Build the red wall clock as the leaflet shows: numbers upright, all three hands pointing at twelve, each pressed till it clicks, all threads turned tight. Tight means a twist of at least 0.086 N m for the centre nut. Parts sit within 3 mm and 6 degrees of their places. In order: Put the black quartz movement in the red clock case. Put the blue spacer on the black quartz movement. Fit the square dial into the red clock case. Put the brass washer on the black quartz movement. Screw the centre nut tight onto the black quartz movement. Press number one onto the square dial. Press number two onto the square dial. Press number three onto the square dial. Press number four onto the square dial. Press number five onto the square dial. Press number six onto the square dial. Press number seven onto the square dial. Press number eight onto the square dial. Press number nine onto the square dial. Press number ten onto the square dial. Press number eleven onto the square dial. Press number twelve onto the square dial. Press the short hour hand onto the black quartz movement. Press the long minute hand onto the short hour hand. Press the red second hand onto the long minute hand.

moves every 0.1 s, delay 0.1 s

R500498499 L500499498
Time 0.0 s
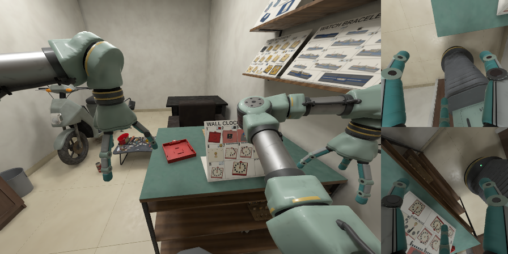C527 R612581325500600500410500456142t500418647i571541647m429541647e547535344 L451558326500600500590500545142t500582647i571459647m429459647e404512274 E473527

B500500497
B501500490
R499499498 B501500481
B502500471
B502500460
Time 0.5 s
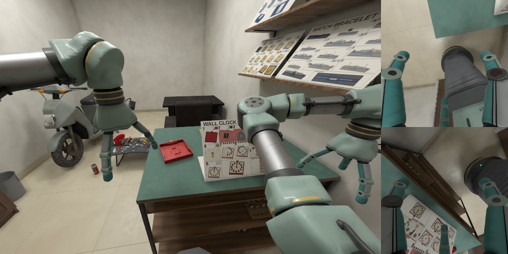C527 R613581325500600500410500456142t500418647i571541647m429541647e548535344 L451558326500600500590500545142t500582647i571459647m429459647e405512274 E473527

B503500451
B503500443
B504499436
B504499429
B505500423
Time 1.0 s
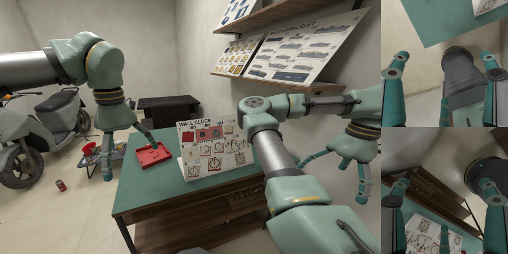C527 R613581325500600500410500456142t500418647i571541647m429541647e547535344 L451558326500600500590500545142t500582647i571459647m429459647e405512274 E473527

B505500419
B505500416
B505499415
B505499414
B505499414
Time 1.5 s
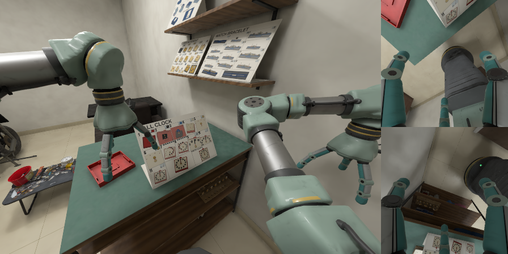C527 R612581325500600500410500456142t500418647i571541647m429541647e544535345 L451558326500600500590500545142t500582647i571459647m429459647e403512271 E473527

B504500416
B504500420
B504500425
B505499430
L499499499 B504499436
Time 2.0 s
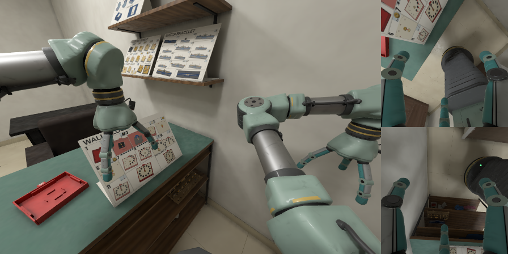C527 R612581325500600500410500456142t500418647i571541647m429541647e544535345 L451558326500600500590500545142t500582647i571459647m429459647e403512271 E473527

B503500444
B503500452
B503500461
B502500471
B501500482
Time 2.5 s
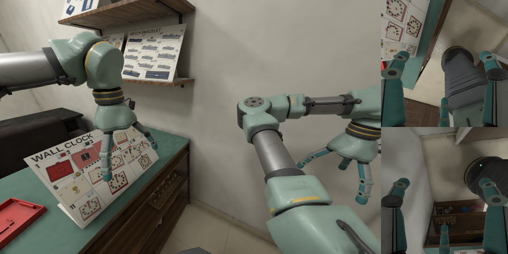C527 R612581325500600500410500456142t500418647i571541647m429541647e546535344 L451558326500600500590500545142t500582647i571459647m429459647e404512273 E473527

B500500492
hold
hold
hold
hold
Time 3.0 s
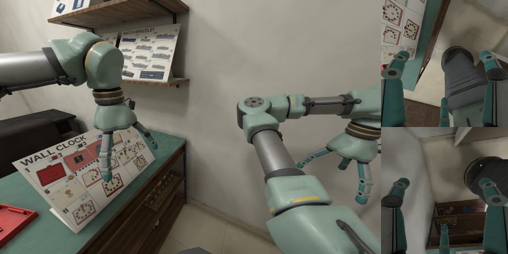C527 R612581325500600500410500456142t500418647i571541647m429541647e547535344 L451558326500600500590500545142t500582647i571459647m429459647e405512274 E473527

hold
L490504492500498500500t500492500i493504500m507504500
L479509485500495500500t500488500i489506500m511506500
L463516477500492500500t500489500i490506500m510506500
L453521471500490500500t500492500i491505500m509505500
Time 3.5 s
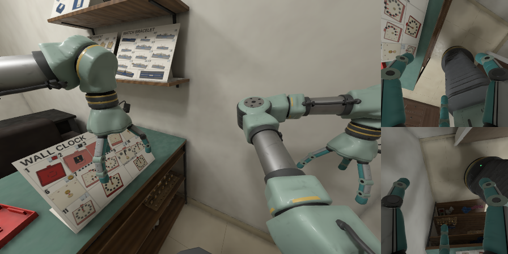C527 R612581325500600500410500456142t500418647i571541647m429541647e547535344 L446560323500600500588500548128t500572647i562464647m438464647e401513272 E473527

L447524468500489500500t500494500i490506500m510506500
L446525466500488500500t500495500i490506500m510506500
L446525466500488500500t500494500i491505500m509505500
L447526466500488500500t500493500i490506500m510506500
L446526467500489500500t500492500i490506500m510506500
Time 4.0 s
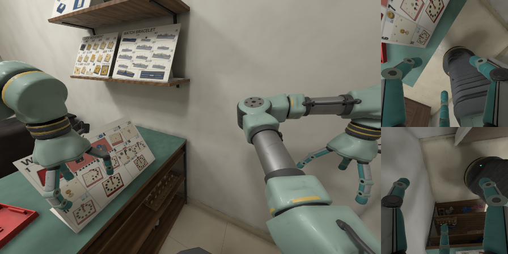C527 R613581325500600500410500456142t500418647i571541647m429541647e547535344 L424571310500600500578500562099t500562647i548472647m452472647e380521258 E473527

L446525467500489500500t500492500i490506500m510506500
L445525469499488500500t500491500i490506500m510506500
L444525471500488500500t500491500i490506500m511506500
L443525474500488500500t500492500i490505500m510505500
L442525476500488501500t500488500i495503500m505503500
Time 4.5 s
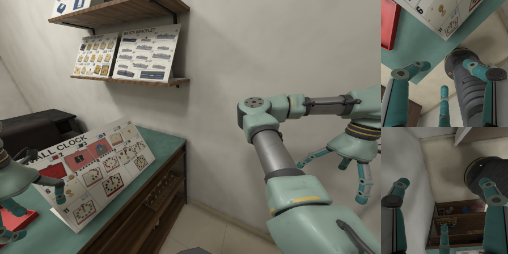C527 R613581325500600500410500456142t500418647i571541647m429541647e548535344 L399583297501600500566499575066t500548647i533481647m468481647e365530238 E473527

L442524479499488501500t500488500i496502500m503502500
L441524481499487501500i499501500
L440524485500487500500t500494498i490506497m510506497
L439524487500487500500t500496500i499500500m501500500
L438524490500487500500
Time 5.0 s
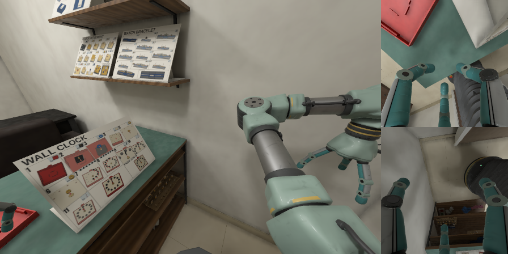C527 R613581325500600500410500456142t500418647i571541647m429541647e548535344 L372595289501600500550500587043t500534646i524486646m476486646e358540221 E473527

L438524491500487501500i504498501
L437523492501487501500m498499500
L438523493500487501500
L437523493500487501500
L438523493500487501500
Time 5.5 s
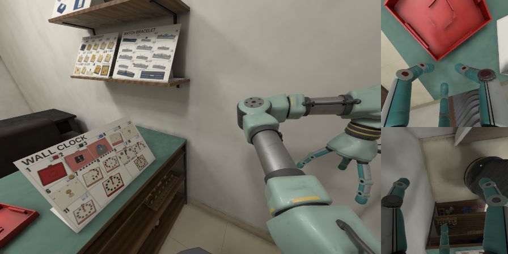C527 R613581325500600500410500456142t500418647i571541647m429541647e548536345 L344606286501600500531500595048t500532647i527484647m473484647e356546216 E473527

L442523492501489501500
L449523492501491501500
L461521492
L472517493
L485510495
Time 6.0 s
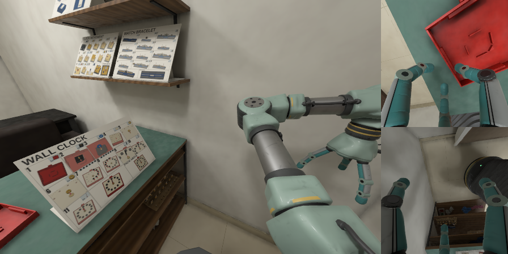C527 R613581325500600500410500456142t500418647i571541647m429541647e548535344 L321617283501600500517500598048t500532647i528484647m473484647e356552221 E473527

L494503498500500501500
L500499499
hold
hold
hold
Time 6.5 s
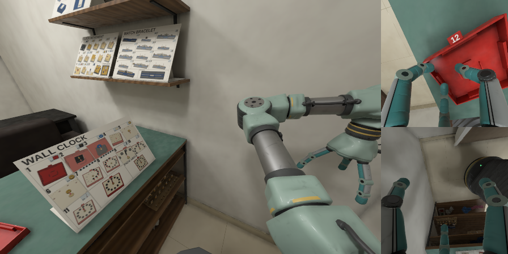C527 R613581325500600500410500456142t500418647i571541647m429541647e548535344 L318619282500600500517500598048t500532647i528484647m473484647e356554222 E473527

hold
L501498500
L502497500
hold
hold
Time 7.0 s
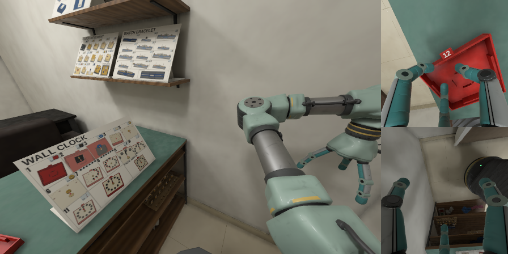C527 R613581325500600500410500456142t500418647i571541647m429541647e548535344 L318618282500600500517500598048t500532647i528484647m473484647e356553222 E473527

hold
L503490496
L507483491
L516482478500499500500
L526489466500498500500
L531496458
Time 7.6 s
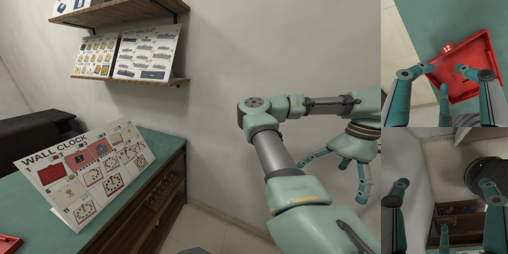C527 R613581325500600500410500456142t500418647i571541647m429541647e548535344 L320614279500600500517500598048t500532647i528484647m473484647e356551218 E473527

L531501459
L525507468500499499500
L517511479
L509509490
hold
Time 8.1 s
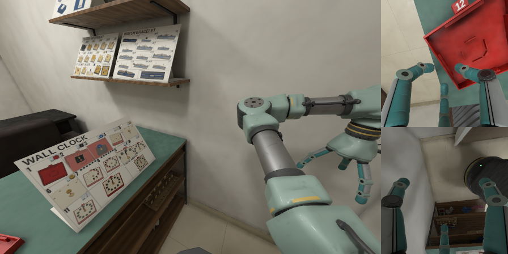C527 R613581325500600500410500456142t500418647i571541647m429541647e548536345 L332616264500600501515500599048t500532647i528484647m473484647e356554198 E473527

hold
hold
L500506499
L500513499
L500519500
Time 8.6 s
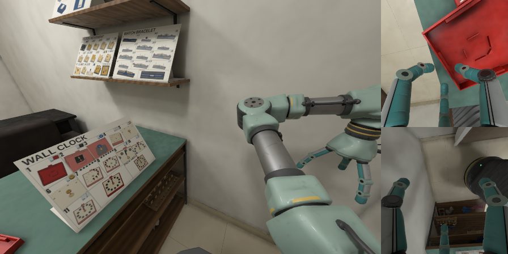C527 R613581325500600500410500456142t500418647i571541647m429541647e548536345 L332618263500600500515500599048t500532647i528484647m473484647e356555196 E473527

L501519500
L501517500500500501500
L501514499
L501509499
hold
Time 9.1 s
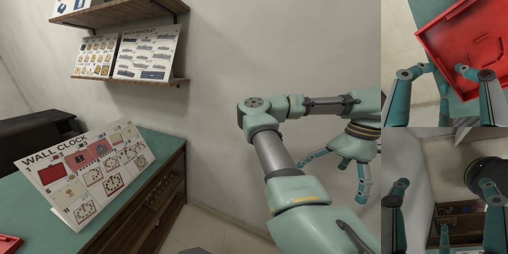C527 R613581325500600500410500456142t500418647i571541647m429541647e548536345 L332627263500600500515500599048t500532647i528484647m473484647e356557197 E473527

hold
hold
Lt500495500i496502500m503502500
Lt500494500i495503500m504503500
Lt500494500m504503500
Lt500494500i495503500m504502500
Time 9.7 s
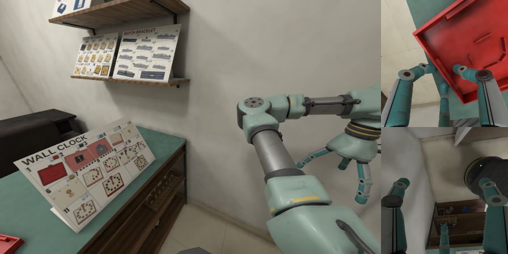C527 R613581325500600500410500456142t500418647i571541647m429541647e548536345 L332627263500600500515500599039t500527647i524486647m475486647e355558197 E473527

Lt500494500i495503500m504502500
Lt500494500i495503500m504502500
Lt500494500i495503500m504502500
Lt500494500i495503500m504503500
Lt500494500i495503500m504503500
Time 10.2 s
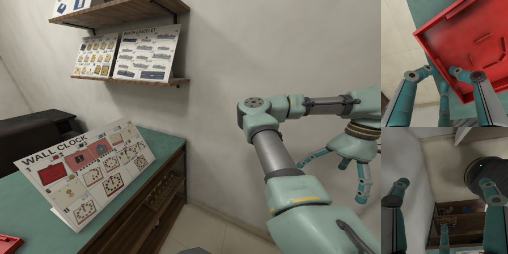C527 R613581325500600500410500456142t500418647i571541647m429541647e548536345 L332627263500600500515500599024t500518647i517490647m481489647e355558197 E473527

Lt500496499i495503500m504503500
Lt500499499i495503500m505502500
Li494503500m505502500
Li498501499m505502500
Lm505503500
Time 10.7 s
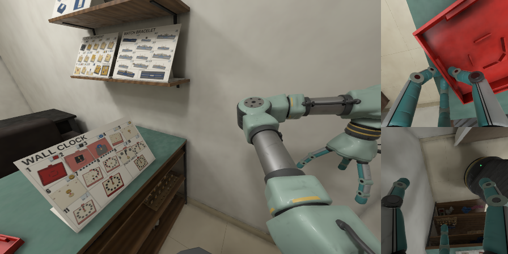C527 R613581325500600500410500456142t500418647i571541647m429541647e548536345 L332627263500600500515500599013t500517647i511493648m487492647e355558197 E473527

Lm505503500
Lm505504499
Lm506504499
Lt500494498i494504497m507505496
Lt500483492i482511488m519512486
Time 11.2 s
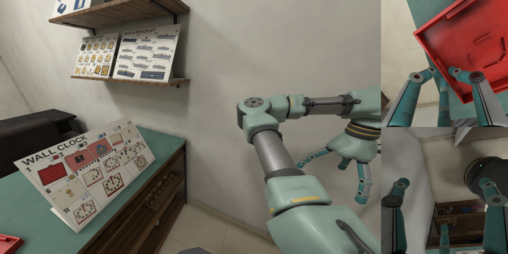C527 R613581325500600500410500456142t500418647i571541647m429541647e548536345 L332627263500600500515500599010t500517647i511493647m492494648e355558197 E473527

Lt500474485i472517478m528518474
L500496499t500472482i473517476m529519472
L501486499i474517477
L501474498m528520473
L501463499i473517476
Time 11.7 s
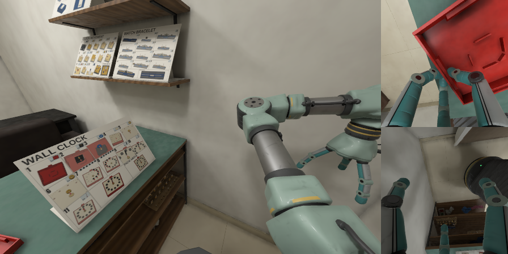C527 R613581325500600500410500456142t500418647i571541647m429541647e548536345 L332625263500600500515500599004t500515646i506495644m496495645e356557197 E473527

L501457499m529519473
L501454499
L502454498
L502457496500501500500
L504462491500504500500
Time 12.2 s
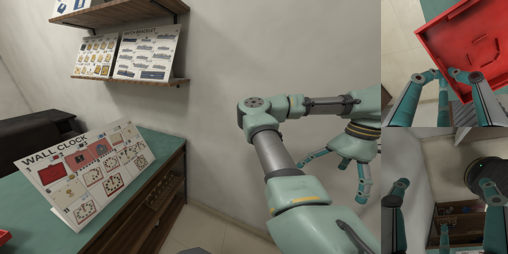C527 R613581325500600500410500456142t500418647i571541647m429541647e548536345 L332609263499600500515500599004t500515646i506495644m496495645e356552196 E473527

L507474480500517499500
L510486470501528499500
L509500470501528499500
L506508478501518500500
L504515488
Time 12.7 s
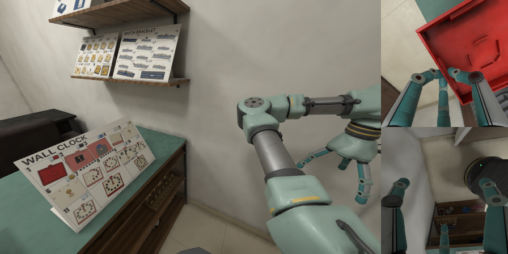C527 R613581325500600500410500456142t500418647i571541647m429541647e548536345 L335600253500600500543500590004t500515646i506495644m496494645e358552188 E473527

L503519495
L502521497
L502522497501500499500
L502521497
L502521497
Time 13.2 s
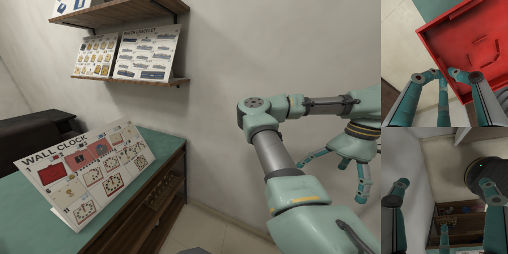C527 R613581325500600500410500456142t500418647i571541647m429541647e548536345 L336610251500600500546500589004t500515646i506495644m496495645e358555184 E473527

L501521498
L501522498
L502522498
L502522497
L502521497
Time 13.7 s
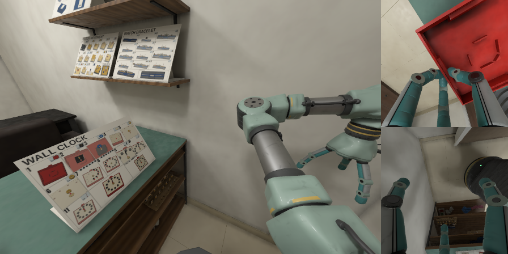C527 R613581325500600500410500456142t500418647i571541647m429541647e548536345 L336620250500600500546500589004t500515646i506495644m496495645e358558183 E473527

L501518497
L501511498
hold
hold
hold
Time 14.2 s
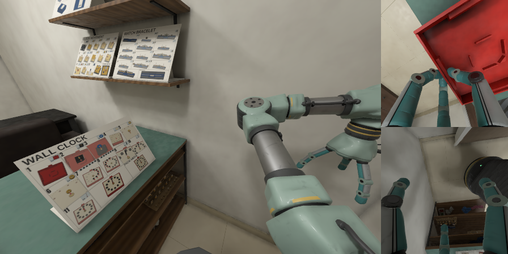C527 R613581325500600500410500456142t500418647i571541647m429541647e548536345 L336627249501600500546499589003t500514646i506495644m496495645e359559183 E473527

L501499500t500480488i479514483m522515481
Lt500493497i492505496m508506495
Lt500501500i501500500m499500500
Lt500502500i502499500m498499500
Lt500502499i503499499m498499499
Lt500503499i503499499m497499499
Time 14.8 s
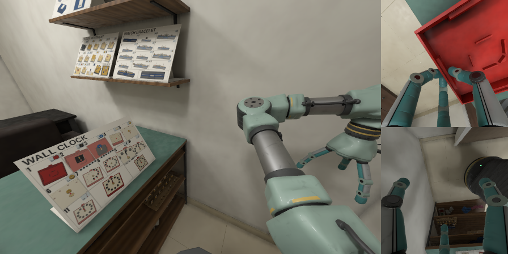C527 R613581325500600500410500456142t500418647i571541647m429541647e548536345 L336627250501600500546499589009t500518647i508493645m494493646e359559183 E473527

Lt500512500i513494501m483492500
Lt500515501i518491502m475489500
Lt500510501m482492501
Lm492497501
hold
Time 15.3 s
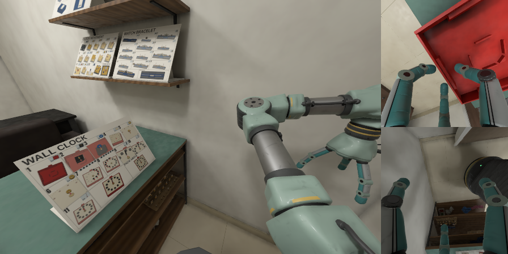C527 R613581325500600500410500456142t500418647i571541647m429541647e548536345 L336627250501600500546499589046t500532647i525485646m472484646e358559183 E473527

hold
L501497499i501500500
L501488499
L501476499
L501461500
L501452499
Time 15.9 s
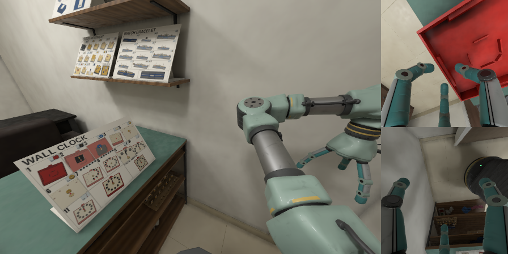C527 R613581325500600500410500456142t500418647i571541647m429541647e548536345 L336624250501600501546499589048t500532647i527484646m472484647e359559183 E473527

L501455500e500488505
L501465499
L501480500499500500500
L500491499
hold
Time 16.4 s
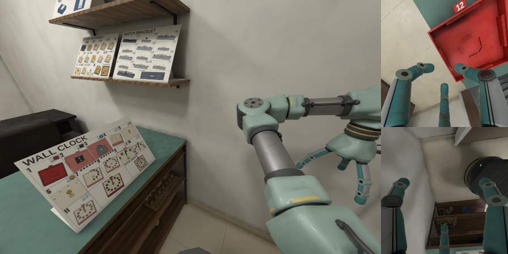C527 R613581325500600500410500456142t500418647i571541647m429541647e548536345 L336609250500600501546499589048t500532647i527484646m472484647e359556183 E473527

hold
hold
R490498500
R478497501
R460496502
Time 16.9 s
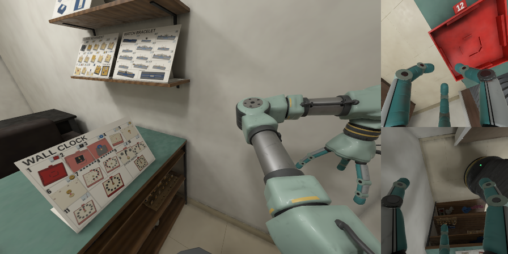C527 R611581325500600500410500456142t500418647i571541647m429541647e547536345 L336607250500600500546500589048t500532647i527484646m472484647e358555183 E473527

R449495503
R441494503
R440493503
R441493503
R444494503
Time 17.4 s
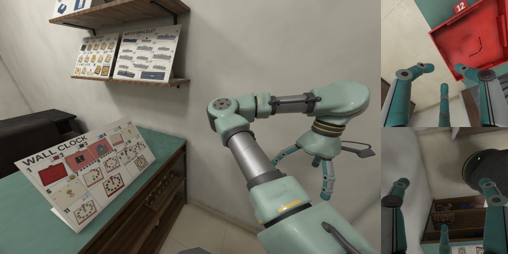C527 R587579327501600500410501456142t500418647i571541647m429541647e524536343 L336608249501600500546500589048t500532647i527484646m472484647e359555183 E473527

R455496502e453507483
R468497501
R484498501
hold
R500499500
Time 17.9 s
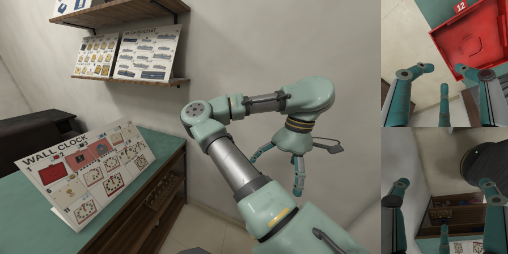C527 R571577329501600500410500456142t500418647i571541647m429541647e505537336 L336607249501600500546500589048t500532647i527484646m472484647e359555183 E473527

hold
hold
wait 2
R503499500
hold
R503499499
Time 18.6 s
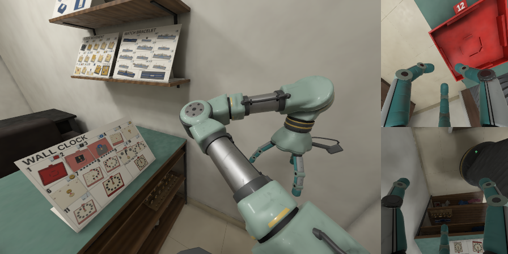C527 R570577329500600500410500456142t500418647i571541647m429541647e504537336 L336607249501600500546500589048t500532647i527484646m472484647e359555183 E473527

hold
hold
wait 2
B497503497
B492507493
B487513487
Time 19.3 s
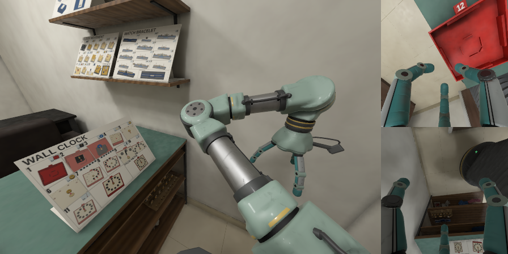C527 R571577328500600500410500456142t500418647i571541647m429541647e505536336 L336607249501600500546500589048t500532647i527484646m472484647e359555182 E473527

R501498497501500500500 B481519482
B476525476
L500499498 B471530472
B467535467
R500499499 B462540463
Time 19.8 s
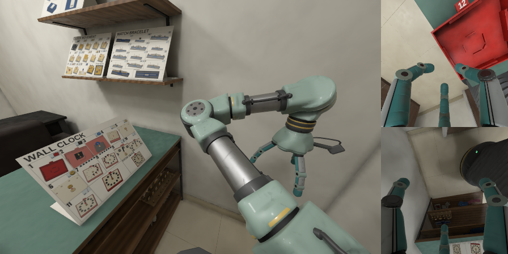C527 R571577328500600500410500456142t500418647i571541647m429541647e505536336 L336607249500600500546500589048t500532647i527484646m472484647e359555182 E473527

B459544459
B456547456
B453550454
B451552452
B449554450
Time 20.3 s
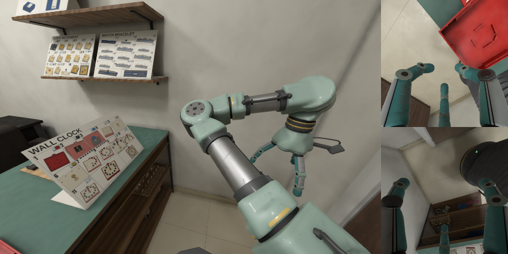C527 R571577328500600500410500456142t500418647i571541647m429541647e504536336 L336607249500600500546500589048t500532647i527484646m472484647e359555183 E473527

B449556448
B448556448
B449556449
B449555450
B451553451
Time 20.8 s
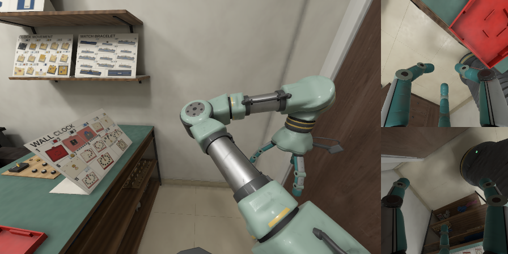C527 R571577329500600500410500456142t500418647i571541647m429541647e504536336 L336607250501600500546500589048t500532647i527484646m472484647e359555183 E473527

B453550452
B455548455
B458545458
B461541462
B466536466
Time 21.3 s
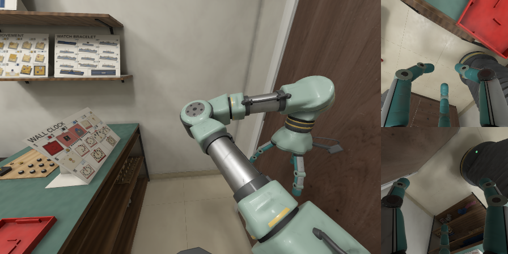C527 R571577329500600500410500456142t500418647i571541647m429541647e505537333 L336607250501600500546500589048t500532647i527484646m472484647e357555183 E473527

B470531471
B475526476
B479520480
B485515485
B491509491
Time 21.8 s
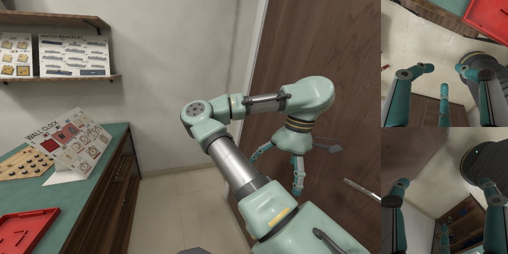C527 R571577329500600500410500456142t500418647i571541647m429541647e506537336 L336607250501600500546500589048t500532647i527484646m472484647e358555184 E473527

hold
hold
hold
hold
hold
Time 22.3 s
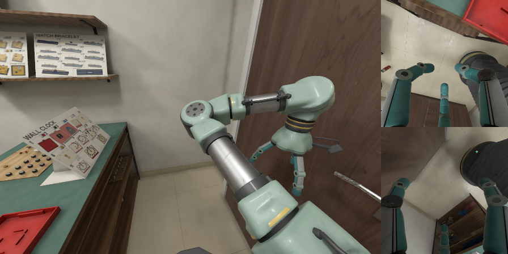C527 R571577329500600500410500456142t500418647i571541647m429541647e505537336 L336607250501600500546500589048t500532647i527484646m472484647e359555183 E473527

hold
hold
hold
hold
B500501499
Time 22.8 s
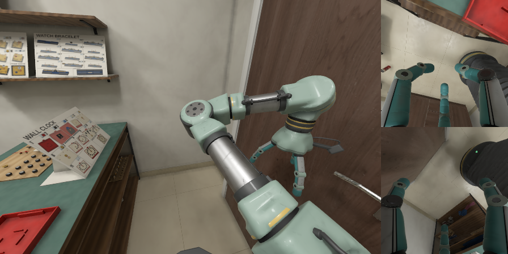C527 R571577329500600500410500456142t500418647i571541647m429541647e505536336 L336607250501600500546500589048t500532647i527484646m472484647e359555183 E473527

B499505497
B499511493
L500499498 B498517489
B498523485
B497529481
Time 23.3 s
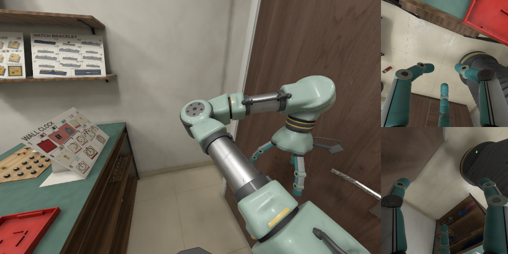C527 R571577328500600500410500456142t500418647i571541647m429541647e504536336 L336607249500600500546500589048t500532647i527484646m472484647e358555182 E473527

B496534478
B496538475
B496543472
B496548468
B495552465
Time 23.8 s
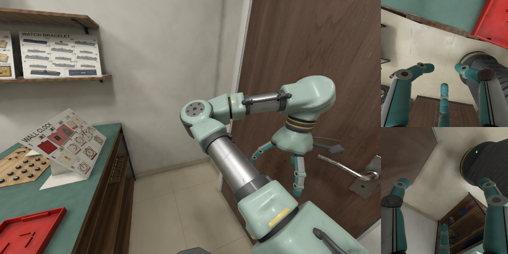C527 R571577329500600500410500456142t500418647i571541647m429541647e504536336 L336607249500600500546500589048t500532647i527484646m472484647e358555183 E473527

B495556463
B494560461
B494563459
B494566457
B495568455
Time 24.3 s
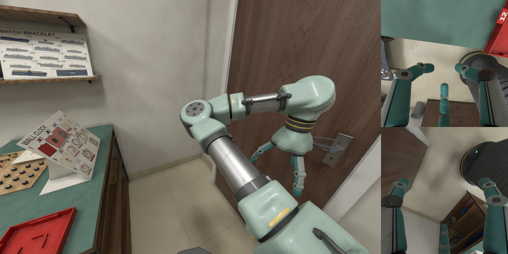C527 R571577329500600500410500456142t500418647i571541647m429541647e504536336 L336607249500600500546500589048t500532647i527484646m472484647e358555183 E473527

B495570454
B494572453
B494573452
B494573452
B494573452
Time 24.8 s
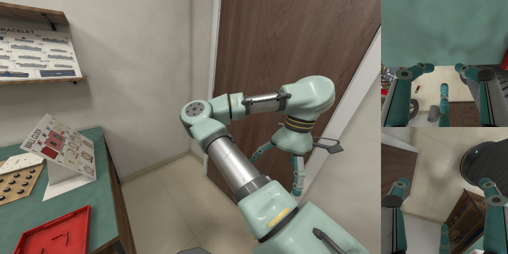C527 R571577329500600500410500456142t500418647i571541647m429541647e503536334 L336607249501600500546500589048t500532647i527484646m472484647e355555183 E473527

B494573452
B494572453
B494571454
B494569455
B495567456
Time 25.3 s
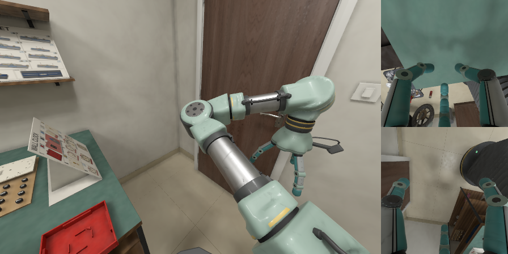C527 R571577329500600500410500456142t500418647i571541647m429541647e504536334 L336607250501600500546500589048t500532647i527484646m472484647e355555184 E473527

B495564458
B495562459
B495558462
B495554464
B495550467
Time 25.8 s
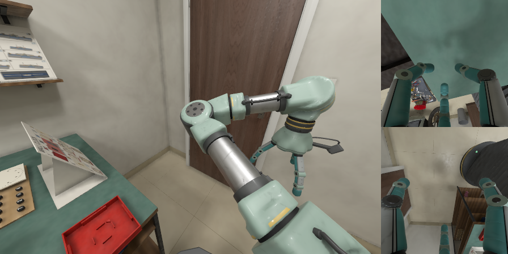C527 R571577329500600500410500456142t500418647i571541647m429541647e505537336 L336607250501600500546500589048t500532647i527484646m472484647e359555183 E473527

B496546470
B496541474
B496535477
B497530480
B498525483
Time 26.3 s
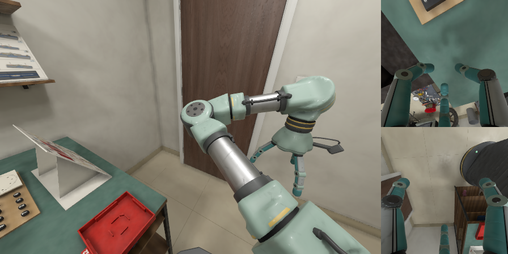C527 R571577329500600500410500456142t500418647i571541647m429541647e506537337 L337607250501600500546500589048t500532647i527484646m472484647e359555183 E473527

B498520487
B498514491
B499508495
hold
hold
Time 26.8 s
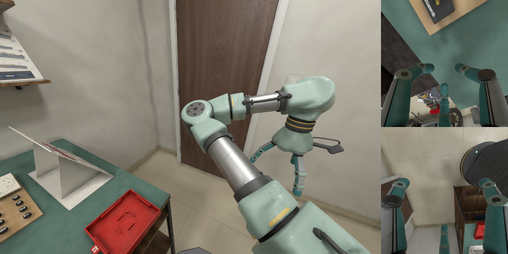C527 R571577329500600500410500456142t500418647i571541647m429541647e506537337 L337607250501600500546500589048t500532647i527484646m472484647e359555183 E473527

hold
hold
hold
hold
R501499499
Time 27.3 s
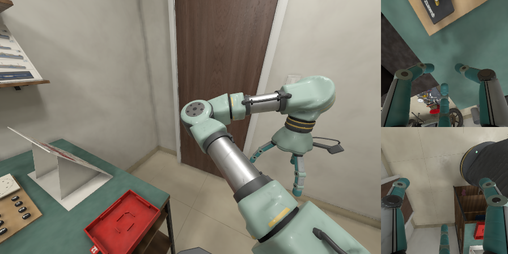C527 R571577329500600500410500456142t500418647i571541647m429541647e505536336 L336607249501600500546500589048t500532647i527484646m472484647e359555183 E473527

hold
hold
hold
R502499499500501500500
R502498498500502500500
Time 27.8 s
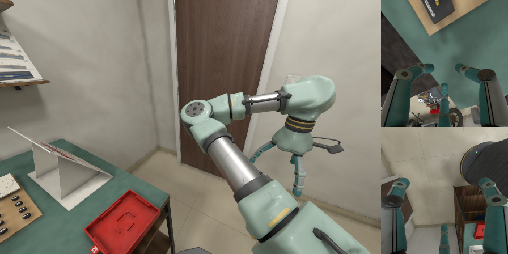C527 R571577329500600500410500456142t500418647i571541647m429541647e505536336 L336607249501600500546500589048t500532647i527484646m472484647e359555183 E473527

R503498498500504499500
R504497497500506499500
R506496496500508498500
R507494494500510498500
R507493493501513497500
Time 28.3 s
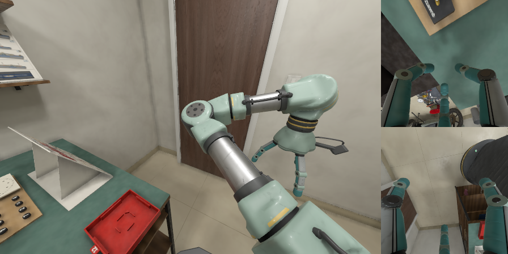C527 R572576327502600500407502463142t500418647i571541647m429541647e505537336 L336607249501600500546500589048t500532647i527484646m472484647e359555183 E473527

R507493492501515497500
R508492492501517496500
R509491491501519496500
R509490490501521496500
R509489489502523495500
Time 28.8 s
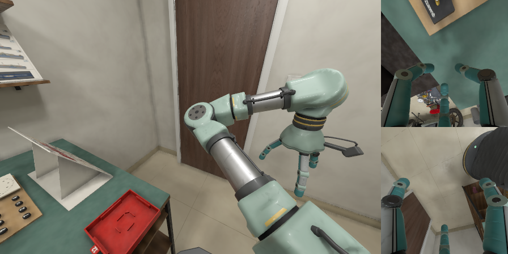C527 R575572324508600500401508488142t500418647i571541647m429541647e508539338 L336607249501600500546500589048t500532647i527484646m472484647e359555183 E473527

R509488488502525494500
R509487487503527494500
R509486486504529493500
R509486485504530493500
R508485485505532492500
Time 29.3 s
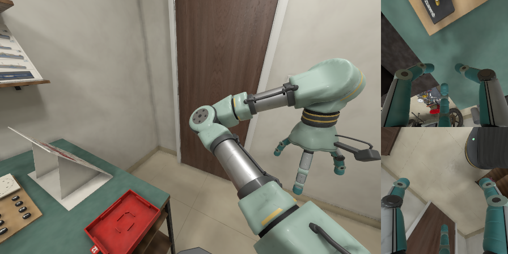C527 R578568319516599500404516524142t500418647i571541647m429541647e512542341 L336607249501600500546500589048t500532647i527484646m472484647e359555183 E473527

R507485485506533491500
R505484485508535490500
R504484484509537490500e510511505
R503483484511538489500e509511505
R502483484512539488500
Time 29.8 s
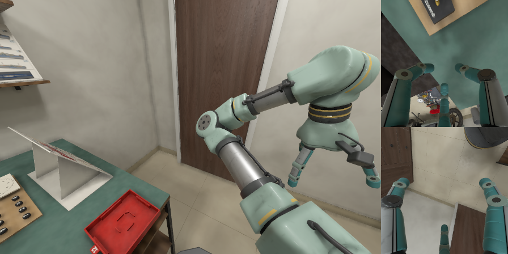C527 R581560312531595497438523575142t500418647i571541647m429541647e517547343 L336607249501600500546500589048t500532647i527484646m472484647e359555183 E473527

R500484485514539487500
R499484485515540486500
R498484485517540484500
R497484485518541482500e515521505
R496484486519540480500
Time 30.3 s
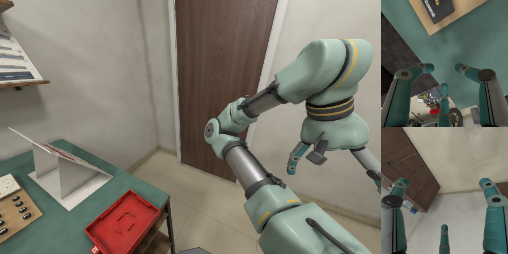C527 R580553305550587494498509600142t500418647i571541647m429541647e524553346 L336608249501600500546500589048t500532647i527484646m472484647e359555183 E473527

R496484487518538477500
R495483489515534473500
R495483491510529469500
R494482494501522465500
R492482498491517464500
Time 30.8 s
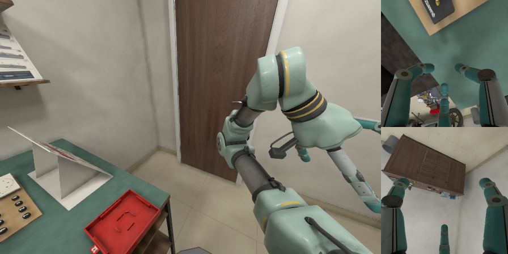C527 R578544300575563478546476586142t500418647i571541647m429541647e536564348 L336607249501600500546500589048t500532647i527484646m472484647e359555183 E473527

R490482503482512464500
R487483507475509466500
R483485512470508467500
R479489516466509468500
R475494520465509468500
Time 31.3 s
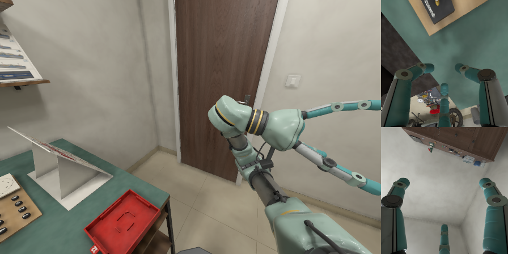C527 R572535302588504453546479586142t500418647i571541647m429541647e556587343 L336607249501600500546500589048t500532647i527484646m472484647e359555183 E473527

R471500524464510467500
R465508526463512465500
R456517527462516462500
R443526524464521458500e549518463
R431529516473525458500e535511472
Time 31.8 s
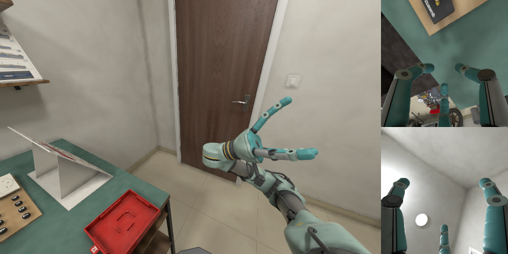C527 R558535312567440455556499583142t500418647i571541647m429541647e579603329 L336607249501600500546500589048t500532647i527484646m472484647e359555183 E473527

R425526506485526462500e518506484
R423520499496524467500e501504497
R423514497503522471500e491502505
R422511497506520474500e484500510
R422509500508520475500e480498513
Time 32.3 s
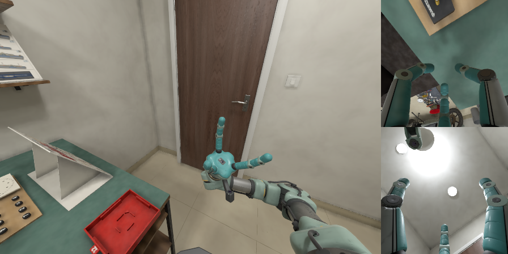C527 R519546316501409459579476556142t500418647i571541647m429541647e587607322 L336607249501600500546500589048t500532647i527484646m472484647e359555183 E473527

R423509505508519476500e479497514
R424509511506519476500e479496514
R427509518502518476500e479495514
R431508525499517476500e481495512
R437509531494516476500e483494511
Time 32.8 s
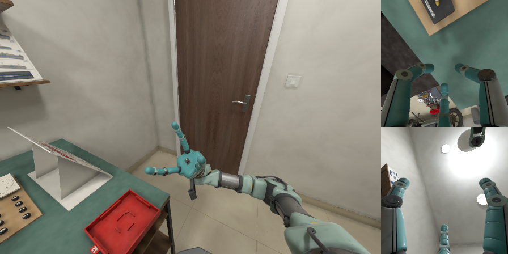C527 R484552321457419460577443531142t500418647i571541647m429541647e578607327 L336607249501600500546500589048t500532647i527484646m472484647e359555183 E473527

R443508537489515476500e486493510
R449510541484513476500e488493509
R455513544480510475500e490495507
R461517544476508475500e491495506
R467523541473506475500e493496505
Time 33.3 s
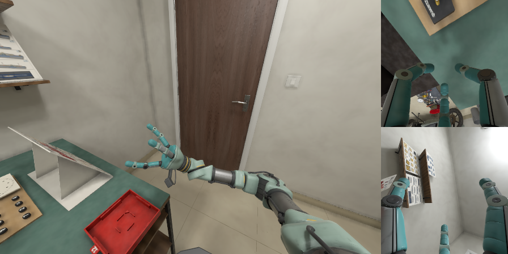C527 R459559340424437487557424532142t500418647i571541647m429541647e572605331 L336607249501600500546500589048t500532647i527484646m472484647e359555183 E473527

R471527534471503476500e494496504
R475531526471500476500e494496504
R478533516472498475500e494495505
R480536507475496474500
R483536496479494474500e492492507
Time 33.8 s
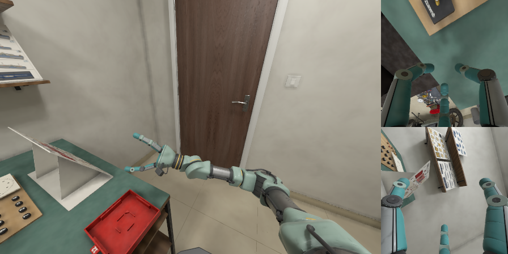C527 R447574354407466509532428561142t500418647i571541647m429541647e570603333 L336607249501600500546500589048t500532647i527484646m472484647e359555183 E473526

R485534488483493474500e491492507
R489531480488491474500e490491507
R492527476493489475500e489486510
R496524472498487475500e489483511
R499521470503485476500e487481512
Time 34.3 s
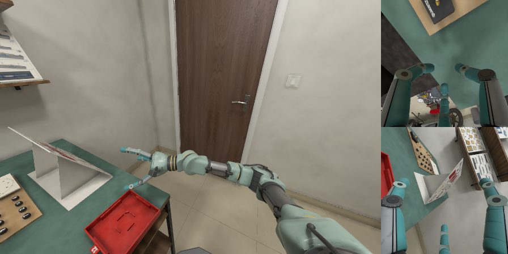C527 R439590349400506502498440580142t500418647i571541647m429541647e567600336 L336607249501600500546500589048t500532647i527484646m472484647e359555183 E473527

R503518470506484476500e487480512
R507515471509484478500e486479511
R511513473511484479500e487480510
R514511476513483480500e487478510
R517511479513482480500e486478510
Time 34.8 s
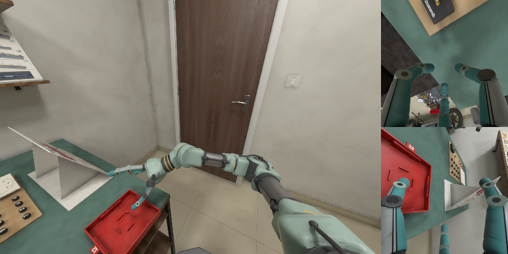C527 R441601334412544480455441567142t500418647i571541647m429541647e562591341 L336607249501600500546500589048t500532647i527484646m472484647e359555183 E473527

R520509481514482481500e487478509
R522507484514482482500e487478508
R524505487514482483500e489476508
R525504490514483483500e488477507
R525503493514483484500e489479506
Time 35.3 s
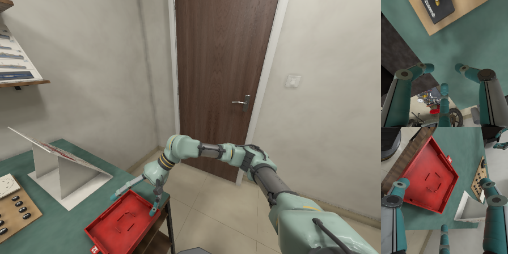C527 R451606326436571472424447538142t500418647i571541647m429541647e557581345 L336607249501600500546500589048t500532647i527484646m472484647e359555183 E473526

R525501495513483485500e489480505
R525499497513484486500e489481504
R525498499512484487500e492480504
R524496501512485488500e491482503
R524496503511485488500e493481503
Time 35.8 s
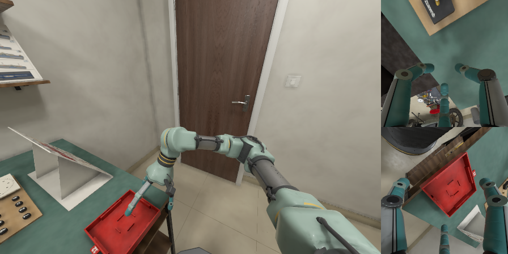C527 R462607325460588475408461507142t500418647i571541647m429541647e554572347 L336607249501600500546500589048t500532647i527484646m472484647e359555183 E473526

R522494504511486489500e491484502
R521494505511487489500e493484502
R519493505510487490500e494485502
R518493506509488491500e494485501 Le500499501
R517493506508489492500e496487501
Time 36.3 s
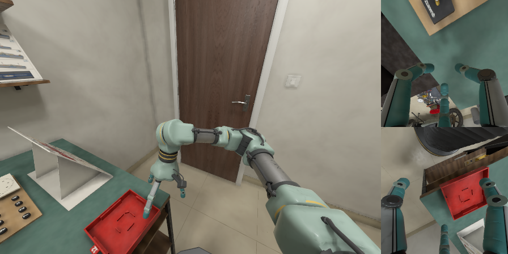C527 R472604327480597484404478482142t500418647i571541647m429541647e551564348 L336607249501600500546500589048t500532647i527484646m472484647e359555183 E473526

R515491506508490493500e495486501
R514493506508490493500e494491500
R512493506507491494500
R510494506506492494500 L501499499
R509493505505493495500
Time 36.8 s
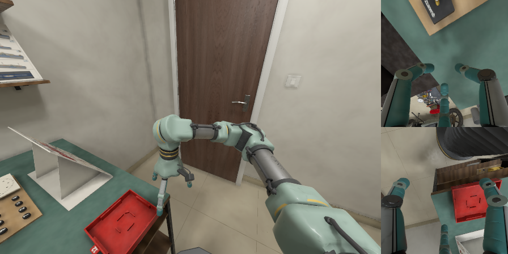C527 R478602330493599493407491465142t500418647i571541647m429541647e550559348 L336607249501600500546500589048t500532647i527484646m472484647e359555183 E473527

R508494504504494496500
R507494503504495497500e497496500
R506496503503496497500e496498500
R505496502e497499500
R504497502501498499500e499500500
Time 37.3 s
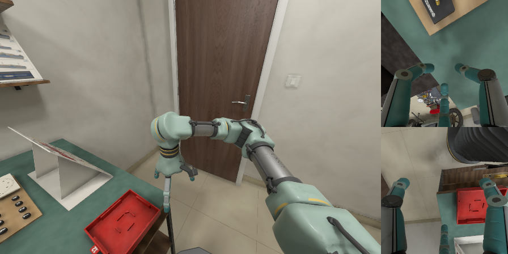C527 R481600332499600499410499457142t500418647i571541647m429541647e549556348 L336607249501600500546500589048t500532647i527484646m472484647e359555183 E473527

R503498500501499499500
hold
hold
hold
hold
L502498500
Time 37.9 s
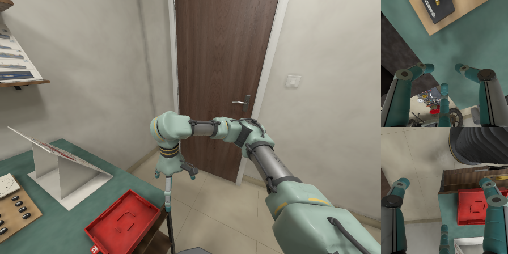C527 R482600333501600500410500456142t500418647i571541647m429541647e549555348 L336607249501600500546500589048t500532647i527484646m472484647e359555183 E473527

L503499501501500499500
L505500502501500498500
L506501503501500497500
L508502504502499496500
L510503505503499495500
L512504506503499494500
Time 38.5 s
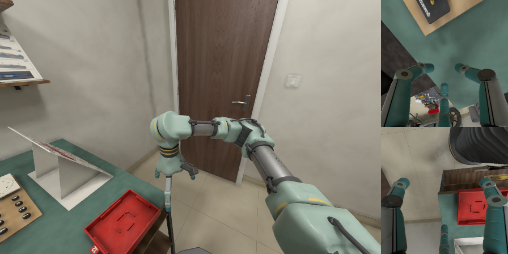C527 R482600333501600500410500456142t500418647i571541647m429541647e549555348 L338608251504600501546497589048t500532647i527484646m472484647e359555183 E473527

L514504507503499493500
L516504509504499492500
L517504510505498491500
L519504511505497490500
L520504512506497488500
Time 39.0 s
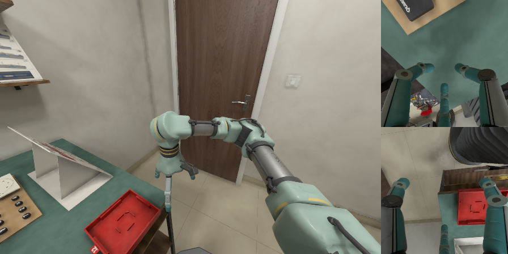C527 R482600333501600500410500456142t500418647i571541647m429541647e549555348 L345611255516598508543486589048t500532647i527484646m472484647e359556184 E473527

L522504514506496487500
L523503515507495486500
L524502516507494485500
L525500517507493484500
L525499519507491483500
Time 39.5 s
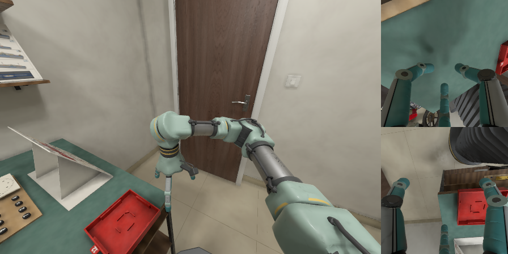C527 R482600333501600500410500456142t500418647i571541647m429541647e549555348 L355613262536592518531470590048t500532647i527484646m472484647e358557184 E473527

L525497520507490482500
L524496521507488481500
L522493522507487480500
L520491524507485479500
L518490525506484477500
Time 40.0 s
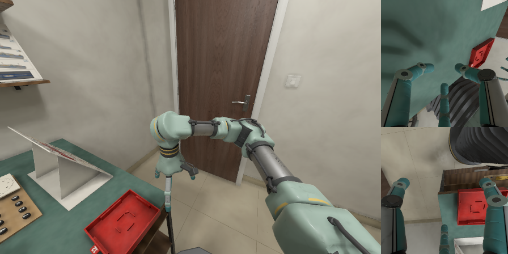C527 R482600333501600500410500456142t500418647i571541647m429541647e549555348 L366611272556576535505455589048t500532647i527484646m472484647e358559185 E473527

L515489526505482476500
L510488526504481475500
L505486527504479475500
L500487527503477474500
L495488526501476473500
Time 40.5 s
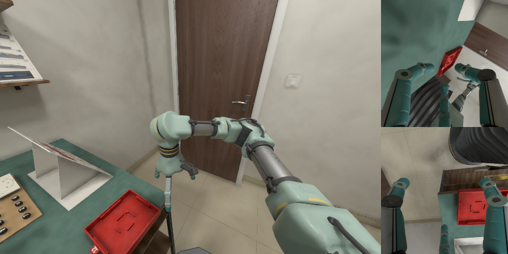C527 R482600333501600500410500456142t500418647i571541647m429541647e549555348 L371606284566549557463456582048t500532647i527484646m472484647e358561186 E473527

L489490525500474472500
L483492524499473471500
L477496523497472471500
L471501520496471470500
L467506517495471469500
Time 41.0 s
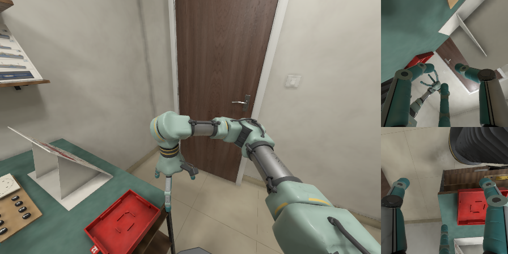C527 R482600333501600500410500456142t500418647i571541647m429541647e549555348 L365602295556526579423480561048t500532647i527484646m472484647e358564187 E473527

L463511513494470468500
L461515511492469468500
L461515512491469470500
L467509516492471472500
L478498522493474477500
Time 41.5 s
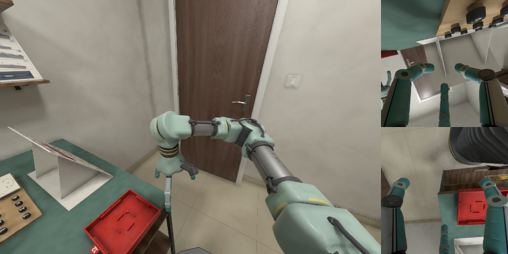C527 R482600333501600500410500456142t500418647i571541647m429541647e549555348 L345608303521517596406532515048t500532647i527484646m472484647e358567187 E473527

L491485528493479483500
L501475530493483489500
L508469528493487492500
L513469523492488493500
L515470518491489494500e497484513
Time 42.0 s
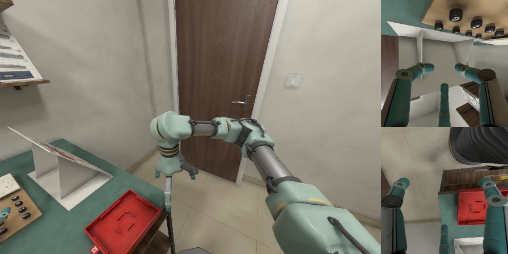C527 R482600333501600500410500456142t500418647i571541647m429541647e549555348 L342601315497525597417553484048t500532647i527484646m472484647e357566191 E473527

L514473512489489495500
L510477505488489495500
L502481498487488496500
L492486490486486495500
L483492484484486495500
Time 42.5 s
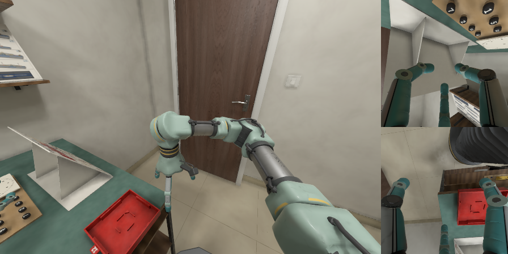C527 R482600333501600500410500456142t500418647i571541647m429541647e549555348 L345592319483542589426555460048t500532647i527484646m472484647e356559196 E473527

L479496478483486493500e500492503
L479498474482488492500e500495502
L484498471482490491500e500497501
R501498500 L491498470482493490500e500496501
L498497470482496490500e500496501
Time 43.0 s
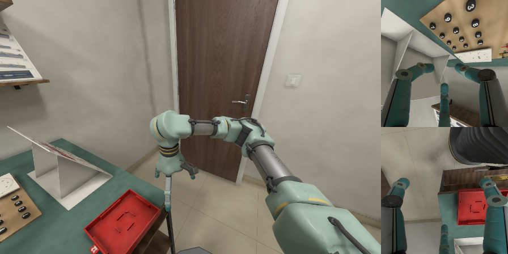C527 R482599332501600500410500456142t500418647i571541647m429541647e549554348 L336591309474563573441549436048t500532647i527484646m472484647e356555196 E473527

L503496470483499489500e500496502
L507493471484502489500e500496501
L510491472486504489500e500496501
L513490473487506490500e500497502
L514490474487509491500e499499505
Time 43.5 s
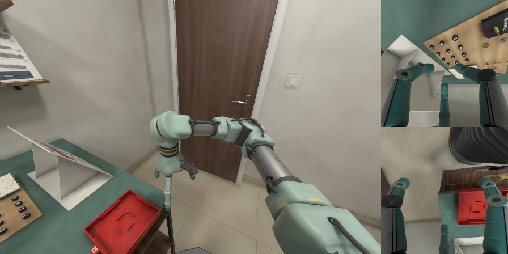C527 R482600333501600500410500456142t500418647i571541647m429541647e549555348 L338590294487584552448539424048t500532647i527484646m472484647e356554195 E473527

L513491477488511493500
L511493480488512495500
L508498482488513498500
L505501485488514500500e498500514
L502505488488515501500e498502516
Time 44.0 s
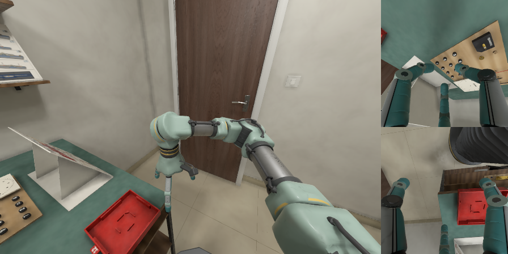C527 R482600333501600500410500456142t500418647i571541647m429541647e549555348 L342588284502593537438530427048t500532647i527484646m472484647e356553196 E473527

L499509490487515502500e498503519
L497511492487515503500e498504520
L496511493488514504500e498505520
L496511495489514504500e498505520
L496512495490513504500e499504517
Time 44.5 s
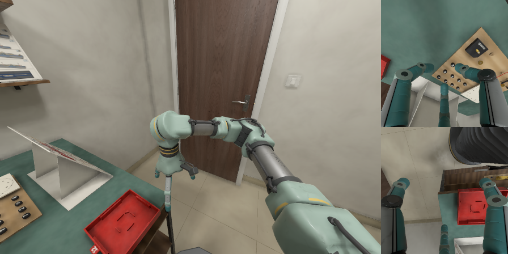C527 R482600333501600500410500456142t500418647i571541647m429541647e549555348 L341593280504598518422515439048t500532647i527484646m472484647e356554203 E473527

L496511496491511504500e499506516
L496510497492510503500
L497507498493508503500
L498506498494507502500
L499505498495506502500
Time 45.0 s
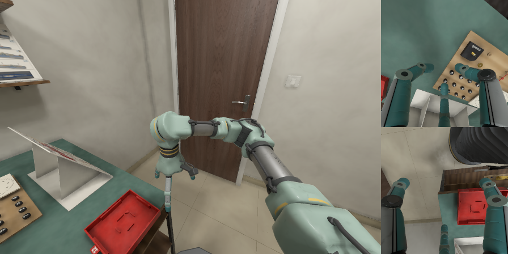C527 R482600333501600500410500456142t500418647i571541647m429541647e549555348 L339598278502600505413504451048t500532647i527484646m472484647e355556209 E473527

L499503498496504501500
L500501498498503501500
hold
hold
hold
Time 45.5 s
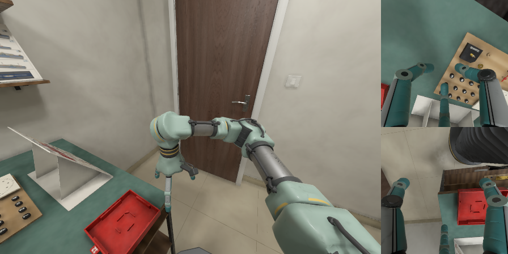C527 R482600333501600500410500456142t500418647i571541647m429541647e549555348 L338600277500600500410500456048t500532647i527484646m472484647e355557210 E473527

hold
E501500
E514503
E541509
E575517
E609525
E633531
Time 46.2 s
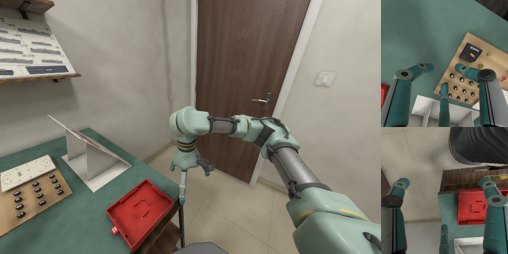C529 R495600334501600500405500468142t500418647i571541647m429541647e563555340 L345599297500600500405500468048t500532647i527484646m472484647e354556228 E480528

E646534
E645533
E631530
E604524
E567515
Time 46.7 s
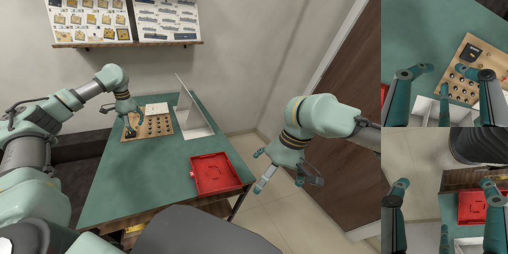C539 R568596307500600499409500542142t500418647i571541647m429541647e622551264 L435596384500600500410500543048t500532647i527484646m472484647e393552329 E524538

hold
hold
hold
hold
hold
hold
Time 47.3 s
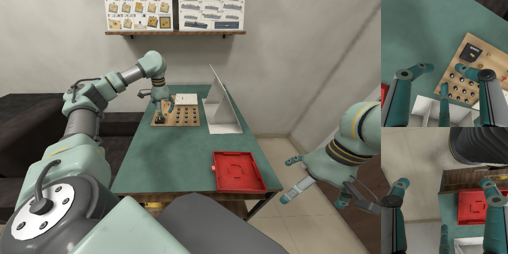C541 R580595294500600499418500557142t500418647i571541647m429541647e626550243 L462595393500600500418500558048t500532647i527484646m472484647e412552345 E534540

L507504505t500496499i498501500m502501500
L514510513500499500500t500494499i491505500m509505500
L524519524t500494500m509505500
L529524530t500495500i496503500m505503500
L530529531t500495500i497502500m503502500
L526530527t500497499i496502499m504503498
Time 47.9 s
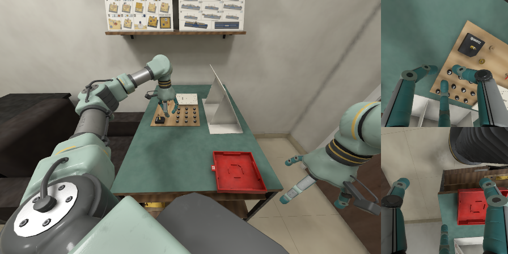C541 R580595294500600499418500557142t500418647i571541647m429541647e626550243 L469601400500600499418501557032t500525647i520488646m480488647e421554350 E534540

L519527519t500490496i486508494m514508493
L512522511t500497499i496502498m504502498
L506513505t500493498i492505496m508505497
L502505501501499500500t500504503i507496504m493496504
Lt500504502
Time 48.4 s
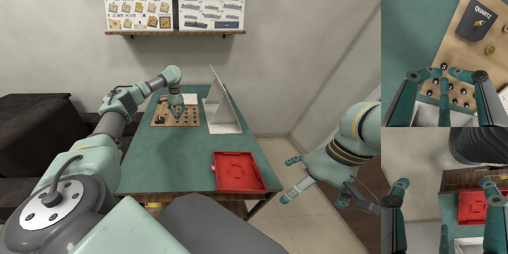C541 R580595294500600499418500557142t500418647i571541647m429541647e626550242 L477613409500600499418500557013t500517644i511493643m489494643e434560353 E534540

Li507496503
hold
hold
hold
L499507496
L499516495
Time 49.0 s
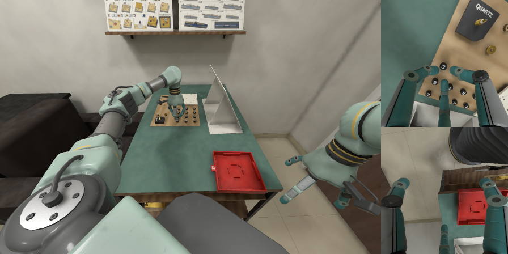C541 R580595294500600499418500557142t500418647i571541647m429541647e626550242 L477613409500600500417500556026t500521646i518490646m482490647e434561353 E534540

L499522495
L500520497
L500513498
hold
hold
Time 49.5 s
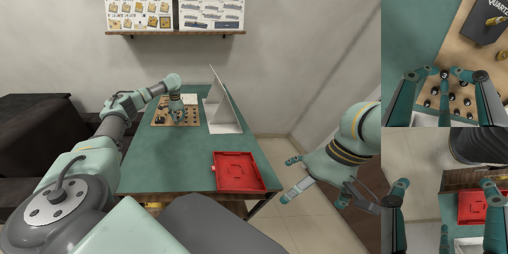C541 R580595294500600499418500557142t500418647i571541647m429541647e626550242 L477621408500600500417500556026t500521646i518490646m482490647e433565353 E534540

Lm499499500
hold
Lt500496500i497502500m503501500
Li496502500m504502500
Lt500496500
Lt500496500i495503500m504502500
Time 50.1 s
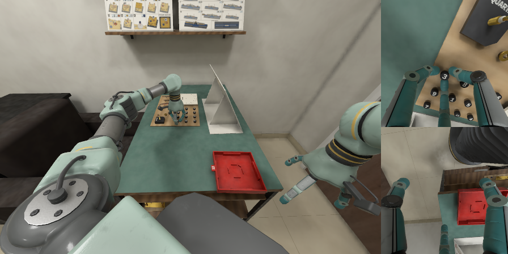C541 R580595294500600499418500557142t500418647i571541647m429541647e626550243 L477622408500600500417500556020t500518646i516491647m484491646e433565353 E534540

Lt500496500i496503500m504502500
Lt500501500i495503500m499500500
Lt500501500i494503500m499500500
Lt500493497i492504496m509505496
Lt500482491i480512486m522512487
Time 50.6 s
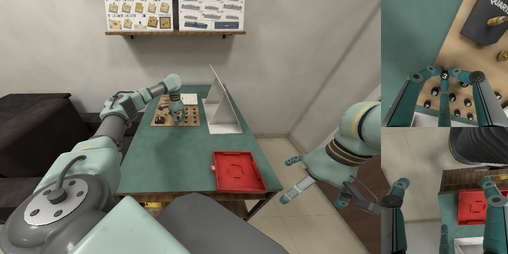C541 R580595294500600500418500557142t500418647i571541647m429541647e626550243 L477621408500600500417500556017t500517647i513493648m485492647e433565353 E534540

Lt500475486i472517477m530517478
L500499498t500481489i477514483m524514483
L500498494t500481490m524514484
L500498488
L500498481
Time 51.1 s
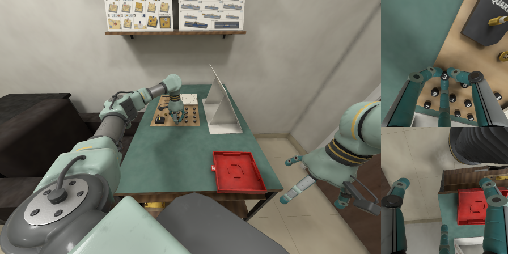C541 R580595294500600499418500557142t500418647i571541647m429541647e626550242 L477622407500600500417500556012t500514646i511493646m487493646e432565352 E534540

L500498473t500478487i476515481m528514480
L501498467t500475485i474516479m531516477
L501498463t500473483i471518476m533517474
L501498462
L501498462
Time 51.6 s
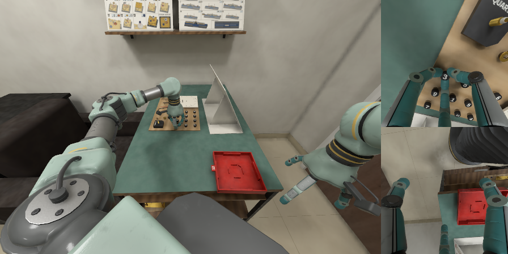C541 R580595293500600499418500557142t500418647i571541647m429541647e626550242 L477622396500600501417500556012t500514646i510493646m486493646e424565350 E534540

L501498463
L501498463
L501498463
L501498463
L501498463
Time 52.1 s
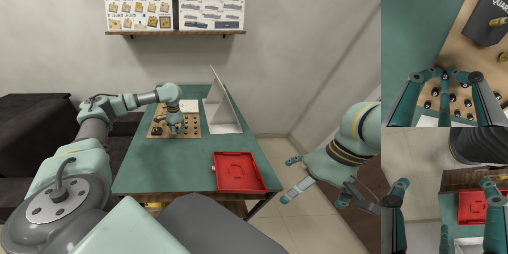C541 R580595294500600499418500557142t500418647i571541647m429541647e626550242 L477622380500600501417500556012t500514646i510493646m486493646e415564347 E534540

L501498463
L501498463
L501498463
L501498463i472519476m534517473
L501498463
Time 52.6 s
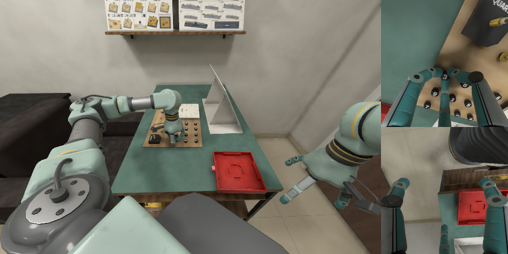C541 R580595294500600499418500557142t500418647i571541647m429541647e626550242 L477622366500600500417500556012t500514646i510493646m486493646e410563344 E534540

L501498463
L501498464
L501498464
L501498464
L501499463
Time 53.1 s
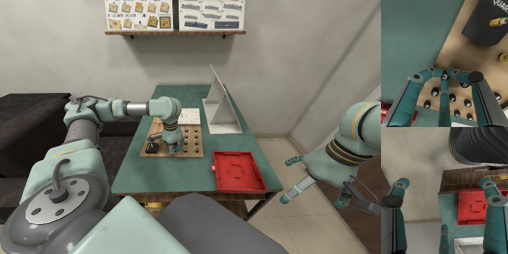C541 R580595294500600499418500557142t500418647i571541647m429541647e626550242 L478622349500600500417500556012t500514646i511494646m487493646e408562343 E534540

L501499464i472518477
L501499466
L501498470
L501498480
hold
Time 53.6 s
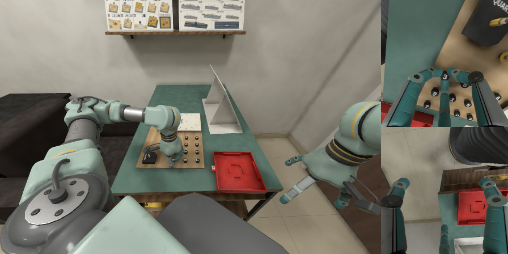C541 R580595294500600499418500557142t500418647i571541647m429541647e626550243 L478622335500600500417500556012t500514646i511494646m487493646e408562343 E534540

hold
L500499498
hold
Lt500479488i479515484m527513481
Lt500493497i492505496m510505495
Lt500501500i501500500m499500500
Lt500502500i502499500m499499500
Lt500502500i503498500m498498500
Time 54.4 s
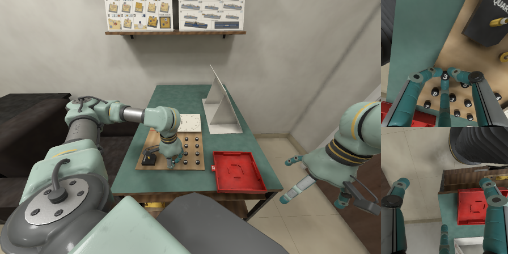C541 R580595294500600499418500557142t500418647i571541647m429541647e626550243 L478622333500600500417500556014t500516647i511493646m485493647e408562343 E534540

Lt500503500i503498500m498498500
Lt500506499i506497500m496496499
Lt500506499
Lt500503500i504498500m498498500
hold
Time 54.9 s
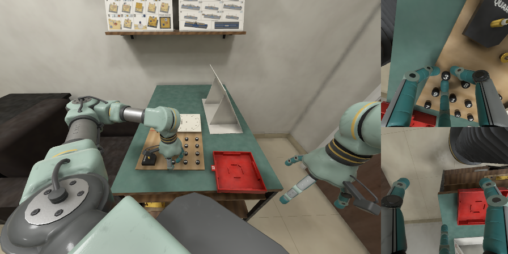C541 R580595294500600499418500557142t500418647i571541647m429541647e626550243 L478622333500600500417500556027t500523646i517490646m481489646e408562343 E534540

L500497499t500499501
L500488499
L501478499
L501472499
L501474499
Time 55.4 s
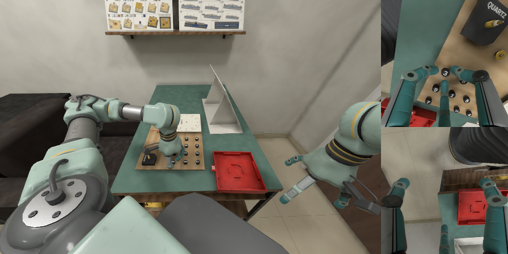C541 R580595294500600499418500557142t500418647i571541647m429541647e626550243 L478617334500600500417500556029t500522647i519489646m480489646e408561343 E534540

L500482499
hold
hold
hold
L498489499t500504500i504498500m497498500
L494480500t500513500i511494500m490494500
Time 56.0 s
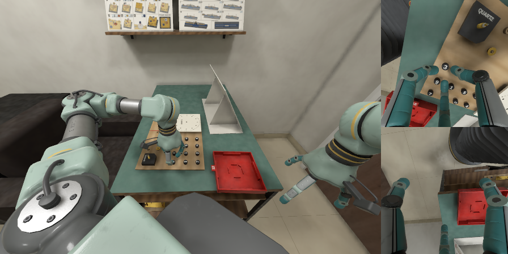C541 R580595294500600499418500557142t500418647i571541647m429541647e626550243 L478612334500600500417500556029t500522647i519489646m480489646e408557344 E534540

L482475502501494500500t500520499i518490500m483490500
L468479504500488500500t500517499i516491500m484491500
L454486506500481500500t500510500
L447494508500478500500
L450505507500481501500
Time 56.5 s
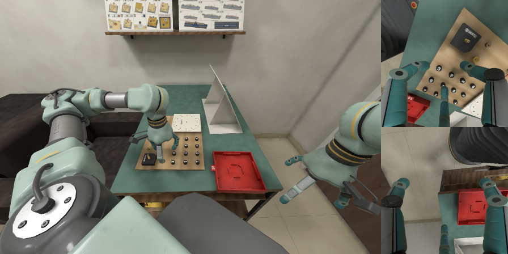C541 R580595294500600499418500557142t500418647i571541647m429541647e625550243 L468604335500600500411500546070t500544646i537479646m463479647e398553337 E534540

L460514506500486501500
L473519504
L483518502
L492512500
L497505499500500500500
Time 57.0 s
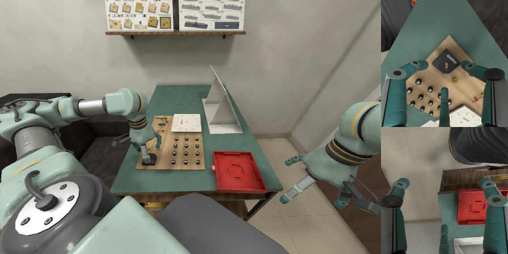C541 R580595294500600499418500557142t500418647i571541647m429541647e626550243 L452610339500600500404500528073t500545647i539478646m461478646e383555322 E534540

hold
hold
hold
L500505499
L500512499
L500516498
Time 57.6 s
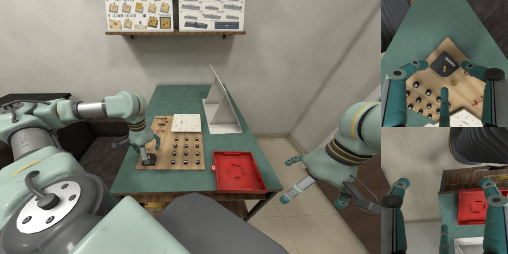C541 R580595294500600499418500557142t500418647i571541647m429541647e626550243 L451612339500600500404500528073t500545647i539478646m461478646e383555321 E534540

L500516498
L500515498
L500513499
L500508499
hold
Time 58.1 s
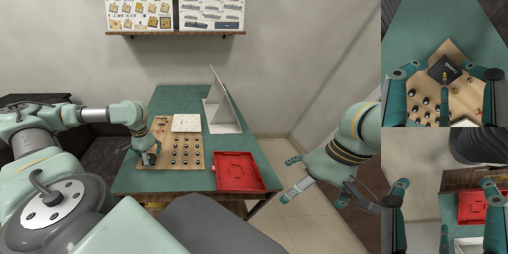C541 R580595294500600499418500557142t500418647i571541647m429541647e626550243 L451619338500600500404500528073t500545647i539478646m461478646e383556321 E534540

hold
hold
Lt500495500i496502500m504502500
hold
Lt500495500i496502500m504502500
Lt500495500i496502500m504502500
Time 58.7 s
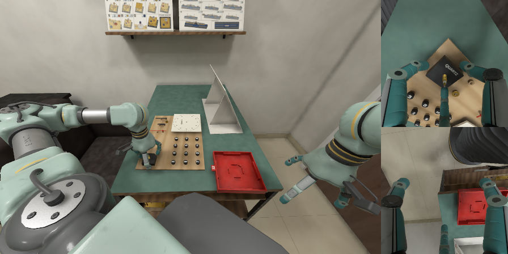C541 R580595294500600499418500557142t500418647i571541647m429541647e626550243 L451620339500600500404500528067t500541647i536479646m464479646e383556321 E534540

Lt500494500i496502500m504502500
Lt500494500i496502500m504502500
Lt500494500i496502500m504502500
Lt500500499i496502500m499500500
Lt500495499i495503499m505504499
Lt500488496i488507496m514509496
Lt500482494i481511492m522513492
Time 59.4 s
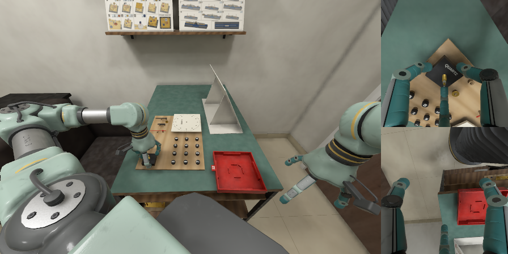C541 R580595294500600499418500557142t500418647i571541647m429541647e626550243 L451620339500600500404500528057t500535647i531482647m467481647e383556321 E534540

Lt500482494i480512492m522513491
L501492499
L503481498
L510469498
L518461496i480510493
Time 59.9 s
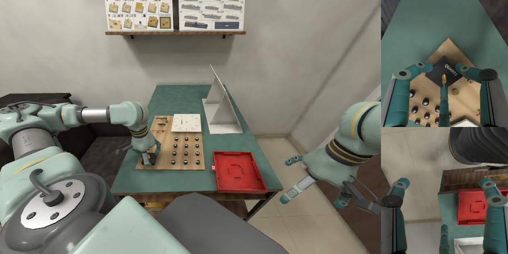C541 R580595294500600499418500557142t500418647i571541647m429541647e626550243 L451618338500600500404500528053t500533646i530483646m469481646e383555321 E534540

L532465494
L547477492
L559489491
L565496490
L566498490
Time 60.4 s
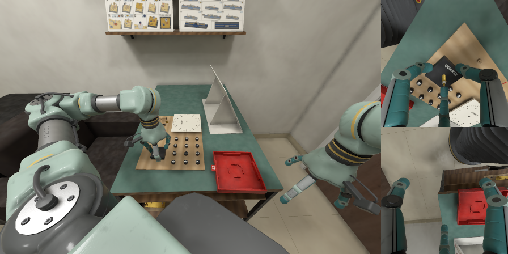C541 R580595294500600499418500557142t500418647i571541647m429541647e626550243 L466606336500600500404500528053t500533646i530483646m469481646e397555335 E534540

L566499489
L565498489
L565498489
L565498489
L566499489
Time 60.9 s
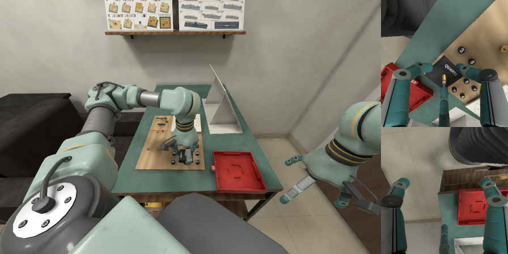C541 R580595294500600499418500557142t500418647i571541647m429541647e626550243 L495606332499600500404499528053t500533646i530483646m469481646e429553352 E534540

L566499490
L566499490
L564499490t500484495m521514492
L562501490
L555507491
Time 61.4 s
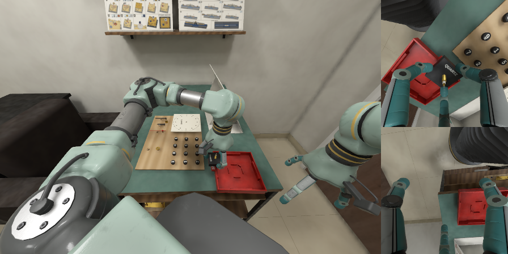C541 R580595294500600499418500557142t500418647i571541647m429541647e625550243 L525606328499600500404499528053t500533646i530483646m469481646e461551356 E534540

L544516492500501499500
L531523494
L520525496e519527495
L512519498e512524496
L506510499e505516498
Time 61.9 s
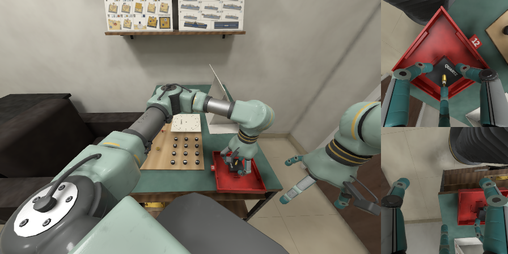C541 R580595294500600500418500557142t500418647i571541647m429541647e625550243 L544614324499600499404499528053t500533646i530483646m468481646e479556352 E534540

Le502507499
Li480509493
L499499499
hold
hold
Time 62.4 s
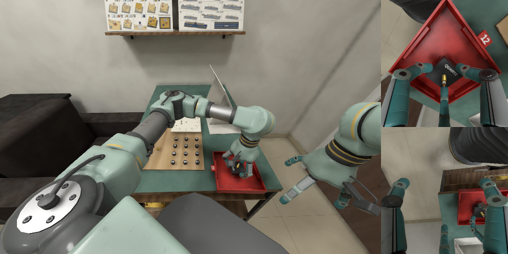C541 R580595294500600500418500557142t500418647i571541647m429541647e625550243 L545617324500600500404500528053t500533646i529482646m468481646e481560352 E534540

hold
L498499500
hold
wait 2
L499500500503500498500
L499501501505500495500
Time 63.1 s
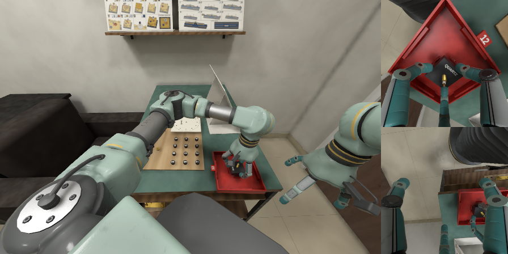C541 R580595294500600500418500557142t500418647i571541647m429541647e625550243 L545617325500600500404500528053t500533646i529482646m468481646e481560352 E534540

L498502500506501494500
L498502499505500495500
L498503499504500497500
L499504499
L499504499
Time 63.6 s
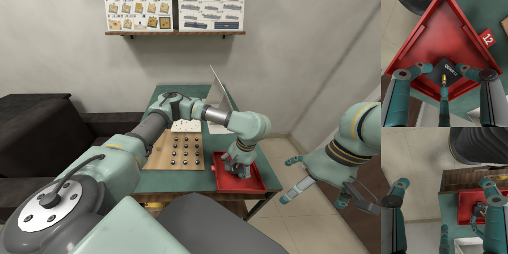C541 R580595294500600500418500557142t500418647i571541647m429541647e625550243 L545618325507600507404504529053t500533646i529482646m468481646e479562352 E534540

L499503499
L498501498
L498500498
L497499497
L497499497
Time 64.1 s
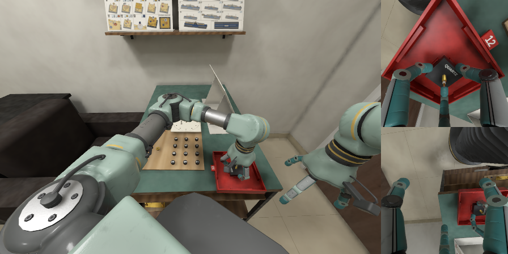C541 R580595294500600500418500557142t500418647i571541647m429541647e625550243 L545620325507599508404504529053t500533646i529482646m468481646e478563352 E534540

L497499497
hold
L499499499498500502500
L500499500496500504500
L501500501494500505500
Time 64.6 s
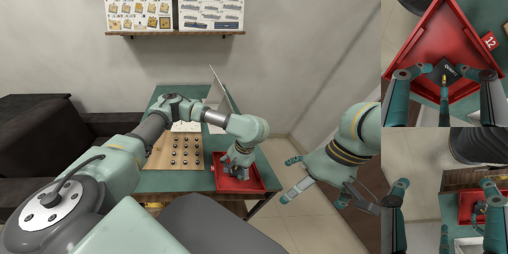C541 R580595294500600500418500557142t500418647i571541647m429541647e625550243 L544620324506600507404504529053t500533646i529482646m468481646e478563352 E534540

L501501501494500505500
L500502500
L500502500499500502500
hold
hold
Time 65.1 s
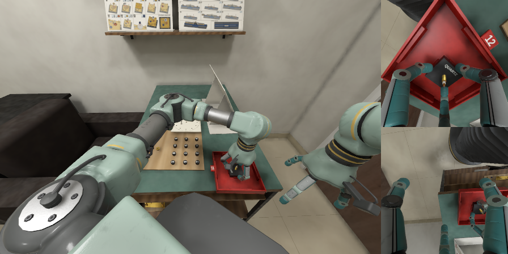C541 R580595294500600500418500557142t500418647i571541647m429541647e625550243 L545621324500600500404500529053t500533646i529482646m468481646e480563352 E534540

hold
Lt500488496i485508495m516510494
L499499500t500496499i495503499m506504499
Lt500501500i501500500m499500500
L499497499t500502500i502499500m498499500
L499489499t500503500i502498500m497498500
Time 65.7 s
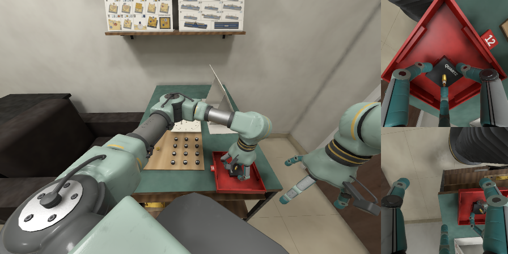C541 R580595294500600500418500557142t500418647i571541647m429541647e625550243 L545621325500600501404500529057t500535647i531482646m467481646e480563352 E534540

L499479499t500503500i503498500m497498500
L499464499t500506500i504498500m496498500
L499456499m499500500
L499458500e501470499
L499468500e500479499
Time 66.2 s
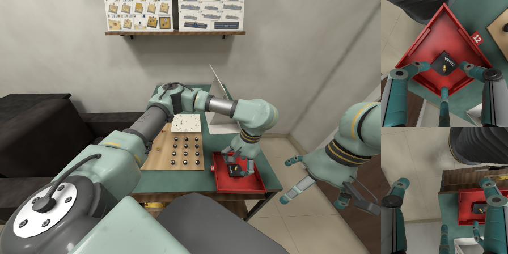C541 R580595294500600500418500557142t500418647i571541647m429541647e625550243 L544609324500600501404500529067t500541647i535480646m463479646e480554352 E534540

L499482499e501491499
L500490499
hold
hold
hold
B500500499
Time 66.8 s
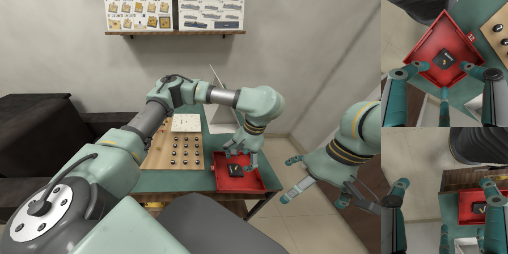C541 R580595294500600500418500557142t500418647i571541647m429541647e625550243 L545602324500600501404500529067t500542646i536479646m464479646e480548352 E534540

B498501491
B495503476
B492506459
R499498498501500500500 L498498498 B490507445
B488509435
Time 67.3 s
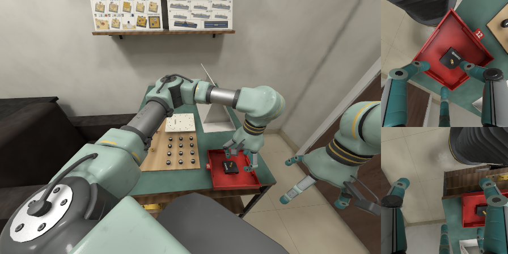C541 R580595293500600499418500557142t500418647i571541647m429541647e625550245 L544602324500600501404500529067t500542647i536479646m464479646e478547351 E534540

B487509429
R499499499 B486510428
B487509433
B489508443
B492505457
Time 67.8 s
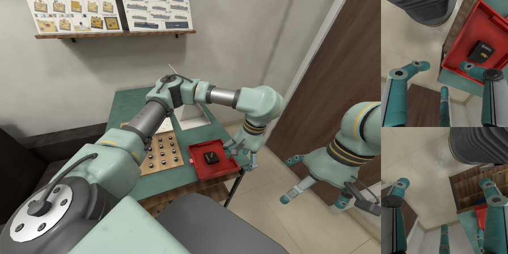C541 R580595294500600500418500557142t500418647i571541647m429541647e626550246 L544602324500600501404499529067t500542647i536479646m464479646e478548352 E534540

B495503474
hold
hold
hold
hold
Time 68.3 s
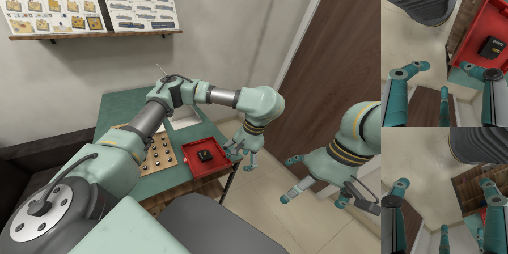C541 R580595294500600500418500557142t500418647i571541647m429541647e625550242 L545602325500600501404499529067t500542647i536479646m464479646e480548352 E534540

hold
hold
hold
hold
L489499507t500507500i507496500m494497500
L477499515499499500500t500515500i514492500m487492500
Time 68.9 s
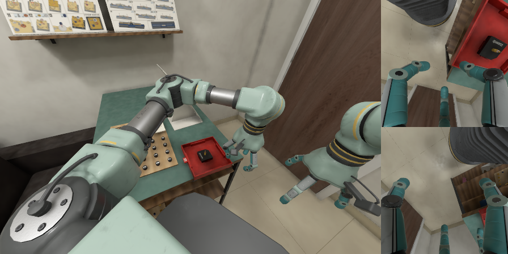C541 R580595294500600500418500557142t500418647i571541647m429541647e625550242 L544602324500600501404500529067t500542647i536479646m464479646e480548352 E534540

L462499526t500522500i520489500m481489500
L452499534499498499500t500522500i522487500m478487500
L446500539499498499500t500525500i520488501m480488501e436512508
L444500540498498499500t500516500i515491500m484491500e435513504
L444500540498498500500e437513500
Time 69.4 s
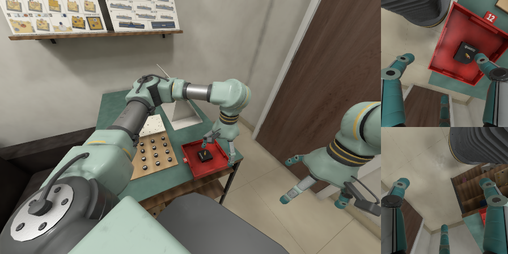C541 R580595294500600500418500557142t500418647i571541647m429541647e626550242 L526602338501600499404501526137t500577647i566462647m434462648e461549356 E534540

L444499540499498500500t500503499
L444499540499498500500t500502500
L444500539499498500500t500501500
L444499540498498500500
L444499540498498500500
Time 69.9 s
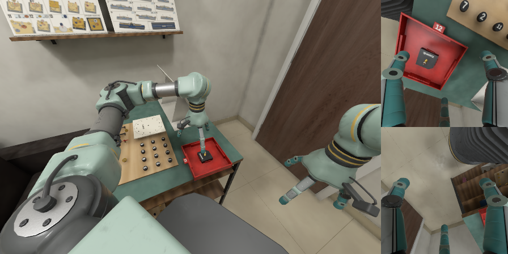C541 R580596294500600500418500557142t500418647i571541647m429541647e626551242 L502604356502600496403503524142t500582647i571459647m429459647e434554354 E534540

L445499540499498500500
L445500539499498500500
L445500539499498500500e471507487
L444499540499497500500
L445499539
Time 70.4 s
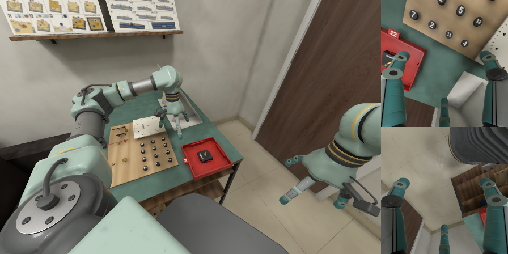C541 R580595294500600500418500557142t500418647i571541647m429541647e626550242 L477604375503600493402504521142t500582647i571459647m429459647e415555347 E534540

L445498540499498500500
L445499539499498500500
L445499539499498500500
L445499539499498500500
L446499539500498500500
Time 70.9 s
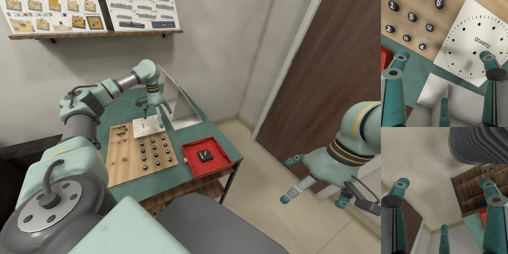C541 R580595294500600500418500557142t500418647i571541647m429541647e626550242 L452603393504600491402505517142t500582647i571459647m429459647e408556343 E534540

L449501537500498500500
L453504534500498500500
L463508526
L474511518
L487508509
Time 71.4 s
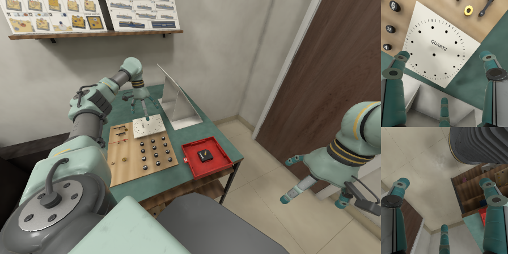C541 R580595294500600500418500557142t500418647i571541647m429541647e626550242 L431606409505599489401507514142t500582647i571459647m429459647e413557346 E534540

L495503503
L500499500501500501500
hold
L501498498
hold
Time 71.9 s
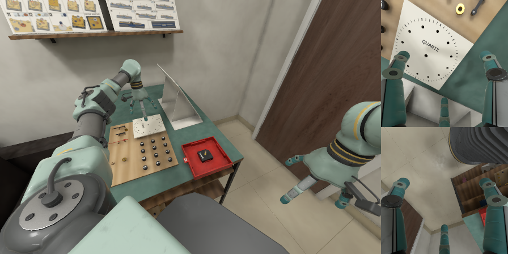C541 R580595294500600500418500557142t500418647i571541647m429541647e626550242 L429608411504599490401506515142t500582647i571459647m429459647e416558347 E534540

hold
L502509498
L503518497
L504524497
L503521497
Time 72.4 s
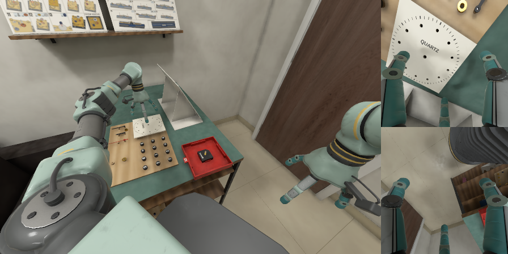C541 R580595294500600500418500557142t500418647i571541647m429541647e626550242 L430612410504599490401506515142t500582647i571459647m429459647e415559347 E534540

L503514496
L503507493
L504501490500500500500
L505499486
L506498483
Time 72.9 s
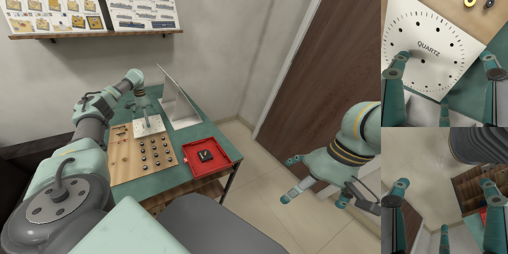C541 R580595294500600500418500557142t500418647i571541647m429541647e626550242 L431618408504599490401505515142t500582647i571459647m428459647e413562346 E534540

L506498482
L506498481
L507498481
L507498480
L508498480
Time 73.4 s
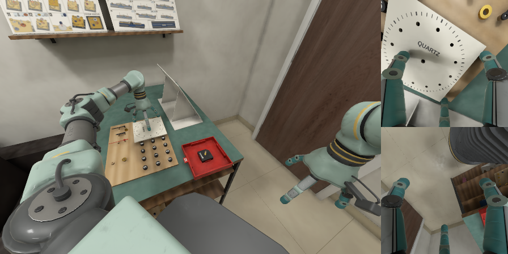C541 R580595294500600500418500557142t500418647i571541647m429541647e626550242 L434617401504599490401505515142t500582647i571459647m428459647e406562341 E534540

L508498479
L509498477
L511498473
L512498469
L513498466
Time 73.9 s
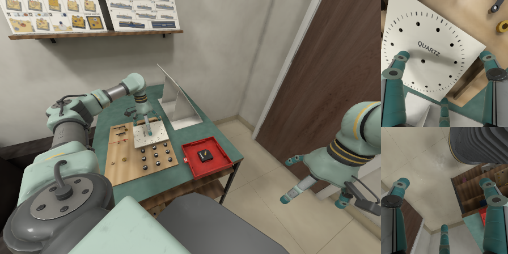C541 R580595294500600500418500557142t500418647i571541647m429541647e626550242 L438617391504599490401505515142t500582647i571459647m428459647e399561337 E534540

L513498466
L513499466
L513499466
L513499466
L513498467
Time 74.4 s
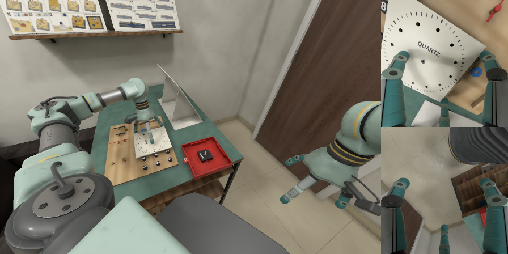C541 R580595294500600500418500557142t500418647i571541647m429541647e626550242 L443618378504599490401505515142t500582647i571459647m428459647e393559332 E534540

L511497471
L508494478
L504486488
L501477497
L500471500
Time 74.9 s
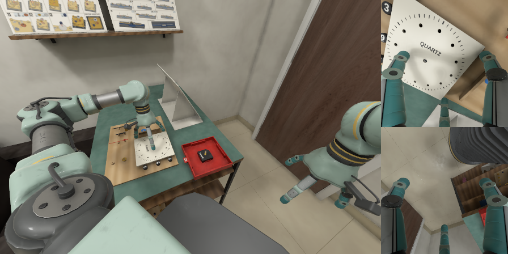C541 R580595294500600500418500557142t500418647i571541647m429541647e626550242 L447615367504599490401505515142t500582647i571459647m428459647e390558329 E534540

L500471500
L501479499
L500489499
hold
hold
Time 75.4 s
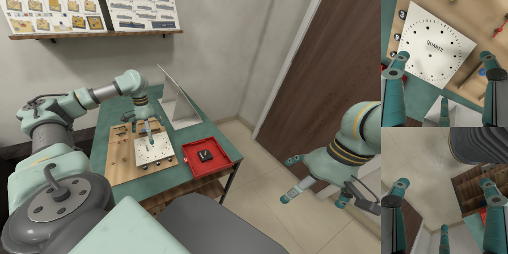C541 R580595294500600500418500557142t500418647i571541647m429541647e626550242 L447606367504599490401506515142t500582647i571459647m428459647e390557329 E534540

hold
hold
hold
L501498498
L502498498
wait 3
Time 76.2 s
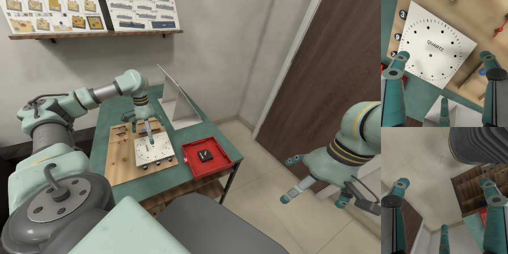C541 R580595294500600500418500557142t500418647i571541647m429541647e626550242 L447606367504599490401506515142t500582647i571459647m428459647e390557330 E534540

L500490499
L500484499
L500484499
hold
hold
hold
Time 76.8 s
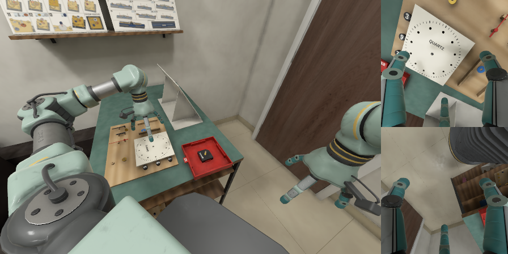C541 R580595294500600500418500557142t500418647i571541647m429541647e626550242 L447602367504599490401506515142t500582647i571459647m428459647e391556330 E534540

hold
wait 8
L495500505501510500500t500496500i497502500m504502500
L488502513503522500500t500488500i490506500m511506500
L479505524505537500500t500489499
L473507532506546499500t500491499i492505499m508504499
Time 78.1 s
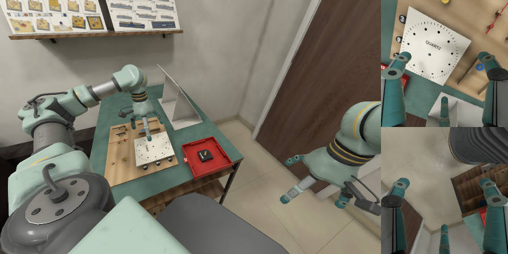C541 R580595294500600500418500557142t500418647i571541647m429541647e626550242 L446603369503599490403505525136t500576647i566462647m434462648e391556330 E534540

L470509536506552499500t500494500i491505499m508505499
L469510536507552499500t500494500i491505499m509505499
L473515531506542500500t500494500i490506500m509506500
L478521525505528500500t500494500i489506500m510506500
L485525517503515500500t500493500i489506500m511506500
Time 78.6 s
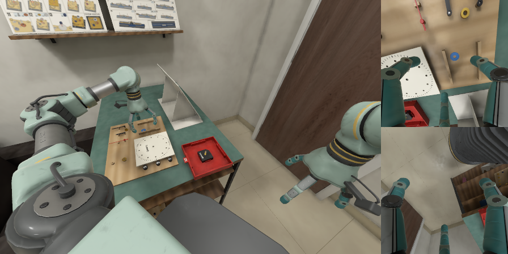C541 R580595294500600500418500557142t500418647i571541647m429541647e626550242 L433608385500600498445502583105t500563646i551470646m448470646e391558330 E534540

L490524511t500492500i489506499m510506500
L494516506t500492500i490506494m511506495
Lt500492500i490506491m510506491
Lt500491500i489507488m511506487
L501498498t500488496i491506492m510506491
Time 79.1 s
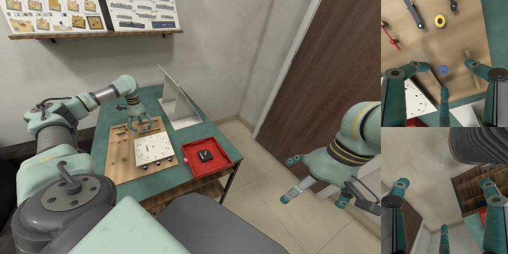C541 R580595294500600500418500557142t500418647i571541647m429541647e626550242 L428617390500600500456500590074t500553647i535479643m464479644e391560330 E534540

Lt500488492i497502496m504502495
Lt500489489i497501499m503502499
L500494499t500488490m502501499
L500484499t500493498i495502498m504502498
L500475499t500505504i499501500m501501500
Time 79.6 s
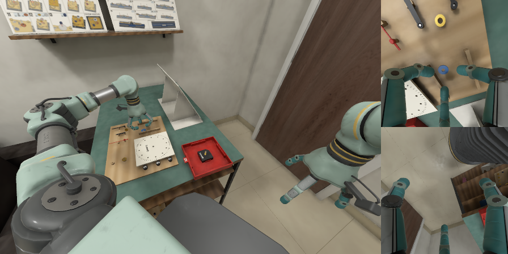C541 R580595294500600500418500557142t500418647i571541647m429541647e626550242 L428617390500600500456500590044t500532635i525485633m475485633e391560330 E534540

L501471498t500503500
L500476498t500498496
Lt500495495
L500494499t500499498i499501499m502501499
Lt500497498i493504496m507504496
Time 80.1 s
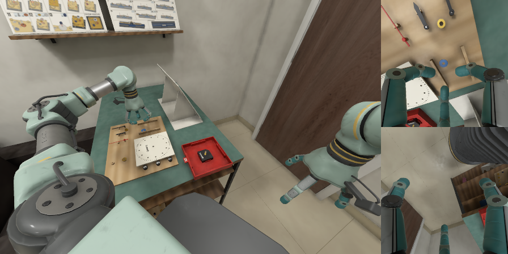C541 R580595294500600500418500557142t500418647i571541647m429541647e626550242 L428607390500600500456500590041t500530633i524486633m476486633e391558330 E534540

Lt500498500i501499500m500499500
Lm498498501
Lt500516506i497502502m504502502
Lt500514506i508495503m492495503
Lt500516505i508495503m491495503
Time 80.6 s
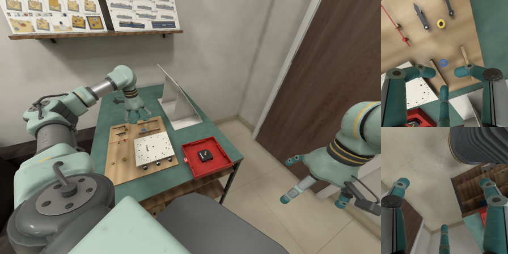C541 R580595294500600500418500557142t500418647i571541647m429541647e626550242 L428607390500600500456500590040t500532634i523487633m478487632e391558331 E534540

Lt500517503i509495503m491495503
Lt500518503i507496503m491495503
Lt500518501m491495502
Lt500519499i504498502m491495502
Lt500519497i504498502m491495501
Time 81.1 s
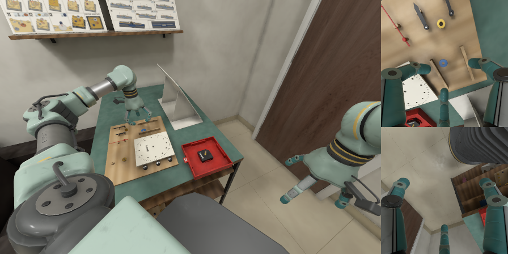C541 R580595294500600500418500557142t500418647i571541647m429541647e626550242 L428607390500600500456500590073t500558641i532481637m467481637e391558331 E534540

Lt500511498i503498502m491495501
Lt500507499i503498502m490495501
Lt500508499i503498502m490495500
Li503498502m490494500
Lt500506499i503498502m490494499
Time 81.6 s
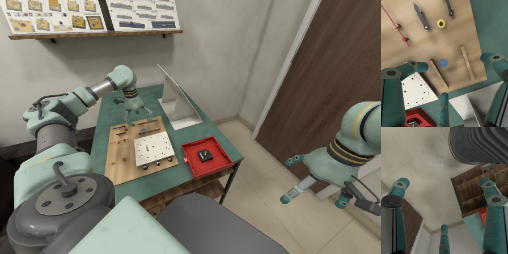C541 R580595294500600500418500557142t500418647i571541647m429541647e626550242 L428607390500600500456500590105t500581639i538478641m451472639e391558331 E534540

Lt500507499i503498502m491494499
L500498499500495500500t500507499i503498502m493496500
L498498498500486501500t500506499i503498502m495497500
L495498498501474501500t500504498i503498501m495497500
L492497497501461501500t500503498i504498501m496497500
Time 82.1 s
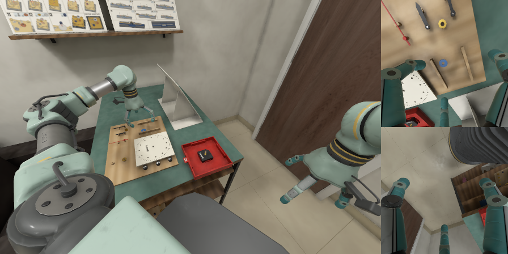C541 R580595294500600500418500557142t500418647i571541647m429541647e626550242 L428607390500600500451500587126t500592637i543475644m439465639e392558331 E534540

L490497497502451501500t500503498i504498501m496498500
L490497497502446501500t500506497m496498500
L490498498502444501500t500507497i503499501m496498500
L490497498502444501500t500507497i503499501m496498500
L490497498502444501500t500507496i503498501m497498500
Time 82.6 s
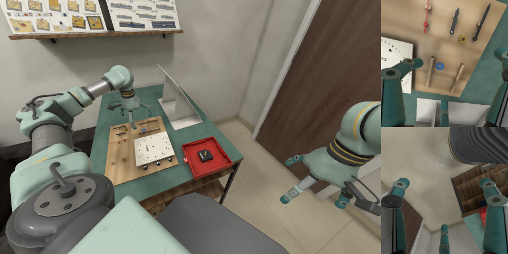C541 R580595294500600500418500557142t500418647i571541647m429541647e626550242 L424607390498600502406497533140t500600633i548472645m433461639e389557329 E534540

L489497497502444501500t500506497i503498501m497498500
L489497497502444501500t500505496i503498501m497498500
L489497497502444501500t500504497i503498501m496498500
L490498498502446501500i503498501m496498500
L490501498501449501500i503498501m496498500
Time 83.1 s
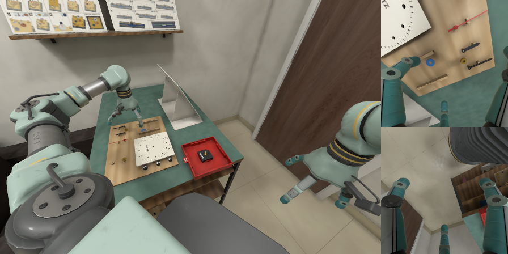C541 R580595294500600500418500557142t500418647i571541647m429541647e626550242 L419606389495600502414496449142t500610627i553469647m427458639e388556327 E534540

L490506498501460501500i503498500m496498499
L490513497501476501500i504498500m496497498
L491514497i504498500m496497498
L495510498
Li503498500m497498499
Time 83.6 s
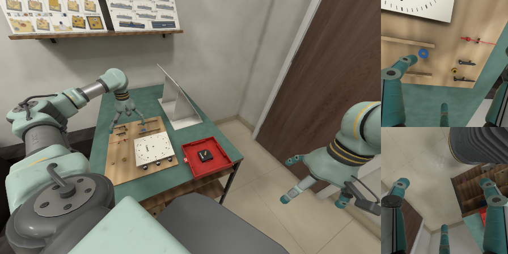C541 R580595294500600500418500557142t500418647i571541647m429541647e626550242 L414610389493600500452496412142t500611627i559466648m421454637e387556326 E534540

L500499499i503498500m497498499
Li503498500m497498499
Li503498500m497498499
Li503498500m497499499
Li503498500m496498499
Li504498499m496498498
Li504498499m496498497
Li504498499m496498497
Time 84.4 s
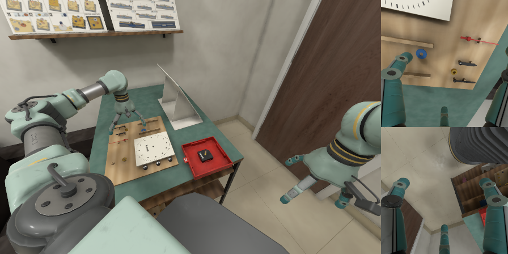C541 R580595294500600500418500557142t500418647i571541647m429541647e626550242 L414611389493600500452497413142t500611627i567461647m412449634e387556326 E534540

Li503498499
Li503498499m497498498
Li503498499m497498498
Lm497498498
Lm497498498
Lm497498497
Lm497499497
Lm498499498
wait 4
L500508499
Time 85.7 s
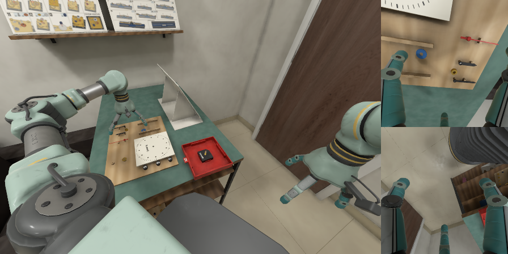C541 R580595294500600500418500557142t500418647i571541647m429541647e626550242 L414611389493600500452497413142t500611627i573458645m402444626e387556326 E534540

L500518500
L500522500
L500518500500500499500
L499512499
L497508499
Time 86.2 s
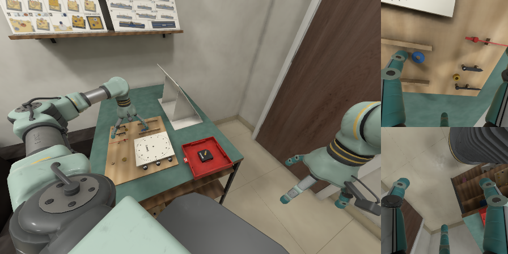C541 R580595294500600500418500557142t500418647i571541647m429541647e626550242 L414619389493600500452497413142t500611627i573458645m402444626e387557326 E534540

L493504498
L491501498
L489499498
L488498498i499501501
L488498498i498502501
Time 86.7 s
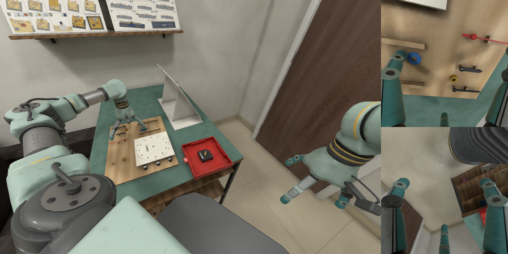C541 R580595294500600500418500557142t500418647i571541647m429541647e626550242 L410621389494600500452497413142t500611627i574457645m402444626e386557325 E534540

L489498498i497503502
L492496499
L495493499
L498485499i498501501
L500477499i500499500
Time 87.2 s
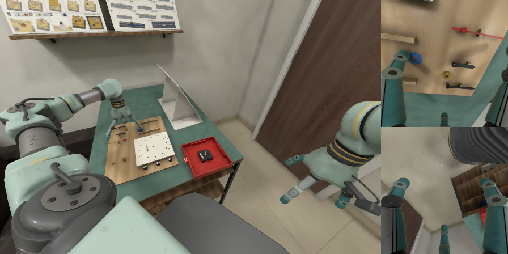C541 R580595294500600500418500557142t500418647i571541647m429541647e626550242 L407620389494600500452497412142t500611627i571460647m402444626e385556324 E534540

L501471499i501498499
L501471499i502498499
L501480498
hold
L500497499
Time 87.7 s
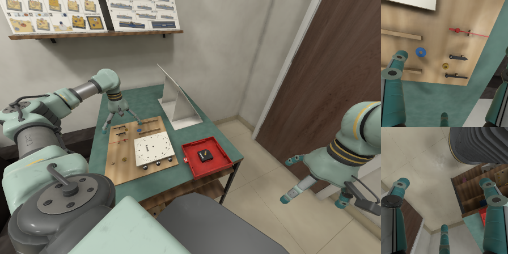C541 R580595294500600500418500557142t500418647i571541647m429541647e626550242 L407610389494600500452497412142t500611627i573458646m402444626e385555323 E534540

hold
L500498499
L501497498
L501490498
L500483499
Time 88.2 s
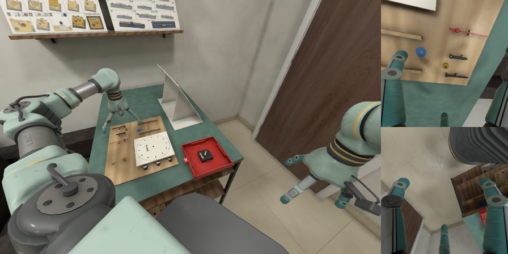C541 R580595294500600500418500557142t500418647i571541647m429541647e626550242 L407609389494600500452497413142t500611627i573457646m402444626e385555324 E534540

L500478499
L500480499
L501486498
hold
hold
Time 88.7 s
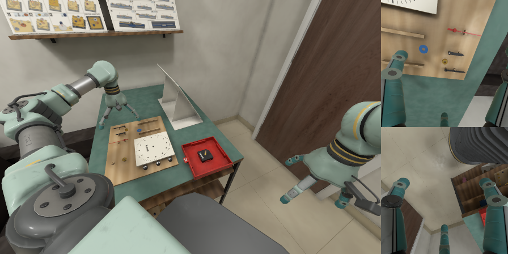C541 R580595294500600500418500557142t500418647i571541647m429541647e626550242 L407603389494600500452497412142t500611627i573457646m402444626e385555324 E534540

L500498499
hold
Lt500482514i498502501m521512517
Lt500475519m523513518
Lt500478515m522513516
Lt500488507i499500500m512507507
hold
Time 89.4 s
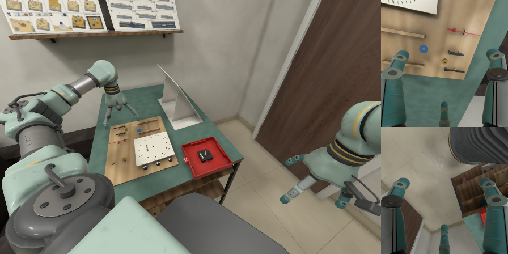C541 R580595294500600500418500557142t500418647i571541647m429541647e626550242 L407602389494600500452497412142t500589644i572459647m423455643e385555324 E534540

Lt500497501
Lt500497501
hold
hold
L509502499500495499500t500496500i496502500m504503500
L519505499500490498500t500488500i489506500m511507500
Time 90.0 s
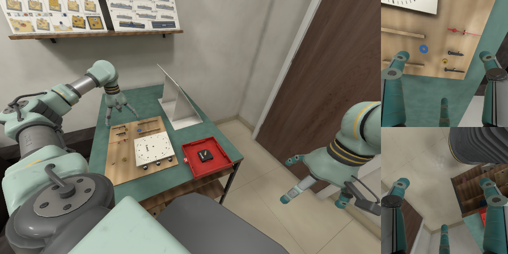C541 R580595294500600500418500557142t500418647i571541647m429541647e626550242 L407602389494600500452497412142t500581647i571459647m429459646e385555324 E534540

L531511499501483496500i490506500m511506500
L536515500501479495500t500491500i491506500m510506500
L533522500501483496500t500494500i490506500m510506500
L525526499501490497500t500495500i490506500m511506500
L515526499t500495500i490505500m510506500
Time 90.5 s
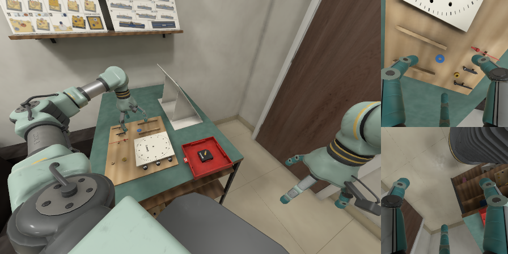C541 R580595294500600500418500557142t500418647i571541647m429541647e626550242 L420609390499600500474499403111t500566647i554469647m446469647e388557327 E534540

L508521498t500493500i490506500m511506500
L504512499t500492500i490506500m511506500
Lt500491499i490506498m511506496
Lt500491500i490506494m510506492
Lt500491500i490506490m511506487
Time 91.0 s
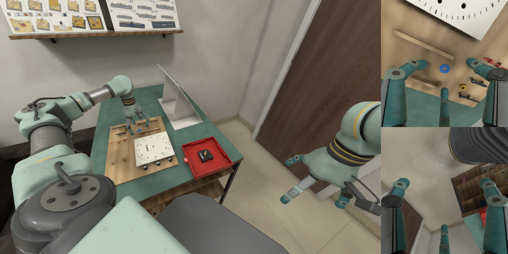C541 R580595294500600500418500557142t500418647i571541647m429541647e626550242 L423617390500600500476500403079t500554647i539478646m463479644e389558328 E534540

Lt500492500i489506488m510506490
Lt500489494i490506492m509505495
L500499498t500488490i492504496m503502498
Lt500488488i498501499m504502499
Lt500488491i498501499
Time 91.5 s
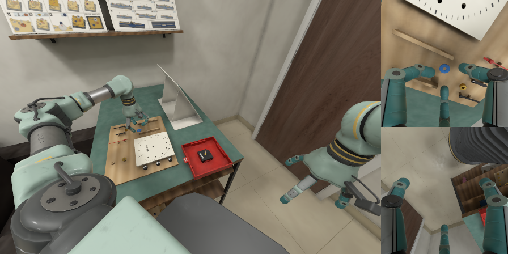C541 R580595294500600500418500557142t500418647i571541647m429541647e626550242 L423617390500600500476500403045t500537639i524486633m476486633e389558328 E534540

L500498499t500491496m502501500
Lt500499502i497502499m502501499
Li492504497m507504497
Lt500502499i500500501m500500501
Lt500496497i502499501m498499501
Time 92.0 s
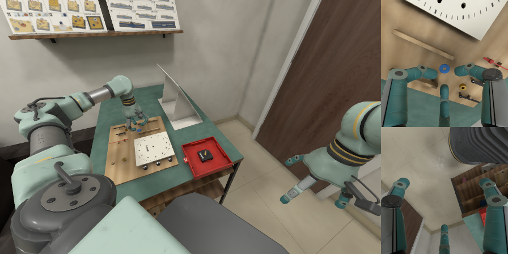C541 R580595294500600500418500557142t500418647i571541647m429541647e626550242 L423617390500600500476500403033t500530636i519489631m481489631e388558328 E534540

hold
hold
hold
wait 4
L500507499
L500516499
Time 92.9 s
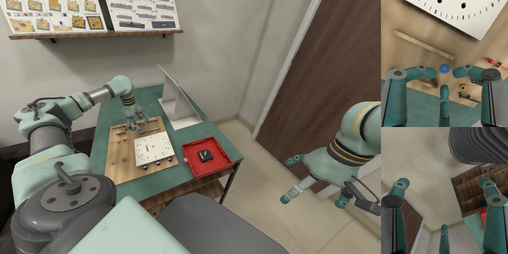C541 R580595294500600500418500557142t500418647i571541647m429541647e626550242 L423617390500600500476500403035t500526633i522487633m478487633e389558328 E534540

L500523499499500501500
L500521499
L500514499
hold
hold
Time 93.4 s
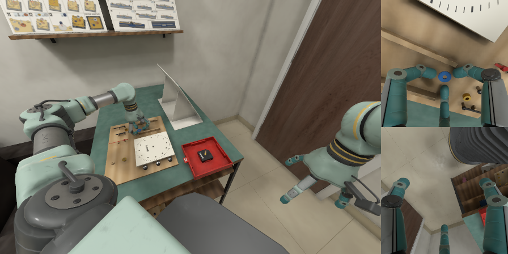C541 R580595294500600500418500557142t500418647i571541647m429541647e626550242 L423625390499600499476499403035t500526633i522487632m478488632e389560328 E534540

hold
hold
L500500498t500495500i496502500m504502500
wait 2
Lt500497500i496502500m504502500
L500499499i497502501m504502501
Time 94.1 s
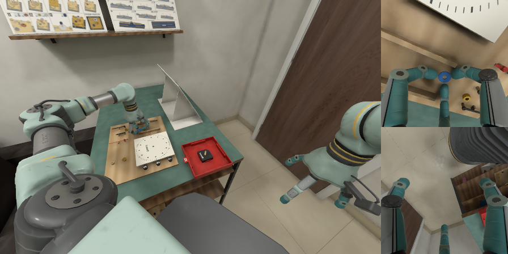C541 R580595294500600500418500557142t500418647i571541647m429541647e626550243 L423625390500600500476499403028t500521632i519489632m481489632e389560328 E534540

Lt500497501i497502501m504502501
Lt500497500i496502500m504502500
Lt500496500i496502500m504503500
Lt500496500i496502500m504503500
L500500498t500499499i498501499m502501499
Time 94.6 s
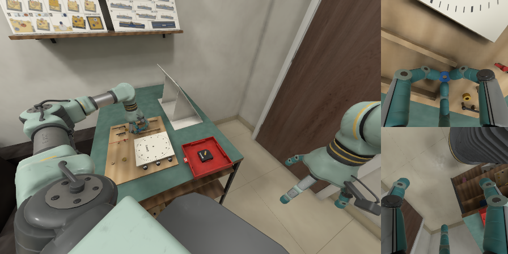C541 R580595294500600500418500557142t500418647i571541647m429541647e626550242 L423625390499600500476499403019t500518633i515491633m485491633e389560328 E534540

Lt500498497i495503496m505503496
hold
Lt500497498
hold
hold
hold
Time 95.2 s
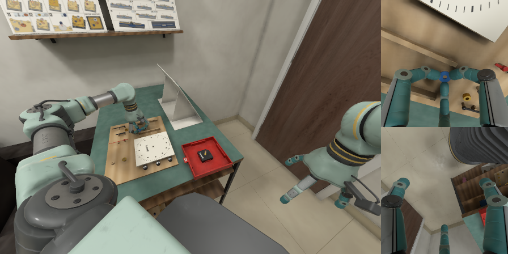C541 R580595294500600500418500557142t500418647i571541647m429541647e626550242 L423625390500600500476500403019t500518632i515491632m485491632e389560328 E534540

L502487497
L504474496
L510457494
L516452491
L530459484500501500500e505493507
L543474478500502500500
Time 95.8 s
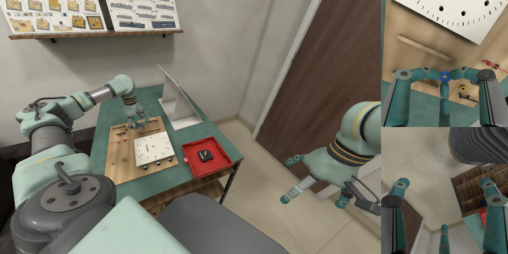C541 R580595294500600500418500557142t500418647i571541647m429541647e626550242 L426614388500600500476500403019t500518632i515492632m485491632e389558328 E534540

L554487473
L559495470500502500500
L561498468
L562498468500502499500
L562498468
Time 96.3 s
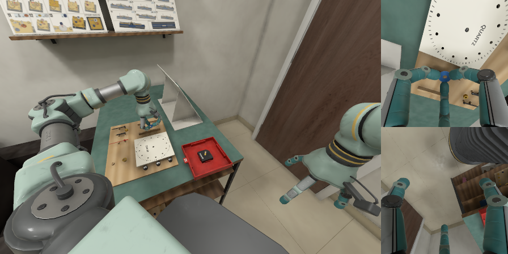C541 R580595294500600500418500557142t500418647i571541647m429541647e626551242 L445608379499600500474500404019t500518632i515492632m485491632e394559333 E534540

L562498468500502500500
L562499468500502500500
L563498469
L562499469499502499500
L562498468
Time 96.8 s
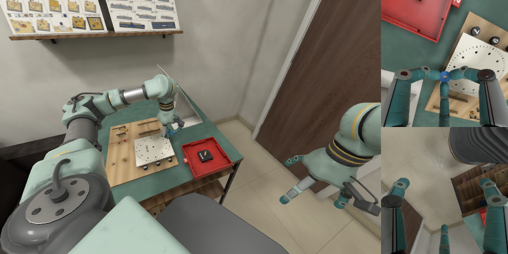C541 R580595294500600500418500557142t500418647i571541647m429541647e626551242 L476608363500600501471500404019t500518632i515492632m485491632e410561344 E534540

L562499468500502500500
L561499468500502500500
L557503471
L550507474500501499500
L538512480
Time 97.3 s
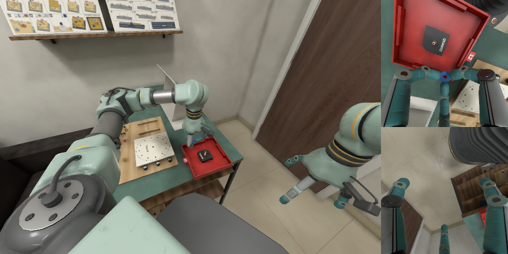C541 R580595294500600500418500557142t500418647i571541647m429541647e626551242 L503608350499600500468500405019t500518632i515492632m485491632e434560354 E534540

L526515486
L514511492
hold
hold
L499499499
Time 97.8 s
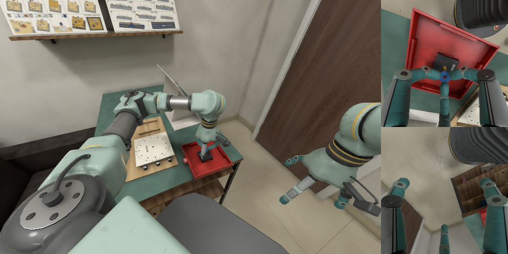C541 R580595294500600500418500557142t500418647i571541647m429541647e626550242 L514613344500600500468500405019t500518632i515492632m485491632e446563355 E534540

hold
hold
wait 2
L499498500
hold
hold
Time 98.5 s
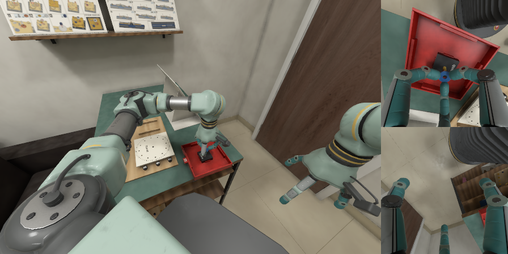C541 R580595294500600500418500557142t500418647i571541647m429541647e626551242 L514614344500600500468500405019t500518632i515492632m485491632e445563355 E534540

L500499499
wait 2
L500500499
L501501499
L501503499
L500505499
L499506499
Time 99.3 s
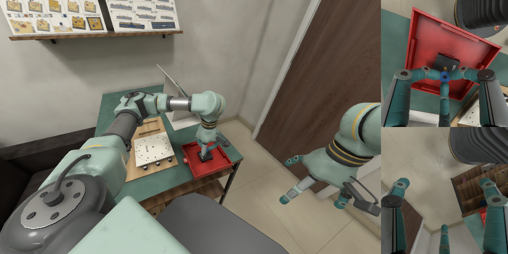C541 R580595294500600500418500557142t500418647i571541647m429541647e626551242 L515615344500600500468500405019t500518632i515492632m485491632e446563355 E534540

L499507499e501511499
L500507499
L500507499
L500505499
L499504499
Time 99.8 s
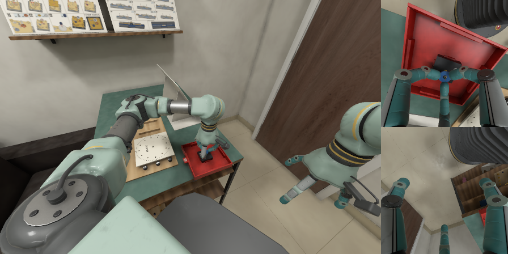C541 R580595294500600500418500557142t500418647i571541647m429541647e626550242 L515618344500600500468500405019t500518632i515492632m485491632e446567355 E534540

hold
L500501499
hold
hold
hold
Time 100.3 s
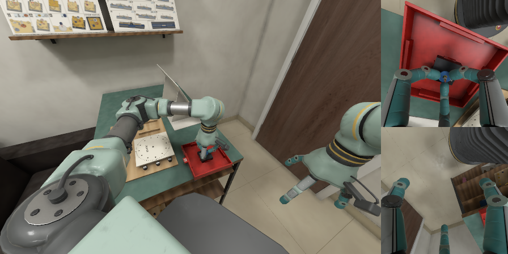C541 R580595294500600500418500557142t500418647i571541647m429541647e626550242 L515619344500600500468500405019t500518632i515492632m485491632e445568355 E534540

L499501499
L499504499
L499506499
L500507499i494501497
L500505499
L500504499
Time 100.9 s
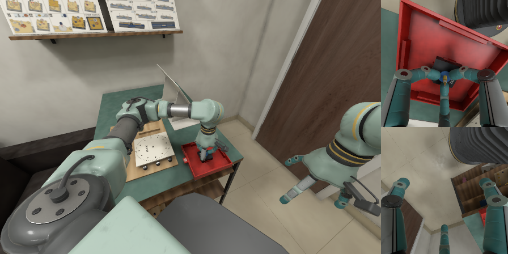C541 R580595294500600500418500557142t500418647i571541647m429541647e626550242 L514622344500600500468500405019t500518632i515491632m485491632e445569354 E534540

hold
hold
hold
Lt500499500i497501499m502502499
Lt500501500i499500500m501500500
L500499499t500502500i501499500m499499500
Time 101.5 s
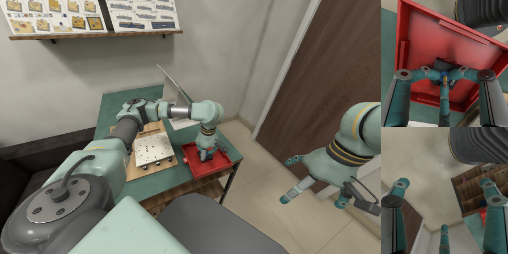C541 R580595294500600500418500557142t500418647i571541647m429541647e626550242 L514623344500600500468500405019t500518632i515491633m485491633e445570354 E534540

Lt500503500i503498500m497498500
Lt500504500i504498500m496498500
Lt500505500i505497500m494497500
Lt500505500i505498500m495497500
Li503499500
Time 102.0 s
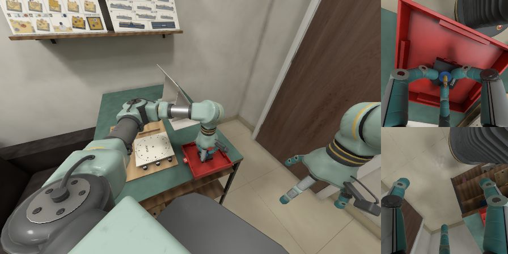C541 R580595294500600500418500557142t500418647i571541647m429541647e626550242 L515623344500600500468500405029t500523632i519489632m481489632e445570354 E534540

Lt500501500m499499500
Lt500499501
hold
Lt500499500
L499493499
L499483499
L500468499
L500455499e503469504
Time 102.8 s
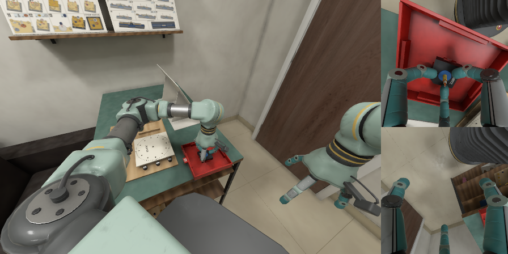C541 R580595294500600500418500557142t500418647i571541647m429541647e626550242 L514622344500600500468500405033t500524632i521488632m479488632e445569355 E534540

L500452499e504467503
L499459499e503473502
L500472499
L500487499
L500495499
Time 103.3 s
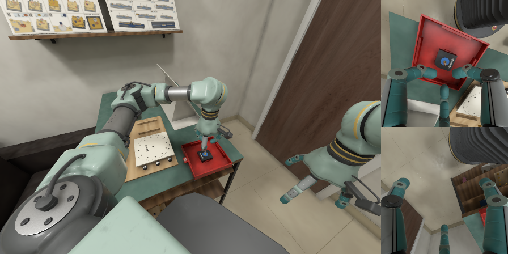C541 R580594294500600500418500557142t500418647i571541647m429541647e626550242 L514603344500600500468500405033t500524632i521488632m479488632e446555356 E534540

hold
hold
B500500504
B500500516
B500500534
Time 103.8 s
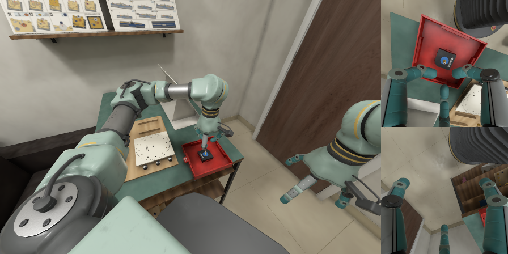C541 R580594294500600500418500557142t500418647i571541647m429541647e625550242 L514602344500600500468500405033t500524632i521488632m479488632e447554356 E534540

B500500550
B500500562
B500500569
B500500570
B500500565
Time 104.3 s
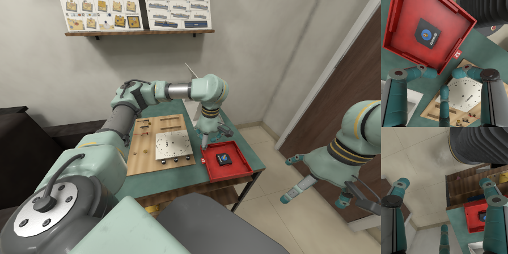C541 R580594294500600500418500557142t500418647i571541647m429541647e626550239 L514602344500600500468500405033t500524632i521488632m479488632e449554357 E534540

B500500555
B500500540
B500500522
hold
hold
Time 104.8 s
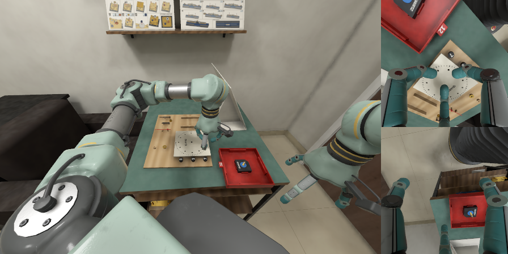C541 R580594294500600500418500557142t500418647i571541647m429541647e626550242 L515602344500600500468500405033t500524632i521488632m479488632e447554356 E534540

B500500500
Rt500508503i496498502m503498502
Rt500537510i482491507m517490507
Rt500568507i462482510m536479510
Rt500589489i452477507m546473507
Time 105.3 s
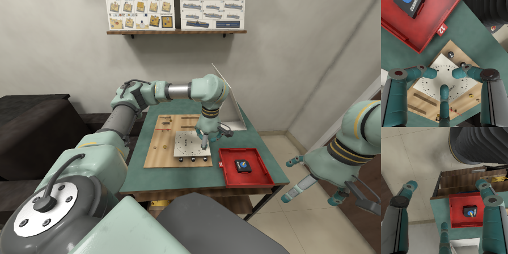C541 R580594294500600500418500557116t500442655i561536651m439535651e626550242 L514602344500600500468500405033t500524632i521488632m479488632e446554356 E534540

Rt500575476i457479501m541476502
Rt500543479i475487499m525485499
Ri493496499m508495499
Rt500505496i499499499m498501500
Rt500494504i497496492m505497492
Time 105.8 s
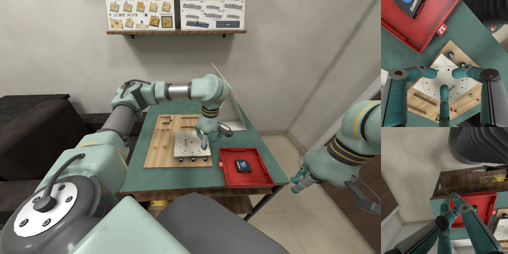C541 R580594294500600500418500557030t500529634i515514656m483510656e626550242 L514602344500600500468500405033t500524632i521488632m479488632e446554356 E534540

Rt500480512i493493474m506497474
Rt500473513i501496460m504498458
Rt500482507i507501466m494504463
Rt500482508i505505476
Rt500491503i502503489m497504493
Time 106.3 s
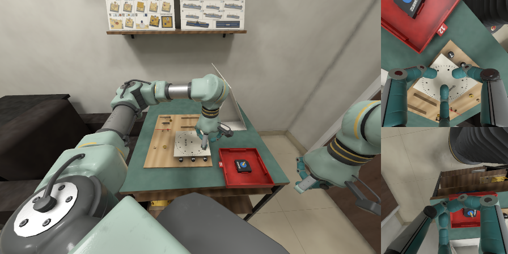C541 R580594294500600500418500557009t500507645i514507615m486507614e626550242 L514602344500600500468500405033t500524632i521488632m479488632e446554356 E534540

Rt500495501i502502496m498502497
Ri501501498
R494500505501498500500 L494499501501505500500
R485502515501495499500 L486500503502514501500
R473505529502491499500 L474502507503527502500
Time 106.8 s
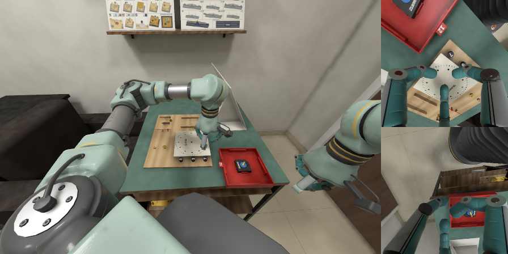C541 R580594294500600500418500557009t500500647i516510608m484510609e625550243 L514602344500600500467500406033t500524632i521488632m479488632e446554356 E534540

R462507541503487499500e472515546 L463503511505538504500
R455509549505485499500e464520553 L455504514506546505500
R451509552505484499500 L452504514507550505500
R452508553505484498500e453521551 L451503514507551505500e455522486
R452509552505484499500e450524547 L451504514507551505500e453525482
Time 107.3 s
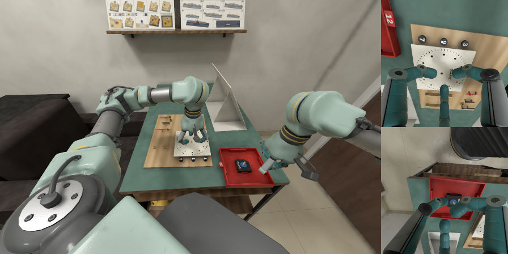C541 R562598315501600505408499538009t500500647i516510608m484510608e613555262 L496603350498599510416504445033t500524632i521488632m479488632e432559353 E534540

R453510552506483499500e448526542 L454508513506544505500
R453509552506483499500e444526538 L459512512504534504500
R453510552506483498500e439526535 L468515509503520503500
R453509552506484499500e436524531 L476515507
R456511550506485499500e435523526 L486512504501503501500
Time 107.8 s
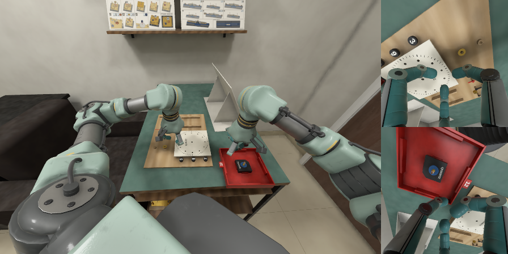C541 R541603339501599512401499513009t500500647i516510608m484510608e589564281 L478609357500598518400501497033t500524632i521488632m479488632e412569344 E534540

R460514545505488499500e436522520 L493506501
R468517536504491499500
R476519526
R487515515
R494508506
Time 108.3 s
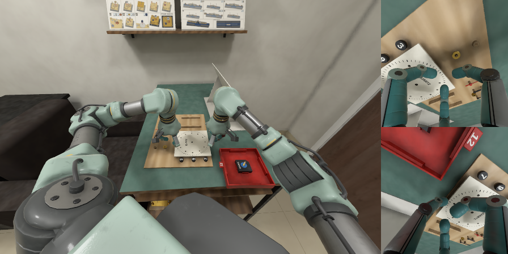C541 R526611357500599517400500498009t500500647i516510608m484510608e564572290 L476611357500598518400500498033t500524632i521488632m479488632e409571341 E534540

hold
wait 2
R501498499 L500499499
hold
Lt500496502i499500503m501501503
Lt500481507i501498512m503502512
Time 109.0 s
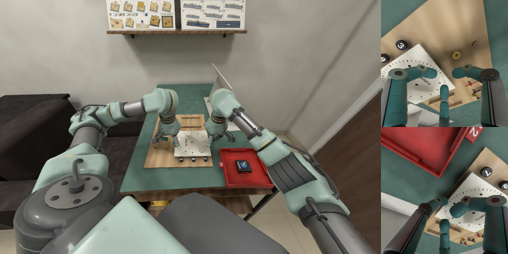C541 R525612358500598518400500498009t500500647i516510608m484510608e561574290 L476612357500598518400500498033t500524632i521488632m479488632e409571341 E534540

Lt500464507i495499519m503502519
Lt500453497i491501517m504503518
Lt500462490i491502510m506504510
Li493502503m505504503
Lt500497499i495502500m504503500
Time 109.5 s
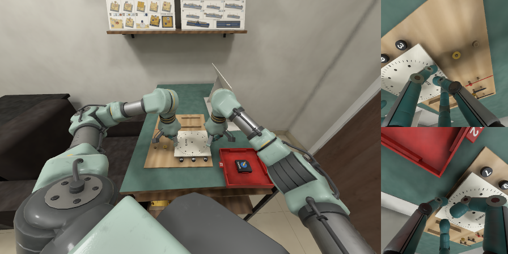C541 R525612358500598518400500498009t500500647i516510608m484510608e561574290 L476612357500598518400500498030t500475636i517486655m480489655e408571341 E534540

Lt500502502i496502499m503502499
Lt500509506i493506491m508504491
Lt500520511i498505474m504502474
Lt500525512i504502460m499498460
Lt500517507i509497467m492495467
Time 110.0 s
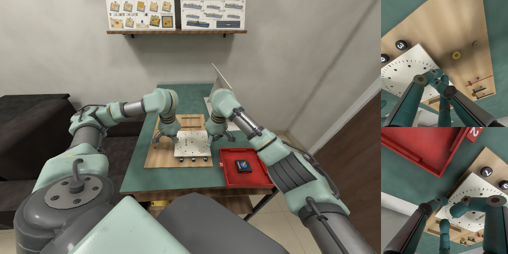C541 R525612358500598518400500498009t500500647i516510608m484510608e561574290 L476612357500598518400500498014t500475637i507492649m491495650e408571341 E534540

Lt500515507i504495479
Lt500508503i502497490m498497489
Lt500506502i502498495m498498495
Lt500505501
R499500498499500500500 L500500499499500500500
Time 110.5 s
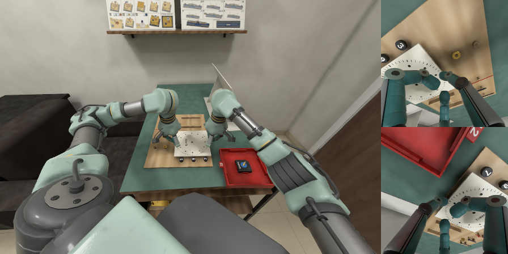C541 R525612358500598518400500498009t500500647i516510608m484510608e561574290 L476612357500598518400500498010t500497646i515491609m484491609e408571341 E534540

R498502499497500500500 L499503499497500499500t500501500i501500500
R498506499497500500500 L499508499
R498510499498500500500 L499512499498500500500
R499514498 L500514499
R500514498 L501514499
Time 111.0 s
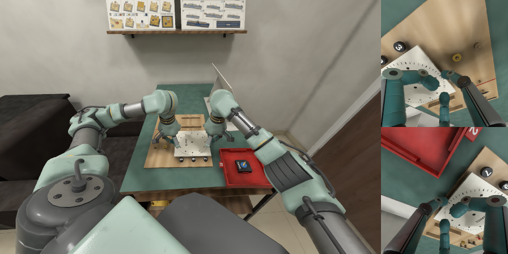C541 R524614358500599515400500498009t500500647i516510608m484510608e559574291 L475614358500599515400500498009t500500647i517490608m484490608e408573341 E534540

R500513498 L502512498
R500510498 L502509498
R499507498 L501506498
L501504499
R498501498 L502502499
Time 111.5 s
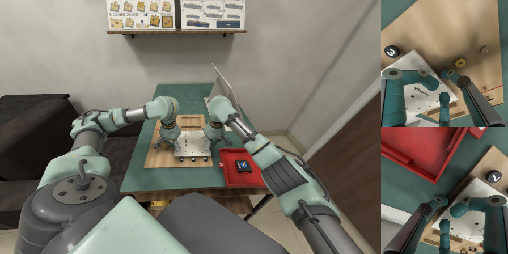C541 R524620358500599514400500498009t500500647i516510608m484510608e558578290 L476620357500599515400500498009t500500647i517490608m484490608e408576340 E534540

R497499498 L504500499
R496499498 L505500499
R496499498 L506500499
R496499498 L507500499
R495499498499500500500 L508500499499500499500
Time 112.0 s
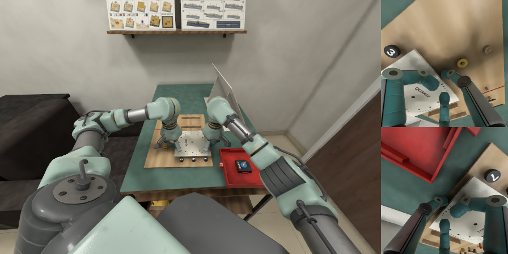C541 R523621359500599515400500498009t500500647i516510608m484510608e557578290 L477621358500599515400500498010t500501647i517490608m484490608e409577341 E534540

R494498499 L507500499t500498500
R494498499498500500500 L506499499498500500500
R495498498t500503499 L505500499498500500500
Rt500505498 Lt500495498
Rt500507497 Lt500494497
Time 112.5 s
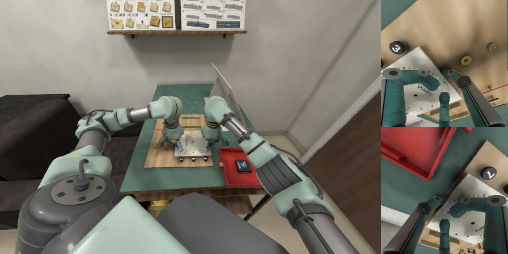C541 R521621359501599513400501499012t500496649i516510608m484510608e555577291 L479620358500599513400500498012t500504649i517490608m484490608e411577342 E534540

Rt500508496
Lt500493496
R497499498t500509495 Lt500493496
R497495498t500509495 L502496498t500493496
R497487498t500510495 L500487498
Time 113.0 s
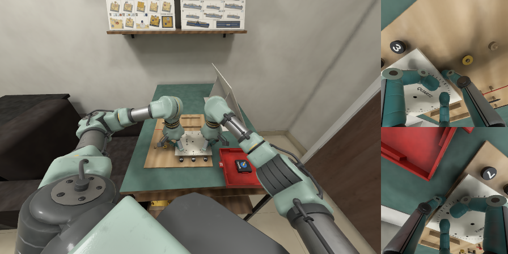C541 R521621358501599512400501499011t500497649i516510608m484510608e555577291 L479621358500599513400500499010t500499646i517490608m484490608e411577342 E534540

R497478498t500510494 L500478498
R499472497 L502473497t500498499
R505474495e509481502 L506474495
R512479492t500502499e516484501 L512479492t500499499
R520486487t500501500e527490497 L521486488
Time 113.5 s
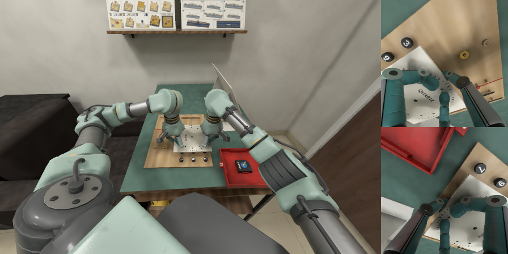C541 R521613358500599513400500498012t500505644i516510608m484510608e556572292 L480613357500599513400500498011t500498645i517491608m484490608e412572343 E534540

R528492481t500500501e534501493 L530492483t500500499
R535497477t500499501 L536497479t500500501
R539500476t500498501 L539499477t500500501
R540501476 L539500476500501500500e542502514
R540501476499501500500t500498500 L539500476t500500499e545504512
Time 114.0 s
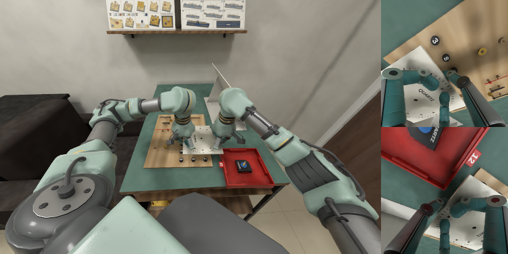C541 R531610352500599513400500499011t500503645i516510608m484510608e573571288 L490610351500599513400500498010t500499646i517491608m484490608e425569349 E534540

R539500475t500499500 L539501476
R539500475 L539501477t500501500
R539500475t500499501 L539501477
R540501476500501500500 L540500477
R540501476e532508476 L540500476500501500500t500499500e549501502
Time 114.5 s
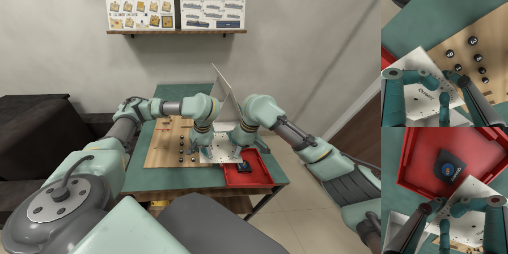C541 R550611340500599513400500499009t500500646i516510608m484510608e591573279 L509611340500599513400500499009t500500646i517491608m484490608e445569354 E534540

R540501476e530509475 L540500476e549502500
R539500476 L538501476e548502497
R537500477 L537500477e544502496
R533500479t500501499 L533500479
R527500483 L527500484
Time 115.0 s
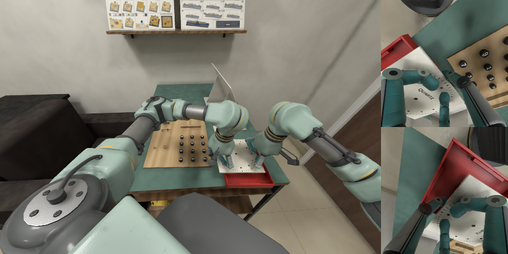C541 R568612330500599513400500500010t500499647i516510608m484510608e605575267 L526612330500599513400500500009t500500647i517490608m484490608e466568354 E534540

R518499488 L518499489
Rt500501500 L509499494
hold
hold
hold
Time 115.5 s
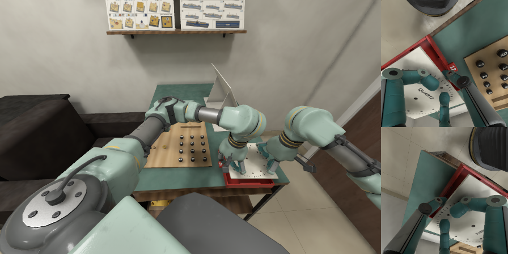C541 R575612325500599513400500500010t500500647i516510608m484510608e610576261 L534612326500599513400500500009t500500647i517491608m484490608e475568353 E534540

Rt500502499
hold
hold
R499498499
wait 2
R498500499502501500500 L499500500502501500500
R498502499503501500500 L499503500503501500500i499500500
R498504499t500502499 L499504500
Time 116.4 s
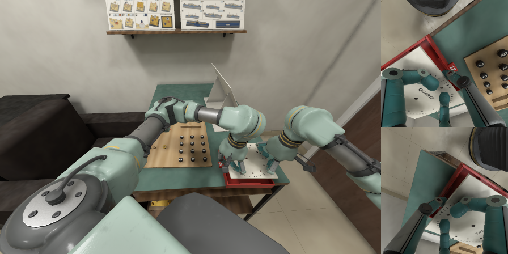C541 R575612326500599513400500500009t500500647i516510608m484510608e610576261 L534612326500599513400500500009t500500647i517491608m484490608e475568353 E534540

R499505499 L500505499
R499505499 L500504499
R499505499 L499505499
R499504499 L499504499t500498499i501500500
R499503499 L499503499
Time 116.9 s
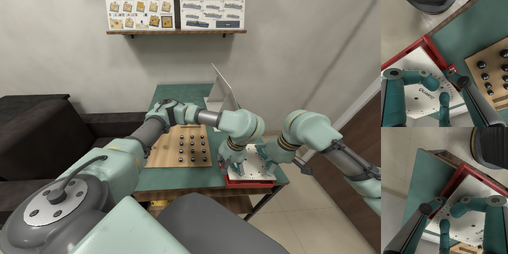C541 R575615326500599515400500501009t500500647i516510608m484510608e610579261 L534615326500599515400500501009t500501647i516491608m484490608e475570352 E534540

L500501499
hold
Rt500502498
Li500499500
Lt500498498
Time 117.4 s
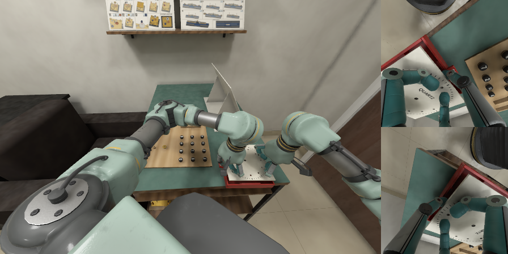C541 R575616326500599515400500501009t500500647i516510608m484510608e610580260 L534616326500599515400500501010t500500647i517491608m484490608e475571352 E534540

Rt500501499
R500499498t500501500 Lt500498499
R501499498 L501499499
R502499498 Li500500501
R503498499
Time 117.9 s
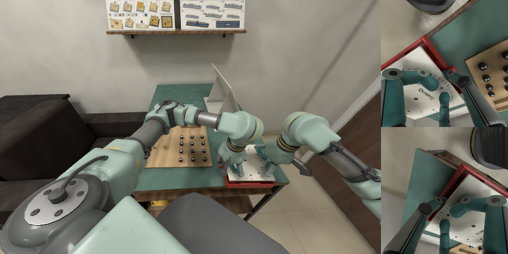C541 R575616325500599515400500501009t500500646i516510608m484510608e610580260 L534616326500599515400500501010t500500646i516490608m484490608e475571352 E534540

R503498499 Li500501501
R503498499
R503498499 Li500501500
R503498499
R504498499 Li500500499
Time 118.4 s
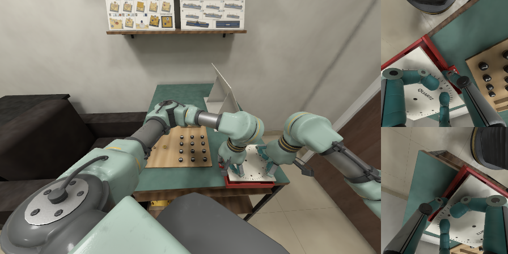C541 R576616325500599515400500501010t500501646i516510608m484510608e610580260 L534616326500599515400500501010t500499646i516491609m484490608e475571352 E534540

Rt500499501
R503499499
R503499499 Lt500500501
R503499499
R503498499
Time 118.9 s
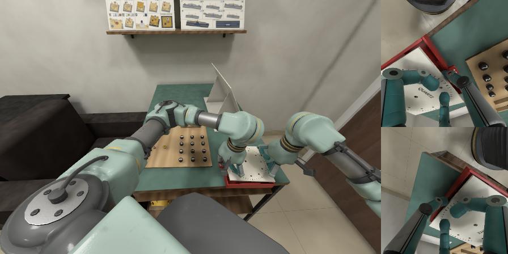C541 R578616325500599515400500501009t500500647i516510608m484510608e611580259 L534616326500599515400500501010t500499646i516491608m484490608e475571352 E534540

Lt500500499
Lt500500499
hold
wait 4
R499499500
L499498499
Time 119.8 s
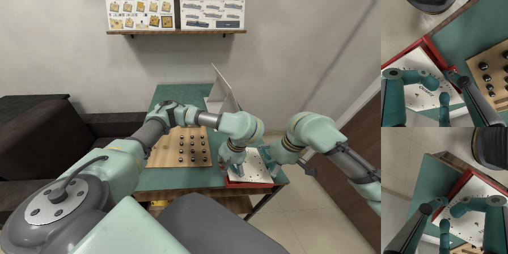C541 R579616325500599515400500501009t500500647i516510608m484510608e611580259 L534616326500599515400500501009t500500647i516491608m484490608e475571352 E534540

hold
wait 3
R500498500 L500498500
hold
hold
hold
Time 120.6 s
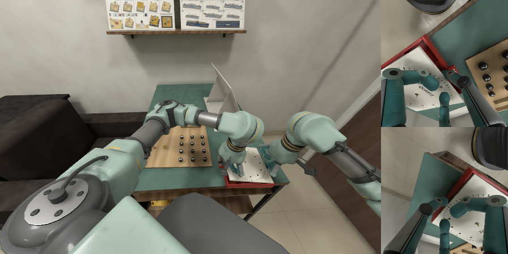C541 R579616326500599515400500501009t500500647i516510608m484510608e611580259 L534616326500599515400500501009t500500647i516491608m484490608e475571352 E534540

R500499499500499500500 L500499499
L501499498501499500500
hold
R500498499
hold
hold
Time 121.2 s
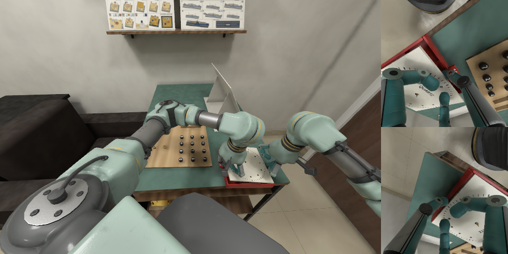C541 R579616326500599515400500500009t500500647i516510608m484510608e611580259 L534616326500599516400500500009t500500647i516491608m484490608e475570352 E534540

R499499500 L499498499
L498498499
R498499500
hold
hold
hold
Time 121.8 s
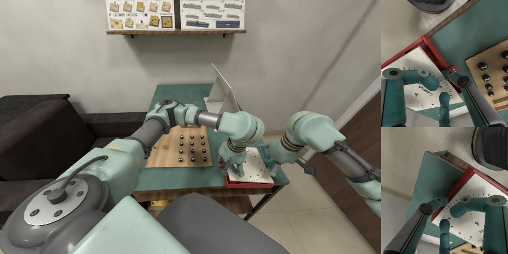C541 R579616326500599515400500500009t500500647i516510608m484510608e611580259 L534616326500599516400500500009t500500647i516491608m484490608e475570352 E534540

R500498498
R500498497
hold
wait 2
R499499504
R499499507e492505507 Lt500499500
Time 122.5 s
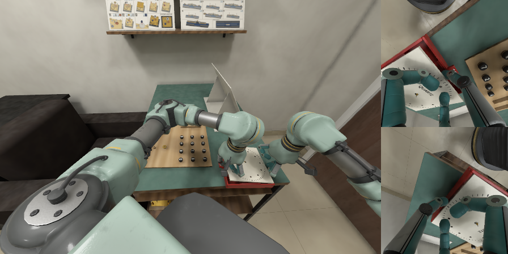C541 R579616326500599515400500500009t500500647i516510608m484510608e611580259 L534616326500599516400500500009t500500647i516491608m484490608e475570352 E534540

R498498508
R497499505 L499498499
hold
R497499500
hold
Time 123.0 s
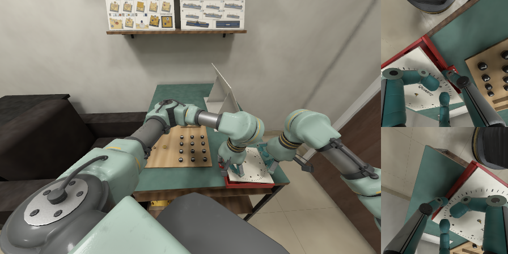C541 R578616329500599515400500500009t500500647i516510608m484510608e609581261 L534616326500599516400500500009t500500647i516491608m484490608e475570352 E534540

R498498499
hold
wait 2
R498499499 Lt500500499
L499499499
R497499499 L498499499
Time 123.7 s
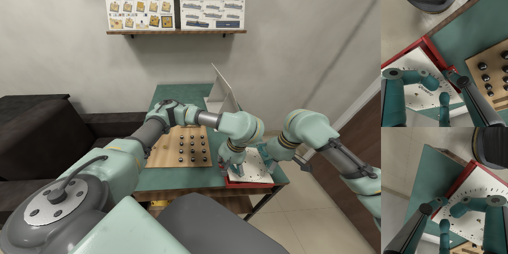C541 R577616329500599515400500500009t500500647i516510608m484510608e609580261 L534616326500599516400500500009t500500647i516491608m484490608e475570352 E534540

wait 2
Lt500499500
hold
Rt500501499
hold
L499498499
Rt500501499 L498498499
L497498499
Rt500502499 L497499499
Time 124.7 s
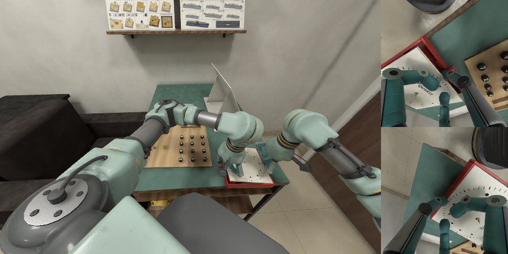C541 R577616329500599515400500500010t500499647i516510608m484510608e608580262 L533616326500599516400500500009t500500646i516491608m484490608e474570352 E534540

L496499499
L496499499
L496498499e497505500
L496498499t500501501
Rt500502498
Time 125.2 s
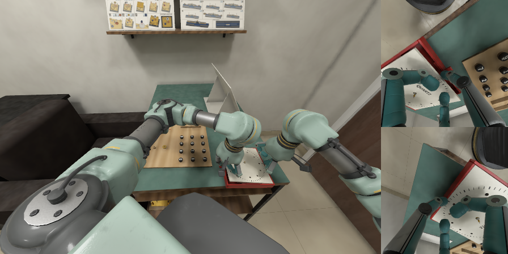C541 R577616329500599515400500500010t500499647i516510608m484510608e608580262 L532616326500599516400500500010t500499646i516491608m484490608e473570353 E534540

L497499499t500501501
Rt500503498 L496499499
Rt500503499 L496499499
L496499499t500502501
L496499499
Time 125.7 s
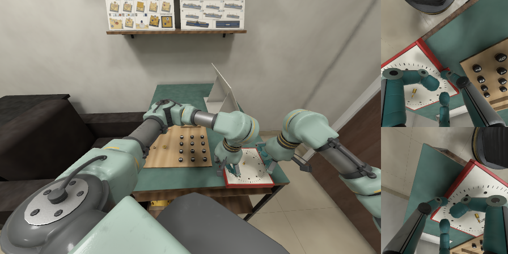C541 R577616329500599515400500500009t500500646i516510608m484510608e608580262 L530616326500599516400500500010t500499647i516491608m484490608e472570353 E534540

L496499499
Rt500503499
Lt500502500
hold
hold
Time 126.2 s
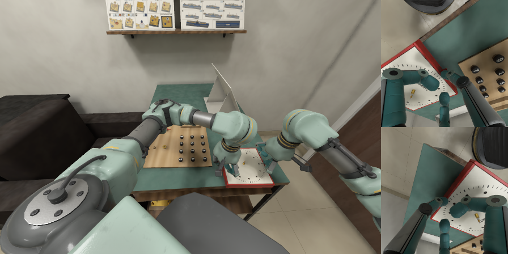C541 R577616329500599515400500500009t500500647i516510608m484510608e608580262 L529616326500599516400500500009t500500647i516491608m484490608e471570353 E534540

R499485499 L499485499
R499471499 L499471499
R499461499t500502499 L499461499t500499500e503469503
R500465498t500499500 L499465498e502473502
R500477499t500498501 L500477498
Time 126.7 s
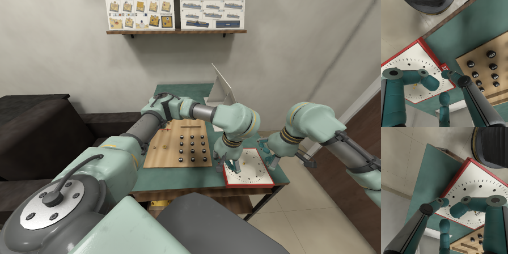C541 R577609329500599515400500500011t500502646i516510608m484510608e610574263 L529608326500599516400500500010t500501647i516491608m484490608e471563354 E534540

L501488499
R500496500
hold
hold
Li500500501m500500501
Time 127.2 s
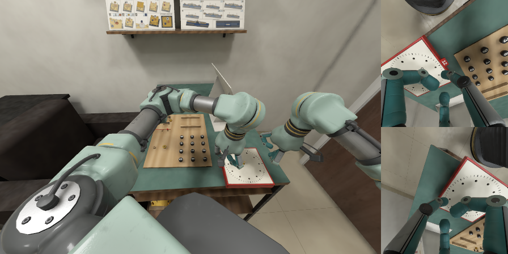C541 R577603329500599515400500500010t500501647i516510608m484510608e610568263 L529602326500599516400500500009t500500647i516491608m484490608e472558354 E534540

Lt500512504i503498511m497498511
Lt500536509i517490531m483490531
Lt500558506i540477537m460477537
Lt500561497i548472524m452473524
Li533481508m467481508
Lt500524493i518490499m482490499
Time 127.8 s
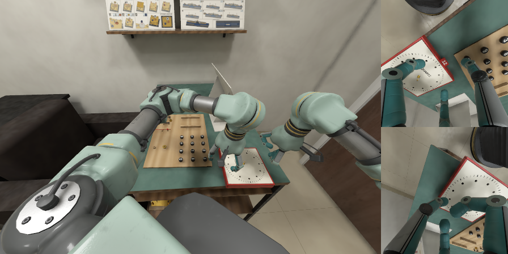C541 R577603329500599515400500500010t500501647i516510608m484510608e610568263 L529602326500599516400500500083t500547655i544475645m456475646e472558354 E534540

Lt500511496
hold
R500497498 L497499500t500497499i497502500m503502500
R500489496 L487500505499500500500t500487500i490506500m510506500
R500479491 L474501511498500500500
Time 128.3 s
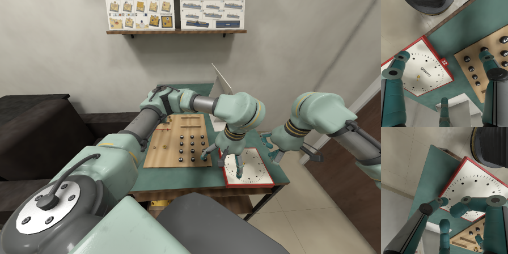C541 R577603329500599515400500500010t500501647i516510608m484510608e610568263 L529603326500599516400500500142t500580647i570460647m430460647e472558354 E534540

R501474479498500500500 L456501519496500500500t500491499i491505499m508504499
R502476466496500500500e516477484 L443502525495500500500t500495499i491505499m509505499e430516502
R504485452494500500500e521480476 L436503528495499500500t500496500i491505500m509505500e421519497
R504492444493500500500e523484470 L434503529495499500500t500495500i490506500m510506500e420518490
R505497440492500500500e523486467 L435503529496499500500t500493500i489506500m510506500e422514484
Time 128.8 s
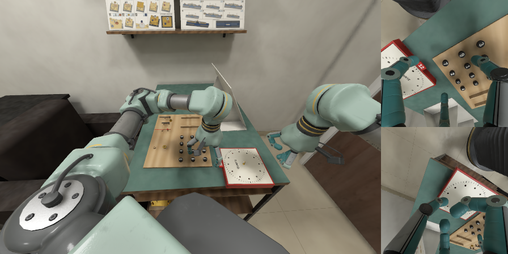C541 R578594318500599512400500500010t500501647i516510608m484510608e616559258 L511604335501600510400501500110t500565647i554469647m446469647e448562355 E534540

R505498442492500500500 L435503530496500501500t500492500i490506500m510506500e425511479
R505499452493500500500 L435503529495500501500t500492500i490506498m510506499e429509474
R503500465494500501500 L435504529495500501500t500492500i490506494m510506495
R502499480 L442509526496499500500t500492500i490506491m510506491
L451516522t500492500i488506488m512507487
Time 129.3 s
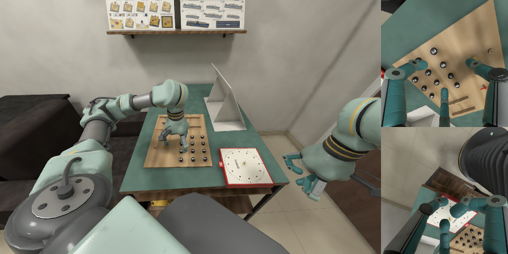C541 R580594296500600502400500500010t500501647i516510608m484510608e625554245 L482606349501600502400501499077t500553647i537479644m462478645e414567346 E534540

L465521515t500488495i490506492m510506491
L476521510500500501500t500488491i491505496m510505495
L488515505t500489489i493504499m508504499
Lt500489490
Lt500491495
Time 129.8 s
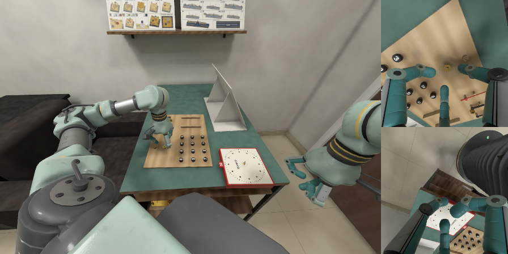C541 R580594294500600500400500500010t500501647i516510608m484510608e626553243 L467614356500600500400500499044t500537640i523487633m477487633e400569337 E534540

Lt500493498
Lt500495500
Lt500500501i499501499m500501499
Lt500498500i499500500m500500499
L501499498t500497499
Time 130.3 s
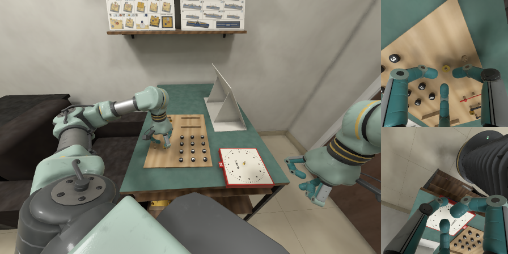C541 R580594294500600500400500500010t500501647i516510608m484510608e626553244 L466615356500600500400500499031t500525633i520489633m481489633e400569336 E534540

R501500498 Lt500497499
Lm500500501
hold
hold
L498507499
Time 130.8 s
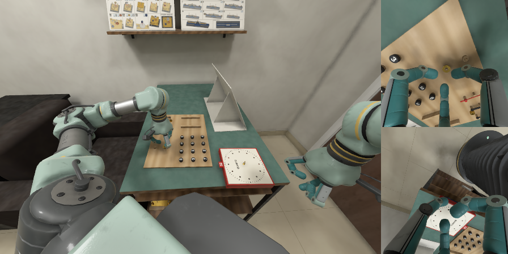C541 R580595294500600500400500500010t500501647i516510608m484510608e626554243 L466615356500600500400500499029t500523632i519489633m481489633e400569337 E534540

L497516501
L497522501
L498520500
L500513499
hold
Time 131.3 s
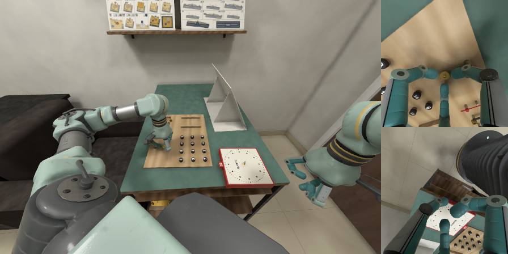C541 R580595293500600500400500500010t500501647i516510608m484510608e626554243 L465623357500600500400500499029t500523632i519489633m481489633e399571335 E534540

hold
hold
Lt500496500i496503500m504502500
Lt500495500m505503500
Li495503500
Lt500496500i495503499m505503499
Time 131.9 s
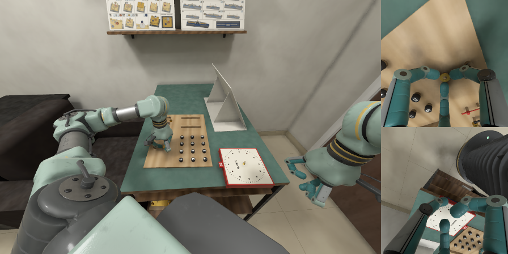C541 R580595294500600500400500500010t500501647i516510608m484510608e626554243 L465624357500600500400500499022t500519632i516491633m483490633e399572335 E534540

Lt500496500i495503499m505503499
Lt500496500i495503500m505503500
Lt500500499i498501499m502501499
L500499498500501500500t500498497i496502496m504502496
hold
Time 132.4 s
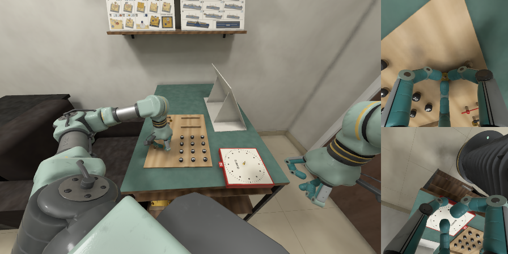C541 R580595294500600500400500500010t500501647i516510608m484510608e626554243 L465623357500600500400500499013t500516633i512493633m488493633e399572335 E534540

hold
L500499499t500498499i497502498m503502498
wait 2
L502486498
L505472498
L512458496
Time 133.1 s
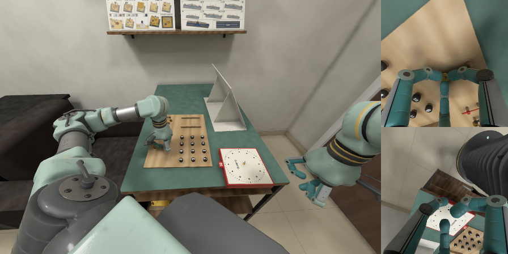C541 R580595294500600500400500500010t500501647i516510608m484510608e626554243 L465623357500600500400500500013t500516632i512493632m488493632e399572335 E534540

L521455492
L537465487
R500499499 L551479484e549502530
L562491481
L566496480
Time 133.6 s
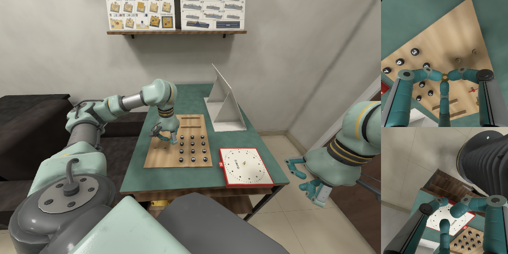C541 R580594294500600500400500500010t500501647i516510608m484510608e626554243 L477607353500600500400500500013t500516632i512493632m488493632e410567344 E534540

L567498479
L567498478e572502520
L567498478
L568498478
L568499479
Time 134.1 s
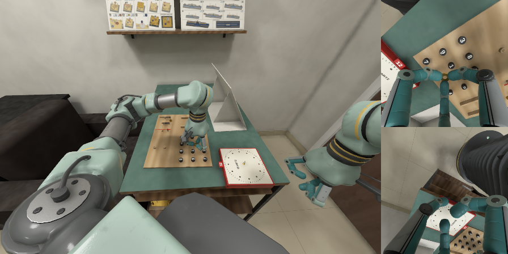C541 R580594294500600500400500500010t500501647i516510608m484510608e625553243 L506607344500600500400500500013t500516632i512493632m488493632e440568354 E534540

L567499478500499499500e572501499
L567498479e571503494
L566499479e569505489
L561503481e562506486
L554507483e556509483
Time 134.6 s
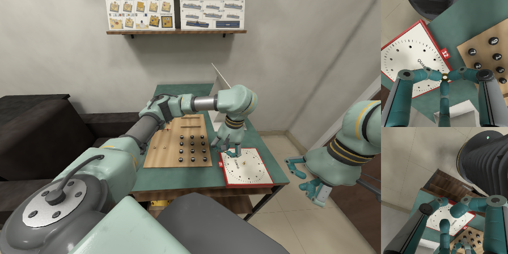C541 R580594293500600500400500500010t500501647i516510608m484510608e625553243 L537606335500600500400500499013t500516632i512493632m488493632e472566354 E534540

L541513486
L528515490
L514512495
L505505498
hold
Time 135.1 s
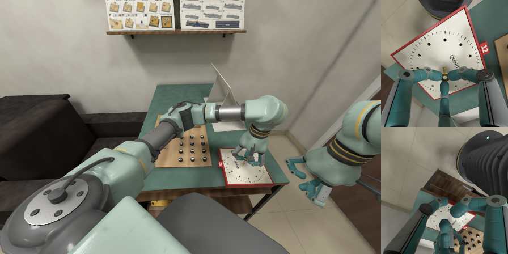C541 R580594293500600500400500500010t500501647i516510608m484510608e625553243 L554612329500600500400500499013t500516632i512493632m488493632e489571348 E534540

hold
hold
hold
L498499500
L497499500
hold
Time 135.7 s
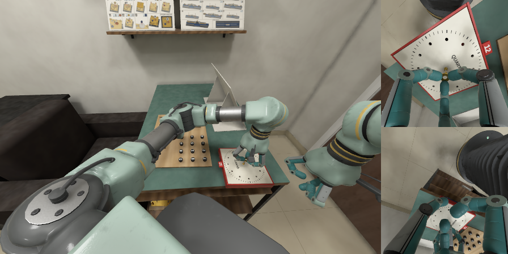C541 R580594293500600500400500500010t500501647i516510608m484510608e625553243 L555612329500600500400500499013t500516632i512493632m488493632e489572347 E534540

hold
hold
L499500500
L499501500
L499503500
L499505499
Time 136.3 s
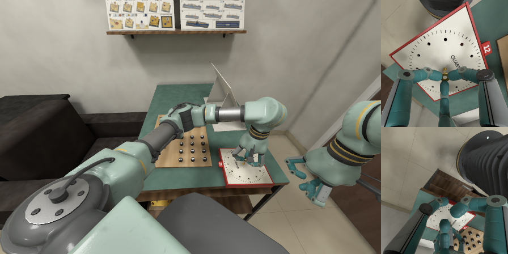C541 R580594293500600500400500500010t500501647i516510608m484510608e625553243 L554613329500600500400500499013t500516632i512493632m488493632e489572348 E534540

L499507499
L499507499
L499507499
L499506499
L499505499
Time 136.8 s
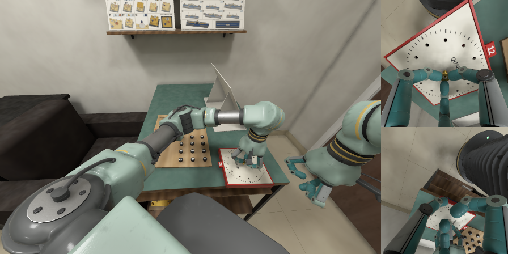C541 R580594293500600500400500500010t500501647i516510608m484510608e625553243 L554616329500600500400500499013t500516632i512493632m488493632e489575347 E534540

L499503499
hold
L499501500
hold
hold
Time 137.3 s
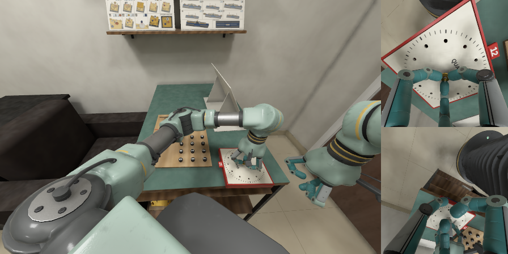C541 R580594293500600500400500500010t500501647i516510608m484510608e625553243 L554618329500600500400500499013t500516632i512493632m488493632e488576347 E534540

hold
L499501499
L499503499
L499504499e502509497
L499503499e502508497
Le502507497
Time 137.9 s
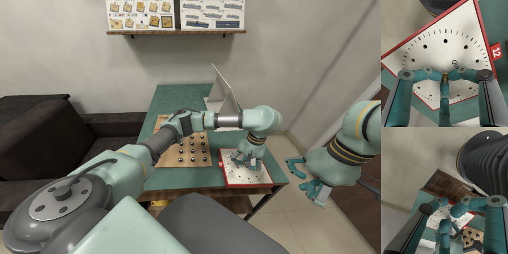C541 R580594293500600500400500500010t500501647i516510608m484510608e625553243 L554620329500600500400500499013t500516632i512493632m488493632e488578346 E534540

hold
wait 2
Lt500499500i498502499m502502499
Li499501500m501501500
Lt500501500i501500500m499500500
Lt500502500i502499500m498499500
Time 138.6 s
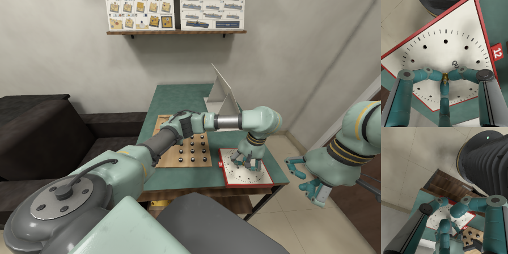C541 R580595293500600500400500500010t500501647i516510608m484510608e625553243 L554620329500600500400500499013t500516632i512494632m488493632e488579346 E534540

Lt500504500i504498500m496498500
Lt500504500i504497500m496497500
Li503498500m497498500
hold
L499497500
L497486501
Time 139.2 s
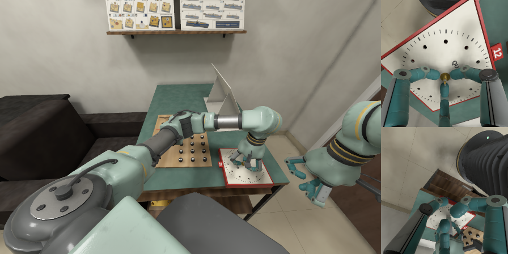C541 R580595293500600500400500500010t500501647i516510608m484510608e625553243 L554620329500600500400500499023t500521632i516491632m484491632e488579346 E534540

L494473504i501499500m499499500
L487463511
L477463520
L464474532t500500501i501499501m499500501e466484514
L454486541
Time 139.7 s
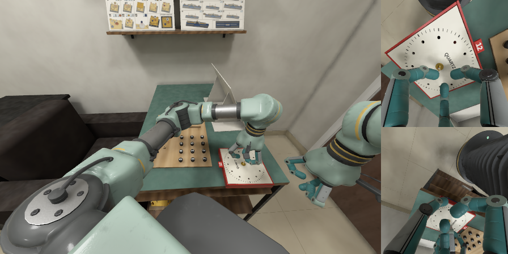C541 R580595293500600500400500500010t500501647i516510608m484510608e625553243 L550610333500600500400500499025t500521632i517490632m483490632e485569350 E534540

L448496546e447499512
L446499548
L447499547
L447499547
L448498547e455505500
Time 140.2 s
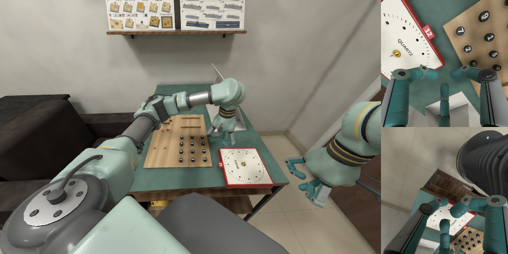C541 R580595293500600500400500500010t500501647i516510608m484510608e625554243 L529607353501600500400501499026t500521633i518489633m482490633e461568355 E534540

L447499547e459506498
L447499547e462502497
L447499547e464498496
L447498547e468499495
L448499546e475502495
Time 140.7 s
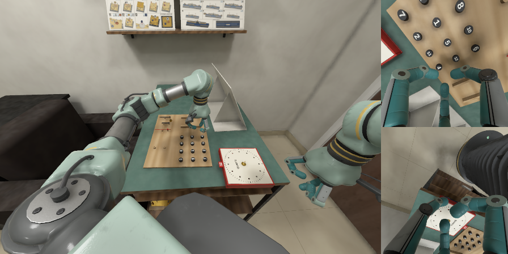C541 R580594293500600500400500500010t500501647i516510608m484510608e625553243 L508607372500600499400500499026t500521633i518489633m482490633e441568354 E534540

L448499547e481505495
L448499547e487505496
L448499547e493503498
L449500545e499504499
L457508538
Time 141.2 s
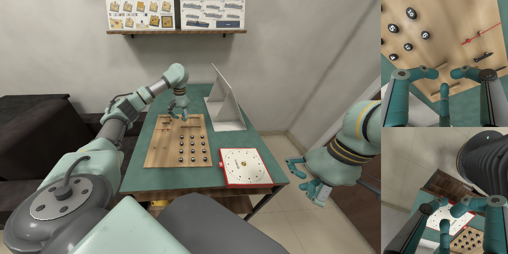C541 R580594293500600500400500500010t500501647i516510608m484510608e625553243 L483607396501600499400501499026t500521633i518489633m482490633e432569352 E534540

L466517530
L477524520
L484523513
L492515506
hold
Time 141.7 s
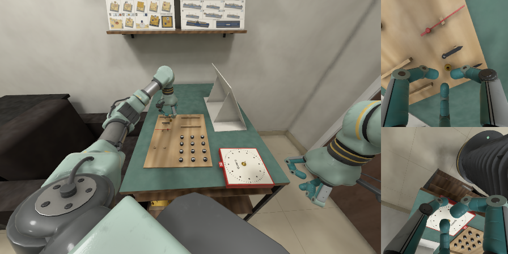C541 R580594293500600500400500500010t500501647i516510608m484510608e625553243 L468614410501600499400501499026t500521633i518489633m482490633e433573351 E534540

L501500499
hold
hold
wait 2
L501497498
L502497497
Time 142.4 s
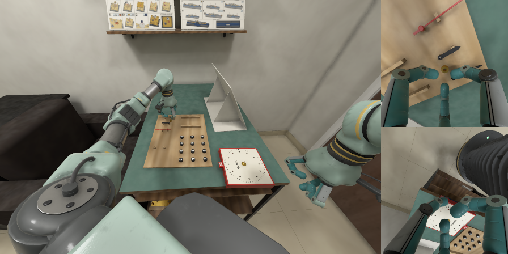C541 R580594293500600500400500500010t500501647i516510608m484510608e625553243 L467617411500600500400500499026t500521633i518489633m482490633e433574351 E534540

hold
hold
hold
L498507499m500499500
L497516499
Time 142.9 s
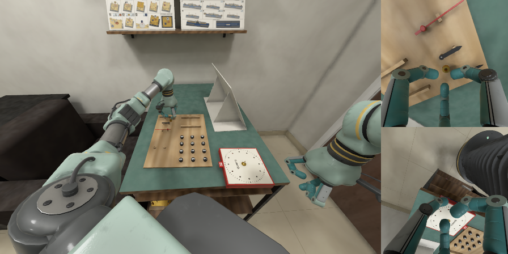C541 R580594293500600500400500500010t500501647i516510608m484510608e625553243 L467616411500600500400500499026t500521633i518489633m482490633e433574351 E534540

L497522499
L499520498501501501500
L500512498
hold
Li501500500
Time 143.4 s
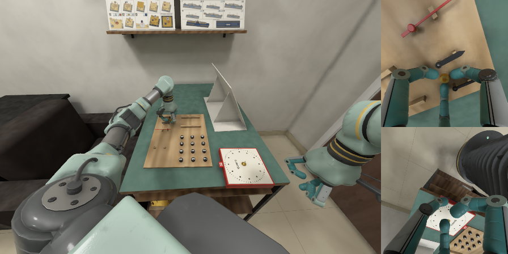C541 R580594293500600500400500500010t500501647i516510608m484510608e625553243 L467624411500600500400500500026t500521633i518489633m482489633e433579350 E534540

Lt500501500
hold
Lt500496500i497502500m503502500
Lt500495500i496502500m504503500
Lt500495500i496502500
Lt500496500i496502500m504503500
Lt500496500i496502500m504502500
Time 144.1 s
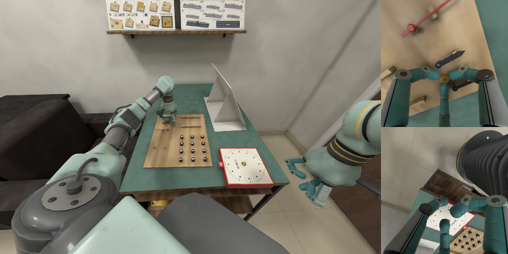C541 R580594293500600500400500500010t500501647i516510608m484510608e625553243 L467625411499600500400499500018t500517633i515491632m485491633e433579350 E534540

Lt500496500i496503500m504502500
Lt500500499i499501499m502501499
Lt500498497i496502496m504503496
Lt500496496i493504494m507504494
hold
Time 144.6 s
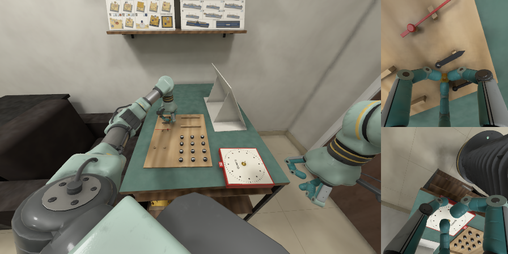C541 R580594293500600500400500500010t500501647i516510608m484510608e625553243 L467625411499600500400499499014t500515632i513492632m487493633e433579350 E534540

Li494503497
Lm506503497
hold
hold
L501485497
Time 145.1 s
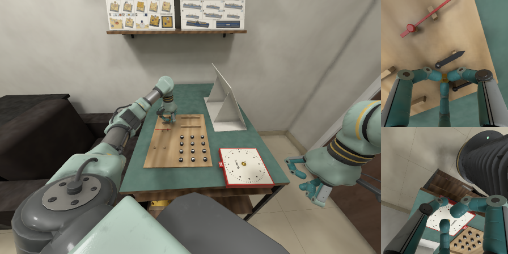C541 R580594293500600500400500500010t500501647i516510608m484510608e625553243 L467625411499600500400499500013t500514632i512493632m488493632e433579350 E534540

L504471495
L509455491500499500500
L515451485500497500500
L527459474500491499500
L538474464500484500500
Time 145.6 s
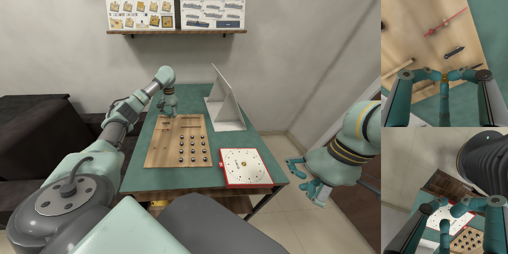C541 R580594293500600500400500500010t500501647i516510608m484510608e625553243 L470610408500600501400500497013t500514632i512493632m488493632e432572351 E534540

L547489455499479500500
L551496452499477500500e511494504
L553498450499477499500e514496504
L554499450499477499500m506504496e522495506
L554498450500477499500e527492507
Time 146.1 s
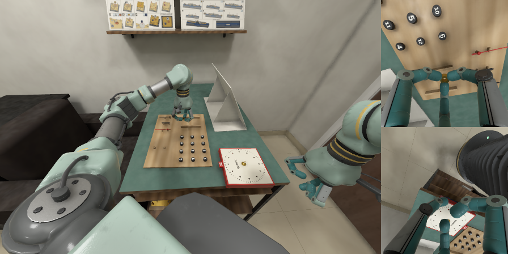C541 R580594293500600500400500500010t500501647i516510608m484510608e625553243 L491606388500600501406500466013t500514632i512493632m488493632e432567352 E534540

L554499450499477500500e532492507
L554499450500477500500
L553498450499477499500
L553498450500477499500
L552498450500477499500e546490503
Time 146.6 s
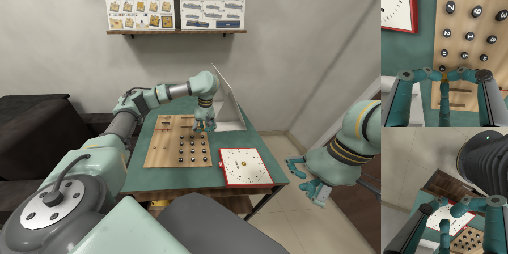C541 R580594293500600500400500500010t500501647i516510608m484510608e625553243 L515606366500600500424500436013t500514632i512493632m487493632e445562355 E534540

L553498450500477500500e552491500
L553498450499477500500
L553497451499477499500
L551501451500478499500
L547504455500481499500e554497489
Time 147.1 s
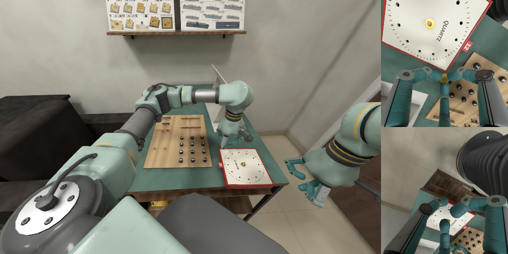C541 R580595293500600500400500500010t500501647i516510608m484510608e625554243 L538607344500600500451500413013t500514632i512493632m487493632e467557355 E534540

L542507460500485500500
L532513469500490499500
L522515478
L511512488500499499500
hold
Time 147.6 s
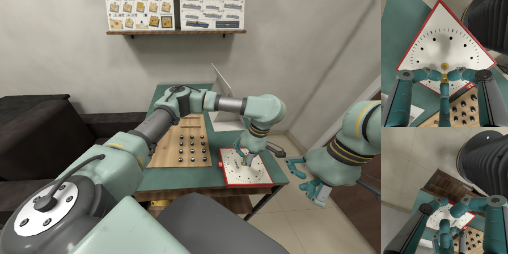C541 R580594293500600500400500500010t500501647i516510608m484510608e625553244 L554611330500600501467500406013t500514632i512493632m487493632e486556350 E534540

Rm499500500 Li495504496
hold
L499499499
L499499499501499501500
Rm498501500 L499499499501494501500
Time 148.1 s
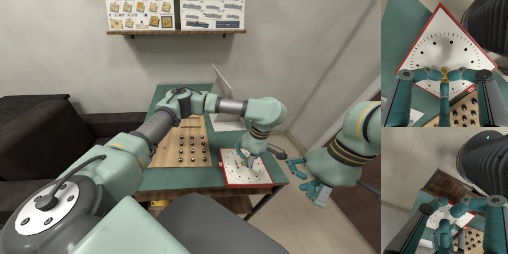C541 R580595293500600500400500500009t500501647i516510608m484509608e625553243 L555612329501600499467500406013t500514632i512493631m488493632e487557350 E534540

L499500500501488501500
L498500500501484500500
L498500500501482500500
Rm501500500 L497499500501481500500
L498499500501481500500e500498500
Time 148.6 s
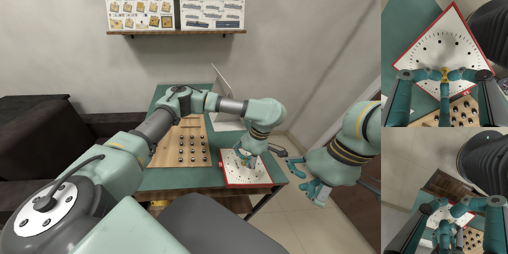C541 R580594293500600500400500500010t500501647i516510608m483510608e625553243 L555613329500600500487500401013t500514632i512493631m488493632e487555350 E534540

L498499500500481500500
L498500500500483500500m506505495
L498500500500488500500
hold
L499501500
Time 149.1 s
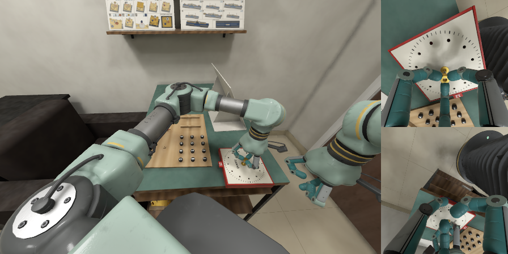C541 R580594293500600500400500500010t500501647i516510608m484510608e625553243 L554613329500600501512501401013t500515632i512493631m487494632e487553350 E534540

L499504500
L499507499
L499508499
L499507499
L499506499
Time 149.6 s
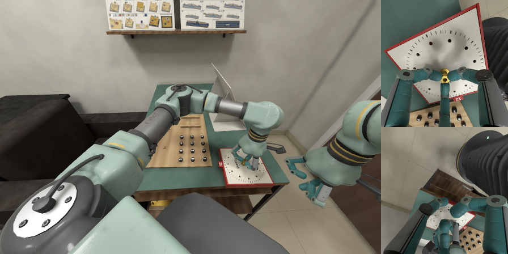C541 R580594293500600500400500500010t500501647i516510608m484510608e625553243 L554616329500600501512501401013t500515632i512494631m487494632e487554350 E534540

L499505499
L499505500
L499503500
L499502500
L499500499
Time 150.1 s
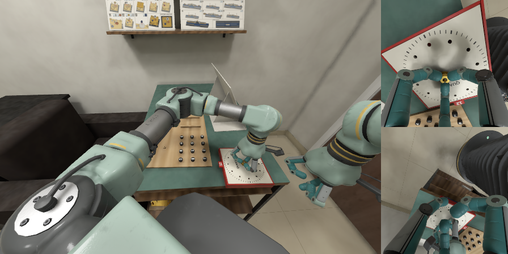C541 R580594293500600500400500500010t500501647i516510608m484510608e625553243 L554619329500600501512501401013t500515632i512494631m487494631e487557350 E534540

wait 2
L499500499500522500500
L499500499500545500500e500520499
L499500499500562500500
L499500499500565500500
L499500499500565500500e501525497
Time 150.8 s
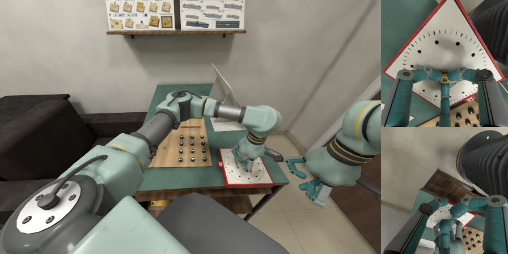C541 R580594293500600500400500500010t500501647i516510608m484510608e625553243 L554619329500600501471501404012t500515631i512493631m487494631e487561350 E534540

L499500500500566500500
L499500500500566500500e502527495
L499499500500566500500
L499499500500565500500e502525494
L499500500500565500500i495503497m506503496
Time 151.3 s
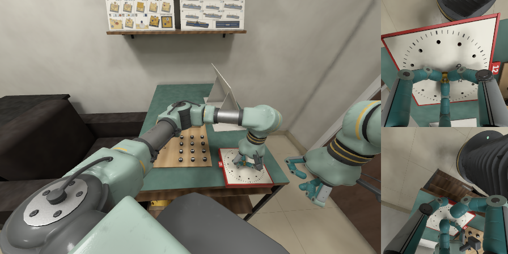C541 R580594294500600500400500500010t500501647i516510608m484510608e625553244 L554619329501600500403500474012t500515631i512493631m487494631e487571348 E534540

L499500500500565500500e505525492
L499500500501566500500
L499500500501566500500e505514494
L499499500500565500500e502506497
L499499500500565500500e501501499
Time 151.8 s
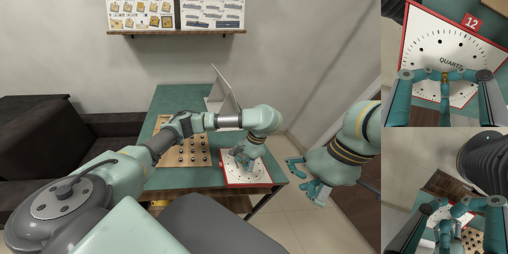C541 R580594294500600500400500500010t500501647i516510608m484510608e625553244 L554619329500600500427500568013t500515631i513493631m487494631e489580346 E534540

L499499500500565500500e501501499
L499500500500565500500e501500500
L499500500500565500500e501502499
L500500500500566500500e501503499
L500499500500566500500e500503499
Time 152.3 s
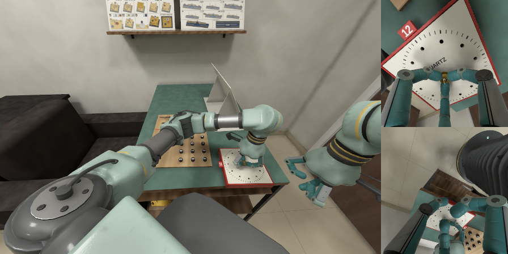C541 R580594294500600500400500500010t500501647i516510608m484510608e625553244 L554619329500600500518500598013t500514631i512493631m487494631e489579346 E534540

L500499499500566500500e501501499
L499499499500565500500e501501499
L499499499500565499500e500503499
L499500499500565499500e500503499
L499499499500565500500e501502499
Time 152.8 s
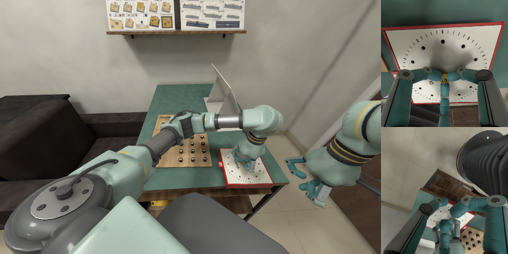C541 R580594294500600500400500500010t500501647i516510608m484510608e625553243 L554619329500600500593500537013t500514631i512493631m487494631e489580346 E534540

L499499499500565500500e501501499
L499500499500566500500
L499499499500562500500
L499500499500543500500
L499499499500522500500
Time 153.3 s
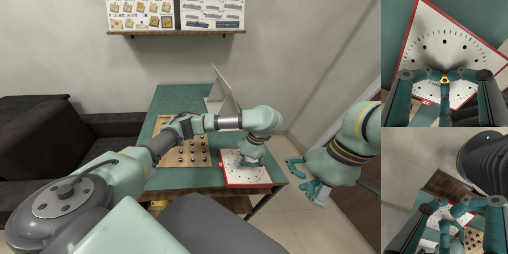C541 R580595293500600500400500500010t500501647i516510608m484510608e625553243 L554619329500600500581500442013t500514631i512493631m487494631e489581345 E534540

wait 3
Lt500498499i497502498m503501498
Lt500501500i499500500m501500500
Lt500502500i501499500m499499500
Lt500503500i502499500m498499500
Li502499500m498499500
hold
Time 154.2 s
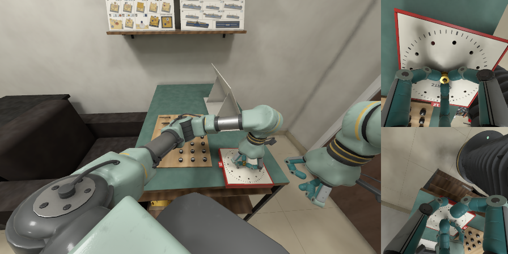C541 R580595293500600500400500500010t500501647i516510608m484510608e625553243 L554619329500600500569500427017t500517631i514492631m486493631e489583344 E534540

L500499500500488500500
L499499500500467500500i501499500m499499500
L499498500501448500500t500501501m499499501
L499498500501438499500i501499501m499499501e497482507
L499498499500436499500t500501501i501499501m499499501
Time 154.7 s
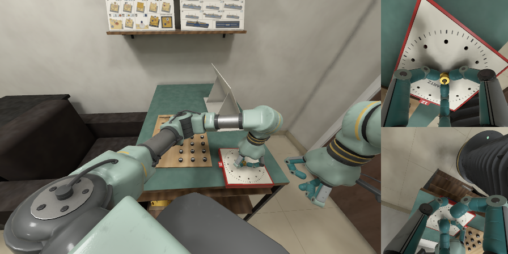C541 R580595293500600500400500500010t500501647i516510608m484510608e625553243 L554620329499600501592501462020t500518632i516491632m484491632e489580346 E534540

L499499499500436499500
L499498499500437500500
L499498500500437500500e499481504
L499498500499436500500
L499498500499436500500
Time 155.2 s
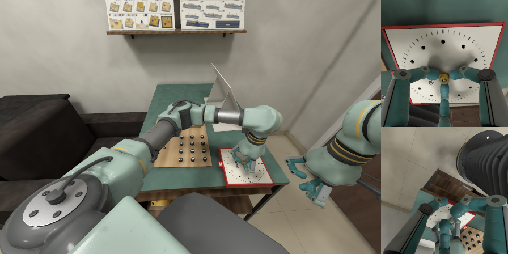C541 R580594293500600500400500500010t500501647i516510608m484510608e625553243 L554619329500600500583500556022t500519633i516490632m483491632e487569349 E534540

L499498500500436500500
L499498499500436500500e499483502
L499499499500436500500
L499499499500437500500
L499498500500437500500
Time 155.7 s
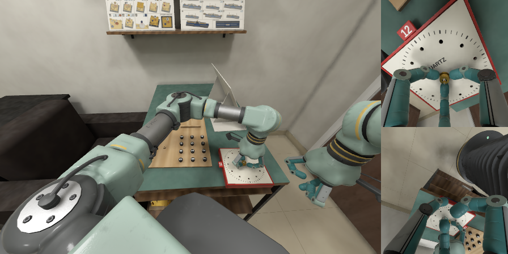C541 R580594293500600500400500500010t500501647i516510608m484510608e625553243 L554619329500600500499500600022t500519633i516490632m483491632e487561350 E534540

L499498499500436500500
L499498499500436500500
L499498499500436500500
L499498499500437500500e503484498
L499498499500436500500
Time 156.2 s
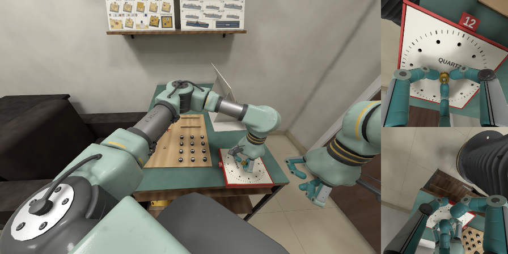C541 R580594293500600500400500500010t500501647i516510608m484510608e625553243 L554619329500600500422500562022t500519633i516490632m483491632e487551350 E534540

L499499499500436500500
L500499500500436500500
L499499500500437499500
L499498500500437499500
L499498499500436500500
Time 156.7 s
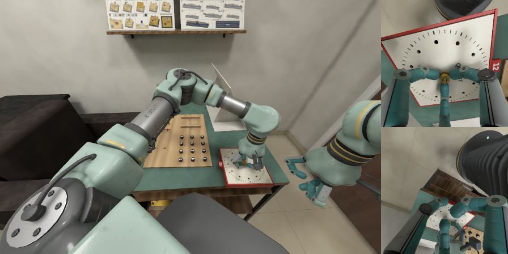C541 R580594293500600500400500500010t500501647i516510608m484510608e625553243 L554619329500600500408500460022t500519633i516490632m483491632e488542348 E534540

L499498499500436500500
L499499499500436500500
L499498500500436500500
L499498500500448500500
L499498500500469500500
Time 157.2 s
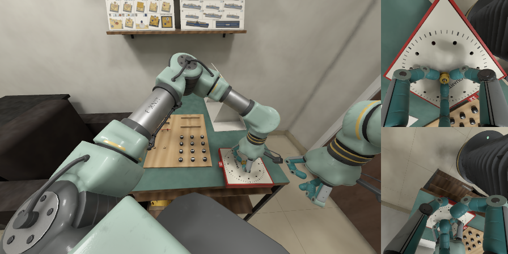C541 R580594293500600500400500500010t500501647i516510608m484510608e625553243 L554619329500600500483500402022t500519633i516490632m483491632e491531345 E534540

hold
hold
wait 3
L498499500
L497500500
hold
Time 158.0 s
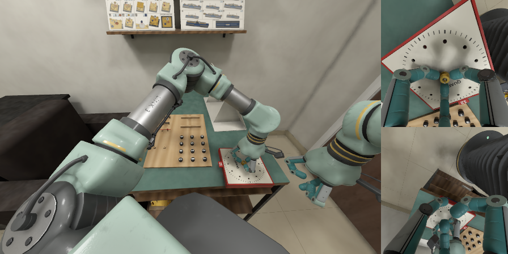C541 R580594293500600500400500500010t500501647i516510608m484510608e625553243 L554619329500600500500500400022t500519633i516490632m483491632e492528343 E534540

hold
hold
Lt500496500i497502500m503501500
Lt500495500i496503500m504502500
Lt500495500i496503500m504502500
Lt500501500i500501500m504503500
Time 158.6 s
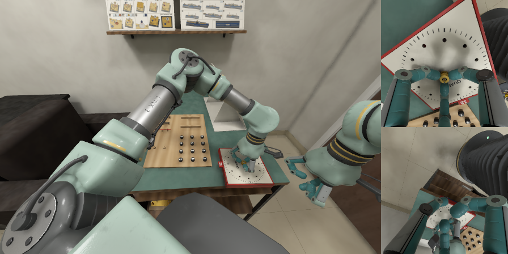C541 R580594293500600500400500500010t500501647i516510608m484510608e625553243 L553619330500600500500500400017t500516633i514491633m485492633e492529344 E534540

Li501500499m504503500
L499499500m504503500
Lt500497498i496502498m502501498
Lt500495498i494503498m503501497
L500499499500502499500i496503498m502500497
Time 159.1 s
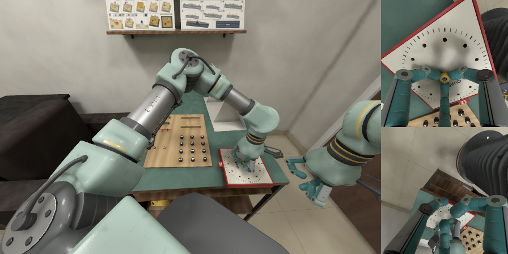C541 R580594293500600500400500500010t500501647i516510608m484510608e625553243 L554619330500600500500500400014t500517633i514492632m489494633e492529343 E534540

L499499499500520499500i496503498m503501498
L499499499500542500500t500496498i496504497m504502497
L499499500500558500500
L499499500500563500500t500496497i495505496m505503496
L499499500500564500500t500495497i494505496
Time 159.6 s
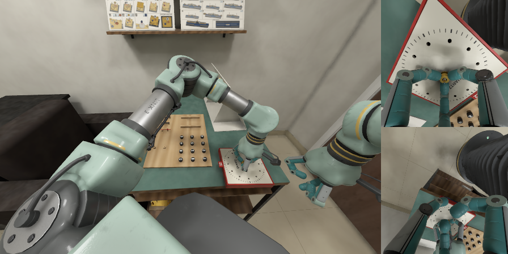C541 R580594293500600500400500500010t500501647i516510608m484510608e625553243 L554619330500600500452500412013t500516633i513492632m489494632e490533345 E534540

L498498499500565500500i493505495m506504496
L498498499500565500500
L499499499500565500500
L499499499500565500500i494506496
L499499499500565500500
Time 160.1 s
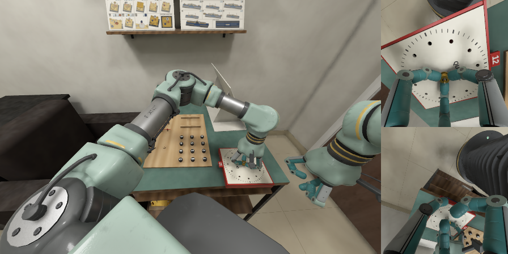C541 R580594293500600500400500500010t500501647i516510608m484510608e625553243 L554619330500600500400500493012t500515632i512492632m489494632e488543349 E534540

L498499499500565499500
L498499500500565499500e497528503
L498499500501565499500
L498499500501565500500
L498500500501565500500
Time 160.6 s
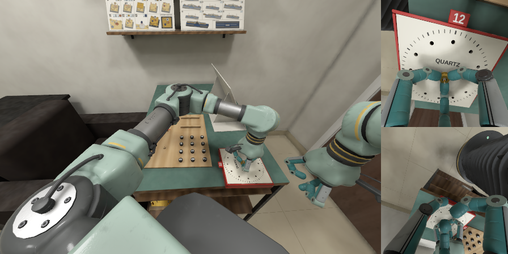C541 R580595293500600500400500500010t500501647i516510608m484510608e625554243 L554620329500600500441501581012t500515632i513492632m489494632e486554350 E534540

L499500500500565500500
L499499500500565500500
L499499500500565500500
L499499500500565500500e502525497
L499499500500565500500
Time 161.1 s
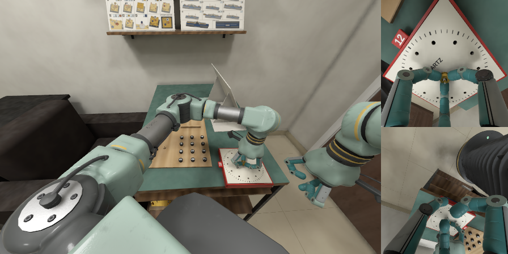C541 R580595293500600500400500500010t500501647i516510608m484510608e625554243 L554620330500600500536500593012t500515632i512492632m489494632e486563350 E534540

L499499500500565500500
L499499500501565499500
L499499499500565499500
L499499499500565500500i494507495m505504496e503526493
L499499500500564500500
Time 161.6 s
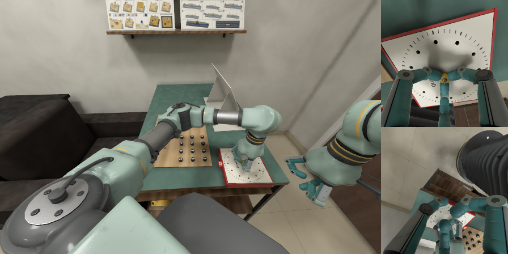C541 R580594294500600500400500500010t500501647i516510608m484510608e625553243 L554619330500600500598500519012t500515632i512492632m489494632e487572348 E534540

L499499500500562500500
L499498500500544500500
L500499499500523500500
Lt500496498i496505496m504503497
Li497504497m503503498
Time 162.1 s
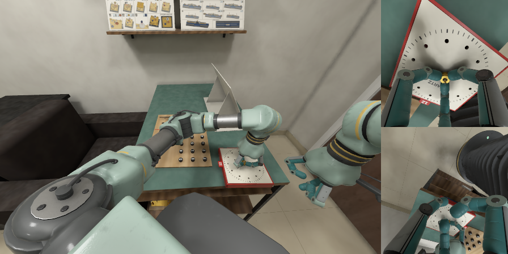C541 R580594293500600500400500500010t500501647i516510608m484510608e625553243 L554619330500600500588500452012t500516632i513493632m489494632e488580346 E534540

Lt500495498i496505497
Lt500497498i497503497m502502498
Lt500499499i499501499m501501499
Lt500501500i501500500m500500499
L499498499t500502500i502499500m499499500
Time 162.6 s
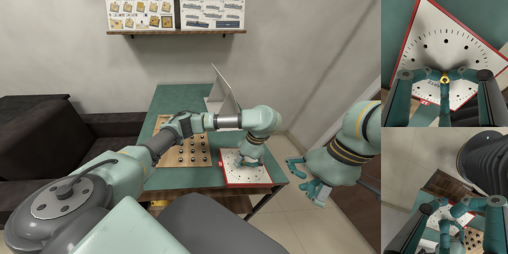C541 R580594293500600500400500500010t500501647i516510608m484510608e625553243 L554620330500600500588500452014t500516633i513492632m488494632e488580346 E534540

Lt500503500i503499500m497499500
Lt500503500
Lm498499500
Lm498498500
L499499500500498500500i500499500
L499499500500480500500
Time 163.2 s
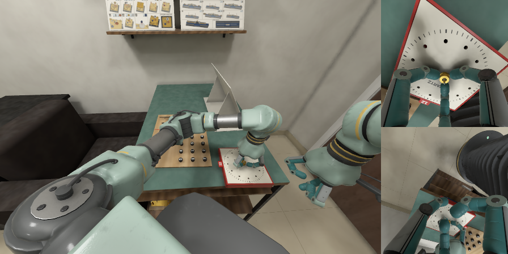C541 R580594293500600500400500500010t500501647i516510608m484510608e625553243 L554619330500600500588500452021t500520633i516491632m485492632e488579346 E534540

L499499500501458500500
L499498499501441500500i501500500e498483505
L499498499500436500500
L499498499500435500500
L499499500500434500500
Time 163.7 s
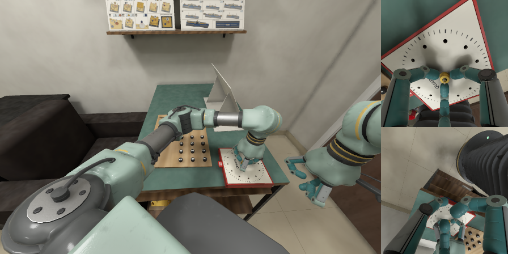C541 R580595293500600500400500500010t500501647i516510608m484510608e625553243 L554620329500600500599500511023t500520633i517491632m484491632e487574348 E534540

L499499500500434500500e498481504
L499499500500434499500
L499498499500435499500
L499498499500435500500
L499498499500435500500
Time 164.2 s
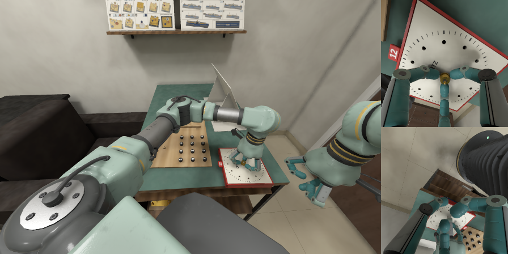C541 R580595293500600500400500500010t500501647i516510608m484510608e625553243 L554620330500600500552500586023t500520633i517491632m484491632e486564350 E534540

L499499500500434500500e500483501
L499498499500434500500
L499499499499434500500
L500498499499435500500
L499498500500435500500
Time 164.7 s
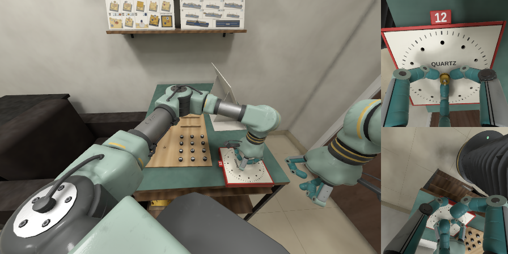C541 R580594293500600500400500500010t500501647i516510608m484510608e625552243 L553619329500600500446500584023t500520633i517491632m484491632e486554350 E534540

L499498500500434500500
L499498499500434500500
L499499499500434500500e503482497
L499499499500435500500
L499499500500435500500
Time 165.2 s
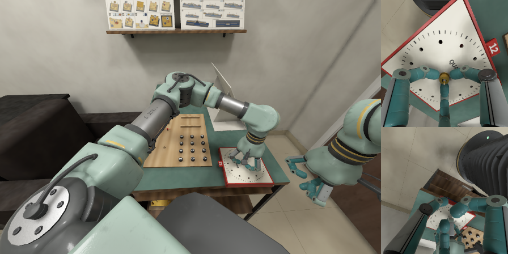C541 R580594293500600500400500500010t500501647i516510608m484510608e625553243 L554619329500600500400500498023t500520633i517491632m484491632e488544349 E534540

L499499500500435500500
L499498500500434500500
L499498499500434500500
L499498499500434500500
L499499499500437500500
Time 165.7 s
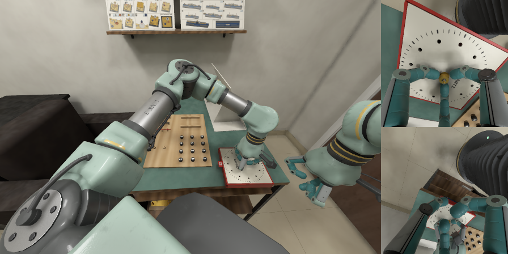C541 R580594293500600500400500500010t500501647i516510608m484510608e625553243 L554619330500600500448500414023t500520633i517491632m484491632e490534346 E534540

L499499499500455500500
L499499500500477499500
hold
L499499500500499500500
hold
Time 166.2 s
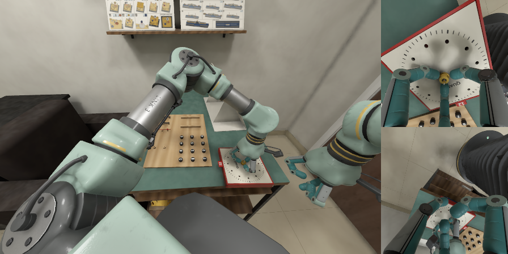C541 R580594293500600500400500500010t500501647i516510608m484510608e625553243 L554619330501600500506500400023t500520633i517491632m484491632e492528343 E534540

hold
Lt500496500i497501500m502501500
Lt500495500i496502500m504502500
Lt500495500
Lt500496500i496502500m504502500
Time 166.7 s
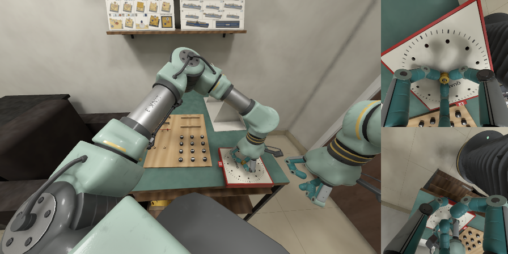C541 R580594293500600500400500500010t500501647i516510608m484510608e625553243 L554619330500600500507500400018t500517633i515491632m485492632e492528343 E534540

Lt500501499i500500501m504502500
Lt500499499i498501499m502501499
Lt500497497i495503496m504502496
Lt500496498
L499498499500503500500m504502497
L499498499500520500500
L499498499500542499500
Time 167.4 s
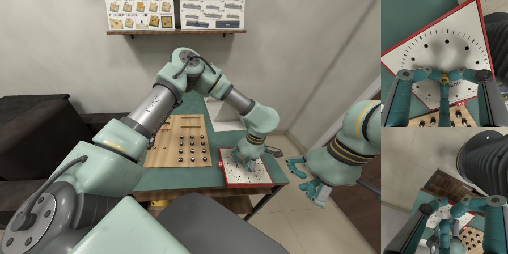C541 R580594293500600500400500500010t500501647i516510608m484510608e625553243 L554619330500600500504500400013t500515632i513493632m488493632e492528343 E534540

L499499499500558499500
L499499500500564499500t500497498i495504497m505502497
L499498500501566500500t500496498m506503497
L499498500501566500500t500496497i494504496m506503496
L499498499501566500500
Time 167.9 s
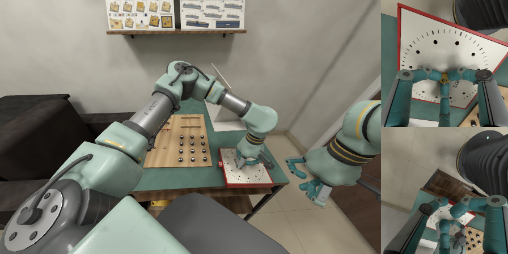C541 R580594293500600500400500500010t500501647i516510608m484510608e625553243 L554619330501600500432500427013t500515632i513493632m488494632e489537347 E534540

L499499499500565500500
L499499499500565500500t500496498i494505496e497528505
L499499499500565500500
L499499499500566500500
L499499499500566500500
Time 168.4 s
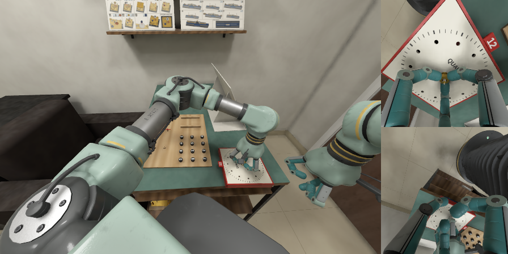C541 R580594293500600500400500500010t500501647i516510608m484510608e625553243 L554620330500600500404501529012t500515632i513493632m488494631e487547349 E534540

L499498499500566500500
L499498499500565500500
L499498499500565500500
L499499499500565500500
L499499499501566499500e502525498
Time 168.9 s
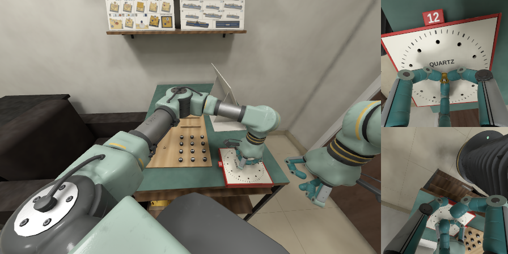C541 R580594293500600500400500500010t500501647i516510608m484510608e625553243 L554620330500600499473501596012t500515632i512493632m488494631e486556350 E534540

L499499499501566499500
L499499499500566499500
L499499500500565500500
L499498500500565500500e502524496
L499498500501566500500
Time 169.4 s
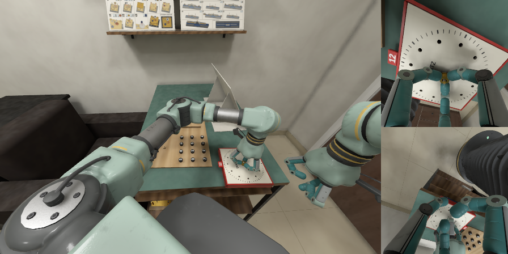C541 R580595293500600500400500500010t500501647i516510608m484510608e625553243 L554620330500600500568500573012t500515632i512493632m488494632e486566349 E534540

L499499499500566500500
L499499499500566500500i495505496m507501497
L499499499500565500500e503524493
L499498500500563499500
L499499500500545500500
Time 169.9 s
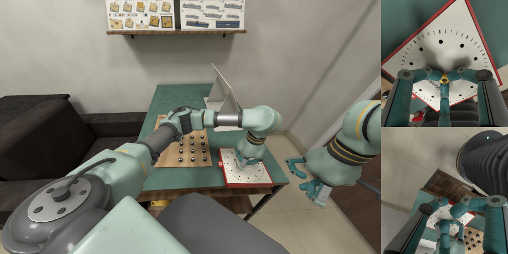C541 R580594293500600500400500500010t500501647i516510608m484510608e625553243 L554620330500600500598500481013t500515632i513493632m488493632e488575347 E534540

L499498500500523500500
hold
hold
hold
Lt500498499i497503498m504501498
Lt500499500i499500500m501500500
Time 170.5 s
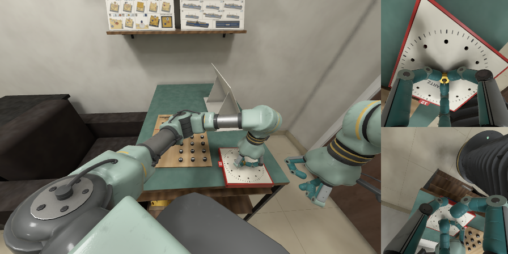C541 R580594293500600500400500500010t500501647i516510608m484510608e625553243 L554620330500600500588500453013t500515632i513493632m488493632e488579346 E534540

Lt500501500i501499500m499499500
Lt500503500i502499500m498499500
Lt500504499i503499499m497498499
L499499499
Lt500501500m498499500
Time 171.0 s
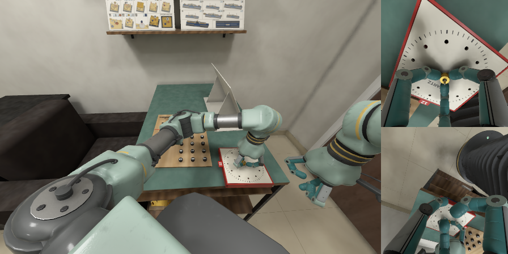C541 R580594293500600500400500500010t500501647i516510608m484510608e625553243 L554619330500600500588500453019t500519632i515492632m485492632e488579346 E534540

Li501499500
L499499499500490500500i501499501m499499501
L499499499500469500500
L499498500500449500500e498487504
L499498500500438500500
L499499499500435500500
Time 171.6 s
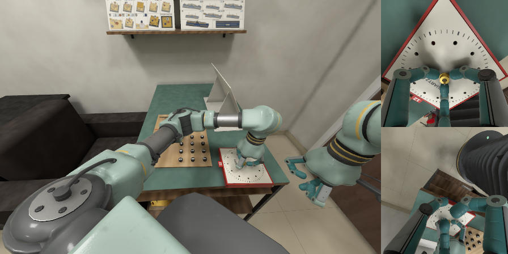C541 R580594293500600500400500500010t500501647i516510608m484510608e625553243 L554620330500600500598500482022t500519633i517491633m483490633e488576347 E534540

L499499500501434500500
L499498499500434500500
L499498499500435500500e500482503
L499498499500435500500
L499499499500435500500
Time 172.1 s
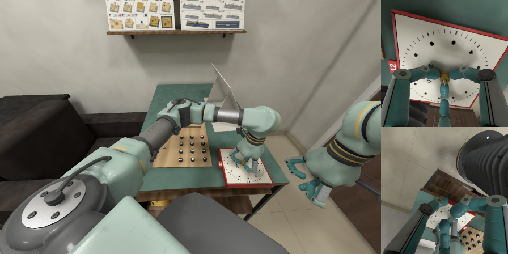C541 R580595293500600500400500500010t500501647i516510608m484510608e625553243 L554620330499600500574500567022t500519633i517491633m483490633e487567349 E534540

L499498500500434500500
L499498500500434500500
L499498500500434500500e502483500
L499499499500434500500
L499499499500435500500
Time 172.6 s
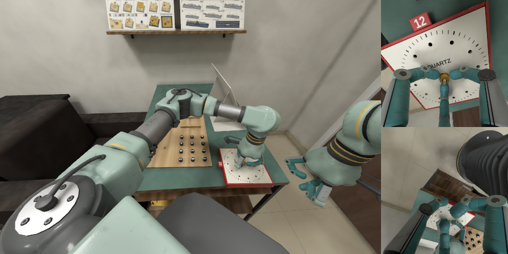C541 R580594293500600500400500500010t500501647i516510608m484510608e625553243 L554620330500600500483500599022t500519633i517491633m483490633e486557350 E534540

L499499499500435500500
L499498499500435500500
L499498499500434500500
L499498499500434500500
L499499500500434499500
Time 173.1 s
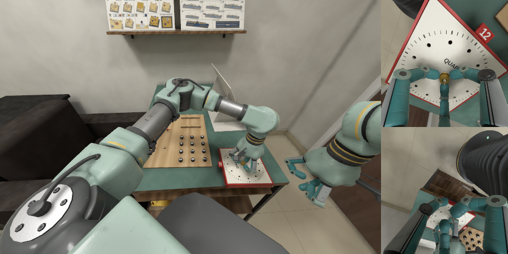C541 R580595293500600500400500500010t500501647i516510608m484510608e625553243 L554620330500600500404500528022t500519633i517491633m483490633e487548349 E534540

L499499500500435499500
L499498500500435500500
L499498499500435500500
L499498499500434500500e507483493
L499499499500434500500
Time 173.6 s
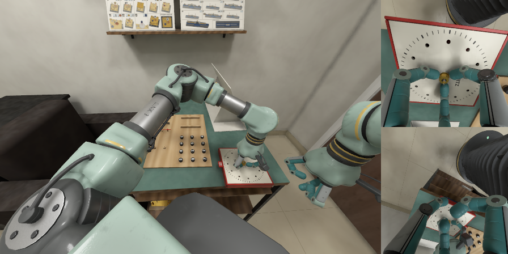C541 R580595293500600500400500500010t500501647i516510608m484510608e625553243 L554620330500600500425500433022t500519633i517491633m483490633e489537347 E534540

L499499500500434500500
L499498500500445500500
L499498500500466500500
L499499499
hold
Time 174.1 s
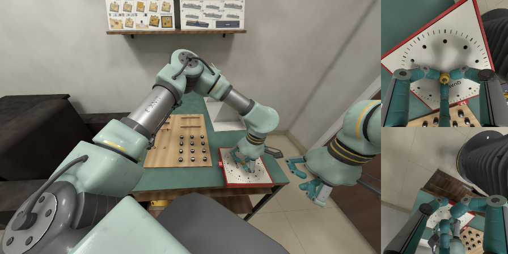C541 R580594293500600500400500500010t500501647i516510608m484510608e625553243 L553619330500600500504500400022t500519633i517491633m483490633e492529344 E534540

hold
hold
Lt500495500i495502500m504503500
hold
Lt500495500i495502500m504503500
Lt500501500i500501500m505502500
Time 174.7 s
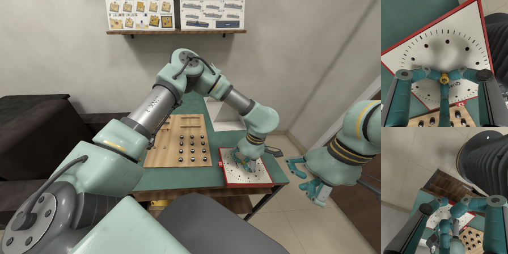C541 R580594293500600500400500500010t500501647i516510608m484510608e625553243 L554619330500600500507500400016t500516633i514492633m486492633e492529344 E534540

Lt500499499i497502498m503501498
Lt500497497i495503496m505502496
Li494503496
hold
L499498499500510499500
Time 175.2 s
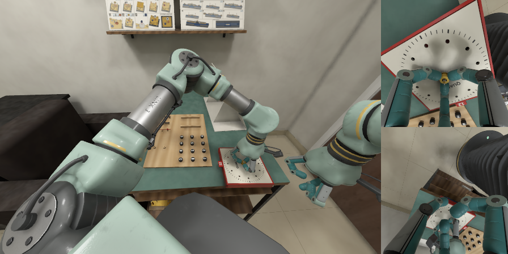C541 R580594293500600500400500500010t500501647i516510608m484510608e625553243 L553620330500600500507500400014t500515632i513492633m487493632e492529344 E534540

L499498499500531499500
L499498499500551500500m505503496
L499499500500562500500i495504496
L499499500500565500500t500496498i494504496m506503496
L499499500500566500500i494505495
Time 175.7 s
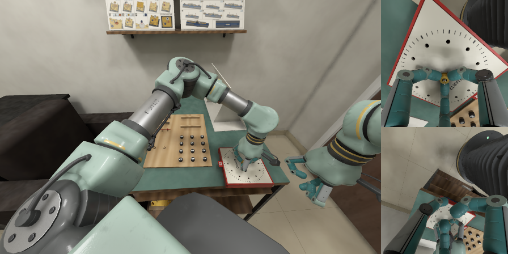C541 R580594293500600500400500500010t500501647i516510608m484510608e625553243 L554619330500600500449500414014t500515632i513492632m487493632e490534346 E534540

L499498499500566500500t500495497i493505495m507503495
L499499499500566500500
L499499499500566500500
L499499499500566499500
L499499499500566499500
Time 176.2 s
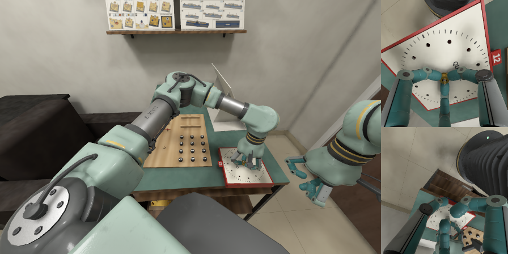C541 R580594293500600500400500500010t500501647i516510608m484510608e625553243 L554620330500600499400500499014t500515632i513492632m487493632e488544349 E534540

L499499499501566499500
L499499499501566500500
L499498499501566500500
L499498499500565500500
L498499500500565500500e499524500
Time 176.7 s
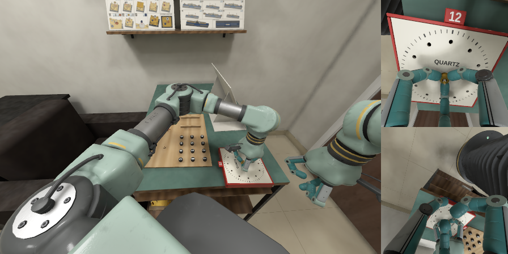C541 R580594293500600500400500500010t500501647i516510608m484510608e625553243 L554620330500600500438500579014t500515632i513492632m487493632e487553350 E534540

L498499500500565500500
L499499500500566500500
L499499499501566500500
L499499499500566500500e503525496
L499499499500566499500
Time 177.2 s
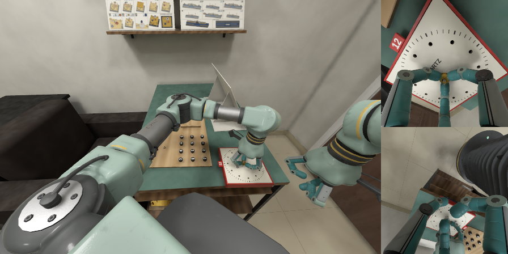C541 R580594293500600500400500500010t500501647i516510608m484510608e625553243 L554620330500600500543500590014t500515632i512492632m487493632e486563350 E534540

L499499500500566500500
L499499500500566499500
L499499499501566500500i494506495
L499499499500566500500e504525493
L499499499500566500500
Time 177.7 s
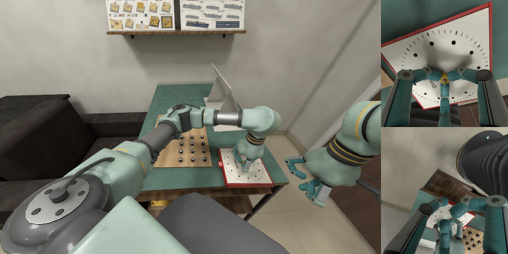C541 R580595293500600500400500500010t500501647i516510608m484510608e625553243 L554620330500600500599500510014t500515632i512492632m487493632e487573348 E534540

L499499500500555500500
L499498500500534500500
hold
hold
L499499499
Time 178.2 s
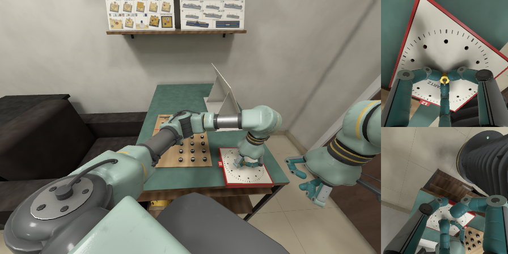C541 R580594293500600500400500500010t500501647i516510608m484510608e625553243 L554620330500600500588500452014t500515632i513492632m487493632e488579346 E534540

hold
Lt500498499i497504498m504502498
Lt500499500i499500500m501500500
Lt500501500i501499500m499499500
Lt500503500i503498500m497499500
Lt500504500m497498500
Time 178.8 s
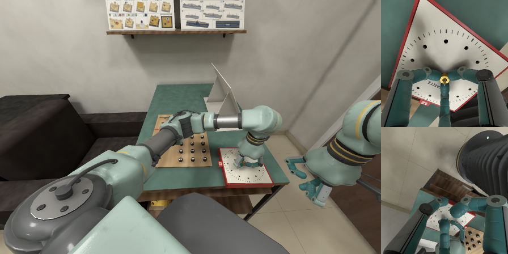C541 R580594293500600500400500500010t500501647i516510608m484510608e625553243 L554620330500600500588501452016t500516632i513492633m486493633e488579346 E534540

hold
Lm499499500
hold
L499499499500490499500i501500500
L499499499500469499500
L499498500500449500500e499486504
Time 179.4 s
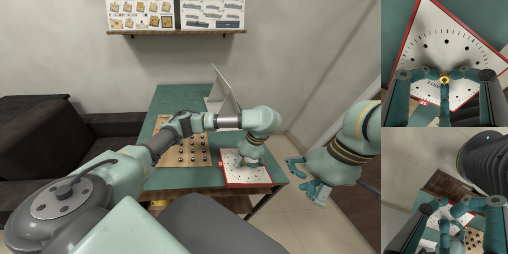C541 R580594293500600500400500500010t500501647i516510608m484510608e625553243 L554620330500600500591500458021t500519632i516491632m484491632e488579346 E534540

L499498500500437500500
L499498500500434500500
L499498500500434500500
L499498499500434500500e499481504
L499498499500434500500m499499500
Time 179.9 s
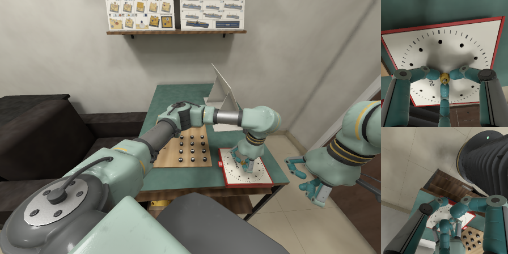C541 R580595293500600500400500500010t500501647i516510608m484510608e625553243 L553620330500600500587500550022t500519632i516491632m484491632e487571349 E534540

L499499499500434500500i501500500
L499498500500435500500
L499498500500435500500
L499498500500434500500
L499498499500434500500e502482500
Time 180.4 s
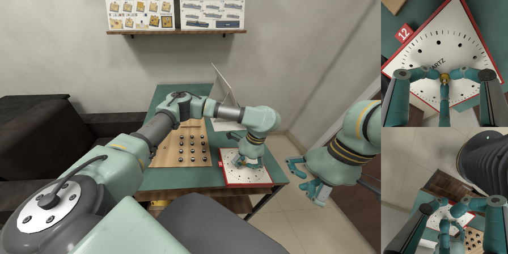C541 R580594293500600500400500500010t500501647i516510608m484510608e625553243 L553620330500600500504500600023t500519632i517491632m483490632e486561350 E534540

L499499499500434500500
L499499499500435500500
L500498499500434499500
L500498499500434499500
L499498499500434500500
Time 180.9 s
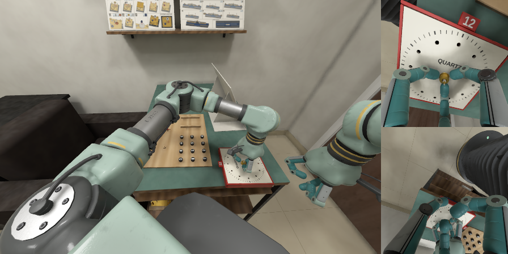C541 R580594293500600500400500500010t500501647i516510608m484510608e625553243 L554620330500600500423500564023t500519632i517491632m483490632e487551350 E534540

L499499500499435500500
L499498500500435500500e503484497
L499498500500434500500
L499498499500434500500
L499499499500434500500
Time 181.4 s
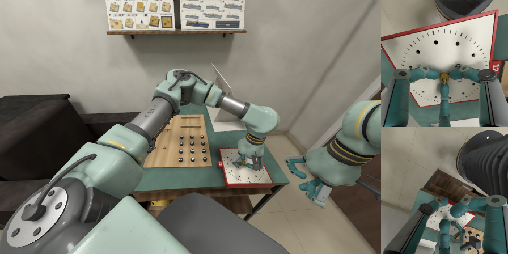C541 R580594293500600500400500500010t500501647i516510608m484510608e625553243 L554620330500600500409500459023t500519632i517491632m483490632e488542348 E534540

L499499499500434499500
L499498499500434499500
L499498500500434500500
L499498500500445500500
L499498500500466500500
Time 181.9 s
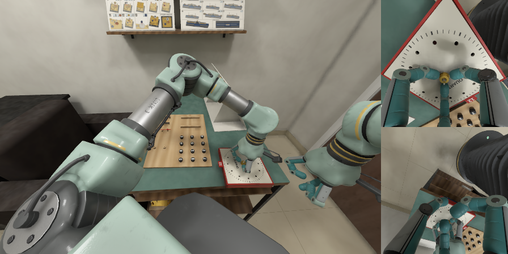C541 R580594293500600500400500500010t500501647i516510608m484510608e625553243 L554620330500600500478500403023t500519632i517491632m483490632e491532345 E534540

hold
L499499499
hold
hold
Lt500495500i496502500m504502500
hold
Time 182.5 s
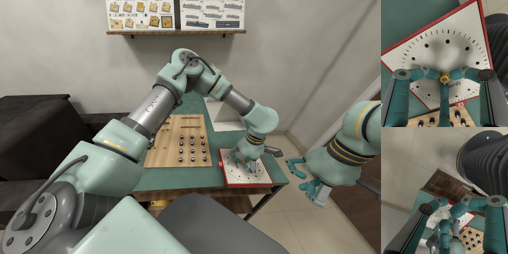C541 R580594293500600500400500500010t500501647i516510608m484510608e625553243 L554620330500600500507500400023t500519632i517491632m483490632e492529343 E534540

Lt500495500i496502500m504502500
Lt500501500i496502500m504502500
Li500499500m504502500
Lt500498498i498501498m502501498
Lt500495498i495503496m504502496
hold
L499498499500510500500
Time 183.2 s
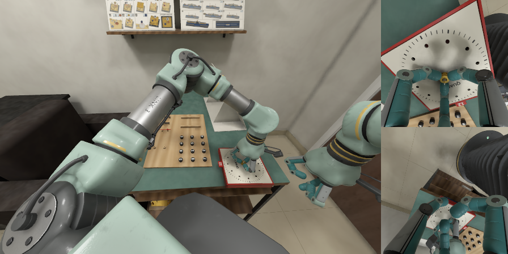C541 R580594293500600500400500500010t500501647i516510608m484510608e625553243 L554620330500600500507500400013t500515632i513493632m488493632e492529343 E534540

L499498499500531500500
L499498500500551500500
L498499500500561500500
L498499500500564500500t500497498i495503497m505503497
L499499499500565500500t500496497i494503496m506503496
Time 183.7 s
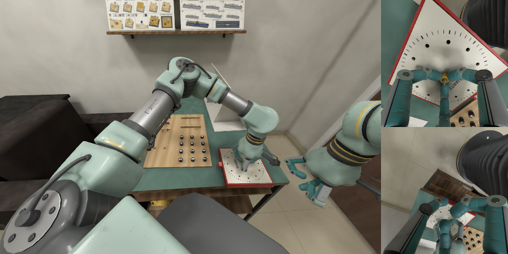C541 R580594293500600500400500500010t500501647i516510608m484510608e625553243 L554620330500600500458500409013t500514632i513492632m487493632e490534346 E534540

L499499499500565500500i493504496m507503496
L499499500500565499500
L499498500500565499500
L499498500500565500500
L499499500501565500500
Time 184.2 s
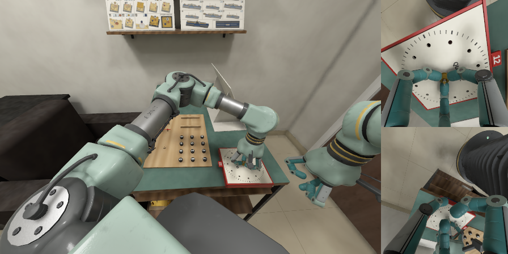C541 R580594293500600500400500500010t500501647i516510608m484510608e625553243 L554620330501600500400501496013t500514632i512493632m487493632e487544349 E534540

L499499499500565500500
L499499499500565500500
L499498500500564500500
L499499499500564500500e500526500
L499499499500565500500
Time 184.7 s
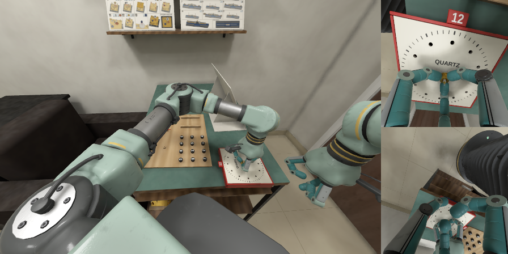C541 R580594293500600500400500500010t500501647i516510608m484510608e625553243 L554620330500600499435500576013t500514632i512492632m488493632e487553350 E534540

L499499499500565500500
L499499499501565499500
L499498499500565499500
L499498499500565500500
L499498499500555500500
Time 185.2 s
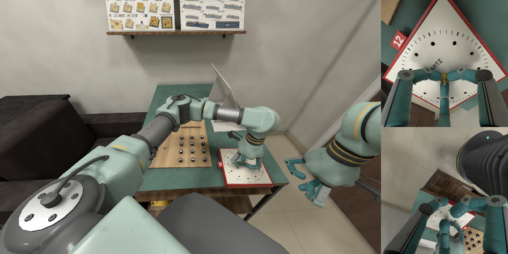C541 R580595293500600500400500500010t500501647i516510608m484510608e625554243 L553620330500600500529500596013t500514632i512492632m487493632e486564350 E534540

L499499499501534500500
Lt500497498i496502497m505501498
Lm505500498
hold
Lt500496498i495503497m506501497
Lt500498498i497502498m504500498
Lt500499500i499500500m501500500
Lt500501500i501499500m499499500
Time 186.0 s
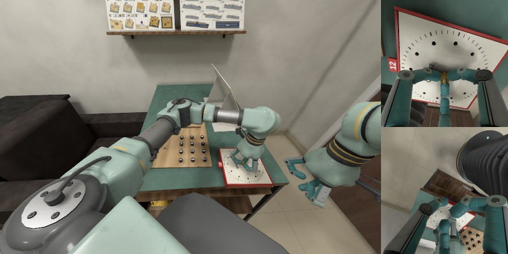C541 R580595293500600500400500500010t500501647i516510608m484510608e625554243 L553620330500600500571500570014t500515632i512491633m486493632e487567349 E534540

Lt500503500i502499500m498499500
Lt500504500i503499500m497498500
hold
Lt500501500i502499500
Li502500500
L500498500500491500500m500499500
L500498500500471500500e502496500
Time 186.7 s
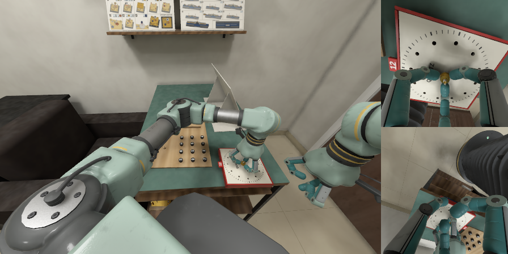C541 R580595293500600500400500500010t500501647i516510608m484510608e625554243 L553620330500600500571500570021t500519632i515490633m483491632e487567349 E534540

L499498499500452500500
L499499499500441500500
L499498499500439499500
L499498500500439499500
L499499500500439500500
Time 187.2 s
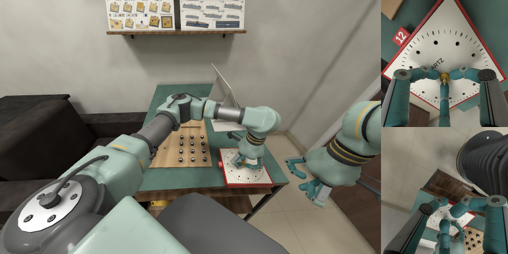C541 R580595293500600500400500500010t500501647i516510608m484510608e625553243 L554620330500600500513500599022t500519632i516490633m483491632e487561350 E534540

L499499500500438500500
L499499499500448500500
L499498499500468500500
hold
hold
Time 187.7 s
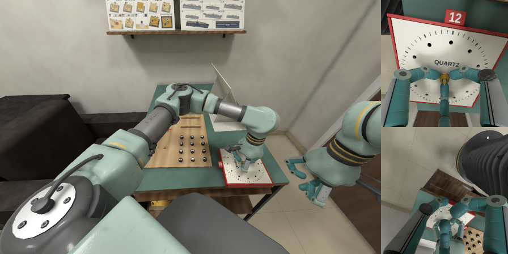C541 R580595293500600500400500500010t500501647i516510608m484510608e625553243 L554620330500600500438500578022t500519632i516490633m483491632e487553350 E534540

hold
Lt500497500i497502500m503501500
Lt500495500i496503500m504502500
Li496503500m504502500
Lt500496501i495503500m504503500
Lt500500499i497501498m502501498
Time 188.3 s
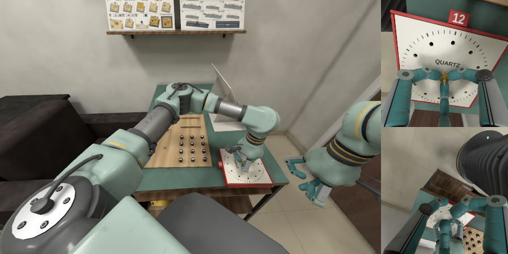C541 R580595293500600500400500500010t500501647i516510608m484510608e625553243 L554620330500600500434500575016t500516632i514492633m486492633e487553350 E534540

Lt500495496i491505493m509505493
Lt500490492i485508487m515509487
Lt500488492i484509486m517510486
L499499499500501499500
L499499499500512499500
L499499499500526500500e500514500
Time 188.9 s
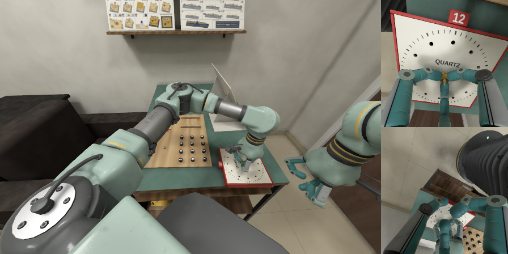C541 R580595293500600500400500500010t500501647i516510608m484510608e625553243 L554620330500600500434500575013t500514632i512493632m487493632e487553350 E534540

L499499500500536500500i484509487
L499499500500540500500
L499499500500542500500i485511487m519506486
L499499500501543500500
L499499499501544500500
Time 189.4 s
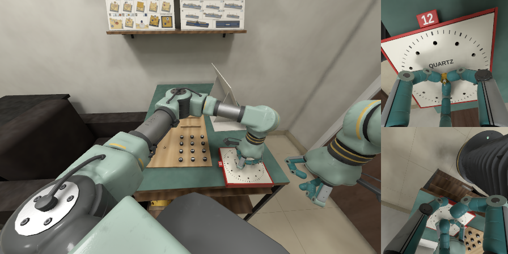C541 R580594293500600500400500500010t500501647i516510608m484510608e625553243 L554620330500600499478501598013t500514631i510490632m485496632e486558350 E534540

L499499499501544500500i487514487m520504487
L499499499500545500500i487515487m521502487
L499499499500545500500e503518497
L499499499500545500500i488518486m522499486
L499499499501543500500i490520486m522497486
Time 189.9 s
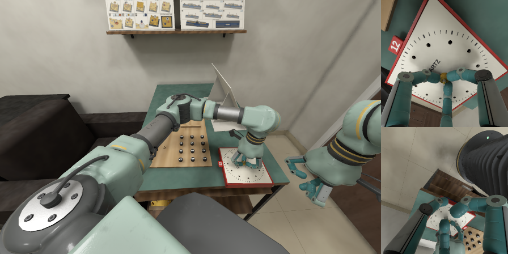C541 R580594293500600500400500500010t500501647i516510608m484510608e625553243 L554620330500600500544500590014t500514632i509487632m484500632e486564350 E534540

L499499499501531500500i490522486m522495487
hold
L498499501500505500500i491523485m518498489
hold
Li491524485m512505491
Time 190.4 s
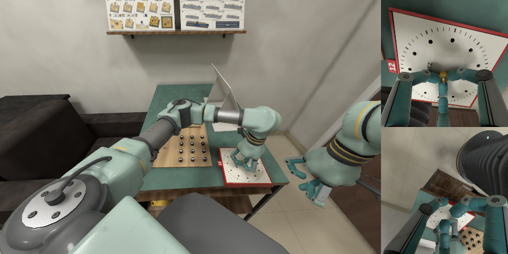C541 R580595294500600500400500500010t500501647i516510608m484510608e625553244 L554620329499600500576500565012t500515632i509487632m492492630e487568349 E534540

L499499501500500500500
L499499501500509500500
L499499501500519499500t500487491i492524484m511505492
L500499500500528499500m508506493
L500499500501531500500
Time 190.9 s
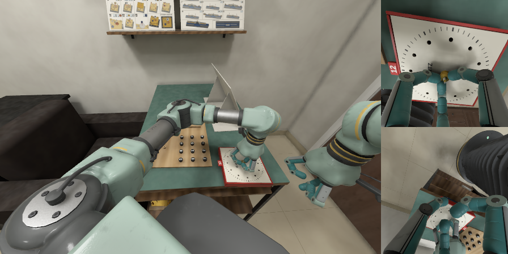C541 R580595294500600500400500500010t500501647i516510608m484510608e625553244 L553620330499600500583501556012t500516632i508488632m494490630e487569349 E534540

L500499499501524500500m508506494
hold
L499499499500504500500
Li493521486m507507495
hold
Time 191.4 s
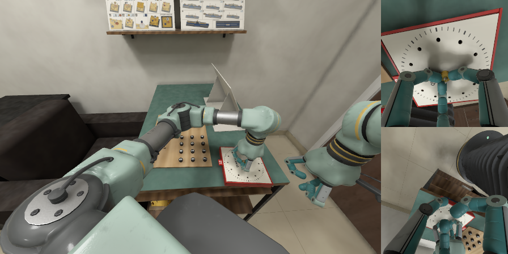C541 R580595293500600500400500500010t500501647i516510608m484510608e625553243 L554620330500600500596500530011t500517632i509491632m493491630e487572348 E534540

L500499499500501501500
L500499499500509501500e503509497
L500499499500520500500t500485490i493520485m506508495
L499499499500529500500
L499499498500532500500
L499499498500525501500i493520486m505508496
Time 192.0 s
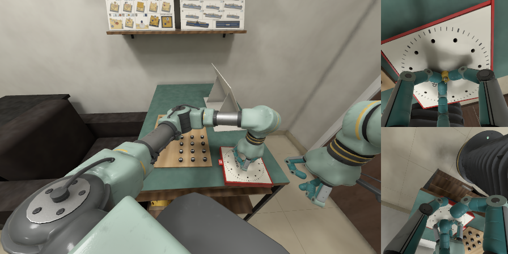C541 R580594293500600500400500500010t500501647i516510608m484510608e625553243 L554620330501600500599499512011t500517632i508491632m493492630e487575348 E534540

hold
hold
hold
L499499499501512500500
L500499499501523500500
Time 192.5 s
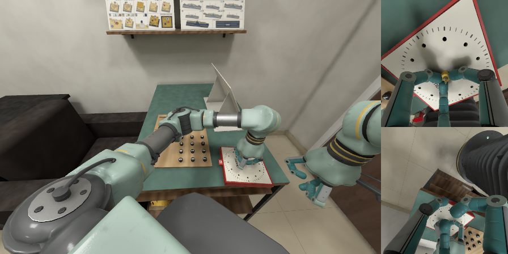C541 R580594293500600500400500500010t500501647i516510608m484510608e625553243 L554620330500600500600500490010t500517632i507491632m492493630e487576347 E534540

L500499498501531501500
L500499498500531501500i495520487m505506496
L499499499500522501500
hold
L500500499
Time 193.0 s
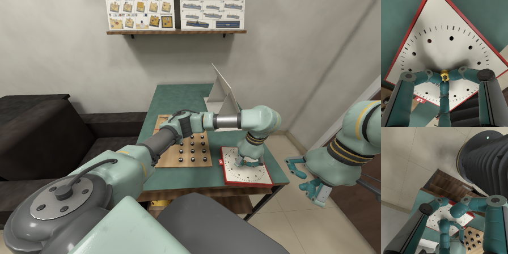C541 R580594293500600500400500500010t500501647i516510608m484510608e625553243 L554620330501600500589500454009t500517632i507491632m492496630e488579346 E534540

hold
Lt500485489m504504497
L500499499500503501500
L500499499500514501500
L500499499500527501500
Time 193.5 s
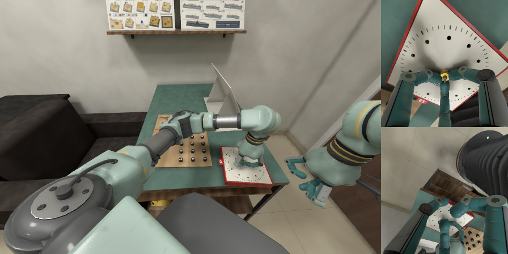C541 R580594293500600500400500500010t500501647i516510608m484510608e625553243 L554620330501600500587499451009t500517632i507491632m492496630e488580346 E534540

L500499498501537501500e505515493
L500499498501538501500
L499499498500528501500t500485489m503502499
L499499499
Lt500486493i488511488m511504491
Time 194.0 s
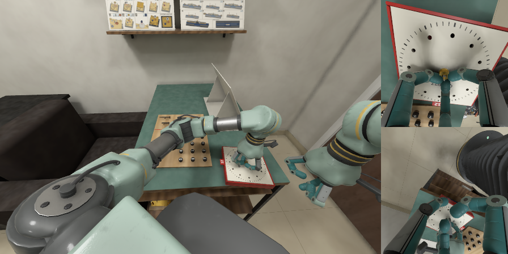C541 R580594293500600500400500500010t500501647i516510608m484510608e625553243 L554620330500600500555500417005t500515631i506492631m494499629e489584344 E534540

hold
hold
Lt500490495i490509491m507503494
L498498500t500497498i497504497m503502498
L496488501t500501500i501500500m499500500
L491476502t500503500i502499500m498499500
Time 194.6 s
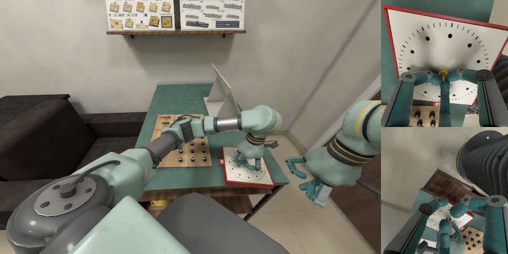C541 R580594293500600500400500500010t500501647i516510608m484510608e625553243 L554620330500600500554500416004t500514631i506491631m495498629e489584344 E534540

L480468506500495500500t500504500i504498500m497498500
L467470510500488500500t500504500i504498500m496498500
L453480516500480500500t500506500i508498501m491494502
L443490520500475500500t500506500i508500501m491494503
L437497521500473500500t500505500m493494503e437495513
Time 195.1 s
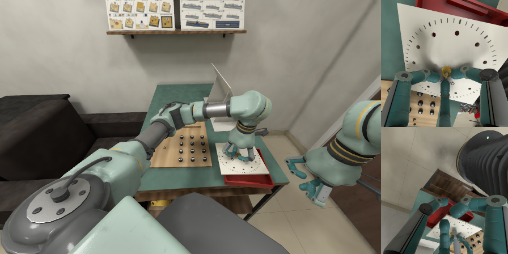C541 R580594293500600500400500500010t500501647i516510608m484510608e625553243 L544610333500600501564500423016t500521633i511488631m490496629e479573351 E534540

L436498521500472500500i504501501m496497502
L436498521499471500500m498498501
L437499521499472500500t500499499
L443504519499477500500
L452510516500483500500t500498499
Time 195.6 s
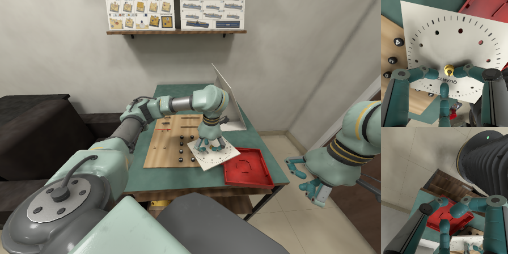C541 R580594293500600500400500500010t500501647i516510608m484510608e625553243 L513609344501600500592499461029t500526633i518489633m482490632e449570355 E534540

L464515512500490501500t500497499
L475516508
L486511503
Lt500498499
L499500499
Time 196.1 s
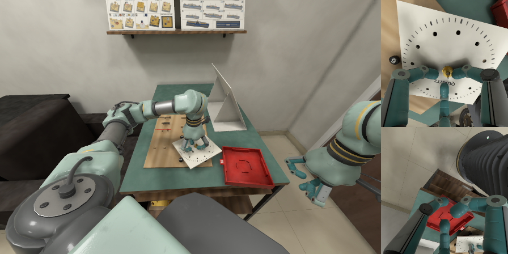C541 R580594293500600500400500500010t500501647i516510608m484510608e625553243 L500615349500600500596500472027t500523632i518489633m482490632e432573351 E534540

Lt500500501
Lm499500500
hold
L501499499
L502498500500498500500t500501502
L504498501500489500500
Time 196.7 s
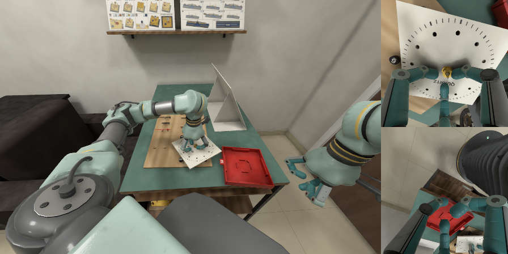C541 R580594294500600500400500500010t500501647i516510608m484510608e625553243 L500616349500600500596500472027t500522631i518489633m482490632e432573352 E534540

L506498502500477500500
L508498502500462500500t500502502
L508498502500452500500e506493503
L505498501501446499500
L502499500501447499500t500503502
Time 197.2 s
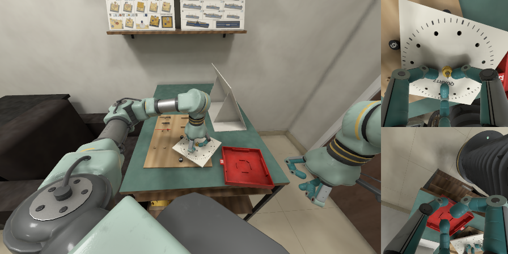C541 R580594294500600500400500500010t500501647i516510608m484510608e625553243 L503615350500600500598500520027t500522632i518489633m482490632e434570353 E534540

L500499499501463500500
L499499501500481500500
hold
hold
hold
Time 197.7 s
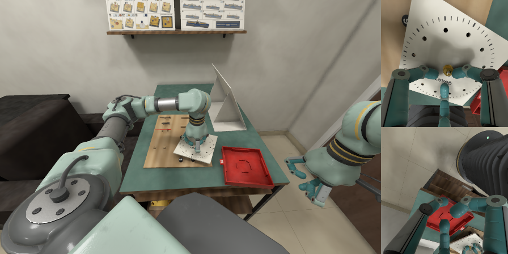C541 R580595294500600500400500500010t500501647i516510608m484510608e625553243 L504615350500600500582500558028t500524633i518489633m482490632e434567353 E534540

Lt500501501
hold
L500499498
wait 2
L500497499
L500496499
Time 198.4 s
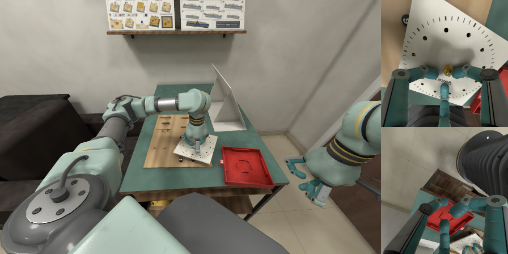C541 R580595294500600500400500500010t500501647i516510608m484510608e625553243 L504615350500600500582500558028t500524633i518489633m482490632e434567353 E534540

L502495500
L503496502500499500500
L504497506500494500500
L503498510500487500500
L502498509501471500500t500500499
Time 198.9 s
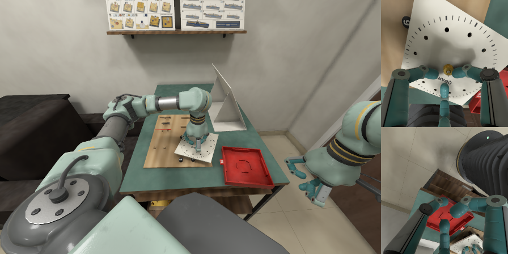C541 R580595294500600500400500500010t500501647i516510608m484510608e625553243 L504614351500600500581500559028t500524634i518489633m482490632e435566353 E534540

L501498506501457500500
L500499502501447500500t500499499
L499499501500448500500
L499499499500463500500
Lt500498499
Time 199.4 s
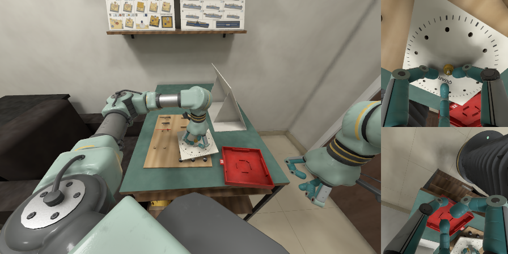C541 R580595293500600500400500500010t500501647i516510608m484510608e625553243 L505615354500600500531500595028t500524633i518489633m482490632e435562354 E534540

hold
Lt500498498
L500498498500500500500t500498498
hold
hold
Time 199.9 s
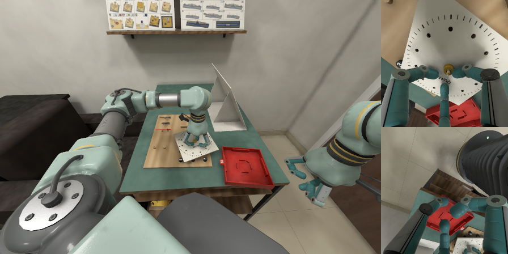C541 R580595293500600500400500500010t500501647i516510608m484510608e625553243 L505615354500600500516500599028t500524633i518489633m482490632e435561354 E534540

L500498499t500497498
hold
L500496499
L500494498
L500491498499500500500
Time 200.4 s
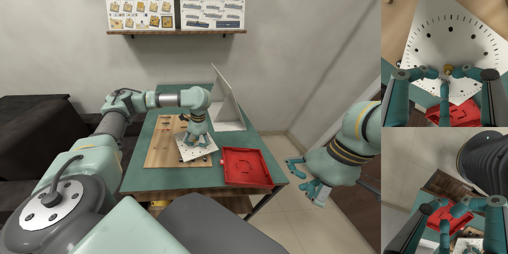C541 R580595293500600500400500500010t500501647i516510608m484510608e625553243 L505615354500600500516500599028t500524633i518489633m482490632e435561354 E534540

L500488499497500501500
L501487500495500501500
L501487500494500502500t500499500
L500489500
L500492499498500501500
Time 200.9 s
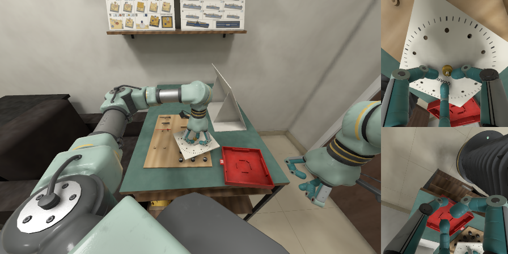C541 R580595293500600500400500500010t500501647i516510608m484510608e625553243 L505611354499600495516506599027t500522632i518489633m482490632e436558354 E534540

L500496499t500500499
hold
Lt500501500
hold
hold
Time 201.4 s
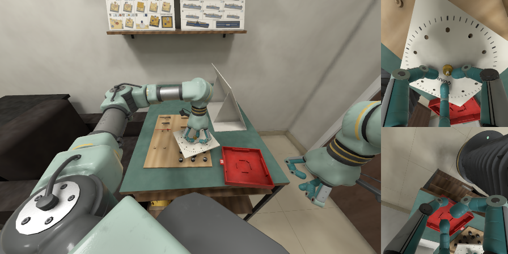C541 R580595293500600500400500500010t500501647i516510608m484510608e625553243 L505609354498600493516508598027t500523633i518489633m482490632e436557354 E534540

hold
L505498495500506500500t500499499
L510498491500513500500
L515498488500520501500
L517499487500524501500
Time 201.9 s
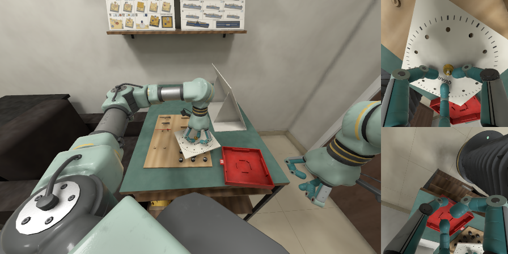C541 R580595293500600500400500500010t500501647i516510608m484510608e625553243 L506609353498600493522508597028t500524633i518489633m482490632e438557354 E534540

L518499486500525500500
L518499486501525500500
L518498486501525500500t500498499
L519498486501526500500
L519499486500526500500e525508501
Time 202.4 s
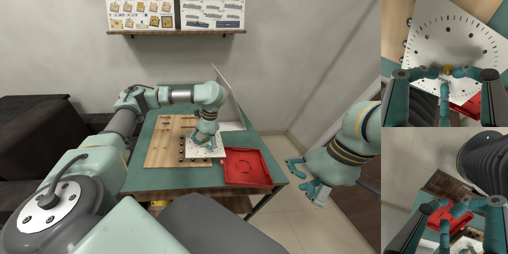C541 R580595293500600500400500500010t500501647i516510608m484510608e625553243 L513609348495600494553508585028t500524633i518489633m482490632e448558356 E534540

L518499487500525500500e525511500
L518499487500525500500
L518498488500525500500
L518499488500525500500
L518499489501525500500
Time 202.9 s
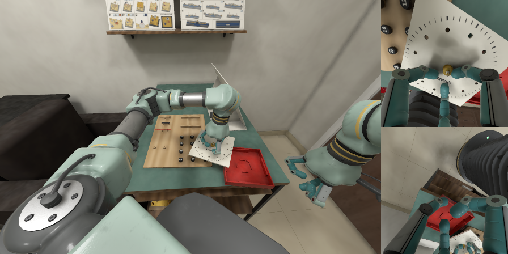C541 R580594293500600500400500500010t500501647i516510608m484510608e625553243 L522609342492600497584508554027t500523633i518489633m482490632e458562356 E534540

L519499489501525500500t500500499
L519498489501525500500
L519498489500525500500
L518498489500526500500t500499500
L519499489500526500500e524503495
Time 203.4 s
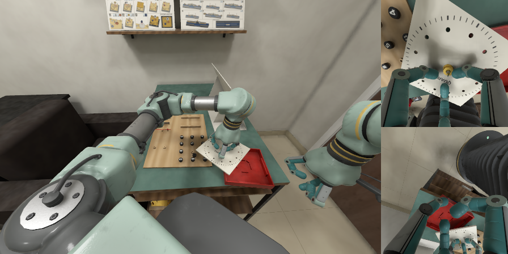C541 R580594293500600500400500500010t500501647i516510608m484510608e625553243 L530610338492600501597508522028t500524633i518489633m482490632e469564354 E534540

L519499490501525500500
L519499490501525500500
L519499491500525500500e522502494
L520498491500525500500e521501494
L520498491500525500500e522502493
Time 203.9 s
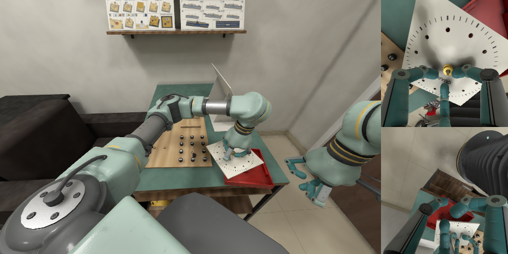C541 R580594293500600500400500500010t500501647i516510608m484510608e625553243 L539610334492600504597509479028t500523634i518489633m482490632e479565352 E534540

L520498490500525500500e521502493
L519499491500524500500e519503493
L516498493501520500500
L512498495501515499500
L507498496500509499500
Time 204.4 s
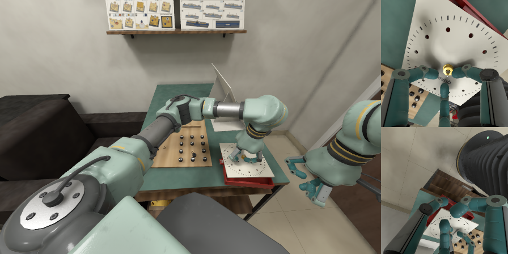C541 R580594293500600500400500500010t500501647i516510608m484510608e625553243 L548610330493600507583510445028t500523634i518489633m482490632e487565349 E534540

hold
L500499499500501500500t500499499
hold
hold
hold
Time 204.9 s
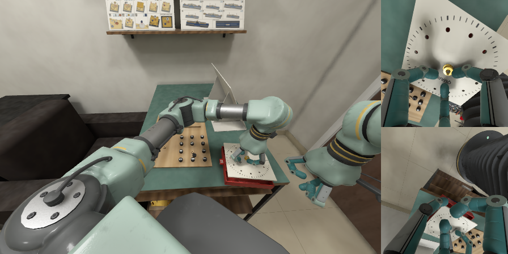C541 R580594293500600500400500500010t500501647i516510608m484510608e625553243 L550610329494600508578509438028t500523634i518489633m482490632e489566348 E534540

L500500500501499501500
L500503501502499501500
L501507501502499501500t500500498
L500509501
L499509500
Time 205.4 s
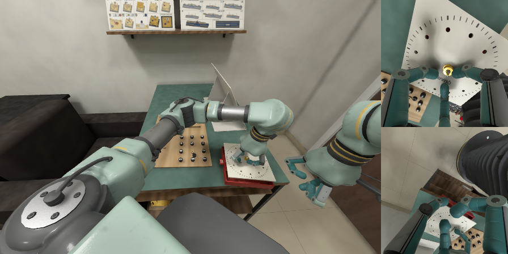C541 R580594293500600500400500500010t500501647i516510608m484510608e625553243 L551611330493599509578511439028t500524633i518489633m482490632e490566348 E534540

L498508499
L499506499
L499504499t500498500
L499502499
hold
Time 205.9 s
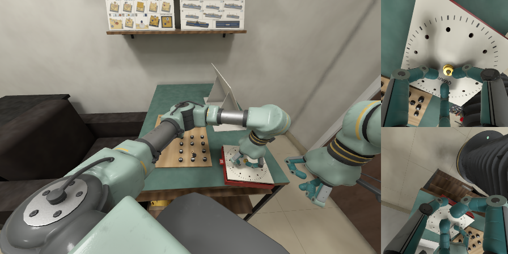C541 R580594293500600500400500500010t500501647i516510608m484510608e625553243 L551616330493599510579512439028t500524633i518489633m482490632e490570347 E534540

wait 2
L500498499499501499500
L501498499497501497500
L501500499497501497500
L500501499497500497500
hold
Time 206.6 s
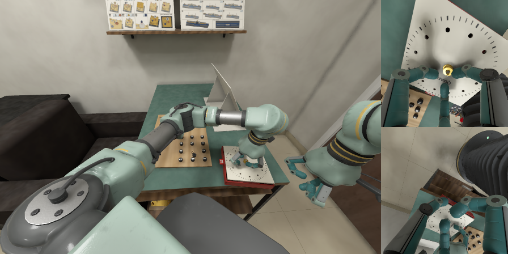C541 R580594293500600500400500500010t500501647i516510608m484510608e625553243 L551616330495600507578508438027t500523633i518489633m482490632e489572347 E534540

L499500499
L498499500
L497499501
Lt500500499
L498498501
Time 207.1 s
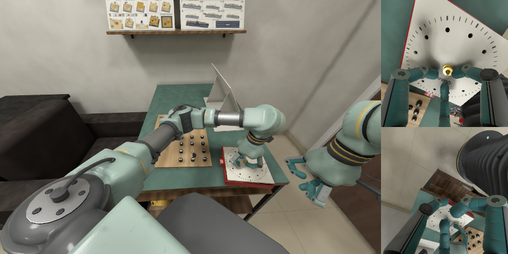C541 R580594293500600500400500500010t500501647i516510608m484510608e625553243 L551617330496600506578506438027t500523633i518489633m482490632e488574347 E534540

L499498500501500500500
L499499499501500501500
L500500499502500501500t500499499
L500501499502500502500
L500501499502500502500
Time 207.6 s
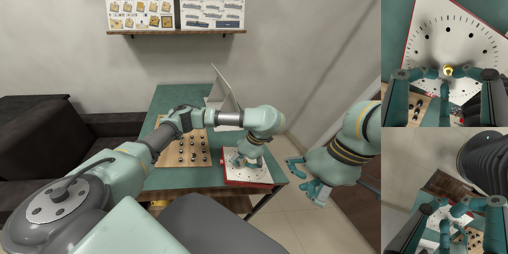C541 R580594293500600500400500500010t500501647i516510608m484510608e625553243 L551617330495600507578508438028t500524633i518489633m482490632e488573347 E534540

L499501499502500502500
L499502499
L499503499t500499500
hold
hold
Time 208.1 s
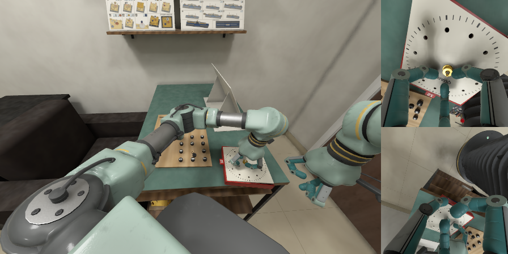C541 R580594294500600500400500500010t500501647i516510608m484510608e625553244 L551618330494599509578511438027t500523632i518489633m482490632e490573347 E534540

hold
L498500500t500501501
L497498500
L498496500
L498495499t500501501
L499495499
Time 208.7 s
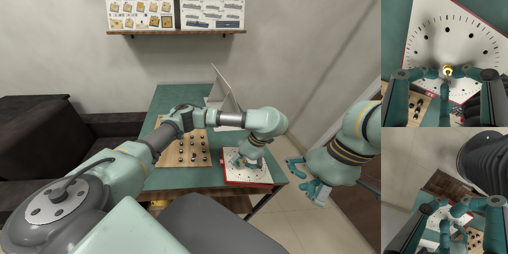C541 R580594294500600500400500500010t500501647i516510608m484510608e625553243 L551618330494599509578511438028t500523633i518489633m482490632e490572347 E534540

hold
hold
hold
L498497499500501501500
L498496499500501502500
Lt500499499
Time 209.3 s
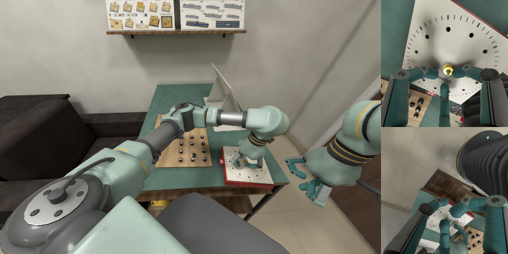C541 R580594293500600500400500500010t500501647i516510608m484510608e625553243 L551617330493599509578511438028t500524634i518489633m482490632e490571347 E534540

L499498500
L499500499
L499501499
L499501499t500498499
L499502499
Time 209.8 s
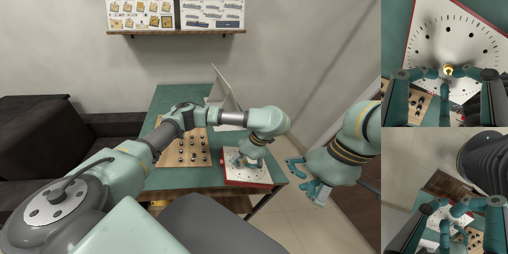C541 R580594293500600500400500500010t500501647i516510608m484510608e625553243 L551617330491599509577513438028t500524634i518489633m482490632e490570347 E534540

L499502500
L499502500t500499499
L498503500
hold
Lt500501501
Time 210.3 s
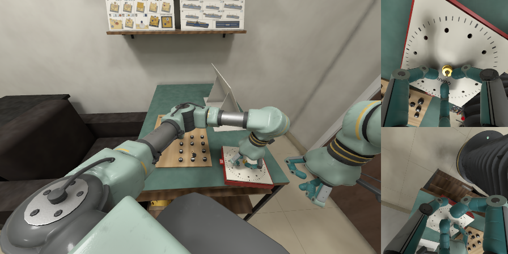C541 R580594294500600500400500500010t500501647i516510608m484510608e625553244 L551618330492599509577512438027t500522632i518489633m482490632e490571347 E534540

hold
hold
L499501500
L499500500t500502502
L500500500
hold
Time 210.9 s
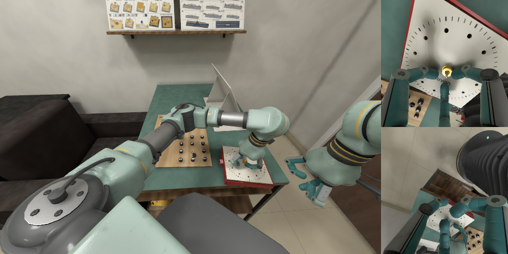C541 R580594294500600500400500500010t500501647i516510608m484510608e625553244 L551618330492599509577512438027t500522632i518489633m482490632e490571347 E534540

L500500500t500502502
L500500500
Lt500503503
L500501499
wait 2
Lt500504502
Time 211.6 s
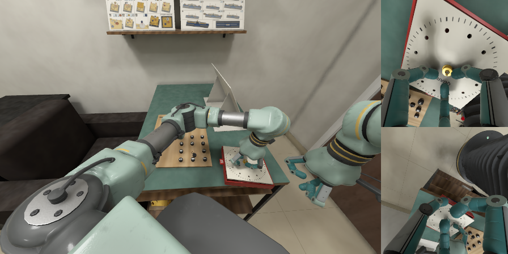C541 R580594294500600500400500500010t500501647i516510608m484510608e625553244 L551618330492599509577512438027t500522632i518489633m482490632e491571347 E534540

hold
L499500499t500504503
L499499499
L499498499
L499498498t500504502
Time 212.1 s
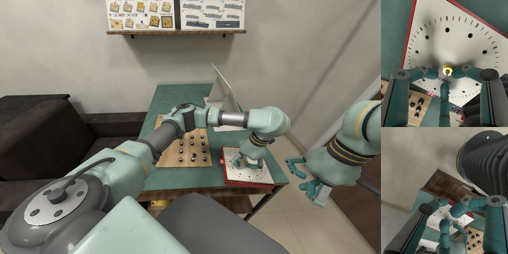C541 R580594294500600500400500500010t500501647i516510608m484510608e625553243 L551617330492599509577512438027t500523633i518489633m482490632e491571347 E534540

L499498497
L499498496
L500497496
L500497497t500502501
L500497498
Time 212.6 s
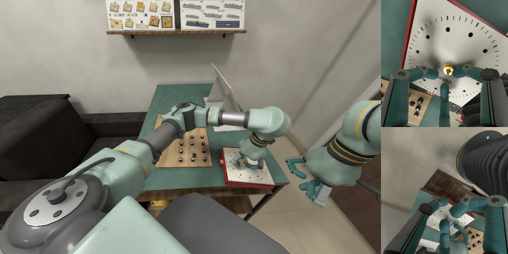C541 R580594293500600500400500500010t500501647i516510608m484510608e625553243 L551617329491599509577512438028t500525634i518489633m482490632e491570347 E534540

hold
hold
L499496499t500500499
L499494499
L499494500502500499500t500499499
L499495501503501498500
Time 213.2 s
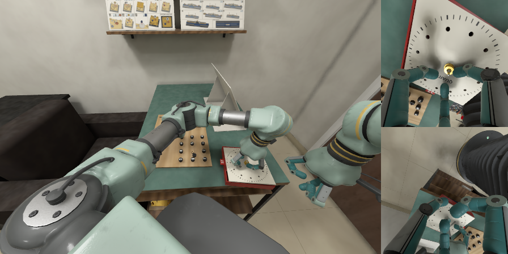C541 R580594293500600500400500500010t500501647i516510608m484510608e625553243 L551616329491599509577513438029t500526634i518489633m482490632e491569347 E534540

L498497502504501498500t500498499
L498498502503501498500t500498499
Lt500498499
Lt500498498
Lt500498498
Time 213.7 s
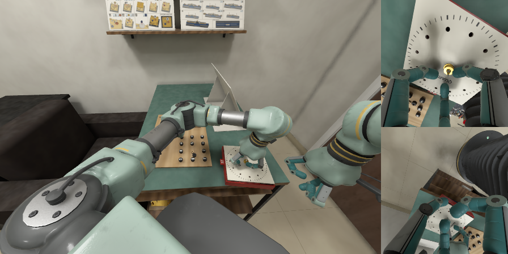C541 R580594293500600500400500500010t500501647i516510608m484510608e625553243 L551616330494599514577514438028t500525634i518489633m482490632e491569347 E534540

Lt500498498
Lt500498499
hold
L499498499498500500500
L499499499497501500500
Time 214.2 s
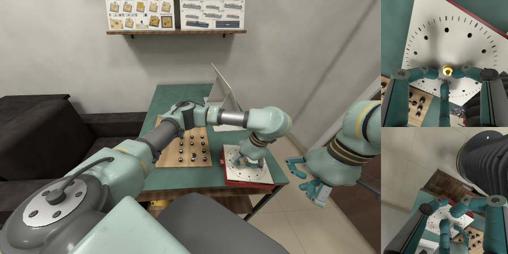C541 R580594293500600500400500500010t500501647i516510608m484510608e625553243 L551616330494599513577514437027t500523633i518489633m482490632e491569347 E534540

L499500499497501500500
L499501499
L499501500499500500500
hold
hold
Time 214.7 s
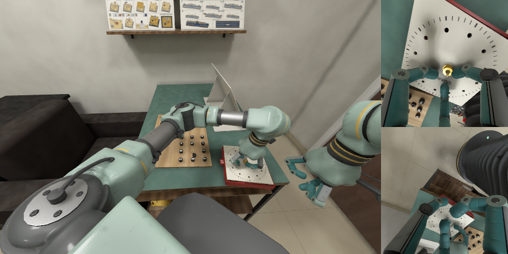C541 R580594293500600500400500500010t500501647i516510608m484510608e625553243 L551616330493599510576512436027t500523633i518489633m482490632e490570347 E534540

hold
L501498498
L502498498
Lt500500499
hold
L499498499
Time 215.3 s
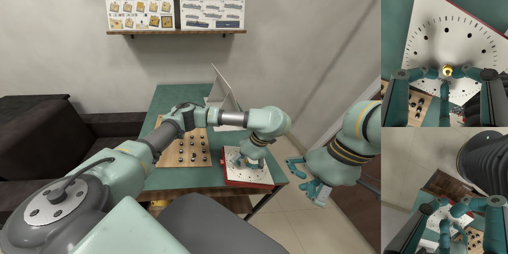C541 R580594293500600500400500500010t500501647i516510608m484510608e625553243 L552617330493599510576512436027t500523633i518489633m482490632e491571347 E534540

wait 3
L498499499
hold
hold
Lt500498499
hold
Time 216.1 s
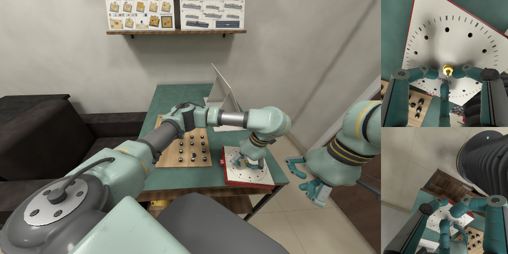C541 R580594293500600500400500500010t500501647i516510608m484510608e625553243 L552617329493599510576512436028t500524633i518489633m482490632e491571347 E534540

hold
hold
Lt500499500
L499499500
hold
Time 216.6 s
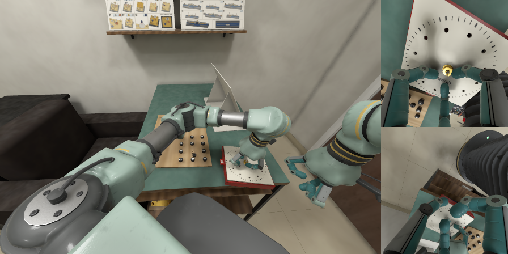C541 R580594293500600500400500500010t500501647i516510608m484510608e625553243 L552617329493599510576512436027t500523633i518489633m482490632e491571347 E534540

L499500500t500500499
L499500499
L499500499
L499500499
L499501499
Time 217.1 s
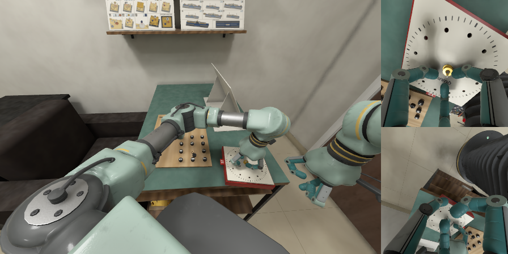C541 R580594293500600500400500500010t500501647i516510608m484510608e625553243 L552617330493599510576512436027t500523633i518489633m482490632e491571347 E534540

hold
hold
hold
L498498500t500501501e503504498
L498497500
hold
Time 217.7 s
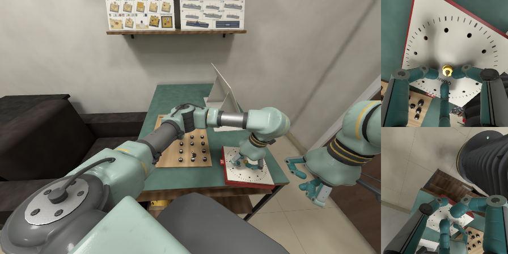C541 R580594293500600500400500500010t500501647i516510608m484510608e625553243 L552617330493599510576511436027t500523633i518489633m482490632e490572347 E534540

L499497500
hold
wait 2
L499498500
hold
hold
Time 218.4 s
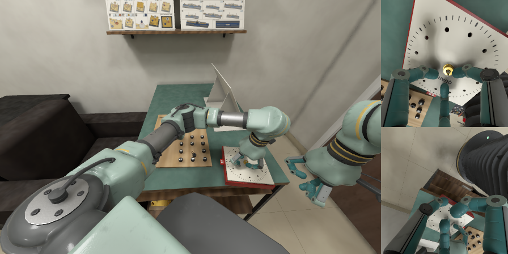C541 R580594293500600500400500500010t500501647i516510608m484510608e625553243 L551617330493599510576512436028t500524634i518489633m482490632e491572347 E534540

L499498500
L499498501t500499499
hold
L499499501
Lt500498499
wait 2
L499499500
L499500499
hold
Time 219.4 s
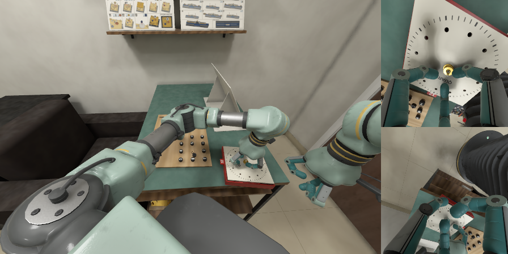C541 R580594293500600500400500500010t500501647i516510608m484510608e625553243 L551617330493599510576512436028t500524634i518489633m482490632e490572347 E534540

L499500499t500498499
Lt500498499
L499500500
hold
hold
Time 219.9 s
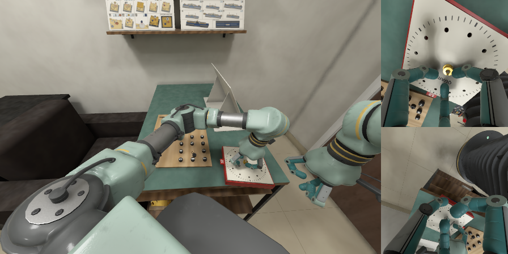C541 R580594293500600500400500500010t500501647i516510608m484510608e625553243 L551618330493599510576512436028t500524634i518489633m482490632e490573347 E534540

hold
L499499499
L499500499t500498498
hold
L499500500
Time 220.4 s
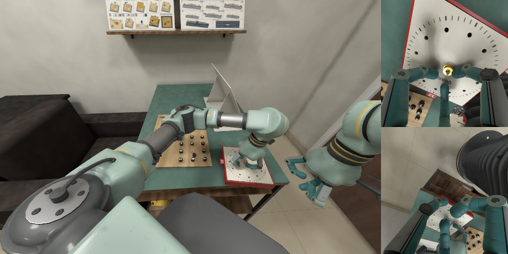C541 R580594293500600500400500500010t500501647i516510608m484510608e625553243 L552618330493599510576512436028t500524634i518489633m482490632e490573347 E534540

L499500500
hold
Lt500498499
hold
hold
R492507501502510504500
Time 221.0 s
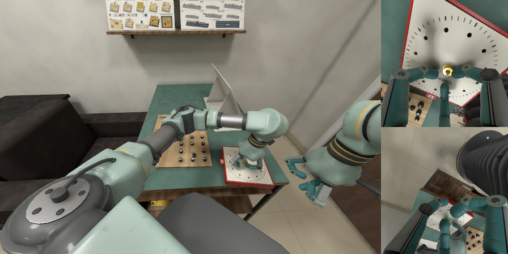C541 R580594293500600500400500500010t500501647i516510608m484510608e625553243 L552619330493599510576512436028t500523633i518489633m482490632e490574347 E534540

R485517503505521508500
R477528504507533513500
R473534505509539516500e502550487
R470537505510542519500
R470538505510543519500
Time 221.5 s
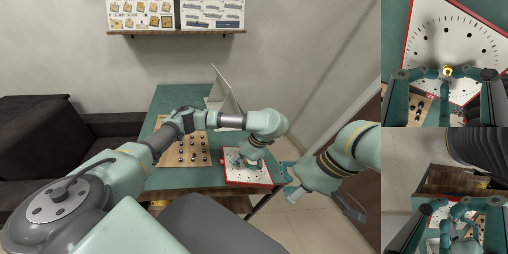C541 R571605296486598512409482538010t500501647i516510608m484510608e626563241 L552619330493599510576512436027t500523633i518489633m482490632e490574347 E534540

R472535505510541518500
R474531506509536516500e491550484
R482523506507525511500
R489514507504513506500
R496508509501505502500 Lt500499499
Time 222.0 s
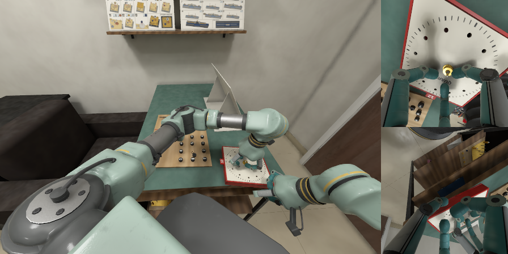C541 R561619299476591535448457574010t500501647i516510608m484510608e623586234 L552619331493599510576512436027t500523633i518489633m482490632e490574347 E534540

R498506510
R500505510
R500504509
R500502506
hold
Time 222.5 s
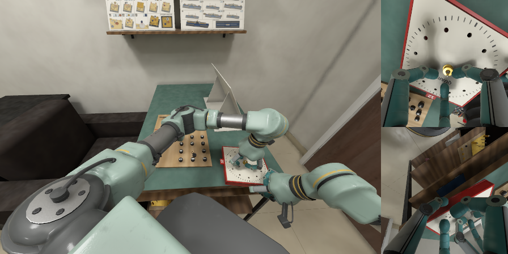C541 R561622304476590536450457575010t500501647i516510608m484510608e622590235 L552619330493599510576512436028t500523633i518489633m482490632e490574347 E534540

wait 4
R498499500
hold
hold
R499498500
hold
hold
L499499499
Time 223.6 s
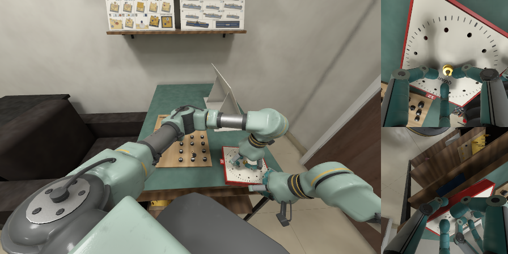C541 R560622304476590536450457575010t500501647i516510608m484510608e621590236 L552619330493599510576512436028t500523633i518489633m482490632e490574347 E534540

L499499498
L499499497
L499499496
L499499495t500499500
L499498495
hold
Lt500501500
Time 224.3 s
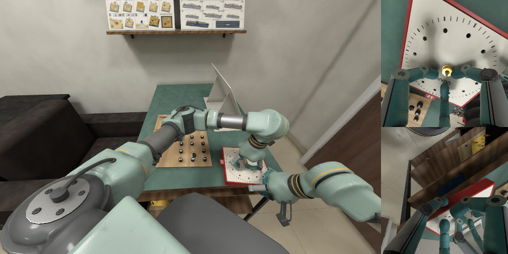C541 R560622304476590536450457575009t500500647i516510608m484510608e621590236 L552619329493599510576512437027t500522633i518489633m482490632e491574346 E534540

hold
Rt500500499 L500499498500500500500t500502500
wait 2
L499498497t500502501
R499499500 L500498496t500503501
L500498495
L500499494
R499499501t500502500
L500499494t500504501
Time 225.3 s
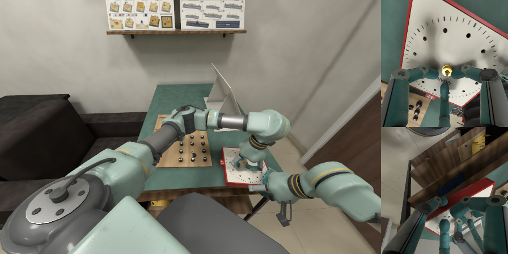C541 R560622304476590535450457575010t500499647i516510608m484510608e621590236 L552619329493599510577512437027t500522633i518489633m482490632e491573346 E534540

R499499501t500503499
Lt500505502
Rt500504498
Lt500506502
hold
Rt500504498 L500498494499500500500t500507503
Rt500505498 L499498493499493500500
L498499492499485500500
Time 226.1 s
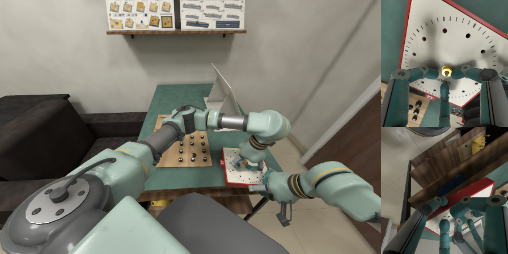C541 R560622304476590535450457575010t500498648i516510608m484510608e621590236 L552619329493599510577512438026t500522632i518489633m482490632e491573346 E534540

Rt500505497 L498499491500480500500t500507503
Rt500505497 L498499492500478500500t500507503
L498499495500478500500t500502501
L497500496499479500500t500499500
L498500498500485500500
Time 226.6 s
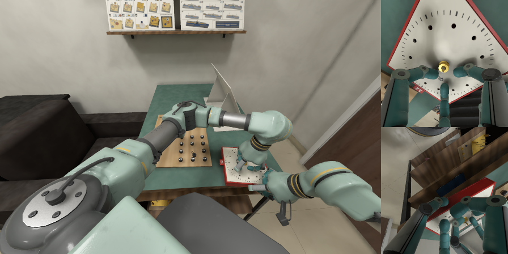C541 R560622304476590535450457575009t500500647i516510608m484510608e621590236 L551619326491599508591512461030t500527634i518489633m482490632e492569347 E534540

L498500499t500498500
Lt500498500
Lt500498500
Lt500498499
Rt500502498
R498498497 L499497500
R499498494501500500500t500502499 L500495500499500499500t500499500
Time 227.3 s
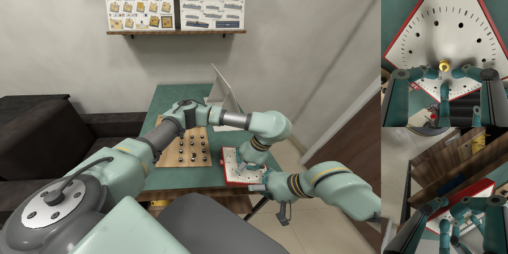C541 R560622305476590535450457575010t500501646i516510608m484510608e621590236 L551619326490599507596512473027t500523633i518489633m482490632e492567347 E534540

R507499492504499502500 L503496504496500494500
R515500492508499505500t500499501 L506498508494500490500t500498500
R522500493510499507500t500497502 L508500512494500490500e488526500
R522499494511499508500 L509500512497499494500
R517499498508499505500 L507500508499492498500
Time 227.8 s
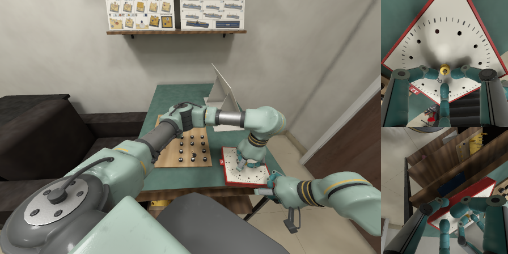C541 R565622302471586542452449571010t500502646i516510608m484510608e623594226 L553618328499600501596502473026t500521633i518489633m482490632e488572348 E534540

R510500501 L504500503500483500500
R504500505 L501500500500467500500
R501499505 L499500500501453500500
R500499504 L498499500501443500500
L498498500500442500500e499485503
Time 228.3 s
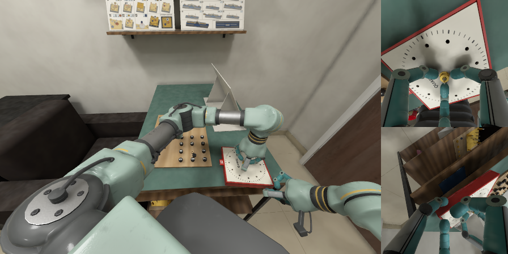C541 R570622303467582547454442567009t500500647i516510608m484510608e623597218 L555619330500600500600500508026t500521633i518489633m482490632e488571348 E534540

L499498500500458500500
hold
L499499499500494500500
hold
hold
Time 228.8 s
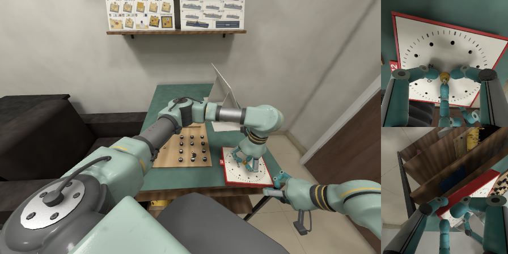C541 R570622303467582547454442567009t500500647i516510608m484510608e623596218 L555619330500600500581500559026t500521633i518489633m482490632e488566349 E534540

hold
L499499500
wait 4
L498499500
hold
hold
Lt500495500i496503500m504502500
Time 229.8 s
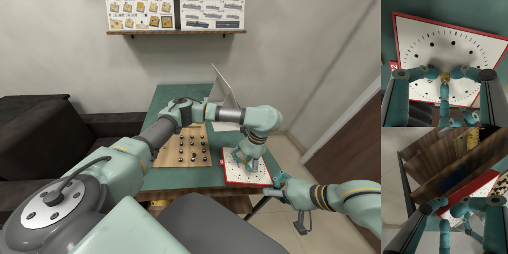C541 R570622303467582548454442567009t500500647i516510608m484510608e623596218 L555619330500600500581500559026t500521633i518489633m482490632e488566349 E534540

hold
Lt500496500i495503500m504502500
Lt500496500i495503500m504502500
Lt500498500i495503500m504502500
Lt500501500i495503500m499500500
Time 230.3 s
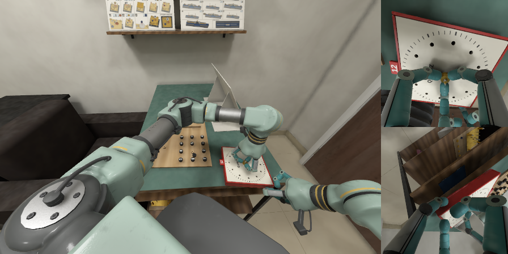C541 R570622303467582547454442567009t500500647i516510608m484510608e623596218 L555619330500600500581500559014t500515633i512493633m486492633e488566349 E534540

Lt500497498i496502497m504502497
Lt500492494i490505491m511506492
Lt500490493i488506489m513507490
Lt500491494i489506491m512507491
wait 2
L499498499500516500500t500491494i488506491m513508491
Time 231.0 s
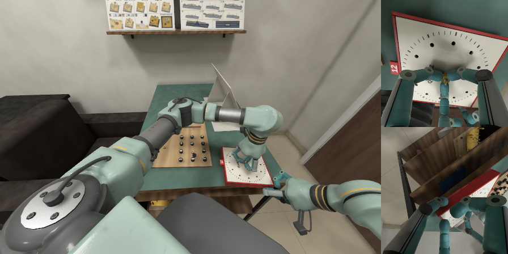C541 R570622303467582547454442567009t500500647i516510608m484510608e623596218 L555619330500600500581500559012t500515632i511494632m487492632e488566349 E534540

L499498499500530500500
L499498499500529500500t500490493i488507490m514508490
Lt500489493i488508489m515508489
Lt500488492i487510488m518508487
Lt500487491i486510487m519508486
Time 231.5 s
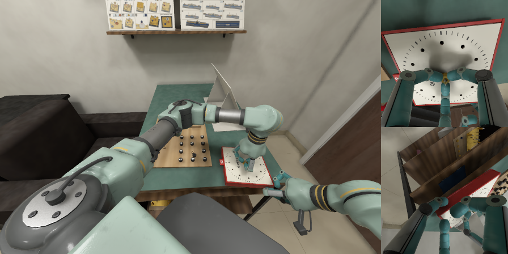C541 R570622303467582547454442567009t500500647i516510608m484510608e623596218 L555619330500600500594500533012t500515632i509493632m485494632e488569348 E534540

hold
L498499499500502499500i487511487
L498499499500511499500
L499499499500520500500
L499499499500519500500
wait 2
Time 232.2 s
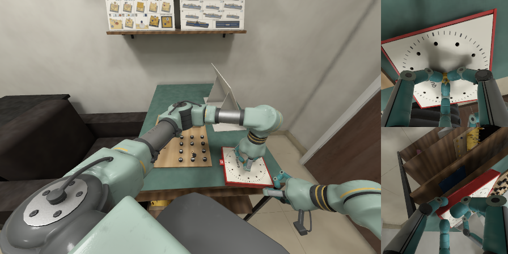C541 R570622303467582547454442567009t500500647i516510608m484510608e623596218 L555619330500600500599500517012t500515632i509493632m485494632e488570348 E534540

Rt500500499 Li488512488m520506486
hold
L498498499500502500500
L498498499500510500500
Rt500500501 L498498499500518500500
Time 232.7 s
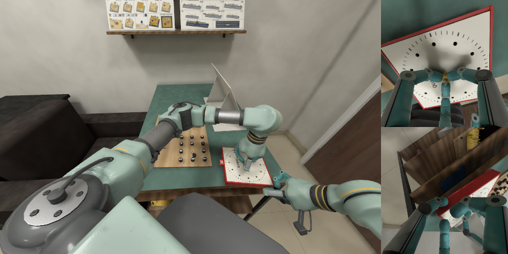C541 R570622303467582547454442567009t500500646i516510608m484510608e623596218 L555619330500600500599500514012t500515632i509493632m485495632e488571348 E534540

L499499499500517500500
Li488513487m520505485
Rt500501500
hold
Li488515487m520504486
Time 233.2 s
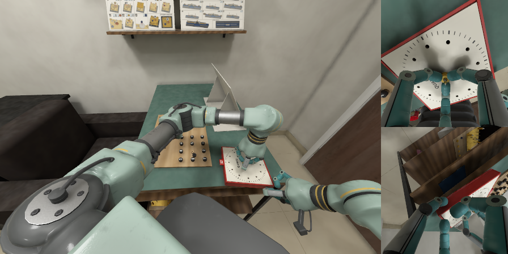C541 R570622303467582547454442567009t500500647i516510608m484510608e623596219 L555619330500600500600500497012t500515632i510492632m486495632e488572348 E534540

Lt499486490i486516485m522505484
Rt500501499 L498499500500501500500t499484488i484517482m524506481
L499499500500503500500
L499499500500513500500i484518482
L499499500500522500500t499484488
L498499500500521499500t499484488
hold
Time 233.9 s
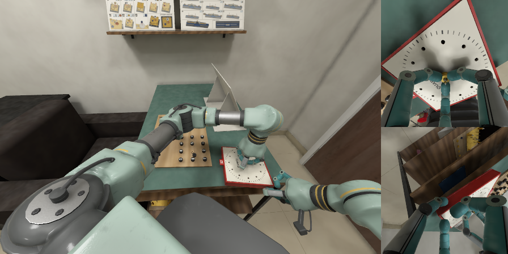C541 R570622303467582547454442567009t500500647i516510608m484510608e623596219 L555619330500600500598500480012t500515632i510492632m486495632e488573348 E534540

hold
hold
Lt500488491i486512486m519505486
Lt500496497i495506496m507502496
Lt500501500i501500500m499500500
Lt500502500i502499500m498499500
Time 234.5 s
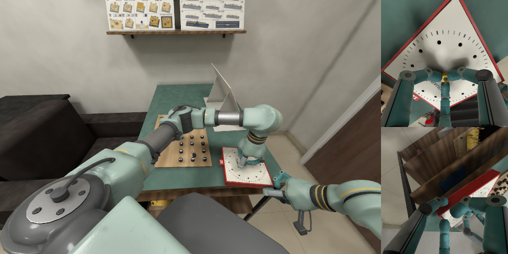C541 R570622303467582547454442567009t500500647i516510608m484510608e623596219 L555619330500600500597500475012t500515632i510492632m487494632e488574348 E534540

Lt500503500i503498500m497498500
L499499499t500504500i504498500m496498500
Lt500506500i507497500m496497500
Rt500502499 Lt500503500i506498500m498497501
Li504499500
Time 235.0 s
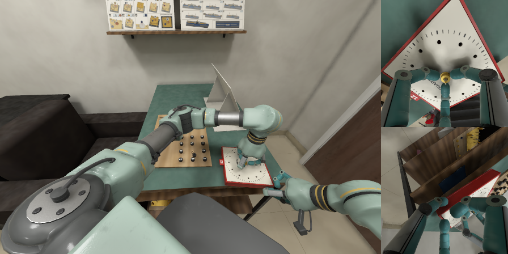C541 R570622303467582547454442567009t500500647i516510608m484510608e623596218 L555619330500600500597500474025t500522633i516489632m482491632e488574348 E534540

hold
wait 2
R498496494 L496487500t500499500
R499492489500498499500e502497495 L492475502500498500500
R503482486496488493500t500500499e508480507 L481466505500490500500
R507472488492476485500t500499500 L468468507500478500500
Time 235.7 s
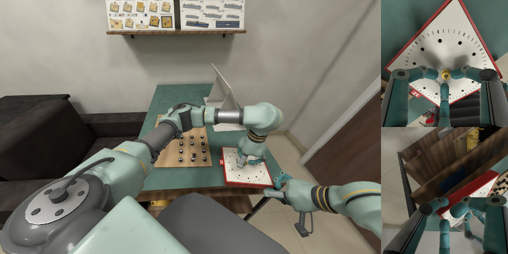C541 R570621302467582547453442567010t500501646i516510608m484510608e624596217 L554616330500600500597500475026t500521632i518489633m482490633e487571348 E534540

R512462491489464478500t500499501 L452479511500463500500
R513456493487458474500t500499501 L441490514500452500500e444479515
R514453492485455472500 L435497516499445500500
R514453492485455472500 L434498515499443500500
R513459492487461476500e492438537 L434499515499442501500
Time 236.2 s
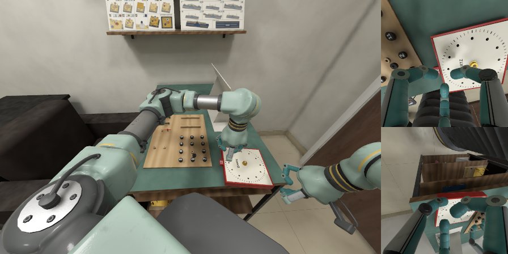C541 R575607296478596519412472539009t500500647i516510608m484510608e628572232 L534609335501600501596499530026t500521632i518489633m482490633e467560355 E534540

R510468493490469481500e490455527 L436500514500445501500
R506481495493482488500 L445507512500456501500
L455514510500470500500
R501497499 L468520507499484501500
R501499500500500500500 L478520505
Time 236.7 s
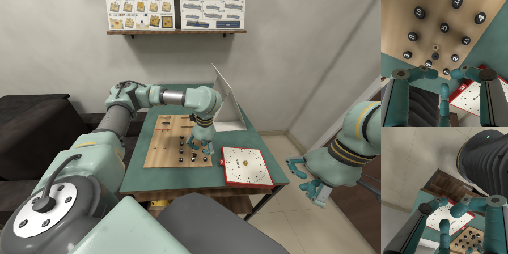C541 R580594293500600500400500500009t500500647i516510608m484510608e626552243 L508610342501600500549499587026t500521632i518489633m482490633e439555355 E534540

L488513502500499501500
R500499499
L499500499
L500499499
hold
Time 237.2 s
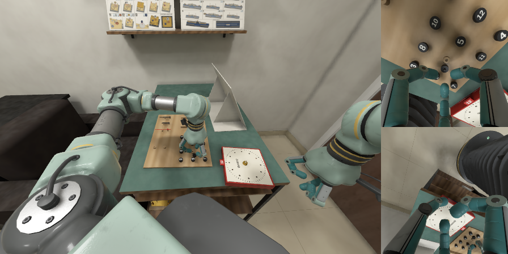C541 R580594294500600499400500500009t500500647i516510608m484510608e625552243 L502616344500600500544500590026t500521632i518489633m482490633e433558353 E534540

hold
hold
R500499498 L501499499
R501499498
hold
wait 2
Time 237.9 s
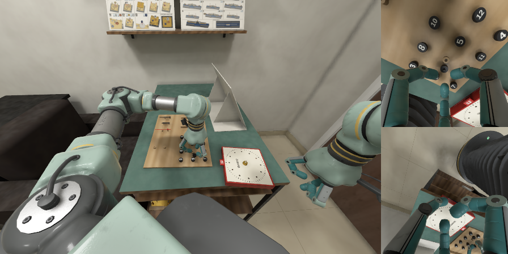C541 R580595293500600500400500500009t500500647i516510608m484510608e626552243 L502616344500600500545500590026t500521632i518489633m482490633e433558353 E534540

L499506499
L498514499
L498519499
L499518499
L500511499
L500505499
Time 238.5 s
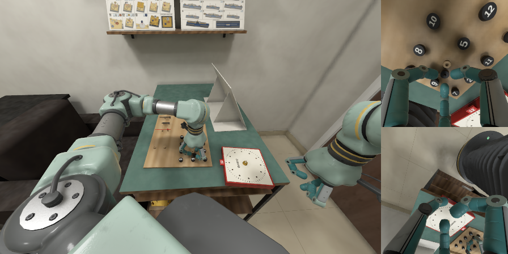C541 R580595293500600500400500500009t500500647i516510608m484510608e626552243 L502621344500600500544500590026t500521632i518489633m482490633e433562353 E534540

hold
hold
hold
Lt500495500i496503500m505502500
hold
Lt500496500i496503500m505503500
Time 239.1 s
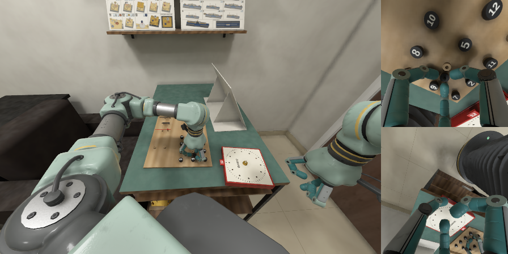C541 R580595293500600500400500500009t500500647i516510608m484510608e626552243 L502624344500600500545500590021t500518633i517490633m484490633e433563353 E534540

Lt500496500i496503500m504503500
Lt500496500i496502500m504503500
Lt500501499i499500499m501501499
Lt500499497i496502496m505503496
Lt500498498i495503496
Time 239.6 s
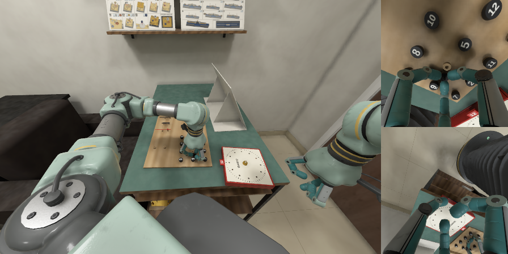C541 R580595293500600500400500500009t500500647i516510608m484510608e626552243 L502623344500600500545500590014t500516632i513492633m487493633e433563353 E534540

L500494499t500497499
L500484499
L500470499t500496498m505502497
L500457498i495503497m506503497
L499449498t500495497i494504496m507503496
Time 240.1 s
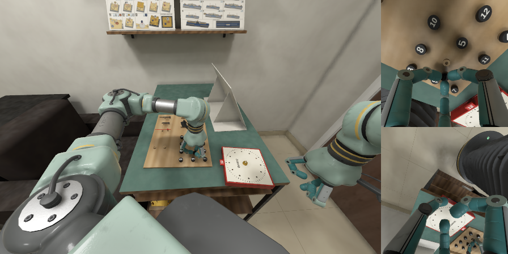C541 R580595293500600499400500500009t500500647i516510608m484510608e626552243 L502617344500600500545500590013t500515632i512493632m488493632e433560353 E534540

L500446499
L500452499t500494496i493505495m508504494
L500462499
L500475499t500493496i492506494m509505493
L500487499
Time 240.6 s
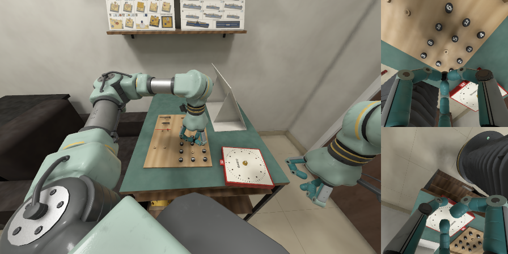C541 R580595293500600500400500500009t500500647i516510608m484510608e626552243 L502597344500600500545500590013t500515632i512493632m488493632e433546353 E534540

hold
hold
Ri500500501m500500501
Rt500488504i503502511m497502511
Rt500464509i517510531m483510531
Rt500443506i540523537m460523537
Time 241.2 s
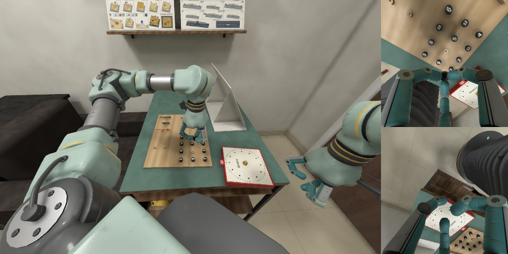C541 R580595293500600500400500500012t500497648i517510611m483510611e626552243 L502595344500600500545500590013t500515632i512493632m488494632e433544353 E534540

Rt500439497i548527524m452527524
Ri533519508m467519508
Rt500475493i518510499m482510499
Rt500489496 Lt500493495i492507494m510505493
hold
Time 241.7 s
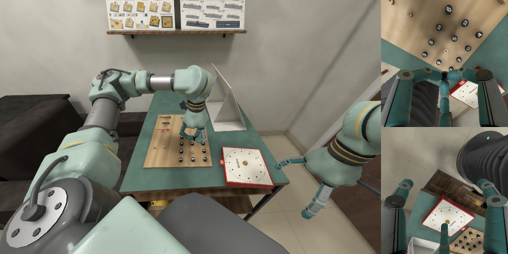C541 R580595293500600500400500500142t500421648i569540647m431540647e626552243 L502595344500600500545500590013t500515632i512493632m488494632e433544353 E534540

Rt500503499i497498500m503498500 L500498499500500499500
Rt500512500i490494500m510494500 L502497499500500497500
Rt500512499m510495499 L504496499500500493500
Rt500509499i492495499m509495499 L508493498499500487500
R499499499t500506499i492495499m509495499 L511491498498500481500
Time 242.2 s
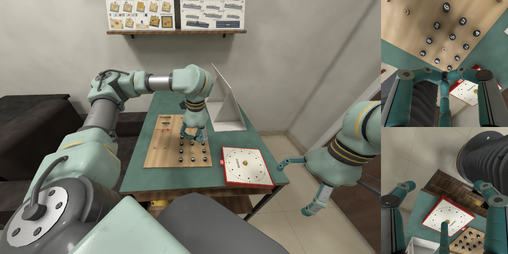C541 R580595293500600500400500500123t500431647i561535647m440535647e625552243 L503595344505600500545498589013t500515632i512493632m488494632e432545353 E534540

R497498502501498503500t500505500i491495499m510494500 L516489497497500474500
R495496506501496507500t500505500i490495500m511494500 L519488497497500469500
R491494512502493513500t500506500i489494500m511493500 L522486497497500465500i493508494
R487492518503491519500t500507500i489494500m511494500 L524485497497500462500
R483490524505488525500t500508500i490494499m511494497 L526484497496500460500
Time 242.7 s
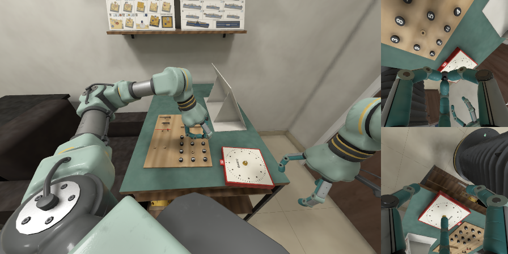C541 R578593297490599501401490495094t500440646i546527647m455526646e626554243 L513590343546589495541484590013t500515632i513493632m488494632e419555349 E534540

R480488529507486530500t500509500i490494495m510494493 L527484497496500458500
R477487533510484534500t500509500i490494491m511493488e485548516 L528484496496500458500
R475486536513483537500t500508500i488493488m511494490 L527485496496500459500
R473486539516484539500t500512494i490494491m510494494 L526486496496500461500
R472486540518485540500t500512490i491495495m509495497 L524487497497499464500
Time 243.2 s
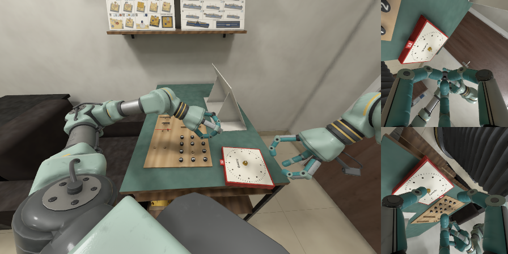C541 R567588311443582505421447468057t500454646i528516635m473516634e621571249 L526582341589545490526469591013t500515632i514495632m489494632e406569341 E534540

R472487540520487540500t500512489i493496499 L522489497497499468500i491505494m509505494
R472487538521489538500t500511492 L519491497497499473500
R473488536521492536500t500509496i497498500 L514493497498500480500
R474489533520494533500t500507498 L510495498499499486500
R477490528518497529500t500505499
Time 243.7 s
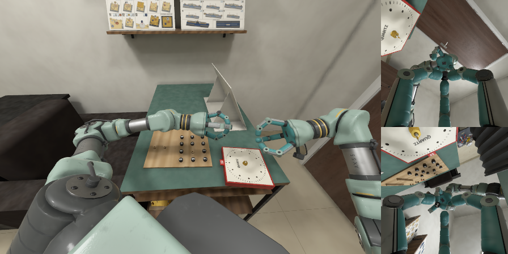C541 R554581329406534509468429438032t500473633i520512633m480511632e604592260 L534577341599504489511465593013t500515632i514495632m488494632e407584337 E534540

R481491524515498524500t500494501i497498498m503498499
R486493517511500518500t500502500i500500499m500500501
R490495511508500512500
R495497505504500507500i501501501m499501500 Li490504494m508505494
hold
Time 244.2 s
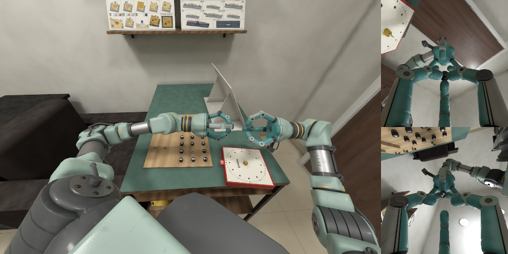C541 R547577339401502510491436424029t500476633i519511632m481511633e589600268 L535577340600500490509465593013t500515632i514495632m488494632e408588336 E534540

hold
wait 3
L501498498
R501498497 L501498497
hold
hold
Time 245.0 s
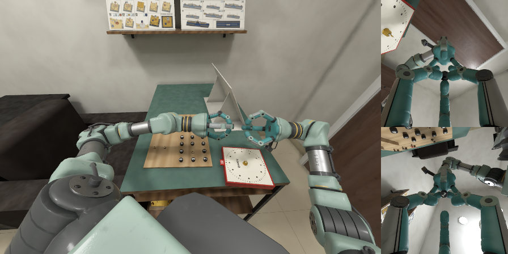C541 R547577339401500510492436423029t500477633i519511633m481511632e588600269 L536577340600500490509465593013t500515632i513494632m488494632e408588336 E534540

hold
hold
R493499500e492502504
R487498501
R481498501501501500500
R481498501
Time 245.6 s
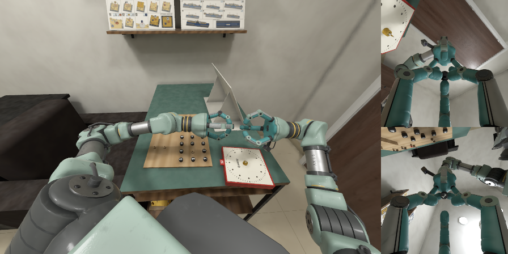C541 R544577340401500510492436424029t500477633i519511633m481511632e586601269 L535576340600500490509465593013t500515632i513494632m488494632e408588336 E534540

R483498500 Li490503494m508506494
R486498500
R488498500
R490499500
R493499499
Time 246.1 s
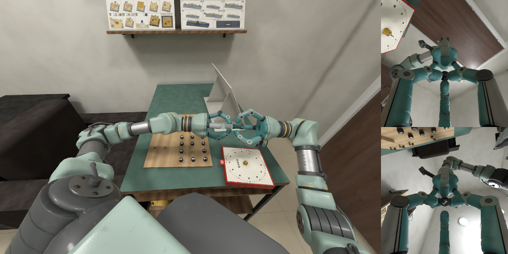C541 R538576340401500511492437423029t500477633i519511633m481511632e582603270 L535576340600500490509465593013t500515632i513494632m488494633e408588336 E534540

hold
hold
hold
Rt500504500i496498500m503498500
Rt500505500i496497500m504498500
Ri496497500m504498500
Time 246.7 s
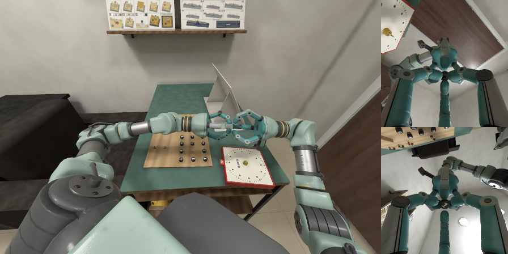C541 R536576341401500511492437423027t500478633i519511633m481511632e581604271 L536576340600500490509465593013t500515632i513494632m488494633e408588336 E534540

Rt500504500i496497500m504497500
Rt500504500i495498500m504497500
Rt500504500i495498500m504497500 Li489502494
Rt500504500i500500499m504498501
Rt500500499i498499499m501500500
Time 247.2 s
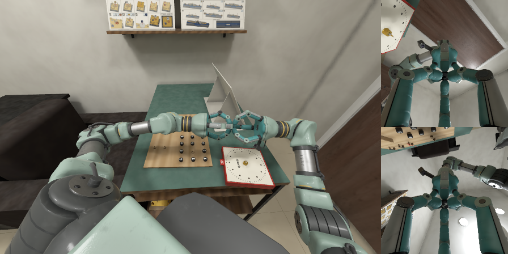C541 R536576341401500511492437423014t500485633i513508634m487507633e581604271 L535576340600500490509465593013t500515632i513494632m488494633e408588336 E534540

Rt500502497i494497496m504498496
Ri493496496m505497495
Rt500503499m505497497
Rt500503499 Li491505493
Rt500504498i493496496m506497497
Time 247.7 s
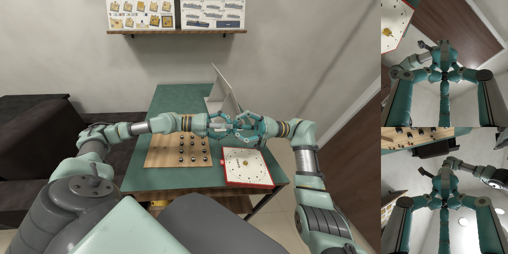C541 R536576341401500511492437423013t500486632i513507633m487507632e581604270 L535576340600500490509465593012t500515632i512492633m488494633e408588336 E534540

hold
Rt500505497i492496495m507496496
Ri491495494m507496495
Rm508496495
Lt500494497i492505495m507505495
Lt500496498i495503497m504504497
Rt500506496i490494493m509495494 Lt500499499i498501499m502501499
Rt500507495i489494492m510494493 Lt500501500i501500500m499500500
Lt500502500i502499500m498499500
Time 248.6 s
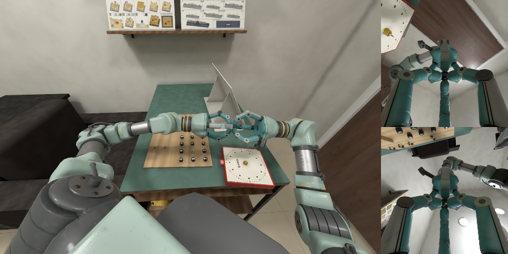C541 R536576341401500511491437423012t500486632i513507633m488507633e581604270 L535576340600500490509465593013t500515632i512493633m488494633e408588336 E534540

Rt500505497i492496495m507496496 Lt500504500i503498500m496498500
Lt500505500i504497500m496497500
Lt500505500i506496500m494496500
hold
Lt500502501i503499500
hold
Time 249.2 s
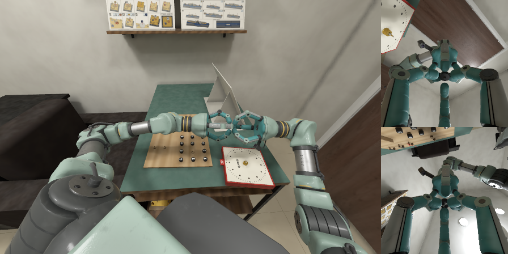C541 R536576341401500511492437423012t500486632i513507633m488507633e581604271 L536576340600500490509465593027t500522632i518489633m482490633e408588336 E534540

hold
hold
L493498499
L485498499
L480498500
R501498498 L480498500
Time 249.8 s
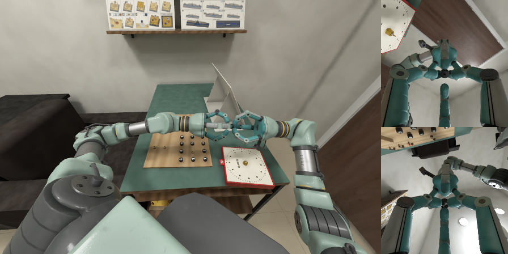C541 R536576341401500511492437423012t500486632i513507633m488507633e581604270 L532576340600500490509465593029t500523633i520489633m480489633e406588335 E534540

R507499497 L486499500500501503500
R515499497 L490501499501501507500
R521499496 L492503499501500513500
R523499495 L491505499502500519500
R521499495 L487506499502500525500
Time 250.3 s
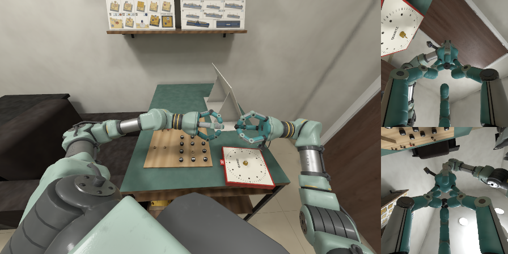C541 R541576340401500511491437423012t500486632i513507633m488507633e584603270 L526578341599510490513465593029t500523633i520489633m480489633e400583332 E534540

R518499495499499499500 L484508499503500530500
R514499494498499497500 L481510500504500535500
R510501491496500494500 L479511502504500538500
R511503485492501488500 L478512501504500541500
R515504479489501482500 L478513501504500542500e537477527
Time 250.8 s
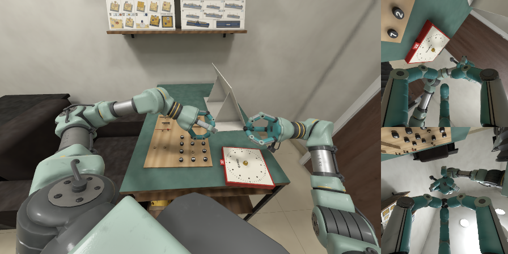C541 R548577338401503510490435425012t500486632i513507633m488507633e589600268 L519583341585551491528470591029t500523633i520489633m480489633e401568337 E534540

R520505473485502476500t500506496i491496494 L478513501504500542500e543474528
R523507468483504471500i490495494m508495495 L479513501504500541500e547472527
R525509463481506467500t500507495i489494493m509495494 L481512500504500539500e546471524
R527510460480508464500 L483512500504501536500
R528510458480511462500m509494493 L486509500504501532500
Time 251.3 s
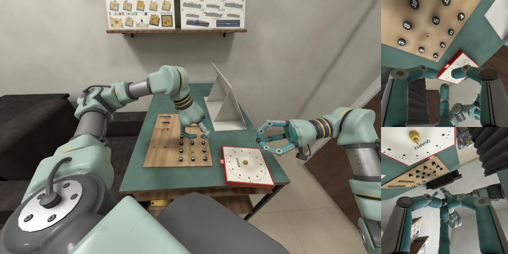C541 R557582325412547510456429445012t500486632i513507633m488507633e605592259 L507591343535594496542488590029t500523633i520489633m480489633e417557348 E534540

R529513457481513460500 L488510499503501527500
R528512458482515460500e531452478 L493506499502500520500
R528511459484516461500 L496504499501500514500
R525511461487517464500 L499502499501500508500
R523510464490516466500
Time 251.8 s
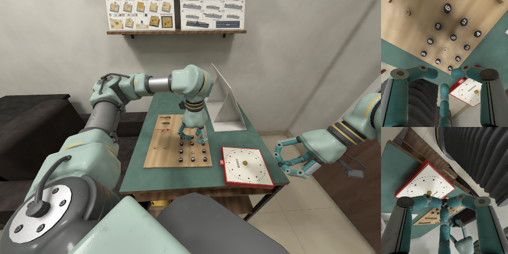C541 R569589308451587505415454474012t500486632i513507633m488507633e621571248 L502595344503600500544499590029t500523633i520489633m480489633e432548353 E534540

R520509469493514470500
R517508474495512474500
R513506480497509481500
R508504486498506487500
R504501492i490495494m508495495
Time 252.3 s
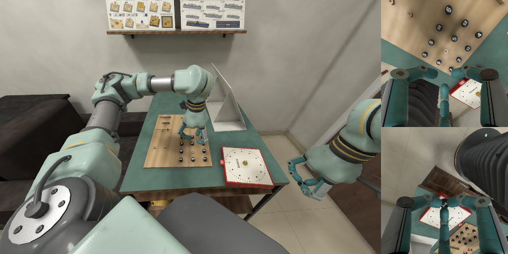C541 R580594294496600501400496498012t500486632i513507633m488507633e626554242 L502595344500600500545500589029t500523633i520489633m480489633e434547353 E534540

Rt500506496i492496495m506496496
hold
R500499499500500500500
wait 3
R499499499
R498500500 L499499499
hold
hold
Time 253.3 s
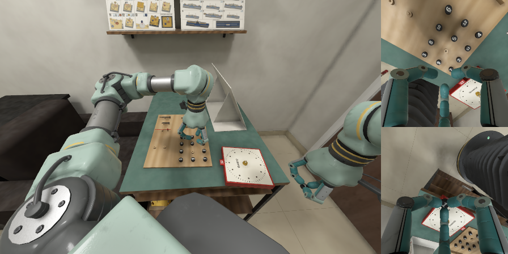C541 R580594293500600500400500500012t500486632i513507633m487507633e626551242 L502595344500600500545500589029t500523633i520489633m480489633e433547353 E534540

hold
L492499500
L483499503
L472499506
L466498507
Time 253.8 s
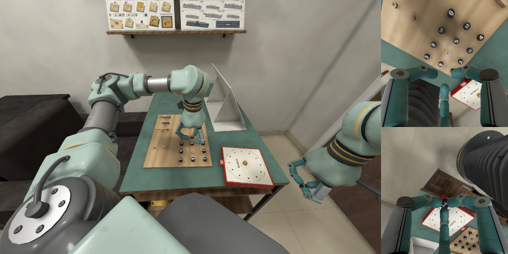C541 R580595294500600500400500500012t500486632i513507633m487507633e625552243 L498595345500600500545500590029t500523633i520489633m480489633e431547353 E534540

L468498506
L475498504
L487499502500500500500
hold
hold
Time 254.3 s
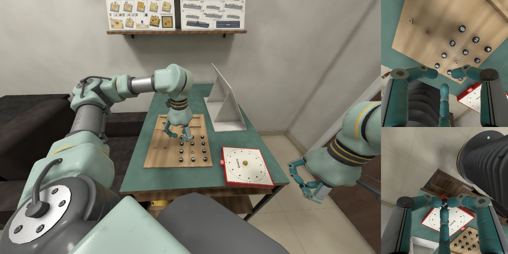C541 R580595294500600500400500500012t500486632i513507633m487507633e626552243 L488595347500600500545500589029t500523633i520489633m480489633e419549348 E534540

L500498499
hold
R499499500500502500500
R493501506500508500500
R486504516500517500500e490501519
R475509528500528500500e481499533
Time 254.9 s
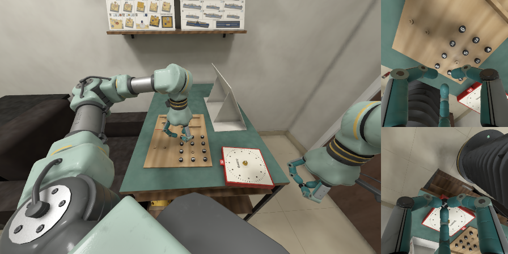C541 R580595294500600500400500501012t500486632i513507633m487507633e625551243 L487595347500600500545500590029t500523633i520489633m480489633e418549348 E534540

R467513538500537500500e474500542
R462514543500543500500e468497546
R461515545500545500500t500506495i491495494m507496495
R461516545501546500500t500507495i490494493m508495494
R461515546501546499500t500508494i489493492m509494493
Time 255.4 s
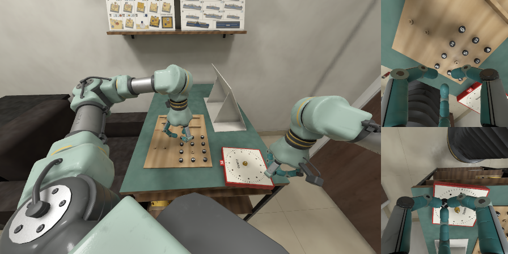C541 R568600309500600499413500549012t500486632i513507633m487507633e614550261 L487596347500600500545500590029t500523633i520489633m480489633e418549348 E534540

R461515545501546499500
R461515544501544500500e453501538
R465517540502536500500e457510532
R470520534502526500500e462514525
R479520525501514500500e470516519
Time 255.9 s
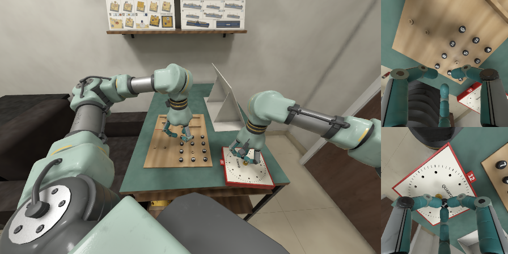C541 R549608331500600499469501595012t500486632i513507633m488507633e595548278 L488595347500600500545500590029t500523633i520489633m480489633e419549348 E534540

R485519516
R492510508
Rt500506496i492495495m506496496
hold
hold
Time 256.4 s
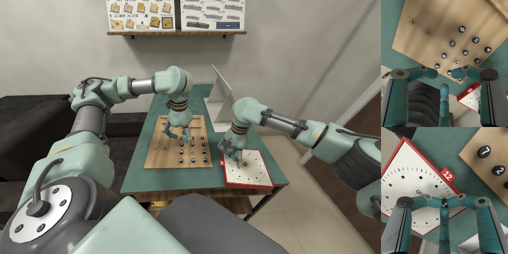C541 R543617339500600499481501598012t500486632i513507633m487507633e586555284 L488597347500600500545500590029t500523633i520489633m480489633e419549348 E534540

hold
hold
R501498499
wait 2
R501499498
R501500497
R501501497
R501503498
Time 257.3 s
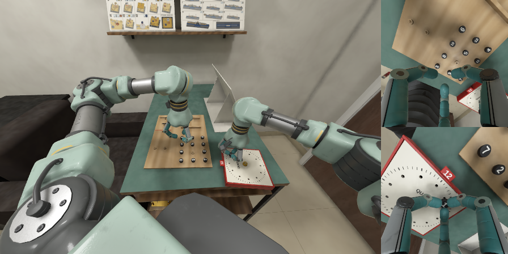C541 R543617339500600499481501598012t500486632i513507633m487507633e586554284 L488597347500600500545500590029t500523633i520489633m480489633e419549348 E534540

R500504499
R500504499
R499503498
R500503498
hold
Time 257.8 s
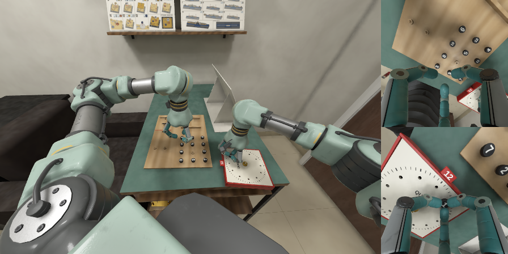C541 R543619339500600499481501598012t500486632i513507633m487507633e586556283 L488597347500600500545500590029t500523633i520489633m480489633e419549348 E534540

hold
hold
R501501499
R501503499
R501505499
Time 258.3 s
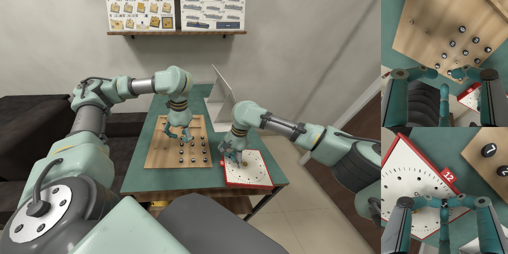C541 R543620339500600499481501598012t500486632i513507633m488507633e586556284 L488597347500600500545500590029t500523633i520489633m480489633e419549348 E534540

R501506498i491494494
Rt500507495i490494493m508495495
Rt500508495i489493492m509494494
R501503499
R501500498
R501498498500500500500
R501496498
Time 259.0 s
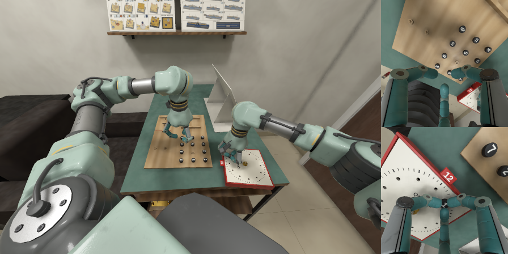C541 R543620339500600500481500598012t500486632i513507633m487507632e586557284 L488597347500600500545500590029t500523633i520489633m480489633e419549349 E534540

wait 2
Rt500507495i491494493m507495495
Rt500506496i492495494m506496496
Rt500507495i491494493m507495495
Rt500504497i494496496m504497498
R500499499t500501499i498499499m501499499
R500498499t500499500i501500500m499500500
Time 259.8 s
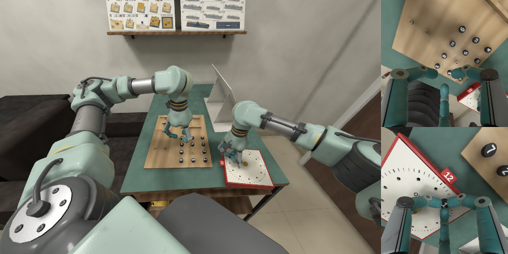C541 R543620339500600500481500598012t500486632i513507633m488507633e586556283 L488597347500600500545500590029t500523633i520489633m480489633e419549348 E534540

R500488499t500498500i502501500m498501500
R501477498t500496500i503502500m497502500
R502468496t500496500i505503500m496503500
R505468492i503502500
R513471483t500498501
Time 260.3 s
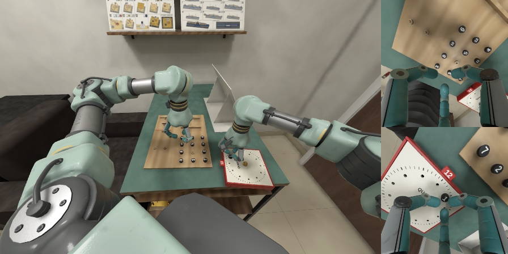C541 R543614339500600500481500598019t500482632i516509633m485509633e587552283 L488597347500600500545500590029t500523633i520489633m480489633e419549348 E534540

R523477472
R532482461
R538485454e545491466
R540486451
R541487450
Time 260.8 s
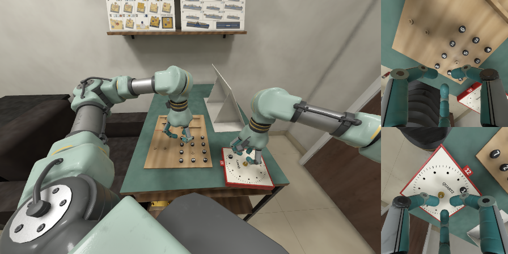C541 R553604326500600500481500598023t500480633i517510633m483510633e600543273 L488597347500600500545500590029t500523633i520489633m480489633e419549348 E534540

R540487450
R540487451
R540488451e535496452
R538488453
R532490461
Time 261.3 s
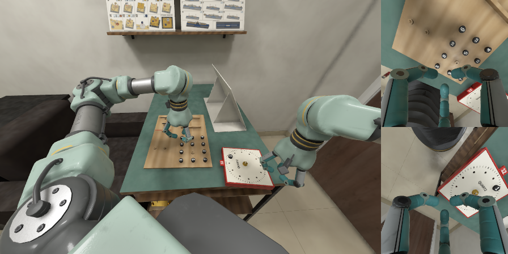C541 R571598305500600500481500598023t500480633i517510633m483510633e618539253 L487597347500600500545500590029t500523633i520489633m480489633e418549348 E534540

R523492471
R513495484 L500499499
hold
hold
hold
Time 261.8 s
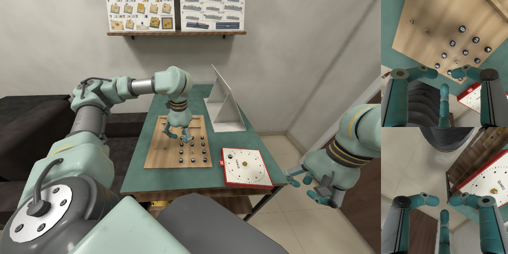C541 R581596293500600500481500598023t500480633i517510633m483510633e625538240 L487597347500600500545500590029t500523633i520489633m480489633e418550349 E534540

hold
L511505499t500498500m501500500
L523512500i499501500
L539522501m501501500
L548528502
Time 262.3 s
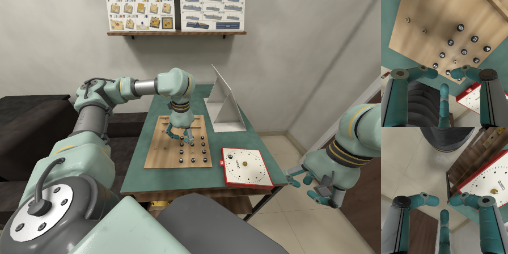C541 R581596293500600500481500598023t500480633i517510633m483510633e626538240 L491599348500600500545500589028t500521633i519489633m481489633e422551350 E534540

L551532502
L548533502
L536530501
L524525500
L511515500
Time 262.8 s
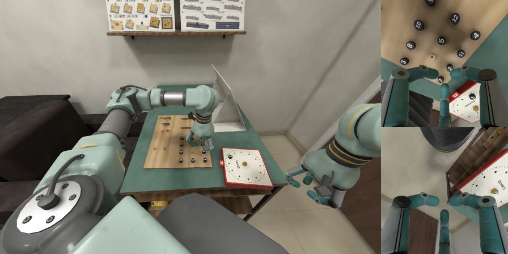C541 R580596293500600500481500598023t500480633i517510633m483510633e625538240 L511613349499600500545500589026t500521633i519490632m481490633e441559355 E534540

hold
hold
hold
hold
hold
L499506499
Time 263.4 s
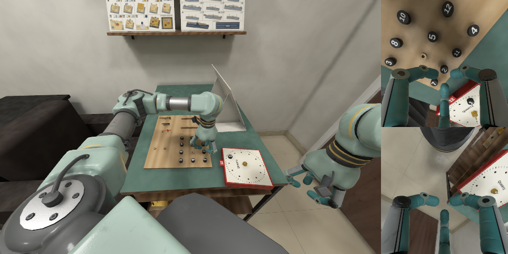C541 R580596293500600500481500598023t500480633i517510633m483510633e625538240 L514617349500600500545500590026t500521633i519490632m481490633e444562355 E534540

L498512499
L498517499
L499515499
L500510499
L500504499500500500500
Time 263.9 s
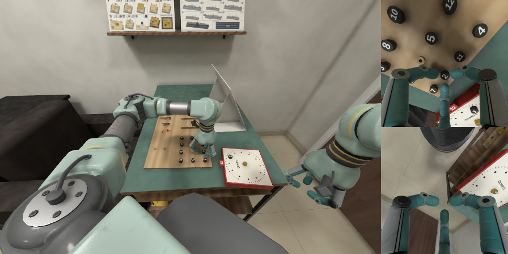C541 R580596293500600500481500598023t500480633i517510633m483510633e625538240 L514622349500600500545500589026t500521633i519490632m481490633e444566355 E534540

hold
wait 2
Lt500495500i496502500m505502500
hold
Lt500496500i496502500m505502500
Lt500496500i496502500m505503500
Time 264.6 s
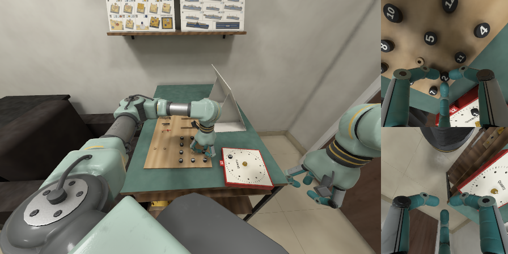C541 R580596293500600500481500598023t500480633i517510633m483510633e625538240 L514624349500600500545500589020t500517633i516491633m485491633e444567355 E534540

Lt500501500i496502500m504503500
Li496502500m500500499
Lt500498498i498501498m503502497
Lt500495497i496502496m505503496
L501493499
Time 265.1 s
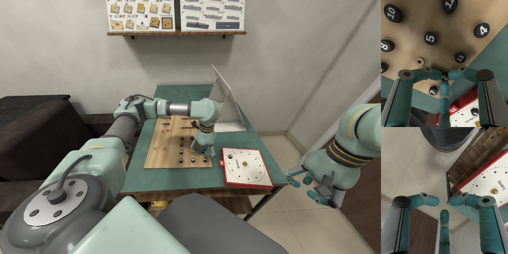C541 R580596293500600500481500598023t500480633i517510633m483510633e625538240 L514624349500600500545500589014t500516633i513493632m487493632e444567355 E534540

L502484499
L507472498t500496498i496502497m505503497
L514463497i495503497m506504497
L527465496500502500500t500495497i494503496m506504496
L541476495500504500500
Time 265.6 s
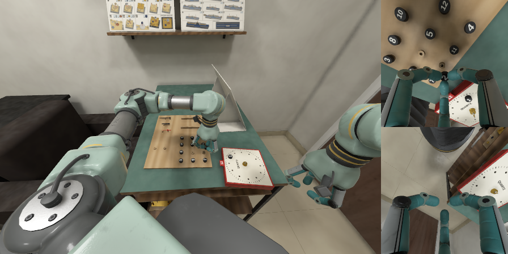C541 R580596293500600500481500598023t500480633i517510633m483510633e625538240 L517614349500600500545500589013t500515633i513493632m488493632e446562355 E534540

L552489493500506500500
L558496492500506500500
L556501492500505500500
L549507492501504500500e552513491
L537514494501503499500t500494497i492503496m507505495e540519491
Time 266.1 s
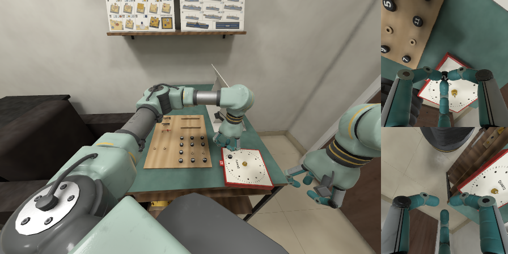C541 R580596293500600500481500598023t500480633i517510633m483510633e625538240 L540611346499600499552501586013t500515632i513493632m489493632e468557355 E534540

L526517495t500493496i491504495m508506494
L515514498t500492495i490504494m509506493
L507507498t500495496i493502496m506505495
hold
L499499499
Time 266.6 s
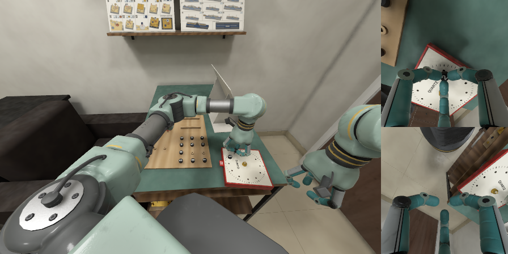C541 R580596293500600500481500598023t500480633i517510633m483510633e625539240 L549617344500600500553500585013t500515633i513493632m489492632e479564352 E534540

Lt500495497
hold
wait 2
L498499500
hold
hold
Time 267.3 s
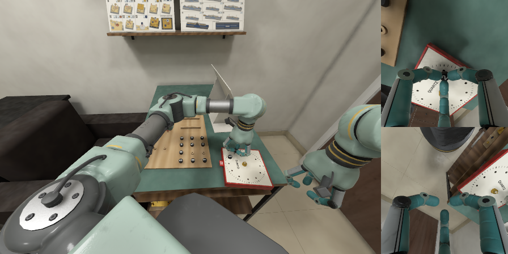C541 R580596293500600500481500598023t500480633i517510633m483510633e625539240 L549617345500600500553500585013t500515633i513493632m488493632e479564352 E534540

hold
L499500499500495500500
L499502498500490500500
L499503498500491500500
L499503499500495500500
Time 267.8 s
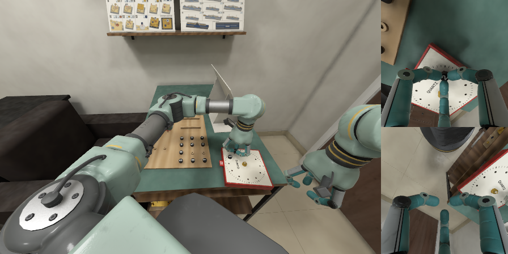C541 R580596293500600500481500598023t500480633i517510633m483510633e625539240 L549618344500600500547500588013t500515633i513493632m488493632e479564352 E534540

L499504499
L499504499
L499504499
L499503499
hold
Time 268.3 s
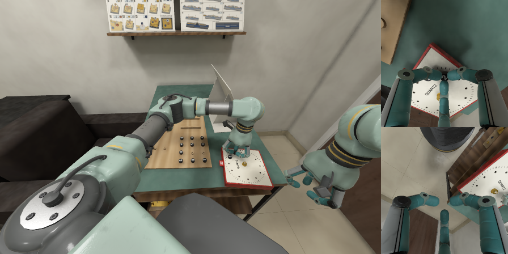C541 R580596293500600500481500598023t500480633i517510633m483510633e625539240 L549620344500600500545500589013t500515633i513493632m488493632e479565352 E534540

hold
Lt500494496m507505495
Li493501496m506505495
hold
hold
L499501500
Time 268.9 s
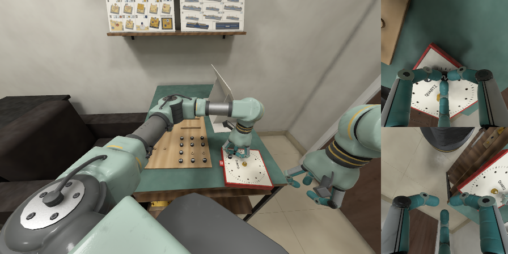C541 R580596293500600500481500598023t500480633i517510633m483510633e625539240 L549620344500600500545500589013t500515632i513493632m488492632e479565352 E534540

L499504499
L499505499500499500500
L499507499i493503496m508506494
Lt500494496i492503496m509507494
Lt500493495i490504495m510507493
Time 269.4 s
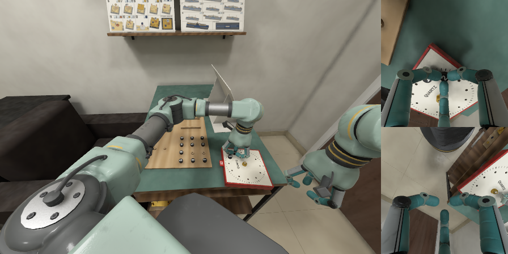C541 R580596293500600500481500598023t500480633i517510633m483510633e625539240 L549621345501600500544499590013t500515632i513492632m488492632e479566352 E534540

L499503499t500493496m509507494
L499501499i491503496
L499499499
L499497499
hold
L499497499t500494496i492502496m508506494
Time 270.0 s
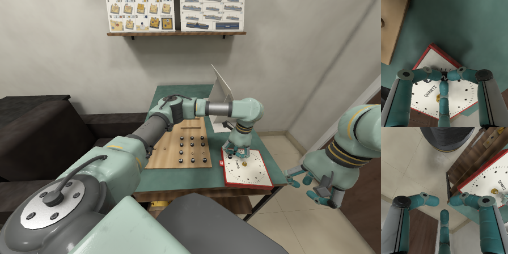C541 R580596293500600500481500598023t500480633i517510633m483510633e625539240 L549621345500600500544500590013t500515632i513493632m488492632e479566352 E534540

Lt500495497i493502497m507506495
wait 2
Lt500496497i495501497m505504496
Lt500499499i498500499m502501499
L500499499t500501500i501500500m499500500
Lt500502500i502499500m498499500
Lt500504500i504498500m496498500
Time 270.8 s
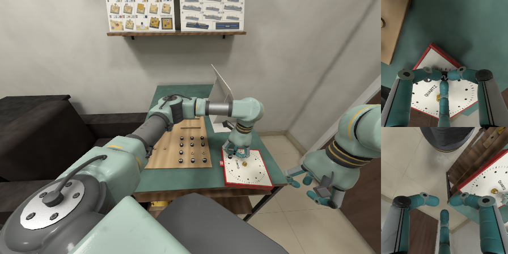C541 R580596293500600500481500598023t500480633i517510633m483510633e625538240 L549620344500600500544500590013t500515633i513493633m488492633e479565352 E534540

Lt500504500i504498500m495497500
Li503498500
Lm498499500
L498497499
L495486499
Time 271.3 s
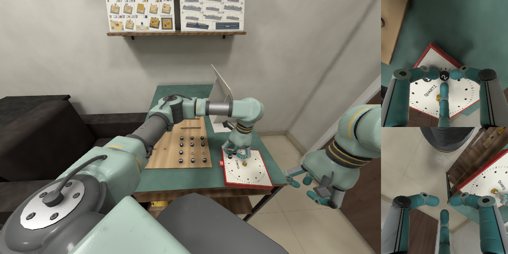C541 R580596293500600500481500598023t500480633i517510633m483510633e625539240 L549621344500600500544500590023t500520633i517490633m483490633e479565352 E534540

L489475498500501500500
L474471496500504500500
L457476494500507500500
L441486492500510500500
L433493491500511500500
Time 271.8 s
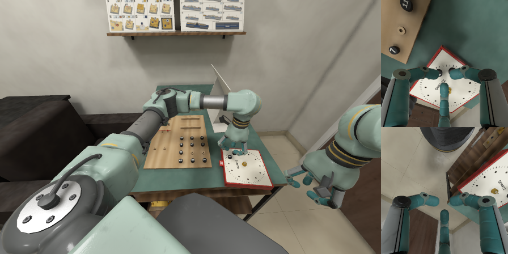C541 R580596293500600500481500598023t500480633i517510633m483510633e625539240 L541612343500600500548500588024t500520633i517490633m483490633e471559354 E534540

L429498490499512500500
L429500490499513501500
L429500490499513501500
L431500490500513501500
L436504491500511501500
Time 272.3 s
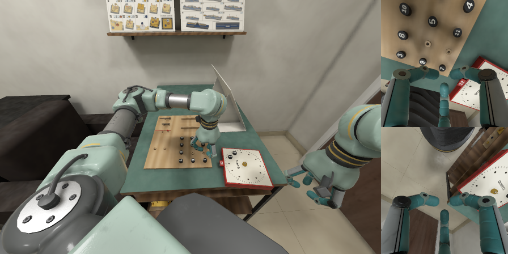C541 R580596293500600500481500598023t500480633i517510633m483510633e625539240 L511611340501600500563499577024t500520633i517490633m483490633e443559355 E534540

L444509492500509501500
L457515493e457514485
L470517495e470517487
L485513497e485513493
hold
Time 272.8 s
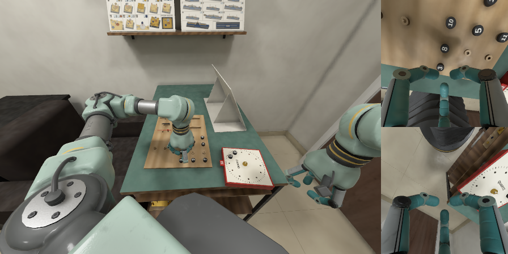C541 R581596293500600500481500598023t500480633i517510633m483510633e626538240 L489614337500600500572499569024t500520633i517490633m483490633e419563349 E534540

hold
L500499498
hold
Lt500501500i501500500m499500500
L500505499500501500500
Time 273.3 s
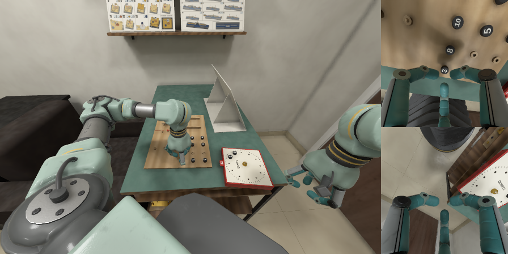C541 R581596293500600500481500598023t500480633i517510633m483510633e625538240 L486617337500600500572500569024t500520633i517490633m483490633e417564348 E534540

L500512499
L500517499
L499516499
hold
L500503498
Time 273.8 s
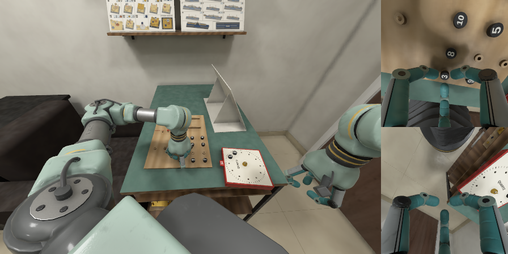C541 R581596293500600500481500598023t500480633i517510633m483510633e625538240 L486623337500600500573500569025t500521632i518490633m482490633e417567347 E534540

hold
hold
L500499499
Lt500496500i496502500m504502500
Lt500495500i495502500
Lt500495500i495502500m504503500
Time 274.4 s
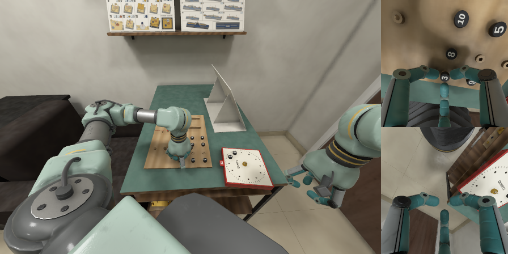C541 R581596293500600500481500598023t500480633i517510633m483510633e625538240 L486624337500600500573500569021t500518633i516491633m484491633e417568347 E534540

Lt500496500i495503500m504503500
Lt500496500i496503500m504503500
Lt500501500i500501500m502501500
Lt500498498i496503497m504502497
Lt500497497i495503496m505502496
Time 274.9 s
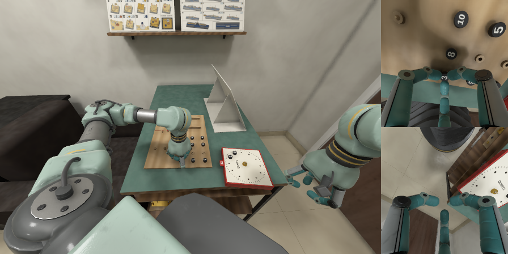C541 R581596294500600500481500598023t500480633i517510633m483510633e625538240 L486624337500600500573500569014t500516633i513493634m487493634e417568347 E534540

L500497499t500496498i494503496m505503496
L502486499
L507474500t500496498i494503496m505503497
L518464501500501500500t500495497i493503496m506503496
L530463503500502500500i492504495m506504496
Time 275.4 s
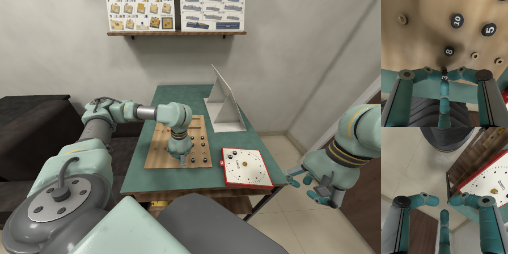C541 R581596293500600500481500598023t500480633i517510633m483510633e626538240 L487620337500600500573500569013t500515633i512493633m488493633e418566348 E534540

L547473505500504500500
L560486507500505500500
L568496508500506500500
L570498509501506500500
L570498509501506499500t500494496i491505494m508505495
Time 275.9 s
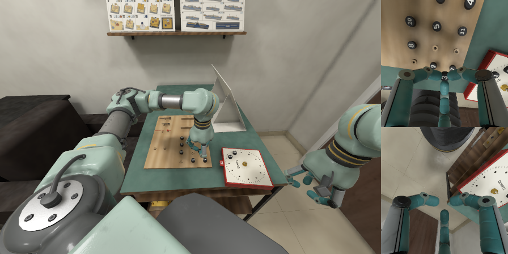C541 R581596293500600500481500598023t500480633i517510633m483510633e625538240 L511610340500600499577501564013t500515633i512493633m488493633e440560355 E534540

L569498508501505499500t500493495i490505493m509506494
L569499508500506499500t500492495i489506492m510506493
L568500508501506499500
L563504508501505499500
L555510507501504499500
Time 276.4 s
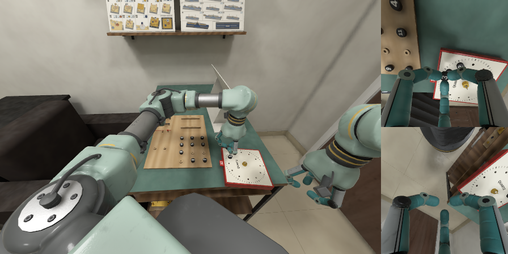C541 R580596293500600500481500598023t500480633i517510633m483510633e625538240 L542610344500600500583500556012t500515633i512493633m488493633e470561354 E534540

L541515505
L528517504
L514513502
Lt500493495i490505493m508506494
Lt500494496i492504494m506505495
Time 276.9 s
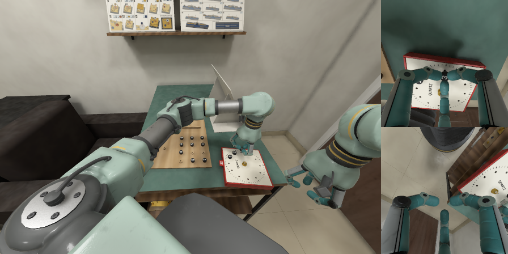C541 R580596293500600500481500598023t500480633i517510633m483510633e625538240 L557617346500600500584500554012t500515633i512493633m488493633e487566349 E534540

Li492504495
hold
L499499499500499500500
L499500500500495500500
L499501500500492500500
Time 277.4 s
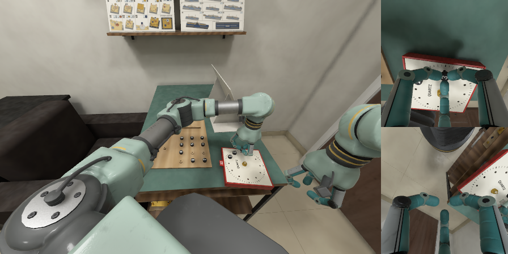C541 R580596293500600500481500598023t500480633i517510633m483510633e625538240 L557617346500600500584500555012t500515633i512493633m488493633e487567349 E534540

L499503500500492500500
L498504499
L498504499
L499503499
L499503499e503509498
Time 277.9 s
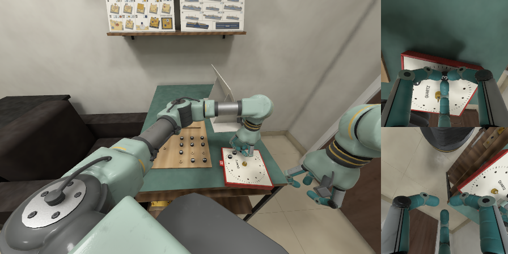C541 R580596293500600500481500598023t500480633i517510633m483510633e625538240 L557619346500600500579500561012t500515633i512493633m488493633e487567349 E534540

L500503499
hold
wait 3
L499501499
L499503499
L499505499
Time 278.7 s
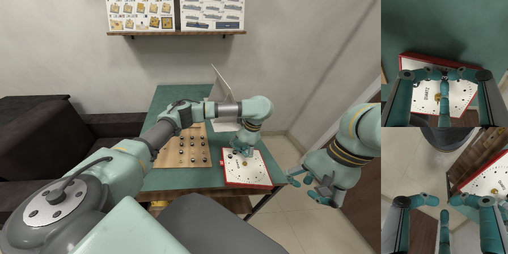C541 R580596293500600500481500598023t500480633i517510633m483510633e625538240 L557620346500600500579500561012t500515633i512493633m488493633e487569349 E534540

L499507500i491504494m507506495
Lt500493495i490505493m508507494
Lt500492495i489506493m509508494
L499503500
L499501500
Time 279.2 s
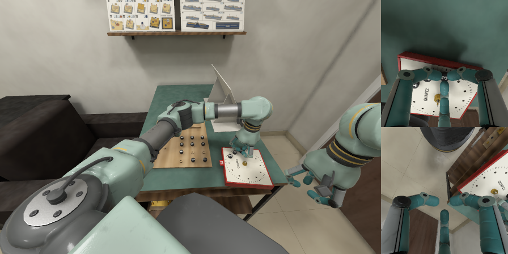C541 R581596294500600500481500598023t500480633i517510633m483510633e625538240 L558620347501600500579499561013t500515632i512493632m488493632e488570349 E534540

L499499500
L499497499
hold
L499497499
Lt500493495i490505493m508507494
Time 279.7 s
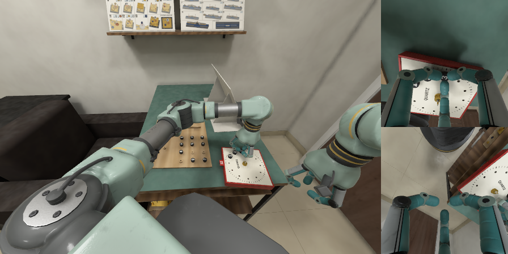C541 R580596293500600500481500598023t500480633i517510633m483510633e625538240 L557620346500600500579500561012t500515633i512493633m488493633e487569349 E534540

Lt500494496i492503495m506506495
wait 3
L499499500t500497498i496502498m503503498
R500499498 L498497500t500501500i499500500m501500500
R506499491 L496486502t500502500i501499500m499499500
R514499483 L490474505500499500500t500503500i503498500m497498500
R524498471 L476471513500490500500t500505500i506497500m495497500
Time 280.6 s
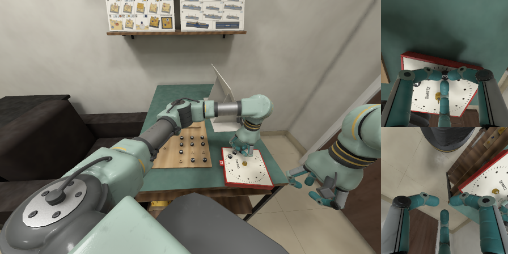C541 R582596292500600500481500598023t500480633i517510633m483510633e625538239 L556617346500600500579500561014t500516633i512493633m487493633e487568349 E534540

R531498462 L461477521500480500500
R535498458 L448487530500469500500t500502500
R535498459e514511447 L442494534500464500500
R528498467 L438498536500462500500
R520498475 L439500536499463500500
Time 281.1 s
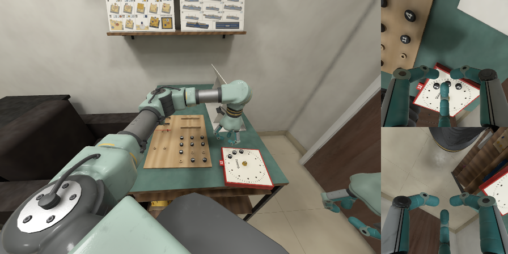C541 R596595276500600500481500598023t500480633i517510633m483510633e632540218 L538610358500600501551499586024t500520633i518490633m483490633e470560355 E534540

R510499486 L443504534499467500500
R504499494 L450510530499474500500
L461515522500484501500
L473517515
L486512507
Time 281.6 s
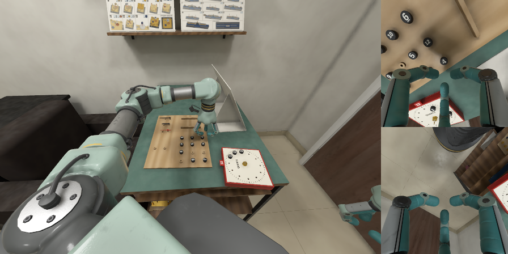C541 R600596271500600500481500598023t500480633i517510633m483510633e634542209 L516614372500600500511500599024t500520633i518490633m483490633e448560356 E534540

L494505503
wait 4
L500499499
R499499500
hold
hold
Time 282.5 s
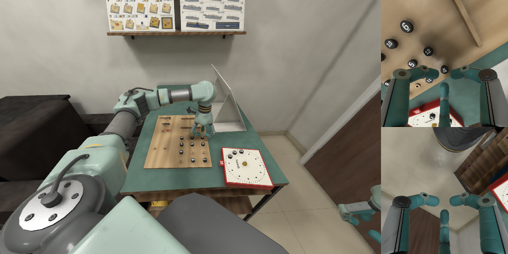C541 R600596271500600500481500598023t500480633i517510633m483510633e633542210 L513617373500600500511500599024t500520633i518490633m483490633e445562355 E534540

R499499499 L500498499
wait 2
L499506499t500501500m499499500
L499513499
L499518499
L499516499m500500499
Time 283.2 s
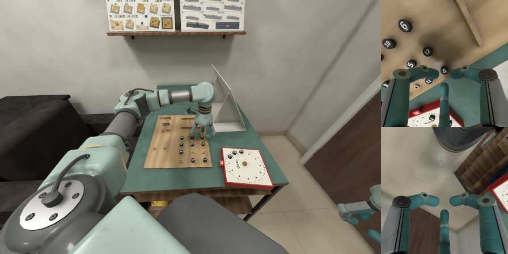C541 R600596271500600500481500598023t500480633i517510633m483510633e633542210 L513619373500600500511500599025t500521633i518490633m482490633e445563355 E534540

L499510499
hold
hold
hold
Lt500495500i496502499m503502500
Li495503499m504503500
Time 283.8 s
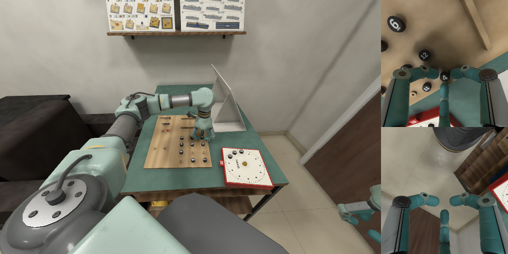C541 R600596271500600500481500598023t500480633i517510633m483510633e633542210 L513624373500600500511500599025t500521633i518490633m482490632e445566355 E534540

Lt500495500
Lt500496500i496502500m504502500
Lt500496500i496502500m504502500
Lt500501500i500499500m504502500
Lt500499498i497502498m502501498
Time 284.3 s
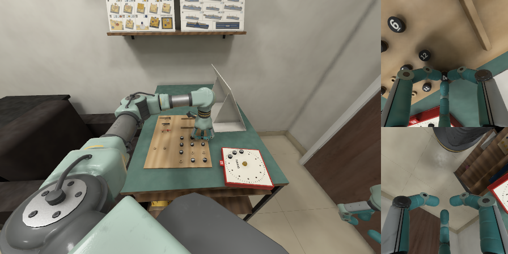C541 R600596271500600500481500598023t500480633i517510633m483510633e633542210 L513624373500600500511500599014t500515633i513493633m487492633e445566355 E534540

Lt500496497i495503496m504502496
L500497499
L502486498
L505473496t500496498i495504496m505503497
L515463490501501499500t500495497i494505496
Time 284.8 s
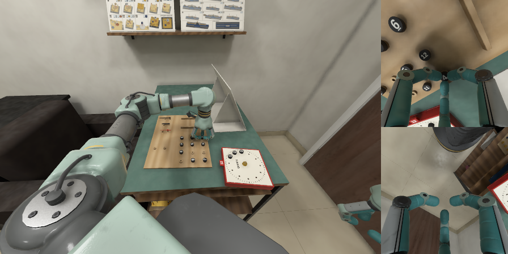C541 R600596271500600500481500598023t500480633i517510633m483510633e633542210 L513623373500600500511500599013t500515632i512492632m488493632e445565355 E534540

L526463484i493505496m507504496
L542473475500502500500
L554486469499503500500
L560496465499504501500
L562498464500504500500
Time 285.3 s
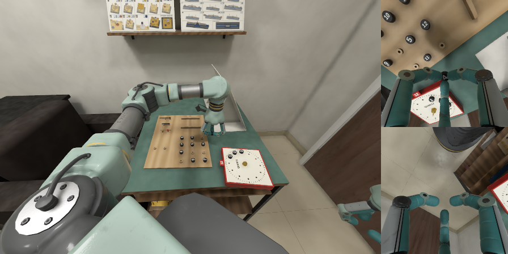C541 R600596271500600500481500598023t500480633i517510633m483510633e634542210 L527610365500600500513500599013t500515633i512493633m488493632e457556356 E534540

L562499464500504500500
L561499464e562505485
L556503467500503499500e557507483
L549509470e550510482
L536515478e540514484
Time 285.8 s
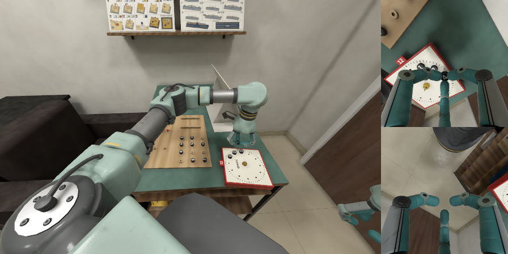C541 R600596271500600500481500598023t500480633i517510633m483510633e633542210 L554610350500600500519500598013t500515633i512493633m488493632e484556351 E534540

L525517484i494506495e529516487
L512512492e514512493
hold
L499501499
hold
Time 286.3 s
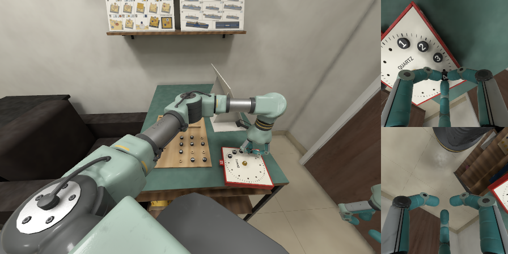C541 R600595271500600500481500598023t500480633i517510633m483510633e633541210 L565615343500600500520500598013t500515633i512493633m488493632e495559346 E534540

hold
L499499500500501500500
hold
L498499500500504500500
L497500499500509500500
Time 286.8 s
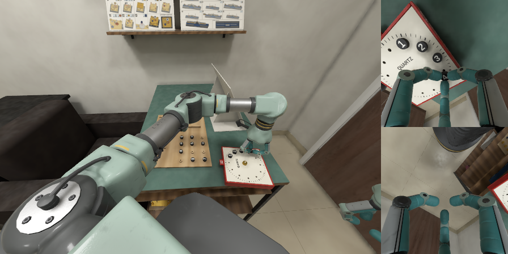C541 R600595271500600500481500598023t500480633i517510633m483510633e633541210 L566615343500600500521500598013t500515633i512493633m488493632e495559346 E534540

L496500499500511500500
L497501499500508500500
L498501500
L499503500
L499503500
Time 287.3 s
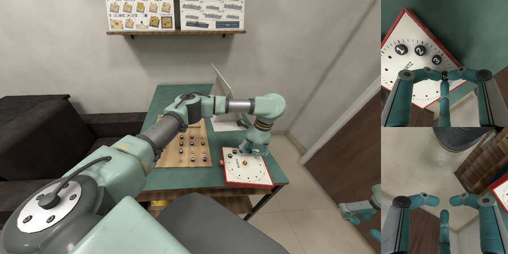C541 R600595271500600500481500598023t500480633i517510633m483510633e633541210 L565616343500600500531500595013t500515633i512493633m488493632e495561347 E534540

L499504499
L498503499
L498503499
L498502500
Li494507494m507503495
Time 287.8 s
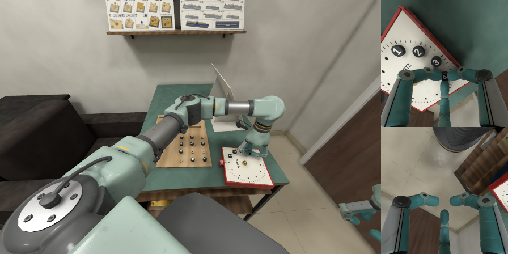C541 R600595271500600500481500598023t500480633i517510633m483510633e633541210 L565618343500600500531500595013t500515633i512493633m488493632e494562346 E534540

L499500500
hold
hold
L499502499
L499504499
L499506499
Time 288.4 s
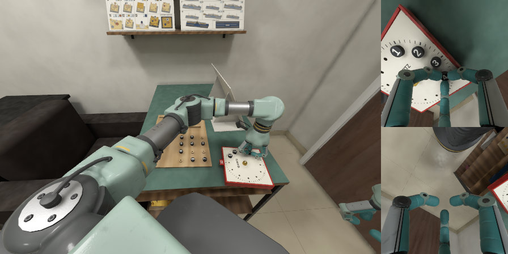C541 R600595271500600500481500598023t500480633i517510633m483510633e633541210 L565619343500600500531500595013t500515633i512493632m488494632e495563346 E534540

L498506500t500493496i492507494m508503495
L498506500i492508493m509504494
Li491508493
L498504500
L498501500
L498499500
L499498500
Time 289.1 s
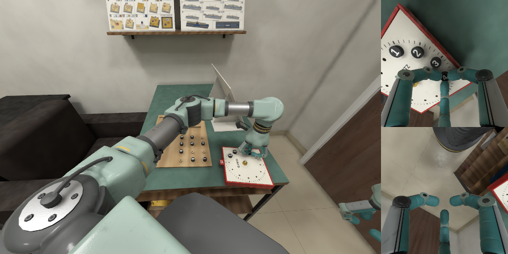C541 R600595271500600500481500598023t500480633i517510633m483510633e633541210 L565619343500600500531500595013t500515632i512493632m488493632e495563347 E534540

L498497500
hold
hold
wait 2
L499498499
hold
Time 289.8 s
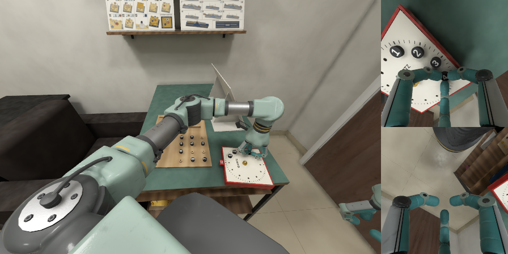C541 R600595271500600500481500598023t500480633i517510633m483510633e633541210 L565619343500600500531500595013t500515633i512493632m488494632e494563346 E534540

L498498499
hold
L498498500
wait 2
Lt500496498i496505496m505502497
L498497500t500501500i499500500m501500500
L496488500t500502500i501499500m499499500
L491477501t500503500i503498500m497498500
L478472505t500504500i505497500m495497500
L464475509
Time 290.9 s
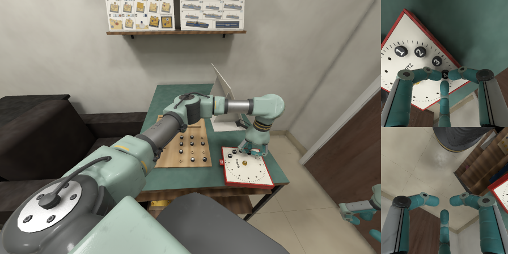C541 R600595271500600500481500598023t500480633i517510633m483510633e633541210 L564616343500600500531500595015t500517633i513493632m487493632e493560347 E534540

L449484513
L441492515
L437498516
L436499516
L436499516
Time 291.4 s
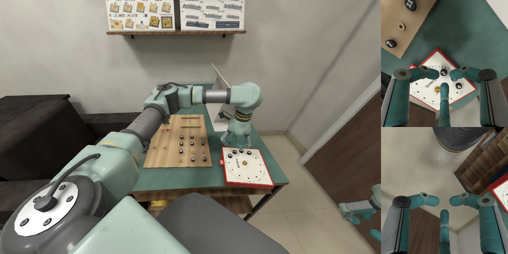C541 R600595271500600500481500598023t500480633i517510633m483510633e633541210 L543609349500600500531500595023t500520633i517490632m483490632e473556354 E534540

L436499516
L437499516
L438500516
L444505514
L452511512
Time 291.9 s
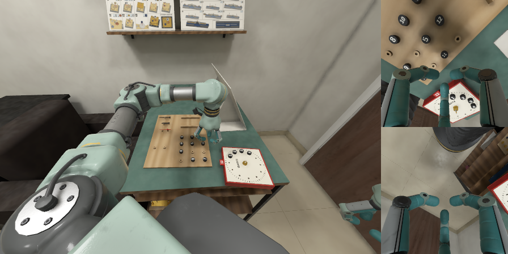C541 R600595271500600500481500598023t500480633i517510633m483510633e633541210 L518609356501600500531500595023t500520633i517490632m483490632e445556356 E534540

L464515508
L475516506
L487511503
hold
hold
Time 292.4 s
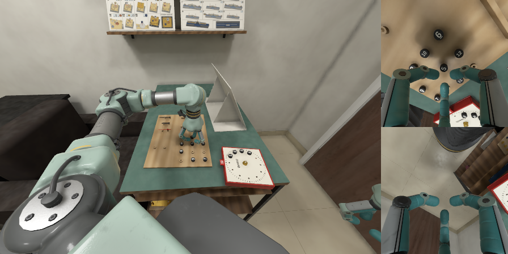C541 R600595271500600500481500598023t500480633i517510633m483510633e634541210 L500615361500600500531500595023t500520633i517490632m483490632e430561353 E534540

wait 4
L500499499
hold
hold
L499506499501501500500t500501500i501499500m499499500
L499513499
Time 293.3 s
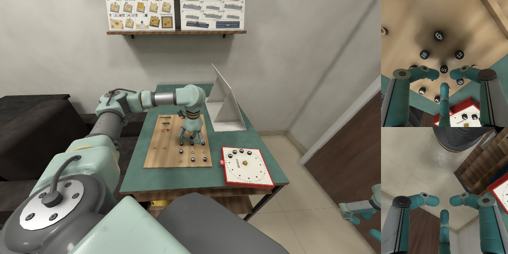C541 R600595271500600500481500598023t500480633i517510633m483510633e633541210 L500616361500600500531500595023t500520633i517490632m483490632e430561353 E534540

L498518499
L499516499
L499510499
L500504499
hold
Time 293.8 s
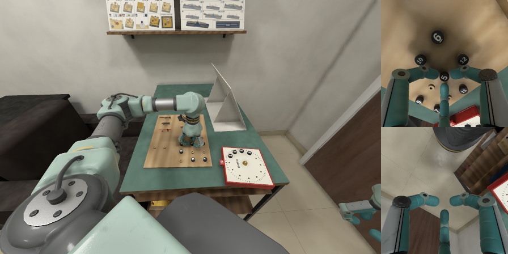C541 R600595271500600500481500598023t500480633i517510633m483510633e633541210 L500622361500600500532500595026t500521633i518489632m482490632e430565352 E534540

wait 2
Lt500495500i496503500m504502500
hold
Lt500495500i496502500m504502500
Lt500496500i496502500m504503500
Lt500501500i496502500m504503500
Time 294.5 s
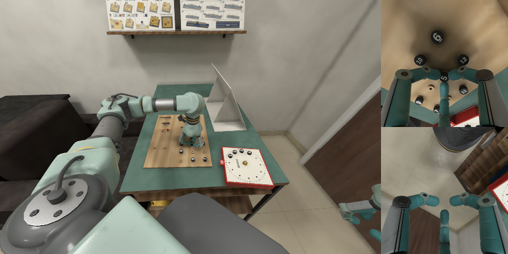C541 R600595271500600500481500598023t500480633i517510633m483510633e633541210 L500623361500600501532500595017t500516633i515492633m485491632e430565352 E534540

Li500500499m504503500
Lt500498498i497502498m502501498
Lt500495497i495503496m504502496
L500493499t500496498
L502482498
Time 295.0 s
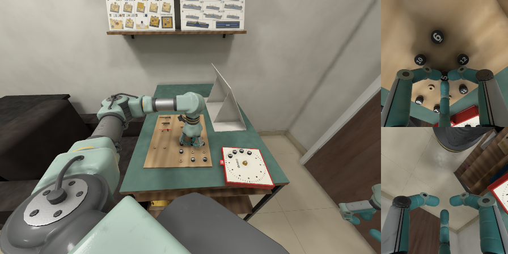C541 R600595271500600500481500598023t500480633i517510633m483510633e633541210 L500623361500600501532499595013t500515632i513492632m488494632e430565352 E534540

L508470496
L517462493500502500500t500496498i495503497m505502497
L530466489500504500500t500495498i494503497
L544477485500507500500t500495497i493504496m506503496e546491509
L554490481500510500500
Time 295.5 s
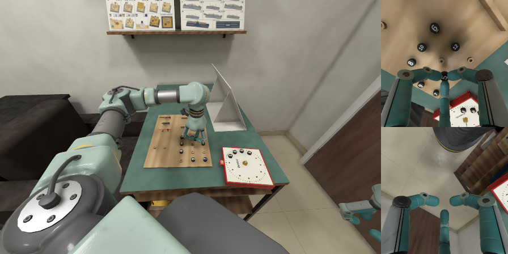C541 R600594271500600500481500598023t500480633i517510633m483510633e634541210 L505611359500600501534499594013t500515632i513492632m488494632e435558354 E534540

L560497479500511500500
L561498478500511500500
L561498478500511500500
L561498478500511499500
L561499479500511499500
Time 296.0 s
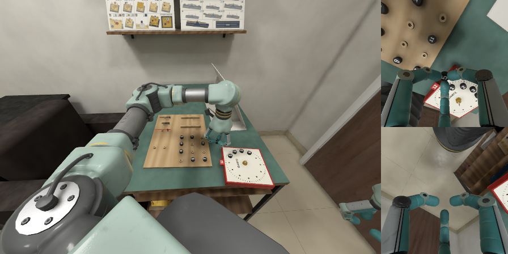C541 R600594271500600500481500598023t500480633i517510633m483510633e633541210 L528609351500600500547500588013t500515632i512492632m488494632e461557356 E534540

L561499479500511499500t500495497i493505495m507503496
L561499479500511500500t500494496i492505494m508503495
L557502479500510499500t500493495i491506493m509504494
L550507482500507499500
L539513486501504499500
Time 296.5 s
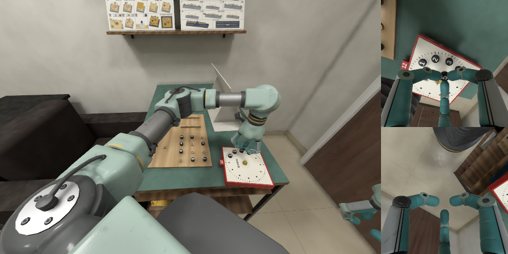C541 R600594271500600500481500598023t500480633i517510633m483510633e633541210 L558609341499600500563501578013t500515632i512492632m488494632e489557349 E534540

L527516490501502499500
L516514494
L507508497
hold
hold
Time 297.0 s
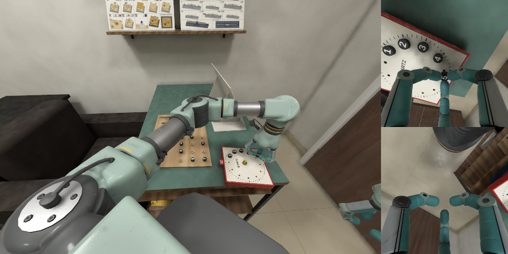C541 R600594271500600500481500598023t500480633i517510633m483510633e633541210 L571615337500600500566500575013t500515632i512492632m488494632e501562343 E534540

hold
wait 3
L497498500
hold
hold
hold
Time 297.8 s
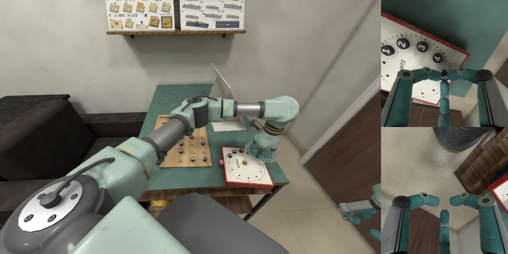C541 R600594271500600500481500598023t500480633i517510633m483510633e633541210 L571615337500600500565500576013t500515632i512492632m488493632e500562343 E534540

hold
L498500500500509500500
L498501500500516500500
L498502500500515500500i490506492m509503495
L498501500
L498502499e501509498
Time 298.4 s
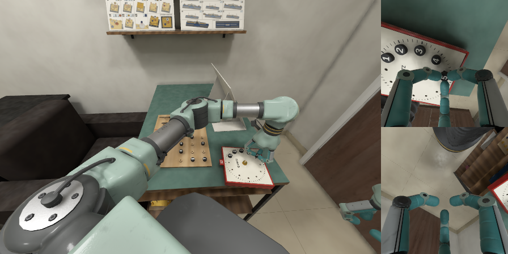C541 R600594271500600500481500598023t500480633i517510633m483510633e633541210 L570616337500600500575500566013t500515632i512492632m488493632e500564343 E534540

L498503499
L499504499
L499504500
L499503500
L498503500
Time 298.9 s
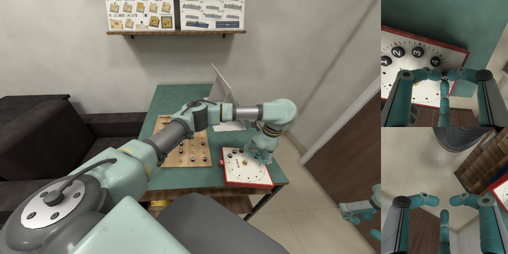C541 R600594271500600500481500598023t500480633i517510633m483510633e633541210 L570618337500600500576500565013t500514632i512492632m488493632e500567343 E534540

hold
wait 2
L499502499
L499504499
L499506499
L498507500
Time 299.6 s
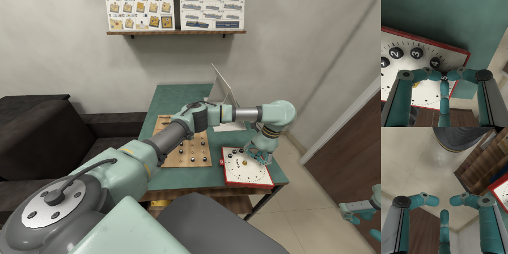C541 R600594271500600500481500598023t500480633i517510633m483510633e633541210 L570619337500600500576500565013t500514632i512492632m488493632e500568343 E534540

L498507500i490506493m508503496
L498506500
L498504500
L498502500
L498499500
L498498500
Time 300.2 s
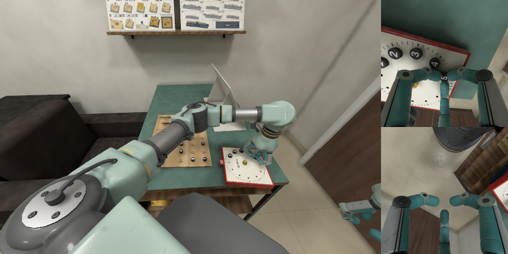C541 R600595271500600500481500598023t500480633i517510633m483510633e633541210 L571619337500600500576500565013t500514632i512492632m488493632e500568343 E534540

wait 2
Lt500495497i492505495m507502497
L498497500t500498499i497502498m502501499
L496487501t500501500i501500500m499500500
L491477503t500502500i502499500m498499500
L479471508t500504500i504498500m497498500
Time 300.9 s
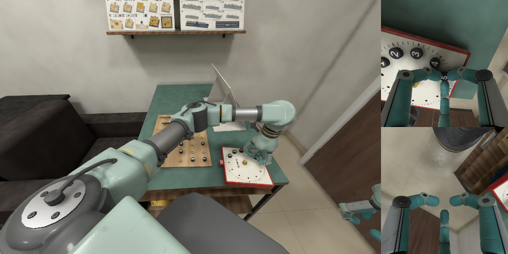C541 R600594271500600500481500598023t500480633i517510633m483510633e633541210 L570618337500600500576500565013t500515632i512492632m487493632e500567343 E534540

L465474513t500504500m496497500
L451483519i503499500
L443492523499499500500
L439498525i501500501
L439499525499498500500
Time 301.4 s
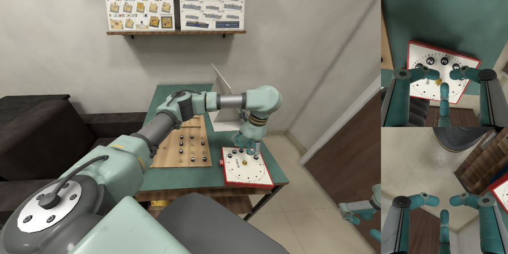C541 R600594271500600500481500598023t500480633i517510633m483510633e633541210 L555609343501600501576499565022t500519632i516490632m483490632e485560351 E534540

L439499524t500501501
L439498524500498501500
L438499525
L438499525500499501500e444506500
L438499525500499500500
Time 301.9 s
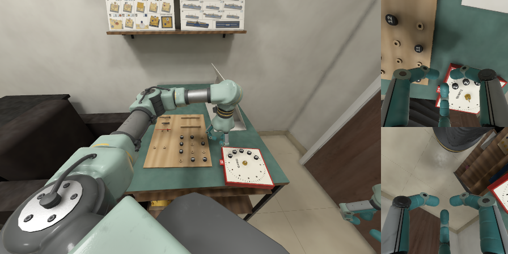C541 R600594271500600500481500598023t500480633i517510633m483510633e633541210 L531609354501600500574499567023t500520633i517490633m483490632e458561356 E534540

L439499525500498500500
L439500525
L440500524
L446504522500499501500
L453510518
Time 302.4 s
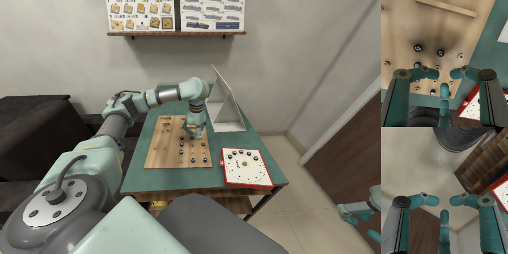C541 R600596271500600500481500598023t500480633i517510633m483510633e634542210 L504611365501600500573500568023t500520633i517490633m483490632e433564353 E534540

L465515513
L476516509
L487511505
hold
hold
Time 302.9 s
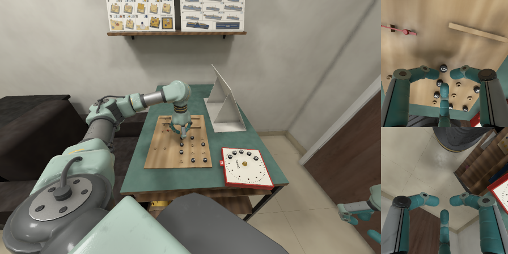C541 R600596271500600500481500598023t500480633i517510633m483510633e634542210 L486617373500600500573500569023t500520633i517490633m483490632e421567349 E534540

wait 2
L500499499
L500503498t500501500i501499500m499499501
L500510498500500499500
L500515498m499499500
L500517499
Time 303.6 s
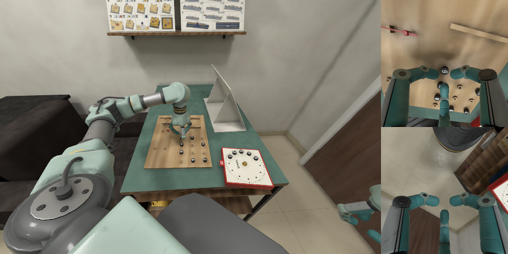C541 R600596271500600500481500598023t500480633i517510633m483510633e634542210 L486618373500600500573500569025t500521633i517490633m482490633e420568349 E534540

L500512499
L500507498
hold
hold
hold
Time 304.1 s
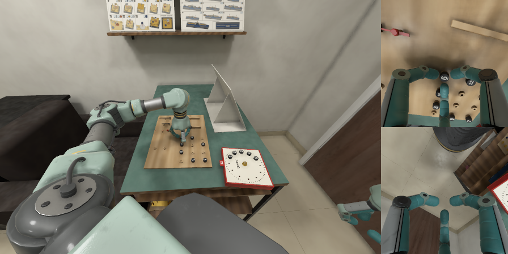C541 R600596271500600500481500598023t500480633i517510633m483510633e634542210 L486624373501600500573500569026t500521633i518489633m482489632e420571348 E534540

hold
hold
L500498499
L501498499
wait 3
Lt500495500i496502500m503502500
Lt500494500i496503500m504503500
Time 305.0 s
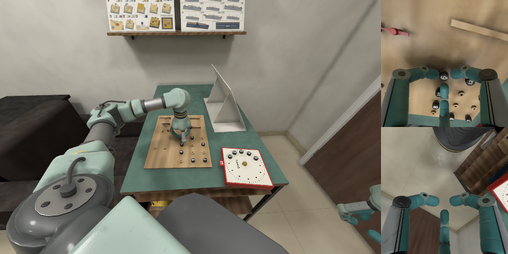C541 R600596271500600500481500598023t500480633i517510633m483510633e634542210 L486624373501600500572500569026t500521633i518490633m482489632e420571348 E534540

Li496503500
Lt500496500i495503500m504502500
Lt500496500i499500500m504502500
Lt500501499i500500499m504502500
Lt500502499m504502500
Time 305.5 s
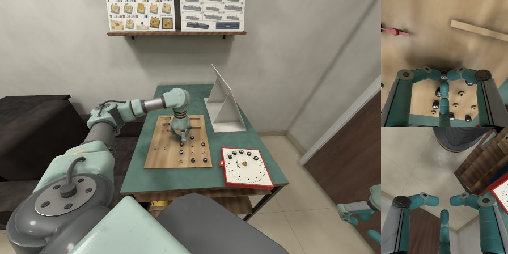C541 R600596271500600500481500598023t500480633i517510633m483510633e634542210 L486624373501600500572500569014t500514633i514491634m488493633e420571348 E534540

Lt500498499i496503498m502501499
Lt500494498i493504497m504502497
hold
L500498499i494504496
L502487498t500496498
L505474496
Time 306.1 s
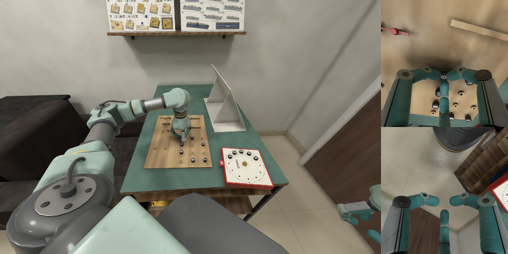C541 R600596271500600500481500598023t500480633i517510633m483510633e634542210 L486624373501600500572500569013t500514633i514492633m489493633e420571348 E534540

L515463491t500496497i493504496m504503496
L526462485t500495497m505503496
L542473478500501500500t500494496i492504495m506503495
R500499499 L554485473500502500500
L561496468t500493496i491505494m507504495
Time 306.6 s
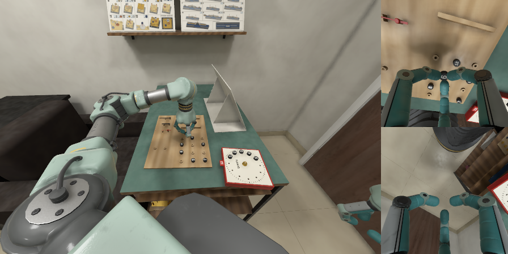C541 R600596271500600500481500598023t500480633i517510633m483510633e634542210 L495611368501600500573499569012t500514633i514492633m489493632e427564352 E534540

L563498467500502500500t500493495i490506493m508505494
L563498467t500492495i489506493m509505494
L562498467500502500500i489506492
L562498467m509505493
L562499467500502500500t500492494
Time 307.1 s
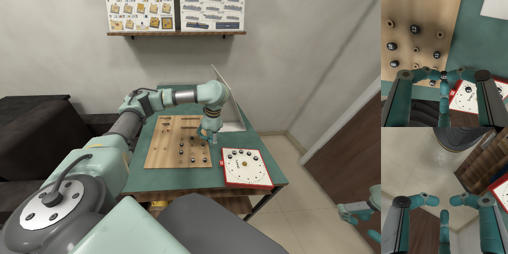C541 R600596271500600500481500598023t500480633i517510633m483510633e633542210 L522610354500600500574500567012t500514633i514492633m489493632e452562356 E534540

L563499468e567502491
L562499467500502499500
L562499467500502499500
L561499468
L556503471500502500500
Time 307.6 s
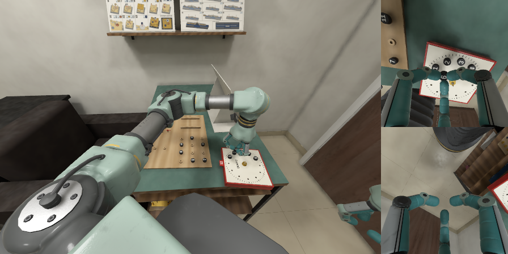C541 R600596271500600500481500598023t500480633i517510633m483510633e633542210 L550610340500600500576500565012t500514633i514492633m489493632e482561352 E534540

L549509474
L536515480
L525517486
L512512493
hold
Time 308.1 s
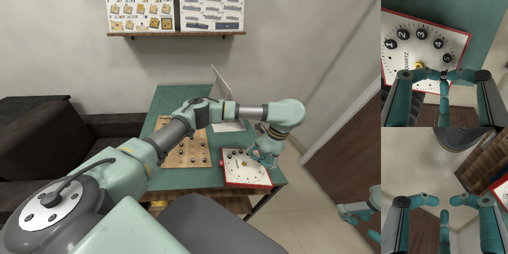C541 R599596271500600500481500598023t500480633i517510633m483510633e633542210 L571615329499600499577501563012t500514633i514492633m489493632e502564342 E534540

hold
L498499499501500499500
hold
hold
L498500500500503500500
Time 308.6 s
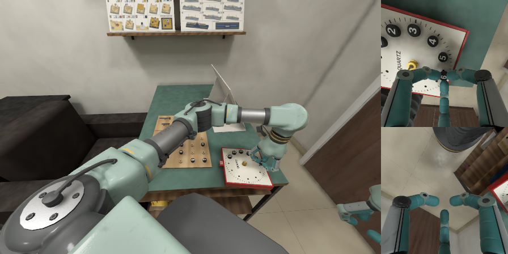C541 R600596271500600500481500598023t500480633i517510633m483510633e633542210 L572617328500600500578500563012t500514633i514492633m489493632e503565341 E534540

L498502500500506500500
L498503500
L498504499500503500500
L498503499
L499503499
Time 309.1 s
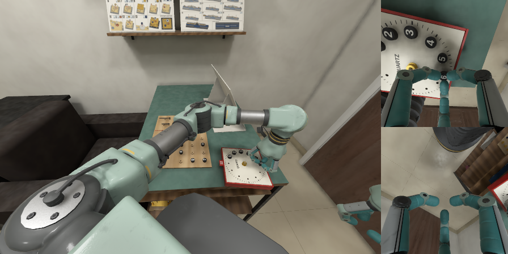C541 R600596271500600500481500598023t500480633i517510633m483510633e633542210 L572618328500600500581500559012t500514633i514492633m489493632e503567341 E534540

L499503500i488506492m509505494
L499503500
hold
hold
hold
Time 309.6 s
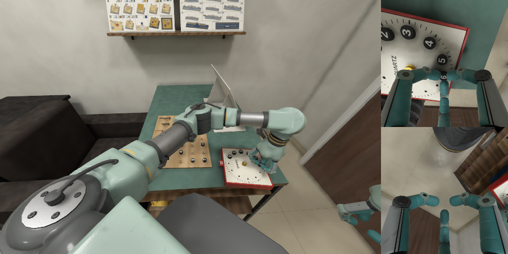C541 R600596271500600500481500598023t500480633i517510633m483510633e633542210 L572620328500600500581500559012t500513633i513492633m489493632e503568341 E534540

hold
hold
L497500500
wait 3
L498499500500499500500
L498500500500498500500
L498502500
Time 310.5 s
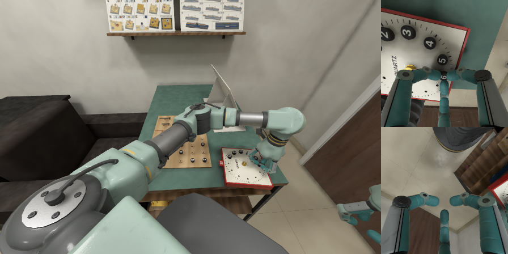C541 R599596271500600500481500598023t500480633i517510633m483510633e633542210 L572620328500600500581500559012t500513633i513492633m489493632e503568341 E534540

L498504500
L498506500500499500500
L498507500
Lm508504495
hold
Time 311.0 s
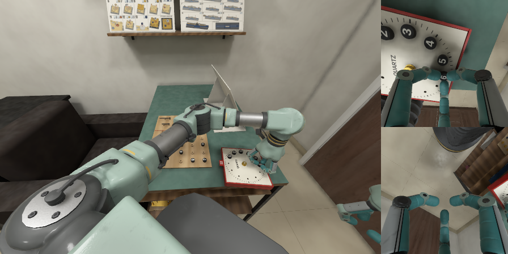C541 R600596271500600500481500598023t500480633i517510633m483510633e633542210 L572621329500600500580500560013t500514632i514492633m489493632e503568341 E534540

L498504500
L498502500
L498500499
L498498499
hold
L498498499i488506492m509504495
hold
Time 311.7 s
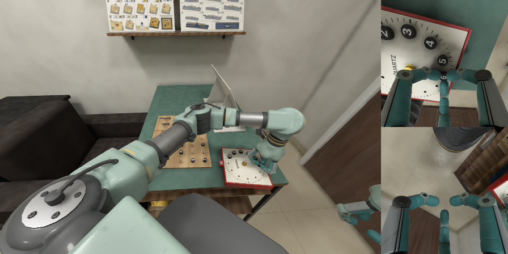C541 R600596271500600500481500598023t500480633i517510633m483510633e633542210 L572620328500600500580500561013t500513632i513491633m489493632e503568341 E534540

hold
Lt500496497i494503496m505502497
L497497500t500500499i499500500m500500499
L495487501t500502500i501499500m499499500
L490476501t500503500i503498500m497498500
L476471503t500505500i505497500m495497500
L460475505i503499500e468486519
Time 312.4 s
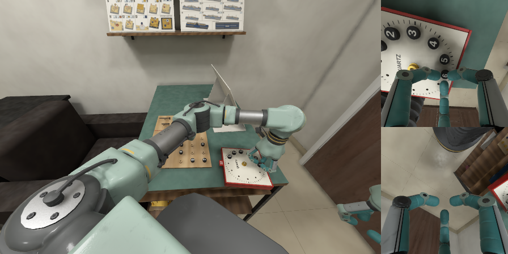C541 R599596271500600500481500598023t500480633i517510633m483510633e633542210 L571617329500600500580500561015t500515632i514491633m488492632e502565342 E534540

L445485508500501500500
L437493509
L433498509
L432499509499501500500
L432499509
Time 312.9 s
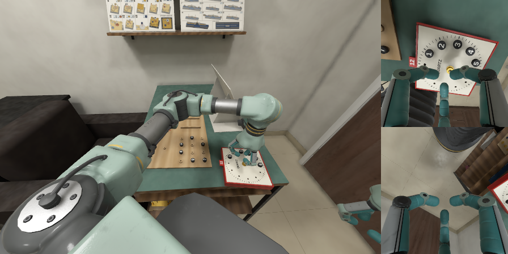C541 R600596271500600500481500598023t500480633i517510633m483510633e633542210 L548611332501600501580499560023t500520632i517490633m483490632e481561352 E534540

L433500509499502501500
L439505508e443510504
L448510507e451515500
L461516505e462517498
L472517504
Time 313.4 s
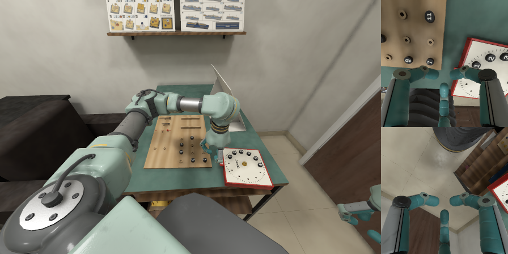C541 R600596271500600500481500598023t500480633i517510633m483510633e634542210 L521612336500600500581500558023t500520632i517490633m483490632e454563356 E534540

L485512502
L493505501
hold
hold
hold
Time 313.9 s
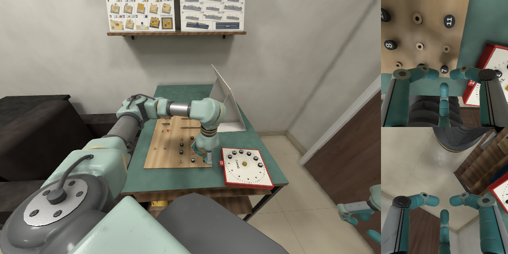C541 R600596271500600500481500598023t500480633i517510633m483510633e633542210 L514617337500600500581500558023t500520632i517490633m483490632e446567355 E534540

hold
hold
L500498499
L501498499
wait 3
L498506499t500501500i501500499m499500500
L497513500501500499500
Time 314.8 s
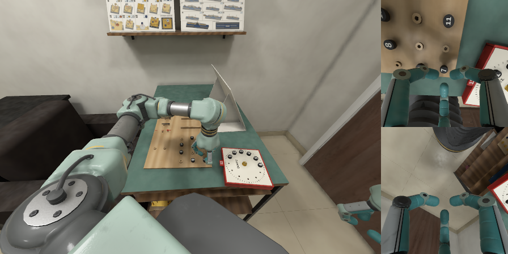C541 R600596271500600500481500598023t500480633i517510633m483510633e633542210 L514617337500600500581500558023t500520632i517490633m483490632e447567355 E534540

L497518500i501500500
L498516500
L499510499m499500500
hold
hold
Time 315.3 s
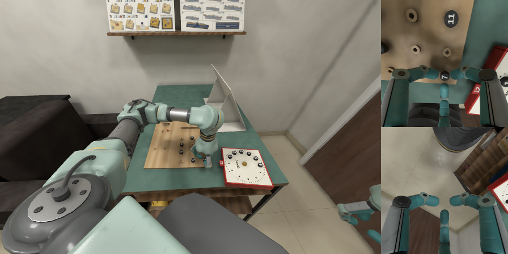C541 R600596271500600500481500598023t500480633i517510633m483510633e634542210 L514623337501600500581499558025t500520632i518490632m482490632e445572354 E534540

hold
Lt500495500i496502500m504502500
hold
Li496502500m504502500
Lt500497500i496502500m504502500
Lt500497500i496502500m504502500
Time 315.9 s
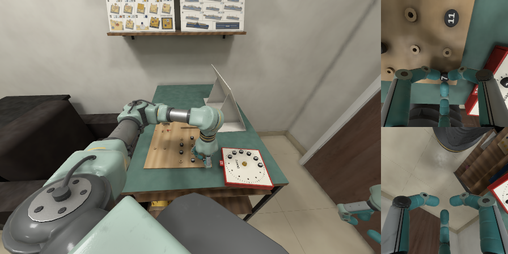C541 R600596271500600500481500598023t500480633i517510633m483510633e633542210 L513624337501600500581499558018t500516632i515491633m485491632e445572354 E534540

Lt500501500i496503500m504502500
Lt500499499i497502498m502502498
Lt500497498i495503496m504503496
L501493499i496501496
L503481499t500497498
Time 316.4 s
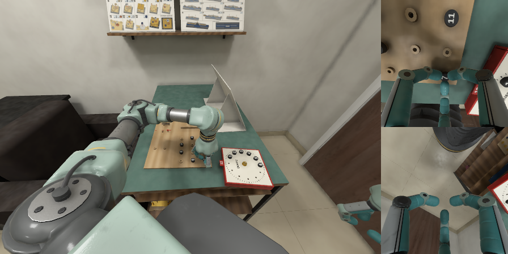C541 R600596271500600500481500598023t500480633i517510633m483510633e634542210 L514624337501600501581499558013t500516632i513493633m487493633e445572354 E534540

L510468496500501500500t500496497i495502496m504502497
L521462493i495503497m505503497
L536467488500503500500t500496497i494503496m506503496
L551479484500504501500
L561491481500505501500t500495497i492504495m507505495
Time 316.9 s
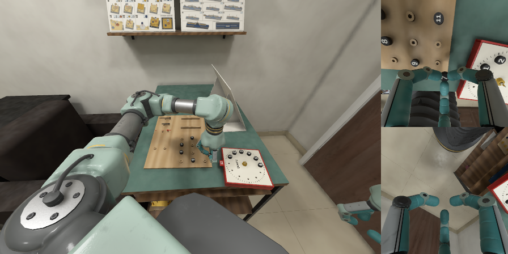C541 R600596271500600500481500598023t500480633i517510633m483510633e634542210 L518613336501600501582499558013t500515632i513493632m488493632e454562356 E534540

L566497480500505500500e570502490
L566499479500505499500t500494496i491505494m508506494e568505485
L566499479500505499500e567507480
L563501480500505499500e562507477
L557506482500504499500e556511475
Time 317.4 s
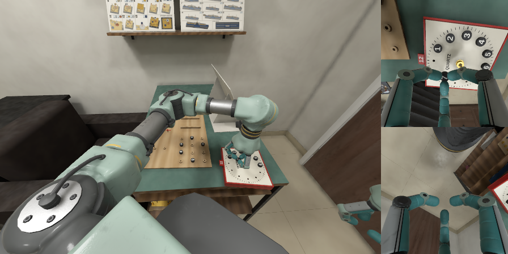C541 R600596271500600500481500598023t500480633i517510633m483510633e633542210 L549610327500600500586500551013t500515632i513493632m488493632e484561351 E534540

L545512485500503499500e544515477
L533517489
L519515494
L508509497
L501503499
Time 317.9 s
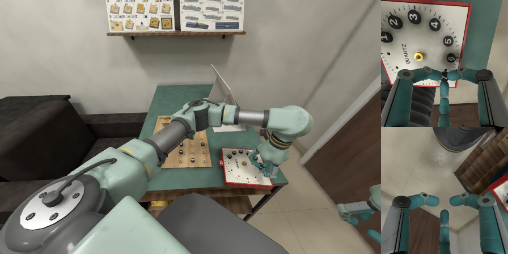C541 R599596271500600500481500598023t500480633i517510633m483510633e633542210 L568616321499600500588501547013t500515632i513493632m488493632e502566342 E534540

hold
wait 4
L498498500
hold
hold
hold
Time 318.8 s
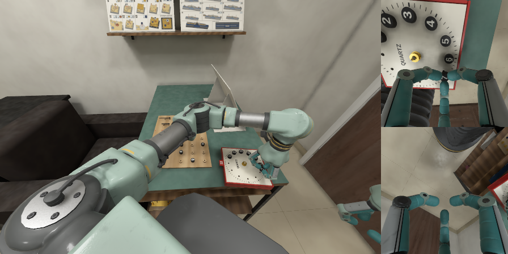C541 R600596271500600500481500598023t500480633i517510633m483510633e633542210 L569616320500600500588500547013t500515632i513493632m488493632e502567341 E534540

L497500500500495500500
L496502499500491500500
L497504499500491500500
L498504499t500493495m507507494
L499504500
L499504499
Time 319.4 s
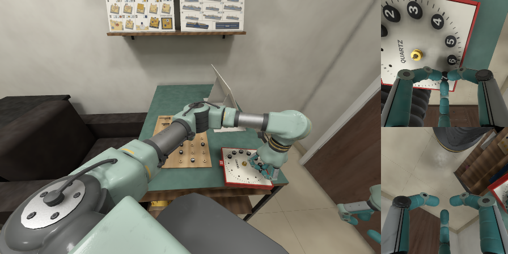C541 R600596271500600500481500598023t500480633i517510633m483510633e633542210 L569618320500600500584500555013t500515632i513493632m488493632e502567342 E534540

L498504499
L498503499
hold
hold
hold
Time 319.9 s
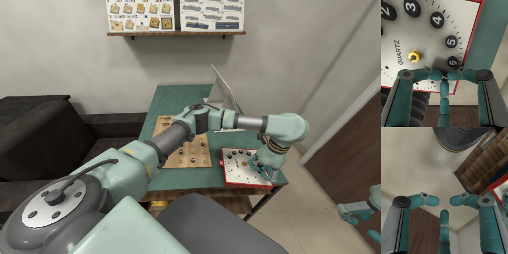C541 R600596271500600500481500598023t500480633i517510633m483510633e633542210 L568620320500600500584500555013t500515632i513494632m488493632e502569342 E534540

L499501500500501500500
L499504500500502500500
L499505500
L498506500
L498506500500501500500
hold
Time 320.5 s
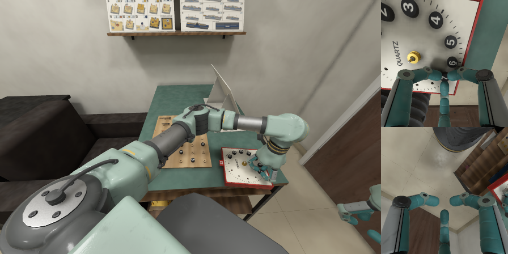C541 R600596271500600500481500598023t500480633i517510633m483510633e633542210 L569621321500600500585500553013t500515632i513493632m487493632e502569342 E534540

L498503500
L498501500
L499499500
L499497500
hold
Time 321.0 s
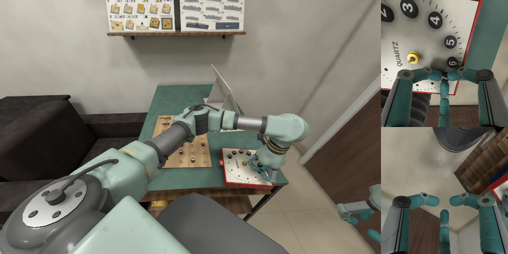C541 R600596271500600500481500598023t500480633i517510633m483510633e633542210 L569621321500600500585500553013t500515631i512493632m487493631e502569342 E534540

L498497499
L498497499
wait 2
L499499500t500494497i494504496m505505496
L498497500t500498499i498501499m502502499
L495487501t500501500i501500500m499500500
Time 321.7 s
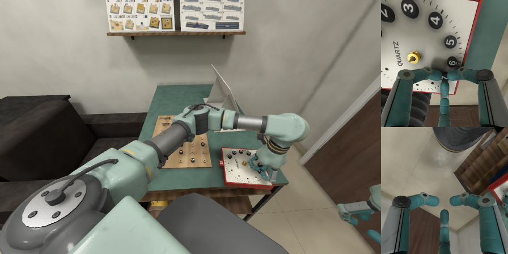C541 R600596271500600500481500598023t500480633i517510633m483510633e633542210 L568620320500600500585500553013t500515632i512493632m487493632e502569342 E534540

L490475502t500502500i502499500m498499500
L475471508500502500500t500504500i504498500m497498500
L459476513500505500500i504497500m497497500
L444486519500508500500m497498500e449497524
L436493521500510500500e441505523
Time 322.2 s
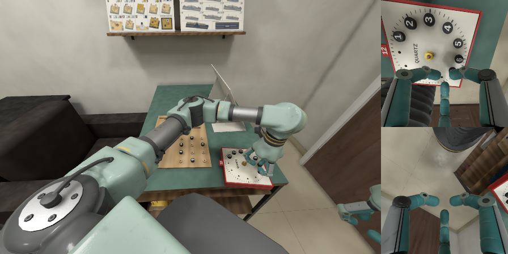C541 R599596271500600500481500598023t500480633i517510633m483510633e633542210 L561612323500600500586500551020t500519632i515492632m485492632e495562346 E534540

L433498522500511500500
L433499522500511501500m500499501
L433499522500511501500
L433499522500511501500
L432499522500511501500
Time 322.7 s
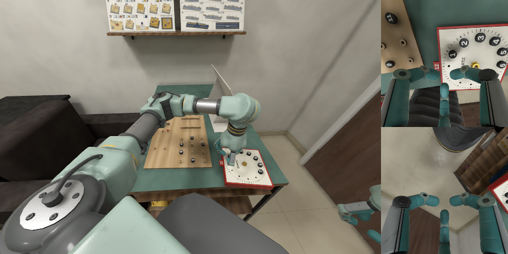C541 R600596271500600500481500598023t500480633i517510633m483510633e633542210 L533611333501600500593499536023t500520632i517490632m483490633e467564355 E534540

L433499522500511501500
L433500522499511501500e432510492
L434500521499511500500
L439504520500509500500
L447509517501507500500
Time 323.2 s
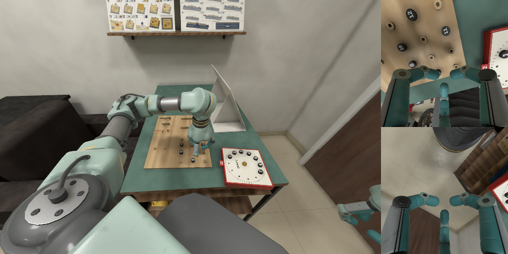C541 R600596271500600500481500598023t500480633i517510633m483510633e634542210 L504611343501600500598499520023t500520632i517490632m483490633e435567353 E534540

L460515513
L472517509500502501500
L485513504
hold
hold
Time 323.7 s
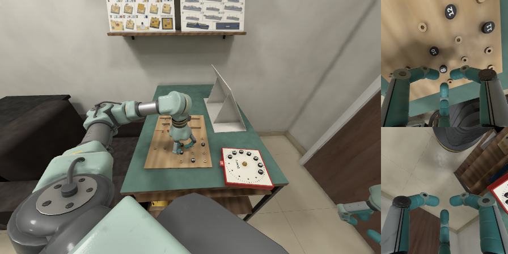C541 R600596271500600500481500598023t500480633i517510633m483510633e634542210 L487617349500600500599500513023t500520632i517490632m483490633e417571347 E534540

hold
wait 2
L501499499
hold
L501499498
hold
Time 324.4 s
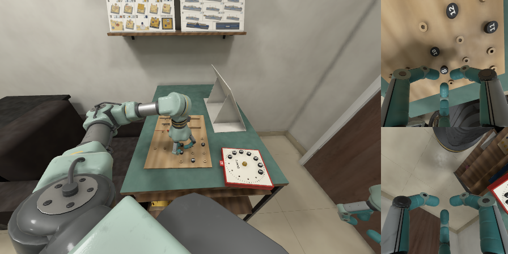C541 R600596271500600500481500598023t500480633i517510633m483510633e634542210 L487618349500600500599500513023t500520632i517490632m483490633e417571347 E534540

hold
hold
L499505500t500501501i501499501m499500500
L498512500
L498517500t500501500i501499500
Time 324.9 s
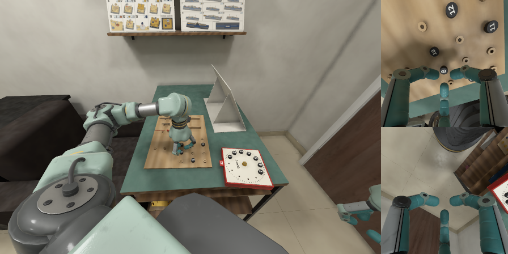C541 R600596271500600500481500598023t500480633i517510633m483510633e634542210 L487618349500600500599500513024t500520632i517490632m483490633e417572347 E534540

L499515499
L499509499
L500504499
L500500499
hold
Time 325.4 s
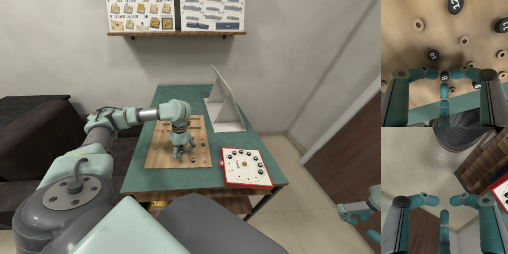C541 R600596271500600500481500598023t500480633i517510633m483510633e634542210 L486624349500600500599500513026t500521632i518489632m482490633e417575346 E534540

hold
Lt500496500i497502500m504502500
Lt500495500i496503500m505503500
Lt500495500
Lt500496500i496502500m505503499
Lt500496500i496502500m505503499
Lt500501500i499500500m501500500
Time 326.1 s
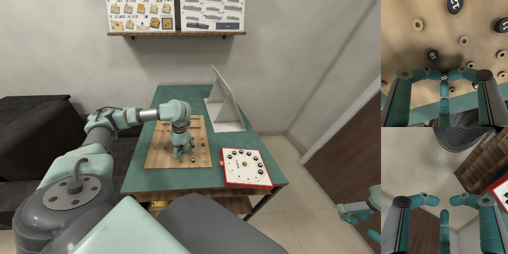C541 R600596271500600500481500598023t500480633i517510633m483510633e634542210 L486624349500600500599500513015t500515632i514492633m487493633e417575346 E534540

Lt500499498i496502497m504502497
Lt500498497i495503496m505503496
L500497499t500497498
L502486498i495503497m505503497
L506473497t500496499i494503497m506503497
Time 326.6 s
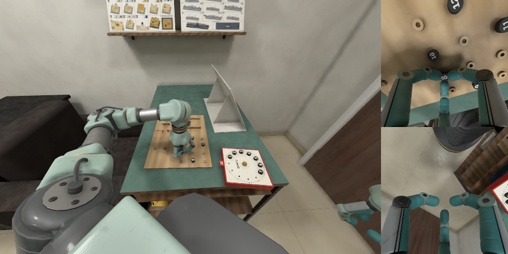C541 R600596271500600500481500598023t500480633i517510633m483510633e634542210 L486624349500600500599500513013t500515632i513493632m488493632e417575346 E534540

L516464493t500495498i493503496m506504496
L527463488t500495497m507504495
L543474480500501500500t500494496i492504494m507505494
L555486475500502500500
L562496472500503500500t500493496i490505494m509506494
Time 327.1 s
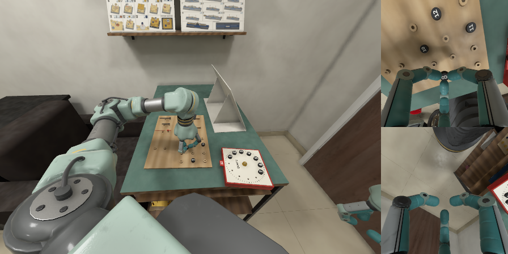C541 R600596271500600500481500598023t500480633i517510633m483510633e634542210 L495611345500600500599500513013t500515632i513493632m489493633e427567351 E534540

L564498471500503500500
L564499470500503500500e574501506
L564498470t500493495i489505493m509506493e576501500
L564499471500502499500e572503495
L563498471500502499500e570501490
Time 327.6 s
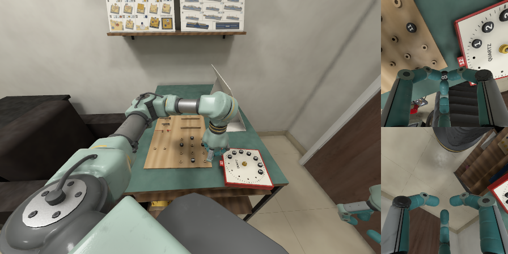C541 R600596271500600500481500598023t500480633i517510633m483510633e633542210 L523610332500600500600500509012t500515633i513493633m489493633e459566355 E534540

L563499471500503499500e569500485
L562499471e568502480
L557504474500502499500
L550509477500502499500
L537515483
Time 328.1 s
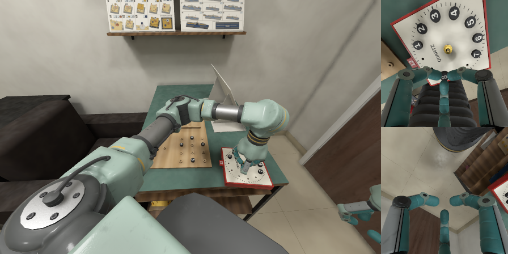C541 R600596271500600500481500598023t500480633i517510633m483510633e633542210 L551610320499600500600501505012t500515633i513493633m489493633e489565349 E534540

L525517488
L512512494
hold
L500500499
hold
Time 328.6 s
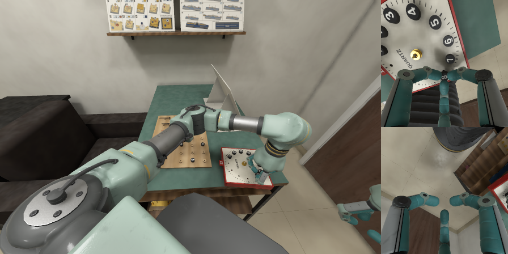C541 R599596271500600500481500598023t500480633i517510633m483510633e633542210 L563616315500600500600500504012t500515633i513493633m489493633e499570343 E534540

hold
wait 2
L498498501
hold
Li489504492m508507493
hold
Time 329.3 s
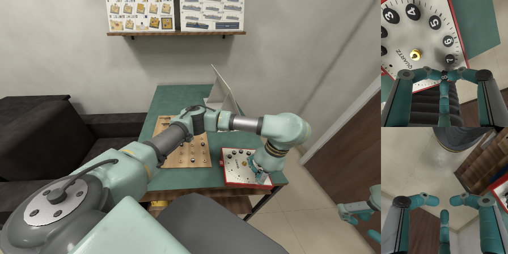C541 R600596271500600500481500598023t500480633i517510633m483510633e633542210 L563616315500600500600500504012t500515633i513493633m489493633e499571343 E534540

hold
L497500499500494500500
L496502498500489500500
L496504498500490500500
L497504499
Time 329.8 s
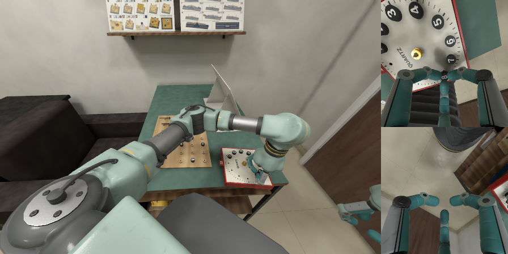C541 R600596271500600500481500598023t500480633i517510633m483510633e633542210 L562617315500600500600500510013t500515633i513493633m489493633e499570343 E534540

L499504500
L499504500
L499504500
L499503499
hold
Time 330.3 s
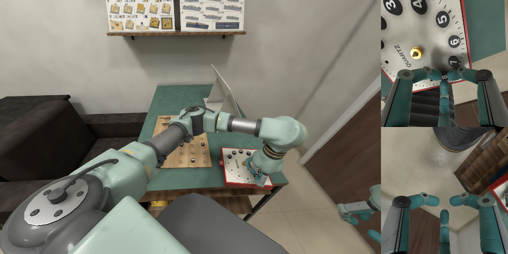C541 R600596271500600500481500598023t500480633i517510633m483510633e633542210 L562619315500600500599500514013t500515633i513493633m489493633e499572343 E534540

hold
hold
L498499500500501500500
L498499500500502500500
L498501500
L499504499
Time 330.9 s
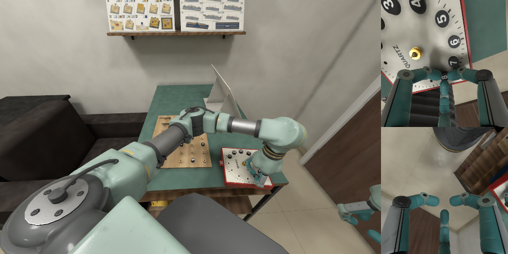C541 R600596271500600500481500598023t500480633i517510633m483510633e633542210 L562620315500600500599500513013t500515633i513493633m489493633e499572343 E534540

L499506499
L499507499
hold
hold
L498503500
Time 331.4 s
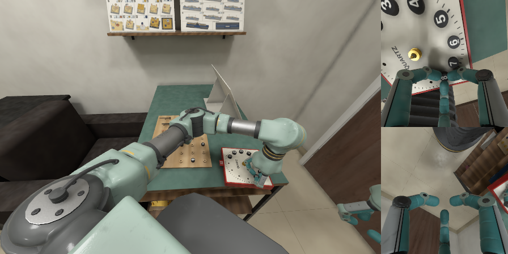C541 R600596271500600500481500598023t500480633i517510633m483510633e633542210 L562621315500600500599500512013t500515631i513492632m488493632e499573343 E534540

L498501500
L498499500
L498497499
hold
hold
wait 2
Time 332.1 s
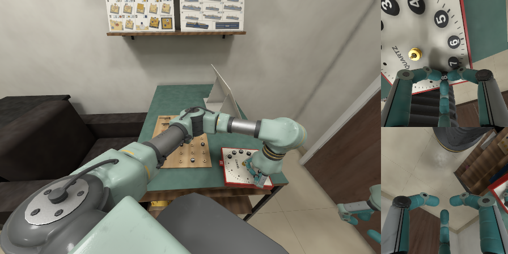C541 R599596271500600500481500598023t500480633i517510633m483510633e633542210 L562620315500600500599500512013t500515632i513493632m489493632e498572343 E534540

Lt500494497i491503495m506506496
L498496500t500498499i497501499m502502499
L495485501t500501500i501500500m499500500
L489474503500499500500t500502500i502499500m498499500e493483507
L473471509501492500500t500504500i504498500m497497500e478477515
L456477515500483500500m495497500e461479521
L441487521500475500500i503498500e444482525
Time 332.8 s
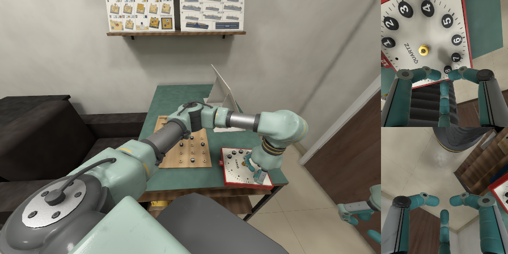C541 R599596271500600500481500598023t500480633i517510633m483510633e633542210 L558613316500600500599500515017t500517632i515492632m487492633e496567345 E534540

L433494523500471500500t500501500e436486523
L430499524500469500500e430492519
L430499524500469500500
L431499524499469501500
L431500523499470501500
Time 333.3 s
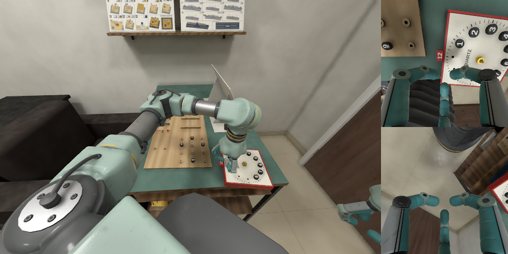C541 R600596271500600500481500598023t500480633i517510633m483510633e633542210 L531611326501600501584499555023t500520632i517490633m483490633e467561355 E534540

L436504522499473501500
L443508519500478500500
L457514515500487501500
L470517510
L484513505
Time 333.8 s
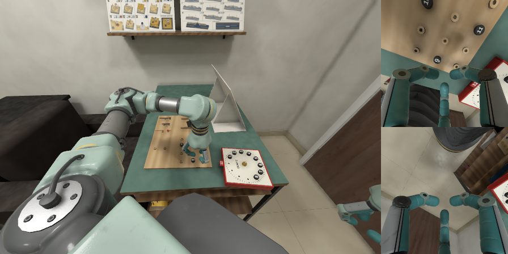C541 R600596271500600500481500598023t500480633i517510633m483510633e634542210 L504614336501600500557499582023t500520632i518490633m483490633e436560354 E534540

hold
hold
L500499499
hold
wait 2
L500499499
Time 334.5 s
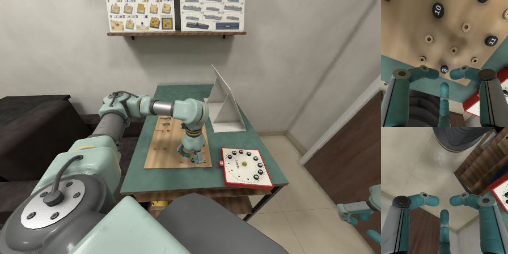C541 R600596271500600500481500598023t500480633i517510633m483510633e634542210 L500617337500600500557500582023t500520632i518490633m483490633e432563353 E534540

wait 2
L500506499t500501500i501499500m499499500
L499513499
L499518499t500501500
L499516499500500499500
L499510500
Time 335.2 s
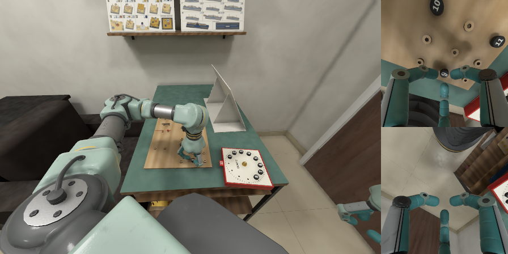C541 R600596271500600500481500598023t500480633i517510633m483510633e634542210 L500622337500600500557500582026t500521632i518489633m482489633e432565353 E534540

L499504500
hold
L500499499
hold
Lt500496500i496502500m504502500
Lt500495500i496503500m504503500
Li496503500m504503500
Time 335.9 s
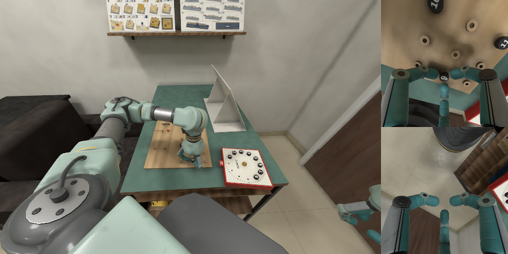C541 R600596271500600500481500598023t500480633i517510633m483510633e634542210 L500624337501600500557500582024t500520632i518490633m483490633e431568352 E534540

Lt500496500i496503500m504503500
Lt500496500i495502500m505503500
Lt500501500i499500499m501500499
Lt500499498i496502496m504502496
Li495503496m505503496
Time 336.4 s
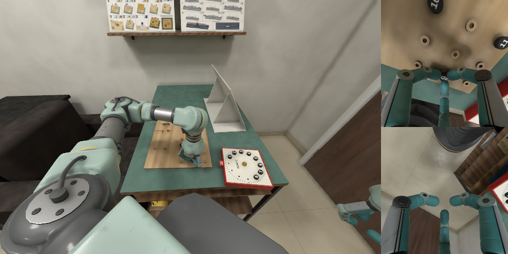C541 R600596271500600500481500598023t500480633i517510633m483510633e634542210 L500624337501600500557500582014t500515633i514492634m487493634e432568353 E534540

L500497499t500497498
L502486498
L505474497
L515464493t500496498i495503497m505502497
L527463488500501500500i494504497m506503497
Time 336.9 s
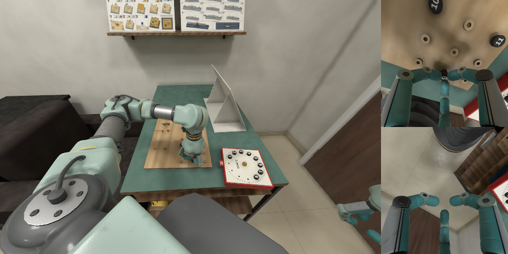C541 R600596271500600500481500598023t500480633i517510633m483510633e634542210 L501620337501600500557500582013t500515632i513493632m488494632e433565353 E534540

L543473480500502500500t500495498m507503496e556483509
L555486475500504501500t500495497i493505496m508503495
L562496472500504501500
L565498471500504500500t500494496i492506494m509504494
L565498471500504499500t500493496m510505493
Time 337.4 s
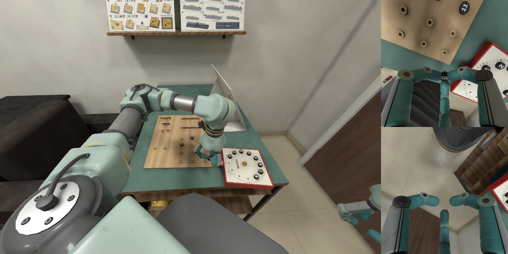C541 R600596271500600500481500598023t500480633i517510633m483510633e633542210 L520610329500600500560500580013t500515632i513493633m488494633e456557356 E534540

L563499471500504499500i491507493
L558504474500504499500e563507484
L551509477500503499500e553514483
L538515482e539519485
L526516488e526520488
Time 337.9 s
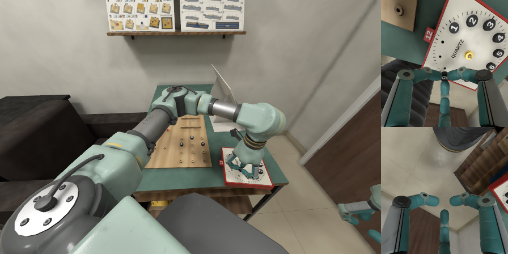C541 R600595271500600500481500598023t500480633i517510633m483510633e633542210 L547611317500600500564500577013t500515632i512493632m487494633e486557351 E534540

L512512493e514513493
L504506497e507509496
hold
hold
hold
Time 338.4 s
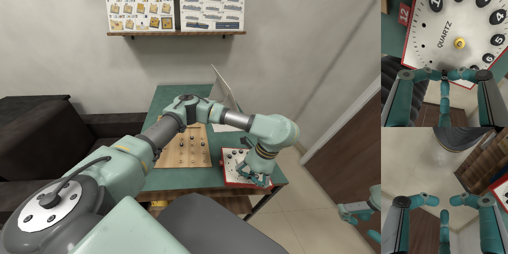C541 R600596271500600500481500598023t500480633i517510633m483510633e633542210 L554617313500600500565500576013t500515633i512493632m487494633e493562347 E534540

hold
hold
L498499500t500493495i492508494m511504493
L497499501
hold
hold
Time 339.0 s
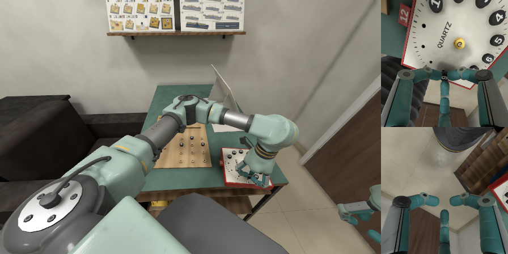C541 R600596271500600500481500598023t500480633i517510633m483510633e633542210 L554617314500600500565500576013t500515632i513493633m488494633e493562347 E534540

hold
L498500498500504500500
L497502497500508500500
L497503497
L498504499500504500500
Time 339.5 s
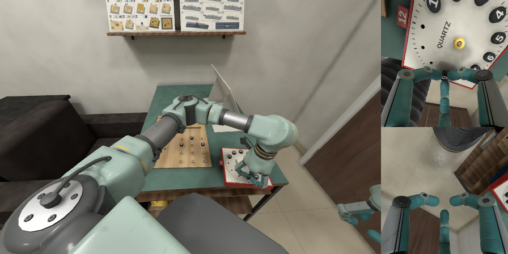C541 R600596271500600500481500598023t500480633i517510633m483510633e633542210 L554617313500600500569500572013t500515632i513494633m488494633e492563347 E534540

L499504500
L499504500
L499504499
L499503500
hold
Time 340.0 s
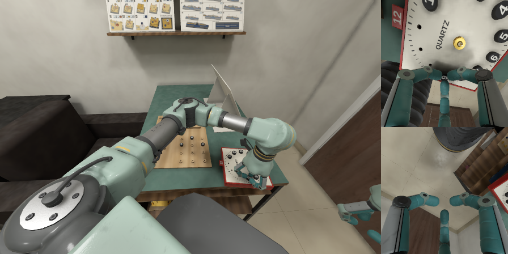C541 R600596271500600500481500598023t500480633i517510633m483510633e633542210 L554620313500600500570500571013t500515632i513494633m488494633e492565347 E534540

hold
hold
L498502499
L498504499
L498506499
L499506499
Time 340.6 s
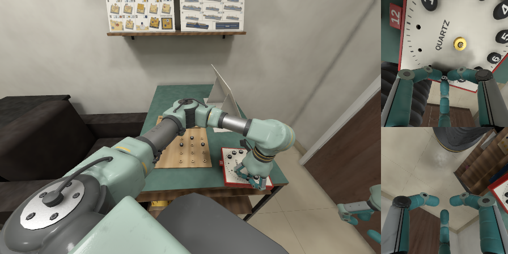C541 R600596271500600500481500598023t500480633i517510633m483510633e633542210 L554620313500600500570500571013t500515632i513494633m488493633e492566347 E534540

L499506500
hold
L499504500i491506494m509505494
L498501500
L498499499
L498497499
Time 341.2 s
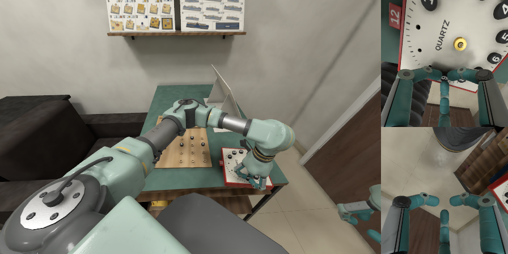C541 R600596271500600500481500598023t500480633i517510633m483510633e633542210 L554620313500600500570500571013t500515632i513494632m488493632e492566347 E534540

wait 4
Lt500494497i493504495m507504496
Lt500498499i497501499m502501499
L499499500t500501500i501500500m499500500
Lt500502500i502499500m498499500
Lt500504500i503498500m497498500
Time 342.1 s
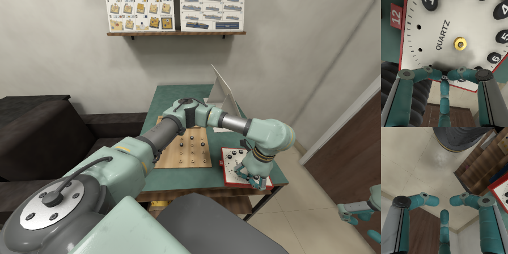C541 R600596271500600500481500598023t500480633i517510633m483510633e633542210 L553620313500600500570500571013t500515632i513494633m488494633e492566347 E534540

Li504497500m495497500
hold
Lt500501500
L498497500i500499500m499499500
L496487501i500499500
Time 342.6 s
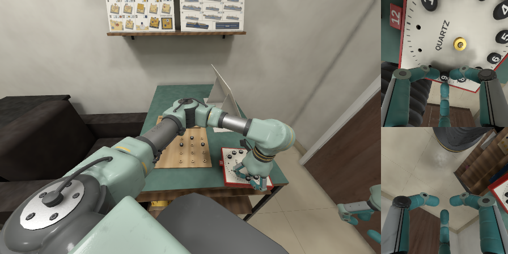C541 R600596271500600500481500598023t500480633i517510633m483510633e633542210 L554620313500600500570500571023t500519632i518491633m483491632e492566347 E534540

L492476504
L480472513
L467475522
L454485531500501500500e450495517
L448492535
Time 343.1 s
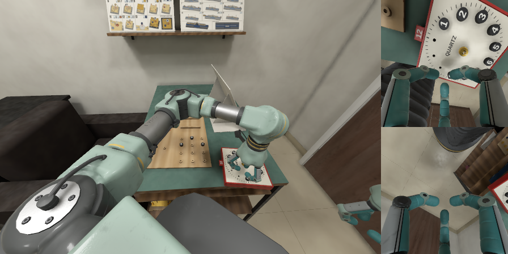C541 R600596271500600500481500598023t500480633i517510633m483510633e633542210 L546611319500600500570500571024t500520632i517490633m483490633e486559351 E534540

L444498538
L444499538
L444499538500501501500
L444499538
L444499538
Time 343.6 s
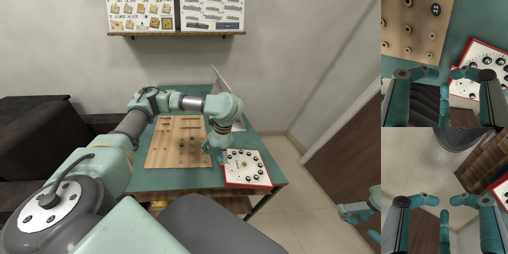C541 R600596271500600500481500598023t500480633i517510633m483510633e633542210 L522611335500600500571500570024t500520632i517490633m483490632e458560356 E534540

L444499538500501500500e438508493
L444499538e441510489
L445500537
L450504534
L457511529
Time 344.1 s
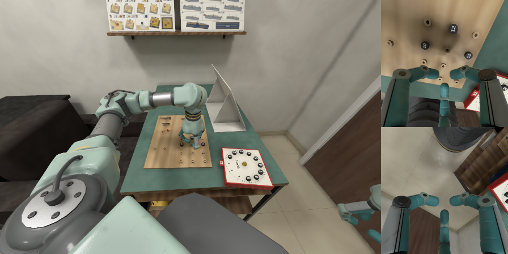C541 R600596271500600500481500598023t500480633i517510633m483510633e634542210 L498611353501600500572500569024t500520632i517490633m483490632e430563353 E534540

L468516521
L478516515
L488511508
hold
hold
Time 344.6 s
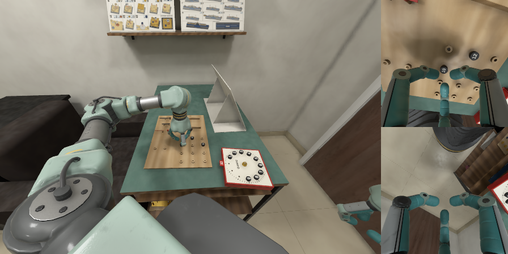C541 R600596271500600500481500598023t500480633i517510633m483510633e634542210 L486617361500600499572500569024t500520632i517490633m483490632e418566348 E534540

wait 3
L501499498
hold
L501499498
hold
hold
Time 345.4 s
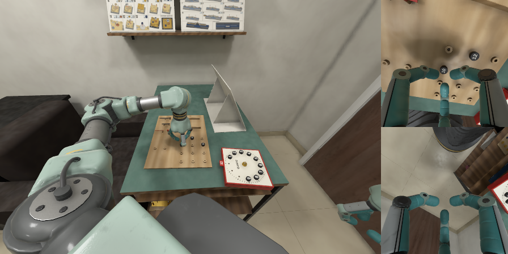C541 R600596271500600500481500598023t500480633i517510633m483510633e634542210 L487617361500600500572500569024t500520632i517490633m483490632e418567348 E534540

L499505498501501500500t500501500i501499500m499499500
L499512498
L498517498t500501500
L499516499
L499510499
L500504499
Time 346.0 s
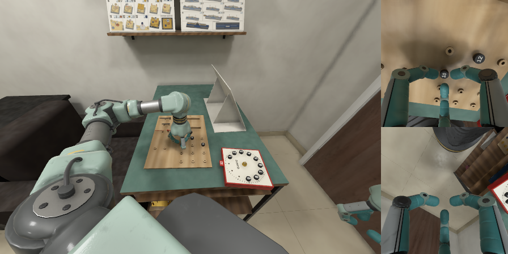C541 R600596271500600500481500598023t500480633i517510633m483510633e634542210 L486623361500600500573500569026t500521632i518489633m482489633e417569347 E534540

hold
hold
Lt500496500i496502500m504502500
Lt500495500i495503500
Lt500495500m504502500
Lt500496500i495503500m504503500
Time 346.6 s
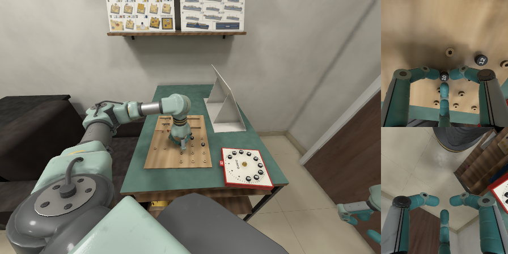C541 R600596271500600500481500598023t500480633i517510633m483510633e634542210 L486624361500600501573499569020t500518632i516491633m484491633e417570347 E534540

Lt500496500i495503500m504503500
Lt500501500i500500499m504503500
Lt500500499i497502498m502501499
Lt500497497i494504495m505502496
L500497499
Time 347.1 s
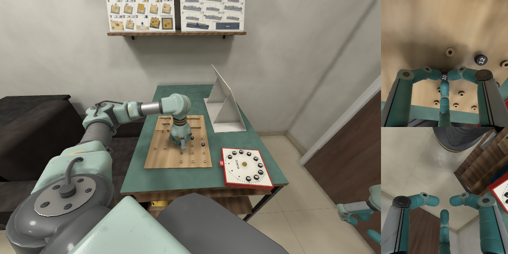C541 R600596271500600500481500598023t500480633i517510633m483510633e634542210 L486624361500600501573499569014t500515633i514492633m488493633e417570347 E534540

L501488498m504502497
L504476496i494503497
L511465491500501500500t500496498i493503496
L519463485t500495498i493504496m505503497
L532472476t500495497i492504495m506503496
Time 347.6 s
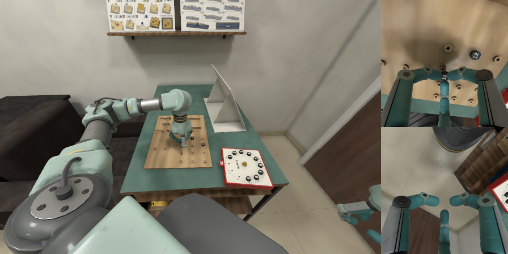C541 R600596271500600500481500598023t500480633i517510633m483510633e634542210 L488618360500600500573499569013t500515632i513493633m488493632e419567348 E534540

L542484469500502500500
L549494463
L551497461500503500500
L552498460499503500500
L552498461
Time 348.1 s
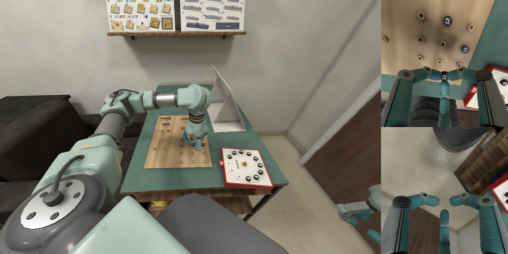C541 R600596271500600500481500598023t500480633i517510633m483510633e634542210 L505610347500600501575499567013t500515632i513493633m488493632e436562354 E534540

L552499461499502500500
L552499461500502500500
L552499460500503500500e565500496
L551500462e565502491
L545505466500502499500
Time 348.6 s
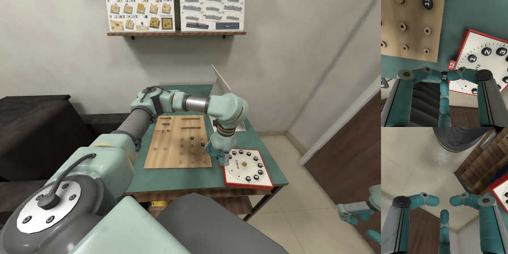C541 R600596271500600500481500598023t500480633i517510633m483510633e633542210 L529610329499600500577500564013t500515632i513493633m488493632e465559355 E534540

L538510471
L527516478i493505496m506504496
L519516484
L510511492
hold
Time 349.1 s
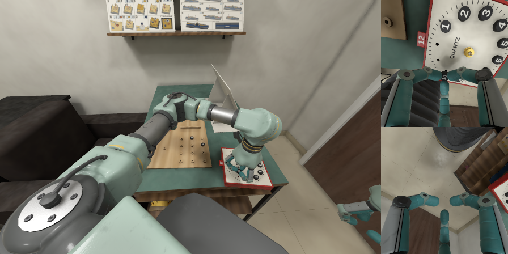C541 R600596271500600500481500598023t500480633i517510633m483510633e633542210 L545615317500600500578500562013t500515632i513493633m488493632e484563351 E534540

hold
hold
L498499499
hold
hold
L496500500500498500500
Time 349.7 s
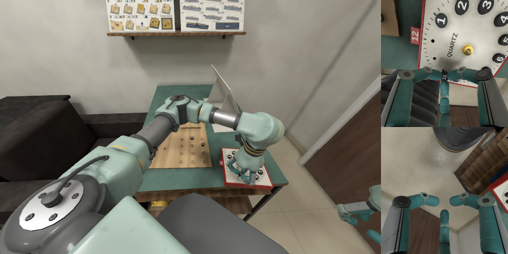C541 R600596271500600500481500598023t500480633i517510633m483510633e633542210 L546617316500600500578500562013t500515633i513493633m488493632e485564350 E534540

L495501500
L496502500500498500500
L498502499
L499503499
L499503499
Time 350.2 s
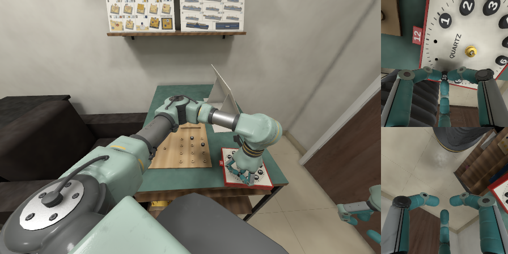C541 R600596271500600500481500598023t500480633i517510633m483510633e633542210 L546618316500600500577500564013t500515633i513493633m488493632e485565350 E534540

L499504499
L499504500
L499504500
hold
Li493505495
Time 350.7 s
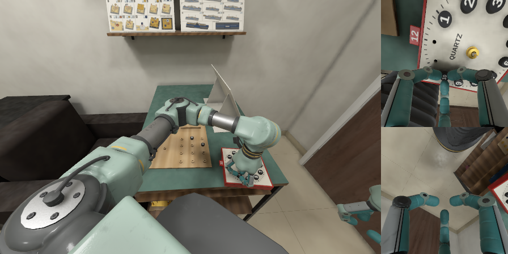C541 R600596271500600500481500598023t500480633i517510633m483510633e633542210 L546620316500600500577500564013t500515633i513493633m488494632e485566350 E534540

Lt500494496m506504495
Lm505504496
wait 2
L498502499
L498504499
L498506499i493506494m506505495
L499507499t500493496i492506494m507505495
Li491507494m508506494
hold
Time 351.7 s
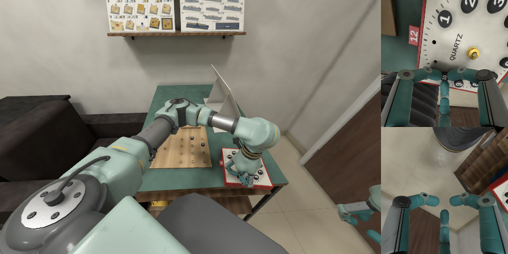C541 R600596271500600500481500598023t500480633i517510633m483510633e633542210 L546621316500600500577499564013t500515632i513493632m488493632e485567350 E534540

L498504499
L498502499
L498499499
L498498499
hold
L499498499i492506494m506505495
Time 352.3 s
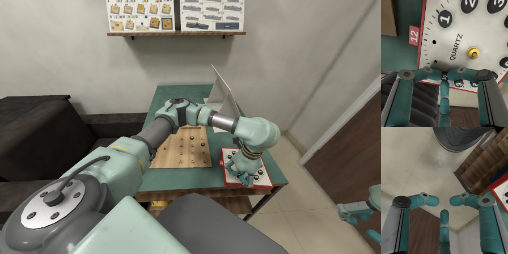C541 R600596271500600500481500598023t500480633i517510633m483510633e633542210 L546621316500600500577500564013t500515632i513493633m488494632e484567350 E534540

Lt500494496i494505495m505504496
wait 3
Lt500495497i495504496m504503497
L498497500t500498499i498501499m501501499
L497488502t500501500i501500500m499500500
L494477506t500502500i502499500m498499500
L487472517t500504500i504497500m496497500e484483507
L478475528500501500500t500504500i505497500m495497500e473487509
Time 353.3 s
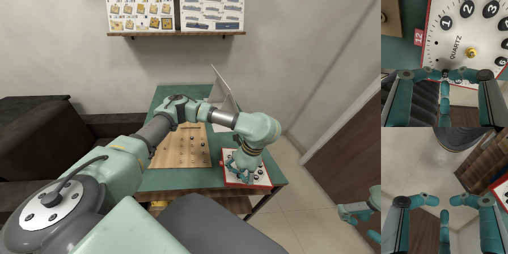C541 R600596271500600500481500598023t500480633i517510633m483510633e633542210 L545617317500600500577500564014t500516632i513493633m487494632e484564351 E534540

L469484540500502500500i503498500m496497500e459496511
L464492548500503500500e452503510
L462497552500503500500
L462499552500503500500
L462499552501503500500
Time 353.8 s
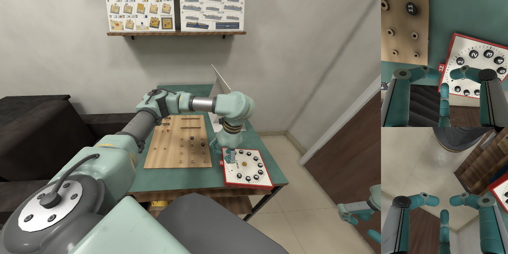C541 R600596271500600500481500598023t500480633i517510633m483510633e633542210 L531610336500600500579500561024t500520632i517491633m482490632e466561355 E534540

L462500550501503500500
L466505546
L471511538
L478516529500501500500
L485516519
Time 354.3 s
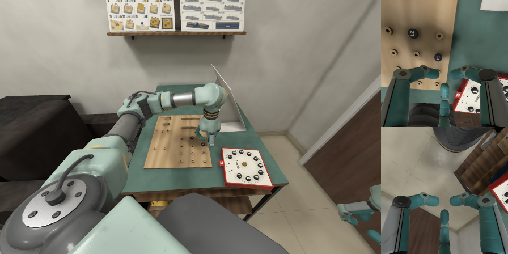C541 R600596271500600500481500598023t500480633i517510633m483510633e634542210 L517613357500600500581500559024t500520632i517491633m482490632e448565355 E534540

L492511510
hold
L499500500
hold
hold
L498506499t500501500i501499499
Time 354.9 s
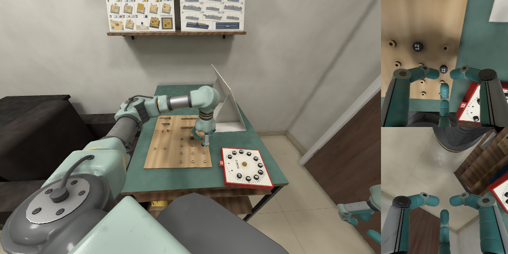C541 R600596271500600500481500598023t500480633i517510633m483510633e633542210 L514617361500600500581500558024t500520632i517491633m482490632e444569355 E534540

L498513499
L498518499500500501500i501499500
L498516499e502517497
L499510499e503512498
hold
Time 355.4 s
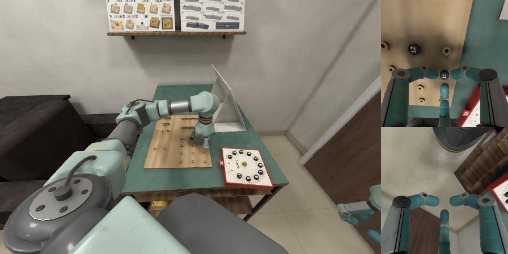C541 R600596271500600500481500598023t500480633i517510633m483510633e633542210 L513623361499600500581501558025t500521632i518490633m482490632e444573354 E534540

hold
hold
Lt500496500i496502500m503502500
Lt500495500m504502500
Li495502500m504502500
Lt500496500i495503500m504502500
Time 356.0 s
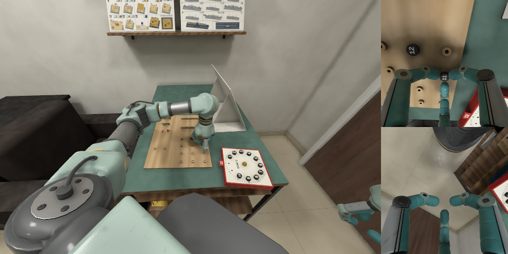C541 R600596271500600500481500598023t500480633i517510633m483510633e633542210 L513624361500600500581500558018t500517632i515491633m485492632e444574354 E534540

Lt500496500i496503500m504502500
Lt500501500i500500499m504502500
Lt500499499i497502498m502501499
Lt500497498i494504496m504502497
L500498499
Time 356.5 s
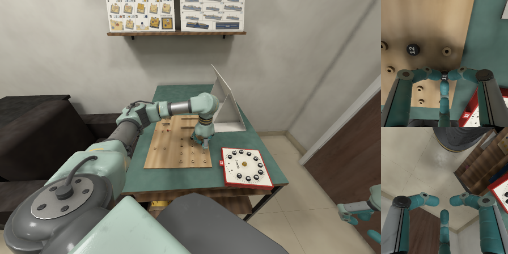C541 R600596271500600500481500598023t500480633i517510633m483510633e633542210 L513624361500600500581500558014t500516633i513492633m488493633e444574354 E534540

L501487498t500497498i495503497
L503473494
L510462485t500496498m504503497
L518461474500502500500i494503496m505503496
L528473460500504500500
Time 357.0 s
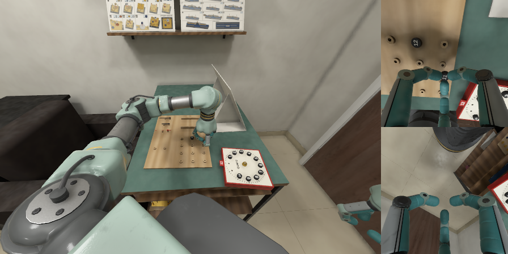C541 R600596271500600500481500598023t500480633i517510633m483510633e634542210 L515617359500600500581500558013t500515632i512493633m488493632e445569355 E534540

L536486450500505500500t500495497i493503496m506504496
L540496443500505500500
L541499442500505500500
L538504446500505499500e551505494
L533509453500504499500
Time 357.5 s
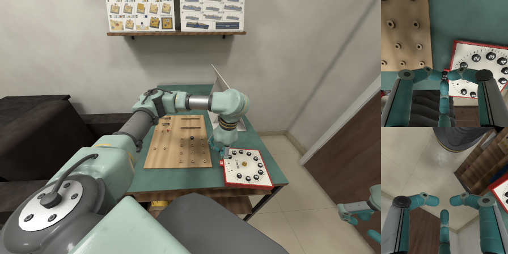C541 R600596271500600500481500598023t500480633i517510633m483510633e633542210 L530610338499600500585500552013t500515633i512493633m488493632e463561356 E534540

L524515464
L517517475
L508513486
hold
hold
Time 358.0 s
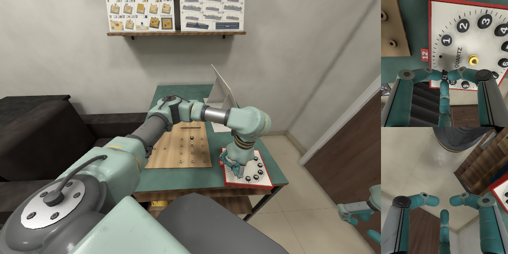C541 R600596271500600500481500598023t500480633i517510633m483510633e633542210 L541617323500600501587500549013t500515632i512493633m488493632e478566352 E534540

hold
Lm505505495
hold
hold
L498499501
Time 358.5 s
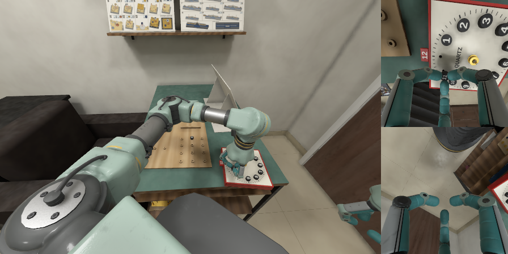C541 R600596271500600500481500598023t500480633i517510633m483510633e633542210 L541617323500600500587500549013t500515633i512493633m488493632e478566352 E534540

hold
hold
hold
L498500499500493500500
L497500498500486500500
L497501498500486500500
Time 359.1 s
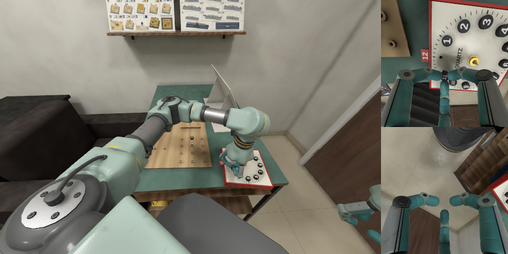C541 R600596271500600500481500598023t500480633i517510633m483510633e633542210 L541617323500600500586500551013t500515633i512493633m488493632e478566352 E534540

L498501499
L498502500
L499503500
L499504499
L499504499
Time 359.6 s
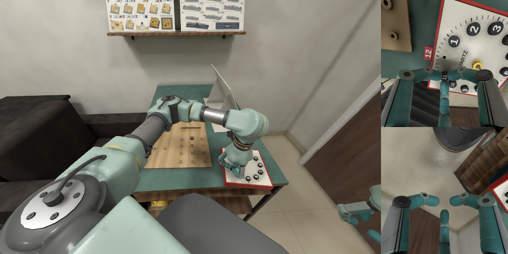C541 R600596271500600500481500598023t500480633i517510633m483510633e633542210 L540618323500600500579500561013t500515633i512493633m488493632e477566353 E534540

L499504499
L499503500
hold
hold
Lt500495496m505506495
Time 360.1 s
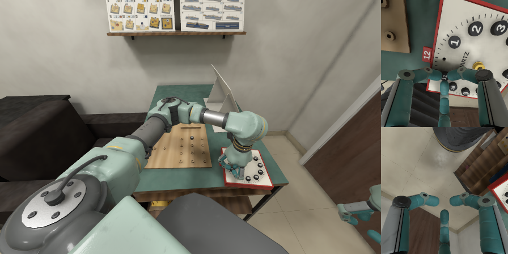C541 R600596271500600500481500598023t500480633i517510633m483510633e633542210 L540620323500600500579500561013t500515633i512493633m488493632e477567352 E534540

Li494503496
hold
L499500499m505506496
L499502499
L499504499
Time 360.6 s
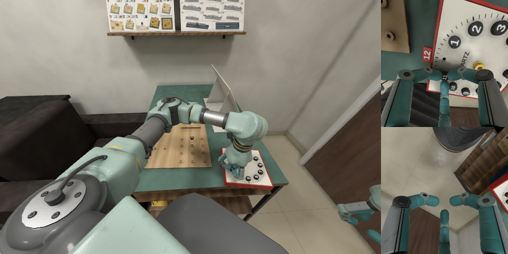C541 R600596271500600500481500598023t500480633i517510633m483510633e633542210 L540620323500600500579500561013t500515632i512493632m488493632e477568352 E534540

L499506499t500494496i493503496m506506495
L498507500t500493496i492504496m507506494
Li491505496m508507494
Li491505495m508507494
L499504499
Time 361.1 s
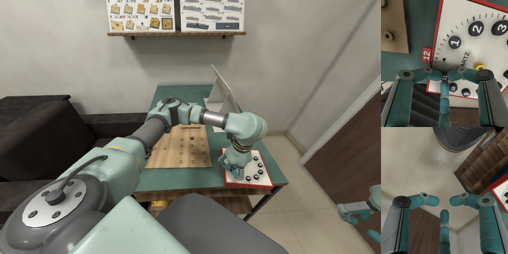C541 R600596271500600500481500598023t500480633i517510633m483510633e633542210 L540621323501600501579499561013t500515631i512493632m488494632e477568353 E534540

L499501499
L499499499
L499498499
L498497499
hold
Lt500495497i494503497m505505495
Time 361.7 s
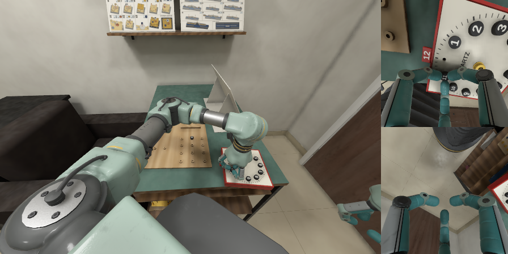C541 R600596271500600500481500598023t500480633i517510633m483510633e633542210 L540620322500600500579500561013t500515632i512493632m488494632e477568352 E534540

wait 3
Lt500496497i496502497m504504496
L499499500t500499499i499501499m501501499
Lt500501500i501500500m499500500
Lt500502500i502499500m498499500
Lt500504500i503498500m497498500
Li505497500m496497500
Lm497497500
Li502498500
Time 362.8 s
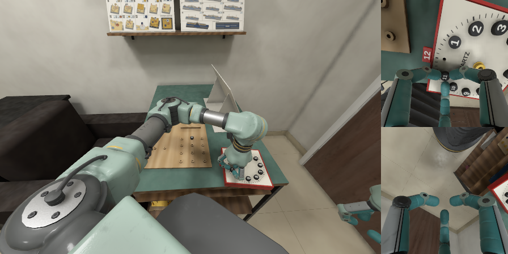C541 R600596271500600500481500598023t500480633i517510633m483510633e633542210 L540620323500600500579500561020t500519632i515492633m485493632e477568352 E534540

L499497500
L497486502
L492475507500498500500m500499501
L482471520500487500500
L471477534500473500500m500499500e461480509
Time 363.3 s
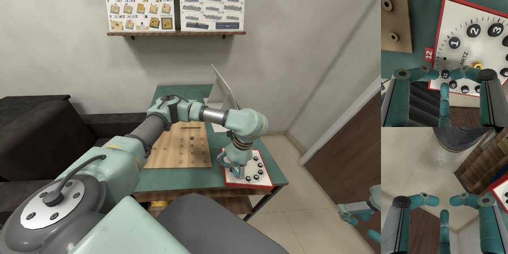C541 R600596271500600500481500598023t500480633i517510633m483510633e633542210 L539617324500600500579500561023t500520632i517490633m483491632e476564353 E534540

L461486546500460500500e450487508
L455494553500454500500
L453498555500451500500
L453499556500450500500
L454498555500449500500
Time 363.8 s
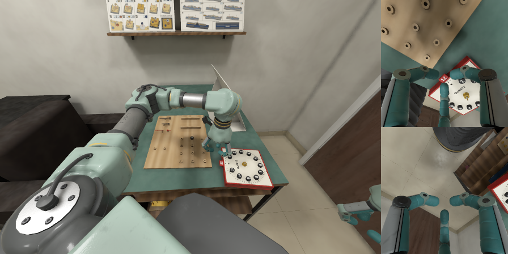C541 R600596271500600500481500598023t500480633i517510633m483510633e633542210 L524611343500600500534500594024t500520632i517490633m483490632e455557356 E534540

L455500555500451500500
L458504551500457500500
L463509544500466500500
L472514533501479500500
L480517523
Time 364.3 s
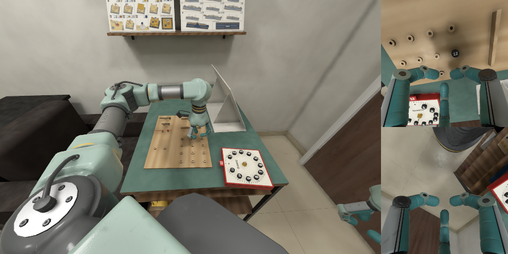C541 R600596271500600500481500598023t500480633i517510633m483510633e634542210 L505612367500600499464501593024t500520632i517490633m483490632e435555354 E534540

L490513512
hold
hold
hold
hold
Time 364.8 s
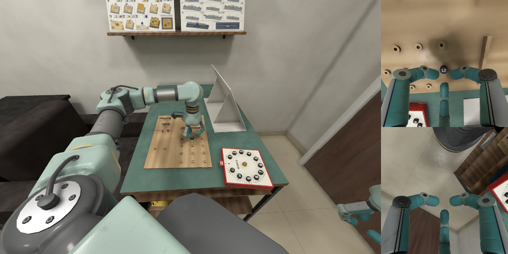C541 R600596271500600500481500598023t500480633i517510633m483510633e634542210 L500617373500600500456500590024t500520632i517490633m483490632e432558353 E534540

hold
L500498498
hold
hold
hold
L500506499t500501500i501499500m499500500
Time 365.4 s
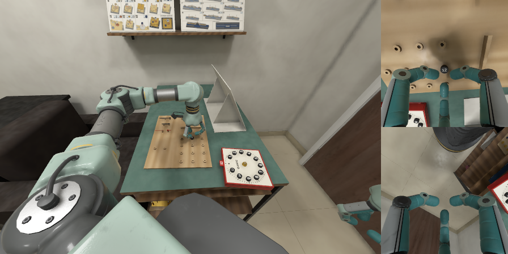C541 R600596271500600500481500598023t500480633i517510633m483510633e634542210 L500617373500600500457500590024t500520632i517490633m483490632e432558353 E534540

L499513499499500501500
L499518499
L499515499
L499510499
hold
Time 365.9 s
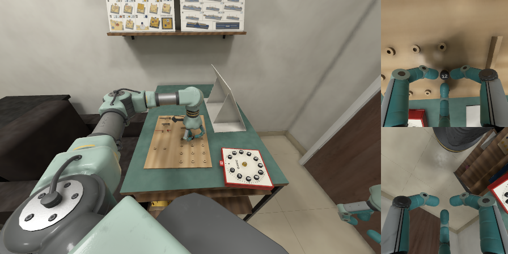C541 R600596271500600500481500598023t500480633i517510633m483510633e634542210 L500623373499600499457500590026t500521632i518489633m482490632e432561353 E534540

hold
hold
Lt500496500i496503500m503502500
Lt500495500m504502500
Lt500495500i496503500m504502500
Lt500496500i495503500m504502500
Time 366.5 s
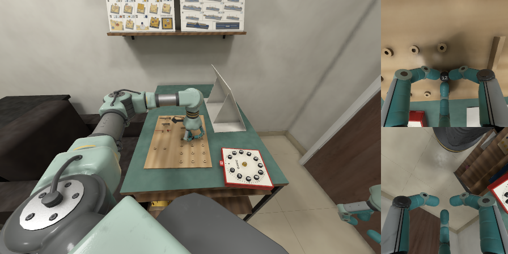C541 R600596271500600500481500598023t500480633i517510633m483510633e634542210 L500624373499600499457500590018t500517632i515491633m485491633e432562353 E534540

Lt500496500i495503500m504502500
Lt500502500i500500499m504503500
Lt500499499i497502497m502501498
Lt500497497i494503495m504502496
L500497499i494503497
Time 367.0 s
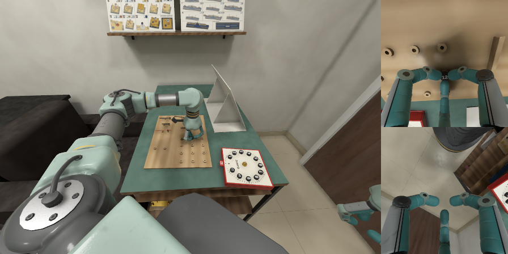C541 R600596271500600500481500598023t500480633i517510633m483510633e634542210 L500624373499600500457500590014t500516632i513493632m488493632e432562353 E534540

L501487498i495503498
L504474495t500496498m505502497
L511463487500501499500i495504497m505503497
L520462478500502500500t500495498i494505496m506503497
L531472466500503500500
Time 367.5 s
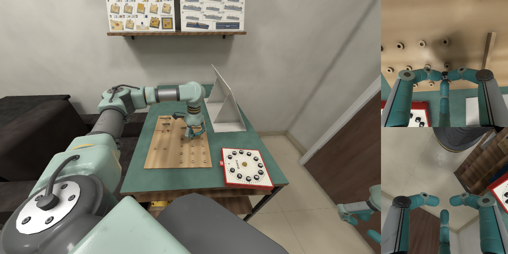C541 R600596271500600500481500598023t500480633i517510633m483510633e634542210 L502615370500600499457501590013t500515632i512493633m488493632e433558353 E534540

L541486457500504500500
L546496451500504500500
L548498449500505500500
L548498448500505500500
L547499449500505500500
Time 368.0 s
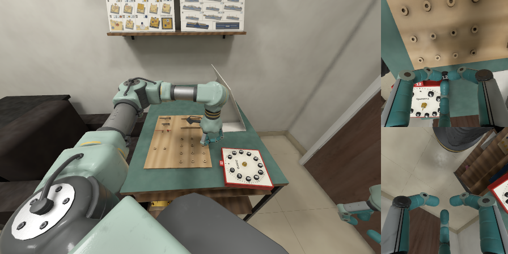C541 R600596271500600500481500598023t500480633i517510633m483510633e633542210 L520610351500600500463500593013t500515633i512493633m488493632e448552356 E534540

L543504453
L537510459500503499500
L528515469
L519517478t500495496i495506495m507503495
L510512489
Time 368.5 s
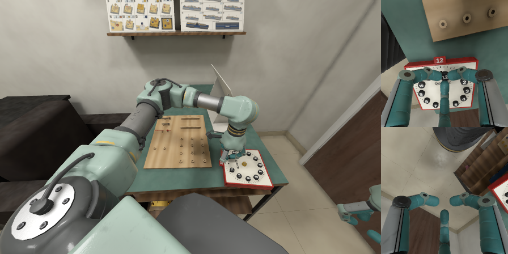C541 R600596271500600500481500598023t500480633i517510633m483510633e633542210 L538614333500600500468500595013t500515633i512493633m488493633e470551355 E534540

hold
hold
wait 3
L498499500
hold
hold
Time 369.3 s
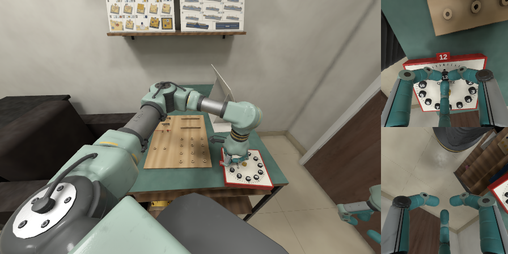C541 R600596271500600500481500598023t500480633i517510633m483510633e633542210 L539617331500600500468500595013t500516632i512493633m488494632e473554354 E534540

hold
L498500500500506500500e501507500
L497502499500511500500
L497504499500510500500i495507495m506503496
L498504499
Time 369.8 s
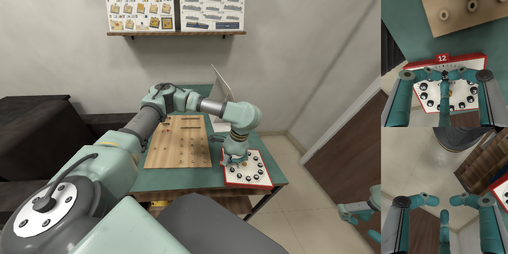C541 R600596271500600500481500598023t500480633i517510633m483510633e633542210 L539617331500600500475500597013t500516632i512493633m488494632e473555354 E534540

L499504500
L499504500
L499504499
L499503499
Lt500494497m507503496
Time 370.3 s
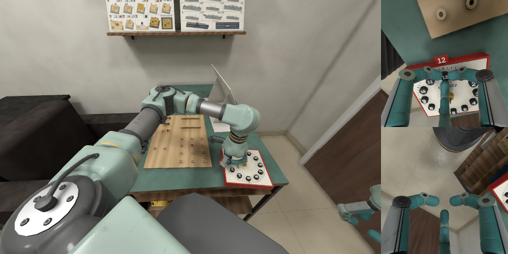C541 R600596271500600500481500598023t500480633i517510633m483510633e633542210 L539619331500600500477500597013t500516632i512494633m488494632e473557354 E534540

Lt500493496i493506495m508504495
Lt500492496i492506494m509505494
Li492507494
hold
hold
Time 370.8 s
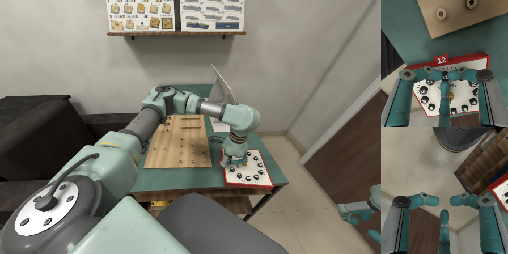C541 R600596271500600500481500598023t500480633i517510633m483510633e633542210 L539619331500600500477500597013t500516632i512494633m488494632e473557354 E534540

L498498500
L498495499
L499494499
L499495499t500494496i495505496m506503496
hold
Lm506504496
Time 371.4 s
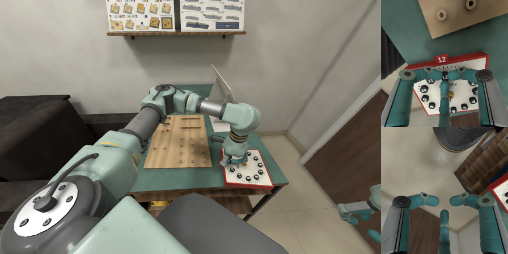C541 R600596271500600500481500598023t500480633i517510633m483510633e633542210 L539618331500600500477500597013t500515633i512494633m488494632e473556354 E534540

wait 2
L499498500
L499497500500501500500
L499499500
L499501499
L499504499
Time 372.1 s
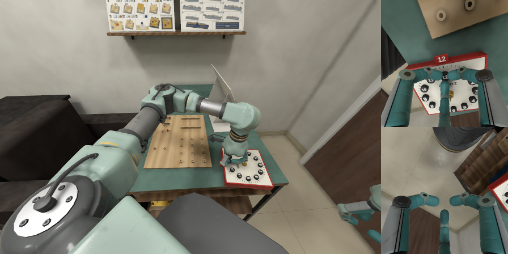C541 R600596271500600500481500598023t500480633i517510633m483510633e633542210 L539617331500600500478500598013t500515632i512494633m488494632e472556354 E534540

L499504499
L499504500
L499503500
Li494505496m506504495
Lt500493496i493506495m507505495
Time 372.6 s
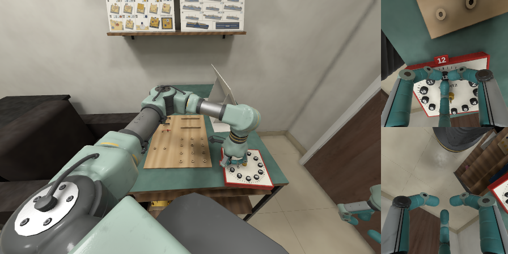C541 R600596271500600500481500598023t500480633i517510633m483510633e633542210 L539619331500600500478500598013t500515632i512494633m488493632e473557354 E534540

Lt500493495i492506494m508506494
Lt500492495m509506494
hold
hold
L499498499
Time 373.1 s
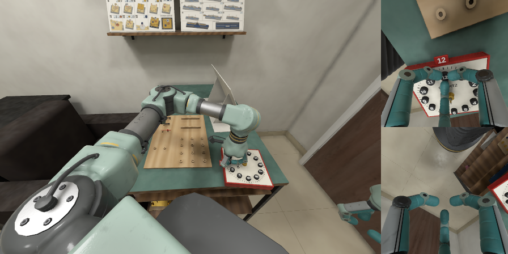C541 R600596271500600500481500598023t500480633i517510633m483510633e633542210 L539619331500600500478500598013t500515632i512494633m488493632e473557355 E534540

L499495499
L499494499
Lt500494496i495505496m506504495
hold
hold
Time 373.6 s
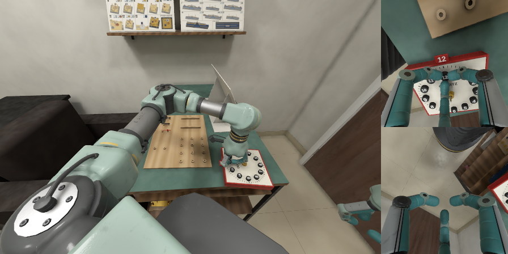C541 R600596271500600500481500598023t500480633i517510633m483510633e633542210 L539618331500600500478500598013t500515632i512494633m488493632e473556354 E534540

hold
L499498500
L498497501
L498499501
L498501500
L499504499
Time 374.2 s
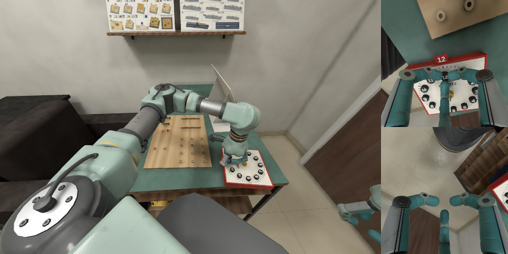C541 R600596271500600500481500598023t500480633i517510633m483510633e633542210 L539618331500600500478500598013t500515632i512494633m488493632e472556354 E534540

L499504499
L499504499
L499503500
Li494505496
Li493505495m507506495
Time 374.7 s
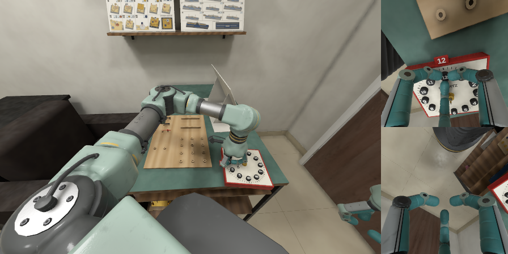C541 R600596271500600500481500598023t500480633i517510633m483510633e633542210 L539619331500600500478500598013t500515632i512494633m487493632e473557355 E534540

Lt500493496i492506494m508506494
Lm509506494
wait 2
L499498499
L498495499
L499494499
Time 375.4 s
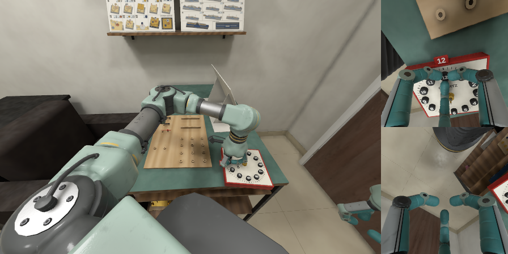C541 R600596271500600500481500598023t500480633i517510633m483510633e633542210 L539619331500600500478500598013t500515632i512494633m487493632e473557355 E534540

Lt500494496i495504496m506505495
hold
hold
hold
L499498500
L500497500
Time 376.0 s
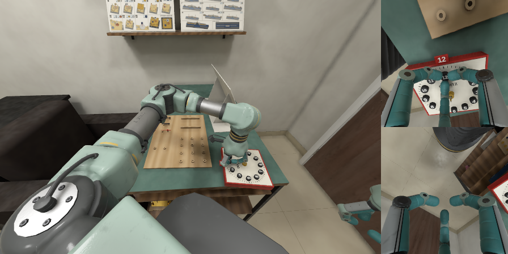C541 R600596271500600500481500598023t500480633i517510633m483510633e633542210 L539618331500600500478500598013t500515632i512494633m487494632e473556354 E534540

L500499500
L500501499
L499504499
L499504499
L499504500
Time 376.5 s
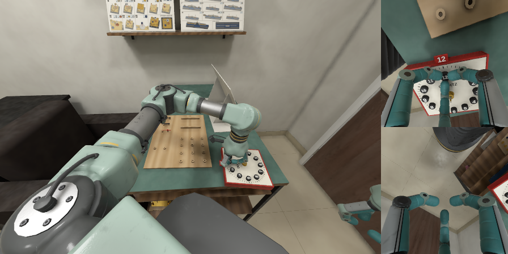C541 R600596271500600500481500598023t500480633i517510633m483510633e633542210 L539619331500600500478500598013t500515632i512494633m487494632e473556354 E534540

L499503500
hold
Li494505496m507505495
Li495504497m506505496
Li494505496m506505495
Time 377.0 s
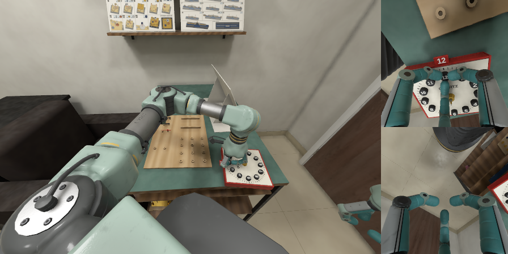C541 R600596271500600500481500598023t500480633i517510633m483510633e633542210 L539620331500600500478500598013t500515632i512494633m487494632e473557354 E534540

Lt500493496i493505495m507506494
Lt500492495i492506494m509506493
L499502500t500493496i493505495m508506494
L499504500t500492495i492506494m509507493
L499506500
L499506499
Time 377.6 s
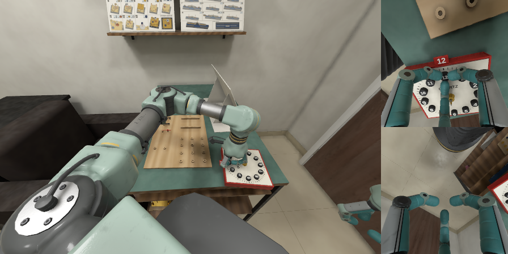C541 R600596271500600500481500598023t500480633i517510633m483510633e633542210 L539620331500600500478500598013t500515632i512494632m487494632e473558354 E534540

L499506499i492506495
hold
L499504499
L499501499
L499499499
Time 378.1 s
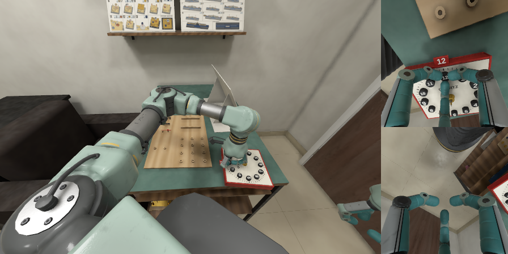C541 R600596271500600500481500598023t500480633i517510633m483510633e634542210 L539620331500600500478500598013t500516632i512494632m487494632e473558355 E534540

L499497499
hold
Lt500493495i494504496m508505494
Lt500494496i495503498m506504496
hold
Lm506504495
L499498500i496503497m506504495
Lt500497498i498501499m503502498
L499499500t500501500i501500500m499500500
Lt500502500i502499500m498499500
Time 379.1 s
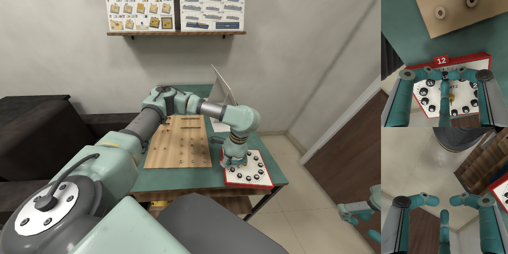C541 R600596271500600500481500598023t500480633i517510633m483510633e633542210 L539620331500600500478500598013t500515632i512494633m487494632e473557354 E534540

Lt500504500i503498500m497498500
Lt500504500i505497500m496497500
Li504497500
Lm498498500
hold
L497490500i500499500
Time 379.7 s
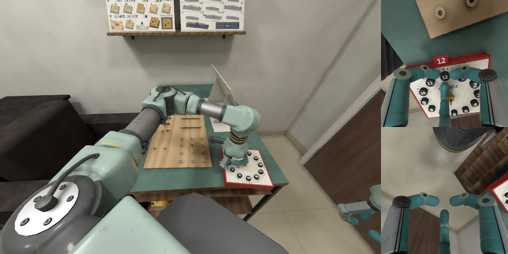C541 R600596271500600500481500598023t500480633i517510633m483510633e633542210 L539620331500600500478500598023t500520632i517491633m483491632e473557354 E534540

L495479502e496491502
L489469509500499500500
L480466517500498500500
L469473529500497500500
L459485538500495500500
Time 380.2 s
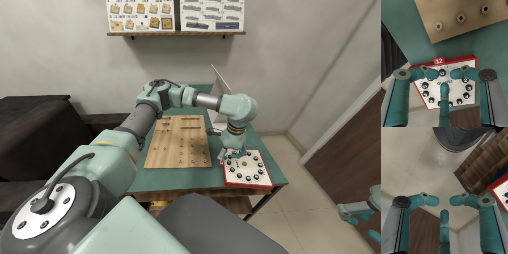C541 R600596271500600500481500598023t500480633i517510633m483510633e633542210 L535610335500600500477500597024t500520632i517490633m483490632e469552355 E534540

L453495544500494500500
L451499546500494500500
L450499546500494500500
L451499545500493500500
L451499545500493500500
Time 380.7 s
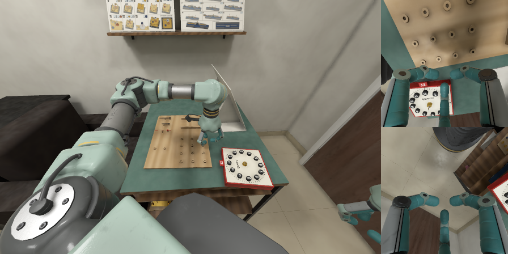C541 R600596271500600500481500598023t500480633i517510633m483510633e634542210 L515608355500600500468500595024t500520632i517490633m483490632e446551356 E534540

L451499545500494500500
L451499545501494501500
L451499545501494501500
L452499545501493500500
L451498545500493500500
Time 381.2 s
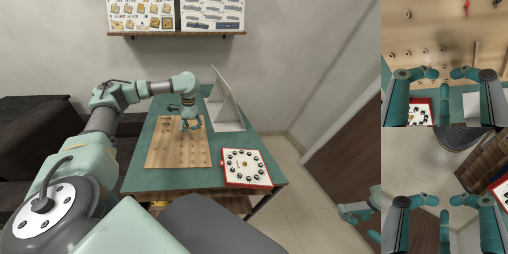C541 R600596271500600500481500598023t500480633i517510633m483510633e634542210 L493608376500600500459500591024t500520632i517490633m483490632e428553352 E534540

L451498545500493500500
L452499545501494500500
L456504541501495500500
L462510535501496501500
L471515526
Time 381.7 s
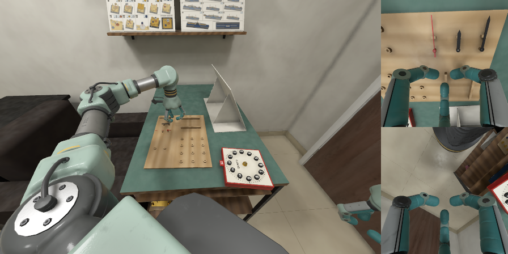C541 R600596271500600500481500598023t500480633i517510633m483510633e634542210 L474609394501600500451501587024t500520632i517490633m483490632e420555349 E534540

L479517519
L488513511
hold
L499501500
hold
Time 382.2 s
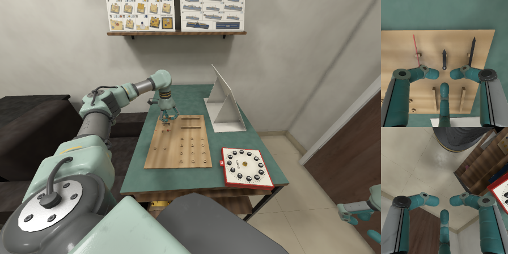C541 R600596271500600500481500598023t500480633i517510633m483510633e634542210 L465615403500600500449500586024t500520632i517490633m483490632e420559349 E534540

hold
L500498498
hold
L500501498t500499500i499501499m501500500
L499509499500499499500t500497499i496502498m504502498
L498517499t500499500i499500500m501500500
L498521499t500497499i496502498m504502498
L499518499t500500501i500500501m500500501
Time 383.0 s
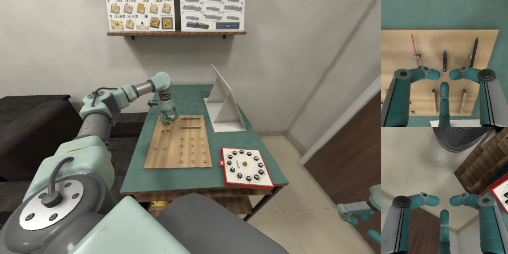C541 R600596271500600500481500598023t500480633i517510633m483510633e634542210 L465618403500600500449500586020t500518632i515491632m485491632e419560349 E534540

L500511499m499500501
hold
hold
hold
hold
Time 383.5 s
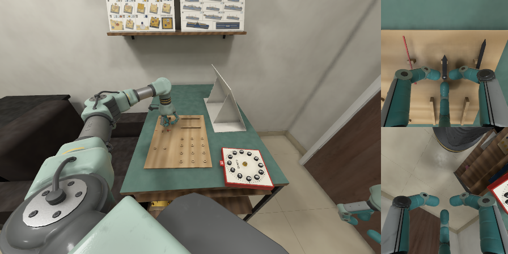C541 R600596271500600500481500598023t500480633i517510633m483510633e634542210 L465624403501600500449500586019t500518633i515491633m485491632e419563349 E534540

hold
hold
L500498498
hold
L501498498
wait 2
L500498499
Lt500495500i496503500m504502500
hold
Lt500495500i496503500m504502500
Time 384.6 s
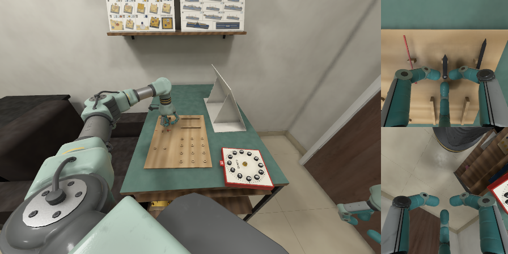C541 R600596271500600500481500598023t500480633i517510633m483510633e634542210 L465624403501600500449500586018t500517633i514492633m485492633e419562349 E534540

Lt500495500i495502500m504502500
Lt500495500i495502500m504502500
Lt500500499i500500499m504503500
Li501500499m504503500
Lt500497498i496503497m502501498
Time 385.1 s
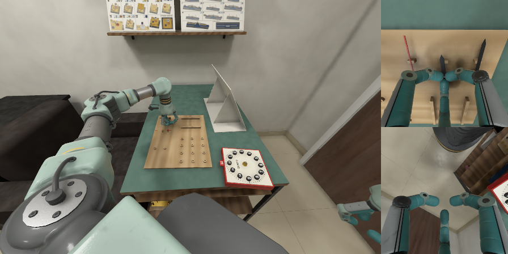C541 R600596271500600500481500598023t500480633i517510633m483510633e634542210 L465623403501600500449500586006t500511633i509494633m491495633e419562349 E534540

Lt500494497i493504496m504502496
Lt500494498
hold
hold
L501487497
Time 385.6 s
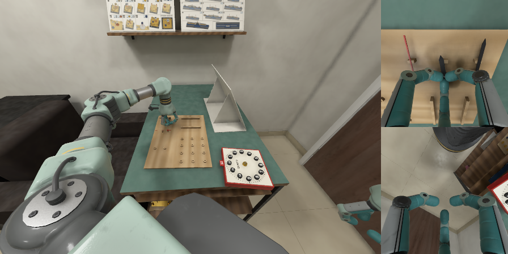C541 R600596271500600500481500598023t500480633i517510633m483510633e634542210 L465624403501600500449500586005t500510633i509494633m492495632e419562349 E534540

L504474495
L510460490
L518457484t500495497i493505495m505503497
L531467474500501500500i493506494m505503496
L542481466t500494496i492506493m506504495
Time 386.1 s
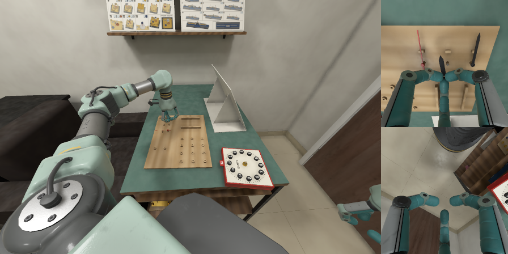C541 R600596271500600500481500598023t500480633i517510633m483510633e634542210 L468613400501600500449500586004t500510633i509494633m492495632e419558349 E534540

L550493460500502501500i491507493
L553496458500502500500t500493495i490507492m507505494
L554498456499502500500m508505494
L554498456499502500500t500492495i489508491m509505493
L554499456499502500500
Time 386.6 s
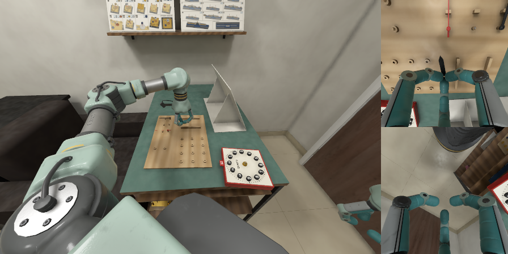C541 R600596271500600500481500598023t500480633i517510633m483510633e634542210 L489608384500600501451500587004t500510633i509494633m492495633e426555351 E534540

L554499456500502500500t500491494i488509490m510506493
L554498456500502500500
L553498456500503500500
L553498457
L553499457499502499500
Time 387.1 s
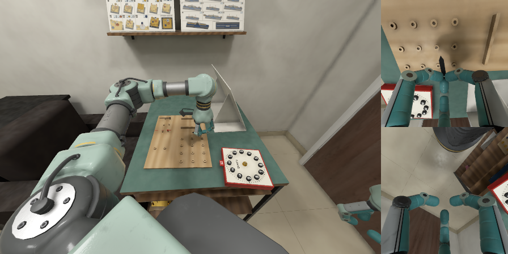C541 R600596271500600500481500598023t500480633i517510633m483510633e634542210 L513608364500600501454499589004t500510633i509494633m492495633e443552355 E534540

L553499457500502499500
L553498457500502499500
L553499456500502500500
L552499457500502500500
L548503460500502500500
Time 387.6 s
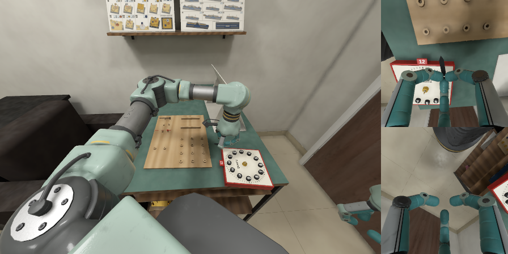C541 R600596271500600500481500598023t500480633i517510633m483510633e633542210 L534608347500600500456500590004t500510633i509494633m492495633e467549355 E534540

L542507465
L532512474i487508489m509506492
L522514481
L511510490
L504505496
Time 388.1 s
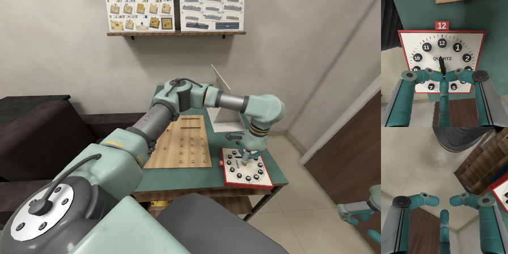C541 R600596271500600500481500598023t500480633i517510633m483510633e633542210 L555612331499600500458499591004t500510633i509494633m492495633e487550350 E534540

L500500499
hold
hold
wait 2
L497499500
L497499501
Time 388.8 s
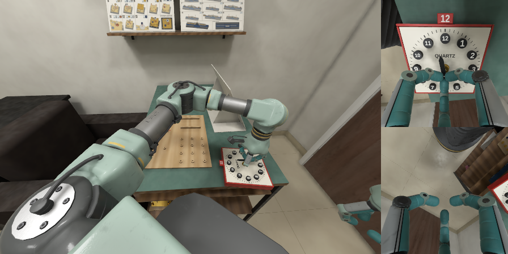C541 R600596271500600500481500598023t500480633i517510633m483510633e633542210 L556614329500600500458500591004t500510633i509494633m492495633e489551349 E534540

hold
hold
hold
L499499500500508500500
L498500500500515500500i487508488m509505493
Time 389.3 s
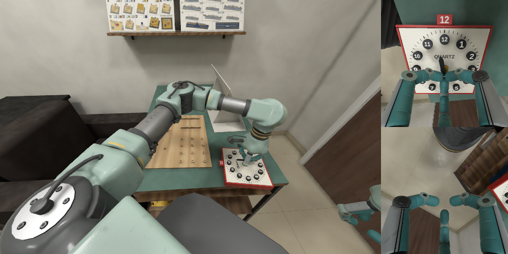C541 R600596271500600500481500598023t500480633i517510633m483510633e633542210 L556614330500600500458500591004t500510633i509494633m492495633e488551349 E534540

L498501500500514500500
L498502500
L499501500
L499501500
L499502499
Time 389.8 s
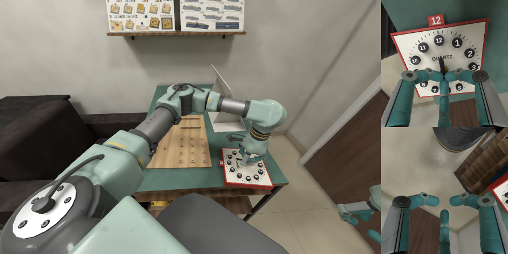C541 R600596271500600500481500598023t500480633i517510633m483510633e633542210 L556614330500600500471500596004t500510633i509494633m492495633e488553350 E534540

L499504499
L499505499
L498505500
L498504500
L498504500
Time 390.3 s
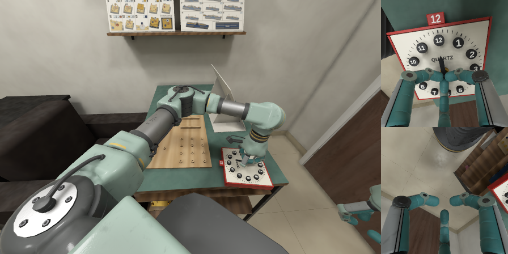C541 R600596271500600500481500598023t500480633i517510633m483510633e633542210 L556617330500600500471500596004t500510633i509494633m492495633e488555350 E534540

L499504500
L499505500
hold
hold
hold
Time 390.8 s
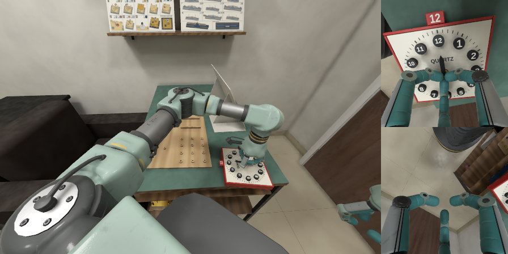C541 R600596271500600500481500598023t500480633i517510633m483510633e633542210 L556618330500600500471500596004t500510633i509494633m492495633e488556350 E534540

L498498500
L498495500i486508488m508505495
hold
L498496500
hold
L498498500
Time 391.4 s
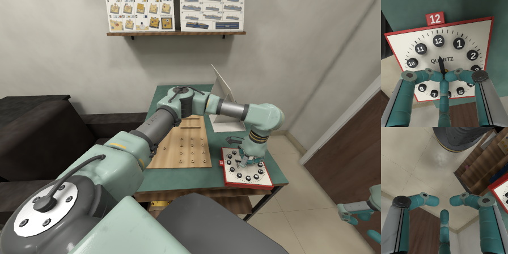C541 R600596271500600500481500598023t500480633i517510633m483510633e633542210 L555618330500600500471500596004t500510633i509493633m492495633e488556350 E534540

L499499500
L499501500
L499502499
L498503500
hold
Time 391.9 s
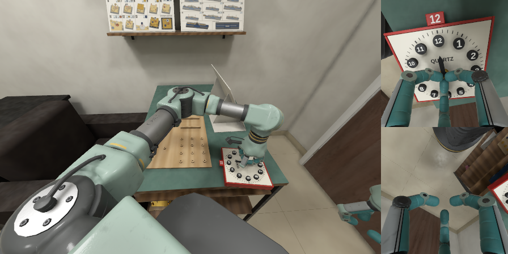C541 R600596271500600500481500598023t500480633i517510633m483510633e633542210 L555618330500600500471500596004t500510633i509493633m492495633e488556350 E534540

hold
hold
L499498500
L500496499
L500495499
hold
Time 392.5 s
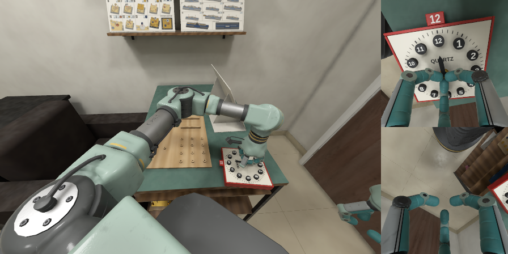C541 R600596271500600500481500598023t500480633i517510633m483510633e633542210 L556618330500600500471500596004t500510633i509493633m492495633e488556350 E534540

L499497499
L499499499
L499501500
L499502500
L499503500t499491493i486509487m509504494
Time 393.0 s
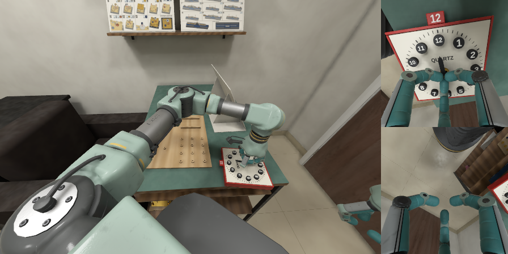C541 R600596271500600500481500598023t500480633i517510633m483510633e633542210 L556617330500600500471500596004t500510633i509493633m492495633e488556350 E534540

L499504500
hold
Lt499491493m508503495
hold
hold
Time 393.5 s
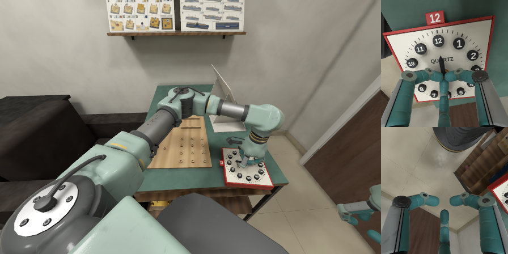C541 R600596271500600500481500598023t500480633i517510633m483510633e633542210 L556618330500600500471500596004t500510633i509493633m492495633e489556350 E534540

L498498499
L497495499
hold
L498496499
hold
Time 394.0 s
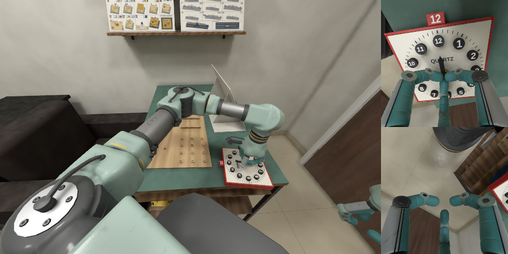C541 R600596271500600500481500598023t500480633i517510633m483510633e633542210 L556618330500600500471500596004t500510633i509493633m492495633e488556350 E534540

L499498499
L499500500
L499501500
L498502500
L498502499
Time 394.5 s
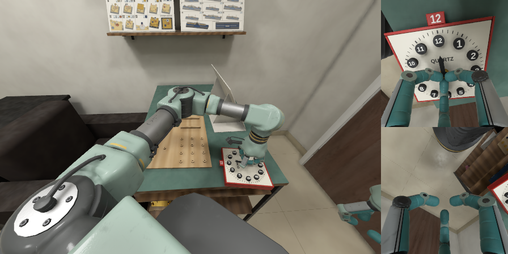C541 R600596271500600500481500598023t500480633i517510633m483510633e633542210 L556618330500600500471500596004t500510633i509493633m492495633e488556350 E534540

hold
hold
hold
L499498500
L499496501
L499495501
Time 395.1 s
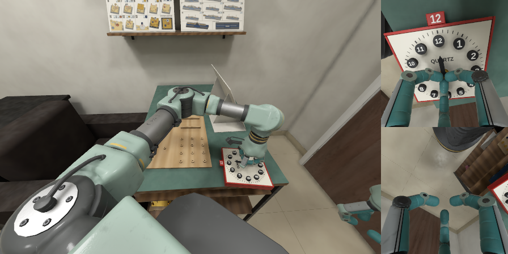C541 R600596271500600500481500598023t500480633i517510633m483510633e633542210 L556618330500600500471500596004t500510633i509493633m492495633e488556350 E534540

hold
L499497500
L498499500
L498500500
L498501500
L499502500
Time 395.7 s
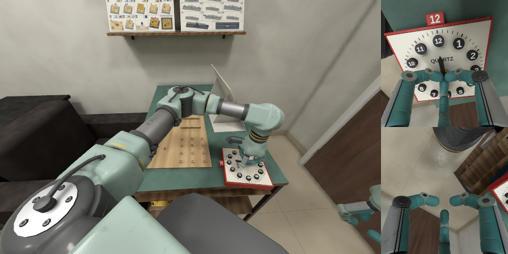C541 R600596271500600500481500598023t500480633i517510633m483510633e633542210 L556618330500600500471500596004t500509633i509493633m492494633e488556350 E534540

L499503500
hold
hold
L498498499t499492494i486510486m508503496
L497496499
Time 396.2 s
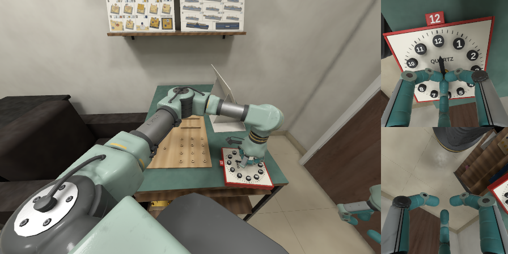C541 R600596271500600500481500598023t500480633i517510633m483510633e633542210 L556618330500600500471500596004t500509633i509493633m492494633e488556350 E534540

L497495498
Lt499492494m509503495
L498497499
hold
L499500500
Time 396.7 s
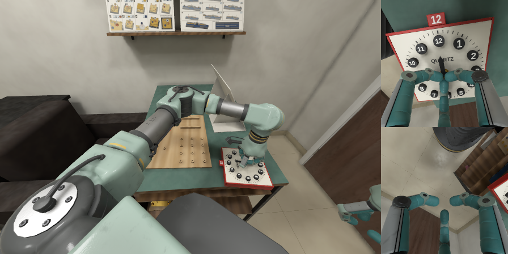C541 R600596271500600500481500598023t500480633i517510633m483510633e633542210 L555617330500600500471500596004t500510633i509493633m492495633e488555350 E534540

L499501500
L498502499
L498502499
L498502499
hold
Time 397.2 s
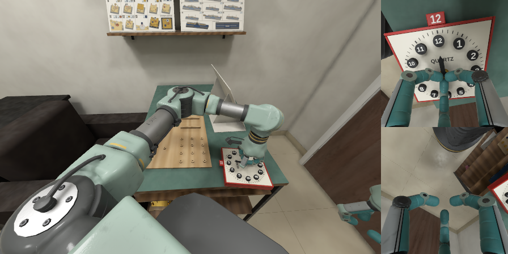C541 R600596271500600500481500598023t500480633i517510633m483510633e633542210 L555618330500600500471500596004t500510633i509493633m492495633e488556350 E534540

Lt499492494m508503496
hold
hold
L499498499
L500496499
L500495499t499492494m509503495
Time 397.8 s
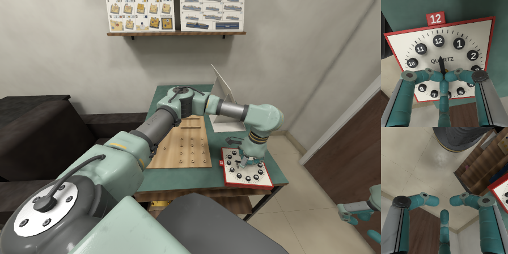C541 R600596271500600500481500598023t500480633i517510633m483510633e633542210 L555618330500600500471500596004t500510633i509493633m492495633e488556350 E534540

L500496499
hold
L499499499
L499500499t499494496i489507490m506503496
L499501500t499494496
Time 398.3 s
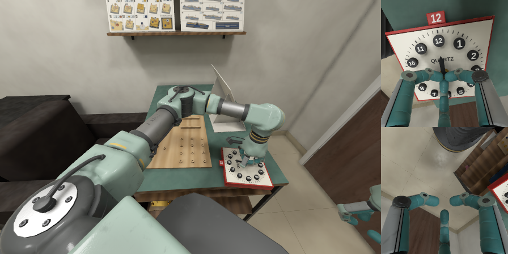C541 R600596271500600500481500598023t500480633i517510633m483510633e633542210 L556618330500600500471500596004t500510633i509493633m492495633e488555349 E534540

L499502500t499494496
L499503499t499493495i488508489m507503496
Lt499492494i487508488m508503495
Lt499491493i486509486m509504494
hold
Lt499491494
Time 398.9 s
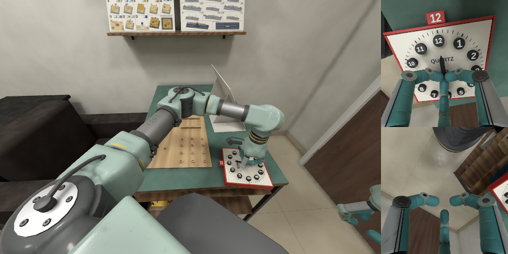C541 R600596271500600500481500598023t500480633i517510633m483510633e633542210 L556618330500600500471500596004t500510633i509494633m492495633e489556350 E534540

Lt499491494m508503495
L499501500
L500498501
L500495501
L500495501
hold
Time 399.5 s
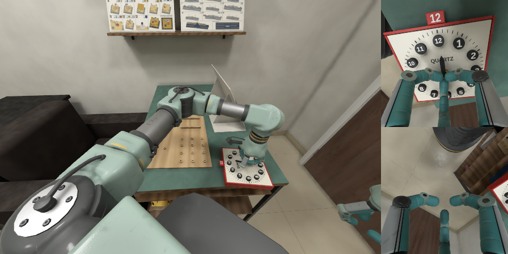C541 R600596271500600500481500598023t500480633i517510633m483510633e633542210 L556618330500600500471500596004t500510633i509493633m492495633e489556350 E534540

L499498500
hold
L499500500t499493495i487508488m507503495
L498502500t499494496i489507490m506503496
L498503500t499494496
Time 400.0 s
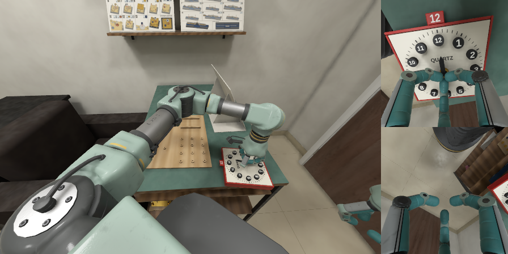C541 R600596271500600500481500598023t500480633i517510633m483510633e633542210 L556617330500600500471500596004t500510633i509493633m492494633e489555349 E534540

L498504500
Lt499493495i488508489m507503496
Lt499493495i487508489
L499501500t499492494i486509487m508504495
Lt499492494
Lt499492494
Lt499492494
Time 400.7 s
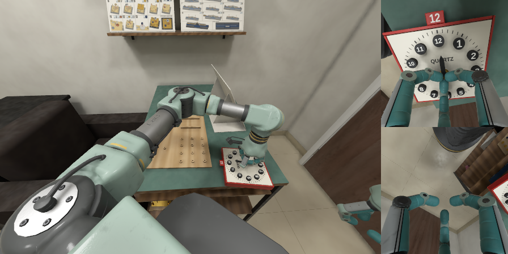C541 R600596271500600500481500598023t500480633i517510633m483510633e633542210 L556618330500600500471500596004t500510633i509493633m492494633e489556350 E534540

L498498500
L497495501e497502501
L496495501
hold
hold
L499498499
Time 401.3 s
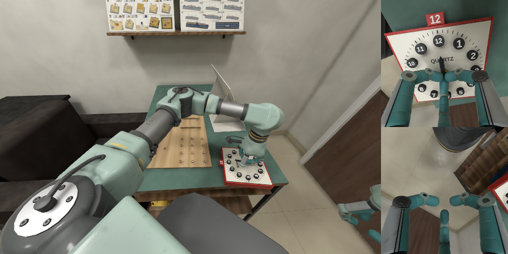C541 R600596271500600500481500598023t500480633i517510633m483510633e633542210 L555617330500600500471500596004t500510633i509493633m492495633e488556350 E534540

L499500499
L499501499
L498502500
L499502500
hold
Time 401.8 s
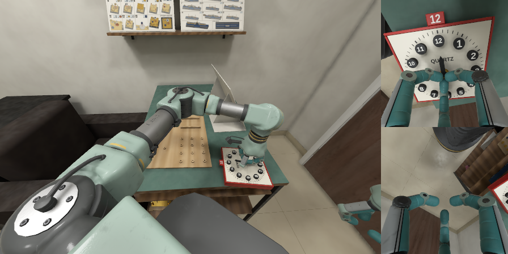C541 R600596271500600500481500598023t500480633i517510633m483510633e633542210 L555618330500600500471500596004t500510633i509493633m492495633e488556350 E534540

hold
hold
L498498499
L497496499
L497495499
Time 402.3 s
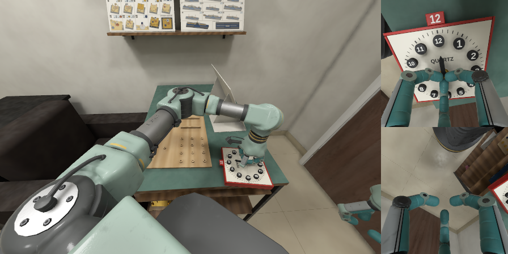C541 R600596271500600500481500598023t500480633i517510633m483510633e633542210 L556618330500600500471500596004t500510633i509493633m492495633e488557350 E534540

hold
L498497499
hold
L499500499
L499501500
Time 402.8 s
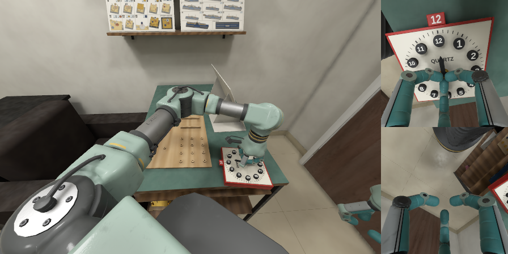C541 R600596271500600500481500598023t500480633i517510633m483510633e633542210 L555617330500600500471500596004t500510633i509493633m492495633e488556350 E534540

L499502500
L498502500
hold
hold
L500500499t499492494m507503496
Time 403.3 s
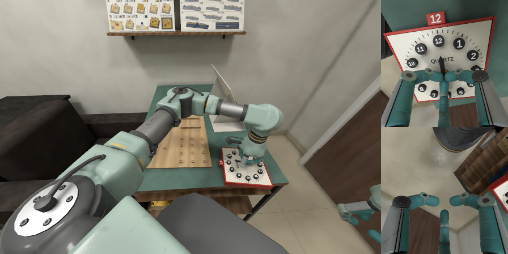C541 R600596271500600500481500598023t500480633i517510633m483510633e633542210 L555618330500600500471500596004t500510633i509493633m492495633e488556350 E534540

L502498499
L502497499t499492494m508504495
L501496499
L500496499
hold
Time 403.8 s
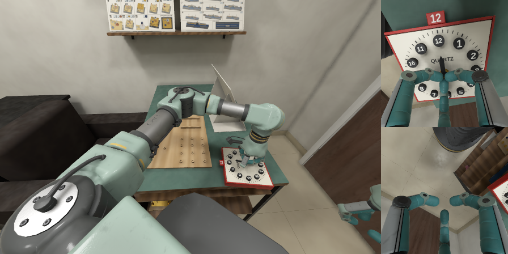C541 R600596271500600500481500598023t500480633i517510633m483510633e633542210 L556618330500600500471500596004t500510633i509493633m492495633e489556349 E534540

hold
L499499499
L499500499
L499502499
L499503499
L499503499
L499503499
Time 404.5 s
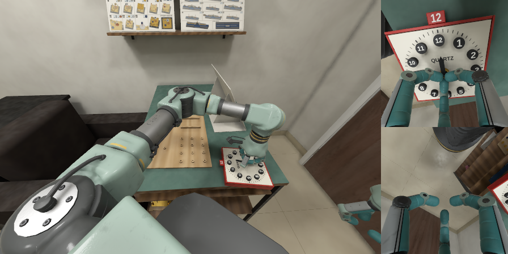C541 R600596271500600500481500598023t500480633i517510633m483510633e633542210 L556618330500600500471500596004t500510633i509493633m492495633e489556349 E534540

L499502500
hold
hold
L499501500499500496500t499492494m508503496
L498500500499500493500
L498501500499500493500
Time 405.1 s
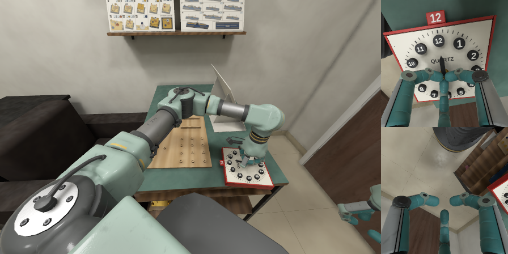C541 R600596271500600500481500598023t500480633i517510633m483510633e633542210 L556618330501600500471500596004t500510633i509494633m492495633e488557350 E534540

hold
hold
hold
hold
L499501499500499500500
L499502499
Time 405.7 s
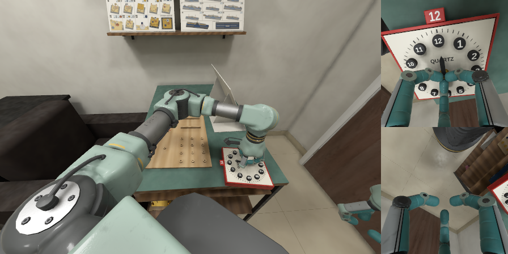C541 R600596271500600500481500598023t500480633i517510633m483510633e633542210 L556618330507600499472503596004t500510633i509493633m492495633e485559351 E534540

L499503499
L499504499
hold
hold
hold
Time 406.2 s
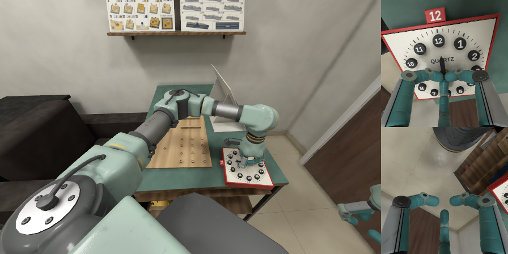C541 R600596271500600500481500598023t500480633i517510633m483510633e633542210 L556618330507600500471503596004t500510632i509494633m492495633e485559351 E534540

L499505500
hold
L499506500
L498507499
L498507499
L498505499
L498502500t499491495i485508487m507503497
L498499500
L498497500
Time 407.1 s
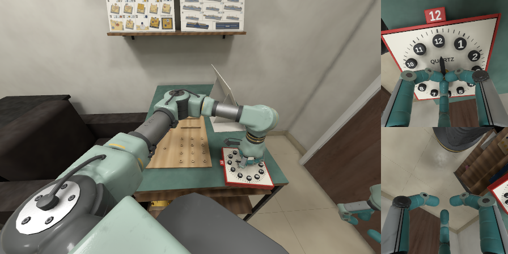C541 R600596271500600500481500598023t500480633i517510633m483510633e633542210 L557619330507600500471503596005t500510632i509493632m492495633e485559351 E534540

hold
hold
Lt499492494m508504495
L499498499
L499497499
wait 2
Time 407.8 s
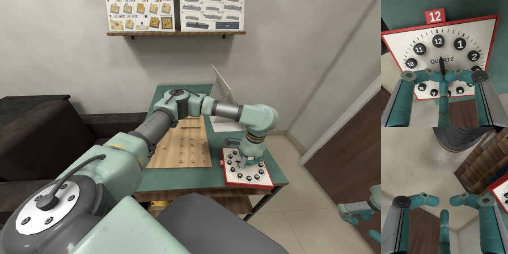C541 R600596271500600500481500598023t500480633i517510633m483510633e633542210 L556618330507600499471503596004t500509633i509493633m492494633e485559351 E534540

L499498499
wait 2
L499502499
L499505499
L499505499
L499505499t499492494m507504496
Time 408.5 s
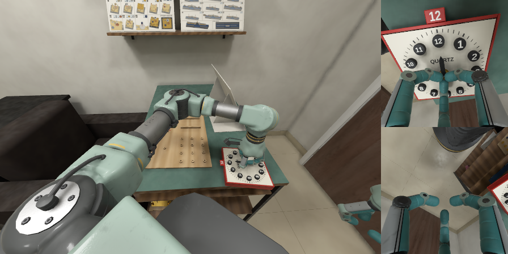C541 R600596271500600500481500598023t500480633i517510633m483510633e633542210 L556618330507600500471503596004t500509633i509493633m492494633e485559351 E534540

L499507499
L498509499
L498506499
L498502499
L499499499i488508492m510507492
L499497499
L498496499
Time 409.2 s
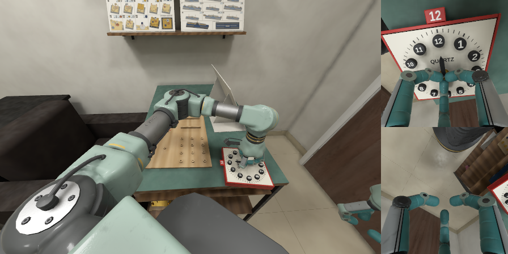C541 R600596271500600500481500598023t500480633i517510633m483510633e633542210 L556618330507600499471503596004t500510632i509493633m492494633e485559351 E534540

hold
hold
hold
hold
L499502500500501500500
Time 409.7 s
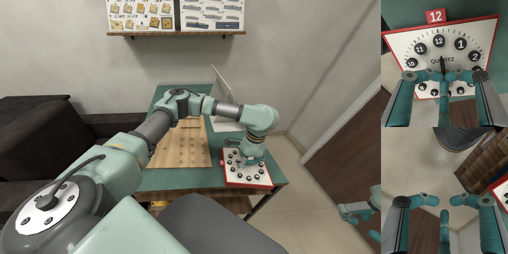C541 R600596271500600500481500598023t500480633i517510633m483510633e633542210 L556618330507600499471503596004t500510633i509494633m492495633e485558351 E534540

L499505500500502500500
L499505499
L499506499
L499509499
L499511499
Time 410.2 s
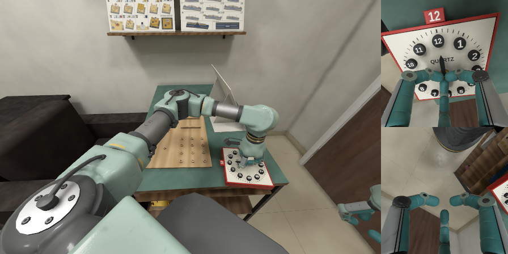C541 R600596271500600500481500598023t500480633i517510633m483510633e634542210 L557619330507600499472503596004t500510633i509494633m492495632e485559351 E534540

L499508500
L499504500
L499500500
L499497499
L499496499
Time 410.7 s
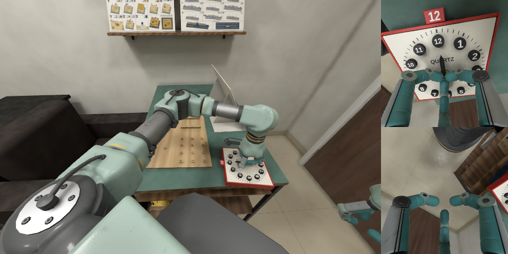C541 R600596271500600500481500598023t500480633i517510633m483510633e633542210 L556618330507600499472503596004t500510633i509494633m492495632e485559351 E534540

hold
hold
hold
L498498500
Lt500493496i491506493m508505494
Lt500498499i497502498m503502498
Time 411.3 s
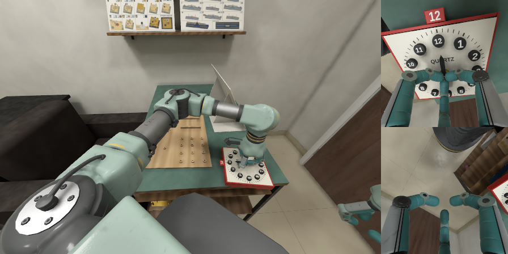C541 R600596271500600500481500598023t500480633i517510633m483510633e633542210 L556618330507600499472503596004t500510633i509494633m492495633e485558351 E534540

Lt500501500i501500500m499500500
Lt500503500i502499500m498499500
Lt500504500i503498500m496498500
Lt500505500i504497500m496497500
Lt500508499i507496499m493496500
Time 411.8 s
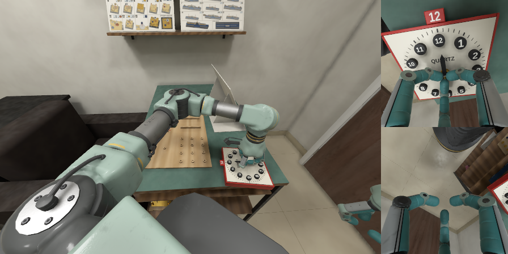C541 R600596271500600500481500598023t500480633i517510633m483510633e633542210 L556618330507600499472503596009t500513633i510493633m490494633e485558351 E534540

Lt500506499
Li504499500
Li502500500m498499500
hold
Lt500499500
Lt500499500
hold
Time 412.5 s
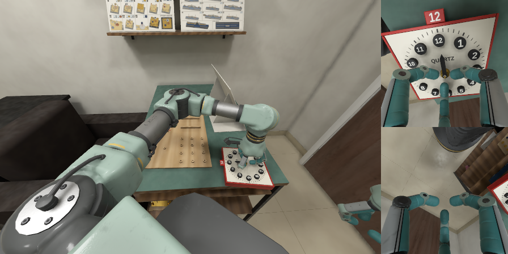C541 R600596271500600500481500598023t500480633i517510633m483510633e633542210 L556618330507600499472503596024t500520632i517490633m483490633e485558351 E534540

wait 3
L499499500
hold
hold
L496487502t500499500i498501499m502501499
L492475506t500496498i495503497m505503497
L481469517500499500500t500499499i498501499m502501499
L468474528500498500500t500496498i495503497m505503497
L456484539500497501500t500501502i501499502m498499502e456497511
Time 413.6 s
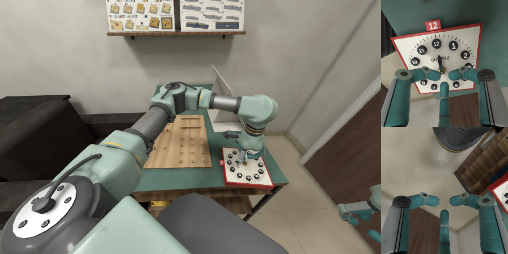C541 R600596271500600500481500598023t500480633i517510633m483510633e633542210 L552611333507600499472503596017t500517631i514492631m486492631e482553352 E534540

L450492545500496501500t500501502
L448498548500495501500
L447499549500495501500
L447499549500495502500
L447499548500496502500
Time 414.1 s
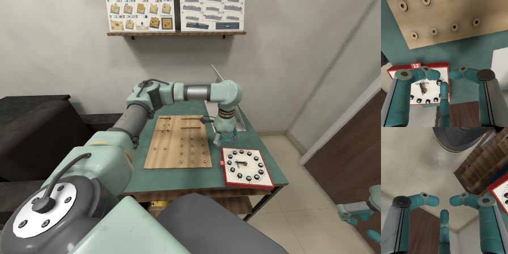C541 R600596271500600500481500598023t500480633i517510633m483510633e633542210 L531608354506600500466502594019t500518633i515491633m485491633e460553356 E534540

L448499548500496502500
L448499549500496501500
L448499549500495501500
L448499548501495501500
L448499548501495502500
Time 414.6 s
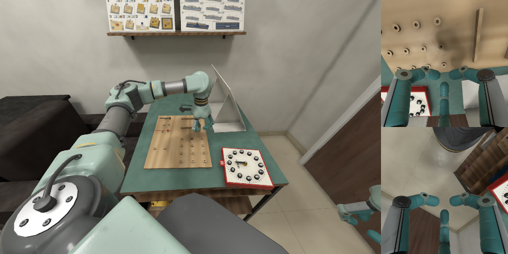C541 R600596271500600500481500598023t500480633i517510633m483510633e634542210 L510608374504600499460502592020t500518633i515491633m484491633e440555355 E534540

L448498548501496502500
L448498548500496502500
L448498548500496501500
L448499548501495501500
L449500547501495501500
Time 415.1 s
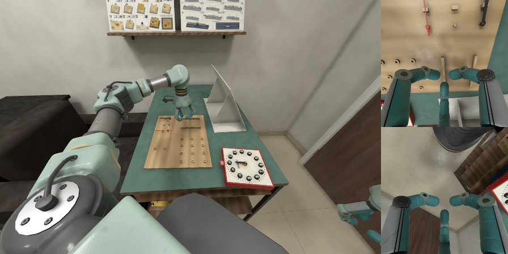C541 R600596271500600500481500598023t500480633i517510633m483510633e634542210 L485608399502600499453502588020t500518633i515491633m484491633e431556353 E534540

L453504543501496502500
L460510537
L470516527501499501500
L479518518
L489513509
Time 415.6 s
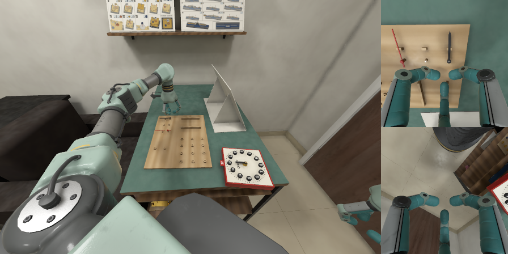C541 R600596271500600500481500598023t500480633i517510633m483510633e634542210 L467613416501600499449501586020t500518633i515491633m484491633e433558354 E534540

hold
hold
hold
hold
hold
hold
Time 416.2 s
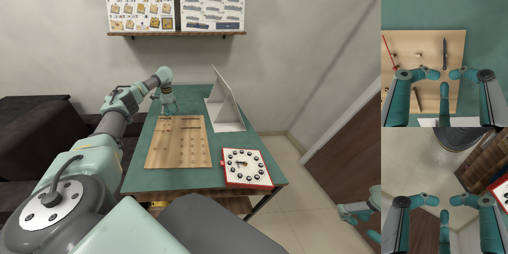C541 R600596271500600500481500598023t500480633i517510633m483510633e634542210 L465616418500600500449500586020t500518633i515491633m484491633e435560354 E534540

L501498498
L502497498
hold
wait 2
L498507498
L496516499
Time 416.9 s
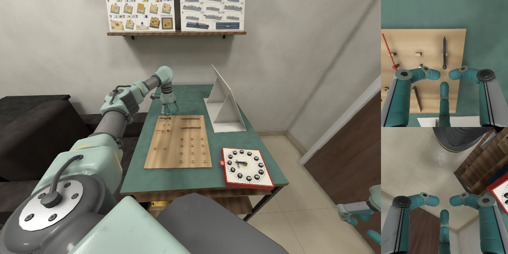C541 R600596271500600500481500598023t500480633i517510633m483510633e634542210 L465615418500600500449500586020t500518633i515491633m484491633e435560354 E534540

L496523499
L498521499
L500513498
L500505498
hold
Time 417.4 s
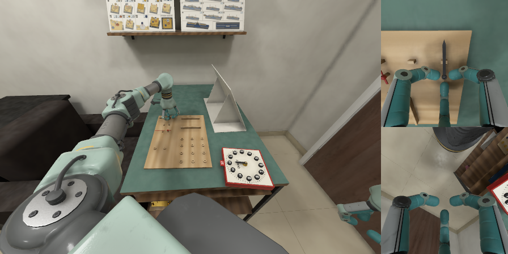C541 R600596271500600500481500598023t500480633i517510633m483510633e634542210 L465624418500600500449500586020t500518633i515491633m484491633e435564353 E534540

hold
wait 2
Lt500495500i496503500m504503500
hold
Lt500495500i496503500m505503500
Lt500495500i495503500m505502500
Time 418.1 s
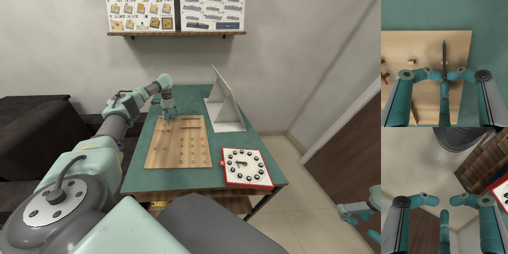C541 R600596271500600500481500598023t500480633i517510633m483510633e634542210 L464624418500600500449500586013t500514633i513493633m487493633e435564353 E534540

Lt500495500i495502500m505502500
Lt500495500i495503500m505503500
L500499498t500499498i497502497m503502497
Lt500497496i495503495m505503495
hold
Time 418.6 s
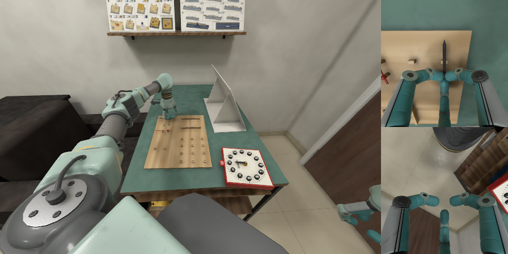C541 R600596271500600500481500598023t500480633i517510633m483510633e634542210 L464624418500600500449500586005t500510633i509495633m491495633e435564354 E534540

Lm504502497
Lt500497498
hold
hold
hold
L501487497
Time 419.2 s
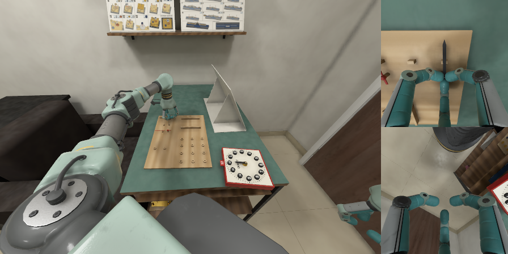C541 R600596271500600500481500598023t500480633i517510633m483510633e634542210 L464624418500600500449500586005t500510632i509495633m491495632e434564353 E534540

L504474495
L509460490
L516456484
L528465473500499500500
L538480463
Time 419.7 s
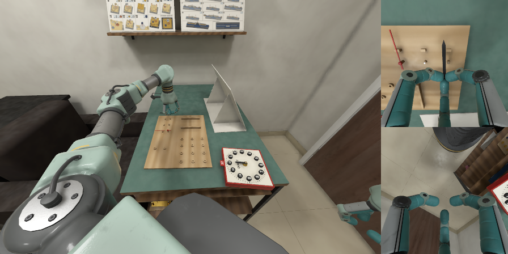C541 R600596271500600500481500598023t500480633i517510633m483510633e634542210 L468611414500600500449500586005t500510632i509495633m491495632e432559353 E534540

L545492455e498494500
L548497453499498500500e503494501
L549498452
L550499452499498500500
L550498452
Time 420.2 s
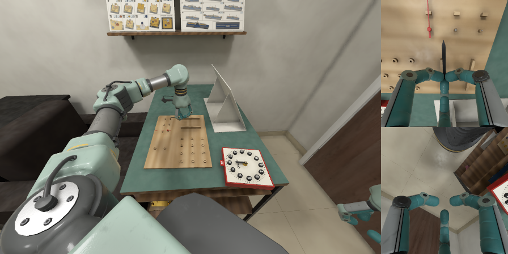C541 R600596271500600500481500598023t500480633i517510633m483510633e634542210 L488608395500600500447500585005t500510632i509495633m491495632e431555353 E534540

L550499452500499500500t500496497i495504495m505503496
L550498452500498499500
L549499452t500495497i493505495m507504496
L549498452m507504495
L549499453499499500500t500494496i492506494m508504494
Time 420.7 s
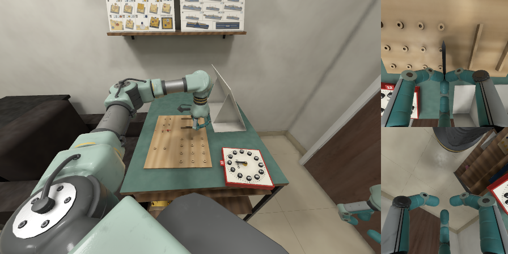C541 R600596271500600500481500598023t500480633i517510633m483510633e634542210 L510608374500600501445499583005t500510632i509495632m491495633e441553355 E534540

L549498453t500493495i491506493m509505493
L549499453499498500500
L549498452t500492495i490507492m510506492
L549499452500498500500
L549499453
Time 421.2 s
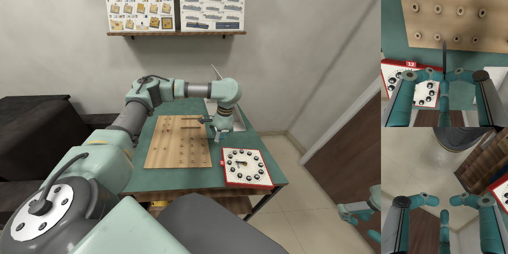C541 R600596271500600500481500598023t500480633i517510633m483510633e633542210 L530608355500600500443500582004t500510632i509495633m491495633e460550356 E534540

L548499454500498499500
L544502457
L538507462
L529512471
L520515479
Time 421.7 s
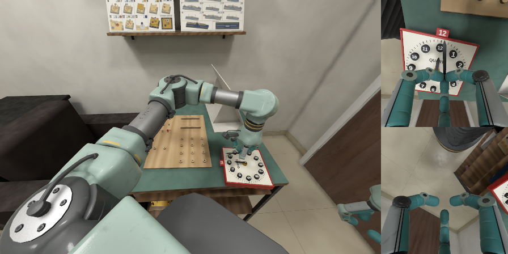C541 R600596271500600500481500598023t500480633i517510633m483510633e633542210 L552610334500600500442500581004t500510633i509495633m491495633e482548351 E534540

L510510489
L503505495
hold
hold
hold
hold
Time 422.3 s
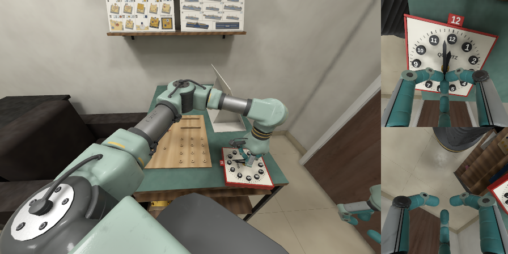C541 R600596271500600500481500598023t500480633i517510633m483510633e633542210 L557613330500600500442500581004t500510633i509495633m491495633e489550349 E534540

hold
L498499500
L497499501
hold
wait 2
L498500499500511500500
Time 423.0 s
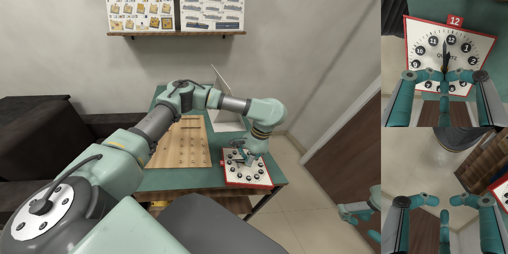C541 R600596271500600500481500598023t500480633i517510633m483510633e633542210 L556613330500600500442500581004t500510633i509495633m491495633e488550349 E534540

L497501499500520500500
L497501499500519500500
L498501500500510500500
L499501500
L499502500
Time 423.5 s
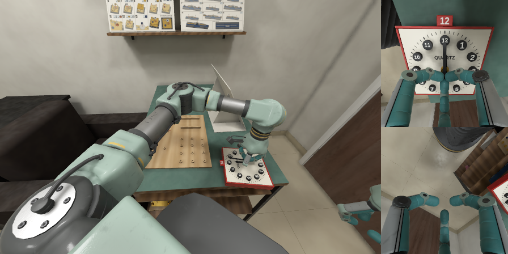C541 R600596271500600500481500598023t500480633i517510633m483510633e633542210 L556614330500600500458500591004t500510633i509495633m491495633e488553350 E534540

L499502500
L498503499
L498504499
L498504499
L499504500e502510499
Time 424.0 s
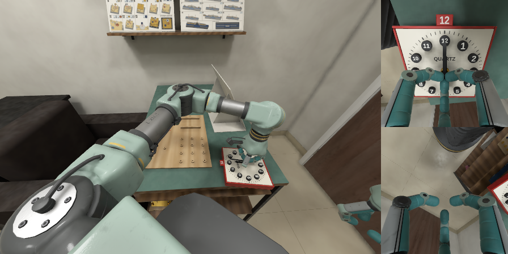C541 R600596271500600500481500598023t500480633i517510633m483510633e633542210 L556616330500600500459500591004t500510633i509495633m491495633e488554350 E534540

L499504500
hold
L499504500
hold
hold
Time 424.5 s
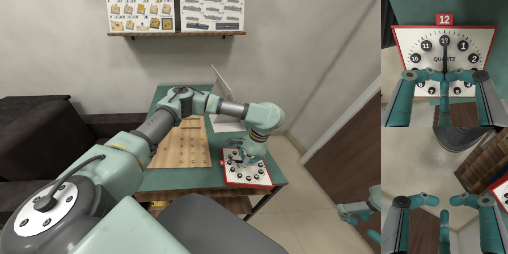C541 R600596271500600500481500598023t500480633i517510633m483510633e633542210 L556617330500600500458500591004t500510632i509495633m491495632e488556350 E534540

L499499500
L499495500
L499494500
hold
hold
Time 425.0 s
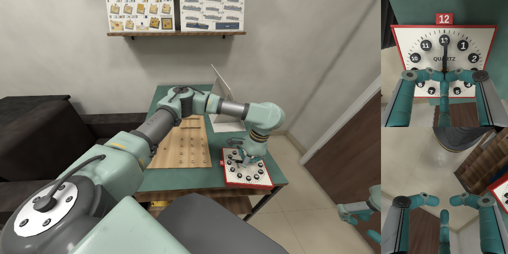C541 R600596271500600500481500598023t500480633i517510633m483510633e633542210 L556617330500600500458500591004t500510633i509495633m491495632e488556350 E534540

L498500499
L498501499
L498503499
L499502500
L499502500
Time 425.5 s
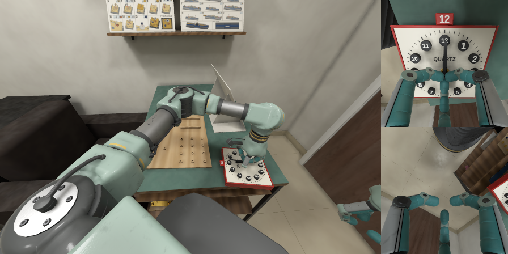C541 R600596271500600500481500598023t500480633i517510633m483510633e633542210 L556617330500600500458500591004t500510633i509495633m491495632e488556350 E534540

L499501500
hold
hold
L499501500500499500500
L499502500500497500500t500492494i490508492m509506493
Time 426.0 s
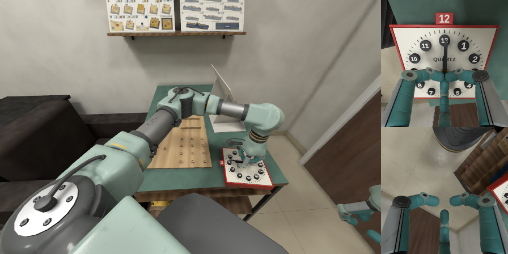C541 R600596271500600500481500598023t500480633i517510633m483510633e633542210 L556618330500600500458500591004t500510633i509495633m492495632e488556350 E534540

hold
L498504500
hold
hold
L498504500500499500500
L498505500500497500500
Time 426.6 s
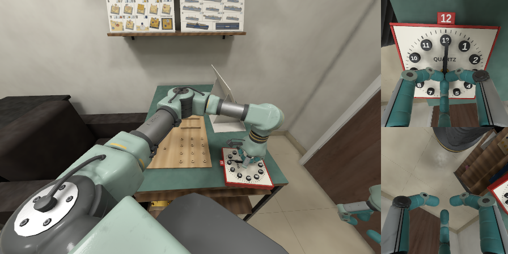C541 R600596271500600500481500598023t500480633i517510633m483510633e633542210 L556618330500600500456500590005t500511632i509495632m492495632e488556350 E534540

L498506500
hold
L498507500i490507492m508506494
hold
L498505500
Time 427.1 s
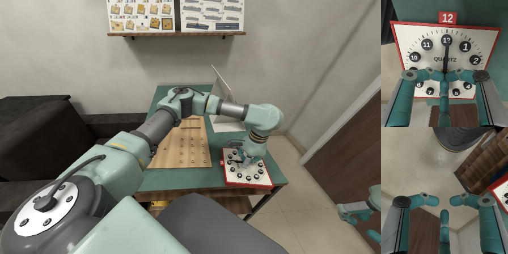C541 R600596271500600500481500598023t500480633i517510633m483510633e633542211 L556618331501600500454500589005t500511632i510496632m492495632e488556350 E534540

L498502500
L498499500
L498497500
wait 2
Lt500494496i492506494m506505496
Lt500498499i497502498m502502499
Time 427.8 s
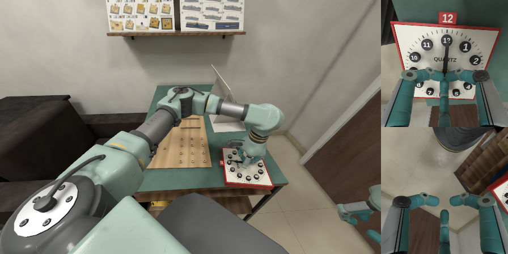C541 R600596271500600500481500598023t500480633i517510633m483510633e633542210 L556618330500600500454500589005t500511632i510496633m492495632e488556350 E534540

Lt500501500i501500500m499500500
Lt500502500i502499500m498499500
Lt500504500i503498500m497498500
Lt500505500i504497500m496497500
Lm496498500
hold
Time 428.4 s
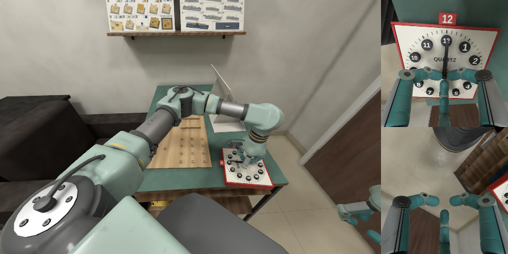C541 R600596271500600500481500598023t500480633i517510633m483510633e633542210 L556618330500600500454500589013t500515633i513493633m488493632e488556350 E534540

L499497499i501499500
L496487501
L491477504
L479473512
L466477520
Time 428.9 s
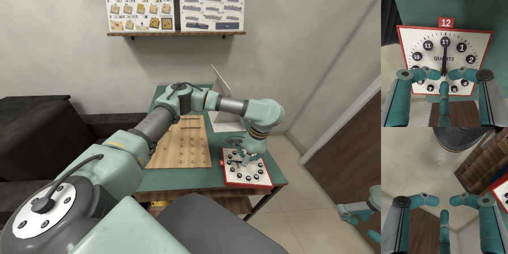C541 R600596271500600500481500598023t500480633i517510633m483510633e633542210 L554613331500600500454500589016t500517633i514492633m486492632e487553350 E534540

L453485529
L445493533500499500500
L442498535
L441499535
L442499535500499501500
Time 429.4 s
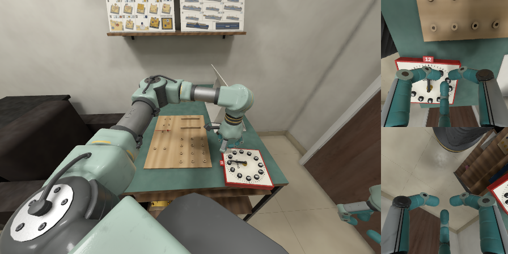C541 R600596271500600500481500598023t500480633i517510633m483510633e633542210 L533608345501600500453500588016t500517633i514492633m486492632e466549355 E534540

L442499535e445510500
L443499535
L442499535500499500500
L442500535
L442499535
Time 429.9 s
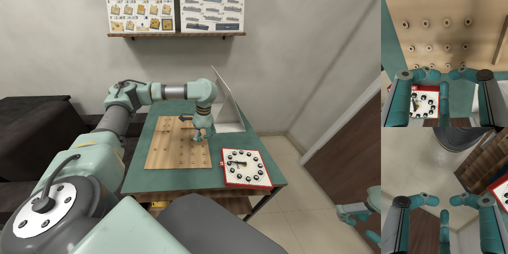C541 R600597271500600500481500598023t500480633i517510633m483510633e634543210 L508610361500600500452500588016t500517633i514492633m486492632e440554355 E534540

L443498535
L442499535500499501500
L443499535
L443500534
L449504531
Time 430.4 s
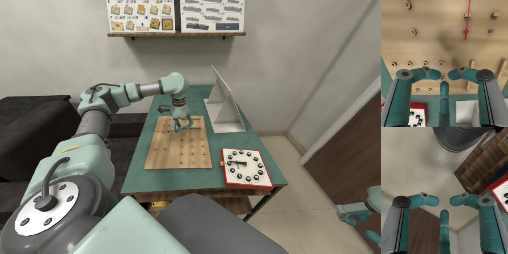C541 R600597271500600500481500598023t500480633i517510633m483510633e634543210 L483610377500600500451501587016t500517633i514492633m486492632e419556349 E534540

L455509527
L467514520
L477516513501499500500
L488511506
L495505502
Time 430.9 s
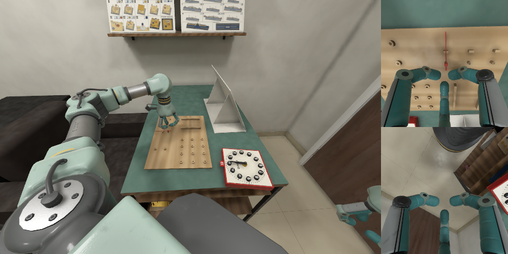C541 R600597271500600500481500598023t500480633i517510633m483510633e634543210 L466615387500600500450500587016t500517633i514492633m486492632e410558345 E534540

hold
hold
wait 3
L501498498
L502498497
hold
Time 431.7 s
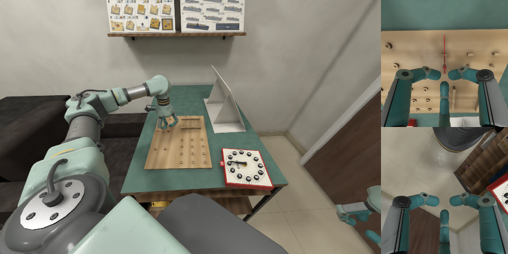C541 R600597271500600500481500598023t500480633i517510633m483510633e634543210 L466616388500600500450500587016t500517633i514492633m486492632e410559344 E534540

hold
L500498499
hold
L500499499t500501500i501499500m498499501
L498507500
L497515501t500501500
L496521501m499500500
L498521500500499500500
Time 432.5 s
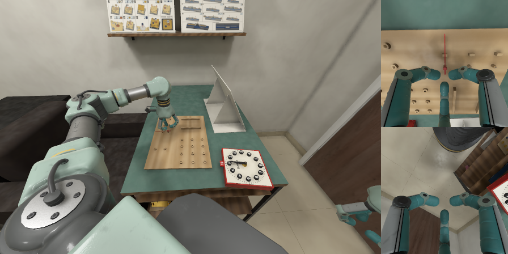C541 R600597271500600500481500598023t500480633i517510633m483510633e634543210 L465618388500600500450500587019t500517633i515491633m485491633e410560344 E534540

L499514499
L500506499500500500500
L500500499
hold
hold
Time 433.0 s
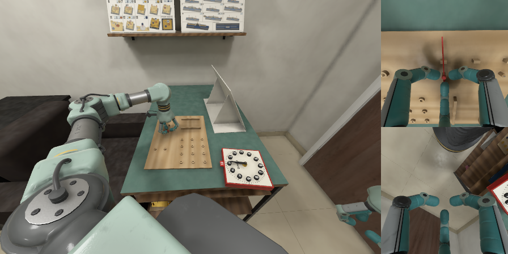C541 R600597271500600500481500598023t500480633i517510633m483510633e634543210 L465625388500600500450500586019t500518633i515491633m484491633e410563344 E534540

Lt500495500i495503500m505502500
hold
Lt500495500i495503500m505502500
Lt500495500i495503500m505503500
Lt500495500i495503500m505503500
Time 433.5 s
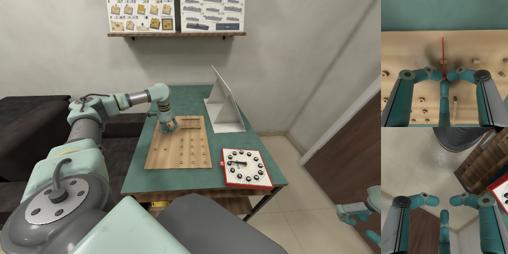C541 R600597271500600500481500598023t500480633i517510633m483510633e634543210 L465625388500600500450500587011t500513633i511493633m488493633e410563344 E534540

Lt500495500i495503500m505503500
Lt500499499i498501498m502501498
Lt500497497i494503495m505503495
hold
hold
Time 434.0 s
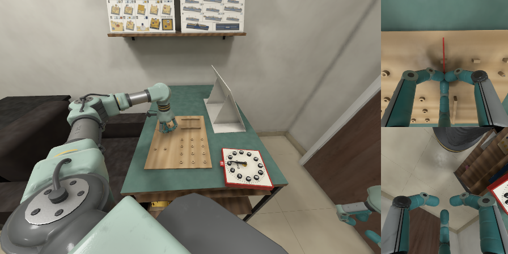C541 R600597271500600500481500598023t500480633i517510633m483510633e634543210 L465624388500600500450500586003t500509633i508495634m491495633e410562344 E534540

L502486498i494503495
L505473496t500496497m506504495
L513460491i493504494m507504495
L522458485i492504494m508504494
L536468476500501500500
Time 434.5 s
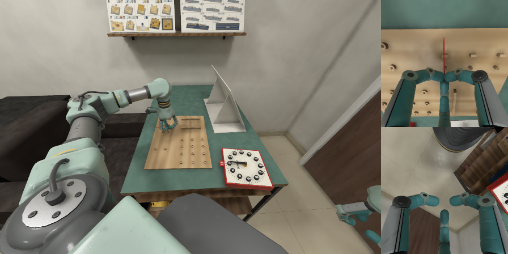C541 R600597271500600500481500598023t500480633i517510633m483510633e634543210 L466619387500600500450500586003t500509632i508495633m491495633e410560344 E534540

L548482469
L556494464499502501500
L559498463499502500500
L559499462500503500500
L559499461
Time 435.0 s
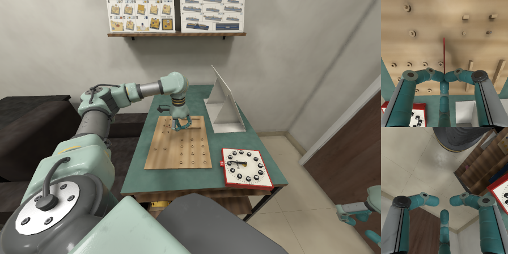C541 R600597271500600500481500598023t500480633i517510633m483510633e634543210 L487609374500600500452500587003t500509632i508496633m491495633e421556350 E534540

L559498461500502500500
L559498462500502500500
L559498462500502499500t500495497i491504493
L559499462500502499500
L559499462500502499500
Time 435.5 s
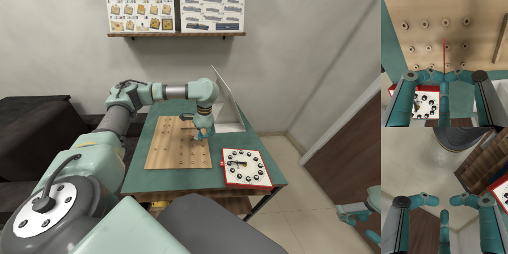C541 R600597271500600500481500598023t500480633i517510633m483510633e634543210 L511609359499600500454499589003t500509632i508495633m491495633e443554356 E534540

L559498462500502500500
L558499462500502500500
L558499463500502499500
L555502465500502499500
L549505468500502499500
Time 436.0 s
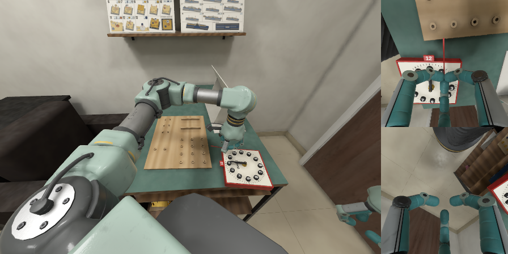C541 R600597271500600500481500598023t500480633i517510633m483510633e633543210 L540609341499600500457500590003t500509632i508495633m491495633e471551354 E534540

L538510474
L526512482
L513510490
L504504496
hold
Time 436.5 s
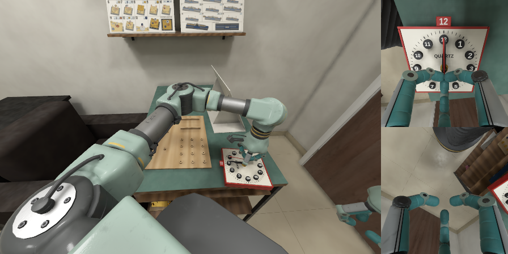C541 R600597271500600500481500598023t500480633i517510633m483510633e633543210 L556613330500600500459500591003t500509632i508495633m491495633e488553349 E534540

hold
hold
hold
L499499500
L498499501
hold
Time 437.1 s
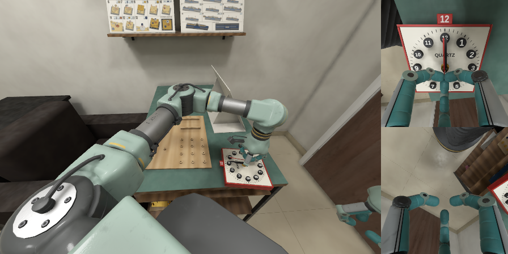C541 R600597271500600500481500598023t500480633i517510633m483510633e633543210 L556614330500600500459500591003t500509632i508495633m491495633e489554349 E534540

L497499501
hold
hold
hold
L498501500
L496502500500501500500
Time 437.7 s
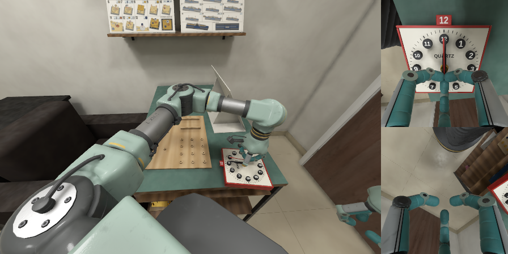C541 R600597271500600500481500598023t500480633i517510633m483510633e633543210 L556614330500600500459500591003t500509632i508495633m491495633e488554350 E534540

L496503500
L497502500
L499503499
L499503499
L499503499
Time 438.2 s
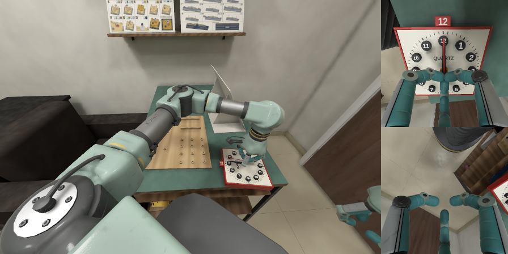C541 R600597271500600500481500598023t500480633i517510633m483510633e633543210 L556616330500600500460500591003t500509632i508495633m491495633e488555350 E534540

L498503500
hold
L498501500t500496497i490504492m510505493
Lt500495497i489505491m511505492
Lt500494496i488505490m512506491
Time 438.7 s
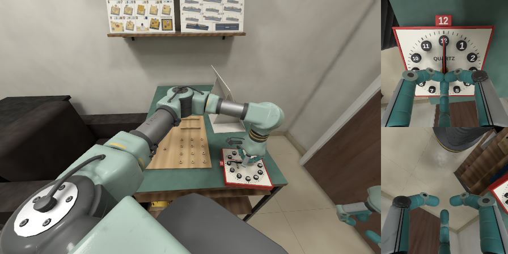C541 R600597271500600500481500598023t500480633i517510633m483510633e633543210 L556617330500600500460500591003t500509632i508495633m491495633e488556350 E534540

Li487506490
hold
hold
L498502500
L498503500500501500500
L498504500
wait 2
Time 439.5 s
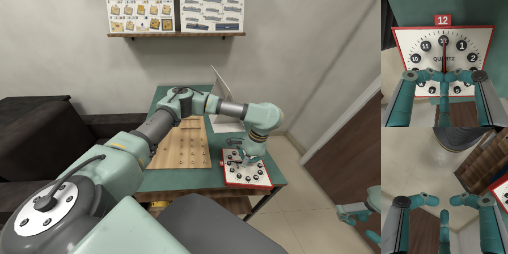C541 R600597271500600500481500598023t500480633i517510633m483510633e633543210 L556617330500600500460500592003t500509632i508495633m491495633e488556350 E534540

L498504500
L498505500
hold
L498506500
L498507500
hold
L498504500
L498501500
L498499500
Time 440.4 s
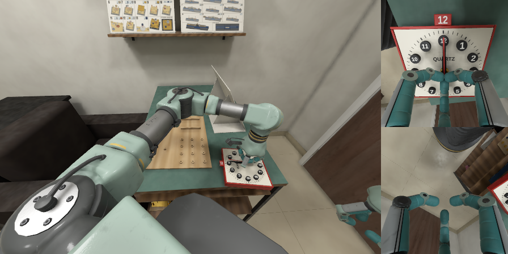C541 R600597271500600500481500598023t500480633i517510633m483510633e634543211 L556618331501600500460500592003t500509632i508495633m491495632e488557350 E534540

L498497500
hold
hold
Lt500497498i490504492m510504493
hold
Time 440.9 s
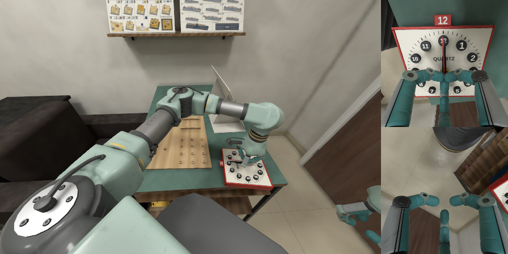C541 R600597271500600500481500598023t500480633i517510633m483510633e633543210 L555617330500600500460500592003t500509632i508495633m491495633e488556350 E534540

hold
L499502500t500497499
L499505500500501500500
L498506500t500496498
L498507500i488504491m511505493
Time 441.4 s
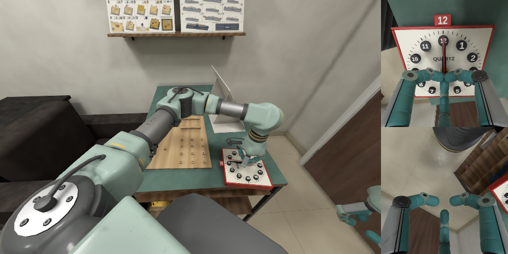C541 R600597271500600500481500598023t500480633i517510633m483510633e633543210 L556617331500600500461500592003t500509632i508495633m491495633e488556350 E534540

L498509500t500495498i487505490m512505492
Lt500494497m512506491
L498506499t500493496i489507492m511507492
L498502499
L498499499
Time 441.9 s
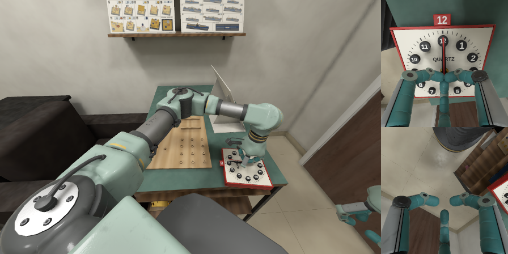C541 R600597271500600500481500598023t500480633i517510633m483510633e634543211 L556618331501600500461500592003t500509632i508495632m491494632e488557350 E534540

L498497500e500503500
hold
L498497499
Li490506492
Lt500495496m509506493
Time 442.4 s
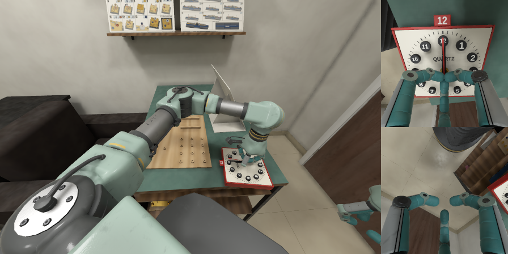C541 R600596271500600500481500598023t500480633i517510633m483510633e633542210 L555616330500600500461500592003t500509632i508495633m491494633e487556350 E534540

Li491505493m509505493
L499499500i492505493
Lt500495497
L499499500500502500500
L499500500500505500500
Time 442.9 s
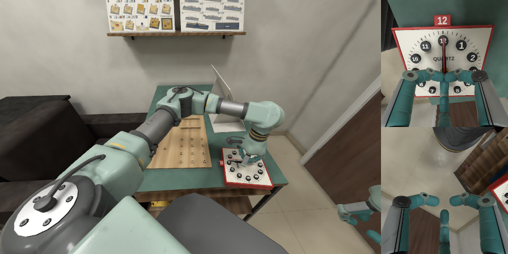C541 R600596271500600500481500598023t500480633i517510633m483510633e633542210 L555616330500600500461500592003t500509632i508495633m491495633e488556350 E534540

L499500500500506500500
hold
Lt500494496i491505493m509506493
Li489506492m510506492
Lt500493495i488507491m511507491
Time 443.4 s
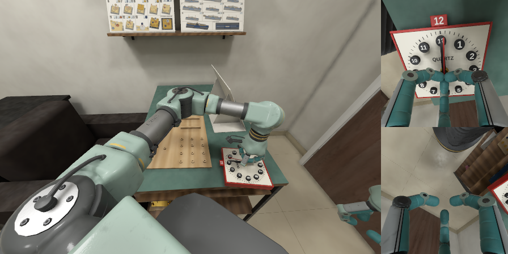C541 R600596271500600500481500598023t500480633i517510633m483510633e633543210 L556616330500600500467500594003t500509632i508495633m491494633e488557350 E534540

hold
L498500500500498496500
L497500500499494489500
L497500500498493487500
L497500500498495490500
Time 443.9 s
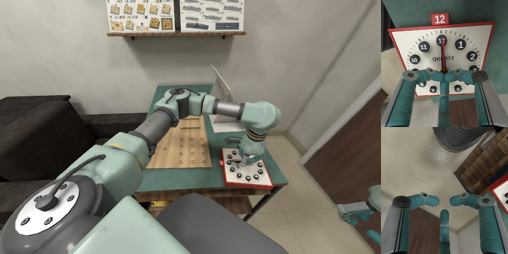C541 R600596271500600500481500598023t500480633i517510633m483510633e633543210 L555616331507600500463503593003t500509632i508495633m491495633e485558351 E534540

hold
hold
L499501500
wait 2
L498502500
L498504500500501500500
hold
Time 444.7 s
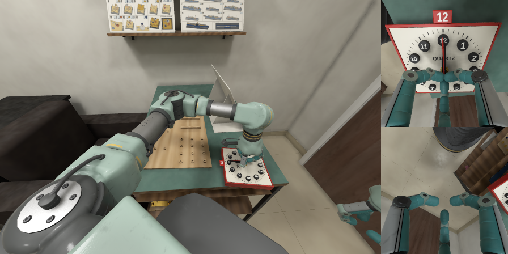C541 R600596271500600500481500598023t500480633i517510633m483510633e633543210 L556616330513599499461507592003t500509632i508495633m491495633e481561352 E534540

L498505500
L499506500500500501500
L499507500
hold
L498507500
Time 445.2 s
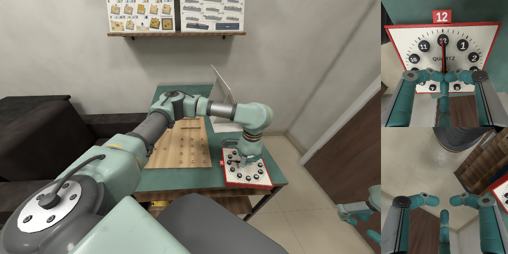C541 R600596271500600500481500598023t500480633i517510633m483510633e634543210 L556617331513599499462506592003t500509632i508495633m491495633e481561352 E534540

L498504500
L498502500
L498499500
L498498500
L498497500
hold
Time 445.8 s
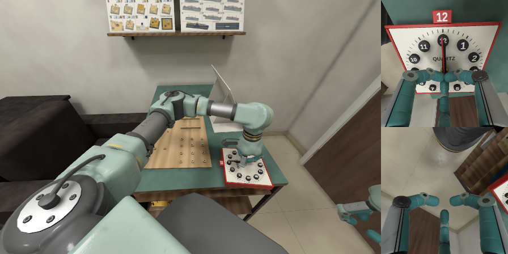C541 R600596271500600500481500598023t500480633i517510633m483510633e633543210 L555617330513599498462506592003t500509632i508495633m491495633e481561352 E534540

Lt500495497i492505493m509504493
Li491506492m510505493
Lt500494496i490506491m511506492
Lt500495497i492505493m509505494
Lt500498499i497502498m503502498
Lt500501500i501500500m499500500
Lt500502500i502499500m498499500
Lt500504500i503498500m497498500
Lt500505500i505497500m496497500
Lt500505500i505497500m496498500
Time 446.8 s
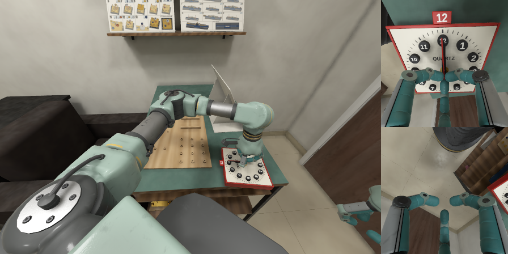C541 R600596271500600500481500598023t500480633i517510633m483510633e633542210 L555616330513599499462506592007t500511632i510494633m489494633e481560352 E534540

Lt500504500i503498499
hold
L499499499
L499497499
L499489499
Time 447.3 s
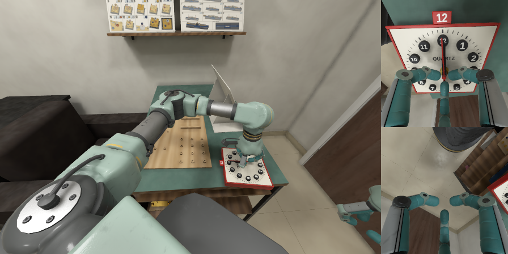C541 R600596271500600500481500598023t500480633i517510633m483510633e633542210 L555616330513599499462506592017t500516632i514492632m485492633e481560352 E534540

L498477500
L496463500501500504500
L493455500501500508500
L492458500501500510500
L492467500501500509500
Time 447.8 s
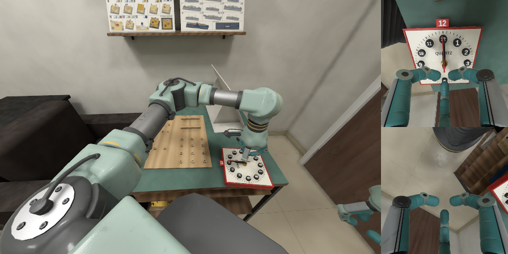C541 R600596271500600500481500598023t500480633i517510633m483510633e633542210 L554606330509600499461504592017t500516632i514492632m485492633e482550352 E534540

L494481500
L497491500500499503500
hold
hold
hold
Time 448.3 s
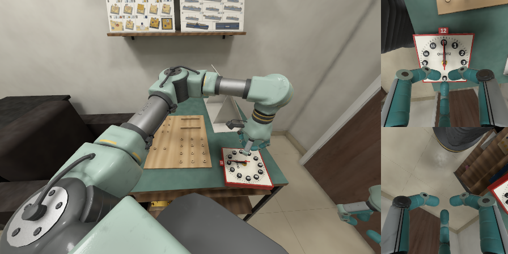C541 R600596271500600500481500598023t500480633i517510633m483510633e633542210 L552597331500600500460500592017t500516632i514492632m485492633e484541350 E534540

L485501500t500503500i502499500m498499499
L470504502500501500500
L450507504i502499500
L437509506e442513515
L429510506500501500500
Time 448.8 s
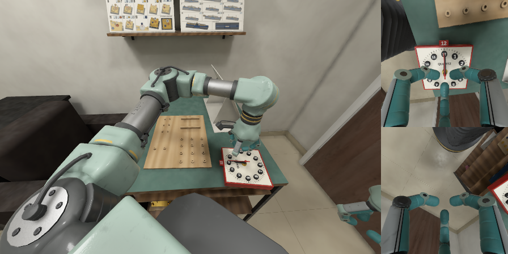C541 R600596271500600500481500598023t500480633i517510633m483510633e633542210 L541599332500600500461500592022t500519632i516491632m484491632e476541352 E534540

L427511507
L428512506
L428511506500501500500
L429511505
L432514505
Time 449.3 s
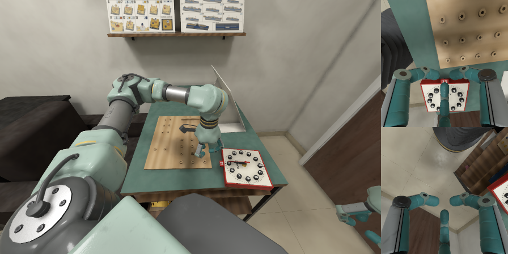C541 R600597271500600500481500598023t500480633i517510633m483510633e634543210 L509606335501600500462500593022t500519632i516490633m483491632e445548355 E534540

L443520504500501501500
L457527503
L471529502
L480527501
L489517501
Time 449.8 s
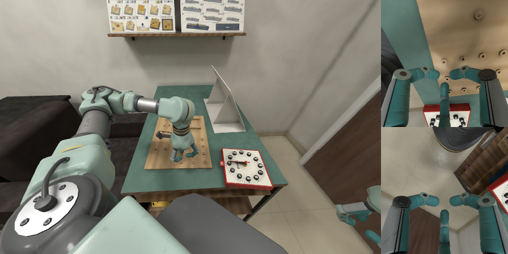C541 R600597271500600500481500598023t500480633i517510633m483510633e634543210 L489616337500600500463500593022t500519632i516490633m483491632e420556350 E534540

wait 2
L500499499
hold
L500500499
L500507498
L499515498
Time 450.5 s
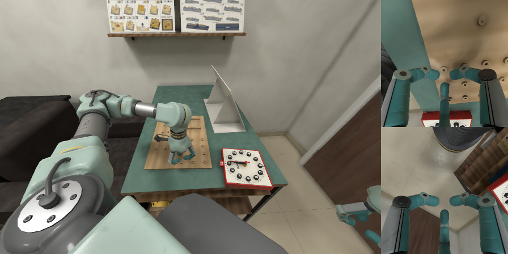C541 R600597271500600500481500598023t500480633i517510633m483510633e634543210 L486620337500600500463500593022t500519632i516490633m483491632e417559348 E534540

L499521498
L499520499
L500513499
L500505499500500500500
hold
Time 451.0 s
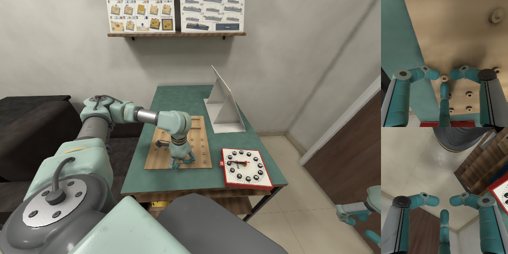C541 R600597271500600500481500598023t500480633i517510633m483510633e634543210 L486628337500600500463500593022t500519632i516490632m483491632e417563348 E534540

hold
Lt500495500i496502500m504502500
hold
Lt500495500i496502500
Lt500496500i496502500m504502500
Lt500499500i496502500m504502500
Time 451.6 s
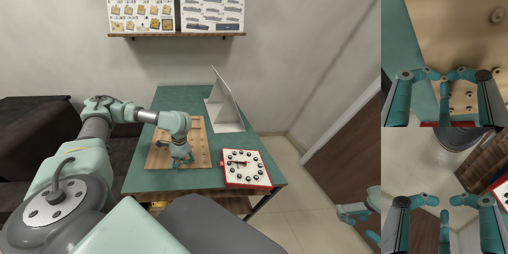C541 R600597271500600500481500598023t500480633i517510633m483510633e634543210 L486628337500600500463500593013t500514632i513492632m487493632e417563348 E534540

Lt500501500i500501500m500499500
Lt500495496i492505494m508504494
Lt500488492i485509487m515509487
Lt500486490i482510484m517510485
Lt500487491
L499499502
L499499506i482511484m517511485
L499499514t500487490
L498499523t500486489i480513481m519513482
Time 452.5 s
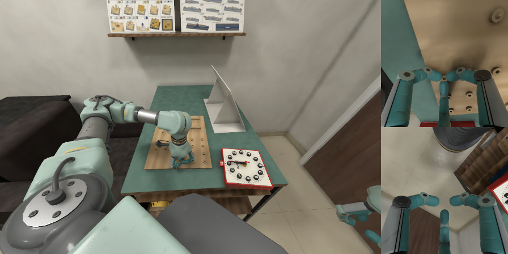C541 R600597271500600500481500598023t500480633i517510633m483510633e634543210 L486628337500600500463500593010t500512631i512493632m489493631e417563348 E534540

L498499530
L498499534
L498499537
L497499537
L497499537
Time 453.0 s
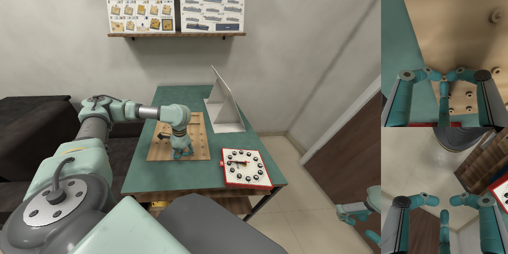C541 R600597271500600500481500598023t500480633i517510633m483510633e634543210 L486628350500600500463500593010t500512631i512493632m489493632e416563348 E534540

L497499537
L497499537
L497499537
L498499536
L498499536
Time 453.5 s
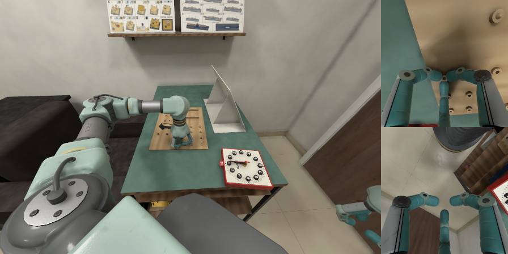C541 R600597271500600500481500598023t500480633i517510633m483510633e634543210 L485628366500600500463500593010t500512631i512493632m489493632e417564348 E534540

L498499536
L497499536
L498499536
L498499536
L498499536
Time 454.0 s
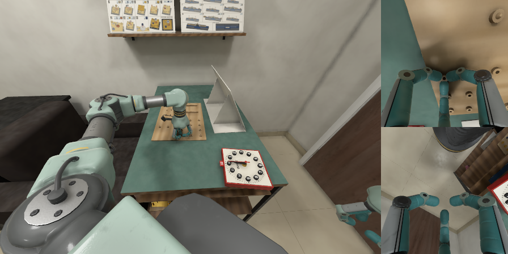C541 R600597271500600500481500598023t500480633i517510633m483510633e634543210 L484628382500600500463500593010t500512631i512493632m489493632e422565350 E534540

L498499536
L498499536
L498499535
L498499533
L497499531
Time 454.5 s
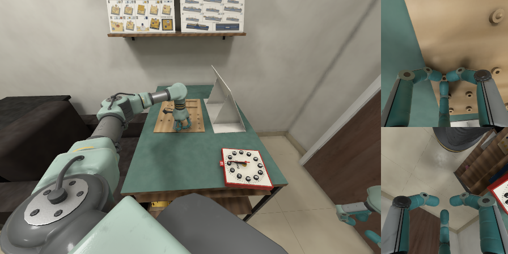C541 R600597271500600500481500598023t500480633i517510633m483510633e634543210 L484628399500600499463500593010t500512631i512493632m489493631e430566353 E534540

L498499524
L499499513
Lm518514482
hold
hold
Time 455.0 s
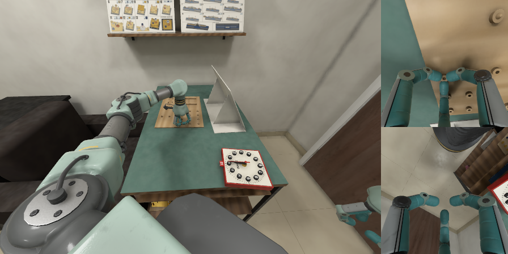C541 R600597271500600500481500598023t500480633i517510633m483510633e634543210 L483628408500600500463500593010t500512631i512493632m489493631e437566354 E534540

Lt500493495i489507491m510508492
Lt500499500i499500500m501500500
Lt500502500i501499500m499499500
Lt500503500i502499500m497499500
Lt500504500i503499500m496498500
Lt500505500i504498500m495498500
Li505498500
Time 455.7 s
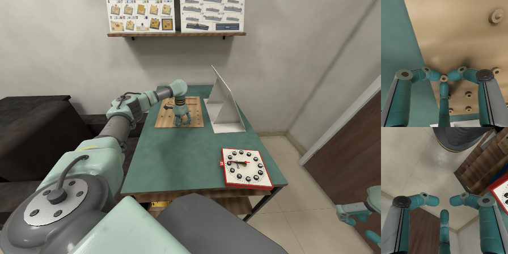C541 R600597271500600500481500598023t500480633i517510633m483510633e634543210 L483628408500600500463500593017t500516632i514491632m486491632e437566354 E534540

Lt500503501i505498501m498499501
Lm499500501
Li503499501m499500501
L499495499
L499488499
L499477499i499501500
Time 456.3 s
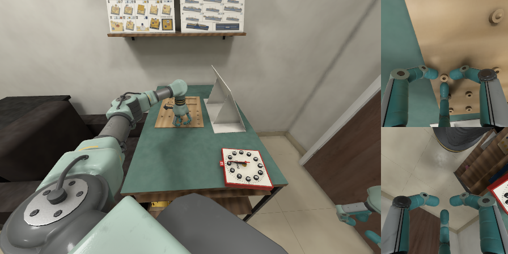C541 R600597271500600500481500598023t500480633i517510633m483510633e634543210 L483628408500600500463500593025t500520632i519489632m483490632e437566354 E534540

L500468499i498501500
L500467499
L500472498
L500481498i499500500
hold
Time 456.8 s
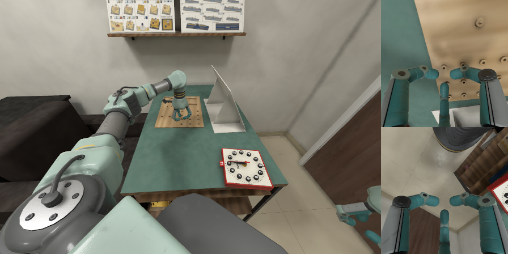C541 R600597271500600500481500598023t500480633i517510633m483510633e634543210 L483617408500600500463500593024t500520633i518490633m483490633e437561354 E534540

hold
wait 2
L500498499
L500492498
L499481496
L498468492
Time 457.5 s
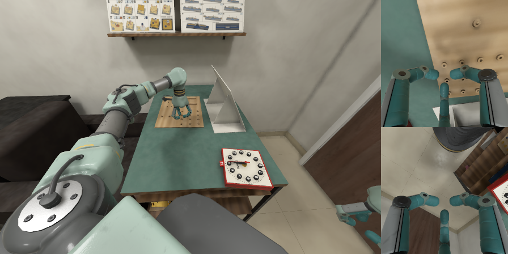C541 R600597271500600500481500598023t500480633i517510633m483510633e634543210 L483614408500600500463500593024t500520633i517490633m483490633e437559354 E534540

L497456486
L494458475
L491468461
L487483448
L486493440
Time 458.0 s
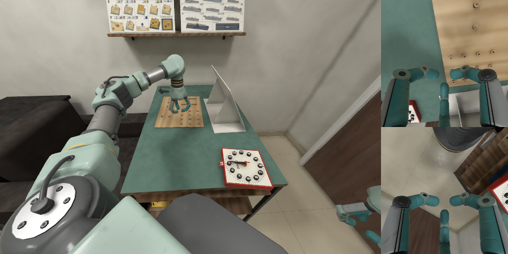C541 R600597271500600500481500598023t500480633i517510633m483510633e634543210 L481599400500600501463499593024t500520633i517490633m483490633e430551353 E534540

L485497436
L485499434
L485499434
L485500434
L486499435
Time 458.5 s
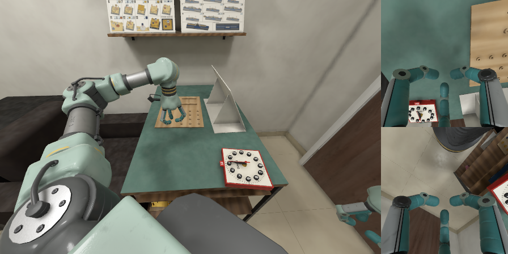C541 R600597271500600500481500598023t500480633i517510633m483510633e634543210 L476597376500600501463499593024t500520633i517490633m483490633e411550345 E534540

L486499436
L488499443
L490500455
L494500471
L497499485
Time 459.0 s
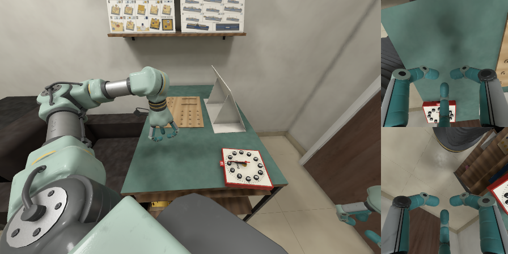C541 R600597271500600500481500598023t500480633i517510633m483510633e634543210 L469597347500600501463499593024t500520633i517490633m483490633e400549338 E534540

hold
hold
hold
hold
hold
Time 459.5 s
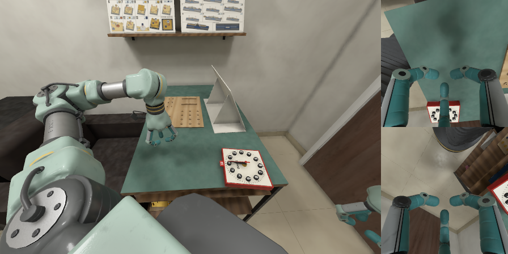C541 R600597271500600500481500598023t500480633i517510633m483510633e634543210 L468597344500600500463500593024t500520633i517490633m483490633e399549337 E534540

hold
L501499498
hold
hold
hold
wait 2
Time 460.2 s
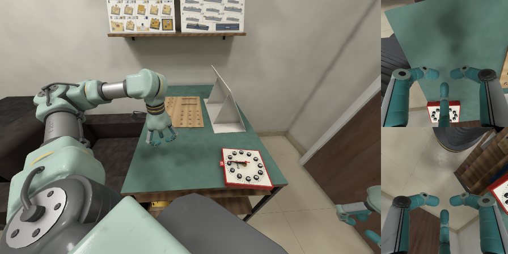C541 R600597271500600500481500598023t500480633i517510633m483510633e634543210 L468597343500600500463500593024t500520633i517490633m483490633e399549338 E534540

hold
hold
hold
hold
hold
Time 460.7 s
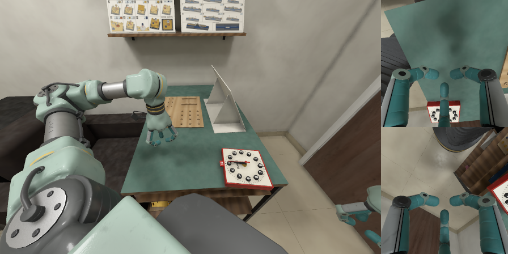C541 R600597271500600500481500598023t500480633i517510633m483510633e634543210 L468597343500600500463500593024t500520633i517490633m483490633e399549338 E534540

done
